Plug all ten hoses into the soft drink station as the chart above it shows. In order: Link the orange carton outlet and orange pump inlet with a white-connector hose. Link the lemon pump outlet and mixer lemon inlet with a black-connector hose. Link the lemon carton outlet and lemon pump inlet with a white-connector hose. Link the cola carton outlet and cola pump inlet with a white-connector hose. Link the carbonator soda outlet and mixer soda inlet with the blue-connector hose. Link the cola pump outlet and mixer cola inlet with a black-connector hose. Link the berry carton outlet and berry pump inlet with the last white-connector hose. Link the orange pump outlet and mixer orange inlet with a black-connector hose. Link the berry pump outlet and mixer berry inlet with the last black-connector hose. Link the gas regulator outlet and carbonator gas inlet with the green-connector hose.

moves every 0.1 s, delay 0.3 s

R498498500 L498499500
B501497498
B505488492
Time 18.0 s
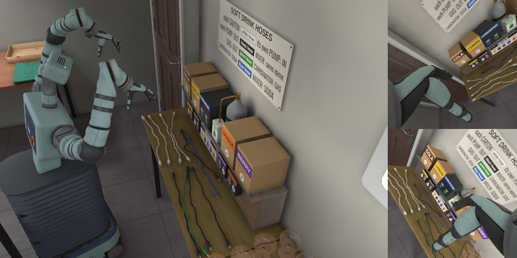C538 R451668504500600500582500557081t513490603i518589604m503590605e412684455 L402654594500600500418500443081t513510603i518411604m503410605e329644621

B510477485
B514466479
B518456473
B521449468
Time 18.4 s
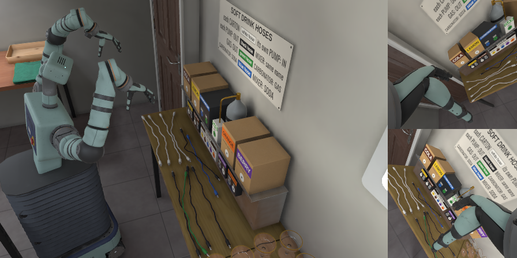C538 R451667501501600500583500556081t513490603i518589604m503590605e413684453 L404653592500600499417500444081t513510603i518411604m503410605e332644619

L500498497 B522444465
B522442463
B522442463
B522445465
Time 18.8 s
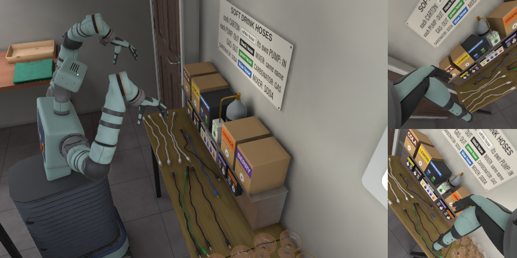C538 R467668476500600500588500548081t513490603i518589604m503590605e422684434 L428654571499600500412499452081t513510603i518411604m503410605e355644607

B520451469
B517458474
B513467480
B509479487
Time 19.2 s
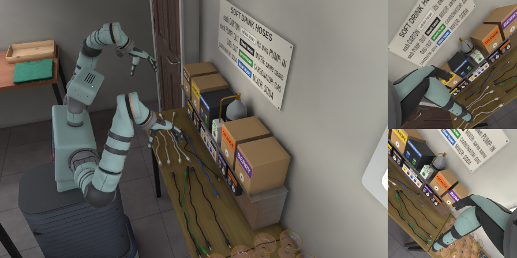C538 R481668443500600500592500538081t513490603i518589604m503590605e432684407 L452654542500600500408500462081t513510603i518411604m503410605e383644587

B504491494
hold
hold
hold
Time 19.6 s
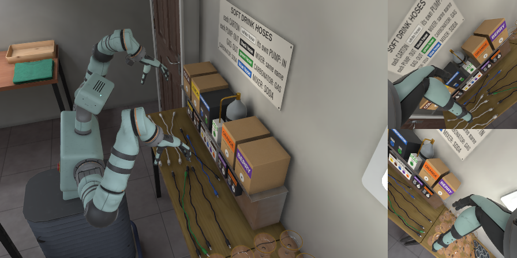C538 R487668427500600500594500533081t513490603i518589604m503590605e436684391 L464654526499600500406499467081t513510603i518411604m503410605e399644574

hold
hold
hold
hold
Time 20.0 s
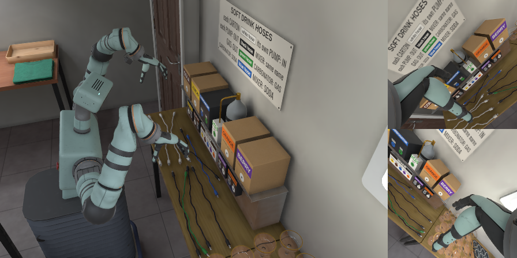C538 R486667429500600500594500533081t513490603i518589604m503590605e436684391 L462654529500600499406500467081t513510603i518411604m503410605e400644573

hold
hold
hold
R497494499e496494499 L497494499e497494497
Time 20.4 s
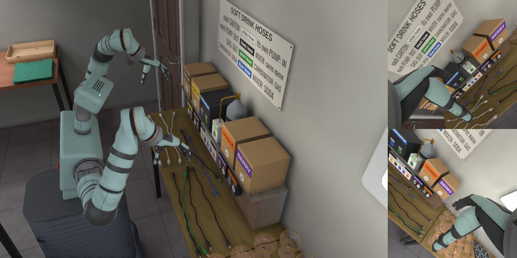C538 R487668428500600500594500533081t513490603i518589604m503590605e436684391 L463654527500600500406500467081t513510603i518411604m503410605e400644573

R496485499500500499500e489483498 L496485499500500499500e492485495
R494478500e483473497 L494478500e492479495
R495479501e481470497 L495479501e495478497
R499486502500500500500e481472498 L500487502e500484498
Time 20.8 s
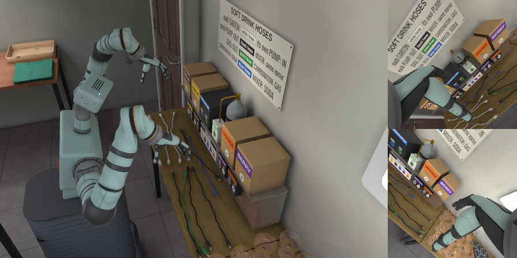C538 R486666428500600500594500533081t513490603i518589604m503590605e435683391 L463652527500600500406500467081t513510603i518411604m503410605e399643572

R503496502500500501500e482480501 L504497503500500501500e504494499
R504501501e489491502
hold
L499498500
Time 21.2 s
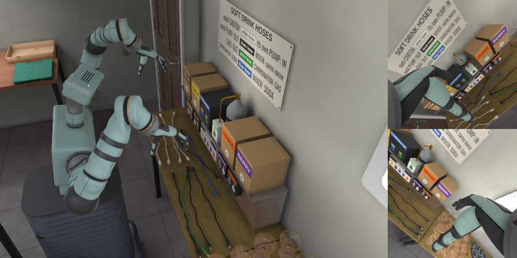C538 R485659428501600500594500533081t513490603i518589604m503590605e427671390 L462645527500600500406500467081t513510603i518411604m503410605e396634571

hold
hold
R499501500500501500500
R505509497501503502500
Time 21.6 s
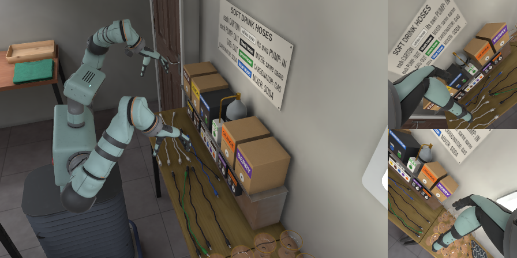C538 R487660428500600500594500533081t513490603i518589604m503590605e424668390 L464646528499600500406499467081t513510603i518411604m503410605e397634571

R511520495503505505500
R517532495505507508500
R522543498505508511500e520523494
R525552506504508513500e525525497
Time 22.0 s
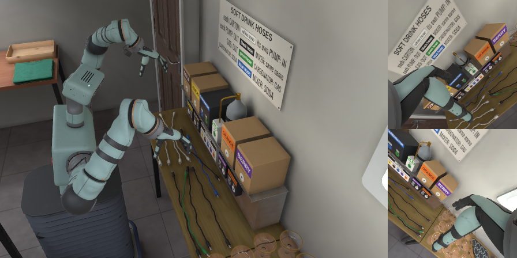C538 R488663427497600502595502530081t513490603i518589604m503590605e425670389 L463645528500600500406500467081t513510603i518411604m503410605e397634571

R526560518502507514500e534531501
R526566533499506514500e542532508
R523567548494504513500e546531516
R517565560490501510500e550528526
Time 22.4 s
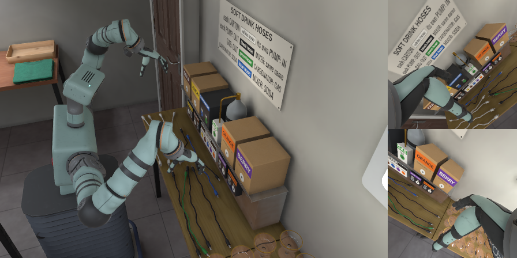C538 R498684428480598509596518520081t513490603i518589604m503590605e434680387 L463645527500600500406500467081t513510603i518411604m503410605e397634571

R509562571487498506500e551521535
R499555577484495502500e547513543
R490547577482492497500e544507551
R482539573481490491500e538498557
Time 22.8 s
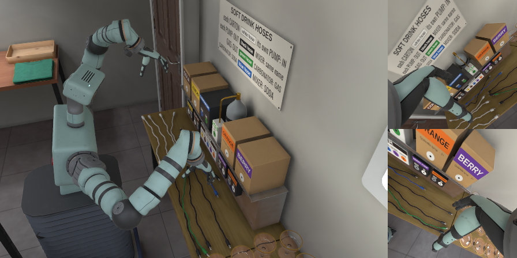C538 R507714450463593500592537512081t513490603i518589604m503590605e454693394 L463645527500600500406500467081t513510603i518411604m503410605e396634571

R478533566481489487500e530491557
R477525555483489484500e522486557
R477520543485489482500e515486554
R479516533488489483500e508484549
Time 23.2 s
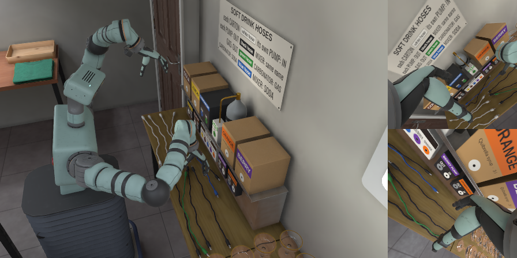C538 R502735482472591469593533514081t513490603i518589604m503590605e473695417 L463645528500600500406500467081t513510603i518411604m503410605e396634571

R484511524490489484500e503483541
R488506516492491486500e500486534
R492504509494493489500e500493522
R496500505496495493500e499495514
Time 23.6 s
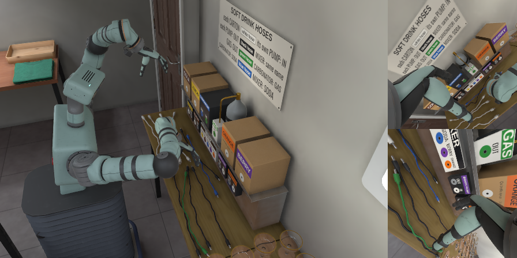C538 R494743499503585447596512525081t513490603i518589604m503590605e479688441 L463645528500600500406500467081t513510603i518411604m503410605e396634571

R498499502
hold
hold
hold
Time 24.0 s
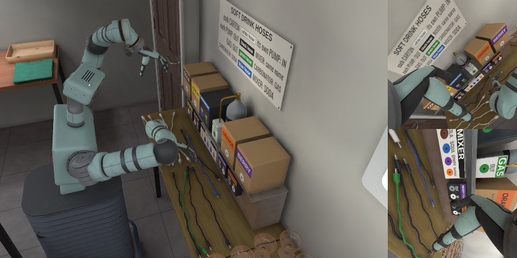C538 R492745502520579442594500533081t513490603i518589604m503590605e478683452 L463645528500600500406500467081t513510603i518411604m503410605e396634571

hold
R498498500500500499500
R497497500
hold
hold
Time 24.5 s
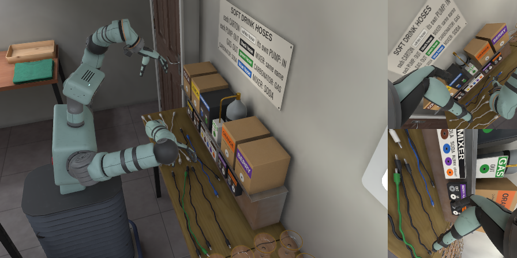C538 R492745502520579442594501533081t513490603i518589604m503590605e478683453 L463645528500600500406500467081t513510603i518411604m503410605e396634571

hold
Lm500501500
Li498500500m500513500
Li497500500m500540488
Li496500500m501547471
Lm502538460
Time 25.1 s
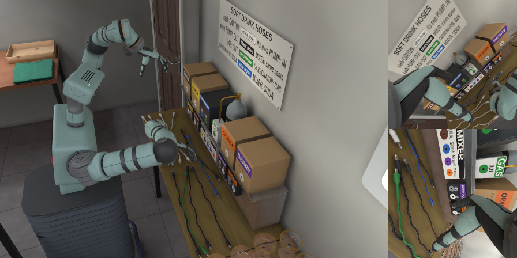C538 R491745502521579442594500533081t513490603i518589604m503590605e478682453 L463645528500600500406500467081t513510603i518411604m503411605e396634571

Li498500500m502518467
hold
Lm500501494
hold
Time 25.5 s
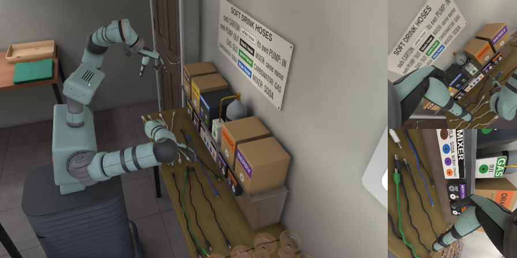C538 R491745502521579442594500533081t513490603i518589604m503590605e478682453 L463645528500600500406500467062t513510603i514411604m505461574e396634571

Rm500499500
Ri498500500m500487500
Ri497500500m500460488
Ri496500500m501453471
Rm502462460
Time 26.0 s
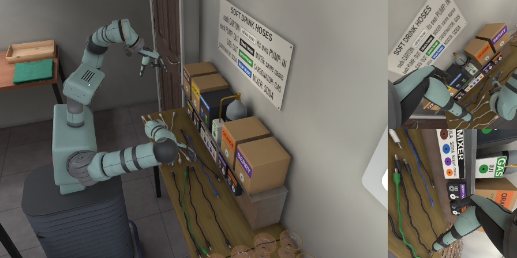C538 R491745502521579442594500533081t513490603i518589604m503589605e478682453 L463645528500600500406500467061t513511603i513411604m505463563e396634571

Ri498500500m502482467
hold
Rm500499494
hold
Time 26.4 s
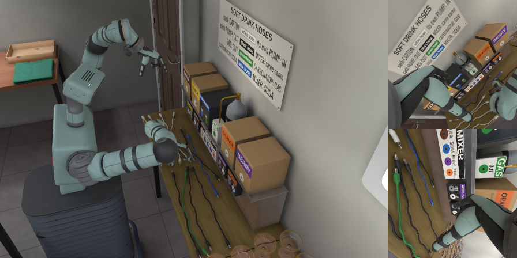C538 R491745502521579442594500533062t513490603i514589604m505539574e478682453 L463645528500600500406500467061t513511603i513411604m505463563e396634571

Rt500505501i499495501 L499503505t500495501i499505501
R498500501t500511501i499489501 L500510513t500489501i499511501e507507517
R498501503t500512501i500489501 L500519523501500501500t500488501i500511501e513514530
R498502505t500513500i500488500 L501527533502499501500t500487500i500512500e513518539
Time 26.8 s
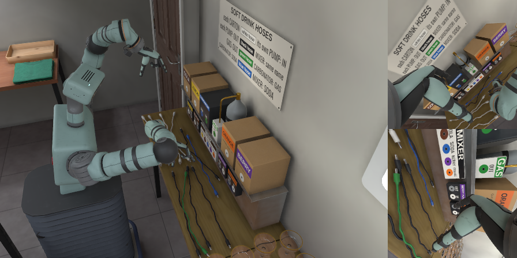C538 R491745502521579442594500533061t513489603i513589604m505537563e478682453 L463646528500600500406500467061t513511603i513411604m505463563e396634571

R497503506t500512500i500488500 L501532538502499501500t500488500i500513500
R496504506t500512500i500487500 L500534538502499501500t500488500i500513500
R496503506t500513500i500487500 L498534536503499501500t500487500i500513500
R496504506t500502500i500498500 L498534536503499501500t500498500i500502500
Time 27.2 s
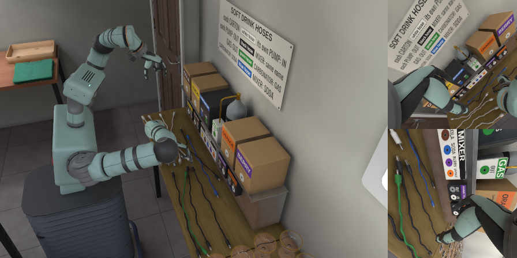C538 R491746504521579442594500533040t513503605i513575605m505537563e478683454 L464656539499600502406500466040t513497605i513425605m505463563e399639583

R496505506t500510499i501490499m500500498 L498534537502499502500t500490499i501510499m500500498
R497505507t500499500i500496500m500500499 L497534537502499502500t500501500i500504500m500500499
R497505508t500503500 L496535536503499502500t500497500i500504500
R496506508t500501500i500499500m500500501 L495535536503499502500t500499500i500501500m500500501
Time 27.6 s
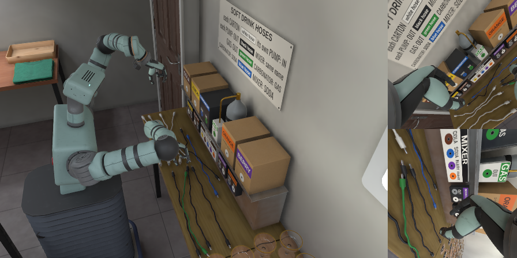C538 R490749506521579442594500533024t513514605i513564605m505537563e479684458 L463672556498600505407500464023t513486605i513437605m505463563e397646600

R495506508t501513497i501489497m500500499 L494534535503499502500t501487497i501511497m500500499
R495506509t500501500i499500500m500500501 L493534535503499502500t500499500i499500500m500500501
R495506509t500504500i500496500 L492535535503499502500t500497500i500502500
R495507509t499496501i499506501 L491536534503499502500t499504501i499494501
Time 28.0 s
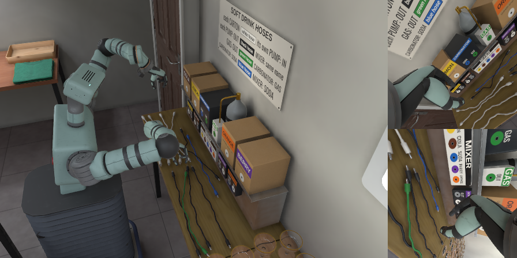C538 R489752510521579442594500533018t513517604i513559605m505537562e478685462 L461688573495599509407498463018t513483604i513441605m505463562e393656613

R495507510 L491535533504499502500i500497501
R494507511501501500500 L490535533504498502500
R493508511 L488535533504498502500
R493508512500500500500e499512514 L487535533504499503500
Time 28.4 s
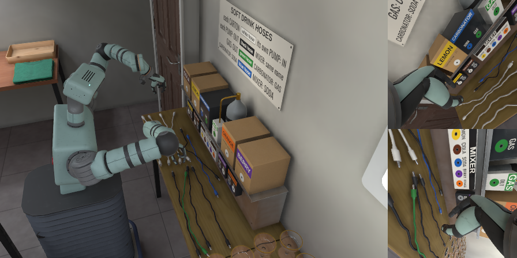C538 R487755515521579442594500533013t513521604i513557605m505537562e478687468 L457705588492599513408497462014t513479604i513443605m505463562e385666624

R492508513 L486535532504499503500
R491508513 L485535531504498503500
R490508513 L484535531504498503500
R489508514 L483534530505498503500
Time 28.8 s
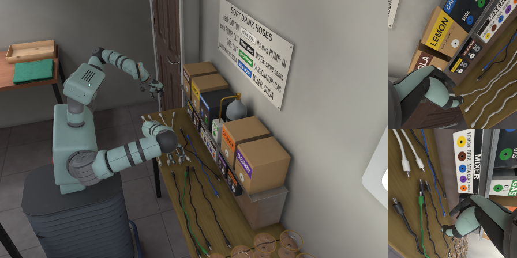C538 R484759520520579442595500532016t513520604i513559605m505537563e477690475 L452721604488598518409496460016t513481604i513441606m505463563e377675630

R488509515 L482534530506498503500
R486509515 L481534530506498504500
R484509516501501500500 L479535529506498505500
R481508517e489511522 L479535528507498504500
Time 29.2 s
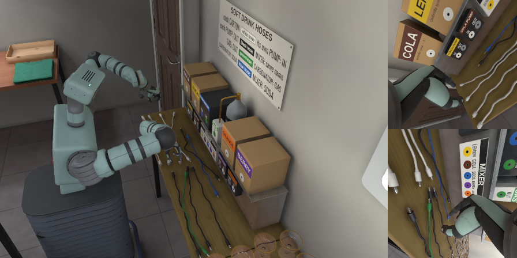C538 R479764527520579441595500532016t513519604i513559605m505537563e474693483 L444737618482595524410494457016t513481604i513441606m505463563e367682633

R478508519e487511523 L478535527509497504500
R474508519e484509526 L477534526511497505500
R473509520500500500500e481511528 L477535526512496504500
R473510521 L478536525513496503500
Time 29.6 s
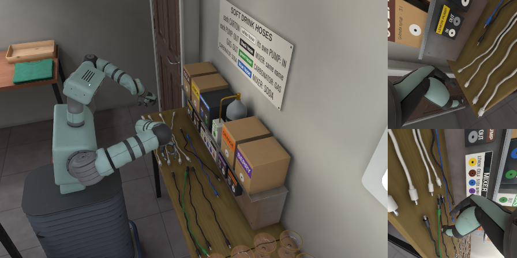C538 R472768535519579442595500531016t513519604i513559605m505537563e470696492 L435753632475591533412493453016t513481604i513441606m505463563e360686634

R478509519 L481532520512497502500
R486508514 L485524514509497500500
R493505508501501501500 L491514508505498500500
L496505503
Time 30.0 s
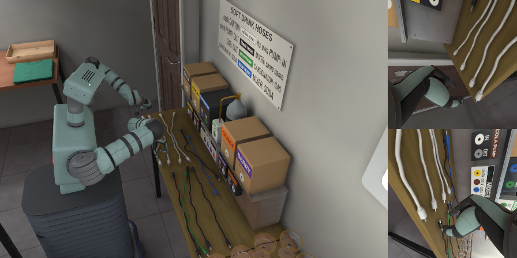C538 R460773544519578441595500531016t513519604i513559605m505537563e461700504 L425770644467582547415496447016t513481604i513441606m505463563e361690636

R499499499 L498500499
hold
hold
hold
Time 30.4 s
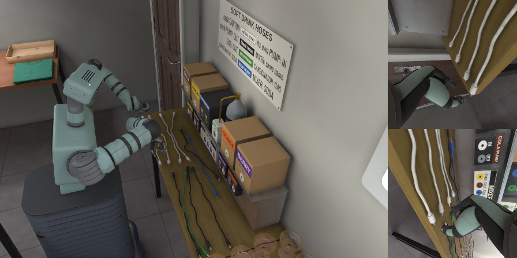C538 R457775548518579441595500530016t513519604i513559605m505537563e457703508 L421776647466579551416499445016t513481604i513441606m505463563e363694636

hold
hold
R500499498 L500497498
L500496498
R500498498 L499497498
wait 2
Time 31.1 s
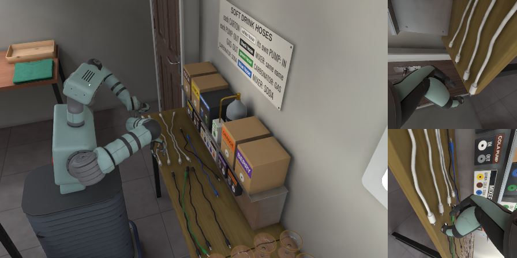C538 R458775547518579442595500530016t513519604i513559605m505537563e457703508 L421776647466579551416499445016t513481604i513441606m505463563e362694636

R498510499 L499509498501500499500
R498521499e500527500 L498520497
R499524499e501536498 L499524497
R499523498500500499500e500535496 L499523498500501500500
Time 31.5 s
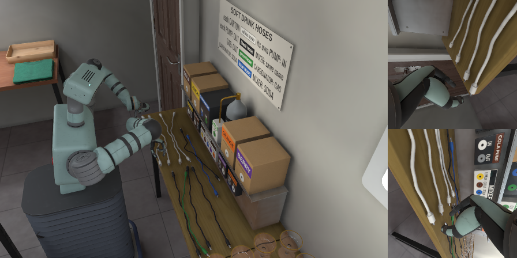C538 R458775547518579442595500530016t513519604i513559605m505537563e457703508 L421775647466579551416499445016t513481604i513441606m505463563e362693636

R499515498e499526497 L499515498
R499505499e500515497 L499505499
R498500499
L499499499
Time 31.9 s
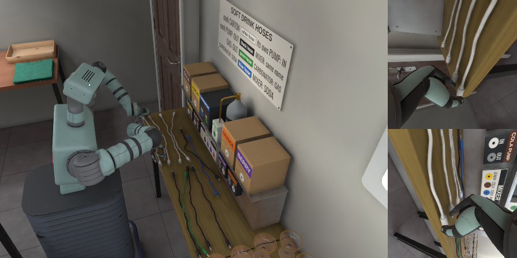C538 R457786547518579441595500530016t513519604i513559605m505537563e457715507 L421786646467579552416500446016t513481604i513441606m505463563e368699637

hold
Ri500499500
Rt500502500 Lt500497500i500504499
Rt500505500i500496500 L499498499t500495500i500506499
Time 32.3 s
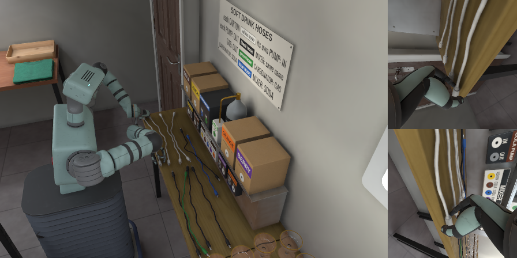C538 R457787547519579441595499530016t513519604i512560605m505537563e457718507 L421787646467579552416500446016t513481604i513441606m505463563e369700637

R499498499 L499497499i500506500
R499497500 Lt500496500
Rt500503500i501496500 Lt500497500i500504500
R499498500t500503500i500496500 Lt500497500i501506500
Rt500503500i500496500 Lt500497500
Rt500503500i500496500 Lt500496500i501505500
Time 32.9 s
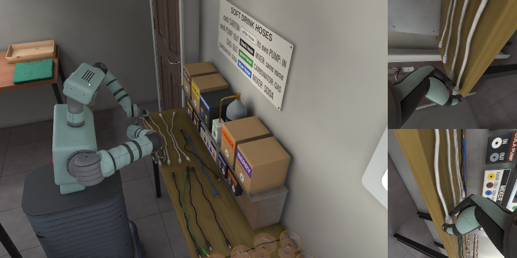C538 R457787548519579441595500530010t513524604i512557605m505537562e457718507 L421787646467579552416500446009t513476604i513446605m505463563e368699637

Rt500503500i501496500 Lt500496499i500505498
Rt500504500i501496500 Lt501487495i502514494m500500497
Rt500503499i500496499 Lt503478491i504521490
Rt501512496i502488496m500500498 Lt503477490i504521489
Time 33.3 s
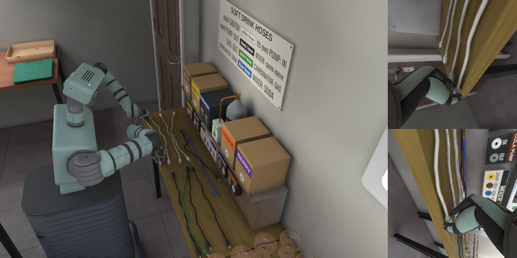C538 R457787548519579441595500530006t513527604i513553605m505537562e457718507 L421787646467579552416500446005t513474605i513450606m505463563e368699637

Rt502520491i503480491m500500497 Lt502477491i504521490m500500497
Rt503522490i504479490
Rt503522490i504478490m500500497 Lm500500497
Rt503522491 Lt503477491m500500497
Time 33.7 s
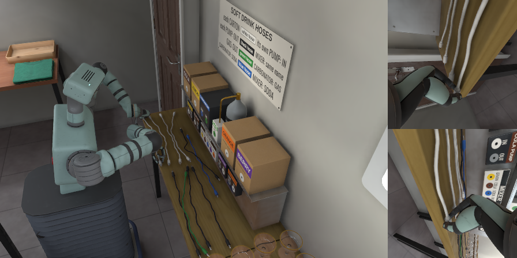C538 R457787548519579441595500530003t513528604i513551605m505537562e457718507 L421787646467579552416500446003t513473604i513452605m505463560e368699637

R499496499t502515495i503484494m500500497 L500495498
R499492499t502516494 L500492497
R502485497500499500500m500500497 L503485493m500500498
R506478493500498499500t502513496i500486495 L508478487501502499500
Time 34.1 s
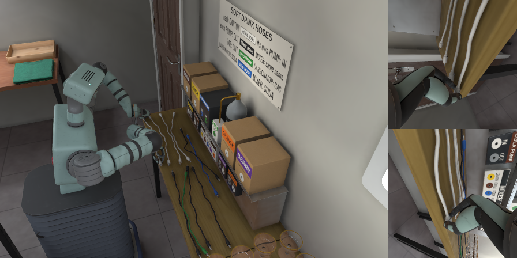C538 R457787548519579441595500530002t513529604i514551605m505537559e457718507 L421787646467579552416500446003t512473604i514452605m505463557e368699637

R516475481500497499500t502509498i500490497m500500498e516471486 L517474477501504497500e508493499
R525474470500495499500m500500498e525471473 L524474468500506496500t504477491m500499498e516495498
R529475464500493498500t502512496i502488496m500500498e529479463 L529475463500508495500e522498498
R530478462499493498500t502515494i502485494m500501498e528486457 L530477462500509495500
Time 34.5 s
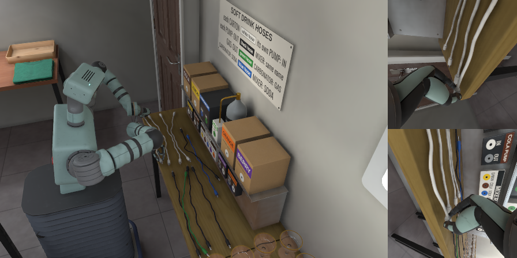C538 R458781547520579442595499532002t513529604i515551605m505537556e459713506 L423781644468579553415501447003t512472604i514451605m505463555e368697637

R531480462499493499500t502517493i502483493 L530479461500509496500
R530481462499492499500t503519492i503481492 L529481461500509496500
R529483461498491499500t503521491i504479491 L528483460500510496500
R529484461498491500500t503522491i504478490e515506441 L528483459499511497500
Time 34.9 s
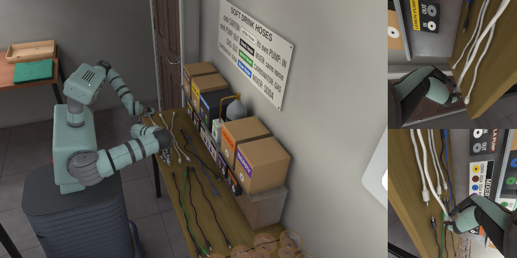C538 R471771533528578444591497541002t513529604i514551605m505537553e471702491 L436771629480581556410507457003t513472604i514451605m505462553e376696636

R528485461498491501500e511510435 L529483459499511497500
R527487461497490501500e504511436 L528484458499512497500
R526488462497490501500e498511437 L526485457499513498500
R525489463497489502500 L526486457498513499500
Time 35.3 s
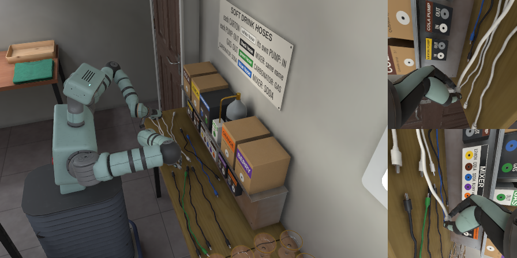C538 R485764517535577447585498553002t513530604i513551605m505538553e481700466 L449764612493582557405512471003t513472604i514451605m505462553e390696634

R523490465497488504500 L525487457497514499500
R521490466496487504500 L524486457497515499500e525495482
R519491468496487505500 L522485457497515500500
R518492470496486506500 L521485456496516500500
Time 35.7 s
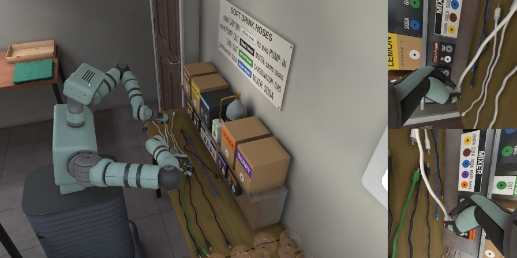C538 R498759501541576450575502566002t513530604i514551605m505538553e481704438 L463758594505583556402514489003t513472604i514451605m505462553e404696627

R516492472496486507500 L520485456495516500500
R513493474496485508500 L519484456495517501500
R510493478497484508500 L518482456495517501500
R509492480498484508500 L517481457494517500500
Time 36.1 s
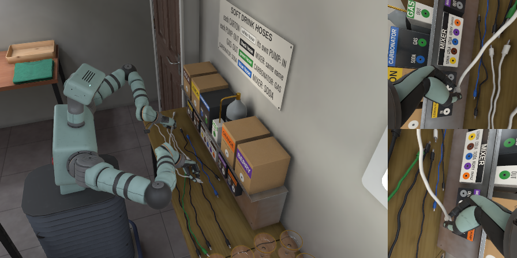C538 R508756487545577455560512579002t513530604i514551605m505538553e473700416 L474752575518585549402514511003t513472604i514451605m505462553e414693620

R508491483498485507500 L517480458493518500500e511497487
R507491486498485507500 L517480458493518499500e511498487
R507492489498484507500 L517480459494517498500e512501486
R507494492498484506500 L518479459494517498500e513502484
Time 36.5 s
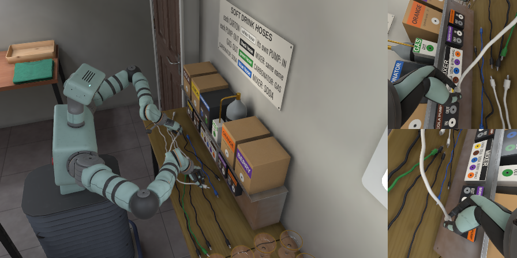C538 R513753476545580461538522590002t513530604i514551605m505538553e464695404 L484745555527589537407514535003t513472604i514451605m505462553e421692614

R507495494499484505500 L520479460493517497500e513504483
R508496496500484503500 L521480461494517495500e513506482
R510498498500485501500 L523481461495517494500e514509480
R511500500501485500500 L526484461495516493500e515509476
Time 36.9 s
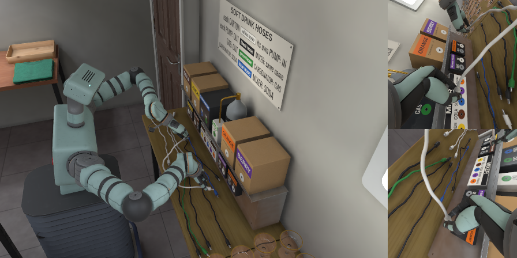C538 R517751472545584470514527595002t513530604i514551605m505538553e460693400 L493737535536591521420519556003t513472604i514451605m505462553e427691606

R514504502501485499500t504522491 L529488463495515491500e515510474
R516508503501486498500 L531490464496515490500
R518512504501487496500 L533495465498515489500
R519514505501487494500 L533498467499514488500
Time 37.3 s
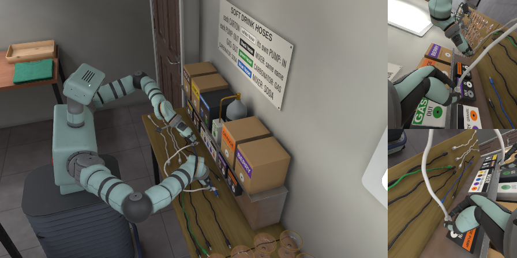C538 R522751471548586481490526596002t513530604i514551605m505538553e461694401 L504729517546589504438529573003t513472604i514451605m505462553e434693597

R515513505501490495500 L527500475499511490500
R510509504501494496500 L519501485499507492500
R504504502500497497500t503519492i502481491 L510500494500503495500t505477490
R500500502500499498500t503511496i501487495 L503499499
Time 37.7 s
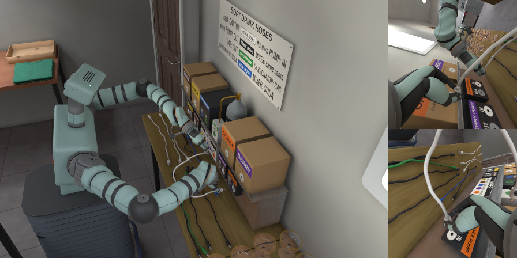C538 R531756473555583494472526592002t514530604i514551605m505538553e465700404 L520727500558581490461539583003t513472604i514451605m505462553e440696582

Rt503509497i498489496 L499499500500500499500
R499498501t505509497i492490496 L498499501
Ri498490497
Ri500491497
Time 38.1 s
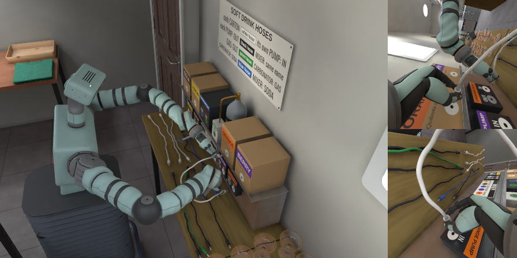C538 R534759474559581498467526591001t512530604i523549605m505538553e466703405 L526727495563576486469541586003t514472604i514451605m505462553e442697575

hold
hold
R498498501t499511496
R497498502t499512496i501490496e502498503 L495499502
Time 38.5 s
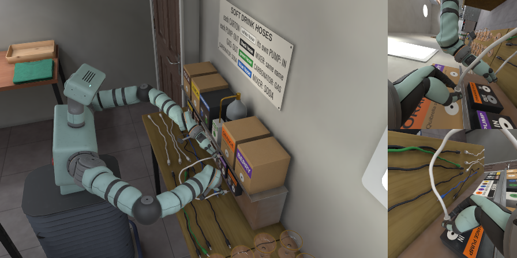C538 R534759474559581498467526591003t517528604i513550605m505538553e466703405 L526727495563576486470541586003t515472604i514451605m505462553e442697575

Rt499513496i502488496 L495499503
hold
R498498501t500514496i502487496 Lt502478490
Rt500514495i502487495
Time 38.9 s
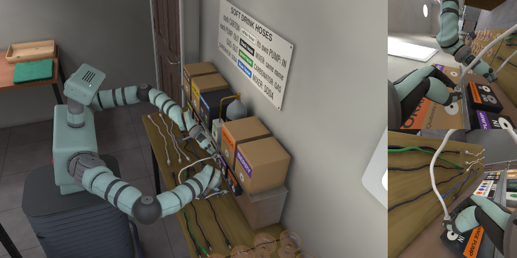C538 R534759474559581498468526591003t516528604i513551605m505538553e466702405 L526727496563576486469542586003t515472604i514451605m505462553e442697576

Rt500515495i503486495
hold
Rt499516494i502485494
hold
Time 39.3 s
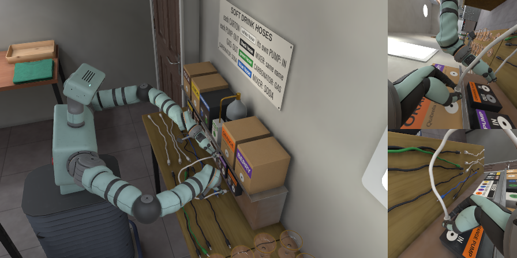C538 R534759474559581498468526591003t516529604i513551605m505538553e466702405 L526728496563576486470542586003t514472604i514451605m505462553e441697576

Ri502484494
Rt501517494
Rt501517493i503483493
hold
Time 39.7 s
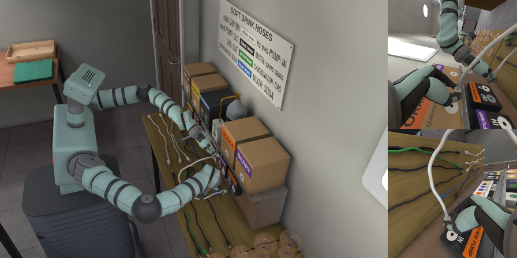C538 R534759474559581498468526591003t515529604i513550605m505538553e466702405 L526728496563576486470541586003t514472604i514451605m505462553e441697576

Rt501518493
Ri503482493
Rt501519493
Rt501519492i504481492
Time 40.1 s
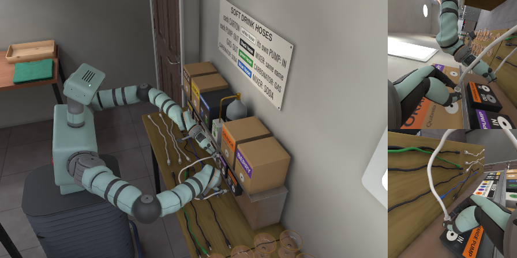C538 R534759474559581498468526591003t514529604i513550605m505538553e466702405 L526728496563576486470541586003t514472604i514451605m505462553e441697576

R500498501t501520492 L499498500
R504499502501499497500i504480491 L505498501500499497500
R508499503501499495500t501521491 L510498503500498495500
R509498503 L510498504
R508498503t501522491i504479491 L508498504500499498500
R507498503500500499500i504479490 L506498504
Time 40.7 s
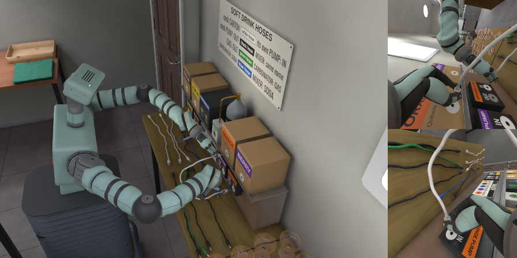C538 R536759475561579499467526591003t514529604i513550605m505538553e467703406 L528727496565574486470542586003t514472604i514451605m505462553e442698575

R506498503i504478490 L505499504
R504498502t501523490 L503498503
R503498502
L501500502
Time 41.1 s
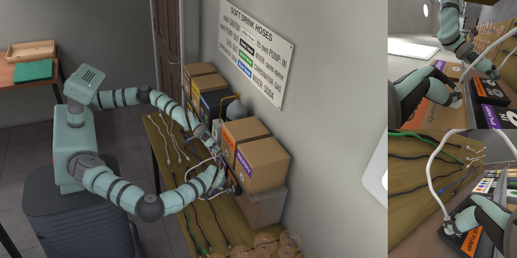C538 R539759476562578500468526591002t514529604i514550605m505538553e468704408 L532727498567573487470543585003t514472604i514451605m505462553e442698573

Le500498498
hold
hold
hold
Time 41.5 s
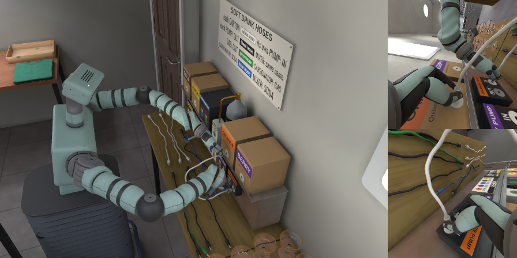C538 R540759476562578500468526591002t514529604i514550605m505538553e469705409 L533727498568573487470543585003t516472604i514451605m505462553e442699572

Lt500478491
hold
R502499501t501525489i504476489 L501500503t500476490i504524488
R504498502t501526488i504475488 L503500504t500475489i505525487
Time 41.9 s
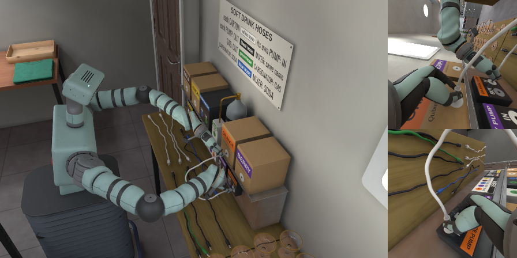C538 R540759476562578500468526591002t515529604i514550605m505538553e469705409 L533727498568573487470543585003t516472604i514451605m505462553e442697572

R506498502i504475487 L504500506
R506497502 L505500507
R507498502 L507501507
R509500503 L510502507
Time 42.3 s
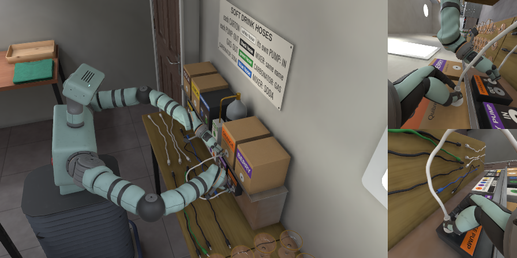C538 R541759477562578500468526591002t514529604i513550605m505538553e469705410 L534727498567573487470543585003t515472604i513451605m505462553e442698572

R510500503 L511502508
R510501502 L510503508
L508503507
hold
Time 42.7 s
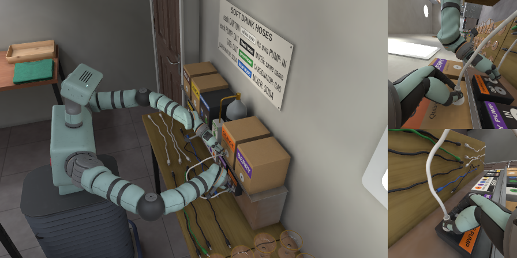C538 R542759477562578500468526591002t515529604i514550605m505538553e470706411 L535726499568573487471543585003t517472604i513452605m505462553e443701570

hold
hold
hold
hold
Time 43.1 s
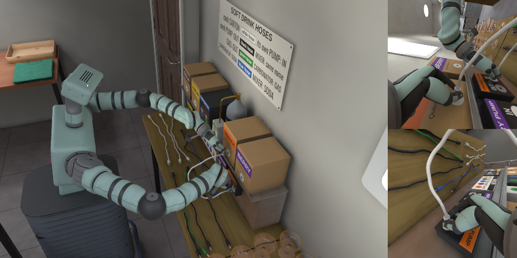C538 R543759477562578500467526591002t516529604i514550605m505538553e471706412 L536727500568573487470543585003t516472604i513451605m505462553e443702570

hold
hold
Lt502475489i505525487
L503501503
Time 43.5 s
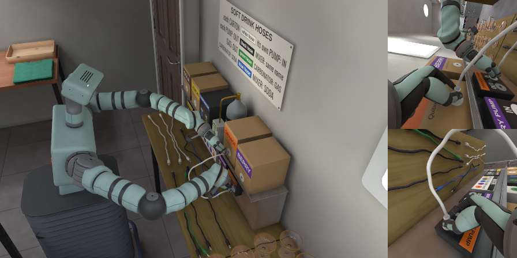C538 R543759477562578500467526591002t516529604i514550605m505538553e471706412 L536727500568572487470543585003t515472604i513451605m505462553e443702570

L504501504
L505501505
hold
hold
L506502505
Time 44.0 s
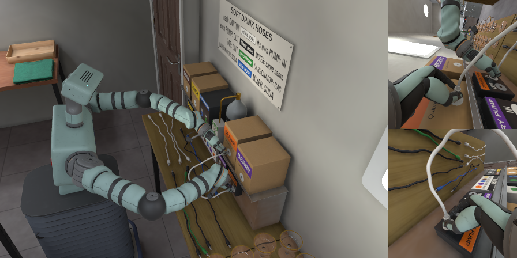C538 R543759477562578500468526591002t516529604i514550605m505538553e471706412 L537727501568572487470543585003t516472604i514451605m505462553e443703570

L508502506
hold
L506503506
hold
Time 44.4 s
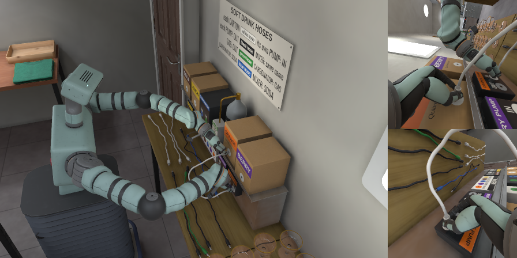C538 R543759477562578500468526591002t516529604i514550605m505538553e471706412 L537727501568573487471543585003t517472604i514452605m505462553e443704569

hold
L508503507
L509503508
L509504508
hold
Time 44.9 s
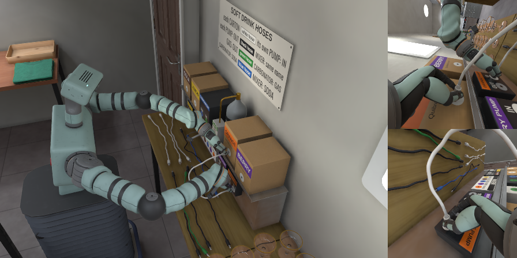C538 R543759477562578500468526591002t516530604i514550605m505538553e471706412 L537727501568572487471543585003t518472604i514452605m505462553e443704569

hold
hold
hold
hold
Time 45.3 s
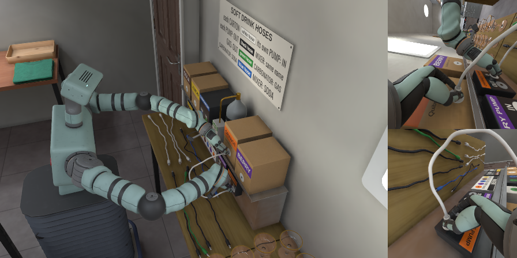C538 R543759477562578500468526591002t516530604i514550605m505538553e471706412 L538727501568572487471543585003t517472604i514452605m505462553e443705568

hold
R501499500 L499502502
R497498500 L492502500
R497498500 L493502500
Rt502526487 L494500500
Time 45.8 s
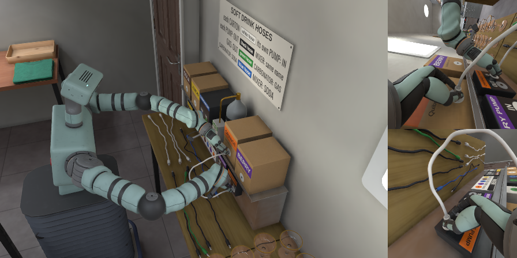C538 R543759477562578500468526591002t516530604i514550605m505538553e471706412 L538727501568572487471543585003t517472604i514452605m505462553e443705568

hold
hold
L496498501500500500500
hold
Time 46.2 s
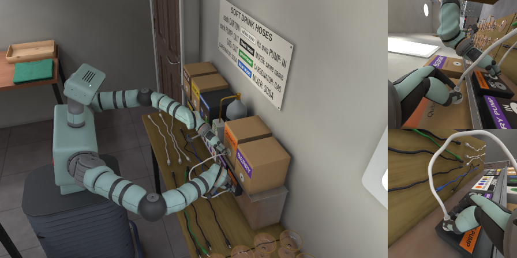C538 R542759477562578500468526591002t515529604i514550605m505538553e470705410 L537728501568572487470543585003t513472604i513451605m505462553e443701571

L496498500
hold
L496498501t504475489
hold
hold
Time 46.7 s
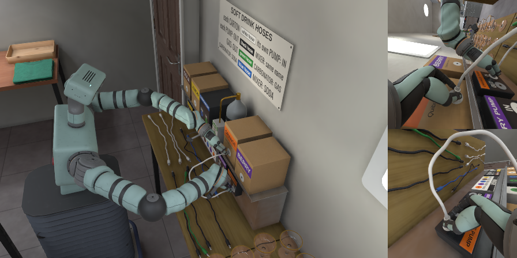C538 R542759477562578500468526591002t515529604i514550605m505538553e470705410 L537727501568572487470543585003t514472604i513451605m505462553e443701571

hold
Rt502525489i504476488 Lt505476490i505525488
Rt501512496i502488496 L495499500t502488496i502513495
Rt500499500i501500500 L494500500t499500500i501500500
R498497500i500501500 L494500500500500501500t500501500i500499500
Rt500499500i499501500 L495500500t501502500i500499500
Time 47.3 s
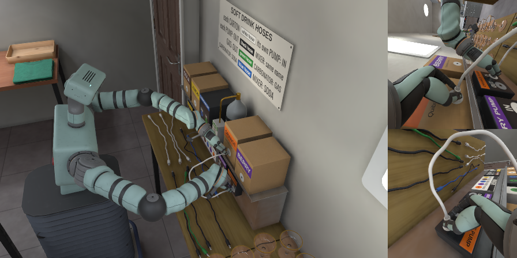C538 R542759477562578500468526591002t514529604i514550605m505538553e470705410 L537727501568572487470543585003t514472604i513451605m505462553e443701571

Rt500498500i499501500 Lt501502500i500499500
Rt500497500i500502500 Lt501503500i500498500
Rt499490500i500510500m500500503 Lt500507500i500493499m500500503
Rt499485500i500517499m500499506 Lt499506500m500501506
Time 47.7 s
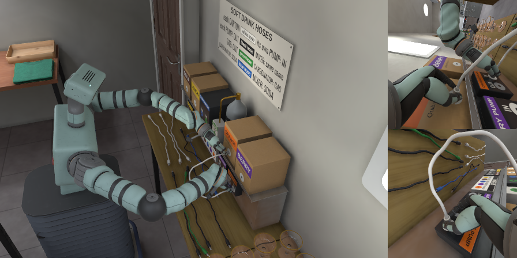C538 R542759477563578500468526591005t514528604i514553605m505538553e470705410 L536728501567573487470543585006t513474604i513448606m505462553e443701571

Rt499482500i499519500m500500505 Lm500503505
Rt499481500i499518500m500500505 Lm500501506
Rt499484500i499513500m500500504 Lm500500505
Ri500507500m500499504 Li500500501
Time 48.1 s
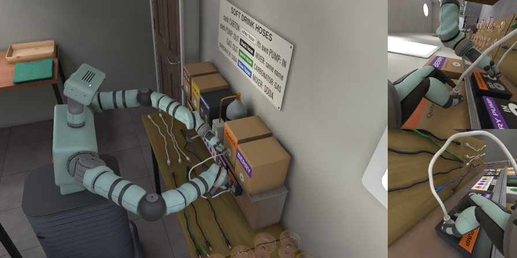C538 R542759477563578499468526591017t514520605i514561605m505538555e470705410 L536728501567573487470543585014t514479604i513443605m505462555e443701571

hold
hold
hold
hold
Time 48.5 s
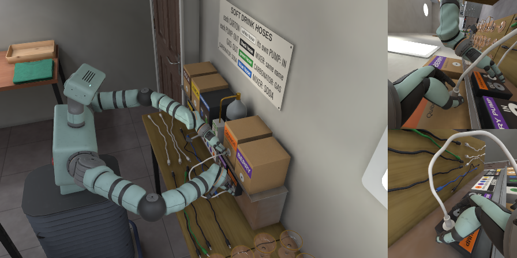C538 R542759477563578499468526591046t513500605i512580605m505537561e470705410 L536728501567573487470543585016t513481604i513441605m505464562e443701572

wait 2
R495494500 L493494501
R489489500 L487489502
R476486497500501501500 L476488504501499500500e496483518
R460487491499503504500 L465491508501497501500e494492529
R450489487499505506500 L459494511501494502500
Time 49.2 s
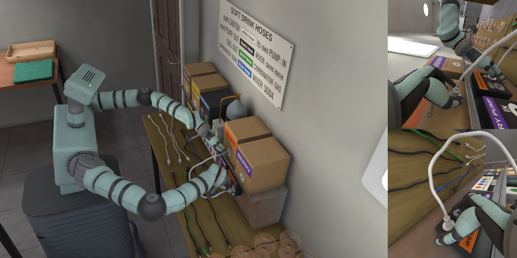C538 R541758477562578499468526591048t512498605i513580606m505537562e469705409 L536727501567573487470543585016t513481604i513441606m505463562e442700572

R448491486499507507500 L460498514501493502500
R448493487498508508500 L462502517501492502500
R448493488497508509500 L463505520501490502500
R448489490497510509500 L464509524502488502500
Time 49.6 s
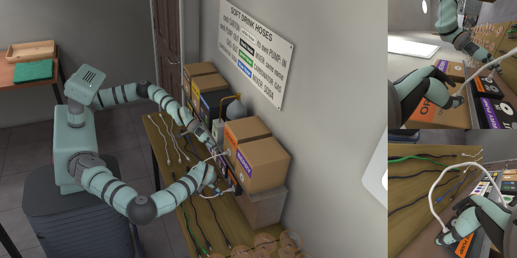C538 R526753473559581496471526592048t512498605i513580606m505537562e461698400 L523724504567574492465541584016t513481604i513441606m505463562e440697584

R449485494497512509500 L464512529503486503500
R454481501496514508500 L466515534503484504500
R462478508496515506500 L471517538503483504500
R473479516496516504500 L477519542503482504500e488505519
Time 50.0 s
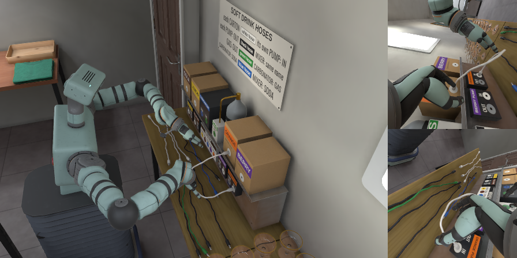C538 R504750466548586486480527594048t512498605i513580606m505537562e450691392 L507726512566576503452539579016t513481604i513441606m505463562e435702596

R484481524496516502500 L483521544503482504500e488504517
R493483530497516500500 L488522545504481504500
R500488535498516498500e538497535 L491521546504481504500
R506494538498516496500 L493521546503481505500
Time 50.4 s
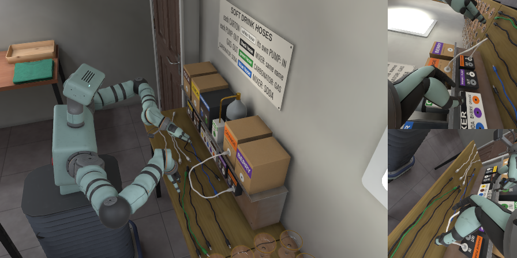C538 R487742468536589471500531595048t512498605i513580606m505537562e448687392 L494734529559578521432534565016t513481604i513441606m505463562e429705606

R511500540498516494500 L494521547503481505500
R514507541500515493500 L495520547503481504500
R516514541501515491500 L495520547503482504500e489505511
R519521539501516490500 L495520546502482505500
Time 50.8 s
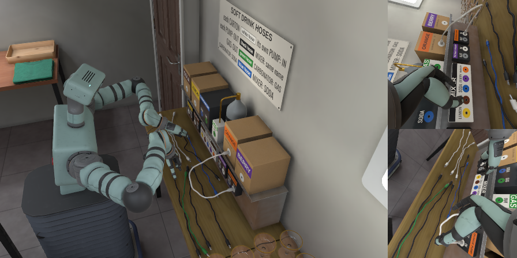C538 R487738482530586459523535591048t512498605i513580606m505537562e463686406 L490744549546580539415527545016t513481604i513441606m505463562e424708613

R521528537502516490500 L495520546502482505500
R522534534502515490500 L496519546502482505500
R522538529503515489500 L495520545502482506500
R523541523504514489500 L495520544502483506500e492504506
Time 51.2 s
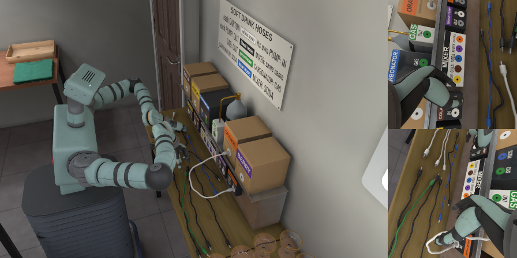C538 R494744500530582452548531582048t512498605i513580606m505537562e476688429 L487753570528581551404520521016t513481604i513441606m505463562e418711618

R525543517504514489500 L496521544502484506500e493504505
R527544510505514490500 L498523544501484506500e495507503
R529545504505514490500 L500525544501484507500
R526538499504511492500 L501521537501487506500
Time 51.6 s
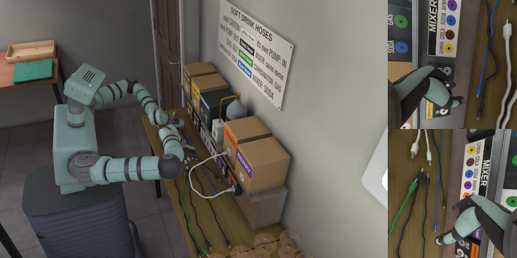C538 R504760514531580448570519569048t512498605i513580606m505537562e482698449 L484763590507581558401512495016t513481604i513441606m505463562e413713622

R520526495503508494500 L501516527501491504500
R512515494502505496500 L501508516501495502500
R505506495502502498500 L500502506501498501500
R501501497
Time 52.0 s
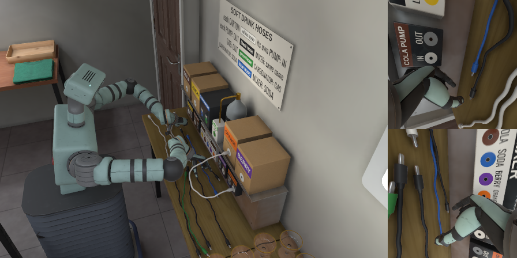C538 R516778518531579446584504554048t512498605i513580606m505537562e482712459 L483774609485580558404502473016t513481604i513441606m505463562e411717623

L499499499
L499499499500500500500
hold
R499499499 L500498499
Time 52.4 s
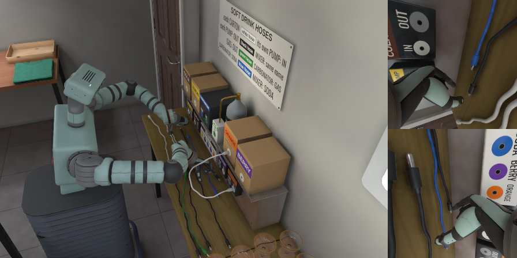C538 R520782516531579447586500550048t512498605i513580606m505537562e481716460 L483776614480579558405500468016t513481604i513441606m505463562e411718623

hold
hold
R499499498
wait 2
R500499499
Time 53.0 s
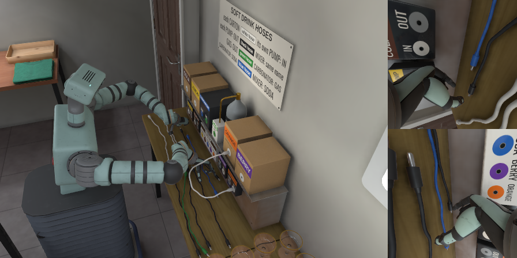C538 R520783516531579447586500550048t512498605i513580606m505537562e481716459 L483777614480579558405500468016t513481604i513441606m505463562e412718623

R505499502500499500500
R509500506
R510503507500499500500
R509506505
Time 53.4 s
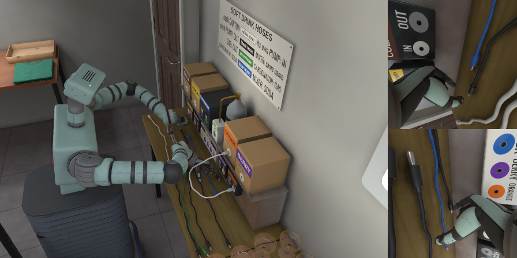C538 R521783516531579447586500551048t512498605i513580606m505537562e481716459 L483776614480579558405500468016t513481604i513441606m505463562e412718623

R505507502
R501508501
hold
hold
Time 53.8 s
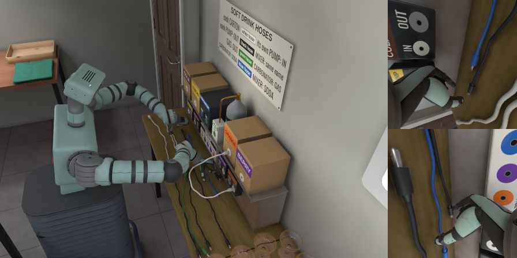C538 R525785519532579447586500552048t512498605i512582605m505537562e481718462 L483777614480579558405500468016t513481604i513441606m505463562e412718623

hold
R499498499
Rt500502500i500498500
R499499499500501500500t500508500i500492500
Rt500511500i500489500
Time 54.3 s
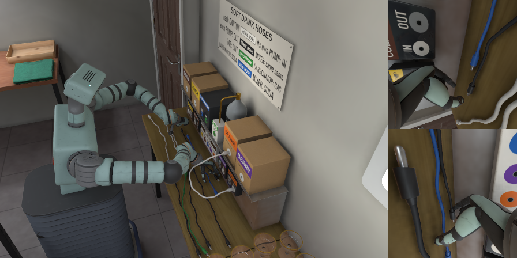C538 R525787519532579447586500552048t512498605i513581606m505537562e480719463 L483776614480579558405500468016t513481604i513441606m505463562e412718623

R499499500500501500500t500511500i500489500
R499499500500502500500t500510500i500489500
R499499499500502500500t501509500i501489500
R499499499500502500500t501508500i501490500
Rt501507500i501495500
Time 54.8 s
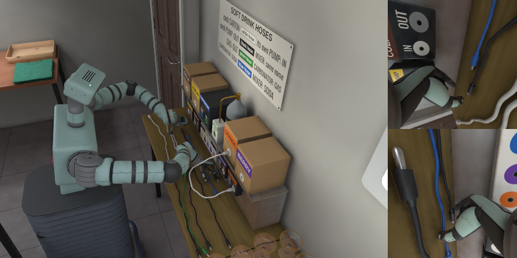C538 R525787520531579446586500550033t512508605i512571605m505537562e480720464 L483776614480579558405500468016t513481604i513441606m505463562e412718623

R499499500500501500500t501502500i501495500
R499499499500502500500t500503500i500496500
R499499499t501505499i501492499
R499499499500501500500t502516496i502482495m500500498
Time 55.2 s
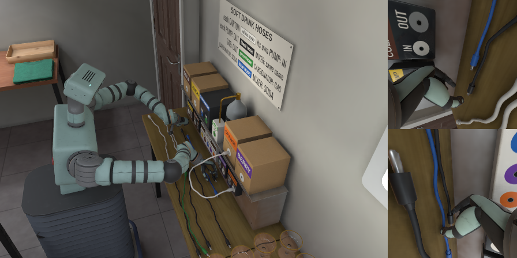C538 R525787520530579446588500548021t512517605i512563606m505537562e480720465 L483777614480579558405500468016t513481604i513441606m505463562e412718623

R499499499500502500500t502522493i503476492m500500497
Rt501515496i502485496
R500498499501501500500t500492502i499511503m500500502
Rt500489503i499514504m500500502
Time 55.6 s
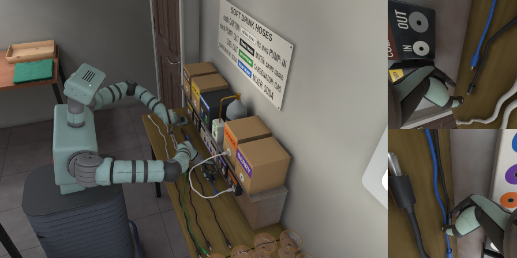C538 R525787520528578445589500546008t513524603i513553604m505536561e480720465 L483777614480579558405500468016t513481604i513441606m505463562e412718623

R499498499500501500500t500488503i499515503
Rt500493501i499511501m500500501
Rt500499500
Rt500502499 L499501499
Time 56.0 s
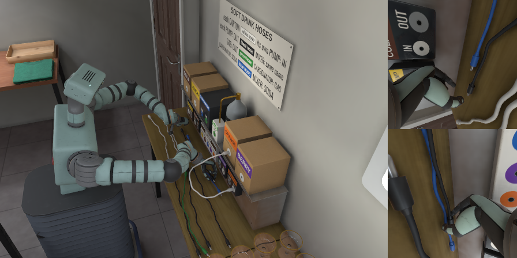C538 R525787520527579445590500544013t513521604i513557605m505536562e480720466 L483776614480579558405500468016t513481604i513441606m505463562e412718623

R499497499501502500500i500501500 L499510499
R500496499501504500500i500498500 L499519499
R500497499501504500500t500501500i500495500 L499522499
R500497499501503500500i500494499 L499520499500499500500
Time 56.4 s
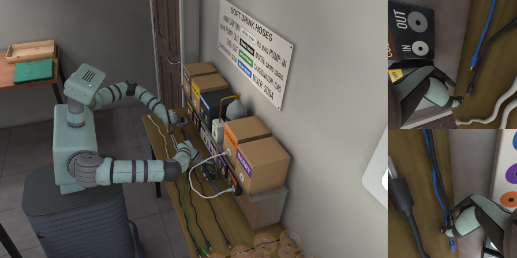C538 R525787520527579445590500544020t512518605i512565606m505536562e480720466 L483778614480579558405500468016t513481604i513441606m505463562e412718623

R499496499501504500500 L498511500
R499496499501504501500 L498503499
hold
L499500499
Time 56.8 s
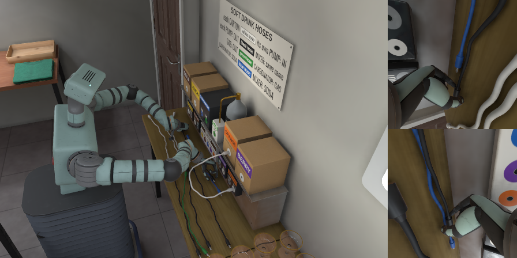C538 R526786520523580444592500538017t512519604i512561605m505536562e480720467 L483787614479579558406500467016t513481604i513441606m505463562e412724621

hold
Lt500500501
Rt500503500i500497500 Lt500497501i500505500
Rt500504500i500496500 L499498499t500496501i500506500
Rt500505500 L499497500t500494500i500507500
Rt500505500i500496500 L499497500t501493499i501507499
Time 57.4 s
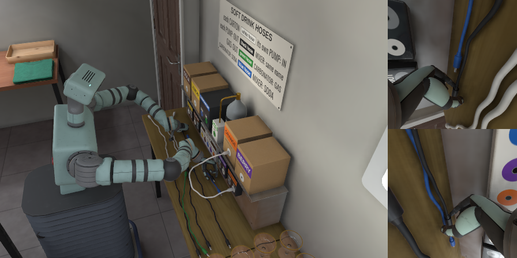C538 R525786519521580444593500536016t512519604i512559605m505536562e479720468 L483787614480579558406500467016t512481604i513441606m505463562e412724621

Rt500504500i500496500 L499497499t501493500i501507500
Rt500504500i500496500 Lt500495500i501506500
Rt500504500i500496500 Lt500499500i500502500
R499498499t500505500i501496500 Lt501490496i502510495m500500499
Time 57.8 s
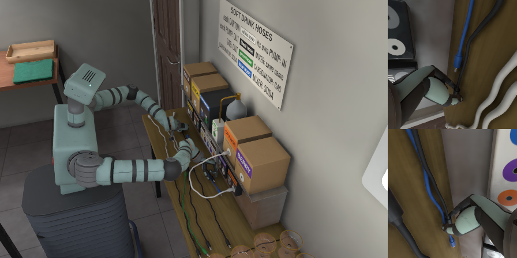C538 R526786520521580444593501536010t513524605i512556605m505536562e479720468 L483787614479579558406500467008t512476605i513447606m505463562e412724621

Rt500501500i500498500 Lt502481492i503519491m500500497
Rt501510497i502491497m500500499 Lt503476490i504522489
Rt502518493i503482493m500500497 Lm500500497
Rt503523489i504477489 Li504522490m500500497
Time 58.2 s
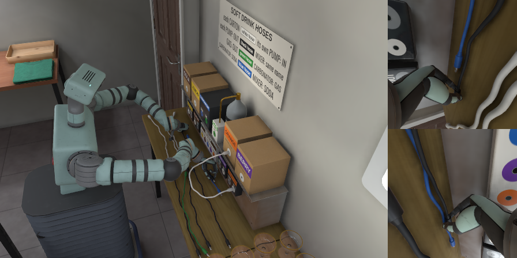C538 R525786519521580444593500536004t513527605i513552605m505536562e479720468 L483787614479579558406500467004t513474605i513450606m505463562e412724621

Ri504478490m500500497
Rt502522490i504477489m500500497 L500498498m500500497
hold
Rm500500497 L500498498
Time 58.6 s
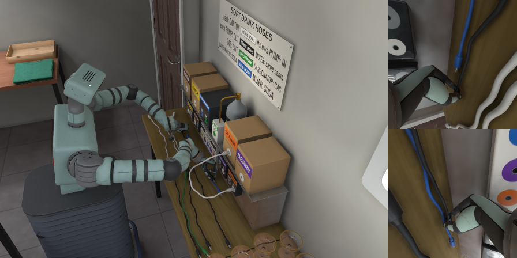C538 R526786520521580444593500536001t513530604i514551605m505536560e479720468 L483787614479579558406500467003t513472604i514451605m505463559e412724621

Lt503477490m500500498
hold
Rt503522491m500500498
R498497499 L499497499m500499498
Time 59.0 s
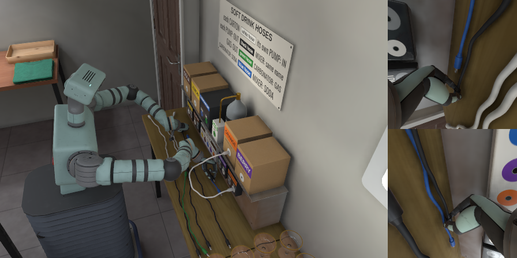C538 R526786519521580444593501536001t513530604i513551605m505537557e479720468 L483787613479579558406500467003t513472604i514451605m505463556e413724621

R496496498 L499495499
R490492497m500501498 L497489498
R481487497500499500500 L494482496501501500500
R473478496500496500500 L487473494501504500500
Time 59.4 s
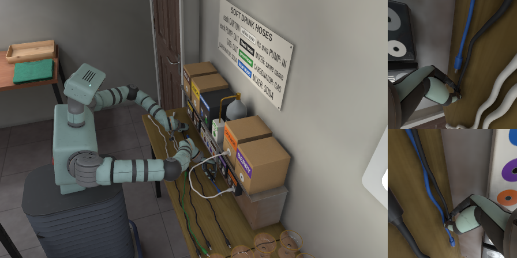C538 R525785519521580444593501536001t513530604i513551605m506537555e479720467 L483787613479579558406500467002t513472604i514451605m505463554e413724621

R467468495500493501500 L477464494500508501500e485477515
R466463496500489501500 L472462494500512502500e479472518
R469464499500485501500 L473465495501515503500
R478471502500483501500 L479471497501517504500
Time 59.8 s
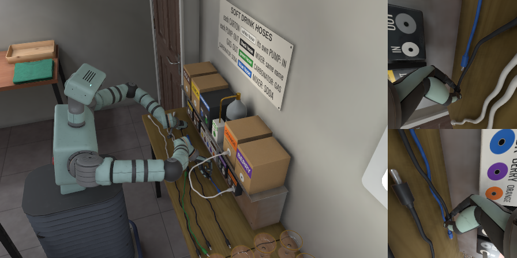C538 R518780518523580445592500539002t513530604i513551605m506538553e481717463 L481780612481579559405500470003t513472604i514451605m505462553e410721623

R487479505500482501500 L488479499501518504500
R494487508500482501500 L496487501501518504500
R499492511500482501500e500497491 L502493501501517504500
R502496513500482501500 L505496501500517504500
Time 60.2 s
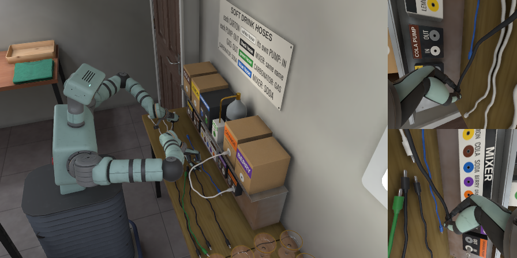C538 R506766518533581452582501557002t513530604i513551605m506538553e482707455 L470765610492578562400496491003t513472604i514451605m505462553e399709631

R504499514501482501500 L507499502500518504500
R504500515501482501500 L509500502501518504500
R503500517501482500500 L509500501501518503500
R502500518501482501500 L508500501500518503500
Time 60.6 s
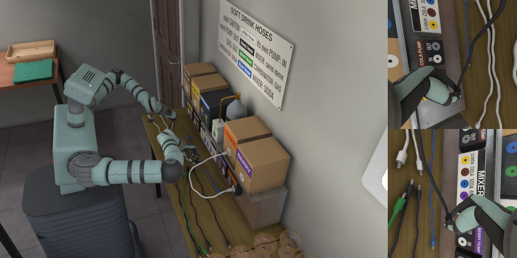C538 R505762523544581462563502578002t513530604i513551605m506538553e482706450 L471762611504577564402490518003t513472604i514451605m505462553e392705634

R500500519501482501500 L507500500500518504500
R498498521501482501500 L506498500501518504500
R495496522501482501500 L505496499501518503500
R493495523501482500500 L503495498500518503500
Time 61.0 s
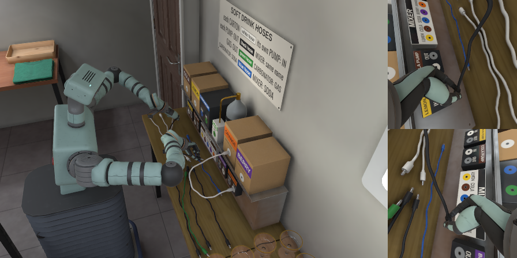C538 R507763532552582476539502592002t513530604i513551605m506538553e482707449 L476763612517577561411485544003t513472604i514451605m505462553e389704635

R491494525501482500500e500495512 L502494498500518504500t504478491
R490493527501482501500 L502493499501518504500
R490492528501482501500 L503492499501518503500
R491494530501482501500 L504493499501518503500
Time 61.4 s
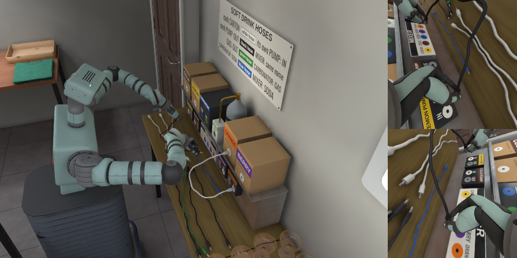C538 R506763542555583492513502599002t513530604i513551605m506538553e482708451 L479762612529578555428480566003t513472604i514451605m505462553e387702635

R493495532500482501500 L507494499501518503500
R496496530500484501500 L509496500501516503500
R499497524501488500500 L508498500501512503500
R500499514501493500500 L506499499500507502500
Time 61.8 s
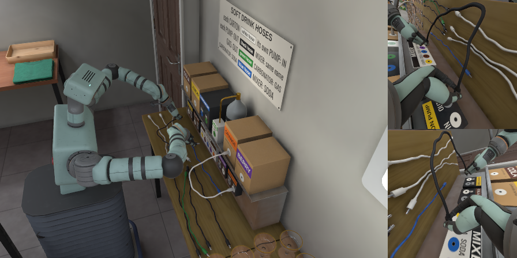C538 R501760556554584507485501599002t513530604i513551605m506538553e482705459 L481760611539580547449476583003t514472604i514451605m505462553e387700635

R499499505501497500500 L503499499500503500500
R498498501 L500498498
L499498498501501500500
L499498499
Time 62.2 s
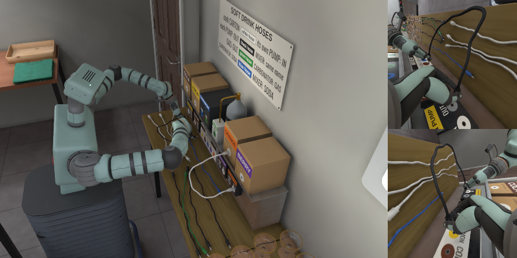C538 R501760567551584517468501595002t513530604i513551605m506538553e481704467 L485760612543581539466475591003t514472604i514451605m505462553e391701634

L499498499500500500500
hold
R502499499501500498500 L502498500500501499500
R508499500502500494500 L506499502501503497500
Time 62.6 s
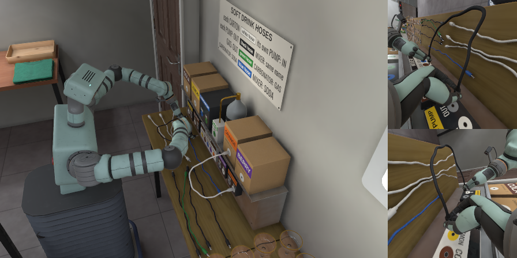C538 R500760568551584518467500594002t513530604i513551605m506538553e481705468 L485760612544581539468474591003t514472604i514451605m505462553e391701634

R510499501502501493500 L508499502502503496500e506503498
R509499501 L508499502501502498500e508502497
R508498501 L508498502
R507498501 L507498502
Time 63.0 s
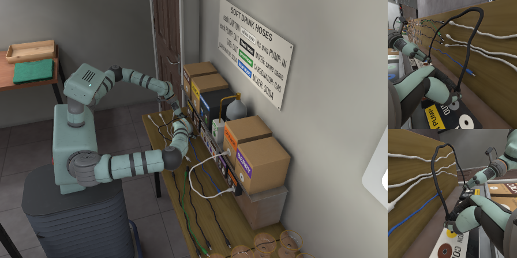C538 R503760568556581519467500594002t513530604i513551605m506538553e481706468 L487760612547579538469474592003t514472604i514451605m505462553e392702634

R505498501 L506498501
R504498500 L504498501
hold
hold
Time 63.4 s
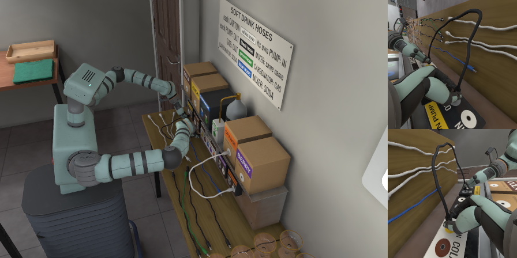C538 R507760570557580520468500595002t513530604i513551605m506538553e480706469 L490760614549579538470474592003t514472604i514451605m505462553e394703633

hold
hold
R502499498
R503499498t502524489i505475488 L503499501t502475489i504525487
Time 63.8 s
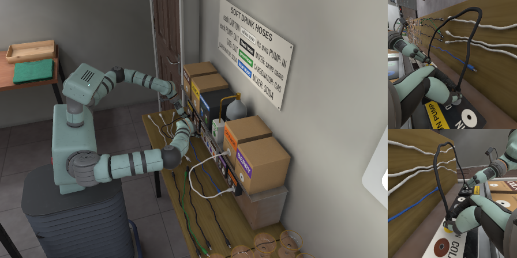C538 R507760570557580520467500595002t514530604i513551605m506538553e480706470 L491760614549579538470474592003t515472604i514451605m505462553e395703632

R505500498t502525488i505474487 L505499501
R508501499 L506499502t502475488i504526486
R508501499 L506498502
R508500499 L507498503
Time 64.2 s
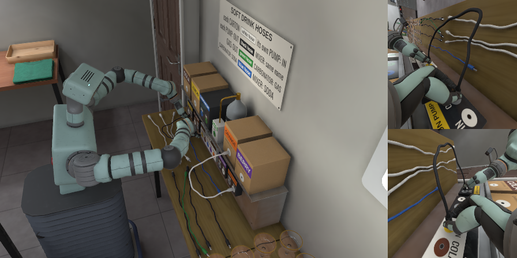C538 R507760570557580520467500595002t514530604i513551605m506538553e480706470 L491760614549579538470474592003t514472604i514451605m505462553e395703632

R509500500 L508499504
R510500500 L509500504
hold
hold
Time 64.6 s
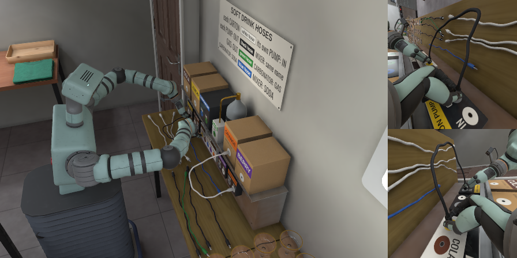C538 R509760570557580520467500594001t514530604i514551605m506538553e480707471 L492759615549579538471474592002t516471604i514451605m505462553e397704632

hold
hold
R501500497 L500499501
R497500496 L496499499
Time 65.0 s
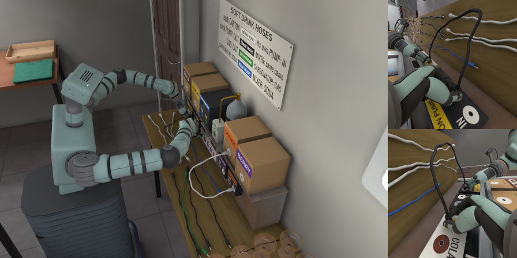C538 R510760571557580520467500594001t514531604i514551605m506538553e480707471 L493760615549579537471474592002t516471604i514450605m505462553e398705631

R497499497 L497499499
Rt504525488
R498499497 L498498499
hold
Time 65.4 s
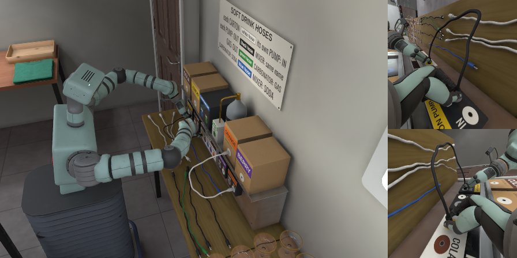C538 R509760571557580520468500595001t513531603i514551605m506538553e480707471 L493760615549579538470474592002t514471604i514450605m505462553e397704632

R499498498
hold
R498498498
hold
hold
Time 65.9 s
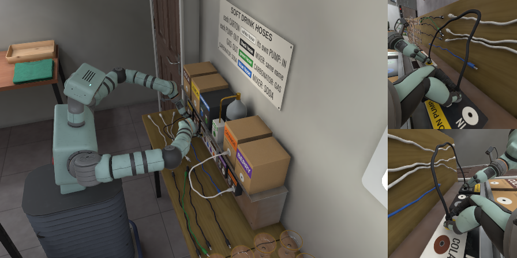C538 R509760571557580520468500595001t513531604i514551605m506538553e480707470 L493760615549579538470474592002t514471604i514450605m505462553e396704632

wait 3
Rt505524489i505475488 Lt503476490i504525488
Rt502512496i501487496 Lt502488496i502513495
R498499497t500499500i501500500 Lt500501500i500500501
Ri501501500 Li500499500
Rt501498500i501501500 Lt500502500i500499500
Rt500498500i500501500 Lt500502500i500499499
Rt500497500i500502500 Lt500503500i500498499
Rt500492500i500506499m500499504 Lt500507500i500493499m500500503
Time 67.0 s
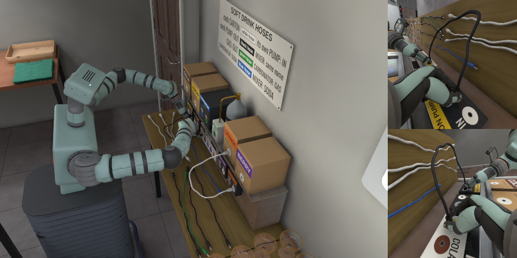C538 R509760570557580520468500595004t512529604i513553606m506538553e480707470 L492760615549579538470474592005t514473604i514448606m505462553e396704632

Ri499506499m500500505 Li499493499m500502506
Ri499504500m500500505 Lt499505500i499495500m500502506
Ri499501500m500500505 Lm500501506
Rm500500504 Lm500500504
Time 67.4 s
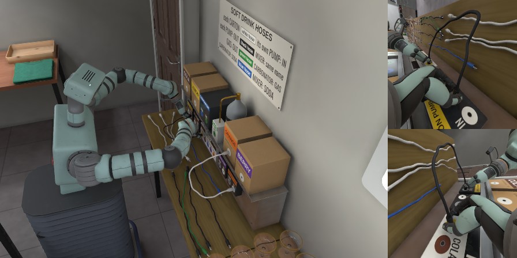C538 R509760570557580519468500595010t513524604i514557605m506537554e480707470 L492760615549579538470474592012t513477604i514444605m505462554e396704632

Rt500499501i500499500m500499504 Lm500500502
Rm500500502 Lm500500502
R498498498
R495495497m500500501 L496495497
R491490496 L492489494
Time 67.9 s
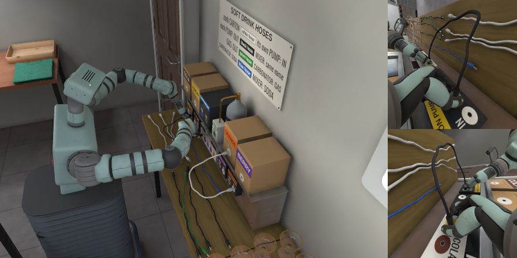C538 R509760570557580519468500595015t512520604i513560605m506536561e480707470 L492760615549579538470474592016t513481604i513440605m505464561e396704632

R485485487500503500500 L487484491500498499500
R479483473500507500500 L484482489499494499500
R482486461500512500500 L487484489499490498500
R488491455500515500500 L493488491498487497500
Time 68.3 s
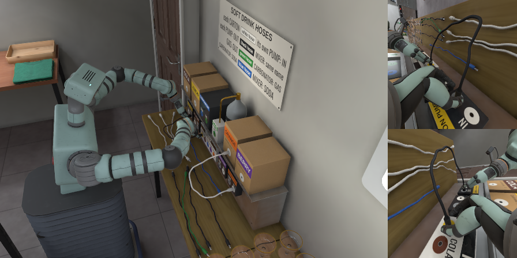C538 R507758569557580519468500595016t512520605i513559605m506536562e480705469 L490757613549579538470474592016t513481604i513440605m505464562e394702633

R495495452500517500500 L498492493498486497500
R500497451499517501500 L501493494498486497500
R503498452499517501500 L501495495498485497500
R505500452499517500500 L501496496498485497500
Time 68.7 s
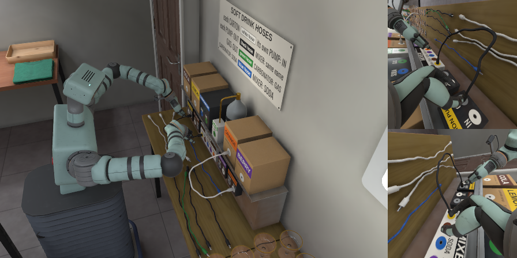C538 R501753552560579508487500599016t512520605i513559605m506536562e482702455 L486752610545578544454478586016t513481604i513440605m505464562e390697634

R507503453499518500500 L501498497498486497500
R509507455499518501500 L501500498498485497500
R509508463499515501500 L501502499499487497500
R507507473499512501500e497499489 L500503500499490498500
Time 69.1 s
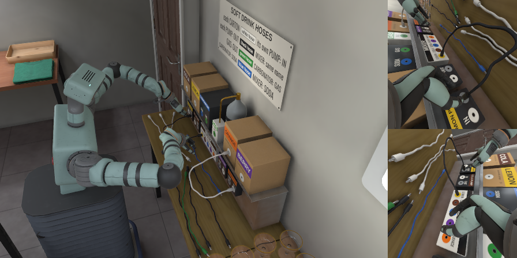C538 R503753531560580493512500599016t512520605i513559605m506536562e481701440 L487750609538577551435482574016t513481604i513440605m505464562e391696633

R504504484499507500500 L499502501499494498500
R502500493 L499500501500498499500
hold
L499498499
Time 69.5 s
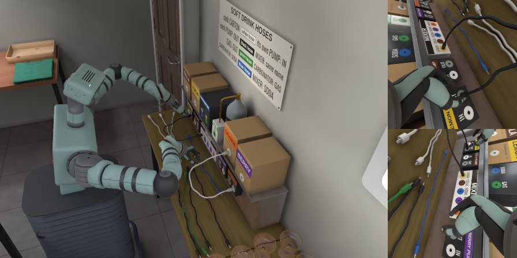C538 R507757516556580480532501595016t512520605i513559605m506536562e479702431 L487752609531577556423486562016t513481604i513440605m505464562e393698633

hold
B499504500
B497515500
B493528500
B490541499
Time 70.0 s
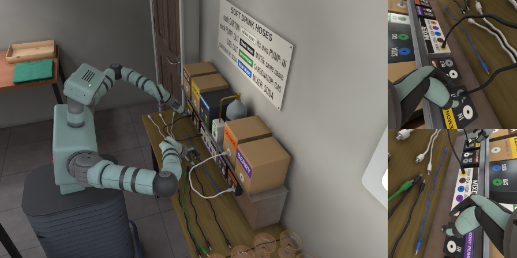C538 R508757515556580479533501594016t512520605i513559605m506536562e479701430 L487752609531577556422487561016t513481604i513440605m505464562e393698633

B488550499
B486556500
B486557500
R500499498500501500500 B487553499
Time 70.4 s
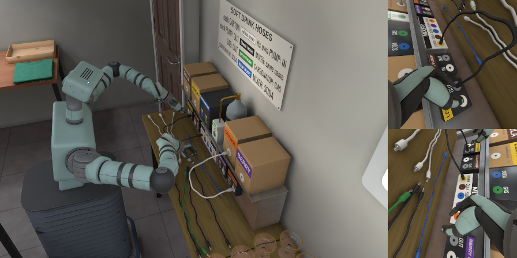C538 R502757524556580480533501594016t512520605i513559605m506536562e473701440 L481752617531577556422486561016t513481604i513440605m505464562e386698643

B488546499
B491536500
B494524500
hold
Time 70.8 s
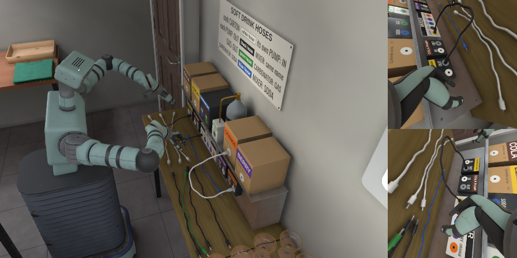C538 R487756546556580478533502594016t512520605i513559605m506536562e459701461 L467752640531577556422487562016t513481604i513440605m505464562e373698663

hold
hold
hold
hold
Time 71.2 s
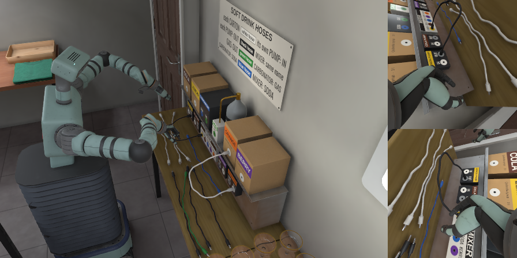C538 R481756556556580478534502594016t512520605i513559605m506536562e452701470 L461752650531577556422487562016t513481604i513440605m505464562e367699673

hold
hold
hold
hold
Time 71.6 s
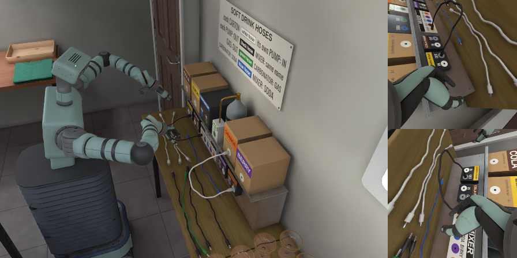C538 R482757554556580479534501594016t512520605i513559605m506536562e453701470 L462752648531577556423486562016t513481604i513440605m505464562e367698673

hold
R503502493500504500500 L500502501499497500500
R508506487500508500500 L502508503498493501500
R510515482500512500500 L502514505498489501500
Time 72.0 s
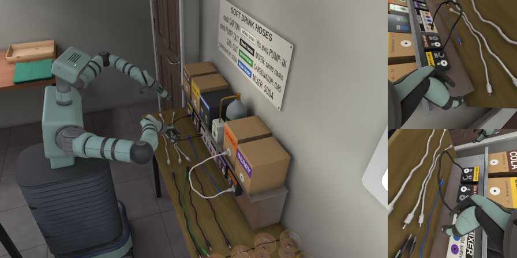C538 R481757555556580479534502594016t512520605i513559605m506536562e453701470 L461752648531577556422486562016t513481604i513440605m505464562e367698673

R511524480500516500500 L501517506498486500500
R509527483500517500500 L500518506498485499500
R508527488499517499500 L501518507499485498500
R508523495499517498500 L503517507499485497500
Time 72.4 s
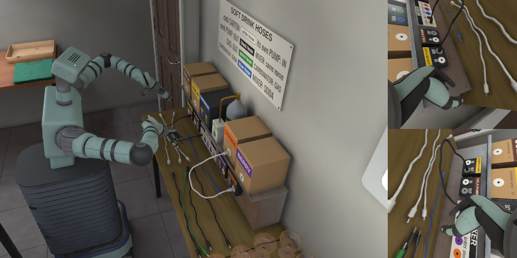C538 R485761550553580472544502590016t512520605i513559605m506536562e452704469 L462756650525578557417487554016t513481604i513440605m505464562e369701672

R509517503500518498500 L506517506499485496500
R511510513501518498500e506512535 L509520506499485495500
R511504521500516499500 L511521506500486494500
R508500523500513499500 L509518506500489495500
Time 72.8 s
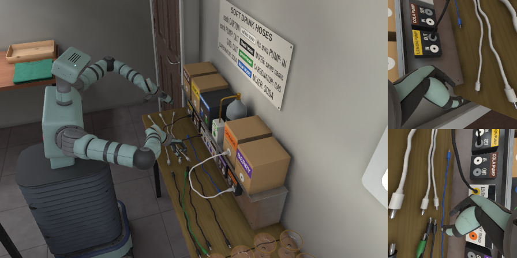C538 R489773544545579459566502575016t512520605i513559605m506536562e454712474 L463764653513579559406490534016t513481604i513440605m505464562e373706671

R504499520500509499500 L505514505500492496500
R502498512500505499500 L502507502501496497500
R500497505 L500502500
hold
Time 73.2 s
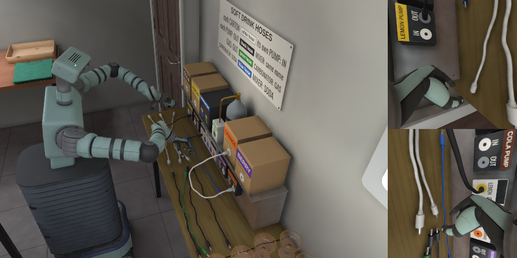C538 R493776552534579449582501557016t512520605i513559605m506536562e455716489 L467774657507579561401498514016t513481604i513440605m505464562e379715668

L499498499500500500500
hold
hold
hold
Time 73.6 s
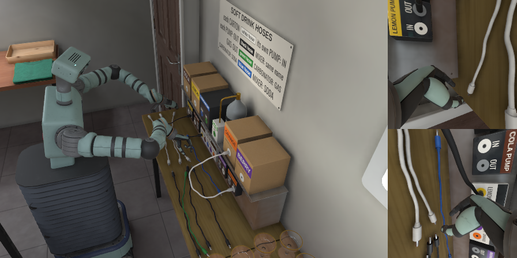C538 R494776555533579448585500553016t512520605i513559605m506536562e455717494 L467776657506579561401500510016t513481604i513440605m505464562e380717667

R499510500500499501500 L500509500500499500500
R499520500500498501500 L501519501
R499524500500498500500 L502523501500499500500e506511494
R498522499500498500500 L501521500
R498514499501498500500 L499512499
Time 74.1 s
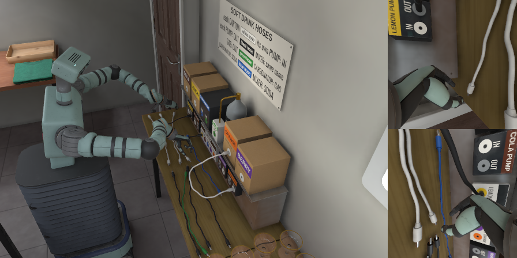C538 R494778555533579448584500554016t512520605i513559605m506536562e455718494 L468778658506579561400500509016t513481604i513440605m505464562e380718667

R498506499 L498505498
hold
hold
Rt502499500 Lt501496500i501505499m500500499
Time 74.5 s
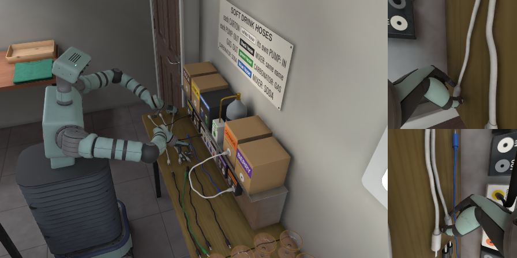C538 R494787556535579449583500556016t512519605i512559605m506536562e454724495 L468787658505579561400500508016t513481604i513440605m505464562e382722665

Rt503499500i501499500 Lt501491499i501510498m500500497
Rt502503500i501497500 Lt502486497i502514496
R499500499t502505500i501495500 L500499500t503480494i503520494m500500497
L500498500t503481493i503518493m500500497
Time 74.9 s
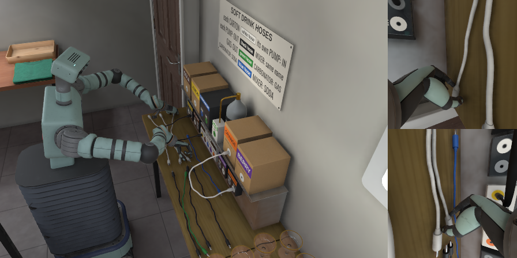C538 R494787556535579450582500557015t511520604i512560605m506536562e454724495 L468787658505579561400500508015t512480604i513441605m505464562e382723664

Rt502506500i501494500
R499500498i501494500 Lt502485495i502513495m500500497
R499500498t501505500i501493500 Lt501492498i501507498
Rt501505500i501492500 Lt501495499i501504499m500500497
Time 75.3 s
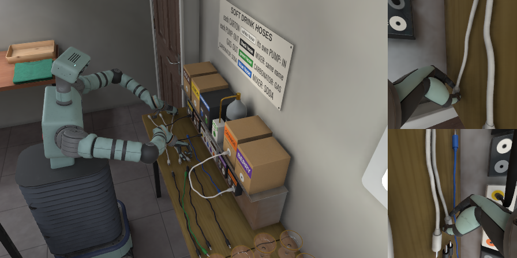C538 R494787556535579450582500557012t511523605i512559606m506536562e454724495 L468788658505579561400500508002t513472603i514450603m506464558e382723664

Rt501505500i501491499
Rt501505500i502490499 Lt501493499i501507499
Rt501505500i502489499 L499498499t501493498m500499499
Rt501506498i502490497
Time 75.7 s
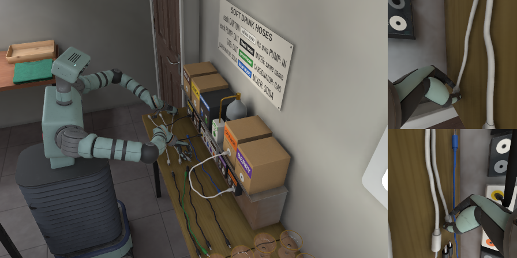C538 R494787556535579450582499557006t512528605i512556607m506536562e454724495 L468787658505579561400500508003t513472603i514449604m506464555e382723665

Rt502514494i503482493m500500498 Lt501491498i501508498m500499499
Rt503523490i505474488m500500497
Rt503524489i505473487
R498498499m500500497 L499496499
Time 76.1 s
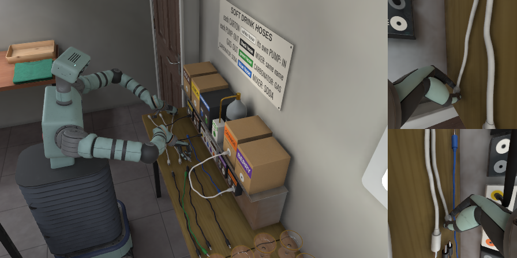C538 R494787556535579450582499557003t512529605i513553607m506536562e454724495 L468787658505579561400500508004t513472603i514450605m506463553e382723665

R498494499m500500497 L498493497
R497486497499499501500 L496486492
R496478492500498501500t502517493i503480492m500500497 L494480484500501500500
R494474479500496502500t501510496i501486495e502479475 L492476471499504501500i501509497m500499500
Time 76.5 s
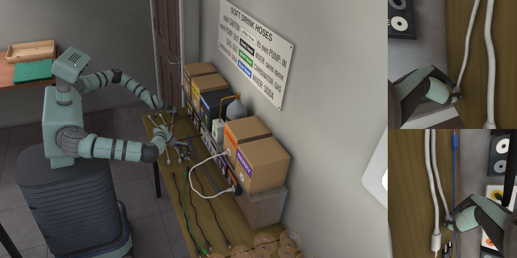C538 R494787556535579450582500557001t513531604i513551606m506537559e454724495 L468787658505579561400500508003t513472604i514449605m506463553e382722665

R492473467499493503500m500500497 L491476459499506503500
R490474462499491503500t502514495i500484494 L492478453499508503500t501490497i501510497
R490477463500488504500t503517494i503482493m500500498 L493481453498511503500t501488496i502513496
R491478473500486505500t504520493i504480492m500501498 L494485459497513504500t501490496i502511496
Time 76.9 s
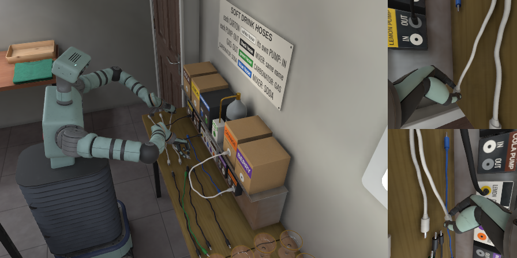C538 R492778550536579451579502561002t512530604i514551606m506537556e455718488 L466779649507579560401499513004t513472604i513449605m506462553e381719666

R492480485500484504500t504522492i504478491 L495488469497514503500t501488496i502512495e506491497
R493481500501483503500t504524490i505476489 L497491482498515502500t502485495i503514494
R494483513501483502500t503524489i505475488 L499494492498515501500t502482493i503516493
R495483524501483502500t502518493i503480492 L500495500497515501500t501484495i502514495
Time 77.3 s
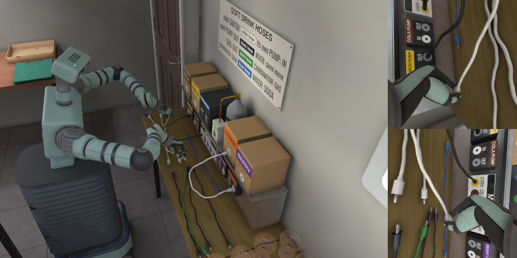C538 R489768537540582458566506575002t513530604i513551606m506537553e452708468 L464772629513582556405495530004t512472604i513450605m506462553e385716663

R495482532502483502500t501511496i502487496 L500495506498515501500t501491497i500508497m500500499
R494480536502483501500t502511496e506492517 L500494508498515500500
R494478539502482500500t502512496e506490519 L500492508498515499500
R495474539503482500500 L501490507499515499500
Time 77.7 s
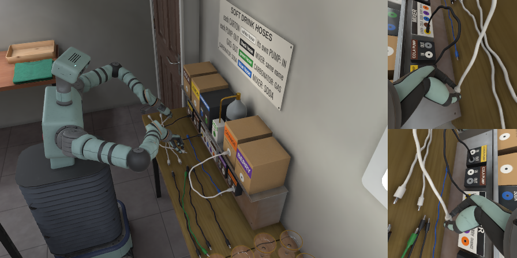C538 R486761544547584471543507590002t513530604i513551606m506538553e450704463 L464769626524584550414494551003t512472604i514450605m506462553e383713666

R495471539503483500500t502515495i503484494 L502488504499516498500
R496470538502483499500t502517494i503482493 L504487501499516498500
R498468536502482499500t503519493i504480492 L506487497499515499500
R501467535502482499500t503522491i504478491 L509486493499515499500
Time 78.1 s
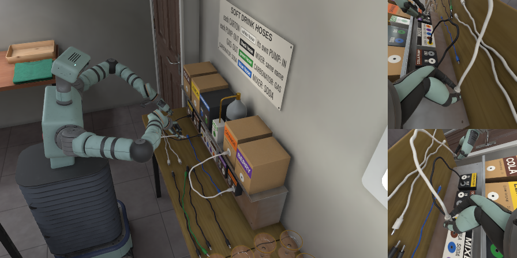C538 R484751562552584487518504598002t513529604i513551606m506538553e453699471 L465766629535584541428496569004t512472604i513450604m506462552e377708669

R504467534502483499500t503524490i503476489 L512487490500515499500
R509469534502483500500t505524489i499474487 L518490488500515499500
R514473533501483500500 L523494488499515500500
R514481527501486500500t507524489i504475488 L521498490499512500500t502488496i502511496m500500501
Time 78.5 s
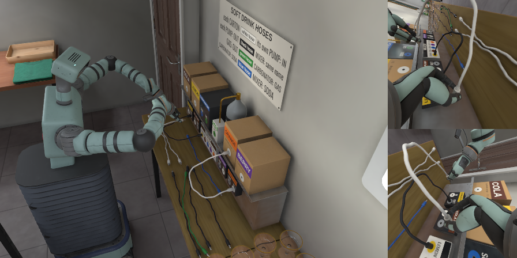C538 R484737579554584503491502600001t511531604i518551606m506538553e454694480 L469761627545584530446499584004t512472604i513450604m506462552e376703669

R511489519501490500500 L516501493500508500500t502486495i502513495
R506494510 L508501496500504499500t503484494i503515494
R502497503 L502499498500502499500t502482493i503517492
R499498500500499499500t505521491i504478490 Lt502484495i503516494
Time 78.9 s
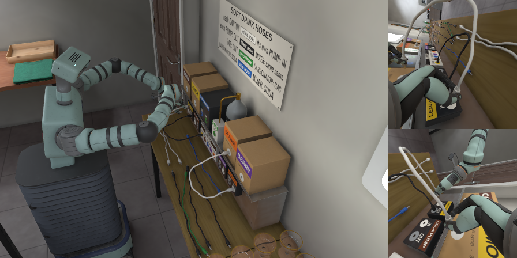C538 R490728593551584516469500595001t512530604i513551606m506538553e455694493 L479759623550584520463500593004t512472604i513450604m506462552e384705665

Rt504514495i502485495 L499498498t501491498i501509497m500500499
Rt504511496i502488496 Lt501491498i501508498
Rt503512496 Li501508497
hold
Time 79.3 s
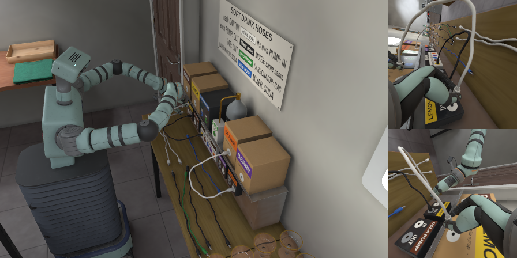C538 R491727595551584518466500594002t513530604i513551606m506538553e455695497 L481760623551584518466500594003t512472604i513450604m506462553e386707664

Rt501513496
hold
hold
hold
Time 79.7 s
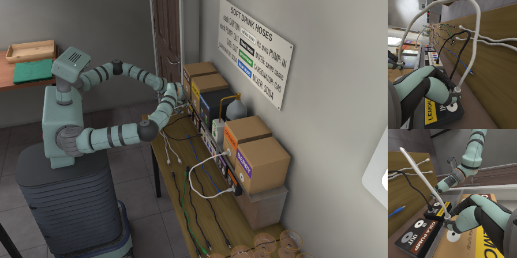C538 R491727595551584518466500594002t515529605i513551606m506538553e455695497 L481760623551584518466500594004t512473604i513450604m506462552e386707663

hold
R505498500500499501500 L506498501500497503500
R511497502500498503500 L512498502499495505500
R512498502500498502500t501514495i502486495 L512499502499496503500
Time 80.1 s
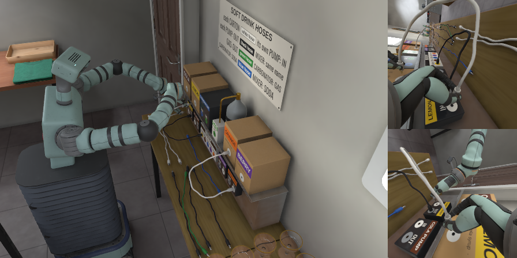C538 R491727595551584518466500594002t514529605i513551606m506538553e455695497 L481760623551584518466500594004t512473604i513450604m506462552e386707664

R509499502t501516494i502484494 L509499502t502490497m500500501
R507498502t502519493i503481493 L507498502
R506498501t502517494i503483494 L505498502
R504498500t502514495i502486495 L504498502
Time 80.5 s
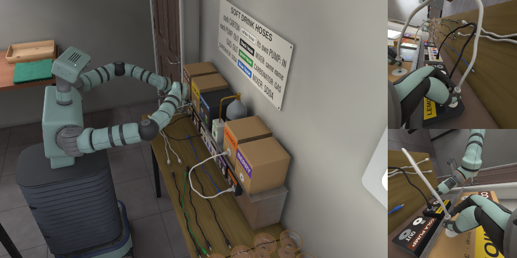C538 R496727596548585519464500593002t514529605i513551606m506538553e455697500 L485760624546586520461500592004t512473604i513450604m506462552e389708661

R503499500t501516494i500483494 Lt500488496i501510497
Rt501518493i501481492 Lt500485495i502512496
Rt501520491i503479491 Lt500483493i502515494
Rt502522490i505476490 L502499501t501481493i503517493
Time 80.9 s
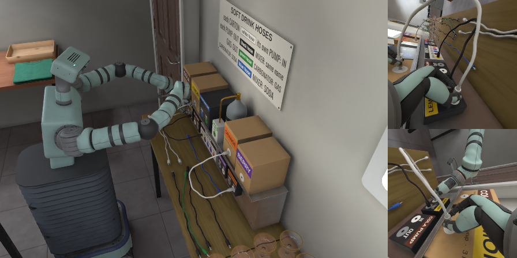C538 R497727597548585519464500593002t514530605i514551606m506538553e454697503 L487760625547586520461500592004t514473604i514450604m506462553e391709659

Rt502524489i505475489 Lt501480491i503519491
Ri503474488 Lt502479491i504521490
Ri505474488
hold
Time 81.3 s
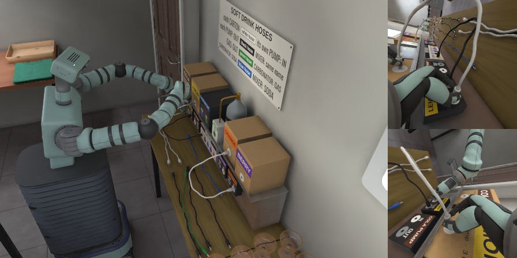C538 R498727597548585519464500593001t514530604i514551606m506538553e454698504 L488760625546586520461500592003t513472604i513450604m506462553e391709659

hold
hold
R500498499
hold
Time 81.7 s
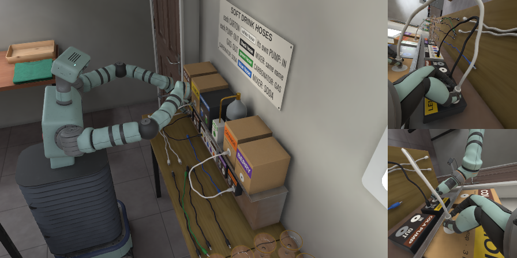C538 R498727597548585519464500593001t514531604i513551606m506538553e454698504 L488760625546586520461500592003t513472604i514451604m506462553e391709659

hold
hold
R503499499t503525488i505472486 L502499500t503477490i504522489
R506499500t503527487i506471485 L504499501t503476489i504523488
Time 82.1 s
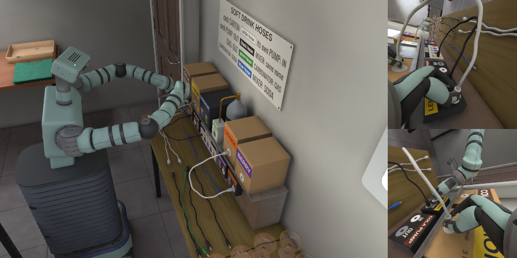C538 R498727597549585519464500593001t514531604i513551606m506538553e454698504 L488760625547586520461500592003t513472604i514451604m506462553e391709659

R508500501 L505499502
R511501501 L507499503
R513501501 L508500504
R513501500 L509501505
hold
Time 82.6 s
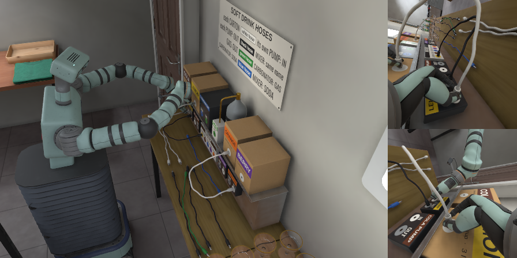C538 R499727597548585519463500593001t515531604i513551606m506538553e454698505 L488760625547586520462500592003t513471604i513451604m506462553e392710658

R508502499
R507501499
L504500503
hold
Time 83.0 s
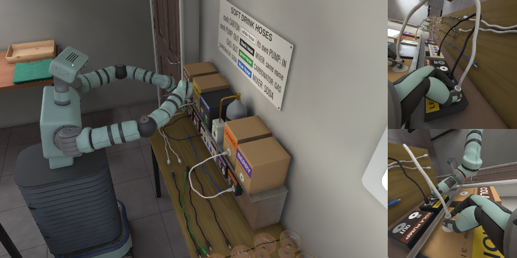C538 R501727598548585520463499593001t515531604i513551606m506538553e453699508 L490760626547586519462500592003t515471604i513451604m506462553e394711657

hold
hold
Rt501526487
R504500499
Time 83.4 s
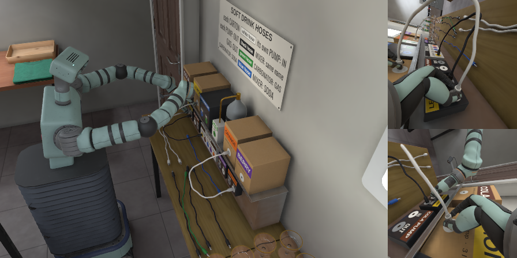C538 R502727598548585519463500593001t514531604i513551606m506538553e453699509 L490760626546586519462500592003t515471604i514451604m506462553e394711657

R506501500
R507501500
hold
hold
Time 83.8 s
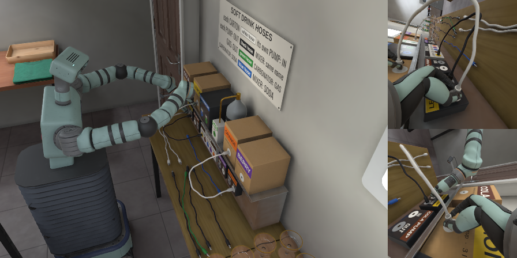C538 R502727598548585519463500593001t514531604i513551606m506538553e453699509 L490760626546586519462500592003t515472604i514451604m506462553e394711657

R508501501
R510501501
R508501501
Lt502475488i504522489
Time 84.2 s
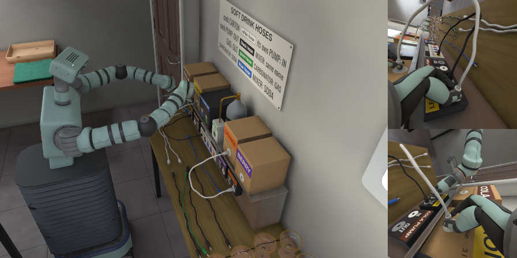C538 R502727598548585519463500593001t515531604i513551606m506538553e453699510 L490760626547586519462500592003t515472604i513451604m506462553e394711657

hold
hold
R499501498 L500500501
R493500497 L496500499
R494500497t503526487i506470485 L496499498
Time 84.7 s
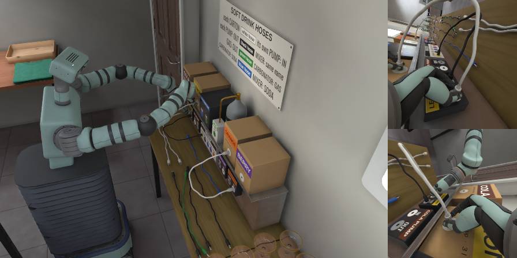C538 R503727599548585519463500593001t515531604i513551606m506538553e453699511 L490760626547586520462500592002t515471604i514451604m506462553e394711657

hold
hold
hold
hold
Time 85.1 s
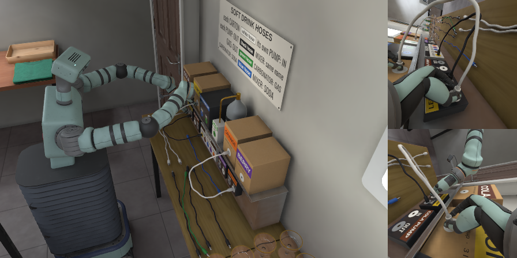C538 R503728599549585519464500593001t512531604i513551606m506538553e454699508 L490760626547586520461500592003t514471604i514451604m506462553e392710658

R498498498
Rt506526488
Lt505476489
hold
Rt505522490i505474488 Lt504479491i503520491
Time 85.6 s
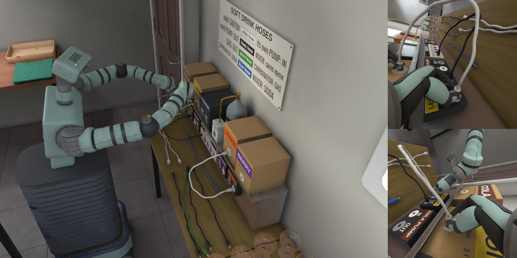C538 R503728598549585519464500593000t512531604i513551606m506538553e454699507 L489760626547586520461500592002t513471604i514450604m506462553e392710658

R496498498t502510497i502488497 Lt502491497i501509497
R495499498t499500500i500501500 Lt499500500i500499500
R495499498t500499500 Lt500501500
Rt501499499i500501499 Lt500502500i500499500
Rt501498499i500501499 Li500498500
Rt501496500i500504500 Lt500505500i500496500
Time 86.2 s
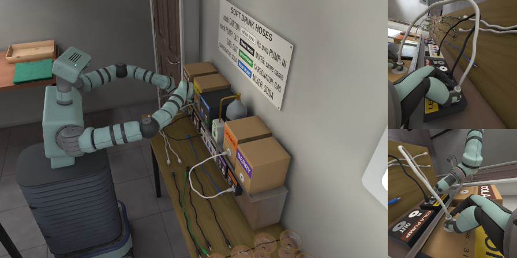C538 R502728598549585519464500593003t511530604i513553607m506538553e454699507 L489760626547586520461500592005t513473604i514449604m506462553e392710658

Rt501490500i500508499m500500502 Lt500506500i500492500m500501504
Rt501492501i500505500m500499506 Li499494500m500500505
Rm500499507 Li499497501m500500505
Rm500499506 Lm499500505
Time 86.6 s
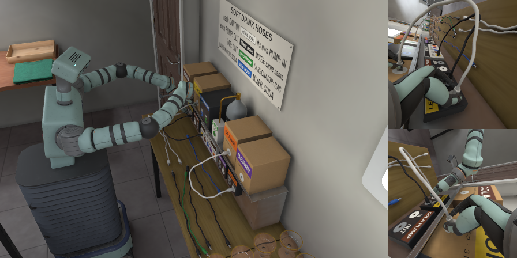C538 R502728598549585519464500593007t512527604i513556606m506538553e454699507 L489760626547586520461500592009t513476604i514446604m506462553e392710658

Ri500499500m499500505 Lm499501504
R498498499m499500502 L498498499
Rm500500502 Lm500500502
hold
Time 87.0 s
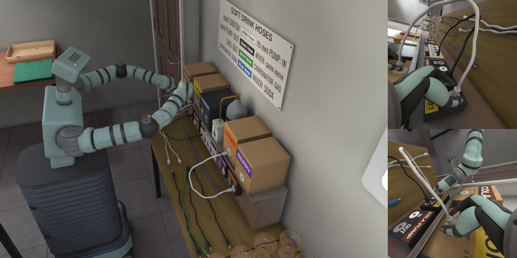C538 R502728598549585519464500593016t513520605i513560606m506536560e454699507 L489760626546586520461500592015t513480604i513441605m505463559e392710658

hold
R498498499 Lm500500501
R495493498 L495493498
R490487495 L490486497
R482484487500503500500 L482476507500497500500
R475485478500507499500 L475469521500494501500
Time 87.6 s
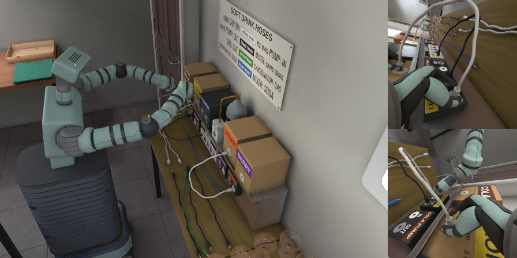C538 R501727598549585519464500593016t513520605i513560606m506536562e454699507 L489760626547586520461500592015t513480604i513441605m505463562e392710658

R473490472500511499500 L472469532501491501500
R474497470500513499500 L472474538501489501500
R478504469500515499500 L473481538501487501500e469482515
R482509469499518499500 L474489535501485500500e471483512
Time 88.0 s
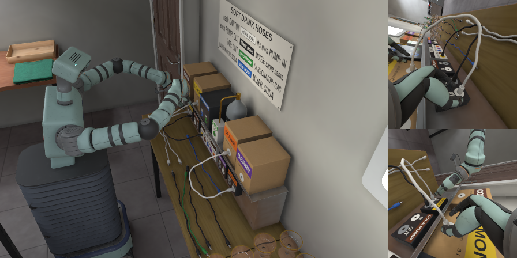C538 R495722593550585517469500595016t513520605i513560606m506536562e455694497 L482751630545586522457500590015t513480604i513441605m505463562e385703664

R486512470499519499500 L477497528502484499500
R490515473500519498500 L480504520502485499500
R493519475500519498500 L484509512502485499500
R494522477500519499500 L487513506502484499500
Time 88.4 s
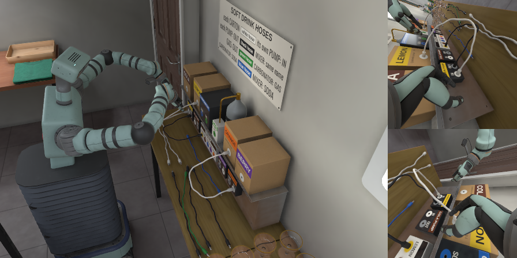C538 R486723579555583504492500600016t513520605i513560606m506536562e453687482 L470743646540586532440498580015t513480604i513441605m505463562e370694671

R496524478500519499500 L489516502502484498500
R497526479500519499500 L492517499502484497500
R496527480500519498500 L494518497502484497500
R495528481500519498500 L496517497502484497500
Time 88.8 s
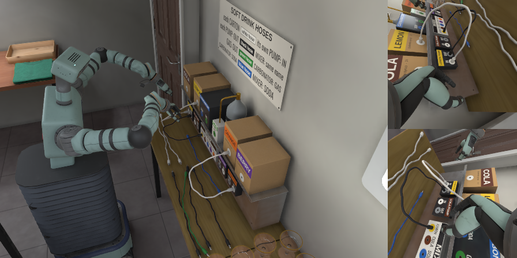C538 R483732568556582489520500598016t513520605i513560606m506536562e452687477 L462747653532584543423497564015t513480604i513441605m505463562e363693673

R495529481500519499500e504510509 L497516496501484497500
R495529481500519499500 L498515497501484497500
R494529481500519499500 L498513498501484497500
R493529482500519499500 L498511498501484497500
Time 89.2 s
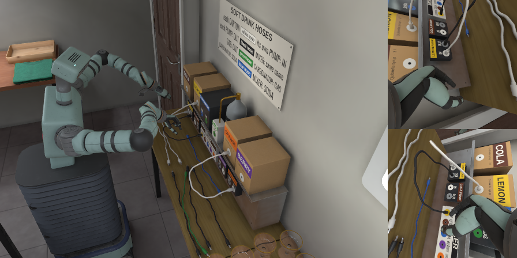C538 R482745558553580473547498588016t513520605i513560606m506536562e453691477 L459756653524582553410499543015t513480604i513441605m505463562e365697673

R493528484500519499500 L498509499501484498500
R494527486500519500500 L498508501501484498500
R495525488500519500500 L497507503501484499500e516506492
R496522491500519500500 L495506503501484500500
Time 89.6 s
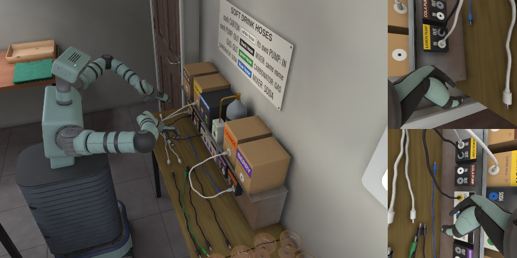C538 R479758550544580459570497571016t513520605i513560606m506536562e455697482 L458762652514580558402503520015t513480604i513441605m505463562e371703672

R498519496500519500500 L493507503501484500500
R501516500500519501500 L491508502500484500500
R506511507499519501500 L487511501500484501500
R511507513499518501500 L485514500500484502500
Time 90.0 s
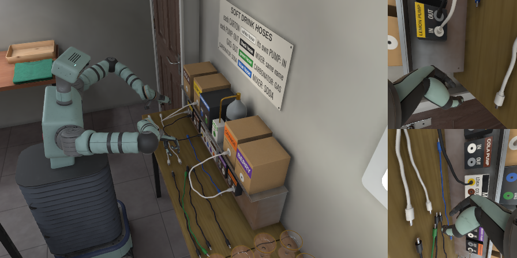C538 R477770544531580448588497548016t513520605i513560606m506536562e456703489 L457766654501579561400504496015t513480604i513441605m505463562e377706669

R513503515499515501500 L486514498500487503500
R511500514500511501500 L488512496500491503500
R507498509500506500500 L492507497500495502500
R503498503 L496502498500497500500
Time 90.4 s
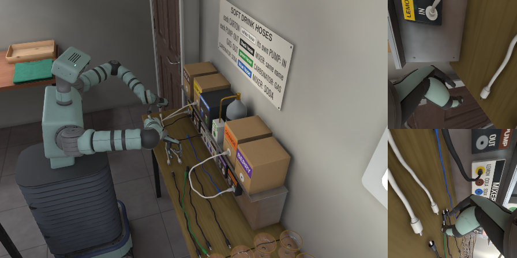C538 R480776547513579440598499521016t513520605i513560606m506536562e455707501 L451772655485579559404503472015t513480604i513441605m505463562e381711667

R500498500 L498499498500499500500
hold
L499498499
hold
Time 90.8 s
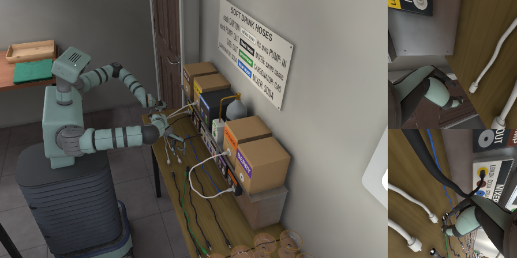C538 R483776552506579439600500510016t513520605i513560606m506536562e454709508 L448776654477579557407500463015t513480604i513441605m505463562e383713665

R499499499 L499499499
R499507499500495500500 L499507498500503500500
R498517498500489500500 L499517497500507500500
R497522497500486500500 L499523497500509500500
R498522497500485500500 L499523497500510500500
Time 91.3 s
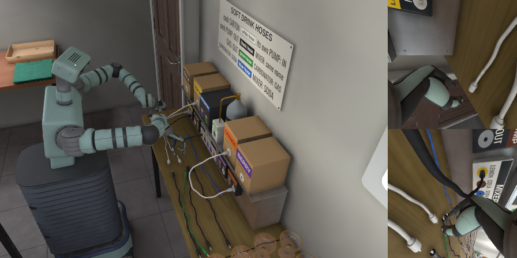C538 R483776552506579439600500510016t513520605i513560606m506536562e454709508 L448776653477579557407500463015t513480604i513441605m505463562e383713665

R498515498501489500500 L499516498500507500500e498506500
R498507499501495500500 L499507499500503499500
R499502499
Lt500501501i500499500
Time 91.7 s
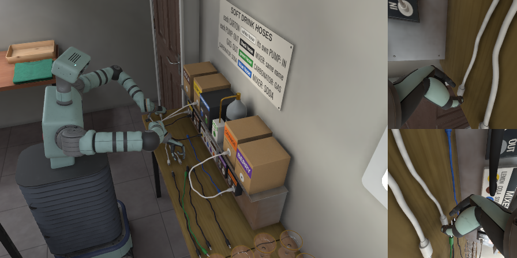C538 R483785551518579441596500529016t513520605i513560606m506536562e454715503 L448785653484578560403500474015t513480604i513441605m505463562e381718666

hold
Rt502499500i501499499
Rt502502500i501496500 Lt501499501i500502500
R499500499t501505500i501494500 L499499500t501495500i500505500
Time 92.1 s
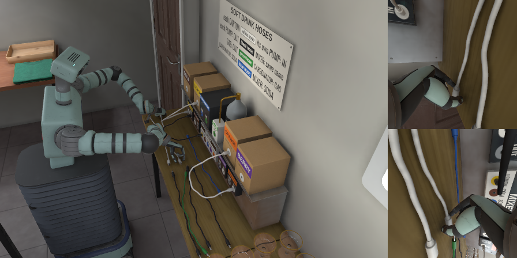C538 R483787551521579442594500533015t512520605i512560606m506536562e454716502 L448787653486579560403501477015t512480604i513441605m505463562e381718665

R499498499 Lt501494500
Rt501505500i501493500 Lt501493500i500506500
Rt501505500i501493500 L499498500t502494500i501507500
Ri501493500 Lt501494500i501507500
Rt500504500i501492499 Lt501494500i501507500
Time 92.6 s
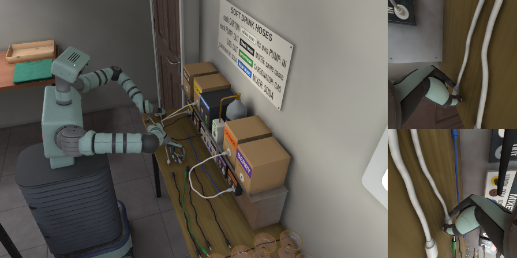C538 R483787551521579442594500533010t512523605i512556606m506536562e454716502 L448787653486579560403500477011t511477605i512443606m505463562e381718666

R499499498t500505500i501491499 Lt501497499i501505499
Rt500503499i501493498 Lt501488496i502514495m500500499
Rt501513496i502486495m500500498 Lt503480491i504522490m500500497
Rt502521491i504478490m500500497 Li504520491
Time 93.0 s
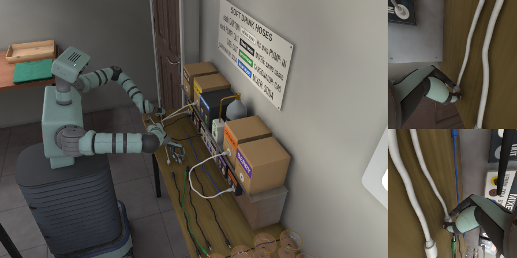C538 R483787551521579442594500533004t513527605i513552606m506536562e454716502 L448787653486579560403501477004t512472605i513448607m505463562e381718666

Rt503525489i505475488 Lt502484494i503516494m500500497
Rt503525489i505475488m500500497 Lt501489496i502511496m500500497
Rt503524490m500500497
R499497500t503519493i504479491 L499497499t502488496m500500497
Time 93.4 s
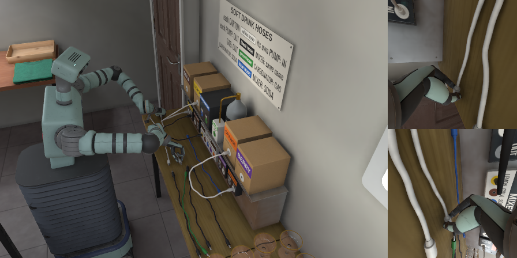C538 R483787551520579442594500533002t512528604i513550606m506536560e454716502 L448787653486579560403500477002t512471604i513450605m505463560e381718666

R498494500m500500497 L500494498
R497486498500499500500t502515495i503484494 L498486494500501500500m500500498
R494478495500498500500t501511496i502487495m500500497 L495477489500502500500m500500498
R487471485500495500500 L489470480500505500500m500500498
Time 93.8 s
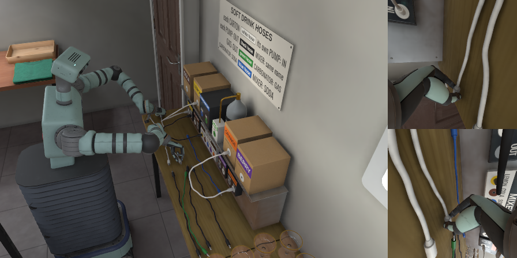C538 R483786551520579442594500533002t512528604i513550606m506536557e454716502 L448787653486579560403500477003t512472604i513450606m505463557e381718666

R480468475500491500500t502513496i502486495m500500498 L482467471500509501500
R479470474500487501500t502516494i503484494m500501498 L481468470499512501500t502486495i502513495m500499498e496483503
R481474479500484501500t502519493i503482493 L483471474499514500500t502484494i503516494e493482505
R487479489500483501500t503521492i504480491e496485471 L490474483500516500500t502481493i503518493
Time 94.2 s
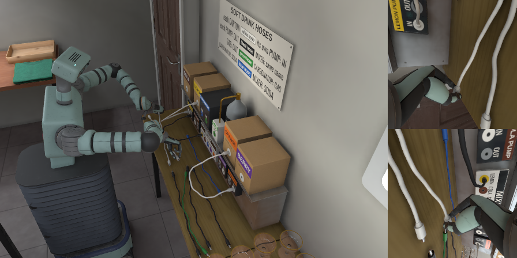C538 R479777547524579444592500539003t512527604i513549606m506536554e455710497 L445777646490579561401500483003t512472604i513450606m505463554e380714667

R493483500500482501500t503523491i504477490 L496477492499517501500t502479492i503520491
R499484509500482500500t503522491 L501479499499516501500t503480492
R502485514500483500500t502515495i503484494 L506478502499516500500t503483494i502518493
R504484516501483501500t502512497i502488496 L510474501499517500500t503490497i500511496
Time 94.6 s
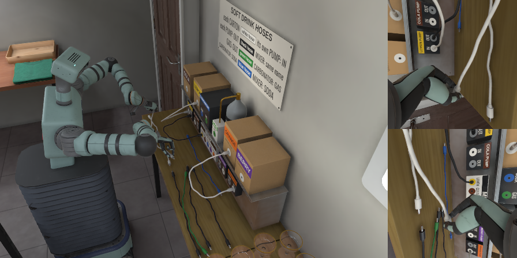C538 R473766540536580452580500560003t513528604i513549606m506537553e455701482 L440765637503579561400500506003t512471604i515450606m505462553e376706669

R506481516501482501500t502512496 L511471500500517500500t503489497i499512496
R507477514501482500500t502514495i501485494 L512467497500516500500i498512495
R506474513501482500500t502517494i501483493 L513463493499516500500t503488496
R505472511501482501500t502512496i501487495 L513459489499516500500t503485495i502514495
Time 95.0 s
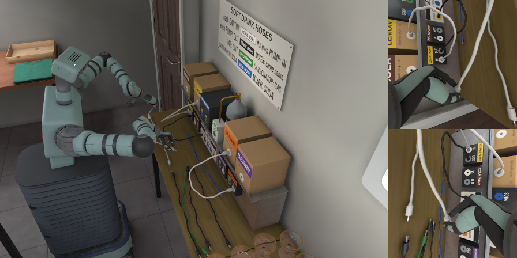C538 R475760547547580463561501579003t513528605i515550606m506537553e454698476 L444755637518580557405499531003t512471604i516450606m505462553e367699673

R505470509500482501500i502488496 L513456485500517500500t503482493i503516493
R505469507500482500500 L512455481500517501500t503480492i504519492
R504470506501483500500t502515495i503485495 L512455479499516501500t503478491i504521491
R503474507501483501500t501517494i503483493e493485491 L513457478499516500500t503476490i504523490
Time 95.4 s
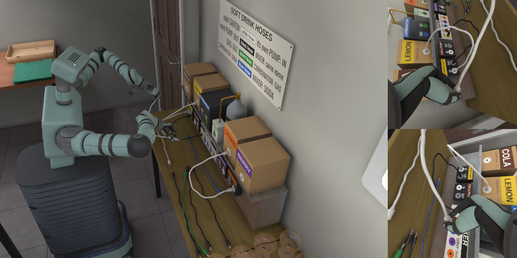C538 R478749553554581478537500593003t513528604i513549606m506537553e452693471 L450739634531581550415499553003t513472605i513450605m505462553e363692673

R504478510500482501500t501512496i502487495e496488497 L515460478500516500500
R506486516500482501500 L517468482499517501500i504523489
R507497524500482501500t501515495i502486495 L519478488499517501500
R509510532500483501500t502517494i503483494 L521490498499515500500
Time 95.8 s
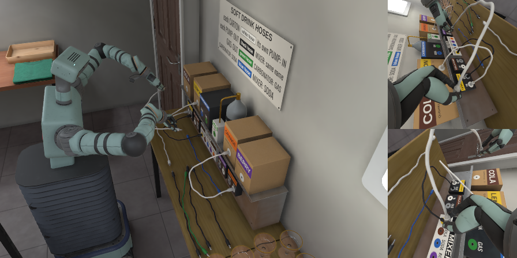C538 R480737557557582494511500599003t513528604i513549606m506537553e448686465 L457720624542581540431499573002t513471604i514450605m505462553e366685670

R510521538500485501500t502520492i504481492 L521503507499513501500
R510527540500488501500t502522491i504478490 L519512513500511501500
R510530539500491501500t503524490i505476489 L517517516500509500500
R509531537500492500500i505475488 L515520518500507500500
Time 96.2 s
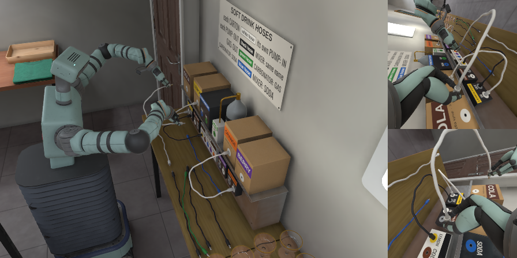C538 R484738570555583508485500599003t513528604i513550606m506537553e450687471 L466713621548583528450500587002t513471604i515450605m505462553e373684667

R509531536500493500500 L514522519500506500500
R507527529500495500500t502524490i505474488 L511519516500505500500e509515498
R504520520501496500500 L508514512500503500500e506510498
R501511511 L504507506t504481493i502518492
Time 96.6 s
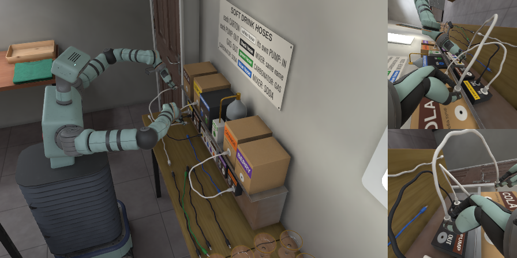C538 R488752588552584516471500596003t514528604i513549606m506537553e455697488 L474721628550584521462500593002t513471604i515450605m505462553e378692667

R499504504t502523491i505476489 L501501501t503489496i500512496
Rt501518494i503481492 Li500511496
Rt500512496i502486495
hold
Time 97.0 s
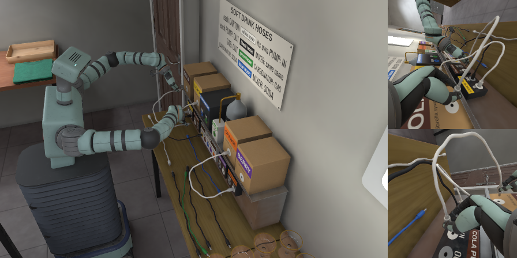C538 R491760596551584519467499594003t513528604i513549606m506537553e455706498 L478727633551584519466500594002t513471604i516450606m505462553e380696667

L499499499500501500500
Rt502513496
L499498499500500500500
hold
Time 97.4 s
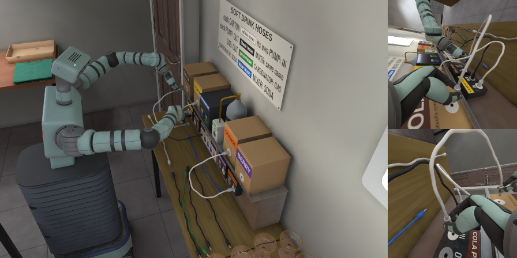C538 R490760596551584519467499594003t512527605i513549606m506537553e455706498 L478727633551584519466500594003t514471604i513449606m505462553e380696666

hold
hold
hold
R504499503499501498500 L506498502500504502500
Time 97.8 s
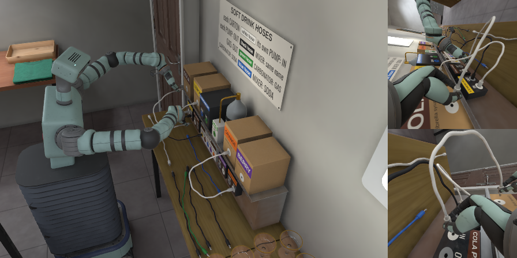C538 R490760596551584519467499594004t512527605i513549606m506537553e455706498 L478727633551584518466500594003t514471604i513449606m505462553e380697666

R509499505500502496500 L512497505499507503500t501489497
R510499504500501497500 L512498504499505502500t501488496i502513495
R508498503 L509499502t501485495i503515494
R507497502 L507498502t501487496i502513496
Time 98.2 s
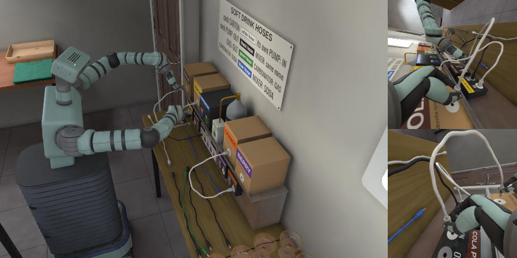C538 R492760597553583518468500595004t512527605i513549606m506537553e455706499 L480727634550585516470500595003t514471604i513449606m505462553e381697666

R506498501t502515495i503485494 L506497502t500489496i501511496
R504499500t501517495i503482493 L503498501
R503499500t502519494i504480492 L502499501t501488496i502513495
Rt501522492i504478490 Lt501485495i503515494
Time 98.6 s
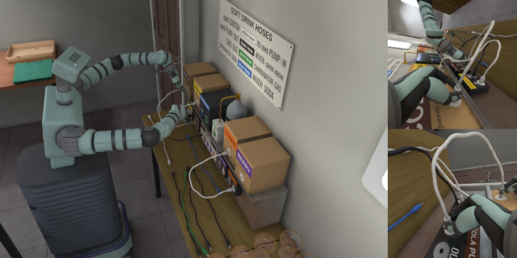C538 R496760599554582518468501595004t513527605i513549606m506537553e455708502 L484727636550586514473500596003t514471604i514449606m505462553e387698662

Rt502524491i505476489 Lt501483494i503517493
Rt501526489i505474487 Lt501481493i503519492
Lt501478492i503521491
Lt501476490i504523489
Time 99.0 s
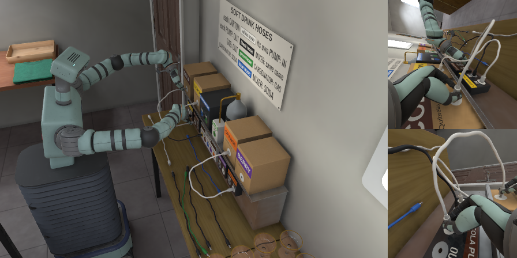C538 R496759599554582518468501595003t514527605i513549606m506537553e455709504 L485727636550586514473500596003t514471604i514450605m505462553e388699661

hold
Lt501477490
hold
hold
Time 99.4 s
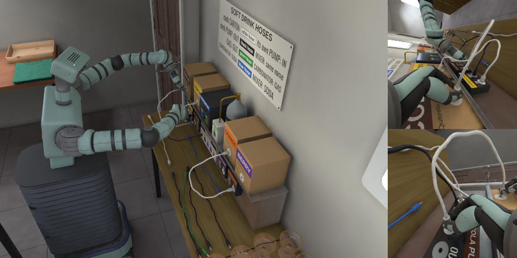C538 R497759599554582518468501595003t514528605i514549606m506537553e455709504 L485727636550586514473500596002t514471604i514450605m505462553e388699661

R504499499t502527488i505472486 L504500501t501475489i504525488
R506498499t502529486i506471484 L507501502t501474488i504527487
R507499499500501500500i506470484 L508501502t502474488i505527486
R508499499 L508500503i505527486
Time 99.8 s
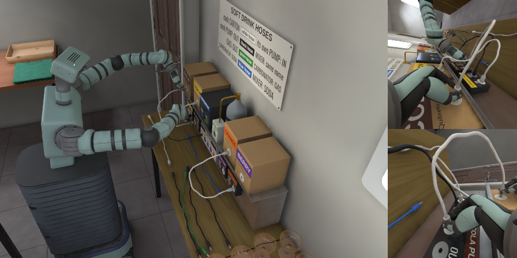C538 R497759599554582518468501595003t514528605i514549606m506537553e455709504 L485727636550586514473500596002t514471604i514450605m505462553e388699661

R509500499 L509500504
R510501500 L511502505
R510501499 L513502505
L513502505
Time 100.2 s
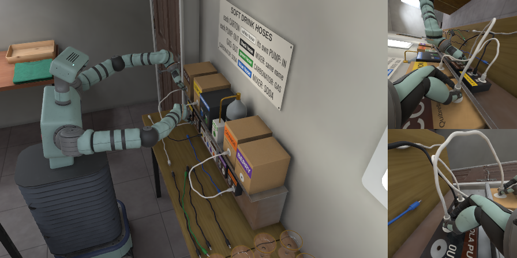C538 R498759599555582518468501595002t515529604i513549606m506537553e455710505 L487727637550586514473500596002t515470604i514450605m505462553e390699659

hold
L506501503
hold
hold
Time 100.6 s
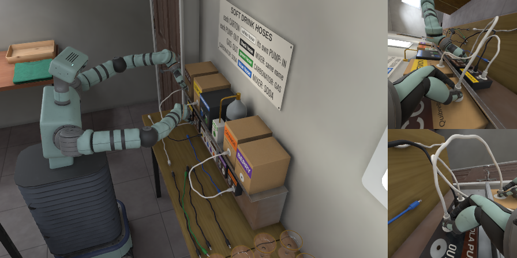C538 R498759600554582518468501595002t516529604i513549606m506537553e454711506 L489727638550586513473500596002t516470604i514450605m505462553e394700657

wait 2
R511501499
R512502499
R512502498
hold
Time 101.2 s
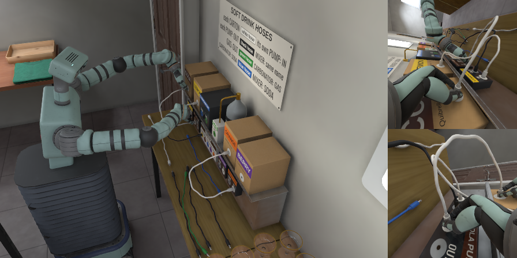C538 R499759600554582518468501595002t516529604i513549606m506537553e454711506 L489727638550586514473500596002t516470604i514450605m505462553e394700656

hold
hold
hold
hold
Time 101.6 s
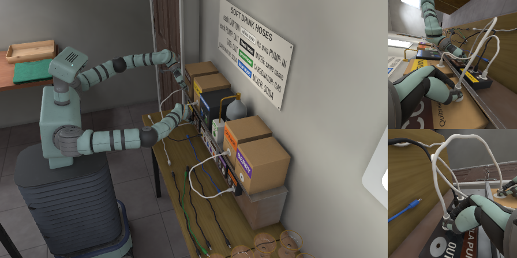C538 R500759600554582518468501595002t516529604i514550606m506537553e454711506 L489727638550586514473500596002t516470604i514450605m505462553e394700656

R499500498t500527488e501492496
R490498497t499519492i504478489m500500502
R491498498t499503498i501496497m500499506
Rt501492500i500509499m500498506
R495497499t502490500i500510499m499499507
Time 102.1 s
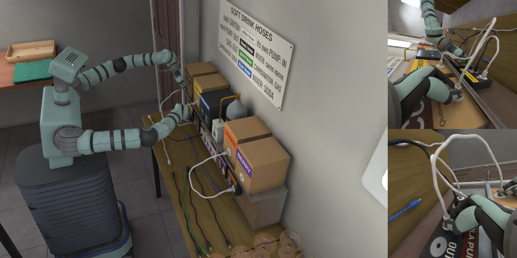C538 R499759599555582518468501595002t514529604i513550606m506537553e454710506 L490727638550586514473500596002t516470604i514450605m505462553e394700656

Rt502490500i499511500m499500506
Rt501495500i500506500m499501505
Ri500501500m500501504
R501501499500499500500t500501500i500499500
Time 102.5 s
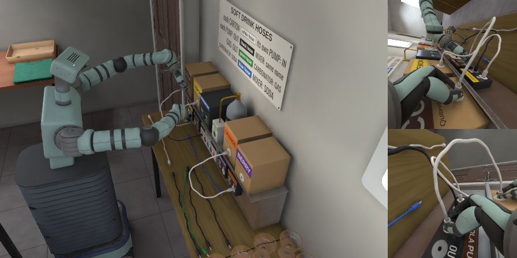C538 R497759599555582518468501595009t512523604i513555605m506536559e455708504 L490727638550586514474500596002t517470604i514450605m505462553e393700657

hold
R501502499500499501500
R501502499500499501500
Rm500500499
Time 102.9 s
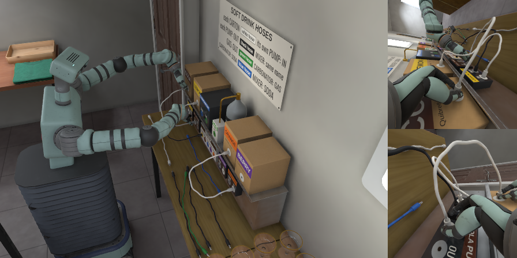C538 R496759599555581518468501595017t513518604i513560605m505537564e455708503 L490727638550586514474500596002t517470604i514450605m505462553e393700657

R500500499
hold
R501500500m500500499
hold
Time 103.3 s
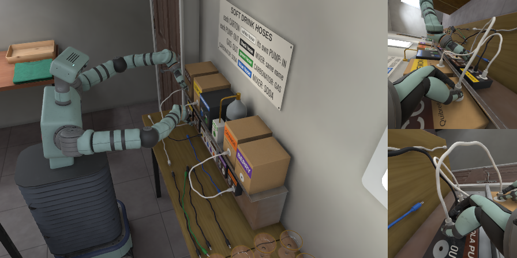C538 R497759598555582519467501594017t513519604i513560605m505537564e455709503 L490727638550586514474500596002t517470604i514450605m505462553e393700657

Rm500500499
Rm500500499
hold
R502500500m500500499
R503501501
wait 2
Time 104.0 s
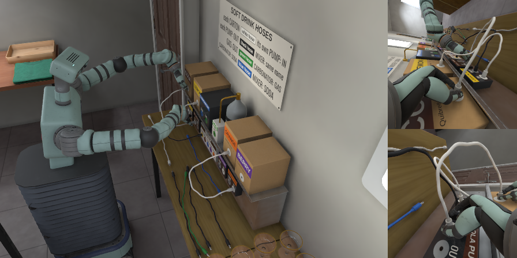C538 R497759598555582519467501594017t513519604i513560605m505537562e455709503 L490727638550586514474500596002t517470604i514450605m505462553e393700657

hold
R497499498t500504500i500496500
R494498496m500500501
R496498497500499501500t500504500i500496500
R498499499t500504500i500495500
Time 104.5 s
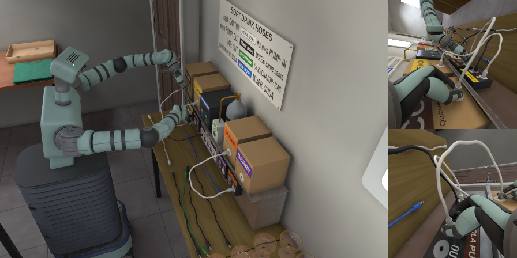C538 R497760598554582519467501594017t513519604i513560605m505537562e455709503 L490727638550586514474500596002t517470604i514450605m505462553e393700657

hold
Rt500503500i500495500
Rt499503500i500495500
Rt499503500i500495500
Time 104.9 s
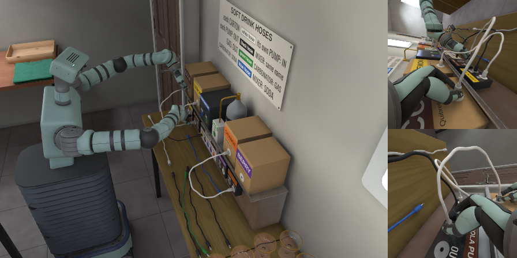C538 R495759597554582520466500594010t513523604i513555605m505537563e455708501 L490727638550586514474500596002t517470604i514450605m505462553e393700657

Rt500504500i501495500
Rt500504500i500500499
R504501502t500504500i500501499
R507502503t500504500
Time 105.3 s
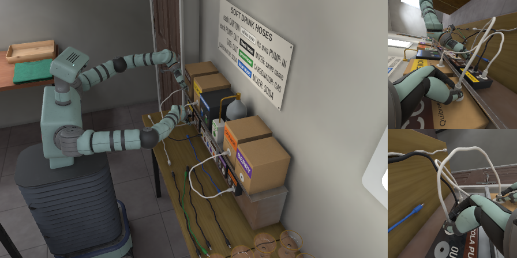C538 R495759597554582519466500594004t513527604i513550606m505537563e455708501 L490727638550586514474500596002t517470604i514450605m505462553e393700657

R508502503t500504500i500501500
R509501503t500504498i501495499m500500499
R511502503t499506498i501494499m500500498
R512503502m500500497
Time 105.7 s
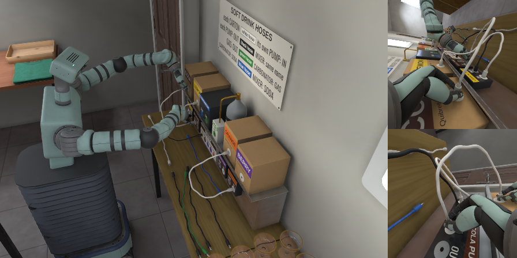C538 R496760598554582519466500594000t513531604i513550605m505537563e455709503 L490727638550586514473500596002t517470604i514450605m505462553e393700657

R511503501i500493498
Rt495508497i500491497m500500498
hold
Rt494509497i501489496m500500498 Lt500473487
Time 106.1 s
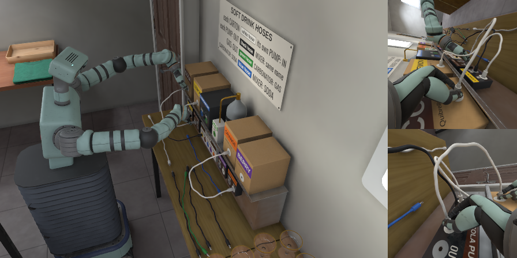C538 R497759599554582520465500594001t518531604i514551606m505537561e454711504 L490727638550585514473500596002t517470604i514450605m505462553e394700656

R509503501t495510497i502488496
R511502501t495512496i502487495m500500498
R512502501
Rt494514495i502485494
hold
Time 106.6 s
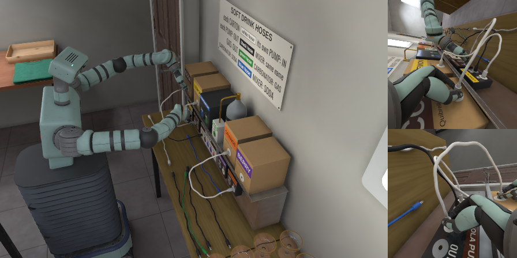C538 R498759599554582519465500594000t520531604i513551605m505537558e454711505 L490727638550585514473500596002t517470604i514450605m505462553e394700656

R511503501t494516494i502483494m500500499
hold
Rt494517494i503482493m500500498
R512502500t494518493i504481492
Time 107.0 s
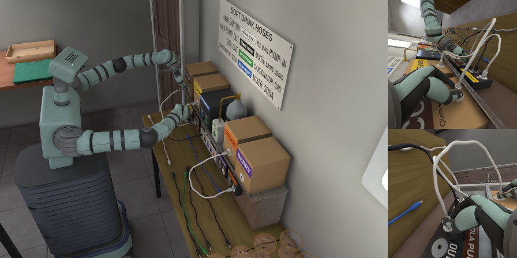C538 R498759599553582520465500594000t521532604i514550605m505537557e454711505 L489727638550585514473500596002t517470604i514450605m505462553e394700656

R513502500t494519492i503480491
Rt493520491i501478490m500500499
hold
Rt493521490i503477489m500500499
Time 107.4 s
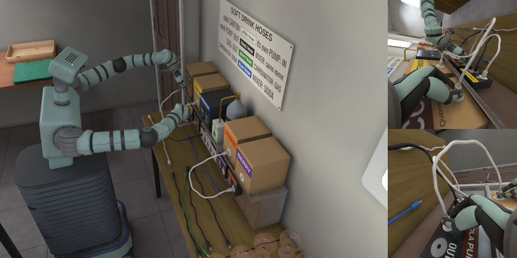C538 R498759599553582520465500594000t523532603i516551605m505537556e454711505 L490727638550585514473500596002t517470604i514450605m505462553e394700656

Rt493522490i503475488
hold
Rt493524489i503474487m500501499
hold
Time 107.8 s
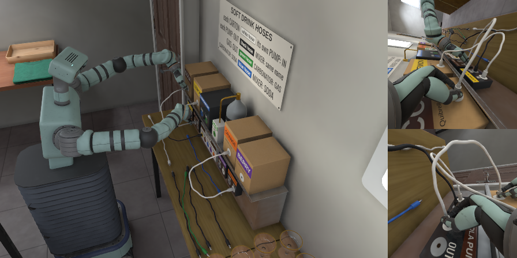C538 R499759599553582520465500594000t524533603i516551605m505537555e454711505 L489727638550585514473500596002t517470604i514450605m505462553e394700656

hold
R513502500
hold
R513502500
hold
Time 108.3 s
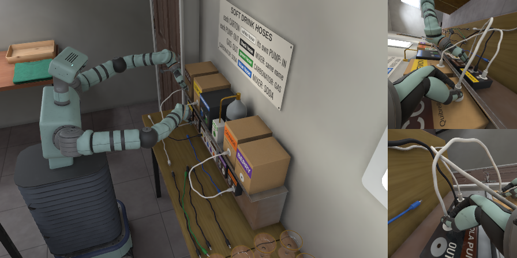C538 R498759599553583520465500594000t524533603i514551605m505538554e454712505 L489727638550585514473500596002t517470604i514450605m505462553e394700656

hold
R501501497 L500501500
R491500495 L495501497
R491499495e502489491 L495500497
hold
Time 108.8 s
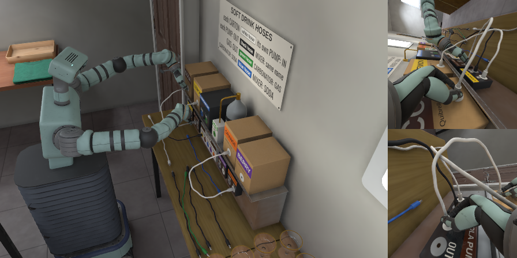C538 R499759599553583520465500593000t524533603i515551605m505538554e454712506 L489727638550585514473500596002t517470604i514450605m505462553e394700656

R495497497 Lt503474487
hold
R497497498 B500500500
hold
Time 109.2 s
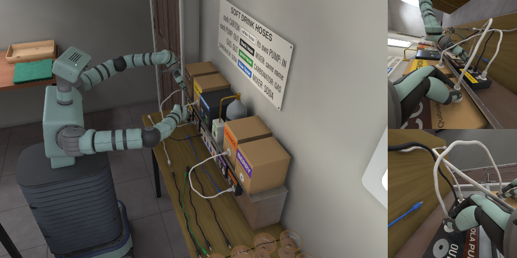C538 R497759598554582519466500594000t518533604i513551605m505538554e455708502 L489727637550586514473500596002t514470604i513450605m505462553e391700659

Lt504473487i505526487
hold
R498498498
hold
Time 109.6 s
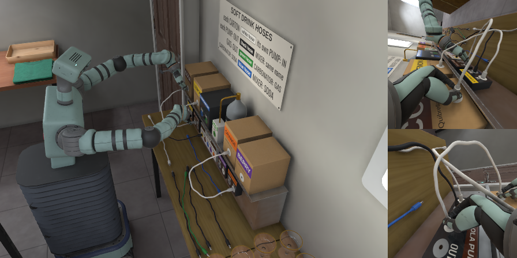C538 R497759598554582519466500594000t518533604i513551605m505538554e455708502 L489727637550585514473500596002t514471604i513450605m505462553e391699659

hold
Lt505473487
R498498498
hold
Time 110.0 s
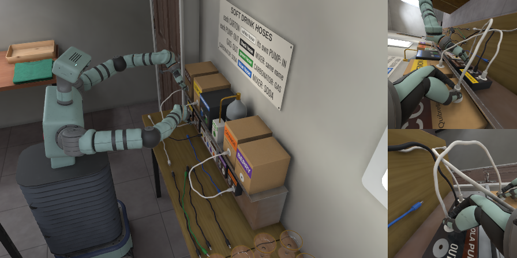C538 R497759598554582519466500594000t518533604i513551605m505538554e455708502 L489727637550585514473500596002t514471604i513450605m505462553e391699659

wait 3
R497498498t499522489i505475488 Lt503484494i503515494
R496497498t496510495i502486494m500500502 Lt500499500i500502500
R495497497t495494500i500501499m500499506 Lt500501500i500499500
Rt495487501i500508500m500499507 Lt500502500i499499500
Rt495486501i500508500m500499504 Li499498499
Ri500508501m500500502 Lt501502500
Rt499496500i500503500m500500502 Lt500508500i500493500m500500502
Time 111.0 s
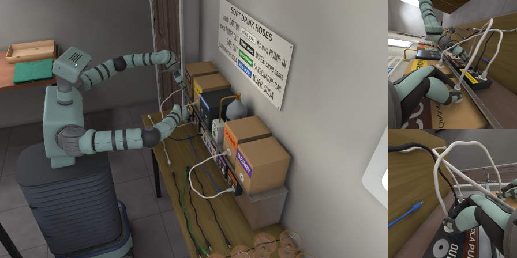C538 R497759598554582519466500594001t517532604i513552605m505538555e455707502 L489727637550586514473500596005t514472605i513448606m505462553e391699659

Lt499509499i500494500m500501506
Ri500499500 Lt499506500m500501504
Rm500500501 Lt499502500m500501506
Lm500500505
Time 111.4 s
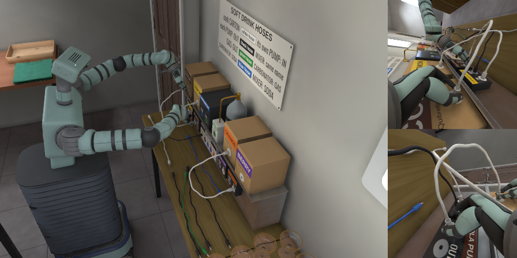C538 R496759597554582519466500594017t512519605i513560605m505537560e455707501 L488727637550586514473500596009t514475605i513446605m505462553e391700659

Lm500500504
hold
Lm500500501
L498498499
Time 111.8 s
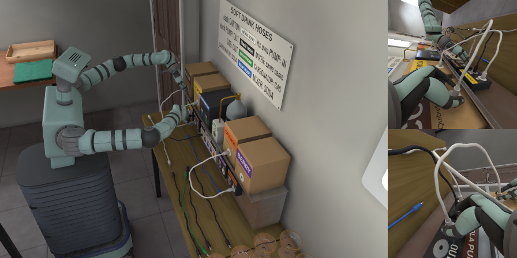C538 R496759598554582519466500594016t512519604i513560605m505537562e455707501 L488728637550586514473500596016t513481604i513441605m505463560e391700659

R498498499
R496495498 L497495498
R492491497 L493490497
R490487490500502499500 L483485496500499500500
R490484476500505499500 L469482494500497500500
R494486464500508499500 L458482492501494501500
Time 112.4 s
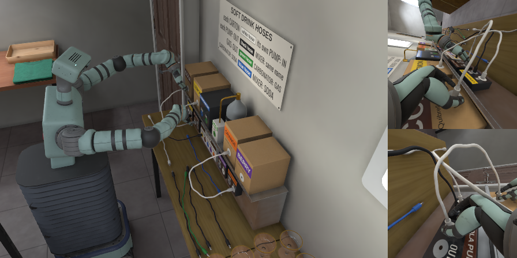C538 R496758597554582519466500594016t512519604i513560605m505537562e455707501 L488727637550586514473500596016t513481604i513441605m505463562e390699660

R501493458500512499500 L453487491501492502500
R505498457501515499500 L454493490501491503500
R504499461501516498500 L457496488501490504500e470484511
R502499468500516498500 L460499487501489505500e475484506
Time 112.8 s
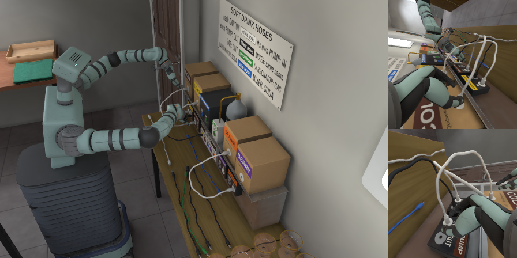C538 R493753588556581515473501596016t512519604i513560605m505537562e456699491 L476721635549586517468499595016t513481604i513441605m505463562e380695666

R499499474500517499500 L464503486501489505500e482487503
R496499480501517499500 L468507485501489505500
R495500484501517498500 L472511484502489505500
R493502487500517498500 L476517483503489504500
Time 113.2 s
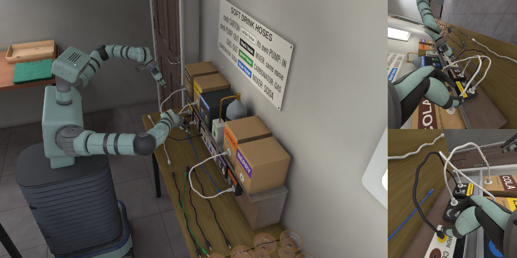C538 R496753571561580503496500600016t512519604i513559605m505537562e454698478 L457719630542587526454496589016t513481604i513441605m505463562e365687671

R492503489500517499500 L479522482503490504500
R493503491501515499500 L482522485502491504500
R494503494501511499500 L487519489502492502500
R496502496500507499500 L492513492501495501500
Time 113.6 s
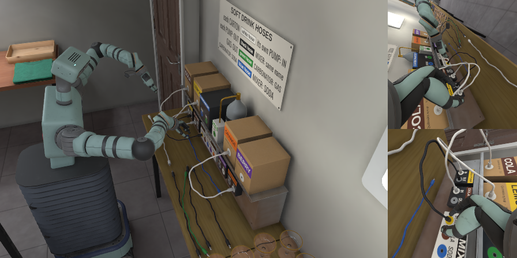C538 R494753563561578488521499598016t512519604i513559605m505537562e454700475 L445725623531588535440490579016t513481604i513441605m505463562e361684672

L496506495
R499499499500501500500
hold
L499498500
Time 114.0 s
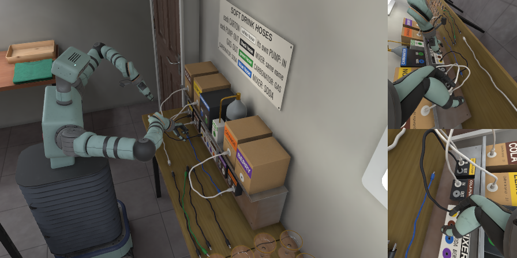C538 R492755560559577478538497592016t512519604i513559605m505537562e454702476 L439734618523588541432485571016t513481604i513441605m505463562e364685671

hold
hold
R497498499
hold
R498498499
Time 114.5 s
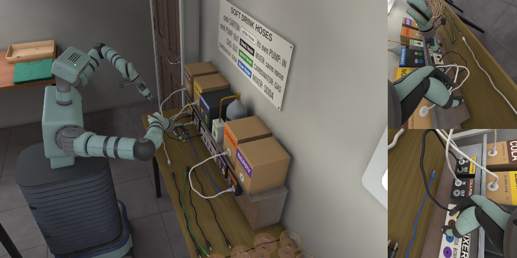C538 R492755560559578477539497592016t512519604i513559605m505537562e454702476 L439734618523588541432485571016t513481604i513441605m505463562e364685671

hold
R499498499
hold
B500496500
B500486500
B500472500
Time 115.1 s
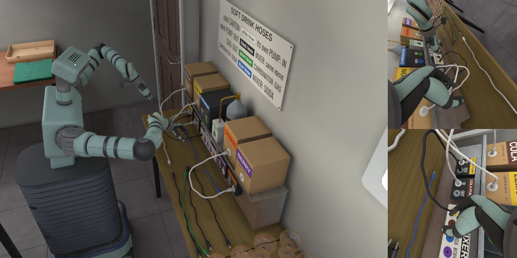C538 R491755559559578477539497592016t512519604i513559605m505537562e454702476 L439734618523588541432485571016t513481604i513441605m505463562e364685671

B500459500
B500449500
B500444500
B501442500
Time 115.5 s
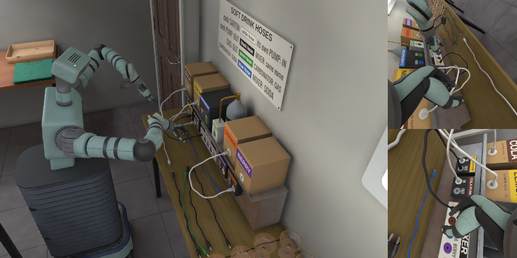C538 R493755555559577477539498592016t512519604i513559605m505537562e456702470 L440735614523589540432486572016t513481604i513441605m505463562e367685665

B501445501
B500452501
B500463500
L497499503500500500500 B500476499
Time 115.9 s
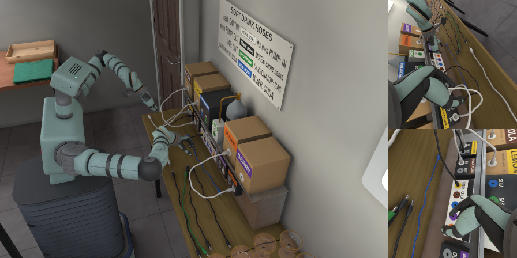C538 R502755530559578478539497592016t512519604i513559605m505537562e464702447 L449734589523588541432485571016t513481604i513441605m505463562e374685643

L497499504 B500490500
hold
hold
hold
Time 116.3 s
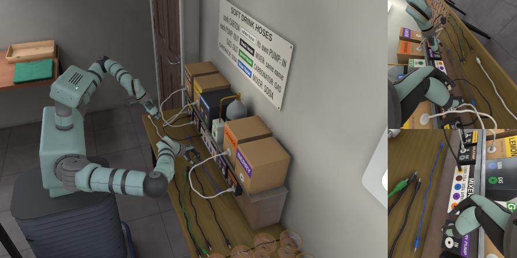C538 R507755514559578478539497592016t512519604i513559605m505537562e470702432 L455734573523588541432484571016t513481604i513441605m505463562e379685627

hold
hold
hold
hold
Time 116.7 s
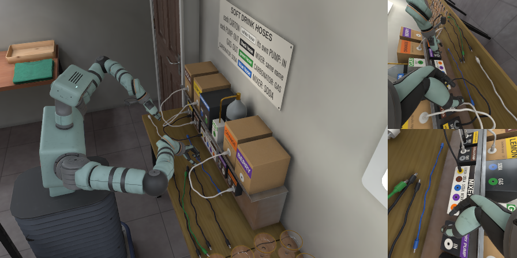C538 R507755516559577477539498592016t512519604i513559605m505537562e470702432 L454734575523589541431485571016t513481604i513441605m505463562e380685627

hold
hold
R501503496500503500500 L497509495501497499500
R503507492500507500500 L495522490503494499500
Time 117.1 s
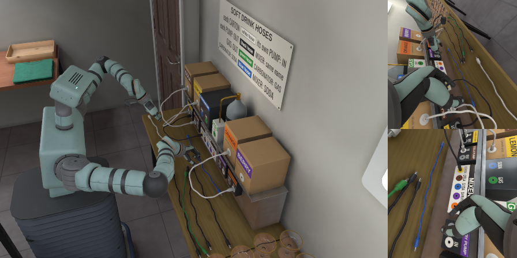C538 R507755515559578478539497592016t512519604i513559605m505537562e470702431 L455734573523588541432485571016t513481604i513441605m505463562e380685626

R505509489500511500500 L495536488504491498500
R507509488500513500500 L494547488505489496500
R506508489500514500500 L493552490506488494500
R505506488500514500500 L492551494507488492500
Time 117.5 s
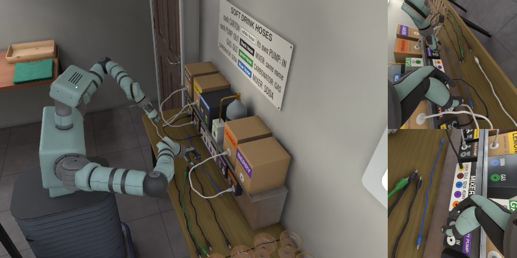C538 R508757514558578474543497590016t512519604i513559605m505537562e470703432 L453739572521587544428484568016t513481604i513441605m505463562e383687626

R504507487500514500500 L490550500507487491500
R503508485501515500500 L490546507508487490500
R502511484501515499500 L493537519508488489500
R503513483500513500500 L499527530508488488500e494526502
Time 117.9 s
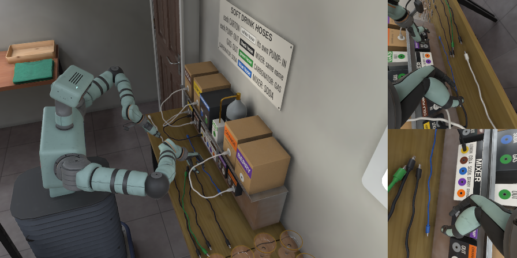C538 R511761508551578463561498579016t512519604i513559605m505537562e471706434 L451761569519581555416484552016t513481604i513441605m505463562e396700622

R505513485500512500500 L512516537508489489500e493512504
R506513488500510500500 L526508539506492491500e495502503
R507512491500508501500 L539503532504496494500e502495499
R508509493500507501500 L547500522501498498500e511493493
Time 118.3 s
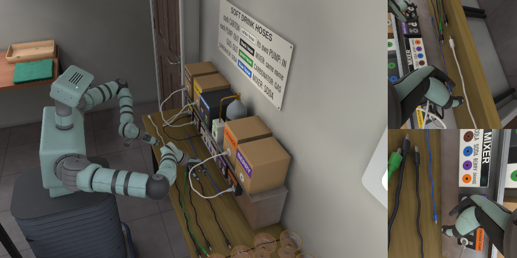C538 R513766501542578454576497564016t512519604i513559605m505537562e471710435 L449778577520570568406494534016t513481604i513441605m505463562e398716621

R509508495500506500500 L550497515498494500500e519496487
R509509496499505500500 L549497512496488500500e524500482
R510507497500505501500 L543497510494485500500m500500501e523504480
R510506498500504501500 L534497507493484500500e521504480
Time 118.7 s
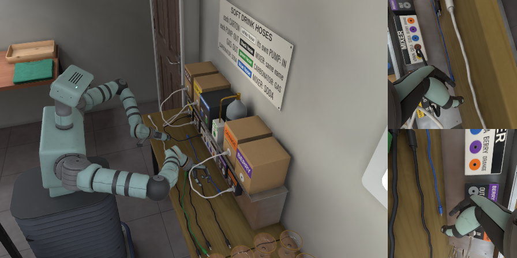C538 R516772497534579449585498553016t512519604i513559605m505537562e471713436 L464781591520564574403500526016t513481604i513441605m505463562e399715620

R510505500500503500500 L526497505493483499500
R510504500500503500500 L520497504493482499500
R510503501500503500500 L515496504493483500500
R510503501500503500500 L511497503494484500500
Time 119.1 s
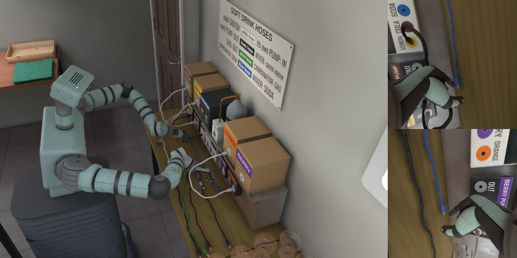C538 R521776496529579446588499547016t512519604i513559605m505537562e471715439 L482781596504570571400501505016t513481604i513441605m505463562e409716612

R508502501500502500500 L507497502495487499500
R506500501500502500500 L503498500497491499500m499500500
R503499501500501500500 L500498499498495500500
L499497500
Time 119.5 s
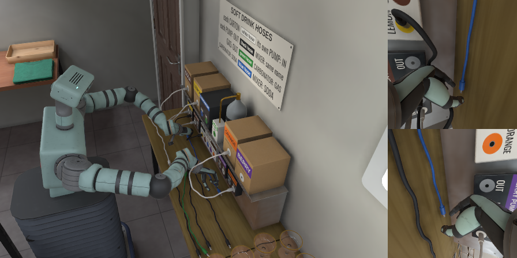C538 R526779496526579444591500542016t512519604i513559605m505537562e471718443 L489781598486577563402500478016t513481604i513441605m505463562e415719605

hold
L499498500
hold
hold
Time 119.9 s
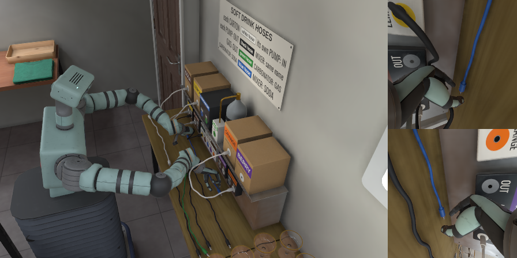C538 R528779497525579444591500541016t512519604i513559605m505537562e471718445 L490781598481579558405500469016t513481604i513441605m505463562e417719603

R504501502e500500509 L502501501
R509505504 L506505503
R510507504 L505508503500499500500m501500500
R509510503 L503509501
R506511502500501500500 L501508500
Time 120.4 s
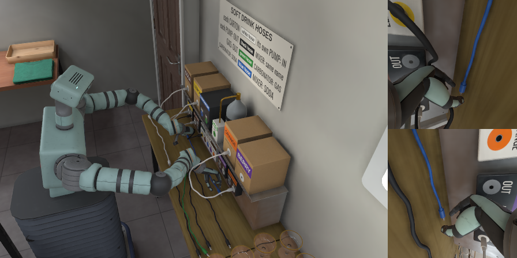C538 R529780497525579444591500541016t512519604i513559605m505537562e471718446 L491782599481579558405500469016t513481604i513441605m505463562e417719603

R503512501 L500507500
R500508501 L499504500
R498502500
hold
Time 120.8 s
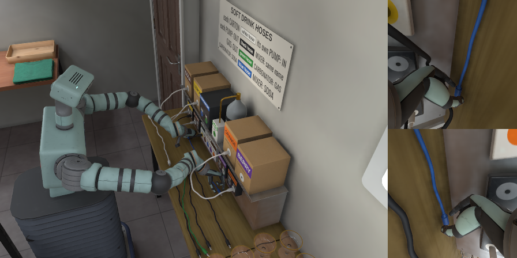C538 R533785499524579443592500540016t512519604i513559605m505537562e470721451 L493786599480579558405500468016t513481604i513441605m506463562e418722600

R499500500
Ri500499500
hold
Rt501503500i500497500 Lt500498500i500502500
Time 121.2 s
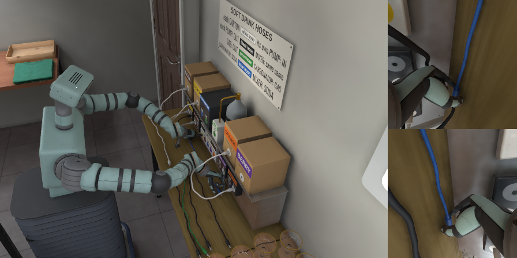C538 R533787499525579443592500540016t512519604i513560605m505537562e470723452 L493787599480579558405500469016t512480604i513441605m506463562e418723600

R499499499t501505500i501494500 Lt500496500i500504500
R499498499 L499498500
Rt501505500i501494500 L499497500t500496500i500505500
Rt500504500i500494500 Lt500496500i500505500
Rt500504500i500493500 Lt500496500i500504500
Rt500504500i501493500 L499498500t500496500i500505500
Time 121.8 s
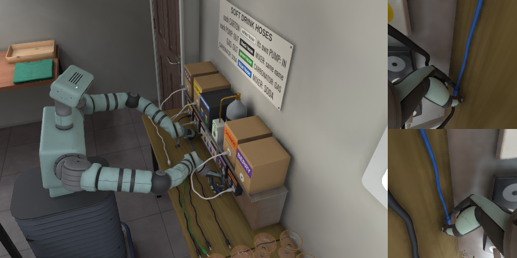C538 R533787499525579443592500540012t512522604i513557606m505537562e470723452 L493787599480579558405500469012t512478604i513443605m506463562e418723600

Rt500504500i501492499 Lt500496500i500505500
R498499499t500501500i501495499 Lt500498500i500502500
Rt501510497i502487496m500500499 Lt501491497i502510497m500500499
Rt502519493i504479491m500500497 Lt502481493i503519492m500500497
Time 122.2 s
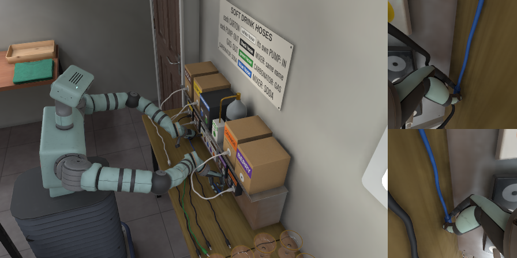C538 R533787499525579443592500540005t513526605i513552606m505537562e470723452 L493787600481579558405500469006t512474604i513448605m506463562e418723600

Rt503524489i505475487 Lt503475489i505525488
Rm500500497 Lt503476490m500500497
Rt503524490i505475488m500500497 Lm500500497
R496497499 L498496499
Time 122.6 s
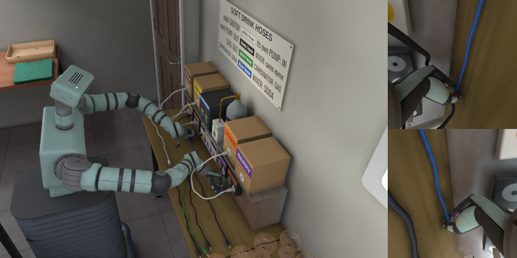C538 R533787499525579443592500540003t513528605i513550606m505537561e470723452 L493787600481579558405500469003t513472604i513450605m506463561e418723600

R493495499m500500497 L496494497m500500497
R485490497t502522491i504478490 L490490495
R476485496500499500500t501515495i502485494m500500498 L482486493500501500500e495490510
R467478495500498501500t501513496i502486495m500500498 L471483492500502501500m500500498
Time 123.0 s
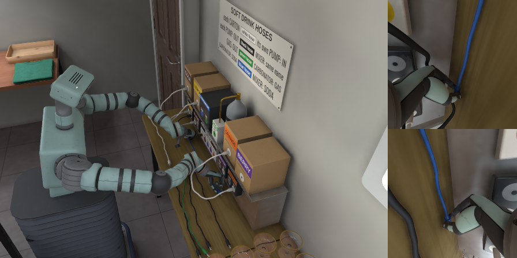C538 R533787499525579443592500540002t513528604i513549606m506537557e470723452 L493787600480579558405500469002t512472604i513450605m506463558e418723600

R459472493499497503500t502516495i503484494m500500498e502481478 L462483492499503503500
R454473492499496504500t502518494i503481493m500500498e501480479 L457483493499505504500
R452477493499495504500t503521492i504479491m500501498e499483481 L454483493499506504500m500499498
R451482494499493505500t502523491i502476489e498486485 L451485493498506504500
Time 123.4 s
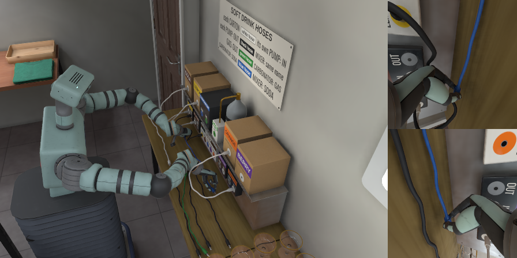C538 R524781497525579444591500542003t513527604i513549606m506537555e471719444 L486782597481579559404500470002t512471604i513450605m506463556e415719605

R449486495499492505500t505524490i498475487 L449486493497507504500
R448488496499490506500t507524490 L449485492497510505500
R450489498499488506500t508524490 L452483491497513505500
R459489501500486505500i504475488 L462481490497515505500
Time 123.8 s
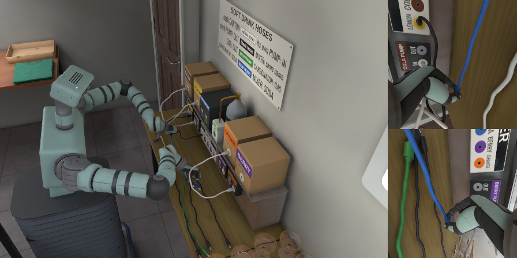C538 R503772494526580446586506550002t510529604i516549606m506538553e471711435 L466775593483579559402494479002t512471604i513450605m506462553e405712616

R471488503501484505500 L474480490496516504500
R486489506502484504500 L490480491496517502500
R499490510502483503500 L504479492497517501500
R509491512502483502500t503522491i504479491 L516479492498517500500
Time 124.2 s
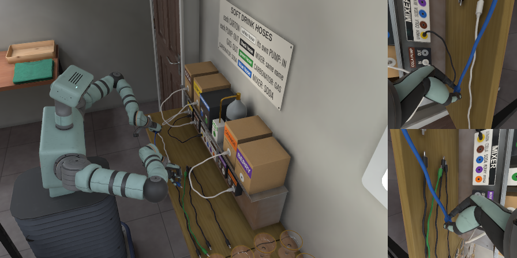C538 R483767493530582451575511565003t512528604i514549606m506538552e470707430 L447768589490581557401488499003t512471604i513450605m506462553e392706625

R515492515503483500500t502520492i503481492 L523479492498518498500
R518493517504483498500t502522491i504479491 L527478492498518497500e498491500
R520494519504483498500t502524490i504476489 L529478493498517496500
R520495521504483498500t503525489i502474487 L530478492498517496500
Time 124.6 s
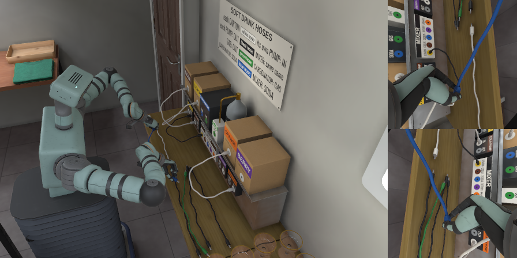C538 R482763497538584461556513582003t515528605i513548606m506538552e468706424 L448760585503584554404487525003t512471604i513450605m506462553e385701628

R519494524504483497500i504475487 L530477492499518496500
R516494526503483497500i505475488 L528476492500518495500
R514493528503483497500 L526476490499518496500
R511493529503483497500 L525477490500517497500
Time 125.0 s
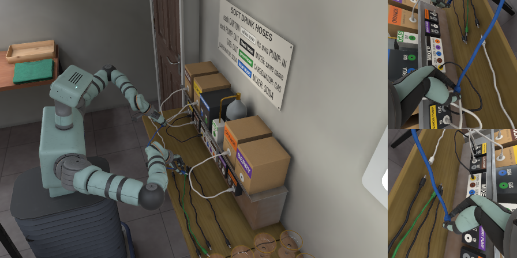C538 R490761507548585477533507594003t514528604i513549606m506538552e468707422 L462751582521585549414493550003t512471604i513450605m506462553e385698627

R509494531502482497500 L525476490500517496500
R509496534502482498500 L525477489500518497500
R510498536502483499500e506497528 L526477489500518498500
R512500539501483501500e506496534 L530478489499518500500
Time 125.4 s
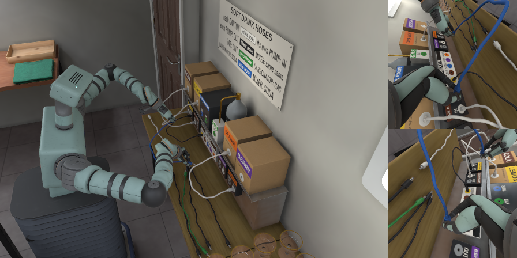C538 R497759520555583494508502600003t514528605i513549606m506538552e469709427 L475741578538583540430497571003t512472604i513451605m506462553e388696626

R515502539500483501500 L533480490499518501500
R515502532500487501500 L529485492499514501500
R512500522501491501500 L522489494500509500500
R505499511501495501500 L511493496500505500500
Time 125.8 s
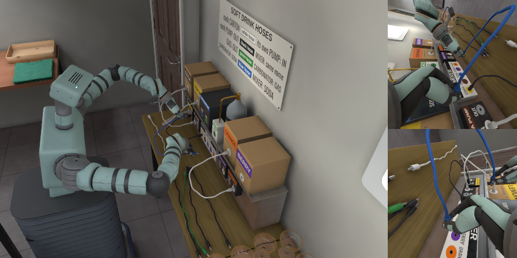C538 R502758537555583510481501598003t515528605i513549606m506538552e471707439 L488731573549583527452499587003t512472604i513451605m506462553e396694621

R500499504500498500500 L503496497
Rt501521491i504478490
Rt500514495i503485494
R499499499t500512496i502488496
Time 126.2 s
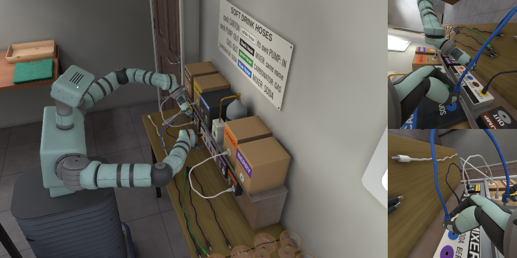C538 R507760548551584518467500594003t515528605i513549606m506538552e472709450 L499727571551584519466500594003t512472604i513451605m506462553e405696616

hold
hold
hold
hold
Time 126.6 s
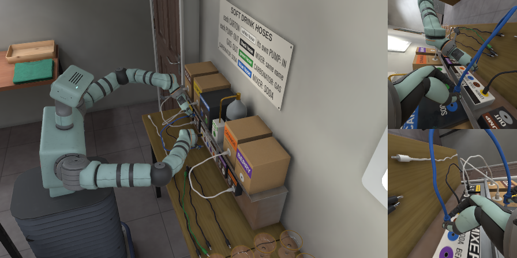C538 R507760548551584518466500594004t514527605i514549606m506538552e472710450 L499727571551584519466500594003t512472604i513451605m506462553e405696615

R498498499
hold
hold
R505498501501498498500 L506498501501500498500
R510498504502496495500 L512498503501500496500
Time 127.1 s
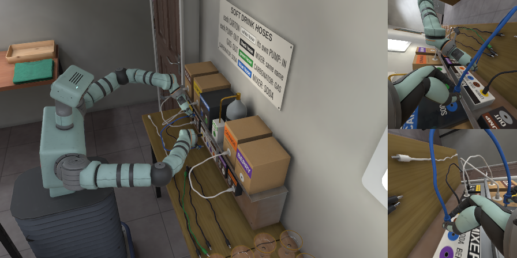C538 R507760548551584518466500594004t514527604i513549606m506538552e472710450 L499727571551584519466500594003t512472604i513451605m506462553e405696616

R510498504t500514496i502486495 L511499503
R509498503t501517495i503484494 L509499502
R507498502t500513496i502487496 L507499502
R506498501 L506498503
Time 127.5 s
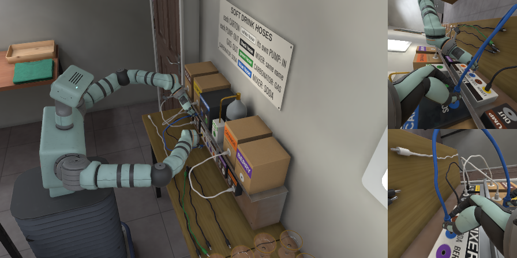C538 R510760549554581521463500593004t514527605i513549606m506538552e472711451 L503727572554582519466500594003t512472604i513451605m506462553e406697615

R504498501 L504498502
R503498500t500514495i502486494
Rt500516494i503483493
R502500500t501518493i504481492
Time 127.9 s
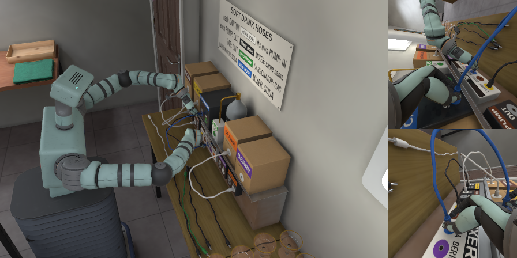C538 R514759550554581522463500593004t514527605i513549606m506538552e471713454 L506727573554582519466500594003t513471604i513450605m506462553e409698613

Rt501521492i504479491 L502500501
Rt501523491i505477490
Rt501525489i505475488
hold
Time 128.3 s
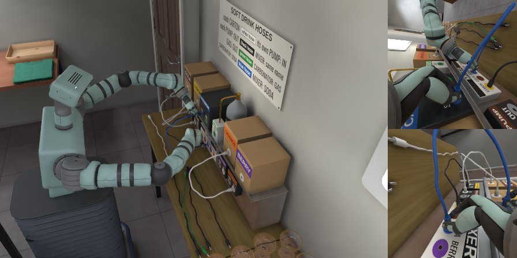C538 R514759551554581522463500593003t514528604i513549606m506538552e471713454 L506727573554582519466500594003t513471604i513451605m506462553e409699612

hold
hold
hold
R504500500t501526488i505473486 L504500502t502474489i505525488
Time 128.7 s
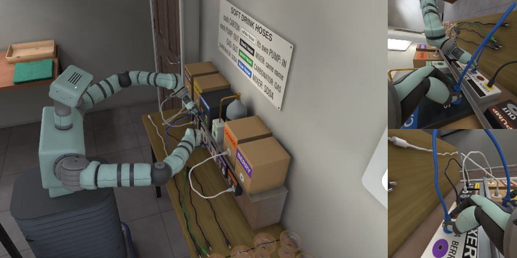C538 R514759551554581522463500593003t514528604i513549606m506538552e471713455 L506727573554582519466500594003t514472604i513451605m506462553e409699612

R506500501t501527487i505472485 L506500503t502473488i505526487
R506500501500500500500t501528487 L506500503i505527486
R506499500t501527487 L506500504i505527486
R508500500 L508501505
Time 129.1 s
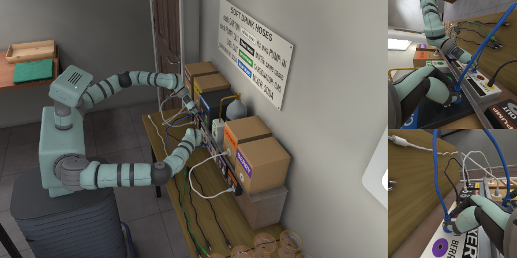C538 R515759551554581522463500593003t514528604i514549606m506538552e471713455 L507727574554582519466500594002t513471604i513450605m506462553e410699612

R509502501 L509502505
R509502501
hold
hold
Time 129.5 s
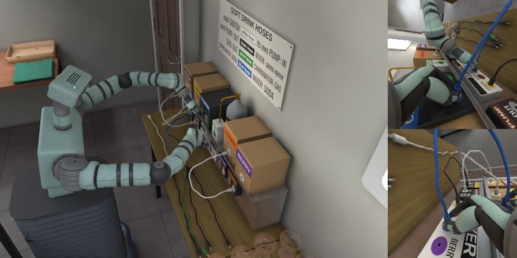C538 R516759551554581522462500593002t515529604i514549606m506538552e471714456 L508727574554582519466500594002t515471604i514450605m506462553e411699611

hold
R509502501
R511503501
Rt501526488i505470484
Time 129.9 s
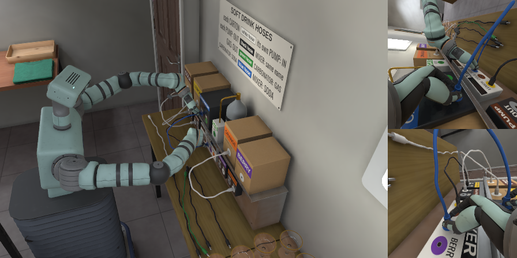C538 R516759551554581522462500593002t516529604i514549606m506538552e471715457 L508727574554582519466500594002t515471604i514450605m506462553e411700610

hold
hold
hold
hold
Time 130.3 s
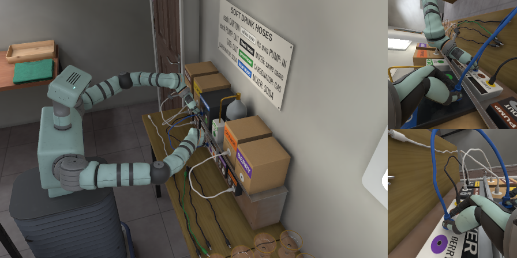C538 R517759551554581522462500593002t516529604i514550606m506538552e470715458 L509727574554582519466500594002t515471604i514450605m506462553e412700610

hold
R500501499 L500501501
R494501498 L496502499
R495500498 L496501499t503473487
R496500498500500500500
hold
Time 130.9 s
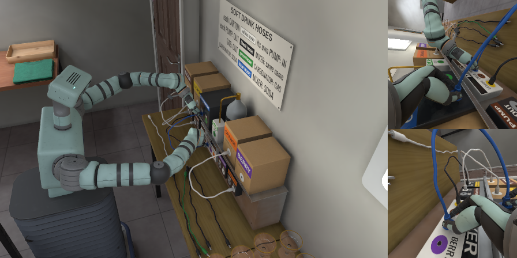C538 R516759551554581522462500593002t515529604i513549606m506538552e471715457 L508727574554582519466500594002t514471604i514450605m506462553e411700610

hold
R498498499500500500500 L498498499
Rt505527487
hold
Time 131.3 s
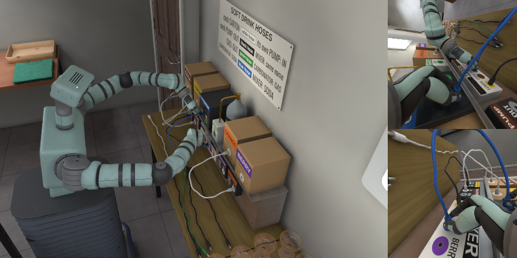C538 R516760551554581522463500593002t513529604i513549606m506538552e471714455 L508727574554582519466500594002t513471604i514450605m506462553e410699612

hold
R498498499 L498498499
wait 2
Lt505473487
Rt504526489i506472486 Lt505475489i505526487
Rt502513496i503486495 L498499499t503487495i502513495
R496499498t500499500i500501500 L497500499t499500500i501500500
Lt500501500i500499500
Rt500499500i499501500 L498500499t500502500i500499500
Rt501499500i500501500 Lt501502500i500499500
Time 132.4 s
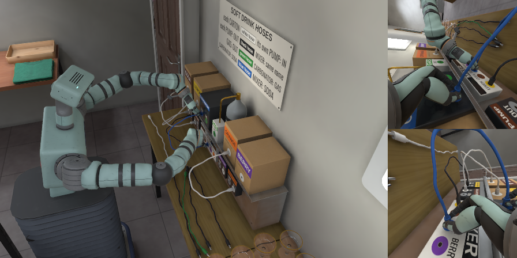C538 R516760551554581522463500593003t514528604i514550606m506538552e471714455 L508727574554582519466500594003t513471604i513450605m506462553e410699612

Rt501497499i500503499 Lt501503500i500497500
Rt501491500i500509499m500500502 Lt501508500i500492500m500500503
Rt500492500m500499506 Lt500506500i499493500m500501506
Rt499496500i499505499m500499504 Li499496500m500502506
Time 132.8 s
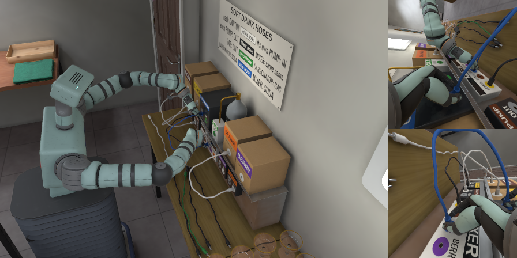C538 R515760551554581522463500593007t513526605i513552606m506538552e471714455 L508728574554582520466500594007t512474604i513447606m506462553e410699612

Ri500501500m500499506 Lm500501506
Rm500500505
hold
Lm499500502
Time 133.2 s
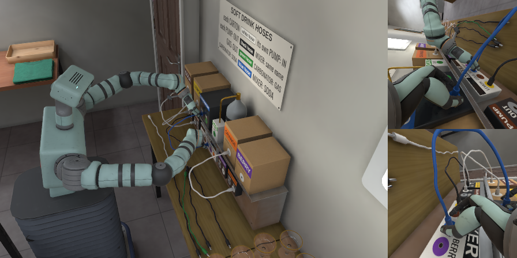C538 R516760551554581522463500593017t513519604i513560605m506537557e471714455 L508728574554582520466500594015t513480604i513441606m506464559e410699612

hold
Rm500500501
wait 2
L498498499
R495495498 L495494498
R490489496 L490489497
R489479486500501500500 L485485493500498499500
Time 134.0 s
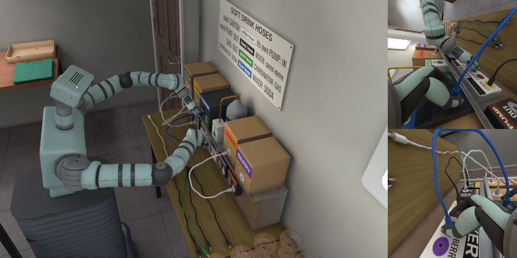C538 R516760551554581522463500593016t513520604i513559606m506537562e471714455 L508728574554582520466500594015t513480604i512441606m505464562e410699612

R491469471500504500500 L482483486501497498500
R494465460500506500500 L482484482501495498500
R496468455500507500500 L484489480501493498500
R497472453500509500500 L485493479501491498500
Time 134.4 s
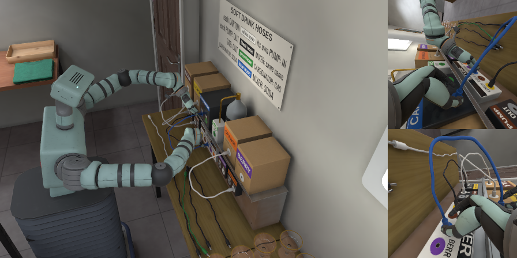C538 R513755548554581522463500593016t513520604i513559606m506537562e472710451 L504724573554582520465500594015t513480604i512441606m505464562e407697614

R497476452500511500500 L485497477501490498500
R493483451499512500500 L484501474501489497500
R487491450499514500500e483484461 L482504472500487496500
R482502452500517500500 L481509470500484495500
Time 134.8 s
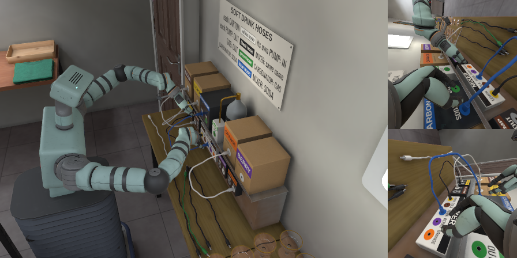C538 R512742530557581516474500597016t513520604i513559606m506537562e470700432 L498719564554579527455500589015t513480604i512441606m505464562e405690614

R478513457500519500500 L481514469500483495500
R476525462499519500500 L483519470500483495500
R475532466499518500500 L485523473499483495500
R476535470499518500500 L486527476498483495500
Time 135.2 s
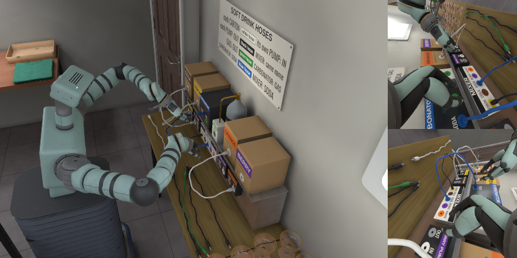C538 R507739508560580503495500600016t513520604i513559606m506537562e463694414 L491722553552576539438502579015t513480604i512441606m505464562e407686611

R477536472499518500500 L486529478498483495500
R480537471500518500500 L487531480499483496500
R483536468500518500500 L488533481498483497500e522516462
R488533464499519501500 L489535482498483497500
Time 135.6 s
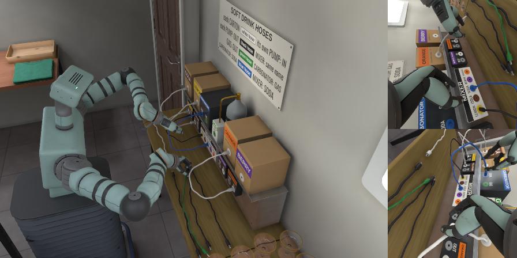C538 R497752492559580486523500597016t513520604i513559606m506537562e458699404 L484732541546572552421508560015t513480604i512441606m505464562e418689600

R493530460499519501500 L489535484498483498500
R498525456499518500500 L490534486497483499500
R503518453499518499500 L492534488496483500500
R508512452499518499500e486493486 L494530490496484501500
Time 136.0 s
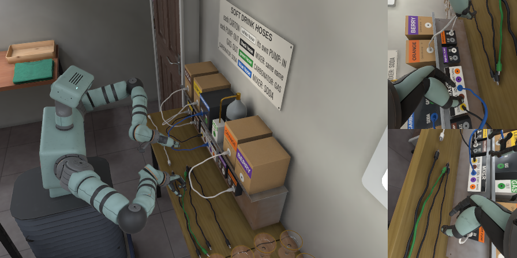C538 R491768476552580470549501587016t513520604i513559606m506537562e455707399 L479748532536571561408513538015t513480604i512441606m505464562e428696584

R512506451499517500500 L495527492497484502500
R515501451499516500500 L497523494497485503500
R518498451499516499500 L499520495497486504500
R520495452500516499500 L501516497496486505500
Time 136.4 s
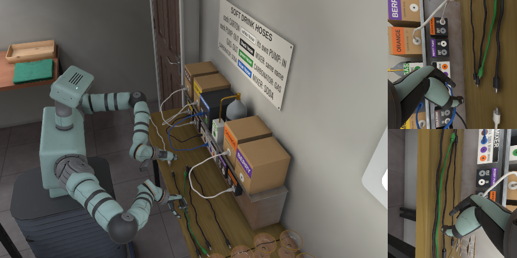C538 R492778455542580457571501571016t513520604i513559606m506537562e448708392 L476763526519574565402515513015t513480604i512441606m505464562e432706570

R522492454500515499500 L503513498496486506500
R520491462499513499500 L504508499497488506500
R515493472499510499500 L503504500498492505500
R509495484500506500500 L502501501498495503500
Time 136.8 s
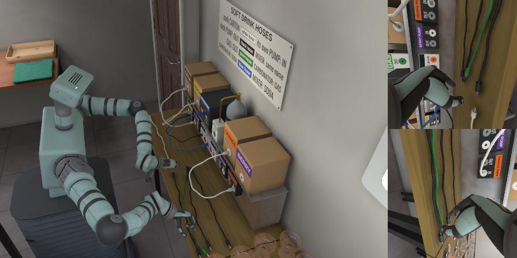C538 R501778433531579448586501551016t513520604i513559606m506537562e441702386 L475773524500577564401509489015t513480604i512441606m505464562e433712561

R503496493
R500497498 L499498501500499500500
hold
hold
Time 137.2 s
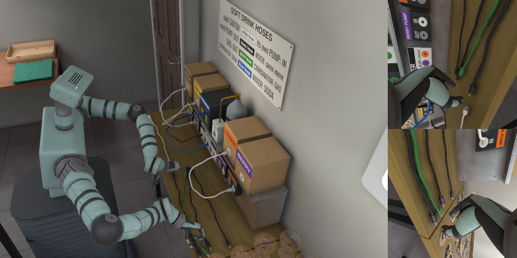C538 R508776420523579443593500538016t513520604i513559606m506537562e439700385 L477776523485579560403500475015t513480604i512441606m505464562e433715557

hold
hold
R499498502 L499498502
R499498503
hold
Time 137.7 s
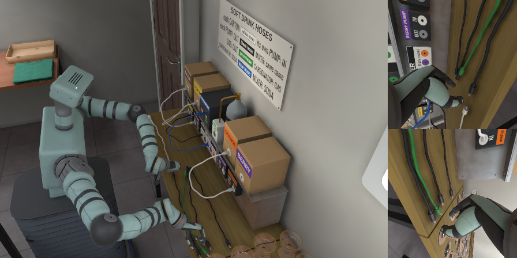C538 R509776419523579443593500537016t513520604i513559606m506537562e439700385 L477776523484579560403500474015t513480604i512441606m505464562e433715556

hold
hold
R500505492500501499500 L498501501
R501513484 L498505501
R501519485 L498506500
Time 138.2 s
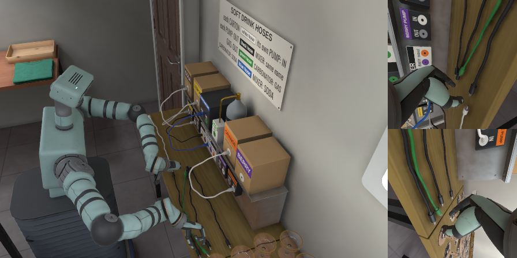C538 R509776420523579443593500538016t513520604i513559606m506537562e439700385 L477776524484579560403500474015t513480604i512441606m505464562e433715556

R501520491 L498506500
R500515496499500499500 L498506501
R499508499 L498505501
R499502501 L498505500
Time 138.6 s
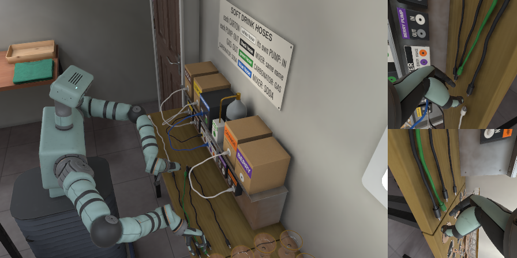C538 R509781415523579443593500537016t513520604i513559606m506537562e439702385 L477778524485579560403500474015t513480604i512441606m505464562e432716556

R499500502 L498506500
R504500503e507502505 L499506501
R509500504 L499506501
R508500503 L499506501500499500500
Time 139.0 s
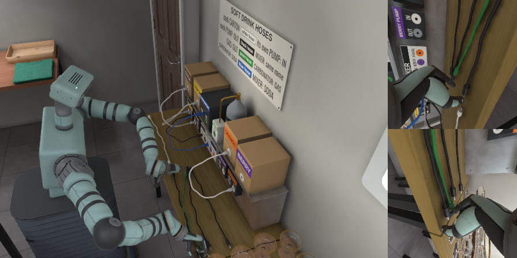C538 R510786413523578442593499537016t513520604i513559605m506537562e440705385 L477781524485579560403500474015t513480604i512441606m505464562e432718556

R502500502i500502500 L499506500
R495499501 L499505500
R489498501 L498503500
R488498506 L498501501
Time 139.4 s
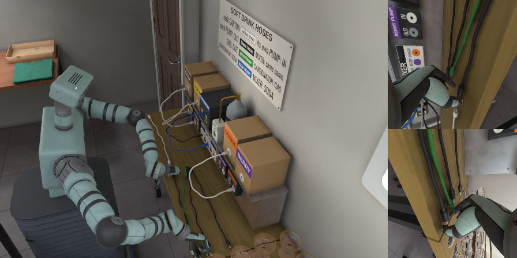C538 R512787415523579443593499537015t513520604i513558605m506537562e442705387 L476785524484579560404500474015t513480604i512441606m505464562e432721555

R491498511t501500501
R494498513 L499499501
R496498512
R497499508 L499499500
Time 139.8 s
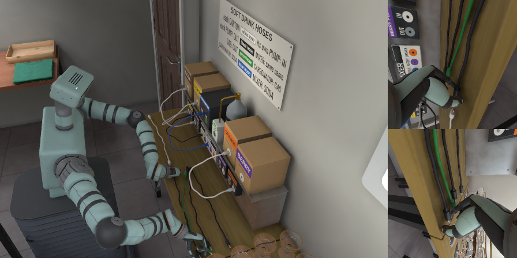C538 R510787416523578442593499537016t512520604i513559605m506537562e442705386 L476787524484579560404500473015t513480604i512441606m505464562e431722554

Rt501500500 L498499500
hold
L499499501
hold
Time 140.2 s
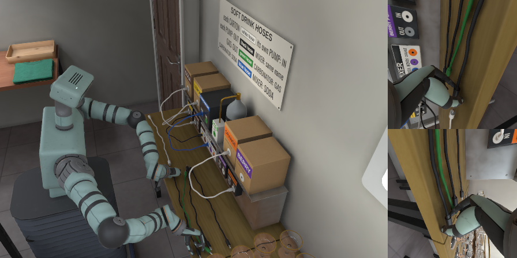C538 R508787420523578442593499537016t512520605i513559605m506537562e443706387 L477787524484579560404500473015t512480604i512441606m505464562e431723554

Li500500499
Rt501504500i500497500 Lt501497500i500505499
Rt501506500i500495500 Lt500495500i500506500
R500498501 L498498501t501495500i500504500
Rt501506500i500495500 Lt501495500i500504500
R500498501t501506500i500495500 Lt501496500i501505500
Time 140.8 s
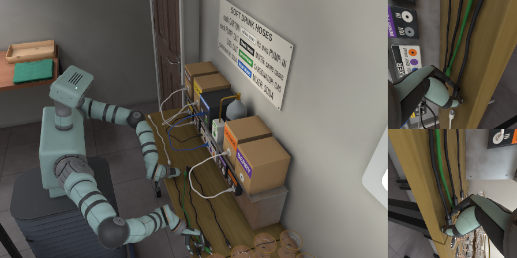C538 R508787420523578442593500537015t512520605i513559605m506537562e443707387 L477787524484579560404500473014t512480604i513443605m505464562e431723554

R500498501t501506500i501495500 L499498500t500496500
Rt501506500i501495500 Lt500496500i500505500
Rt501505499i501496499 Li500503500
Rt502514495i502487495m500500498 Lt501493498i501508497m500500499
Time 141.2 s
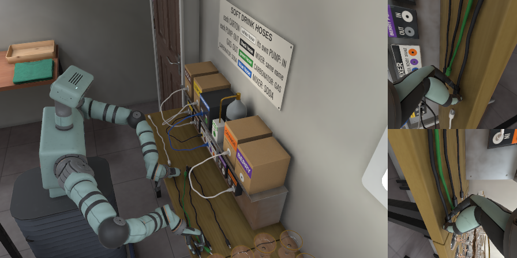C538 R508787420523578442593500537006t512527605i513553606m506537562e443707387 L476787524484579560404500473006t512475605i513448605m505464562e431723554

Rt503522491i504480491m500500497 Lt502487496i503513495m500500497
Rt502514494i502486495 Lt501489496i502511496
Rt501512496i499489496m500500497 Lt501488496i501511496
Rt504513495i495487495m500500497 Li501511496m500500497
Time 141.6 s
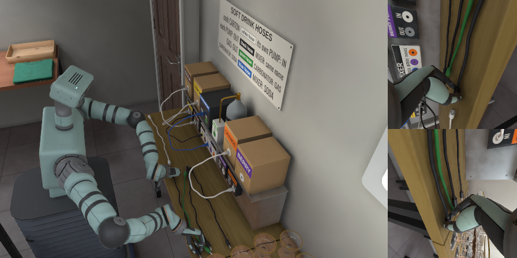C538 R508787420523578442593499537003t512529605i513551605m506537561e443707387 L477787524484579560404500473004t512473605i513450605m505464562e431723554

Rt506516494i500484494
Rt505511497i501490497m500500497
Rt504514495i501488496 Lm501500497
Rt503517494i502484494m500500498
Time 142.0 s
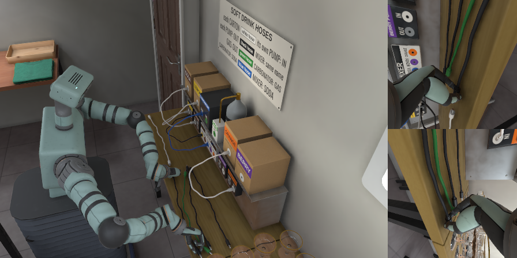C538 R508787421523578442593499537002t511529604i514551605m506537558e443707387 L477787524484579560404500473003t512473604i513451605m505464559e431723554

Rt502512496i501489496m500500498
R499498501t502511496i501490496m500500498 L499497501m500500498
R499495501t502513495i501488495 L499495500
R498490503t502511497i502490497m500501498 L498490501
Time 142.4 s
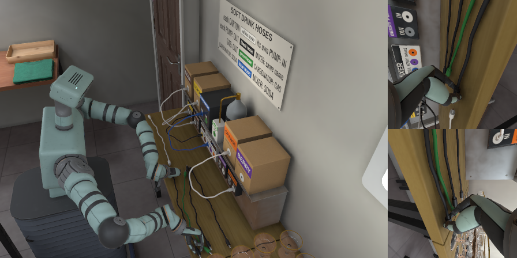C538 R508787420523578442593499537002t513529604i514551605m506537555e443707387 L476787524484579560404500473003t512473604i513451605m506464556e431723554

R494482508500499500500 L495483503500501501500m500499498
R489477516500498501500 L491477511499502501500
R482474528500496502500 L484474524499504502500t502488496i502512496
R477474538499493502500 L478475534500506503500t502485495i502514495
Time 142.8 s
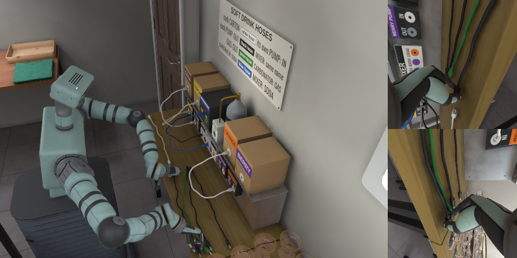C538 R508784421523578442593500537003t513529604i513551605m506538553e443706387 L476784524484579560403500474003t512473604i513451605m506463554e432721555

R476476543499492503500t501513495i501487495 L477476539500508504500t503482494i503517494
R478479543500491503500t501515494i502484494 L478478541500509505500t503481493i503519492
R480480544500490503500t502518493i503482493e515499513 L480480542500509505500t503479491i503521490e485490552
R482481546500489503500t502520492i504480492 L483481542500510505500t503477490i502524488
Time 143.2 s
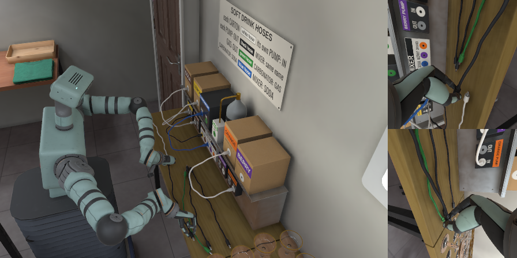C538 R500774434526579444590502544003t514529605i514552605m506538552e443702387 L469774535486579560402497482003t512472604i513450605m506463553e432712568

R485482547500488503500t502522490i504478490 L486482541499511505500t504477490
R487483548501487504500t501517493i503483493 L489484540499513505500
R488485549501485503500t501510497i502490497 L491486539500514505500t506477490i503523489
R489488549501484503500t500510497 L493488536500515504500
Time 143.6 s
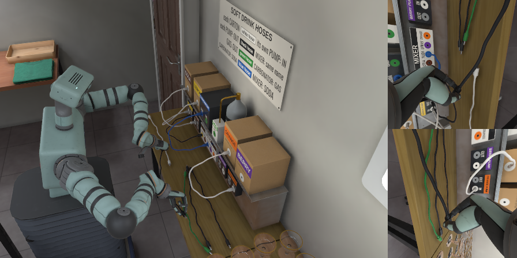C538 R491766454531580448581506558002t513529604i513551605m506538552e449702393 L461766552491579561401490498002t511471604i515451605m506463553e425706591

R490491548502483503500 L494491531499516504500
R489493547502482502500e517505525 L494493527499517504500
R487496545502482502500t501513495i502487495e516505526 L493495524500517503500
R485497543503482501500t502516494i502485494e513508525 L491497520500517503500
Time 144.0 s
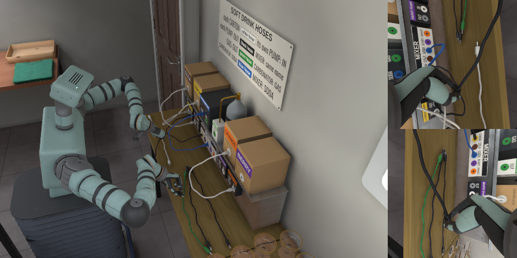C538 R486761476538582457565509575003t513529604i513551605m506538552e458705403 L458761569499580561403484520002t512471604i514451606m506463553e410706612

R483499542503482501500t502518493i503482493e512510525 L490499516500517503500t505482493i502519492
R481499543503482501500t502520492i503481492 L489499513500517502500t505489497i500512496
R480500543503482500500t502522490i503479490 L489500511500518502500t505490497i500511496
R482500543503482500500t503523490i501477489 L491500510500518502500
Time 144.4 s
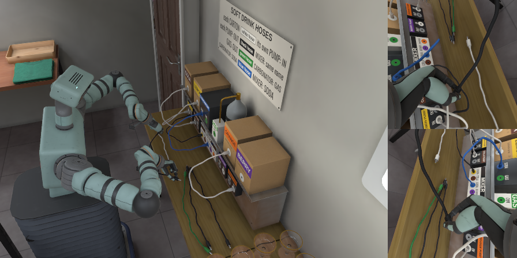C538 R481759496546584471542508590003t513529604i513551605m506538552e464707414 L455759578511580558413479545002t512471604i515451606m506463553e394705624

R485500545502482500500t505522491 L494500508500517502500
R492500546502482499500t508522491 L501499506500517501500
R501499546503483499500 L511499505500517501500t500489497
R511499545503483500500 L522499504501516501500t500487496i502513495
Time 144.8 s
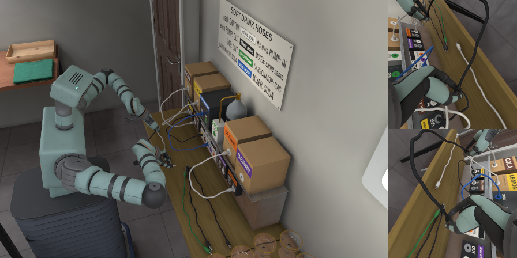C538 R473760516551585487516505599001t509530604i515550605m506538552e469712427 L451760583524581554429477566003t515472604i513450606m506463552e380703630

R523499542502484500500 L533498502501515500500t500484495i503516494
R532498537502486499500 L540497501501513500500t500481493i503518493
R538498532502489499500t504524490e501495521 L545497500501511500500t501479492i504520491
R542497527502490499500 L548497498501510500500t501477490i504522489
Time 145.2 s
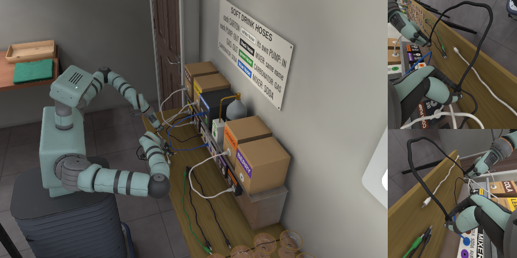C538 R474760537553585503490503599002t512530604i514550605m506538552e471715440 L459760585535581547447476582003t515473605i513451605m506463552e377702631

R545497523502491499500 L550497498501509500500i505523489
R543497518502493499500 L546498498501507500500t502476490i505524489
R533498512502496499500 L535498497501505500500
R521497506501498499500 L521498497
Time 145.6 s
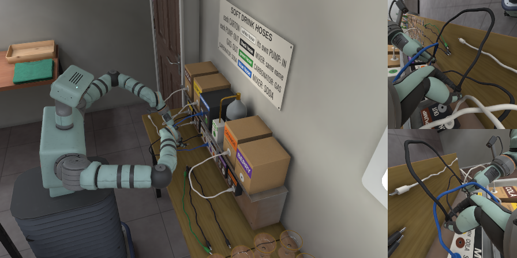C538 R491760552552584513473502596002t511530604i514550605m506538552e471713451 L479760586541581541462475589003t514472604i514451605m506463552e390705626

R511497501 L509497498501501499500
R503498500 L502497499t501477490i504523489
R500499499t504519493i502482493 L500498499t500484494i503516493
Rt503512496i500489496 Lt500489497i502512496
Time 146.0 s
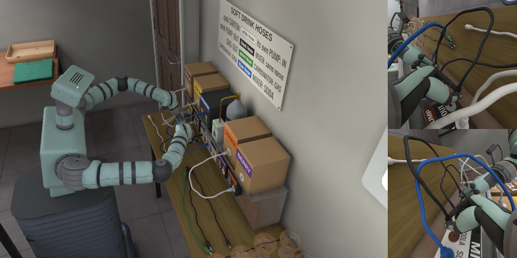C538 R504760558551584518467501594002t510530604i514550605m506538552e471714459 L493760586543581538468474591003t514472604i513451606m506463552e402709619

Rt503511497i500490497
hold
Lt502487496
hold
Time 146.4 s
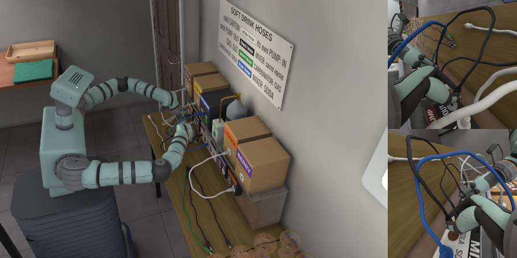C538 R504760558552584518467501594002t510529604i513551605m506538552e470714460 L494760586544581539468474591003t513473605i513451606m506463552e402709618

R499498498 L499498498
R499498497
L499498498
hold
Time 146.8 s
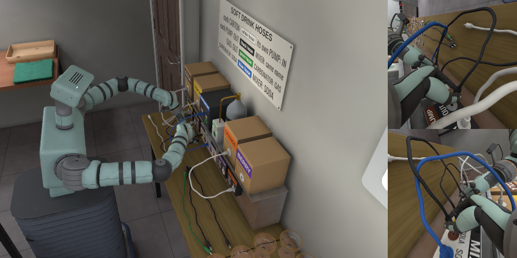C538 R504760558552584518467501594003t511529605i513551605m506538552e470714459 L494760586544581539468474591004t513473605i513451606m506463552e402709618

hold
R501498500500501501500 L503498500498499504500
R503497501500503502500 L506499501497498509500
R504498501500504502500 L508499501497498511500t503486495i502513495
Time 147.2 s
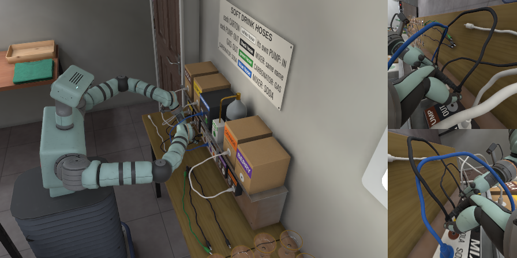C538 R504760558552584518467501594003t511529605i513551605m506538552e471714459 L494760585544581539468474591004t513473605i513451606m506463552e403709618

R505498501500504501500 L508499501497498510500t504484494i503515494
R505498501 L507498501498498505500t503488496i502512496
R505498501t501511496i502488496 L506498502
R504498501500500500500 L504498502500500500500t502487496i501513495
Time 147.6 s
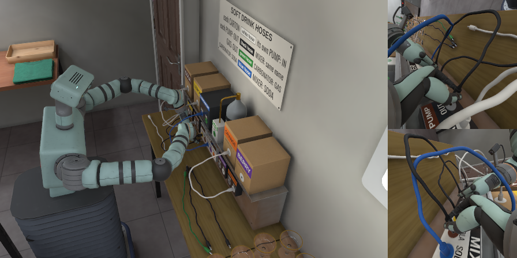C538 R506760559550585515471500596003t511529605i513551605m506538552e470714461 L497760586532588536469474591003t513473605i513451606m506463552e407709614

R502499501 L503498501t502484495i502516494
R501499500 Lt502482494i503518493
R501498500 L501498500t503479492i504520491
R501498500 L501498500t503477491i504522490
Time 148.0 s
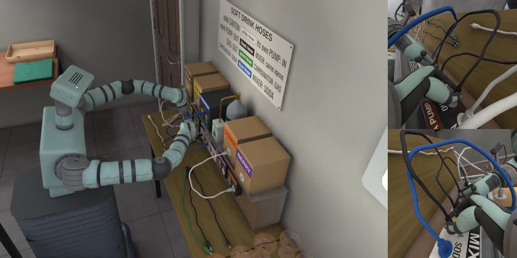C538 R509760559550585515472500596003t510529604i513551605m506538552e470714463 L499760587530589535468474591003t514473605i513451606m506463552e411709611

L501498500t503475489i505524488
R501499500 L501497501
R503499500 L502497501
Rt502513496i502488496 L502498501
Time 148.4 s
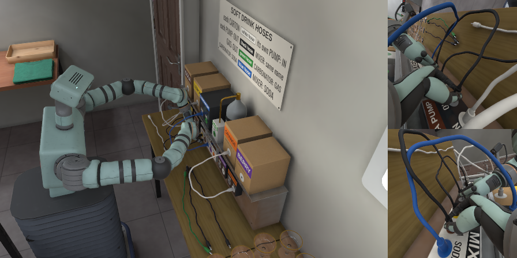C538 R509760560550585515472500596003t510529604i513551605m506538552e470714464 L500760587530588536468474591003t514472605i513451606m506463552e411709611

R502499500t502516495i502486495 L502499502
Rt503518493i503484493 L502499502
R502499500t503520492i503482492
Rt503522491i503479491
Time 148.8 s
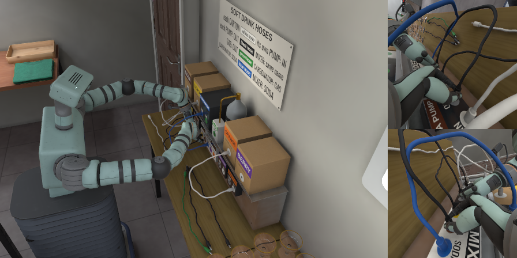C538 R510760560550585515472500596003t510529604i513550605m506538552e469715464 L501759587530588536468474591002t515471604i513451606m506463552e412709610

Rt503524490i503478490
Rt503526488i503477488 Lt502475489i505526487
R503500502t504528487i502476487 L503498504t502474488i506528486
R505501503 L505498506i506528485
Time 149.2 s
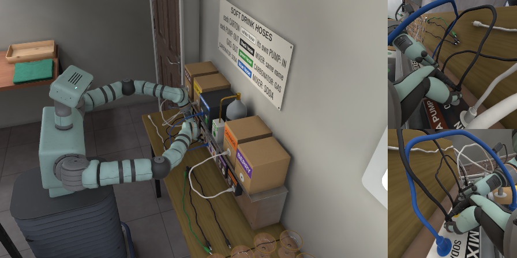C538 R510760560550585515472500596002t511529604i515550605m506538552e469715465 L501760587530588536468474591002t515471604i513450606m506463552e412709610

R507501503 L506498506
R507501502 L507499506
R508500502 L508499506
R510501502 L508500507
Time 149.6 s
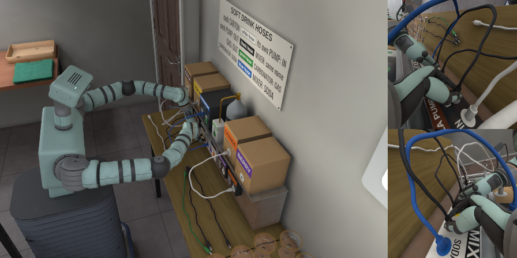C538 R511760560550585515472500596002t511529604i515549605m506538552e469715466 L502759588530588536468474591002t514471604i513451606m506463552e413710609

L508500508
Rt504528487i503475487
R508502502
L506501507
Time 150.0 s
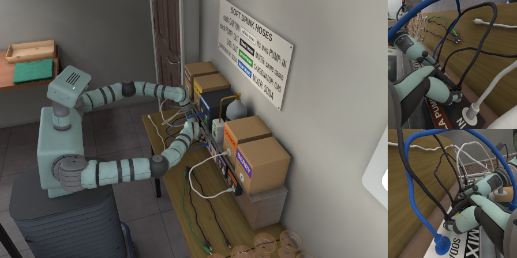C538 R512760561550585515472500596002t513529604i515549605m506538552e468716468 L503759588530588536468474591002t517471604i514450606m506463552e415710607

hold
hold
hold
hold
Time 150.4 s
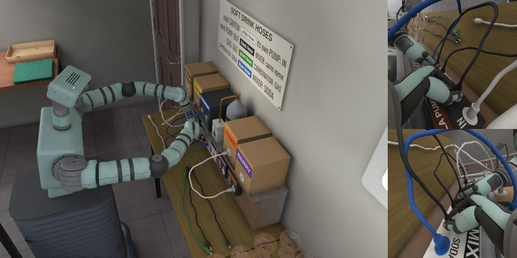C538 R513760561550585515472500596002t513529604i514549605m506538552e468716468 L503759588530588536468474591002t517471604i514450606m506463552e415710607

R508501500
R509501500
R509501500
hold
hold
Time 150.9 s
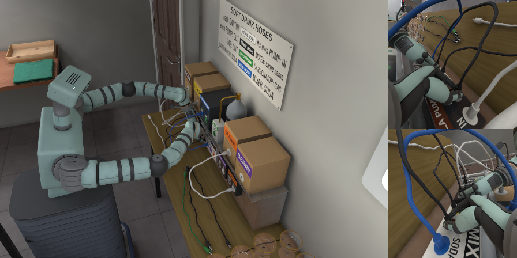C538 R513760561550585515472499596002t514529604i514550605m506538552e468717469 L503759588530588536468474591002t518471604i514450606m506463552e415710607

R500500499t500515495i501487495 L499499502t499486495i502515494
R494498498t499500500i500499500 L493498498t500499500i500501500
R494498498t501499500i500501500 L493498498t501501500i500499500
R494497497500499499500t502498500i501501500 Lt502501500i500498500
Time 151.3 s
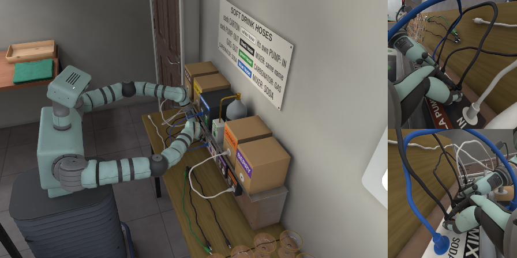C538 R513760561550585515472500596002t514529604i514550605m506538552e468717469 L503759588530588536468474591002t517471604i514450606m506463552e415710607

R494497497500498498500t502498500i501502500 Lt501501499i500498499
R494497497501497497500t501498500i500502500 Lt501502499i500498499
R495498498501496496500t500492500i500508500m500499504 L496498499499501498500t499508500i500492500m500501504
R496499498501496497500t499493500i499507500m500499505 L497499499500501496500t497507500m500501506
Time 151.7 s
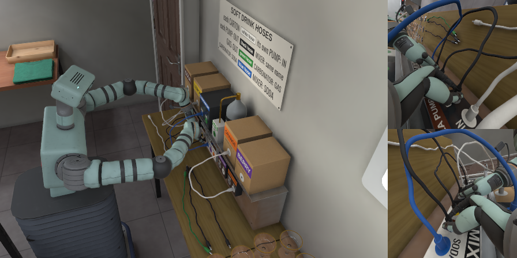C538 R512760561551585515471500596006t514527605i514553605m506538552e469715466 L502759588529589536468473591006t517474605i513448606m506463552e413709609

R498499498501498498500i499505500 L496500500501501493500i499494500m500502506e493500507
Rm499500505 L495501500502502491500t497502500m499500505
Ri499500500m499500505 L494500499502503489500t498501500m499500504
L494501498502503490500
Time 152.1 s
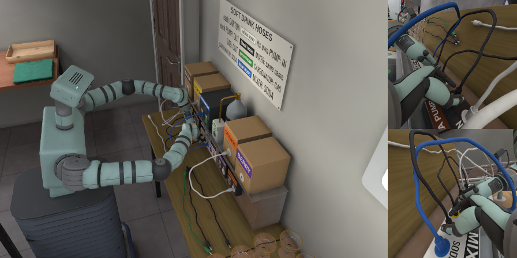C538 R511760560554582519466500594015t514520605i514559605m506537556e470716463 L501759587533587537468473591015t516480604i513441606m506464557e412709610

Rm500500502 L496499498502502494500m500500502
Rm500500501 L498499499t499500500i500501500m500499501
Rm500500501 L499499499500500499500m500499501
hold
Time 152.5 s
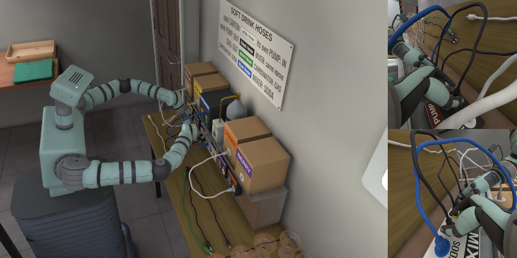C538 R510760560554582520466500594017t513519605i513560605m505537561e469716463 L500760587546580539468474591017t513481604i513440605m505464561e406709615

R498498499m500500501
hold
R497498499t500504500i500497500 L498498499t500498500i500503500
R494499498t500506500i500495500 L496499497t500496500i500505500
R490499498i500495500 L494499496t500496500i500505500
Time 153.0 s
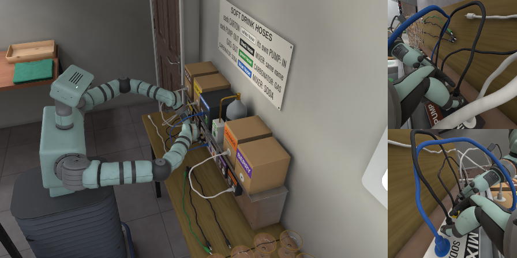C538 R511760560554582520466500594017t513519605i513560605m505537562e469716463 L500760587547579539467474591017t513481604i513440605m505463562e405710616

R491499498t499505500i500495500e501497499 L495499497t500496500i500505500
Rt499505500i500495500 Lt500496500i500505500
R498498499t499505500i500495500 Li500505500
Rt500505500i500494500 Lt500497500i501506500
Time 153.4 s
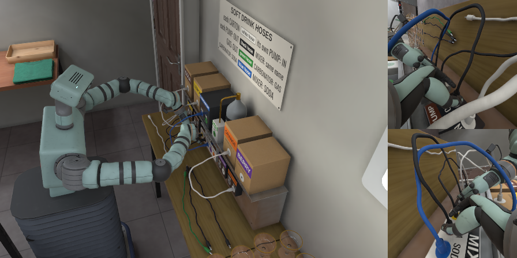C538 R508760560554582520466500594010t513523605i513556605m505537562e470716461 L499760587547579539468474591012t513478604i513444605m505463562e405709617

Rt500505500i500494500 Lt500496500i501506500
Rt500506500i501494500 Li501506500
R499498499t500506500i501494500 Lt500496500i501506500
Rt500506499i501494499 Lt500496500i501506499
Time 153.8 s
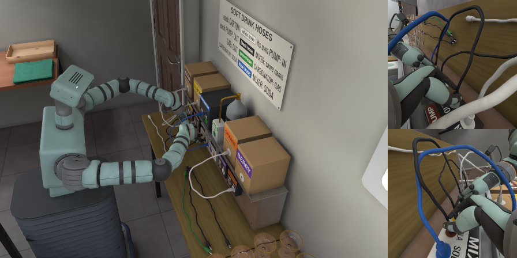C538 R508760560554582520466500594003t512528605i513551606m505537562e470715461 L498760586547579539468474591006t513475604i513449606m505463562e404710617

R503499500t500502499i501493498 L502498501t500496499i501506498
R507499500t500506498i500496499 L506497503t501484494i502518492m500500498
R509499500t501517495i502487495m500500499 L508498504500500500500t502474489i505527486m500500497
R511501501500500500500t501527489i504477489m500500497 L510500505t502471487i505529484
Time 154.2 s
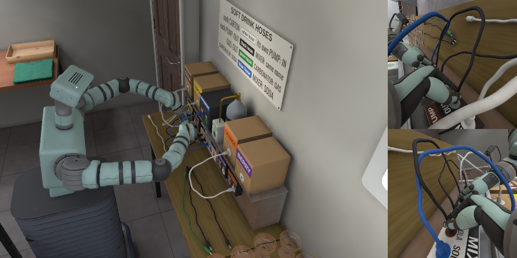C538 R507760560554582520466500594000t513530606i514546606m505537562e470715461 L498760586547579539468474591001t513472605i514454606m505463562e405710617

R513502502t501533484i506469483 L511501505t501472487m500500497
R515502502m500500497 L513502506500500500500
R514503502m500500497 L512503507i505527485m500500497
Lt500478491i504522489
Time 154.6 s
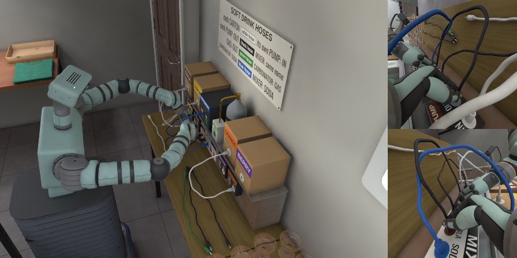C538 R509759560554582520466500594000t516532605i514546606m505537561e469716463 L499759587547579539468474591000t515471605i515456606m505463560e406710615

Rm500500497 Lt499483494i503518492m500500497
Lt498488496i502512495
L510503507t498492498i501509497m501500500
R515503502m500500498 L511503508m500500502
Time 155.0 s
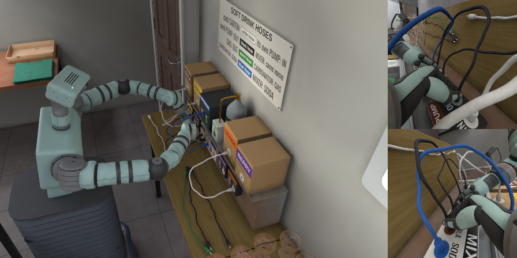C538 R509759560553582520465500594000t516532605i515546606m505537557e469716464 L500759587547580539468475591000t516471605i514456606m505463556e408711614

L512504508
Lm500500503
Rm500501498 Lt497491497
hold
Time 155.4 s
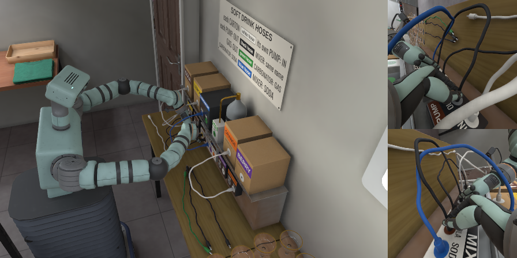C538 R509759560553582520465500594000t517532605i515546606m505537555e469717465 L500759587547580538468475591000t517471605i515456606m505463556e408711614

hold
R517504503 L513504509
L514504509
hold
hold
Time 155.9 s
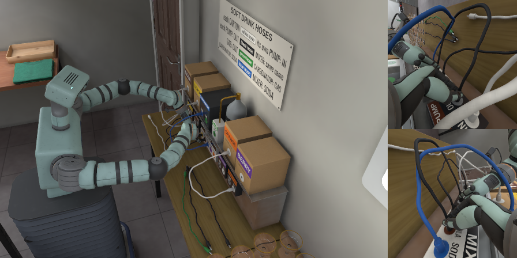C538 R509759560553582520465500594000t517532605i515546606m505538553e469717465 L501759587546580538468475591000t517471605i515456606m505463559e408711613

R518505503
R519505503
hold
hold
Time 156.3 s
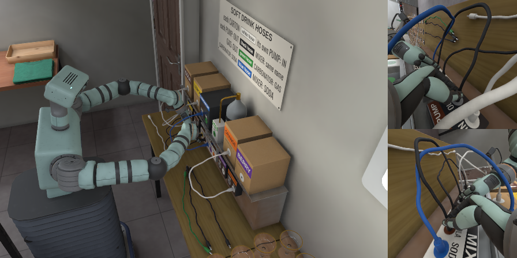C538 R509759560553582520465500594000t517532605i515546606m505538553e469717465 L501759587546580538468475591000t517472605i515457606m505463559e409711613

R508503500 L503503505
R499502498 L495502501
R498502498 L494502500
hold
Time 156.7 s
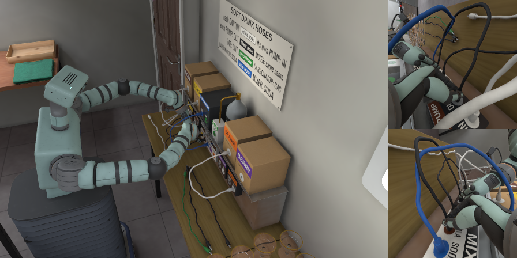C538 R509759560553582520465500594000t517532605i515547607m505538553e469717466 L501759587547580539468474591000t517471605i515456606m505463559e409712613

hold
R499500498 L497499501
R497499498 L497498501
R497499498 L497498500
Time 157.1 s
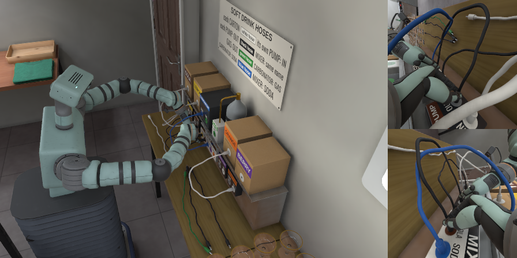C538 R509759560553582520466499594000t516533605i514547606m505538553e470715462 L500759587547579539468474591000t514471605i514456606m505463559e406710616

hold
hold
R497499498
R496499498
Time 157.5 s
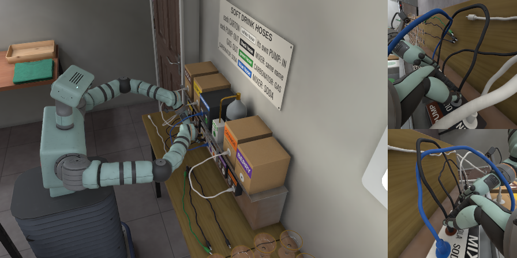C538 R508760559554582520466500594000t516533605i514547606m505538553e470715461 L500759587547579539468474591000t514471605i514456606m505463559e405710616

hold
R496499498
hold
hold
R498498499 L498498499
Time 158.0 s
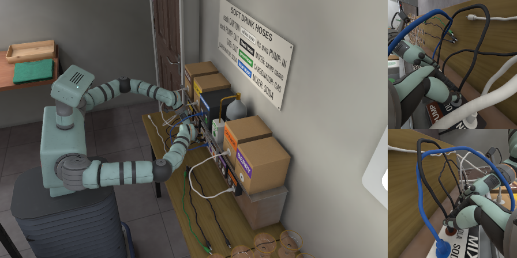C538 R508760559554582520466500594000t516533605i513547606m505538553e470715460 L499759587547579539468475591000t513471605i514456606m505463559e405710616

hold
hold
hold
R498498499 L498498499
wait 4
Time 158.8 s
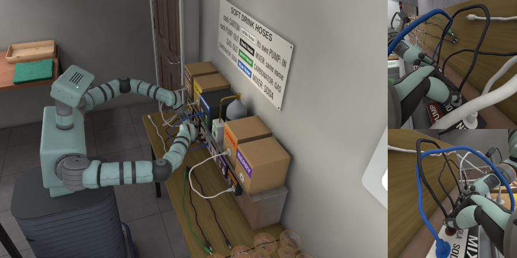C538 R508759559554582520466500594000t516533605i513547606m505538553e470715461 L500759587547579539468474591000t514471605i514456606m505463559e405710616

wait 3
Ri506469483
R497499498t500522489i505477488m500499502 Lt500495498i501505498m500500501
R496499498t498504497i501494497m500499506 L497499500t499503500i499494500m500500502
R496499498t497489499i500510499m500499505 Lt499509500i499488500m500500503
Rt497486499i499513499m500500507 Lt499510500i499485500m500500503
Rt498485500i499514499 L497498500i499485498
Rt499492500i499508500m500500504 Lt500504500i500492499
Rt500497500i500502500 Lt500501500
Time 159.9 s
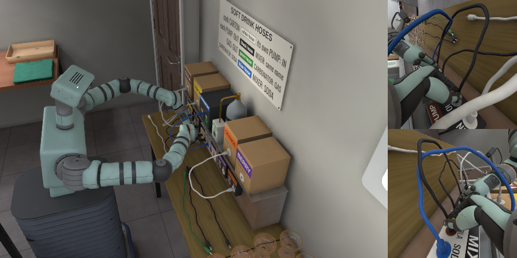C538 R508760559554582520466500594000t514531604i513548606m505537557e470715460 L499759587547580539468474591003t513473605i513453607m505463560e405710616

Rt501501500i500499500
Li500501500
hold
hold
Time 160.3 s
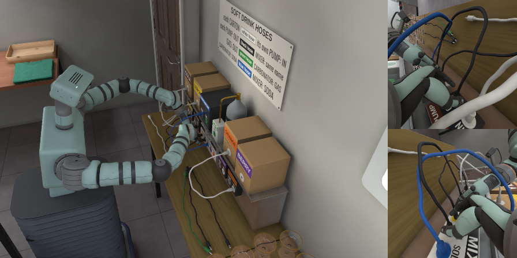C538 R507760559554582520466500594018t512519604i513561605m505537562e470715460 L499759587547580539468474591017t513481605i513440605m505463562e405710616

hold
L499498499
R498497499 L499497499
R494492499 L495493496
R490486499 L488488493
R487480490500503500500 L473485491500497501500
R485477479499506501500 L457485491499494502500
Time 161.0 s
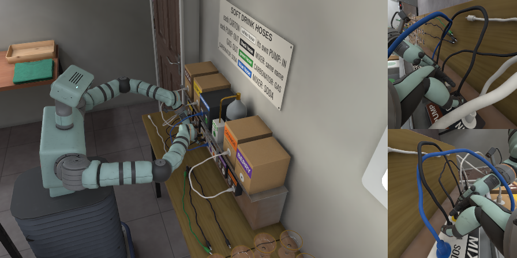C538 R507759559554582520466500594016t513520604i513560605m505537562e470715460 L499759587547580539468474591016t513481605i513441605m505463562e405710616

R485481472499509502500 L449489492499492502500
R486486470499511502500 L446495494498490503500
R483492466499512502500 L446501497498487504500
R478496463498514501500 L447506500499486503500
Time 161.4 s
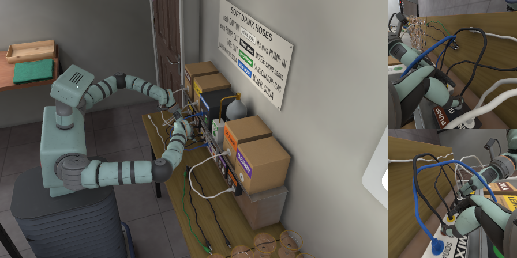C538 R503752555554582517470500595016t513520604i513560605m505537562e471709454 L488754584544580540464475590016t513481605i513441605m505463562e398704621

R471502462498516501500 L451510502499484503500
R464507464498518501500 L455513505500483503500
R460513470497519501500 L462516509501482501500
R460516477498519501500 L469518512501482500500
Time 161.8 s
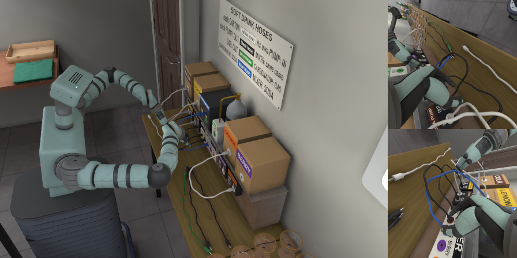C538 R495748540555583506488501599016t513520604i513560605m505537562e472704442 L465754582534582546449475582016t513481605i513441605m505463562e384700628

R462518485498519501500 L476519515501482500500
R464520492497519500500 L482519517501482499500
R467521499498519499500 L486519520502482498500
R471520504498519499500 L489518523502482497500
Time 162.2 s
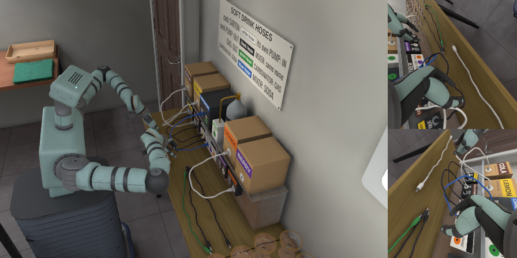C538 R479754526553584489516503599016t513520604i513560605m505537562e471704437 L447761586520582553429474566016t513481605i513441605m505463562e375700631

R476519508498519499500 L492517525502482496500
R480518512499518498500 L493515527503482496500
R485516515499518498500 L494513529503482496500e496504501
R489513516499519498500 L495510531503482495500
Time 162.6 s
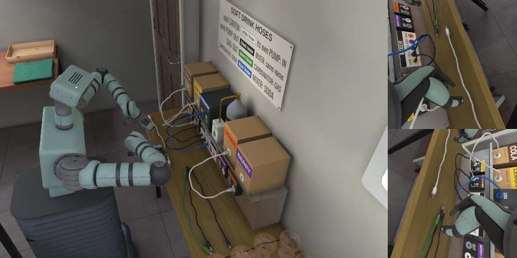C538 R465763524548583472543505590016t513520604i513560605m505537562e471709453 L440770595506581559413475544016t513481605i513441605m505463562e371704632

R494510517500519498500 L496507533502482495500
R498509518500518498500 L495506534502482495500
R503507518500518498500 L494503535502483494500
R506504518500518498500 L495500536502483494500
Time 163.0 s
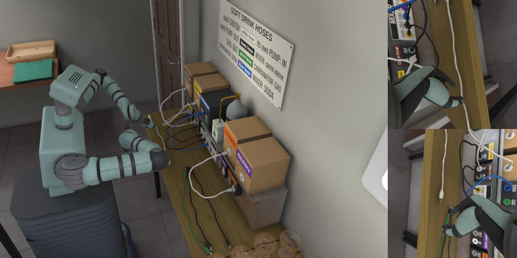C538 R458771530541581457567505574016t513520604i513560605m505537562e467710474 L437777608495578562403480517016t513481605i513441605m505463562e368707632

R510503517501517498500 L495497537502482494500
R514501517501517498500 L494495537502482494500
R516500516500518498500 L494493537501483495500
R517499516500518498500 L495491537501483495500
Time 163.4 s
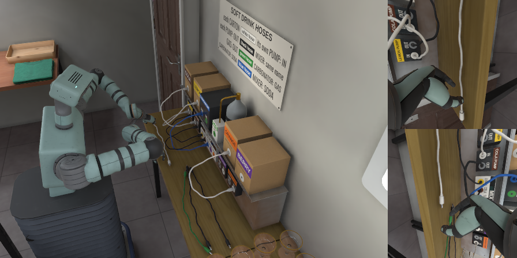C538 R459775538529579446585504552016t513520604i513560605m505537562e459710488 L434779625484578561401488490016t513481605i513441605m505463562e364707633

R515499513501514499500 L497492530501486496500
R512499508501509499500i500499500 L498493521501490497500
R507498503501505499500 L499495511501495498500
R502498500 L500497503501498499500
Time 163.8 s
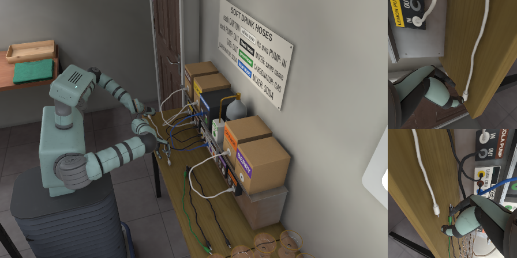C538 R465775546516578440596501527016t513520604i513560605m505537562e451712498 L431777641475579556407497463016t513481605i513441605m505463562e360705633

hold
R500498498500500500500 L499498498500500500500
hold
hold
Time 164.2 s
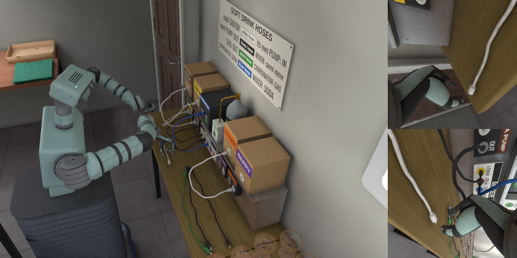C538 R468776549511579439598500518015t513520604i513558605m505537562e448713501 L431776648472579555411500454016t513481605i513441605m505463562e360704633

R501509498501499500500i500501501 L499508501500501500500
R502520496501497500500 L498519502500502500500e505508500
R501524496500496500500 L498523501501502500500e507510500
R500522497500496499500e498524496 L499521500501502500500
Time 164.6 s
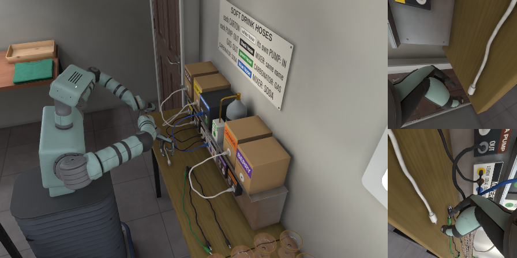C538 R469775549511579439598500518015t513520604i513558605m505537562e448713501 L431776648472579554411500454016t513481605i513441605m505463562e360704633

R499514498e497521496 L499514499
R499505499i499500499e497513498 L499505499
hold
hold
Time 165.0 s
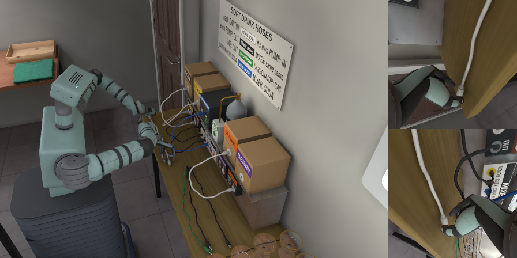C538 R470785548514579440597500523016t513520604i513559606m505537562e448722500 L430786649473578556410500457016t513481605i513441605m505463562e362708633

hold
Rt501499500
Rt501502500i501498500 Lt501497500i500502500
R499499499t501504500i501496500 L499498499t501495500i500504500
L499497499
R499499500t501504500i500495500 Lt500495500i500504500
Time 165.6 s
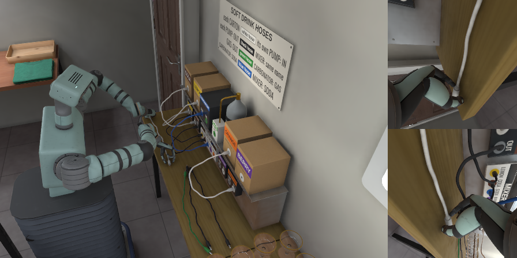C538 R470787548515579440597500523015t512520604i512559605m505537562e448725499 L430787649473579556410500457016t512481605i513441605m505463562e362709633

Rt501504500i500495500 Lt500496500i500504500
Ri501495500 Lt500496500i500504500
R498499499t501504500i501494500 Lt500495500i500505500
Rt501504500i501493499 Lt500495500i500505500
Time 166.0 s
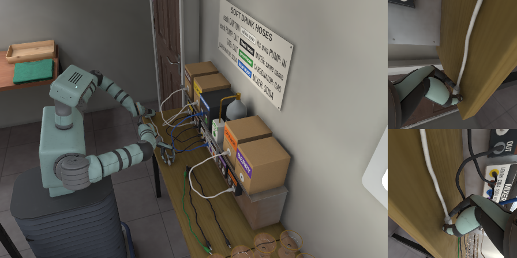C538 R470787549515579440597499523011t512523604i512557605m505537562e448725499 L430787649473579556410500457009t513476605i513445605m505463562e362709633

R499499499t501504500i501492499 Lt500499500i500501500
Rt500504500i501492499 Lt501491497i502509497m500500499
Rt501503499i501495499 Lt502482492i503518492m500500497
R499499498500499501500t502514496i503485495m500500498 Lt502476489i504523489
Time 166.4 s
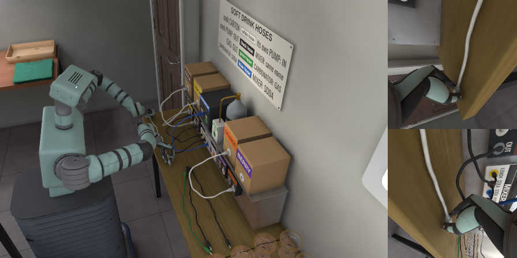C538 R469787549515579440597499523006t512527604i513553606m505537562e447725500 L430787649473579556410500457004t513472605i513448606m505463562e362709633

Rt503522491i505476490m500500497 Lm500500497
Rt503525490i505474488 L500497499i504522490m500500497
R498496499m500500497 L500495498
R498492499m500500497 L500491497t504477490m500500497
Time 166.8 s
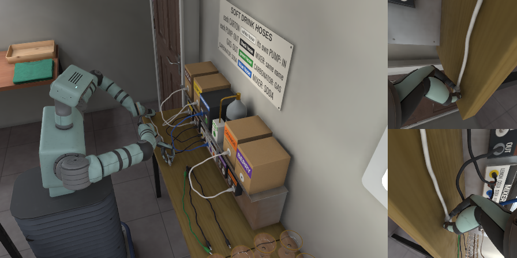C538 R470787549515579440597499524003t513528604i513551606m505537562e448725499 L430787649473579556410500457002t513471604i514450605m506463560e362709633

R498484496500500499500t502521491i504478490 L500483492500500499500
R498476490501500498500t502514495i503484494m500500497 L500476484501500498500
R499474473502500496500t501513496i502486495 L500474469502500496500m500500498
R500475457502501495500t502515495i502483494m500500498 L500476455502500494500
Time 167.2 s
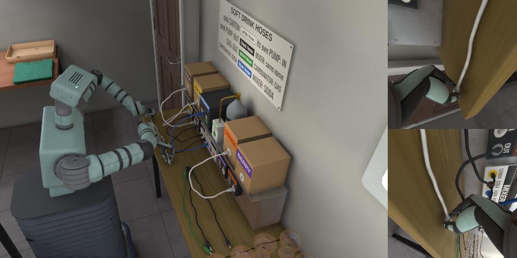C538 R469785549515579440597500524002t513529604i513550606m505537558e448724499 L430785648473579556410500457002t512470604i514450605m506463557e362708633

R502479448502501494500t502518493i503481492m500500498e524461470 L502479448502500494500
R504482445501500494500t502521492i504479491m500500498e519460470 L504482447502501495500t505477490m500499498
R507486444500499496500t503523490i505477489m500500498e518470464 L507487447502502496500
R510490446500497498500t503525489i505475488m500501498e517483459 L510492448501503497500
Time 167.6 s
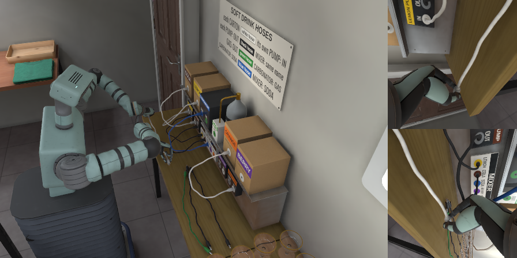C538 R470775536521580443597492524003t512528605i513550606m505537555e457713491 L431775633479579558410507458002t512470604i514450605m506463555e362706633

R513496448498493501500e518497447 L513496450500508501500
R514500451497489503500e516509439 L514500455500512504500
R511501464497489504500 L511500467500511504500
R507500479498492503500 L506500479500509504500
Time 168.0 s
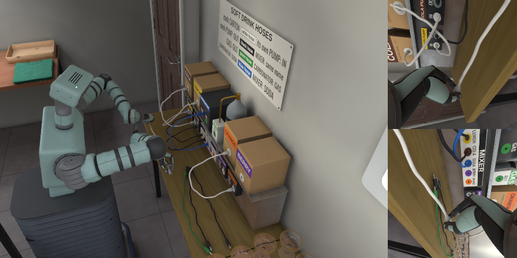C538 R474770513528579446595487529002t512528604i513549606m505538553e466699475 L436770611486579560408513462002t513471604i514450605m506462553e374713631

R503498491499495501500 L502499491
Rt503522491i504478490 L500499498499502500500
R499499500499500500500t503515495i503484494
Rt502512496i502487495
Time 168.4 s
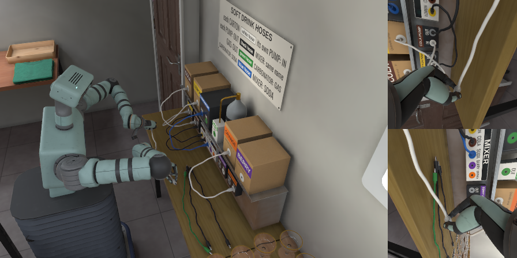C538 R479771499531579447590493543003t512529604i513549606m505538553e471702453 L441771598490578562403507477002t513471604i514450605m506462553e384718628

hold
R499498499 B500499500
B500492500
B500480500
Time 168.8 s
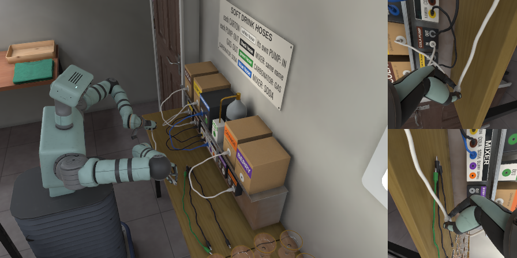C538 R479771499532578447590493543003t512528604i514550606m505538553e471702452 L441771598491579561403507477002t513471604i514450605m506462553e384718628

B499466500
B499455500
Lt505477490 B499446500
R500499498501500500500 B499441500
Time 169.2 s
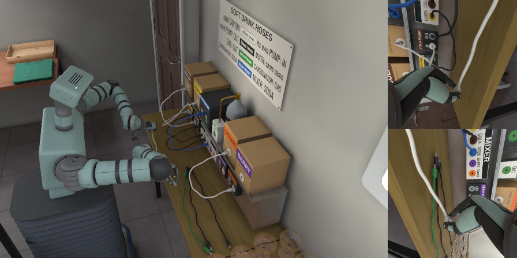C538 R481771495532578446590493543003t512528604i513550606m505538553e473702448 L442771594492579561403507477002t513471604i514450605m506462553e386718624

B499441501
B499445501
B499451500
B500461499
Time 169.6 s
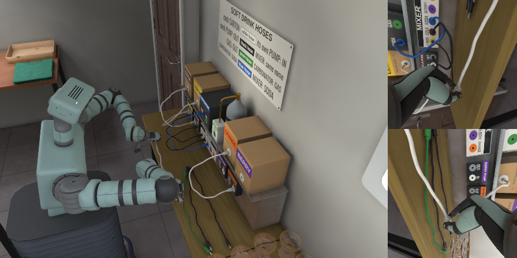C538 R489771470532579447590493543003t512528604i513550606m505538553e480702426 L451771569491579561403507477002t514471604i514450605m506462553e393718602

B500474500
R498498503 B500488500
hold
hold
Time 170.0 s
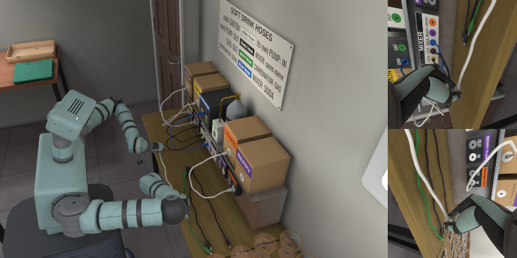C538 R495771451532579448590493543003t512528604i513550606m505538553e487702406 L457770550491578562403507477002t515471604i514450605m506462553e399718582

hold
hold
hold
hold
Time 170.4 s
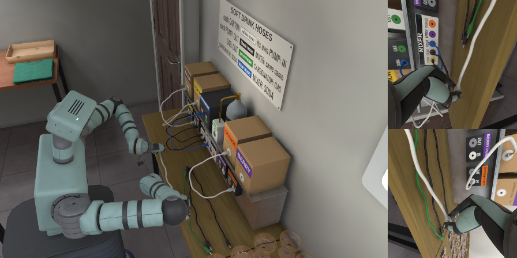C538 R495771452532579447590493543003t512528604i513550606m505538553e488702404 L457771550491579561403507477002t515471604i514450605m506462553e400718579

hold
hold
R501498492500496500500 L502499491500504500500
R505498484500492501500 L506499482500508501500
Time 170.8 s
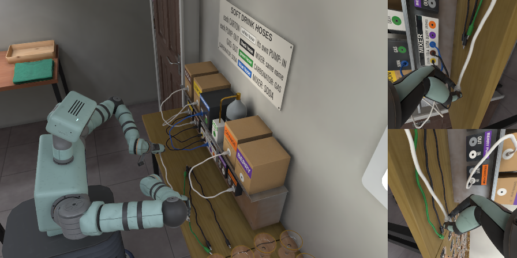C538 R496771451532579447590493543003t512528604i513550606m505538553e488702403 L457771549491579561403507477002t515471604i514450605m506462553e400718579

R510497479500488503500 L511498475499512502500t501477490
R515495478499485503500 L517496473499516502500
R518491483499483502500t501514496i502486495 L521494476499517502500
R520487490500482502500t502517495i503484494 L524493480499517502500
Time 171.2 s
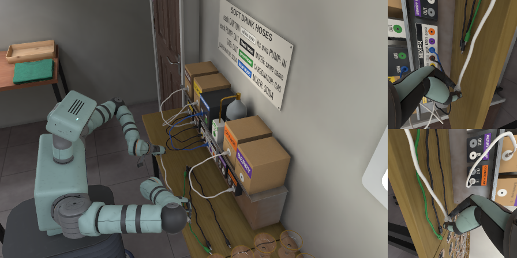C538 R498771447535579450586494551003t512528604i513550606m505538553e488703397 L459771545495579561401506485002t515471604i514450605m506462553e402719578

R521484496500482502500t502519493i503481492 L525491484498518502500
R521481499500482502500t503521492i504479491 L526489486498518502500
R519479501500482502500t503523490i502477489 L526488487498517502500
R518479502500483503500t506524489i497476487 L525488486498517501500e507488497
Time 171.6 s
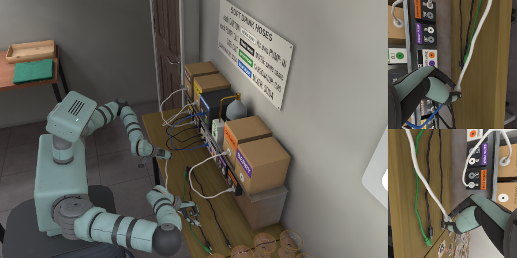C538 R507767441544580459570498571003t512528605i514550606m505538553e485701378 L470769535508580560401502511002t514471604i514450605m506462553e407719576

R516478503500483503500t509524490 L523488484498518501500
R514476503500482502500t509522491i504478490 L522488483499518501500
R512475504500482502500t509525489i504476488 L520488482498518501500
R510475504500482502500 L519489480498517501500
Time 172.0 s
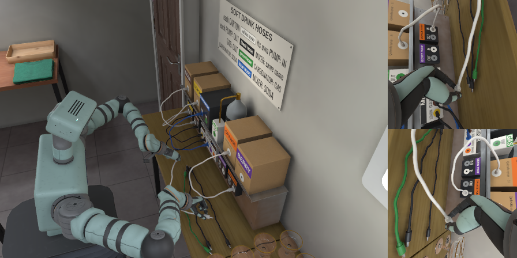C538 R516758443550582471549501587002t508529604i514549606m505538553e480694367 L482765529521582554407500537002t514471604i514450605m506462553e410714575

R508474504501482501500 L519490477499517501500
R507474504501482501500e493485497 L519490475499518500500
R508475505500482501500e495483501 L519492474498518500500
R509475507500482501500 L521494475499518500500
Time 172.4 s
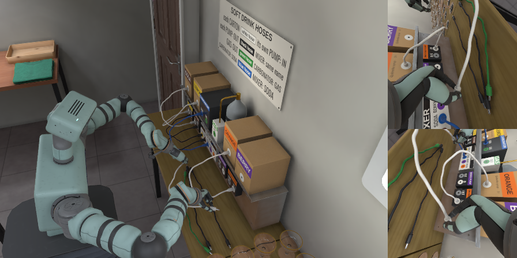C538 R521748445554583485524502597003t513528605i514549606m505538553e476688361 L492761520532583545420499560002t514471604i514450605m506462553e414711573

R511475510501483501500 L524496476499517500500
R515477513501483500500 L528499477499517500500
R520478518500482499500 L534500480499518499500
R523480522500482499500 L538501484500517499500
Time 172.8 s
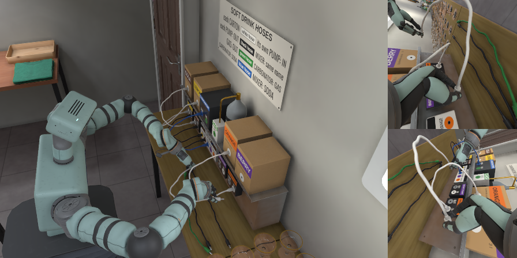C538 R526737448554584500497501600003t513528605i514549606m505538553e473681361 L503758509543584534439499579002t514471604i514450605m506462553e421709568

R520485521501486500500 L533501491500513499500
R514490516501491500500 L523501496500508499500
R507493510 L512500499500504499500
R501496504500499499500 L503499500500502500500
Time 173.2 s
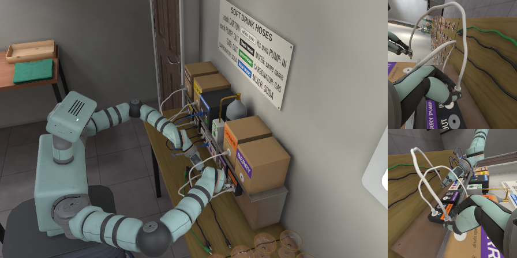C538 R535729457552584515472500596003t513528605i514549606m505538553e478684368 L519759501550584521461500592002t514471604i514450605m506462553e431709558

Rt503523491i504479491 L499498500
Rt502516495i502485495
R499499500t502513496i502488496
hold
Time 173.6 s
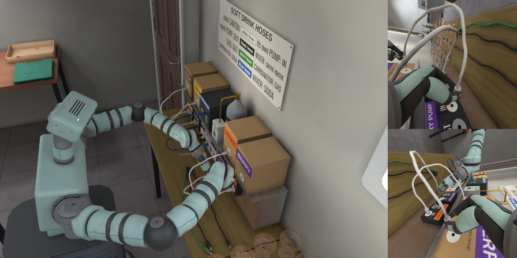C538 R539727460551584518466500594003t513528605i514549606m505538553e481687374 L524760500551584518466500594002t514471604i514450605m506462553e435711553

Rt501513496
hold
R498498501
L498498501
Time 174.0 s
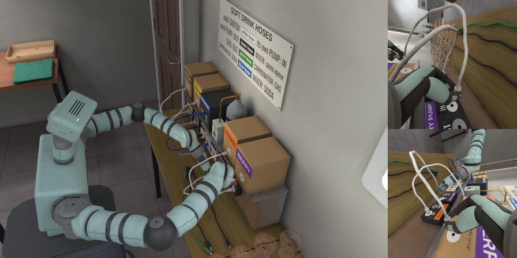C538 R539727460551584518467500594003t514528605i513550606m505538552e481687374 L524760500551584518466500594002t514471604i514450605m506462553e435711553

R498498501
hold
hold
hold
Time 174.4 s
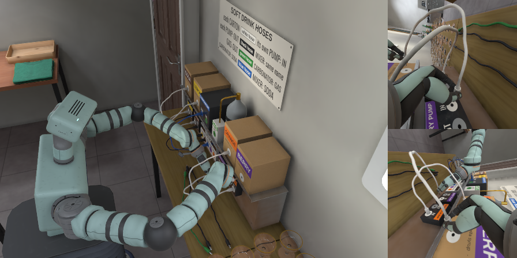C538 R539727461551584518467500594003t513528605i513550606m505538552e481687374 L524760500551584518466500594002t514471604i514450605m506462553e435711553

R505498502499498503500 L504499502502502495500
R511498504498497506500 L510498504503503491500
R511498505498498505500t501514495i503486495 L510499504502502494500
R508498504t501517494i503483493 L508499504
R506497503t501515495i502485494 L506498503500500499500
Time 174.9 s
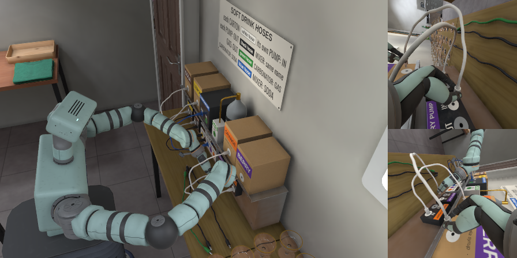C538 R540727461548586518465500594003t513528605i513550606m505538552e482688375 L526760501555581519468500595002t514471604i514450605m506462553e435712553

R505498502t501513496i501487495 L505497502
R504498501 L504498502
R503499501t500515495i503485495
Rt500518494i503482493
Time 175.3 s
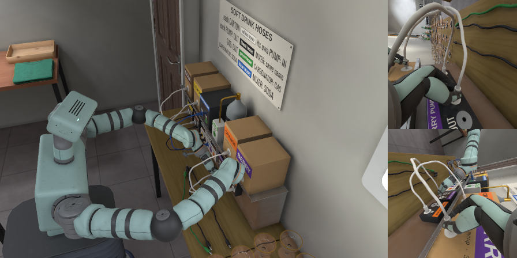C538 R544727463545588517464500593003t513528605i513550606m505538552e484689382 L530760503558579519469500595002t514471604i514450605m506462553e435714552

Rt501520492i504480491
Rt501522491i504478490 L501500502
Rt501524490i505476489
R502499501t501527488i505473487 Lt502476490i504525488
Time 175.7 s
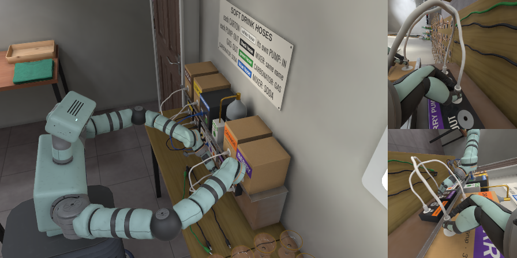C538 R545727463545587518464500593003t514528605i513550606m505538552e485690383 L531759503559579519469500595002t515471604i514450605m506462553e436714551

R505499501t501528487i506472486 L503500503t502475489i504526487
R507499501i506472485 L506500504t502475488
R508500502 L506500505
R510500502500500499500 L506499506
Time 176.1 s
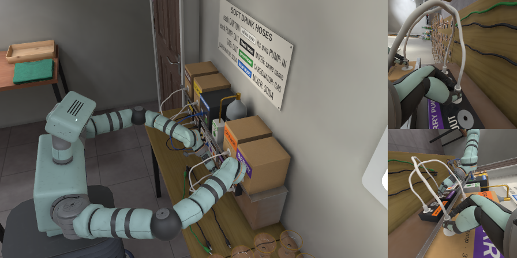C538 R545727463545587518464500593003t514529605i513549606m505538552e485690384 L531759503559579519469500595002t515470604i514450605m506462553e436714551

R512501502e504511511 L508501507
R513502503 L510502507
R513502504
R513502504
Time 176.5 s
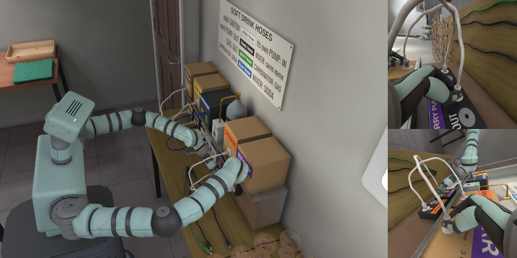C538 R547726463546587518463500593002t515529605i513549606m505538552e485691386 L532759504559579519470500595001t516470604i513449605m506462553e437715549

R510502503t499528487
Rt501528487
hold
hold
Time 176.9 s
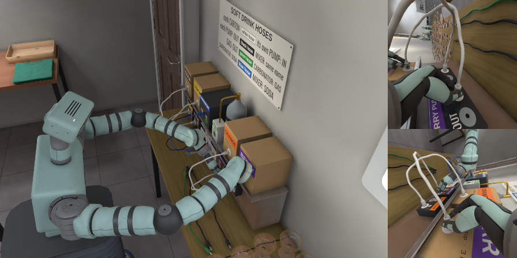C538 R550727464545587518463500593002t515529605i513549606m505538552e487694391 L533759504559579518470500595001t518470604i514449605m506462553e437716548

hold
R498501500 L498501503
R493500498 L494500501
R493500498 L494500500
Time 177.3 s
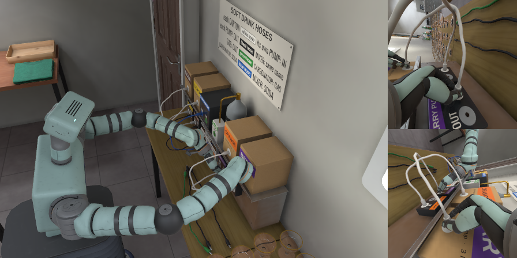C538 R551727464545587518463500593002t516529605i513549606m505538552e487694391 L534759504559579518470500595001t518470604i513449605m506462553e438716548

R494499499500500500500
Lt502474488
hold
R497497500t505529486 L497497500
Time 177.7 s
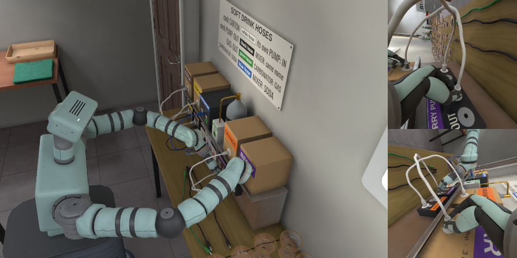C538 R550727464546587518464500593002t513529605i513549606m505538552e486693387 L533760504559579519469500595002t515470604i513449605m506462553e437715550

hold
Lt503474487
hold
R497498500 L497498500
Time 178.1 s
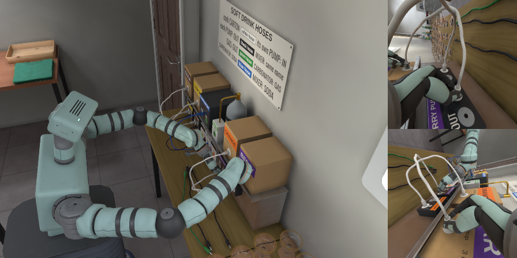C538 R550727464546587518463500593002t513529605i513549606m505538552e486693387 L533760504559579519469500595002t515470604i513449605m506462553e436715550

hold
Lt504474487i505526487
hold
R497498500
L497498500
Rt506529486
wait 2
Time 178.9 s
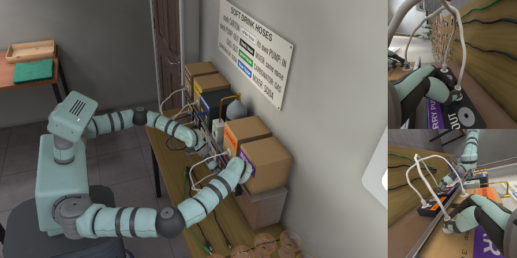C538 R550727464546587518463500593002t513529605i513549606m505538552e486693387 L533759504559579519469500595002t516470604i513449605m506462553e436715550

Rt503517494i503484494 Lt502485494i502515494
R495499499t500502500i500498500 L496499500t500499500i500502500
R494499499t500499500i500501500 L496499501t500501500i500499500
R495499499t500499500i499501500 Lt500502500i500499500
Rt501499499i500501499 Li500499499
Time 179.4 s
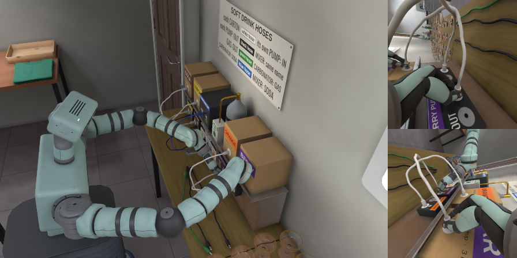C538 R550727464546587518463500593003t514528605i513550606m505538552e486693387 L533759504559579519469500595002t515470604i513449605m506462553e437715550

Rt501498499i500502499 Lt501503500i501499500
Rt501493499i500507499m500500502 Lt500508500i501494499m500500502
Rt500492500i500509499m500499506 Lt498508500i500493499m500501505
Rt500495500i500506500m500499504 Li500494500m500502506
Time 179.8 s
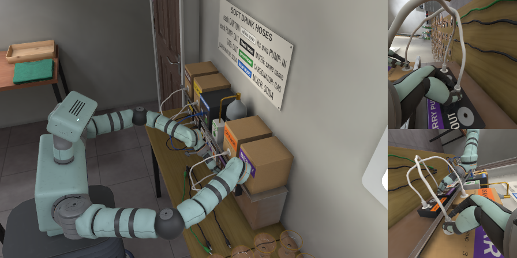C538 R549727464546587518463500593006t513526605i513552606m505538552e486693386 L533760504559579519469500595006t515472604i513445605m506462553e436715550

Rt499498500m500499506 Li499499500m500501506
Rm500500505 Lm500500505
hold
Rm500500502
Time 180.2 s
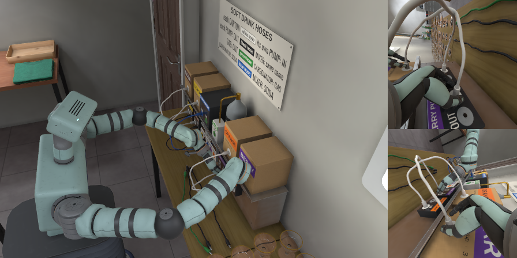C538 R549727464546587518463500593016t513519604i513560605m505537557e486693386 L533760504559579519469500595016t514480604i513439605m506464558e436715550

Ri500499500m500500501 L497498500t499500500
Rm500500501
R498498500 L498498499
R496495499 L496495499
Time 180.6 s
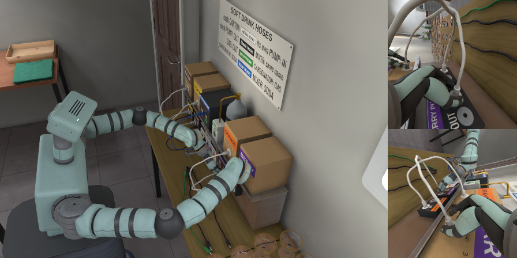C538 R549727464546587518463500593016t513519604i513560605m505537561e486693386 L533760504559579519469500595016t513480604i512440605m506463562e436715550

R492489498 L491490498
R486485494500503499500 L483485503500497500500
R477483487500508498500 L475480516500492500500
R474485482500512496500 L471480526500487501500
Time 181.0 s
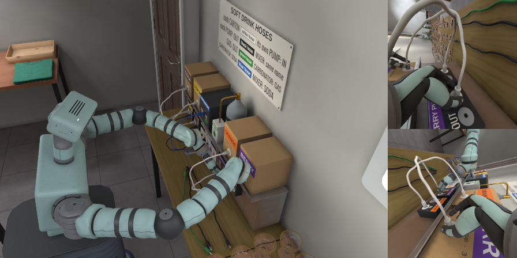C538 R548726463546587518463500593016t513519604i513559605m505537562e486693386 L532759504558579519469500595016t513480604i512440605m506463562e436714551

R479493481501515496500 L473486529499484501500
R486501482501516496500 L479494527500482501500
R492507482501517497500e488489483 L484500522500482502500
R497510482501517497500e490490488 L486502516500482501500
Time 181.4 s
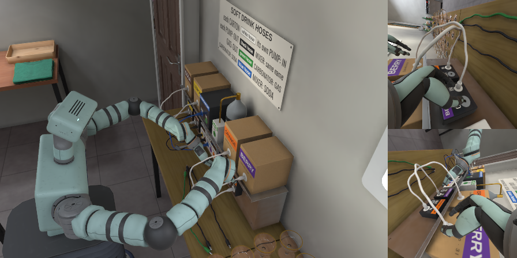C538 R540720457552585511477501597016t513519604i513559605m505537562e481687374 L521751511555579527456500590016t513480604i512440605m506463562e429707560

R499512483500516497500 L487504511500482500500
R500515484500517498500 L489505507500482500500
R501517485501517498500 L490506504500481500500
R502520486501517498500 L491509502501481500500
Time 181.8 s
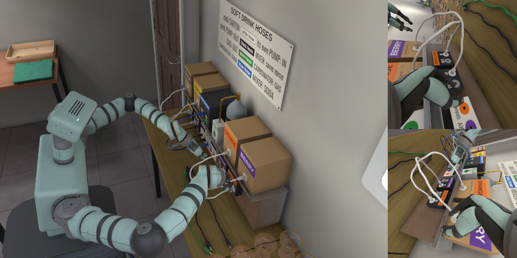C538 R538724448557582499502500600016t513519604i513559605m505537562e475682365 L514752520545580541433499574016t513480604i512440605m506463562e423705566

R503523487501517498500 L493510501501482500500
R503526489501517498500 L494510501500482500500
R502527491500517499500 L494510501500482499500
R501529492500517499500 L495510501500482499500e511506487
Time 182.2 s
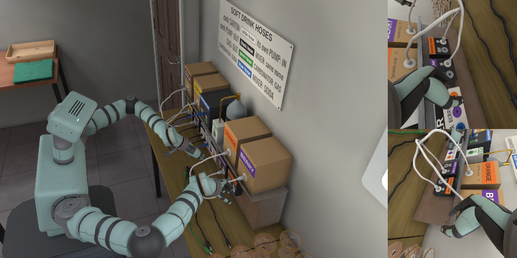C538 R539733441558580485528498596016t513519604i513559605m505537562e474682362 L510756523531579552415499553016t513480604i512440605m506463562e424708565

R500530492500517499500 L495510503501482499500
R498531493500517500500 L495510504501482499500
R497531495500517500500 L495511505500482500500
R497530496500517500500 L495511507500482500500
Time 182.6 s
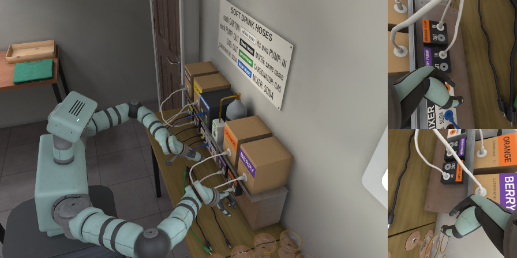C538 R541746437553579471551497586016t513519604i513559605m505537562e477688364 L507761524517579559404500528016t513480604i512440605m506463562e429711560

R497530497500517500500e512517522 L494511508500482499500
R497528497499517500500e511515523 L494510509500482499500
R496525497499517500500 L494510510500482500500
R496521498499517500500 L494511510500482500500
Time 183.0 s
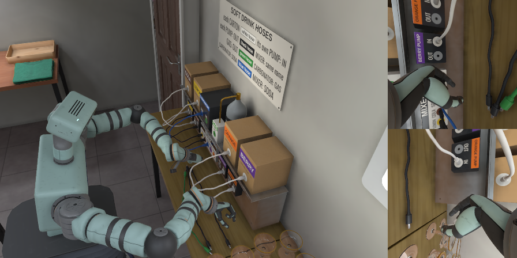C538 R540761434544580458572497570016t513519604i513559605m505537562e481695370 L505766526500579562400500500016t513480604i512440605m506463562e433715555

R497518498499517501500 L493512510500482500500
R499513498499515501500 L493511509500484500500
R500507498499512501500 L494508506500488500500
R500503498499508501500 L495505504500493500500
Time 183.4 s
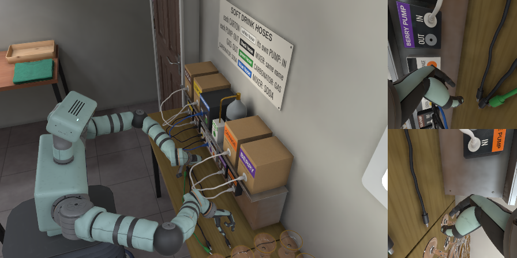C538 R539772432531579447587498549016t513519604i513559605m505537562e485702379 L502772530484579559404501473016t513480604i512440605m506463562e435719551

L497502501500496500500
hold
L499498500
hold
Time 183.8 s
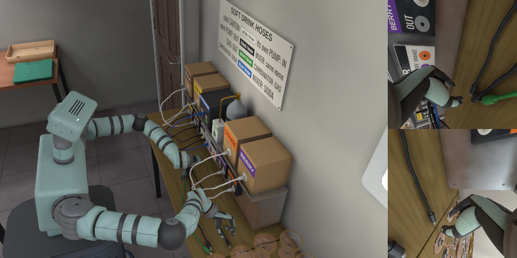C538 R539776431521579442594501534016t513519604i513559605m505537562e487705385 L500776533474579556409501458016t513480604i512440605m506463562e436722548

hold
hold
R499501500 L503505492500501500500
R499505500 L508513484500502500500
R499506500500501499500 L508519485500502500500
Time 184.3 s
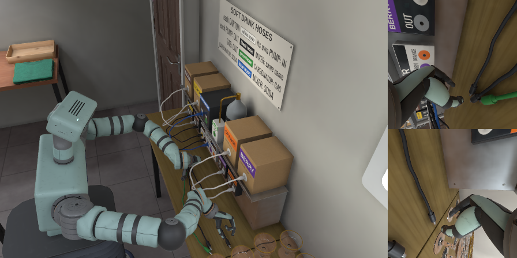C538 R539776431521579442594500535016t513519604i513559605m505537562e487705385 L500776533474579556410501457016t513480604i512440605m506463562e436722548

R499506501 L505521490500502500500
R499506501 L501516495500502500500
R498505501 L499509499
R498505501 L498503500499501500500
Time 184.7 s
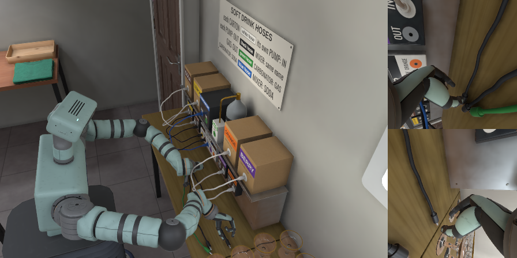C538 R539778431521579442594500534016t513519604i513559605m505537562e487707386 L503783528475579556409500459016t513480604i512440605m506463562e439726542

R499505500 L499500501
R499506500 L505498503
R499506500 L510498505
R499506500 L510498504
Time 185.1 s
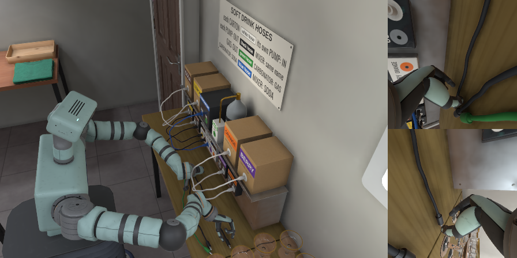C538 R539781432521579442594500534016t513519604i513559605m505537562e487709387 L504787527475579556408499461016t513480604i512440605m506463562e439729540

R499505500e501503506 L507498503
R499504500 L499498503e501497500
R499503501 L492498505
R498502501 L488498507500502499500
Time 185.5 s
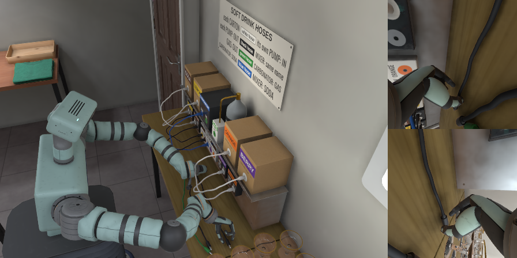C538 R539785432521579442594500534016t513519604i513559605m505537562e487711387 L508787529475579556408499461016t513480604i512440605m506463562e440729538

L487499509500504500500
L490499511500503500500
R499499500 L494499510500501500500
L497499505
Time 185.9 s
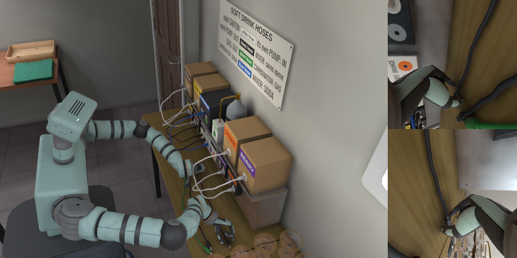C538 R539787432521579442594500534016t513519604i513559605m505537562e487712388 L505787531477579557407500463016t513480604i512440605m506463562e439728542

L498499502
hold
L499499500
hold
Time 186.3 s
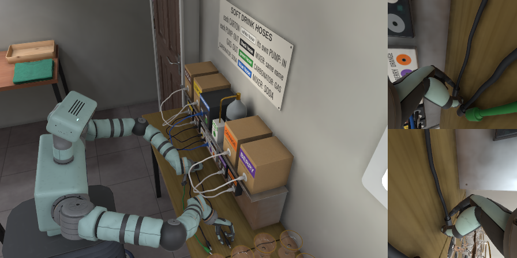C538 R539787432521579442594500534016t512519604i513559605m505537562e487712389 L503787534478579557406500465016t512480604i512440605m506463562e436727546

hold
Rt501502500i500497500 Lt501498500i500502500
Rt500504500i500495500 L499498499t500496500i500504500
hold
Rt500504500i500494500 L499498499t500496500i500504500
Rt500504500i500494500 L499499499t500496500i500504500
Ri501494500 Li500504500
Rt500504500i501493499 L499498499t501497500i501504500
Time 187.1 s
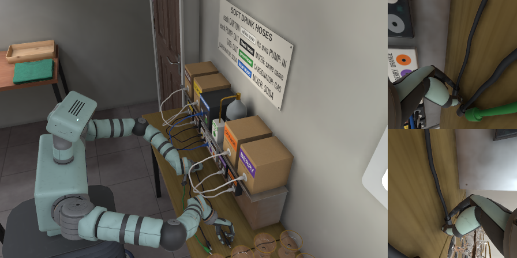C538 R539787432521579442594500534011t512522604i513556606m505537562e487712389 L503787534478579557406500465011t512477604i513443605m506463562e436727546

Rt500504500i501493499 Lt501496500i501505500
Rt500502500i501494500 Li501505500
Rt501508498i502490497m500500499 Lt500501500i500503500
Rt502517494i503482492m500500497 Lt501493498i501509497
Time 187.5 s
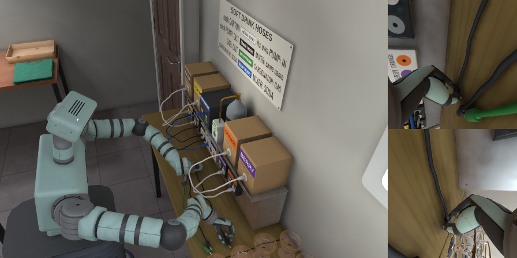C538 R539787432521579442594500534006t512526604i513551606m505537562e487712389 L503787534478579557406500465006t512474604i513447605m506463562e436727546

Rt503524490i505476487 Lt502484494i503516493m500500497
Ri505477488m500500497 Lt501486495i502512495
Rt503524490i505476489m500500497 Lt501488496i501509497
R498498500 Lt501489497m500500497
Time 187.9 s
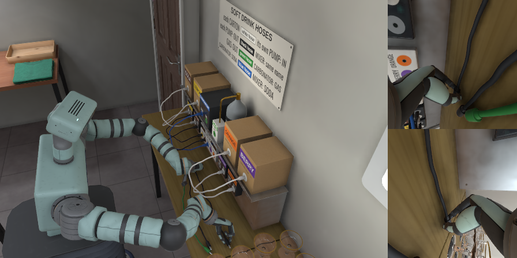C538 R539787432521579442594500534003t513527604i513548606m505537561e487712389 L503787533478579557406500465004t513473604i513450605m506463562e436727546

R498496500m500500497 L499496500
R498492501t502520492i504478490 L499492499m500500497
R496482501500499500500t501513495i502485494m500500498 L497483497500501501500
R492473499499497502500t501511497i502488496m500500498 L494473494500503502500
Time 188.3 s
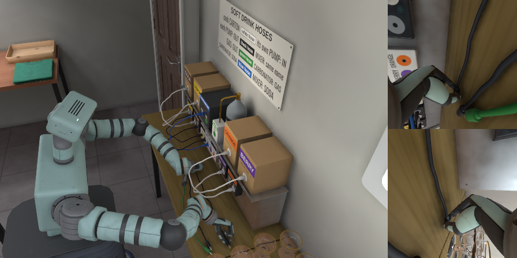C538 R539787432521579442594500534003t513528604i513549606m506537557e487712388 L503787533478579557406500465003t513472604i513450605m506463558e436727546

R484466495498493505500m500500498 L486465490499508504500m500500498e498480512
R477463493497488507500t501513496i502487495m500500498 L478463488498512507500t501489496i502512496m500500498e494476517
R475470495496486507500t502516495i503485494m500501498 L475471490498515509500t502486496i503514495m500500498
R475480499497485508500t502518494i503482493 L476480495498516509500t502484494i503516493m500499498
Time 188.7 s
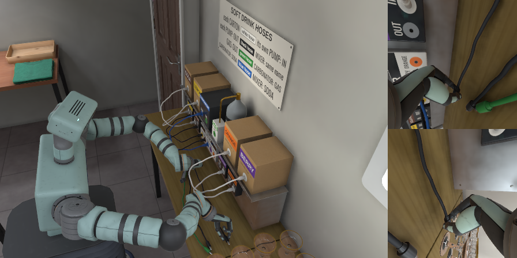C538 R536779431521579442593502537004t512527604i513549606m506537555e487707386 L502779531479579558405498468003t513472604i513449605m506463556e436724548

R476491504497484508500t503520492i504480491 L477491500497516508500t502482493i503519492
R477498510498483507500t503522491i503478489 L479499503497516507500t502480492i503521491
R476503515498483507500t503524490i504476488 L479504506497517506500t503477490i504522490
R476507518499483506500t503522491i504478490 L479506507497517505500t502480492i503519492
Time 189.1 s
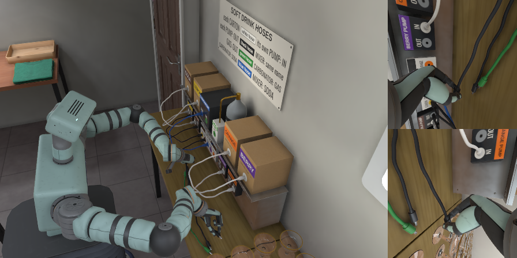C538 R526768430526578444581514556004t512527604i514548606m506538553e484698376 L492768528483578560401486491003t513471604i514450605m506462553e432715556

R475509522500483505500t502516495i502485494 L479508508498517504500t502483493i503517493
R475508524500483504500t502512497i502489496e504504510 L480509509498518504500t502486495i501515494
R476507525500482503500 L481507509498518503500t504492498i494510496
R476505526500482503500 L481505508498518502500
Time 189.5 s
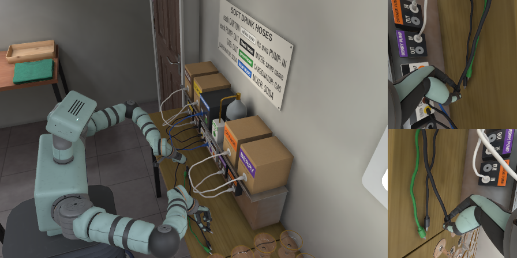C538 R516770437533580449562522575003t513527604i513548606m506538553e483697374 L483770530493580560404478518002t512470604i519450605m506462553e422716566

R478501527500482502500t501512496 L484501506498518502500t505490497i500510496
R479498527501482502500 L487497503499518501500t503488496i501511496
R483493527501482502500 L491493501499518501500t501489496i501509497
R488489527501482501500 L496489500499518501500
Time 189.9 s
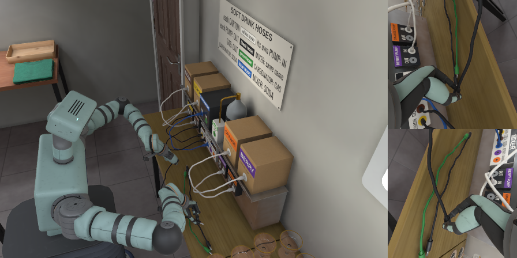C538 R506774448542581459539525589004t513526605i514549606m506538553e485699378 L476774534506582558414475544004t513472604i513450605m506462553e410716575

R495485527501482500500 L504485498500518500500
R503483526500482500500 L512482495500518500500
R513481526500482500500t502513496i502487495 L523481493500518500500t500488496i502511496
R523481527500483499500t502516495i502485494e501488514 L534481492501518499500
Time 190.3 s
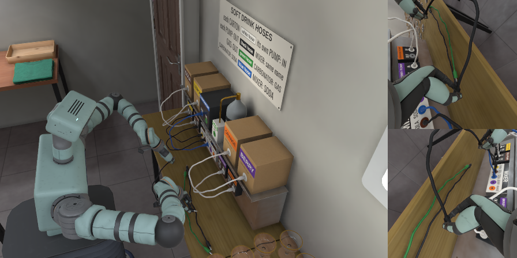C538 R499771461550582472512525596004t513527605i514549606m506538553e486699383 L474771534521582553430475566003t514472604i513450605m506462553e401712579

R532483524500484499500t502518494i502483493 L543483492501516499500t500486495i502514495
R539486522500486499500t501520493i503479491 L548486492501514499500t501484494i503516494
R543490520500488499500t502523491i505477489 L550490492501512499500t501482493i503518493
R542493517500490499500t502525490i505475488 L549493494501510499500t502479492i504520491
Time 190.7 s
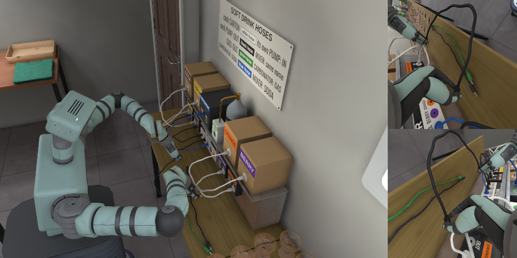C538 R507763474556582486487526596004t513527605i514548606m506538553e486695389 L486763531535582546450475583003t514472604i513450605m506462553e405709578

R534496512500492499500 L539496496501508499500t502477491i504522490
R524498507500495499500 L526498497501505499500
R513498503i505474487 L513498498
R504498501500499499500 L504498498500501500500
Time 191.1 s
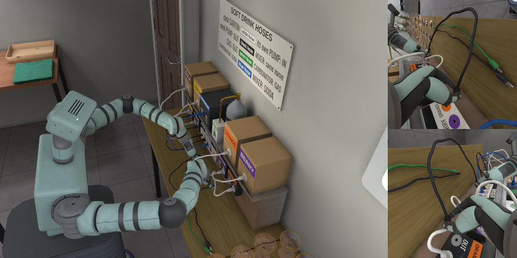C538 R525760483558582495471526592003t513528604i513548606m506538552e487696396 L508760529542581540464475590003t514471604i513450605m506462553e419710569

Rt501518493i503480491 L500498499t501481492i503520491
Rt500512496i502486495 Lt500488496i501513495
Lt500491497i501510497
hold
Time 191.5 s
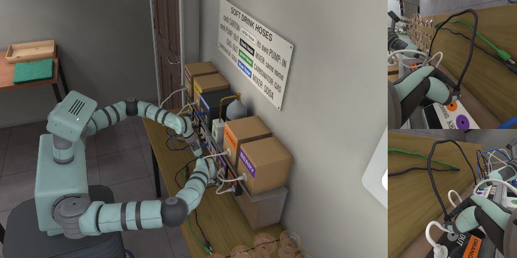C538 R530760485558581497468526591003t513528604i514549606m506538552e488699400 L514760528544581538468474591002t514471604i514450605m506462553e424711565

hold
Li502511496
hold
hold
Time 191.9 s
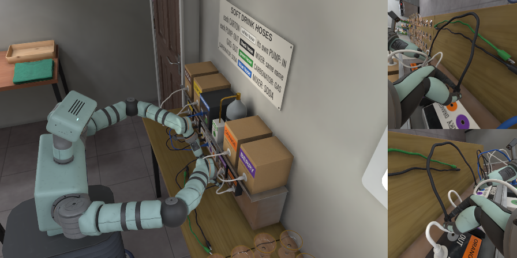C538 R530760485559581497468526591003t513528604i513549606m506538552e488699400 L514760528544581538468474591003t513471604i513449605m506462553e424711565

hold
R505498501499497501500 L505498500
R511497502499495502500 L511499502500500501500
R511498502500496502500 L511499502
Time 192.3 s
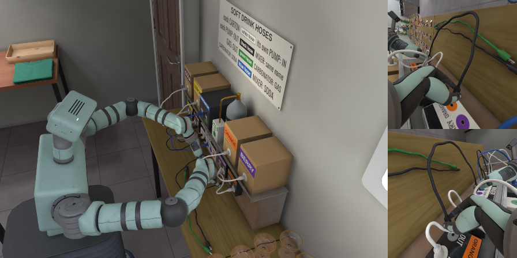C538 R530760485559581497468526591003t513528604i513549606m506538552e488699400 L514760528544581538468474591003t513472604i514450605m506462553e424711565

R508499502 L509498502
R507498502 L507498502
R507497502 L506498503
R504498501t501513496i503484494 L504499502
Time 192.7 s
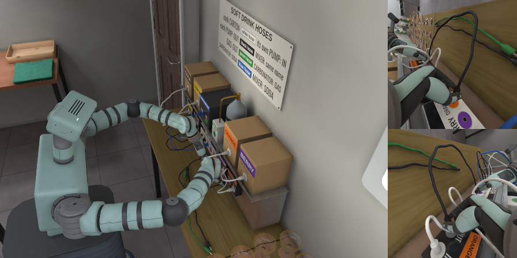C538 R534760486557582500462526589003t513528604i513549606m506538552e488702402 L519760530543582538468474591003t513472604i514450605m506462553e427712562

R503499500t501516495i504482493 L503499501t500489496i502511496
Rt501518494i504479492 Lt500486495i502514495
Rt501520493i501477490 Lt500484494i502516494
Rt500523491i497477489 Lt500482493i502518492
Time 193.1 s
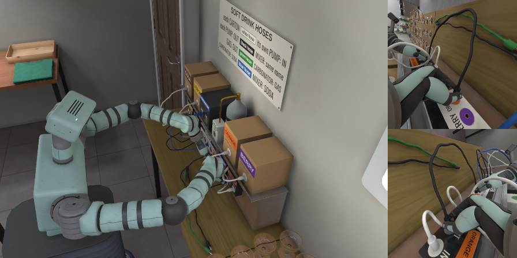C538 R536759487557582500462526589004t514527604i514549606m506538552e488703405 L521760530543582538468474591003t514472604i514450605m506462553e429712560

Rt501526489i503473486 Lt500480492i503520491
Lt500478491i504522490
hold
hold
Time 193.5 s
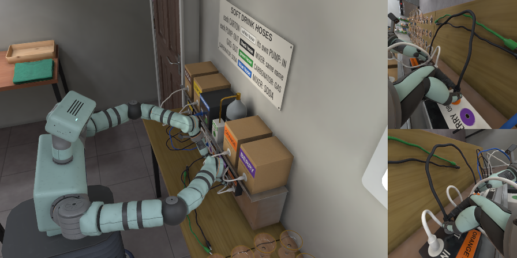C538 R537759487557582500462526589003t514527605i514548606m506538552e488703405 L521760530543582538468474591003t514471604i513450605m506462553e429713560

hold
R504498501t502527488i505471485 L503500503t500476489i504524488
R507498501t502529487i505470484 L506500505t500475488i505525487
R508499501 L507500505
R508499501 L506500504i504526487
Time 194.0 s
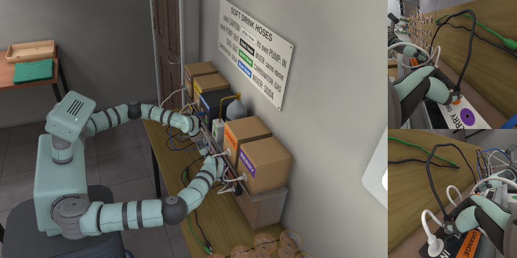C538 R536759487557582500462526589003t514527605i514548606m506538552e488703405 L521760530543582538468474591003t514471604i513450605m506462553e429713560

R510500501 L508500504
R512501501 L510501506
Lt502475489
hold
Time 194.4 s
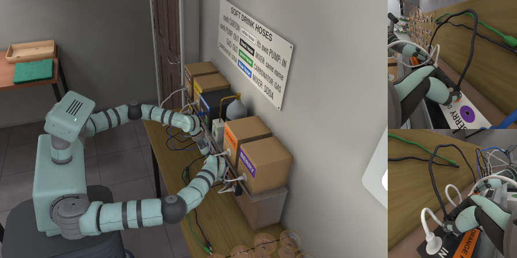C538 R538759488557582500462526589003t515528605i514548606m506538553e487704407 L522760531543582538468474591002t514470604i514450605m506462553e430713559

L505501504
hold
hold
hold
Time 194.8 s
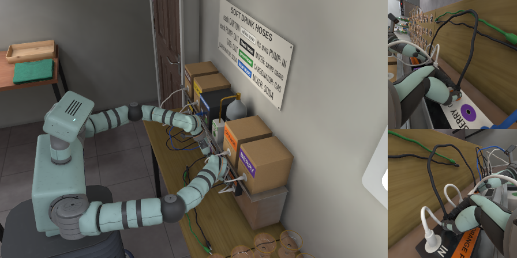C538 R539759488557582500462526589002t517528605i514549606m506538553e487706409 L524760532543582538469474591002t515470604i514449605m506462553e431714557

hold
R501500498 L499500502
R496500497 L495500499
R495499498 L495500499
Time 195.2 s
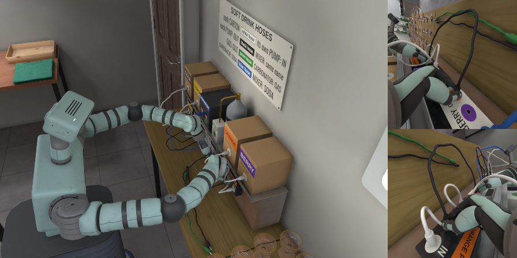C538 R539759488557582500462526589002t516528605i514549606m506538553e487706409 L524760532543582538469474591002t515470604i514449605m506462553e431714557

Ri506468483
hold
hold
Rt502526489i506471486 Lt503481492i504520491
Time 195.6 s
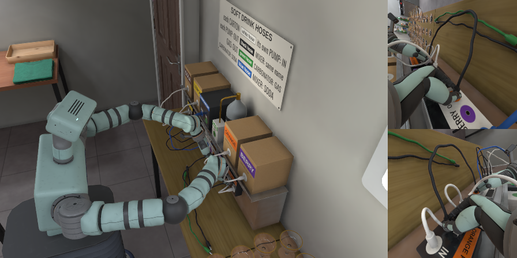C538 R539759488557582500462526589003t514528605i514549606m506538553e488704406 L523760532543582538468474591002t513470604i513449605m506462553e430713559

Rt501518493i504480491m500500502 Lt501493498i501507498
Rt500503498i501498498m500499505 Lt500501500i500499500
Rt499493500i499511500m500497507 Lt500501500i500499500
Rt500491500i500511499m500499508 Lt500502500i500499500
Rt500491500i500510499 Lt501502500i500499500
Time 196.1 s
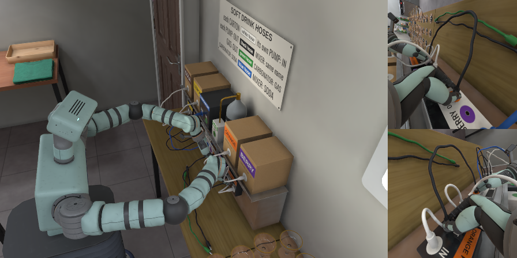C538 R538760488557582500463526589003t513528605i513549607m506538553e488704406 L523760532543582538468474591002t512471604i513449605m506462553e429713560

Rt500492500m499501505 Lt501506500i500495500m500500501
Rt500497500i500504499m499501504 Lt501508500i500493499m500499503
Rt500501500 Li500495499m500501504
Lt500504500i500498500m499500505
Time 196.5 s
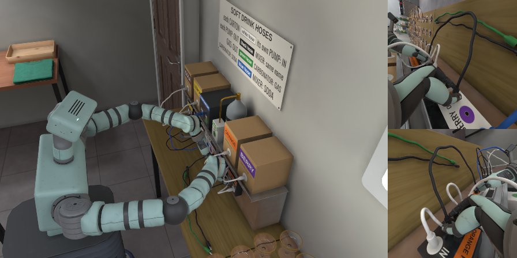C538 R538759487557582500463526589014t513521604i513558606m506536561e488704406 L522760531543582538468474591006t512473604i513446606m506462553e429713560

Ri499500500 Lm499500505
Lm500500504
Rm500500499 Lm500500502
Ri499499500 Lm500500501
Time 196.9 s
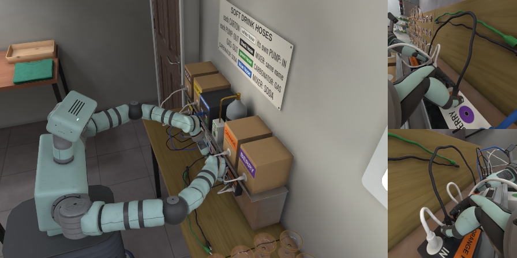C538 R538759488557582500462526589018t513519604i513561605m505537565e487704406 L522760532543582538468474591016t513480604i513441605m506462557e429713560

Rm501500498 Lm500500501
Ri500499501
Ri500499501m500500499
Ri500499501 Lm500501501
hold
R499498499i500499500
Rm500500499e500498503 Lm500500501
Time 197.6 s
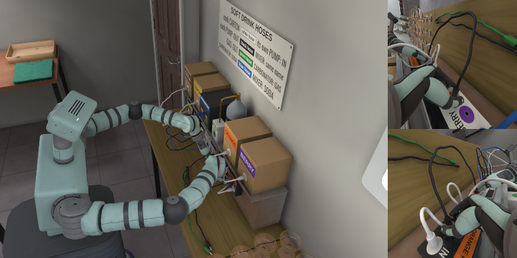C538 R538759488557582500462526589016t513520604i512560606m505537563e488704406 L522760532543582538468474591016t513481604i513441605m505462561e429713560

Le502498498
R498497500 L498497499
R493492499 L494491496
R485488498500501499500 L488487493
R471485493501503497500m500500501 L476484491500498500500
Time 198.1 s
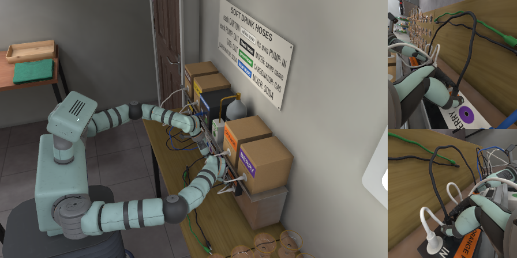C538 R538759488557582500462526589016t513520604i513559606m505537562e488703406 L522760532543582538468474591016t513481604i513441605m505463562e429713560

R457486488502505496500 L465484490499495501500
R449490485503508495500 L459488491498493502500
R448496484503510494500 L459494493498492503500
R448499483504511494500 L460498496499490503500
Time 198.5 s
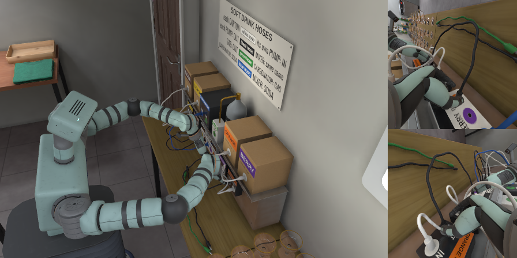C538 R532755486559581499465526590015t513520604i513559606m505537562e487697401 L517756529543582539467474591016t513481604i513441605m505463562e426709563

R449501484505512494500 L461500497499488502500
R451502484505514494500 L462502499499487501500
R454502484505516494500 L465504501499486501500
R461504485506517495500 L470506504500485500500
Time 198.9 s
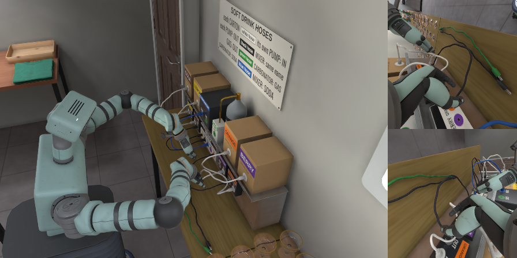C538 R510753479565575495480524595015t513520604i513559606m505536562e485688391 L499753526536583542456475586016t513481604i513441605m505463562e417703571

R469507486506517497500 L475509506501485499500
R477509486505517498500 L482511507501484498500
R484511485505517498500 L487512508501484497500
R492513483505518499500 L492512507501484496500
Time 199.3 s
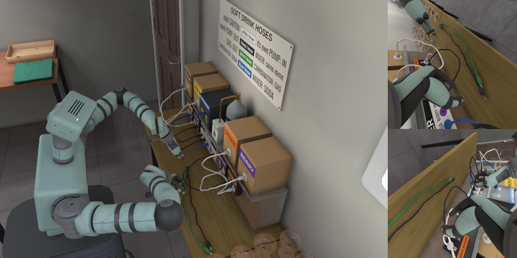C538 R491755471569571486504515599015t513520604i513559606m505536562e486691391 L484755526526584548439476576016t513481604i513441605m505463562e409701575

R499515482505518500500 L496513507501484495500
R505518480504518501500 L499514508501484495500
R510519478503518501500 L502514508501484494500
R516519476503518501500 L506514506501484494500
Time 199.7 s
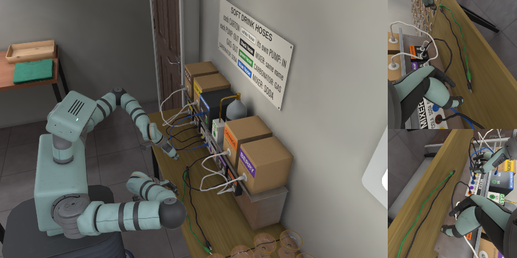C538 R484760464566571474530507595015t513520604i513559606m505536562e487697397 L478761530517582554422478558016t513481604i513441605m505463562e408704576

R520519474503518501500 L508514506502484494500e514513491
R524518472503518502500 L510512504502484494500
R527516471503517502500e497505480 L511510502501484494500
R530513470502517501500e497501480 L513510501500484494500
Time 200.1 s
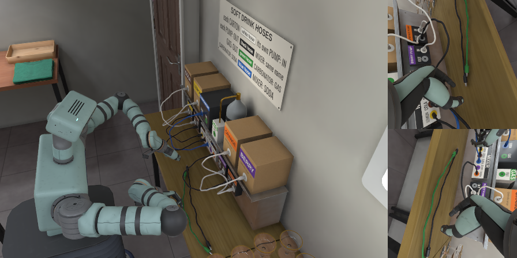C538 R489769455556574461555503584015t513520604i513559606m505536562e488704394 L479768534510580559408485537016t513481604i513441605m505463562e411710575

R533509470502518501500e496501481 L515508500500485494500
R535503471502518500500e496499482 L518506498501485494500
R535497472502517500500e496496485 L520504496500485495500
R529493479502513500500e497494489 L517501495500488497500
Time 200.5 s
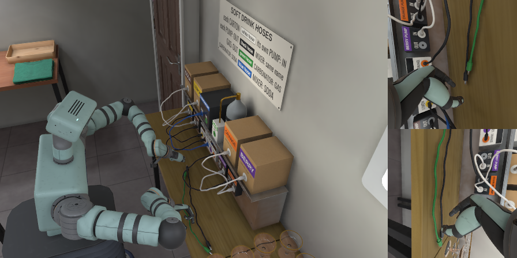C538 R501777442542577451575501566015t513520604i513559606m505536562e487707386 L484773536502579562401492513016t513481604i513441605m505463562e418716570

R520492487501509499500 L512499495500492498500
R510494493500505499500 L506499497500496498500
R503495498500502499500 L501498499500498499500
L499498500
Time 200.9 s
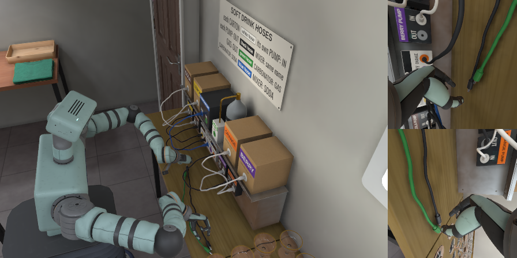C538 R516777431528579445589501546015t513520604i513559606m505536562e485705378 L492776535494578562400499491016t513481604i513441605m505463562e426720562

hold
R499499500
hold
hold
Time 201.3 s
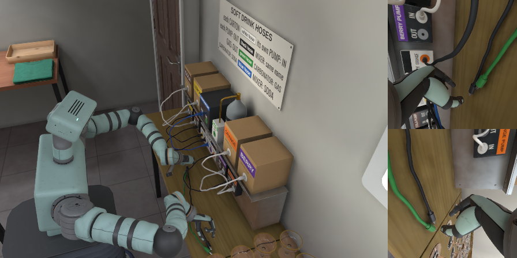C538 R519775429526579444591499541015t513520604i513559606m505536562e485704378 L494776534492578561401500487016t513481604i513441605m505463562e428721559

hold
R497505510 L499508503
R495513519 L500517506
R495519519 L500521506
R496520513500499501500 L500519504499500499500
R497516506 L499514501
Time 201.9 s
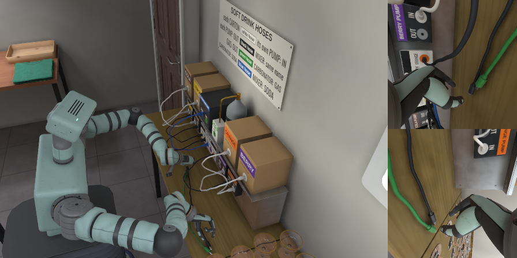C538 R518777430526579444591499541015t513520604i513559606m505536562e486705380 L494777534492578562401500487016t513481604i513441605m505463562e428722559

R498509502 L498507499
R499504500 L498502498
L500500500
R503499501 L507499501
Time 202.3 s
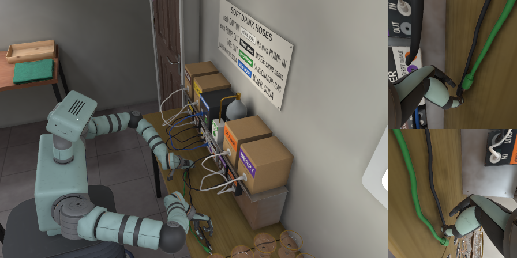C538 R517785436526579444591501542015t513520604i513559606m505536562e487712386 L495786536492579561401500487016t513481604i513441605m505463562e427726559

R506498503 L514498502
R506498503 L514498501
R504498502 L509498500
R500498498 L501498499
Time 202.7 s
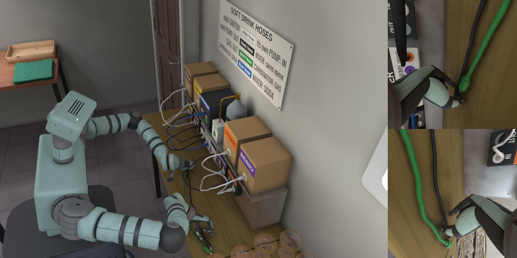C538 R518787437526579444591500542015t513520604i513559606m505536562e487713387 L496787536492579561401501487016t513481604i513441605m505463562e427727558

R497498493 L495498498500501500500
R497499488501499500500e499496491 L494498496500505500500e499496504
R498499486501498500500 L495499494500508500500
R500499487500498500500 L496499495500506500500
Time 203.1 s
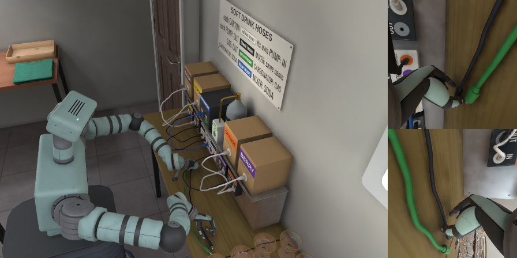C538 R520787437526579444591500542015t513520604i513559606m505536562e487713387 L500787537492579561401500487016t513481604i513441605m505463562e429727556

R503499490 L498498497
R502499494 L499499499
hold
hold
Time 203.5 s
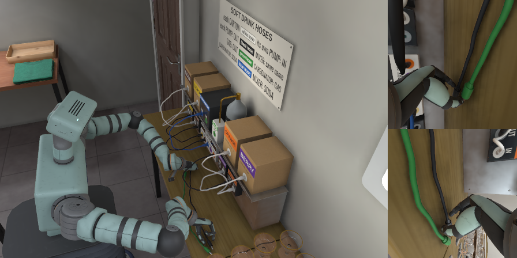C538 R520787432527579445590500544015t513520604i513559606m505536562e486711382 L498787535497579561400500495016t513481604i513441605m505463562e428726558

Ri500500499 L499499500
hold
Lt500500501
R499499500t500502500i500498500 Lt500498501i500503500
Rt500504500i500497500 Lt500496500i500505500
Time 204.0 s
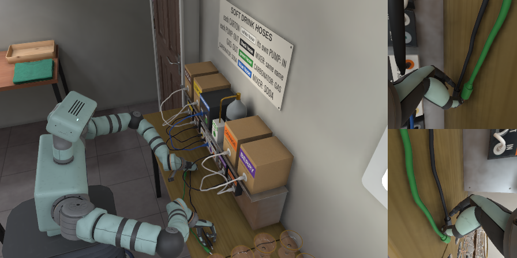C538 R520787430527579445590500544015t513520604i513559605m505537563e486711381 L498787534497579561400500495016t512481604i513441605m505463562e428726558

L499499499t501494500i500505500
Rt500505500i500496500 Lt501494500i500506500
R499498500 L499499499t501495500i501506500
Rt501504500i500496500 L499499499t501495500i501506500
Rt500504500i500496500 L499499499t501494500i501507500
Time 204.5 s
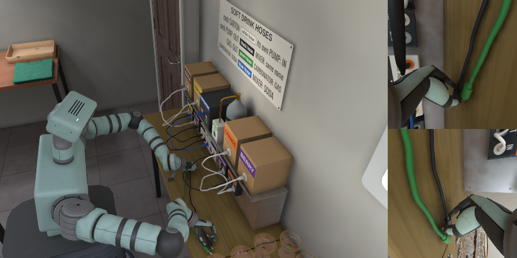C538 R520787430527579445590500544012t512522604i513557605m505537563e486711381 L498787534497579561400500495012t512478605i513444606m505463562e428726558

Rt500504500i500496500 L499499499t501494500i501507500
Rt500504500i500496500 Lt501494498i501508497
Rt501503499i501497499 Lt502486494i503516493m500500498
Rt502512496i502488496m500500498 Lt503477490i505524488m500500497
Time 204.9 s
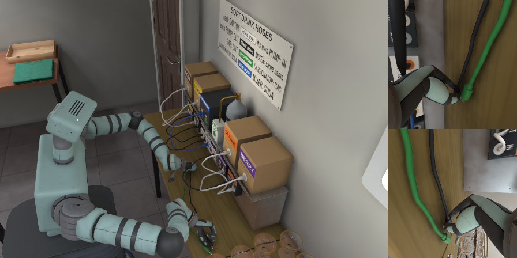C538 R520787430527579445590500544006t512526604i513553605m505537563e486711381 L498787534497579561400500495005t512473605i513448606m505463562e428726558

Rt503521491i504480491m500500497 Lt503475489i505524488
Rt503523490i504478490 Lm500500497
Ri503478490m500500497 Lm500500497
Rm500500497 Lt502483494i503517493
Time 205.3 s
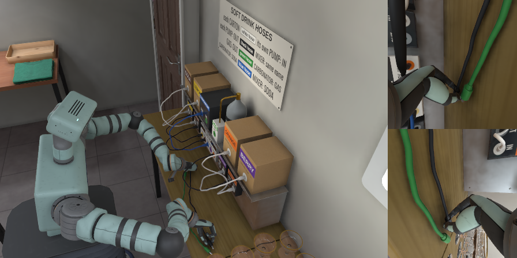C538 R520787431527579445590500544003t513528604i513551605m505537562e486711381 L498787534497579561400500495003t512472604i513451605m505463561e428726558

Rt503518493i502481492 Lt501488496i502513495m500500497
Rt504520492i503479491m500500497 Lt502485495i503515494
R499498500t504521491i502478490 L499497500t501489496i502512496m500500498
R499495501t504519493i503481492m500500497 L499495499t501487496m500500498
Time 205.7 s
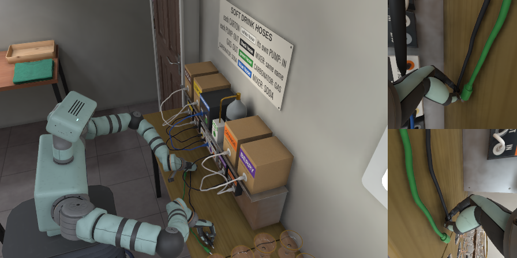C538 R520787431527579445590500544001t512530604i515551605m505537559e486711381 L498787534497579561400500495003t512472604i513451605m506463558e428726557

R496488502t502512496i502488496 L497489499500501500500t501488497m500500498
R490480503500499500500t502509497i499490496m500500498 L492480499i502512496m500500498
R480473506500496500500t503508497m500501498 L482473499500503500500m500499498
R467469508500492501500t504509497 L468469500499507501500
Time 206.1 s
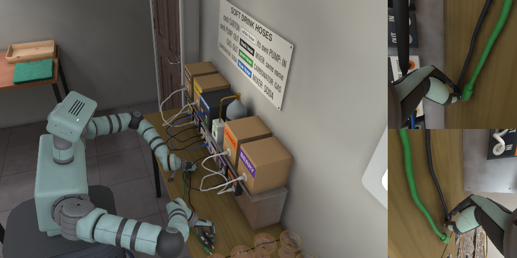C538 R520786431527579445590500544001t512530604i516551605m505537556e486710381 L498787534497579561400500495003t512472604i513450606m506463555e428726558

R462465508500488502500t503512496i501488496 L463464500499511502500t502486495i502514495e478474526
R466459507500485501500t503516494i502486495 L467459498499513501500t502483494i502517493e478470523
R477455506500483500500t502518493i503484494 L478455494500515500500t502481493i503519492e481470518
R491453506500482500500t502520492i503482493 L492452492500516499500t503479492i504521491
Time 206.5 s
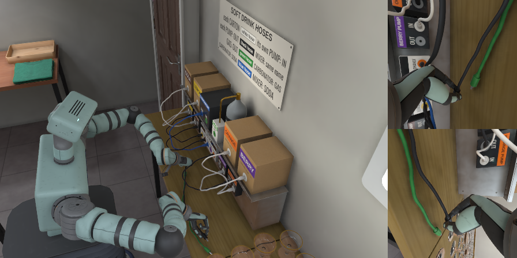C538 R512776433530580447586501550003t513528604i513551605m505538553e485705378 L491777533501579561400500501004t512472605i514450606m506462553e423720564

R502452508501482499500t502522491i504480491e485472478 L504451492500516499500t503477490i505523489
R509451512501482498500i504479490 L511451493501515498500t503476489i503524488
R511452518501482497500 L514452496501515497500
R511454523501482496500 L514454501501516497500
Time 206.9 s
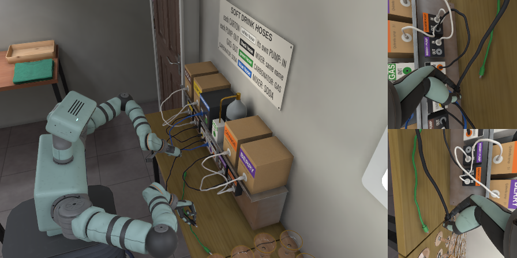C538 R502757436542580457571501570003t514529604i513550605m505538553e481693371 L482758531515580558403500524003t512472605i514450606m506462553e414707573

R509457529501483496500 L511457506501516496500
R506461535501483497500 L508461510501515496500
R502467541501483497500 L505467513502514497500
R498473545500484497500 L502473515502514498500
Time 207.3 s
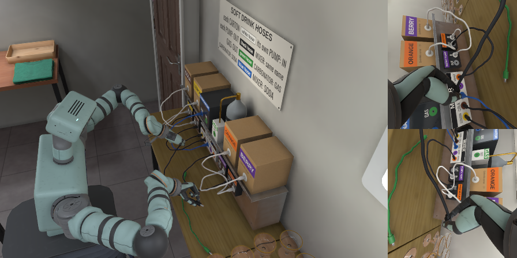C538 R507737444555578471549497587002t514529604i513550605m505538553e476684365 L489737529531578554411503546003t512471604i514451606m506462553e409697575

R495480547500485497500e510492532 L499480517502513499500
R492487549500485498500t501523490e510495535 L497487517502512499500
R492494550499486499500 L497494517501512500500t505477490
R492501551499486500500 L498501516501512501500
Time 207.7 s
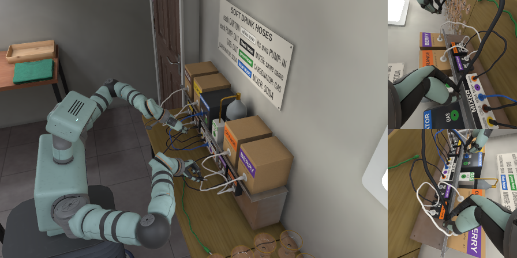C538 R509722462564576487526495597002t514529604i513550605m505538553e478680373 L492723534545575547424505565003t512471604i514451606m506462553e400692578

R494509550499486501500 L500508514501512502500t504483494i502518492
R497518547499487502500 L502517511501512503500t503485495i502516494
R501526542499487503500 L507526507500511503500t502489497i501512496e504511501
R507535536499487503500 L512533502499511504500t502486496i502514495e512514499
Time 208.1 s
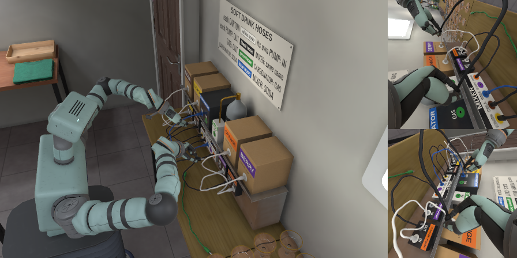C538 R505719485566575500504497600002t513529604i513550605m505538553e482679389 L491720542554575539437504578003t513471604i514451606m506462553e392692581

R513541527499489504500 L516538497499510504500t502488496i501512495
R519545517499490505500 L521542493500509504500t502487495i502513495
R523546508499491505500 L524543489500508505500t502484494i502515494
R526546500499492504500 L525542487499507505500t502482493i503517493
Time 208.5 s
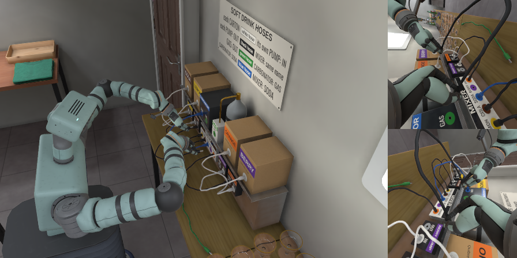C538 R506730505562578511484499599002t513529604i513550605m505538553e485687405 L494731545556578529451502587004t513473605i514451606m506462553e393696581

R523539497499494503500 L523536487499505503500t502480492i503519492
R517527497499496502500 L517525489499504502500t503478491i504521490
R509516498500497502500 L509514493t503476490i502524488
R503507498 L503505495500501501500t505480493i499522490
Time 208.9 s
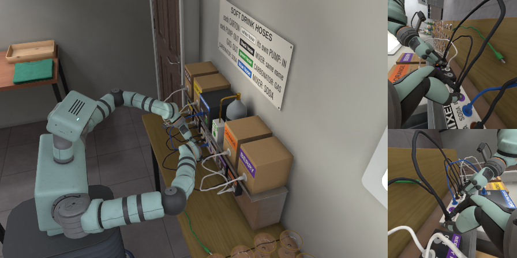C538 R515751511554582517471500596002t513529604i513550605m505538553e487701411 L505751542553582521463500593004t514473604i513451605m506462553e406708577

R500501498 L501501497t505487496i500515494
L500499499t505489497i502511496
hold
R499499499 L499498499t502488496
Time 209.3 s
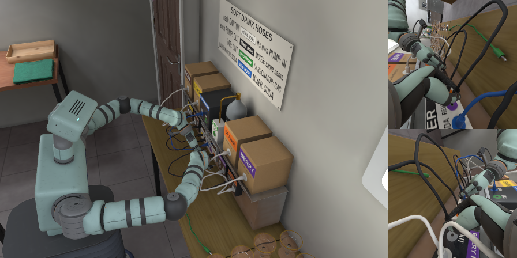C538 R521759511551584519467499594002t513529604i513550605m505538553e487708413 L510760539552584518467501594003t511472604i513451605m506462553e412714574

hold
hold
hold
R499498497 L499498498
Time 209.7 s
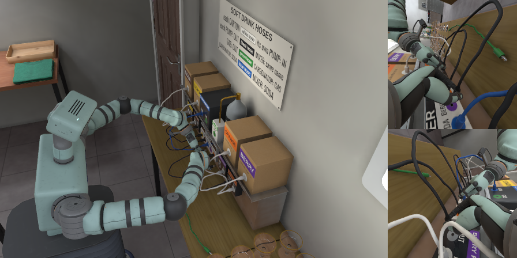C538 R521760511551584519467499594002t513529604i513550605m505538553e487708413 L511760539551584518467501594004t515473605i513451605m506462553e413715573

hold
L500498498
hold
Lt500488496
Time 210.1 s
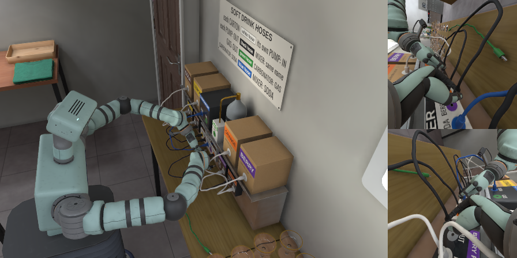C538 R521759511551584519467499594002t513529604i513550605m505538553e487708412 L511760539551584518467501594004t515473604i513451605m506462553e413714573

R500499499
R504499501500499500500 L504498500
R508499502500499499500 L510499502501500500500
R509500502 L511499502
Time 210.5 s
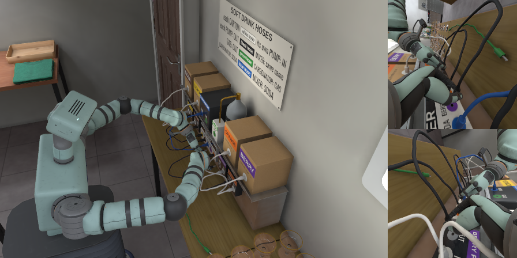C538 R521759511551584519467499594002t513529604i513550605m505538553e487708412 L511760538551584518467501594004t514473604i513451605m506462553e413714573

R508499502500500500500 L509498502t501487496i502513496
R507498501 L508498502t501488496i502511496
R507498501 L507498502t500488496
R505498500 L504498501
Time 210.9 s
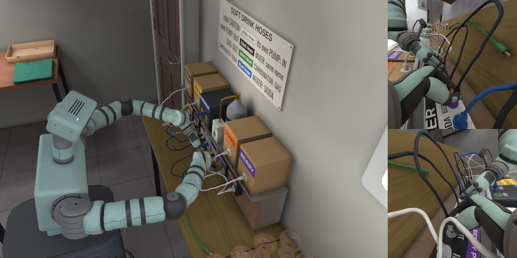C538 R524760512552583519466500594002t513529604i513550605m505538553e486710415 L514760540551584518467500594004t514473604i513451605m506462553e416715571

R503498499 L503498501t500487496i501513496
Lt500485495i501515494
R503499499 Lt500482494i502517493
Lt501480492i504520491
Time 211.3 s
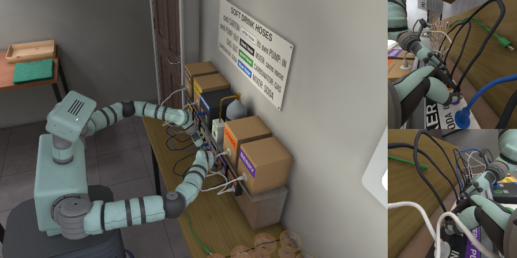C538 R527760513552583519466500594002t514529604i513550604m505538553e485712417 L517760541551584518467500594004t514473604i514451606m506462553e418716569

Lt501478491i504521490
Rt502525489i505477489 Lt502474488i505525487
R504499499t502526488i505476488 L504500501t501472488i505526487
R507499500 L506500502i505526486
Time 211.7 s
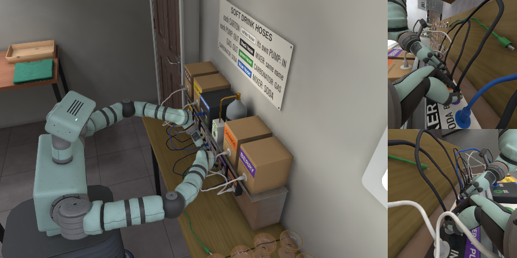C538 R527760513552583519466500594002t514529604i513550604m505538553e485712417 L517760541551584518467500594003t514472604i513451605m506462553e418716569

R509499500 L507500502t502473487
R508499499 L508500503
R510500499 L509500504
R512501499 L510501505
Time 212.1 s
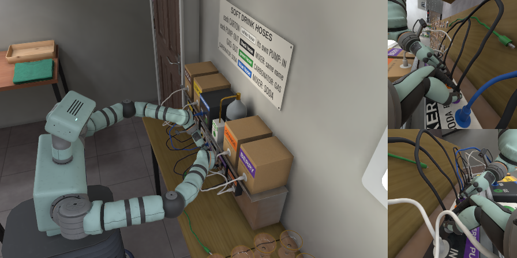C538 R528760513552583519466500594002t514529604i513550604m505538553e485712418 L518760541551584518467500594003t514472604i514451605m506462553e419717568

hold
hold
hold
L505500503
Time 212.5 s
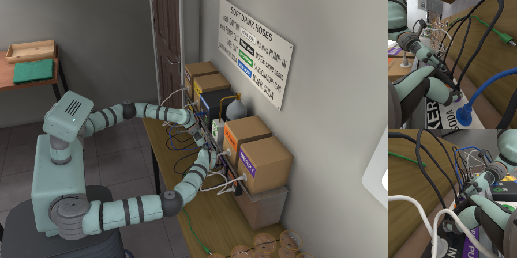C538 R529759514552583520466499594002t516530604i513550604m505538553e484714420 L519760542551584518467500594002t516471604i514450606m506462553e421718567

hold
R506500499 L505500503
R501500498 L500500500
R496499497 L495499498
R496499497 L496499498
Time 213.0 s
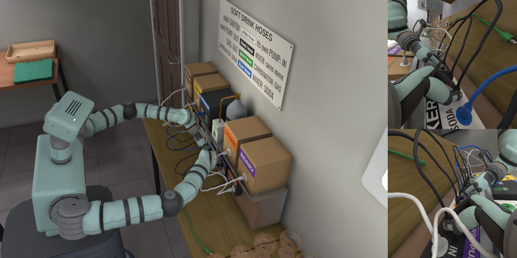C538 R530760514553583520466499594002t515529604i513550604m505538553e484714420 L520760542551584518467500594002t516471604i514450605m506462553e421718566

R497499497
L497498498t503476490i505525488
Lt503478491i505524489
Rt503525489 Lt502486495i503516494
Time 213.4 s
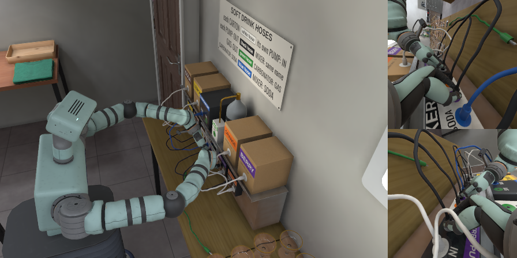C538 R529760514552583519466500594002t514529604i513550604m505538553e485713418 L519760541551584518467500594002t514471604i513450605m506462553e420717568

Rt502518493i503483493m500500502 Lt501495498i501505498
Rt501502499i501497499m500499503 Lt500500499i500499500
Rt500492501i500508501m500499508 Lt500501500
Rt500490501i500509501m500499505 Lt500501500i499499500
R498498498t500490500i500509500 Lt501502500i500499500
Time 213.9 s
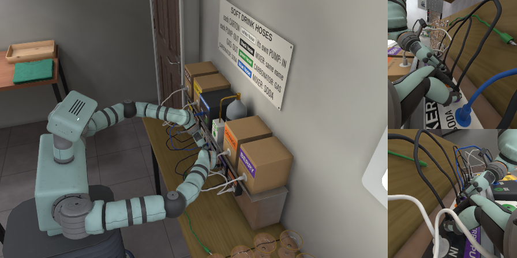C538 R529760513552583519466500594002t513529604i513550604m505538553e485712418 L519760541551584518467500594003t513472604i513450606m506462553e419717569

Rt500492500i500504500m500500502e499498504 L499498499t501505500i500495500m500500501
Rt500494499 Lt500508500i500493499m500501505
Rm500500503 Lt500506500m500501504
Lm500501506
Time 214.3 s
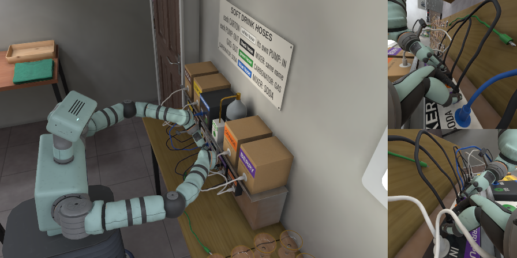C538 R529760513552583519466500594014t513521605i513558605m505536559e485712418 L519760541551584518467500594007t513474604i513447606m506462553e419717569

Rt500499500 Lt500501500i500499500m500501506
Rt500501500
hold
R498498498t500502500
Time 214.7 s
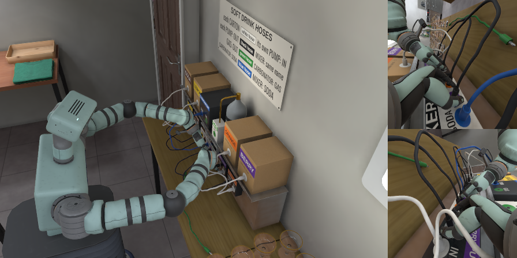C538 R529760513552583519466500594020t513516604i513560605m505536562e485711418 L519760541551584518467500594016t513480604i513441605m506463557e419717569

Rt500502500
Rt499503501i499499500
R498497499 L498497498
R495493498 L494492497e499494502
R491489496t500501500 L488485495e495488506
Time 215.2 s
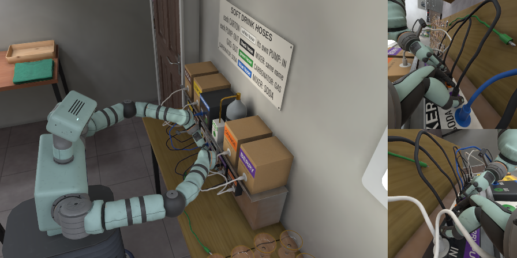C538 R529760513552583519466500594018t513518604i513560605m505536562e485711418 L519760541551584518467500594016t513481604i513441605m506464562e419717569

R486487493499500500500 L478474490500499501500
R481487491500501499500 L469467485500497502500
R474490488500502499500 L459472484500495503500
R467493485500503498500 L453482486500494503500
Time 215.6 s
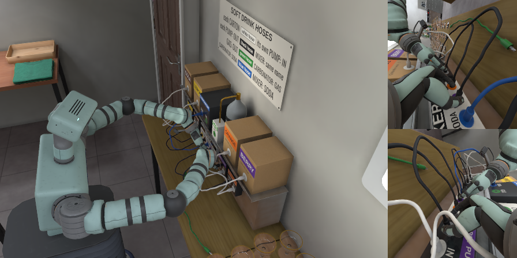C538 R527757513552583519466500594015t512520605i512559605m505536562e486709416 L515756540551584519466500594016t513481604i513441605m506464562e417714570

R460497481501505497500t501500500 L451492489500493504500
R454500478502506496500 L451501491500492505500
R453503474502508496500 L453509492501491505500
R456505472502510495500 L455516494502490504500
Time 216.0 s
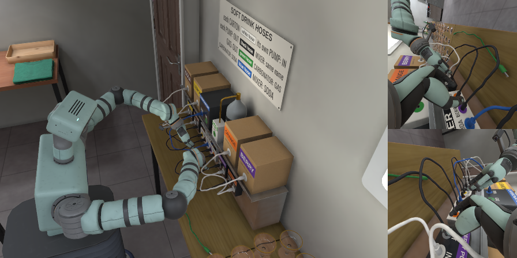C538 R515754507556581517470501595015t512520605i512559605m505536562e487701409 L497746534547585523459498591016t513481604i513441605m506464562e406703577

R460509469502511495500t500499500 L458525494503488504500
R464512465502513496500 L461531494504486504500
R473516462503515496500 L468534492505485502500
R482519461503516497500 L476536489506484500500
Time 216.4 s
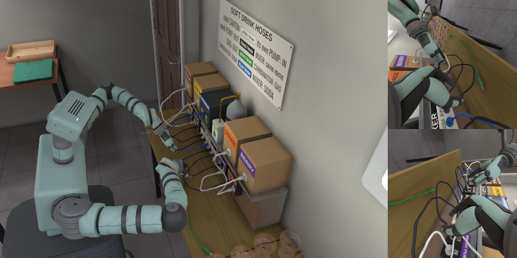C538 R495756495564576512483499598015t513520605i512559605m505536562e488704398 L477752531538587531446494584016t513481604i513441605m506464562e393698581

R493520462502516498500 L487534487506483499500
R502520463501516499500 L495529487507483497500
R508518465501515501500 L501524487508484494500
R511515466501514501500 L506518487508485493500e533532480
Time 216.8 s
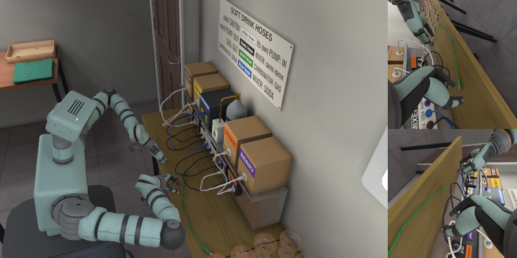C538 R486763478569572501504494600016t513519605i512559605m505536562e487715390 L464768528527585545428486568016t513481604i513441605m506464562e393706582

R513513468500513501500 L510512489507486492500
R515511470500513502500e494501482 L513507492507487490500
R516508472500513502500e495497483 L515505495508487489500
R516506472499512502500 L517503498507488489500
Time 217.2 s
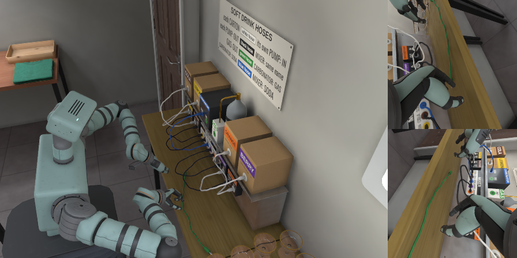C538 R490771463567573488526492596016t513519605i512559605m505536562e484723381 L466778523521577560413486548016t513481604i513441605m506464562e407721575

R517505469499512503500 L522502501505491491500
R520504466500514503500 L527502503503494493500
R524502462499515503500e492488479 L532500504499494497500
R526499459499516503500e492484479 L533499504494492500500m499499501
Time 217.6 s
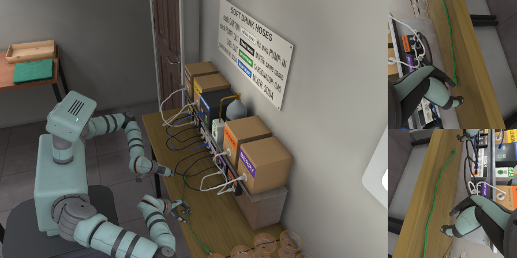C538 R498775450561576475544494590016t513519605i512559605m505536562e482723372 L473780522520567571405497530016t513481604i513441605m506464562e416733566

R526497461499515503500e492484481 L527498504490490501500
R525497465499513503500 L519498503488489502500
R519496475499509502500 L511497502490491502500
R512496484499506501500 L504498502493494501500
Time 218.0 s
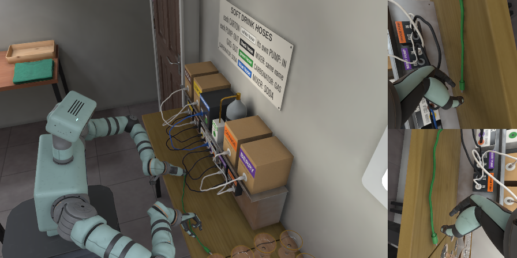C538 R509776432550578462563497577016t513519605i512559605m505536562e478718362 L487781524514569571402501519016t513481604i513441605m505464562e422734561

R506497492 L501498501
R502498497 L500498501499499500500
L499498500
Lm501500501
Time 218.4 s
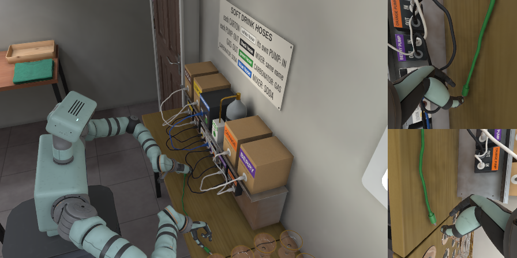C538 R517775422542579455573500569016t513519605i512559605m505536562e475713357 L491781524504578562400500507016t513481604i513441605m505463562e424734559

hold
hold
hold
hold
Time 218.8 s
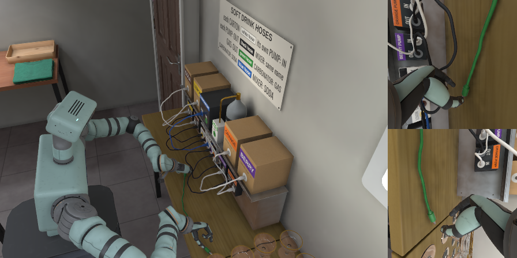C538 R517775422542579455573500569016t513519605i512559605m505536562e475713356 L491781524504578562400500506016t513481604i513441605m505463563e424734559

R499498501 L499499501m500499500
R499498502
L499498501
Lm499500500
hold
R499500500 L499500500
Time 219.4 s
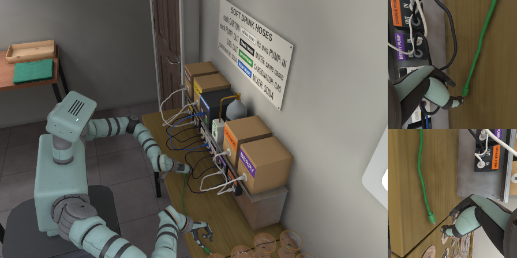C538 R517775423542579455572500569016t513519605i512559605m505536562e475713356 L491781524504578562400500506016t513481604i513441605m506463563e424734559

R498509500499501499500 L499506500499499500500e501500499
R497519501498502498500 L498512500
R498524502498501498500 L499512500
R498523501498501498500 L499509500
R498514500 L499504500
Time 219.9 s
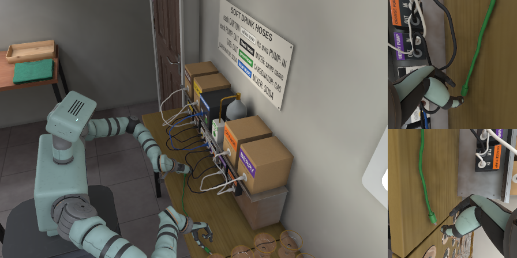C538 R517777422542578455573500568016t513519605i512559605m505536562e475715357 L491783525504579562400500506016t513481604i513441605m505463563e424734559

R499505500 L499501500m500500499
hold
hold
Lt500498500i500502500
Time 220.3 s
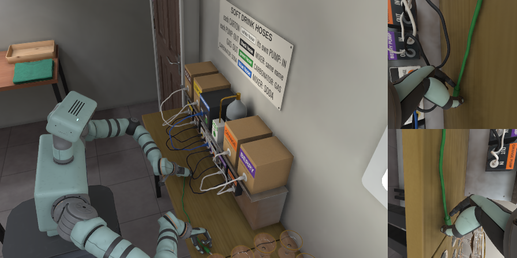C538 R517787423543576452574500567016t513519605i512559605m505536562e476722360 L491787524503579561400500505016t513481604i513441605m505463563e423736558

Rt501500500 Lt500497500i500504500m500500498
R499499500t501504500i500497500 Lt500495499i500505499
Rt501506500i501495500 Lt501491499i501509498m500500497
R499498500 L499498500t501488498i501512497m500500497
Rt501506500i501494500 Lt501489497i501511497
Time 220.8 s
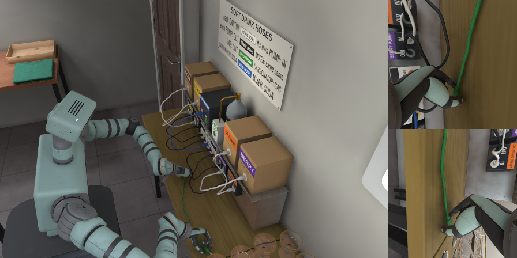C538 R517787423544576452574500567016t512519605i512559605m505536562e476722360 L491787524503579561400500505013t512479604i513442605m505463561e423736558

Rt500505500i500495500 Lt501494499i501506499m501500497
Rt500505500i500494500 Lt501494498i501506498
Rt500505500i500494500 Lm500500497
Rt500501500i500496500 L499498501t501493498i501507498
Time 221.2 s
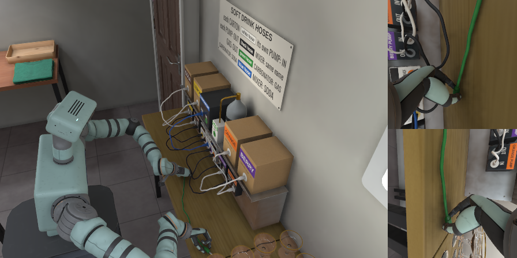C538 R517787423544576452574500567008t513525605i513555606m505536562e476722360 L491787524503579561400500505003t513472603i513449604m505464557e423736558

Rt501509497i502490497m500500499 Lm500499498
Rt502518493i503482492m500500497 L499498500
hold
Rt501511496i502490496m500500497
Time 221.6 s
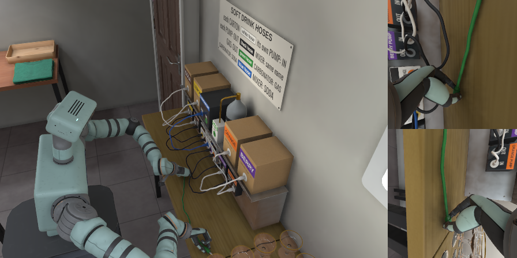C538 R517787423544576452574500567004t512527605i513552606m505536562e476722360 L491787525503579561400500505003t513473603i513449604m505464554e423736558

Rm500500497
hold
R499496501m500500497 L499496500
R498492502 L498492499
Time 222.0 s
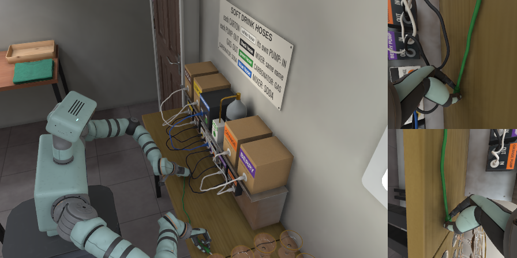C538 R517787423544576452574500567002t512529604i513551605m505537559e476722360 L491787525503579561400500505004t513472603i513449604m506463553e423736558

R493486505e504492504 L495486500
R486480508500498501500m500500498e504489502 L488480501499501501500
R472476508500495504500 L474477499498505504500t500491498i501508498m500499500
R459474507500492506500t502512496i502488496m500500498 L461475497497508506500t501489497i502511497e486483521
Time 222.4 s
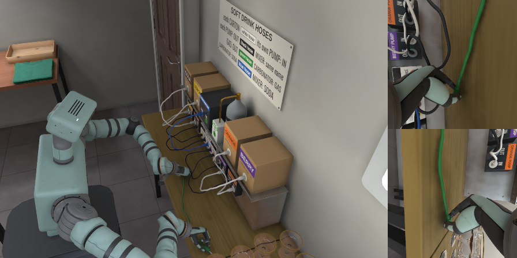C538 R516785423544576452574500567002t512529604i513551605m505537556e476721360 L491785524503579561400500506004t513472603i513449604m506463553e423736558

R459470511501490506500t502514495i502486495m500501498 L461470500497510506500t501486495i502513495
R467464517503488505500t502516494i502483493 L468464504498512505500t502483494i503517493
R479459522503487504500t503519493i503481492 L481459507498513503500t502481493i503519492
R491455525504487501500t503521492i504479491 L493456509498513501500t502479492i503520491
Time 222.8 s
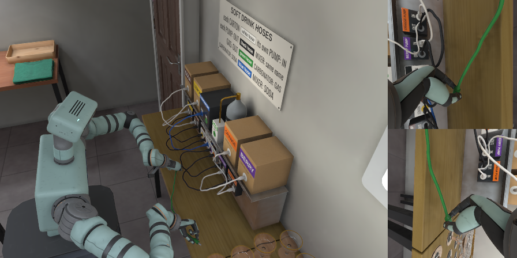C538 R503775427543579456567504574002t512529604i514551605m505537554e476716358 L479775523504581558401495515004t513472604i514450605m506462553e419731565

R500455527505488499500t503523490i504477489 L502455510499512499500
R505456528506488498500 L508455511500512497500i503520491
R509458529506488496500t506519492i502480491e503482507 L512457511500512496500
R511460531505488495500t506521491i503478490 L514460512501511495500
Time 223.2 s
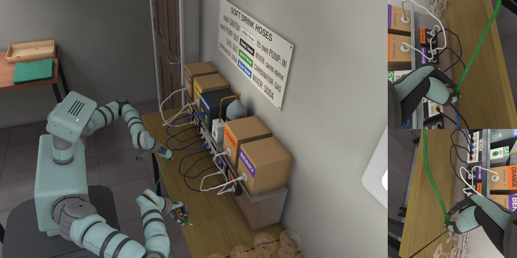C538 R496757437548583470552502586001t511530604i517551605m505538553e477707358 L473757526514583554406493534003t513471604i515450605m506462553e410718575

R513461533505487494500t506522490i504478490 L516462512502512493500
R513463534506487493500 L517464510502513493500
R512467537507486492500i502477489 L516467510503514493500
R510472540506485491500 L515472510503514492500
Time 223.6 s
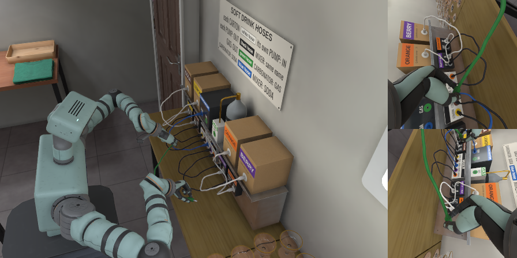C538 R500739451556581485535492593002t512529604i514550605m506538553e478699362 L479739531528581551413499550003t511471604i514450604m506462553e403708579

R507479544505485492500 L513479512503514493500
R504486547504485494500 L510485516503514495500
R502492550504486495500e512507534 L507491518503514497500
R501496551503487497500 L505496519503512498500
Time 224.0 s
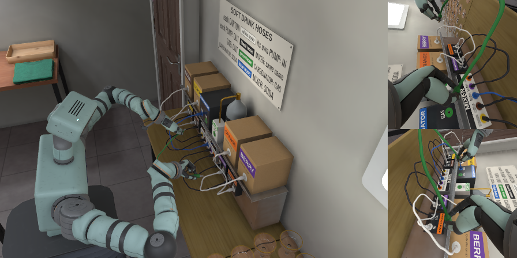C538 R505726469566575506513481597002t513530604i515551605m505538553e481697369 L487726536547575546426505567003t511471604i514450604m506462553e397704581

R500500551502488499500 L506499520502511500500
R501504550501488501500 L507502520501511502500
R504505550500488502500 L509503519500511504500
R506506550500489504500 L512504518500511506500
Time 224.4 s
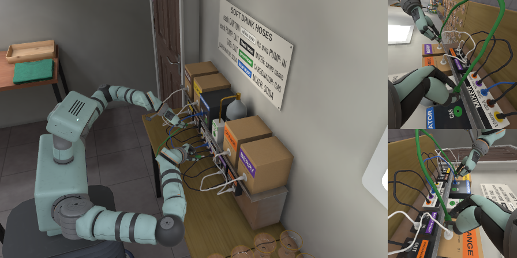C538 R506723492567571522492477597002t513530604i515551605m505538553e486699384 L491723544558571539441504581003t511471604i514450604m506462553e391703582

R511506549500489508500 L517504516499511508500
R516506545499489510500t505522491i502477489 L521503512498510509500
R516503533500491508500 L520501507498508508500
R513500521500494506500 L516499502498506507500
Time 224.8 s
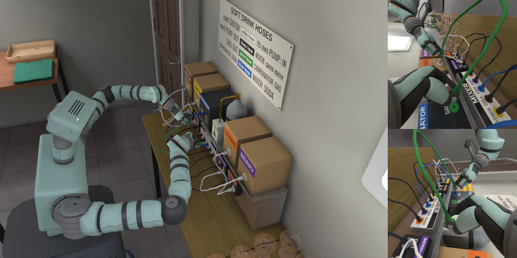C538 R508726515558574533476477594002t513530604i515551605m505538553e488701403 L496726553558576528455501589003t511471604i514450604m506462553e392704582

R507499509500497504500 L509498498499503504500
R501499502 L502497498500501501500
Rt505520492i502481492 L499497498
Rt505513495i501487495
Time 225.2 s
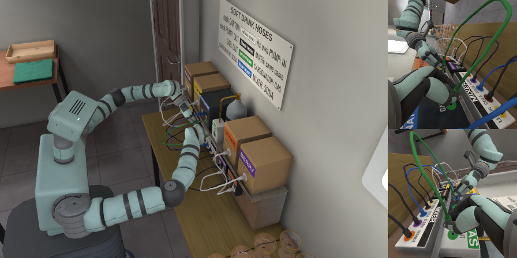C538 R514727529545581538468475591002t513529604i514550605m505538553e485701420 L504727556552584518466501594003t511471604i514450604m506462553e404707578

Rt504510497i500490497
Ri499489496
Ri501490497
hold
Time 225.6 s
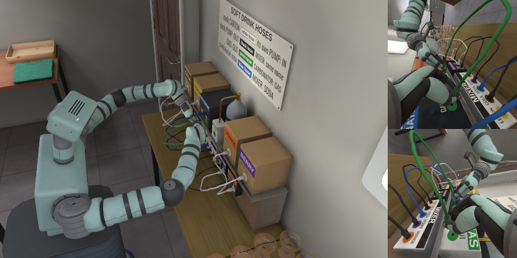C538 R514727529545581538468474591002t515529604i515551605m505538553e484702422 L504727556552584518466501594003t511471604i514450604m506462553e406707577

R499498497
R499498496 L499498497
R498499497t500510496 L499498497
hold
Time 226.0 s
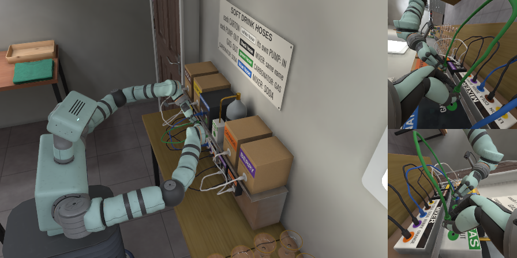C538 R514727529545581538468474591003t516529604i513551605m506538553e484702421 L504727556552584518466501594003t511471604i514450604m506462553e406707577

hold
hold
hold
R505497500502495496500 L506498500499496504500
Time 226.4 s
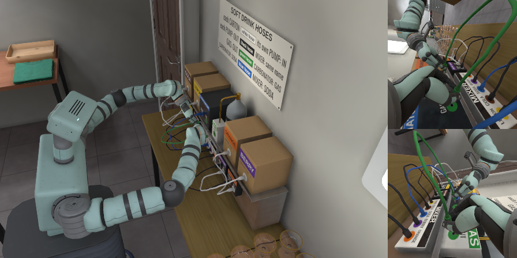C538 R514727529545581538468474591003t515529604i513551605m506538553e484702421 L504727556552584518466501594003t511471604i514450604m506462553e406707577

R511497502503492493500 L512498502498492507500
R511498502502495495500t500511497i501488496 L512498501499494505500
R508499502501498498500t501514496i502485495 L509498501500498502500
R507498501t501516494i503483493 L507499502
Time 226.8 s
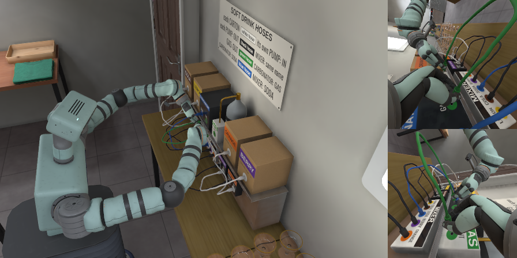C538 R516727530546578542463474589003t515529604i513551605m506538553e484703421 L506727556548586519462500593003t511471604i514450604m506462553e407706577

R506498501t502519493i504482492 L506498502
R504497499t501516494i503484493 L504498501
R503498499t500519493i501482492
Rt500521491i498480490 L502499500
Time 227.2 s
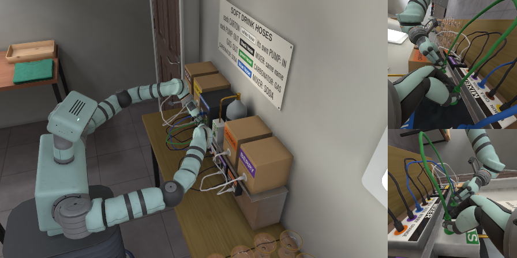C538 R520727531546577545459474587003t515529604i514550605m506538553e483706425 L510727558544588520459500591003t511471604i514450604m506462553e413705573

Rt500523490i500478489
hold
hold
hold
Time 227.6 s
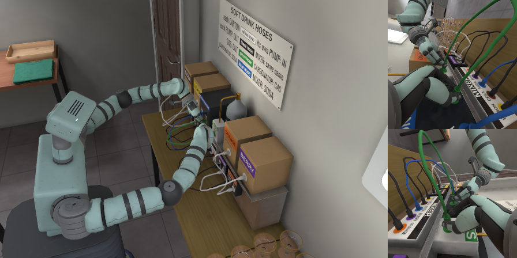C538 R521727531547576544459474587002t516529604i515550605m506538553e483707426 L511727558544588520459500591003t512471604i514450604m506462553e414705573

hold
hold
hold
Lt502479491
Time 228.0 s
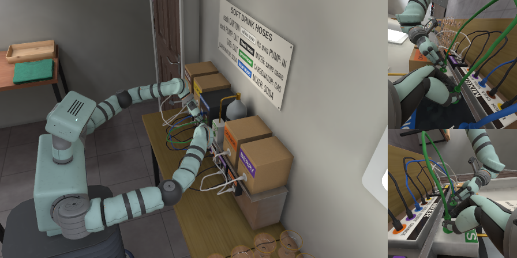C538 R521727531547576545459474587002t516529604i514550605m506538553e483707426 L511727558544588520459500591003t512471604i514450604m506462553e415705572

hold
R503500499t500525489i505476488 L502500500t502476489i503523489
R505500500t500526488i505475487 L505501500t503476489
R507500500 L507501501i503523488
R507500500t500526488 L507500501
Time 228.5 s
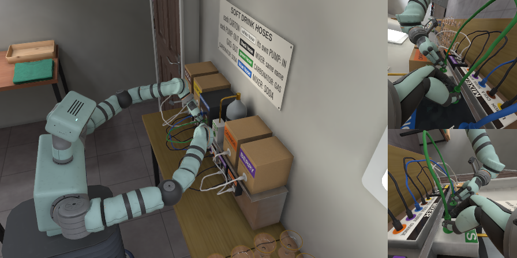C538 R521727531547576545459474587002t516529604i514550605m506538553e483707426 L511727558544588520459500591003t511471604i514450604m506462553e415705572

R509500500 L507500502
R511501500 L509501503
R512502500 L510502503
L509502503
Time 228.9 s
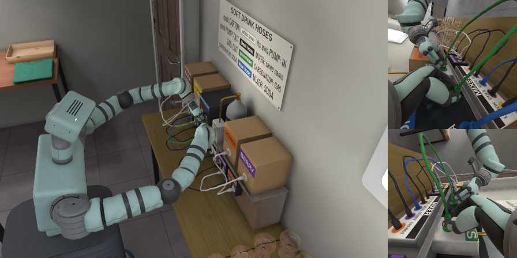C538 R522727532546576545458474587002t516529604i513550605m506538553e482707428 L512727559544587520459500591002t512471604i515451604m506462553e416705571

Rt499526488 Lt502476489
hold
hold
hold
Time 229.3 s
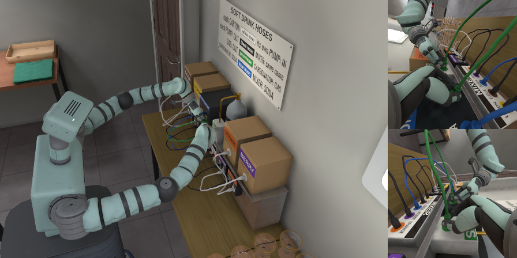C538 R523726532546576545458474587002t518529604i513550605m506538553e481708430 L513727559544587520459500591002t514471604i516450604m506462553e418706570

R512504500
R513504500
R513504500 L508503503
hold
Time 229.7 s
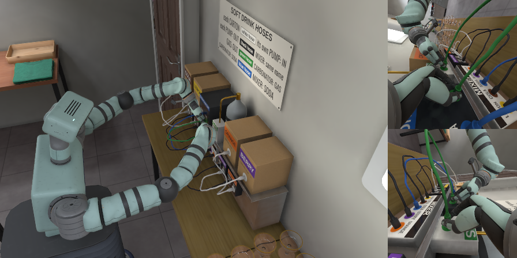C538 R523726532546576545458474587001t519530604i513550605m506538553e481708430 L513727559544587520459500591002t514471604i516451604m506462553e418705570

hold
hold
hold
R502502498 L500501499
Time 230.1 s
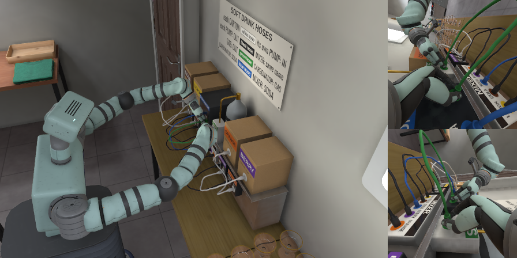C538 R524727533546576545458474587001t519530604i513550605m506538553e480708432 L514727559544587520459500591002t514471604i515450604m506462553e419706570

R495501497 L495501496e490497507
R495501497 L496501496
hold
Lt505476489i503523489
L497499497
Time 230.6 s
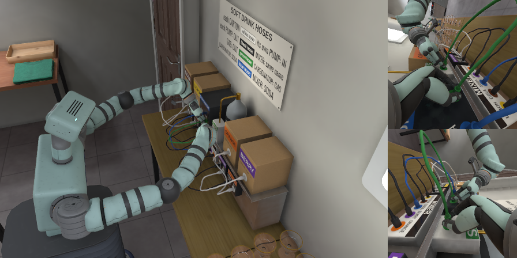C538 R523727532547576545459474587001t516530604i513550605m506538553e482708429 L513728559544587520459500591002t512471604i515450604m506462553e417705571

hold
R498498498t503525488 L498497498
hold
L498498498
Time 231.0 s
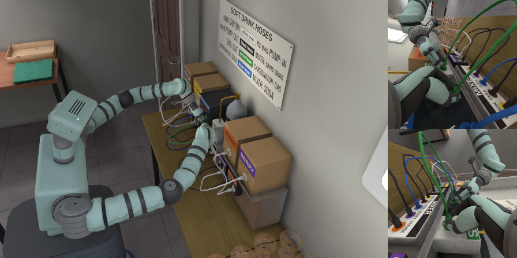C538 R523727532547576545459474587001t515530604i513550605m506538553e482707427 L513728558544587520459500591002t511471604i514450604m506462553e416704572

hold
L498497498
R498498498
L498498498
hold
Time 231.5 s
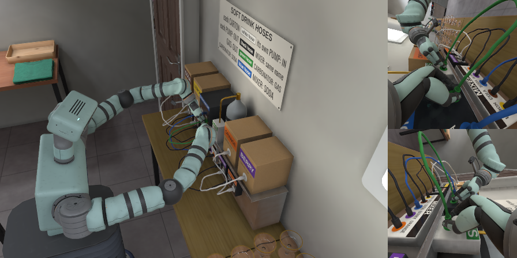C538 R523727532547576545459474587002t516530604i513550605m506538553e482707427 L513727558544588520459500591003t512471604i514450604m506462553e416704572

Rt503524489i505476489 Lt506476490i504522489
R497499498t501512496i502488496 L497499498t503488496i502511496
R496499497t500499500i500499500 L497500497t500501500i501500500
Ri500501500 L497500497i500499500
Rt501498500i500501500 Lt501501500i500498500
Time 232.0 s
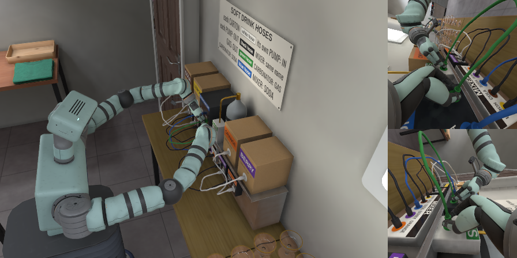C538 R523727532547576544459474587002t516530604i513550605m506538553e482707428 L513727558544588520459500591003t512471604i514450604m506462553e416704572

R498499498t501498500i500501500 Lt501501500i499498500
Rt501497500i500503500 Lt501503500i500497500
Rt499490500i500509500m500500502 Lt501510500i499490500m500501504
Rt498486500i500514500m500499506 Lt501516500i499485500m500500505
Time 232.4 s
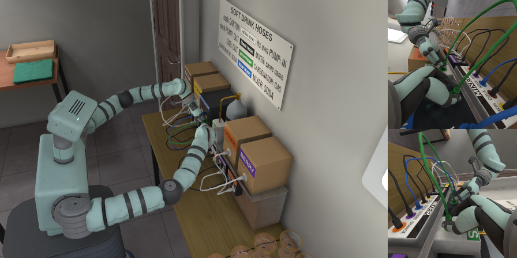C538 R522727532547576544459474587005t516527604i513553605m506538553e482707427 L513728558544588520459500591006t511474604i514448605m506462553e415705572

Rt497484500i500515500m500500506 Lt501516500i499484500m500500505
Rm500500505 Lt501510500m500500505
Rm500500505
Rt499497500 Lm499501504
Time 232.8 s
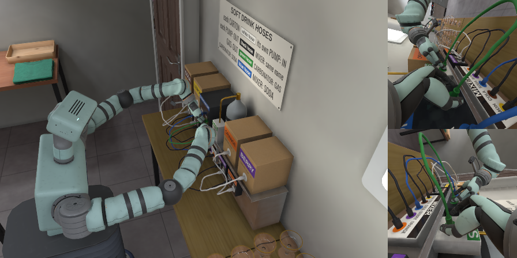C538 R522728532547576544459474587020t515517604i513563606m506537556e482707427 L513728558544588520459500591022t512485604i513437605m506462557e415705572

hold
hold
hold
hold
hold
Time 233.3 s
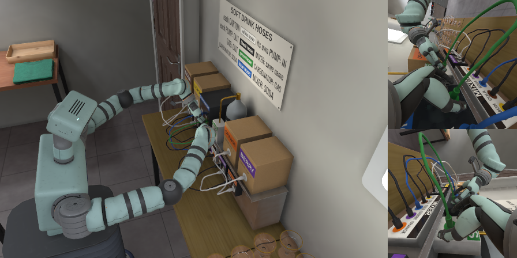C538 R522728532547576544459474587033t513508604i513570605m506537562e482707427 L513728558544588520459500591033t513492604i512429605m505463562e415705572

R498498498
R496495496 L496495498
R492491493 L493489496
R484484487 L484482495
R474478479 L472477495
R467478475 L463476497
R464482474 L458480498
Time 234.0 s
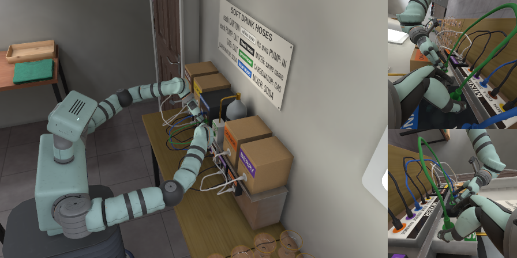C538 R520725530547576544459474588033t513508604i513570605m506537562e483706425 L511725557544588520459500591033t513492604i512429605m505463562e414704573

R462484478 L457486495
R461486484 L459490489
R459488487e499484485 L459491485
R458489487e498484488 L458491484
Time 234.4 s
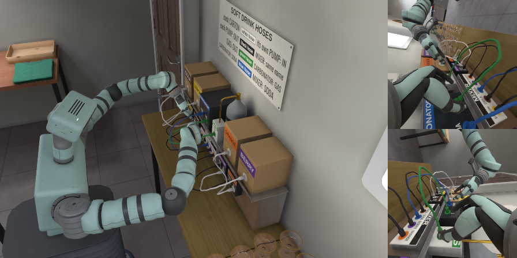C538 R507717520547576545459474588033t513508604i513570605m506537562e487699411 L495716556544587521459500591033t513492604i512429605m505463562e401699579

R464491488 L464492487
R473493491 L473492492
R484496495 L483495496
R493497498 L492497498
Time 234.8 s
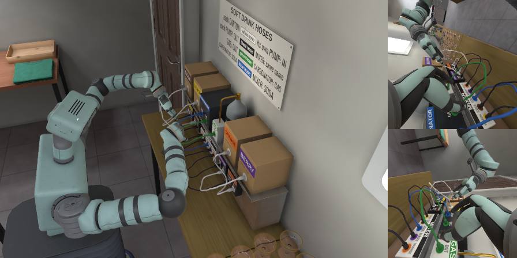C538 R490712514547576545459474587033t513508604i513570605m506537562e486692403 L477713550545587521459499591033t513492604i512429605m505463562e385695583

hold
hold
hold
hold
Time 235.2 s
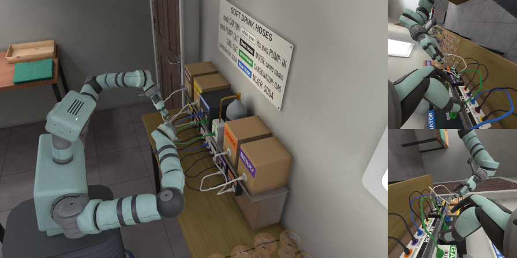C538 R484711513547576544459474588033t513508604i513570605m506537562e486690401 L471712548544587520459500591033t513492604i512429605m505463562e378692583

hold
hold
hold
hold
hold
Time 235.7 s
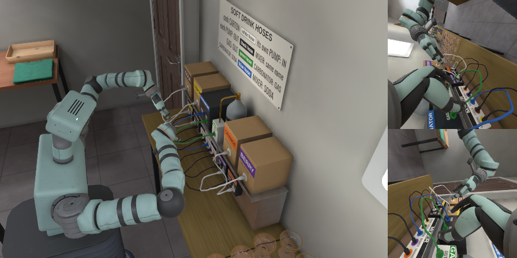C538 R484711513547576544459474587033t513508604i513570605m506537562e486690401 L471711548544588520459500591033t513492604i512429605m505463562e378692583

hold
hold
hold
hold
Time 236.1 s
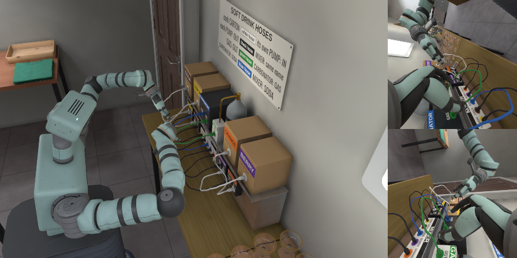C538 R484711513547577544459474587033t513508604i513570605m506537562e486690401 L471712548544588520459500591033t513492604i512429605m505463562e378692583

hold
hold
hold
hold
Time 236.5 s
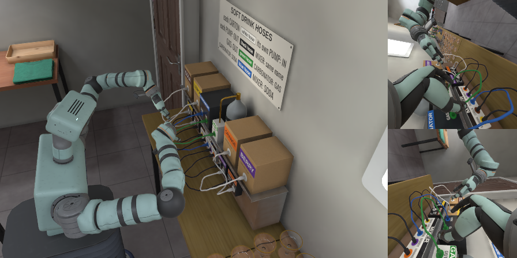C538 R484711513547576544459474587033t513508604i513570605m506537562e486690401 L471712548544588520459500591033t513492604i512429605m505463562e378692583

done
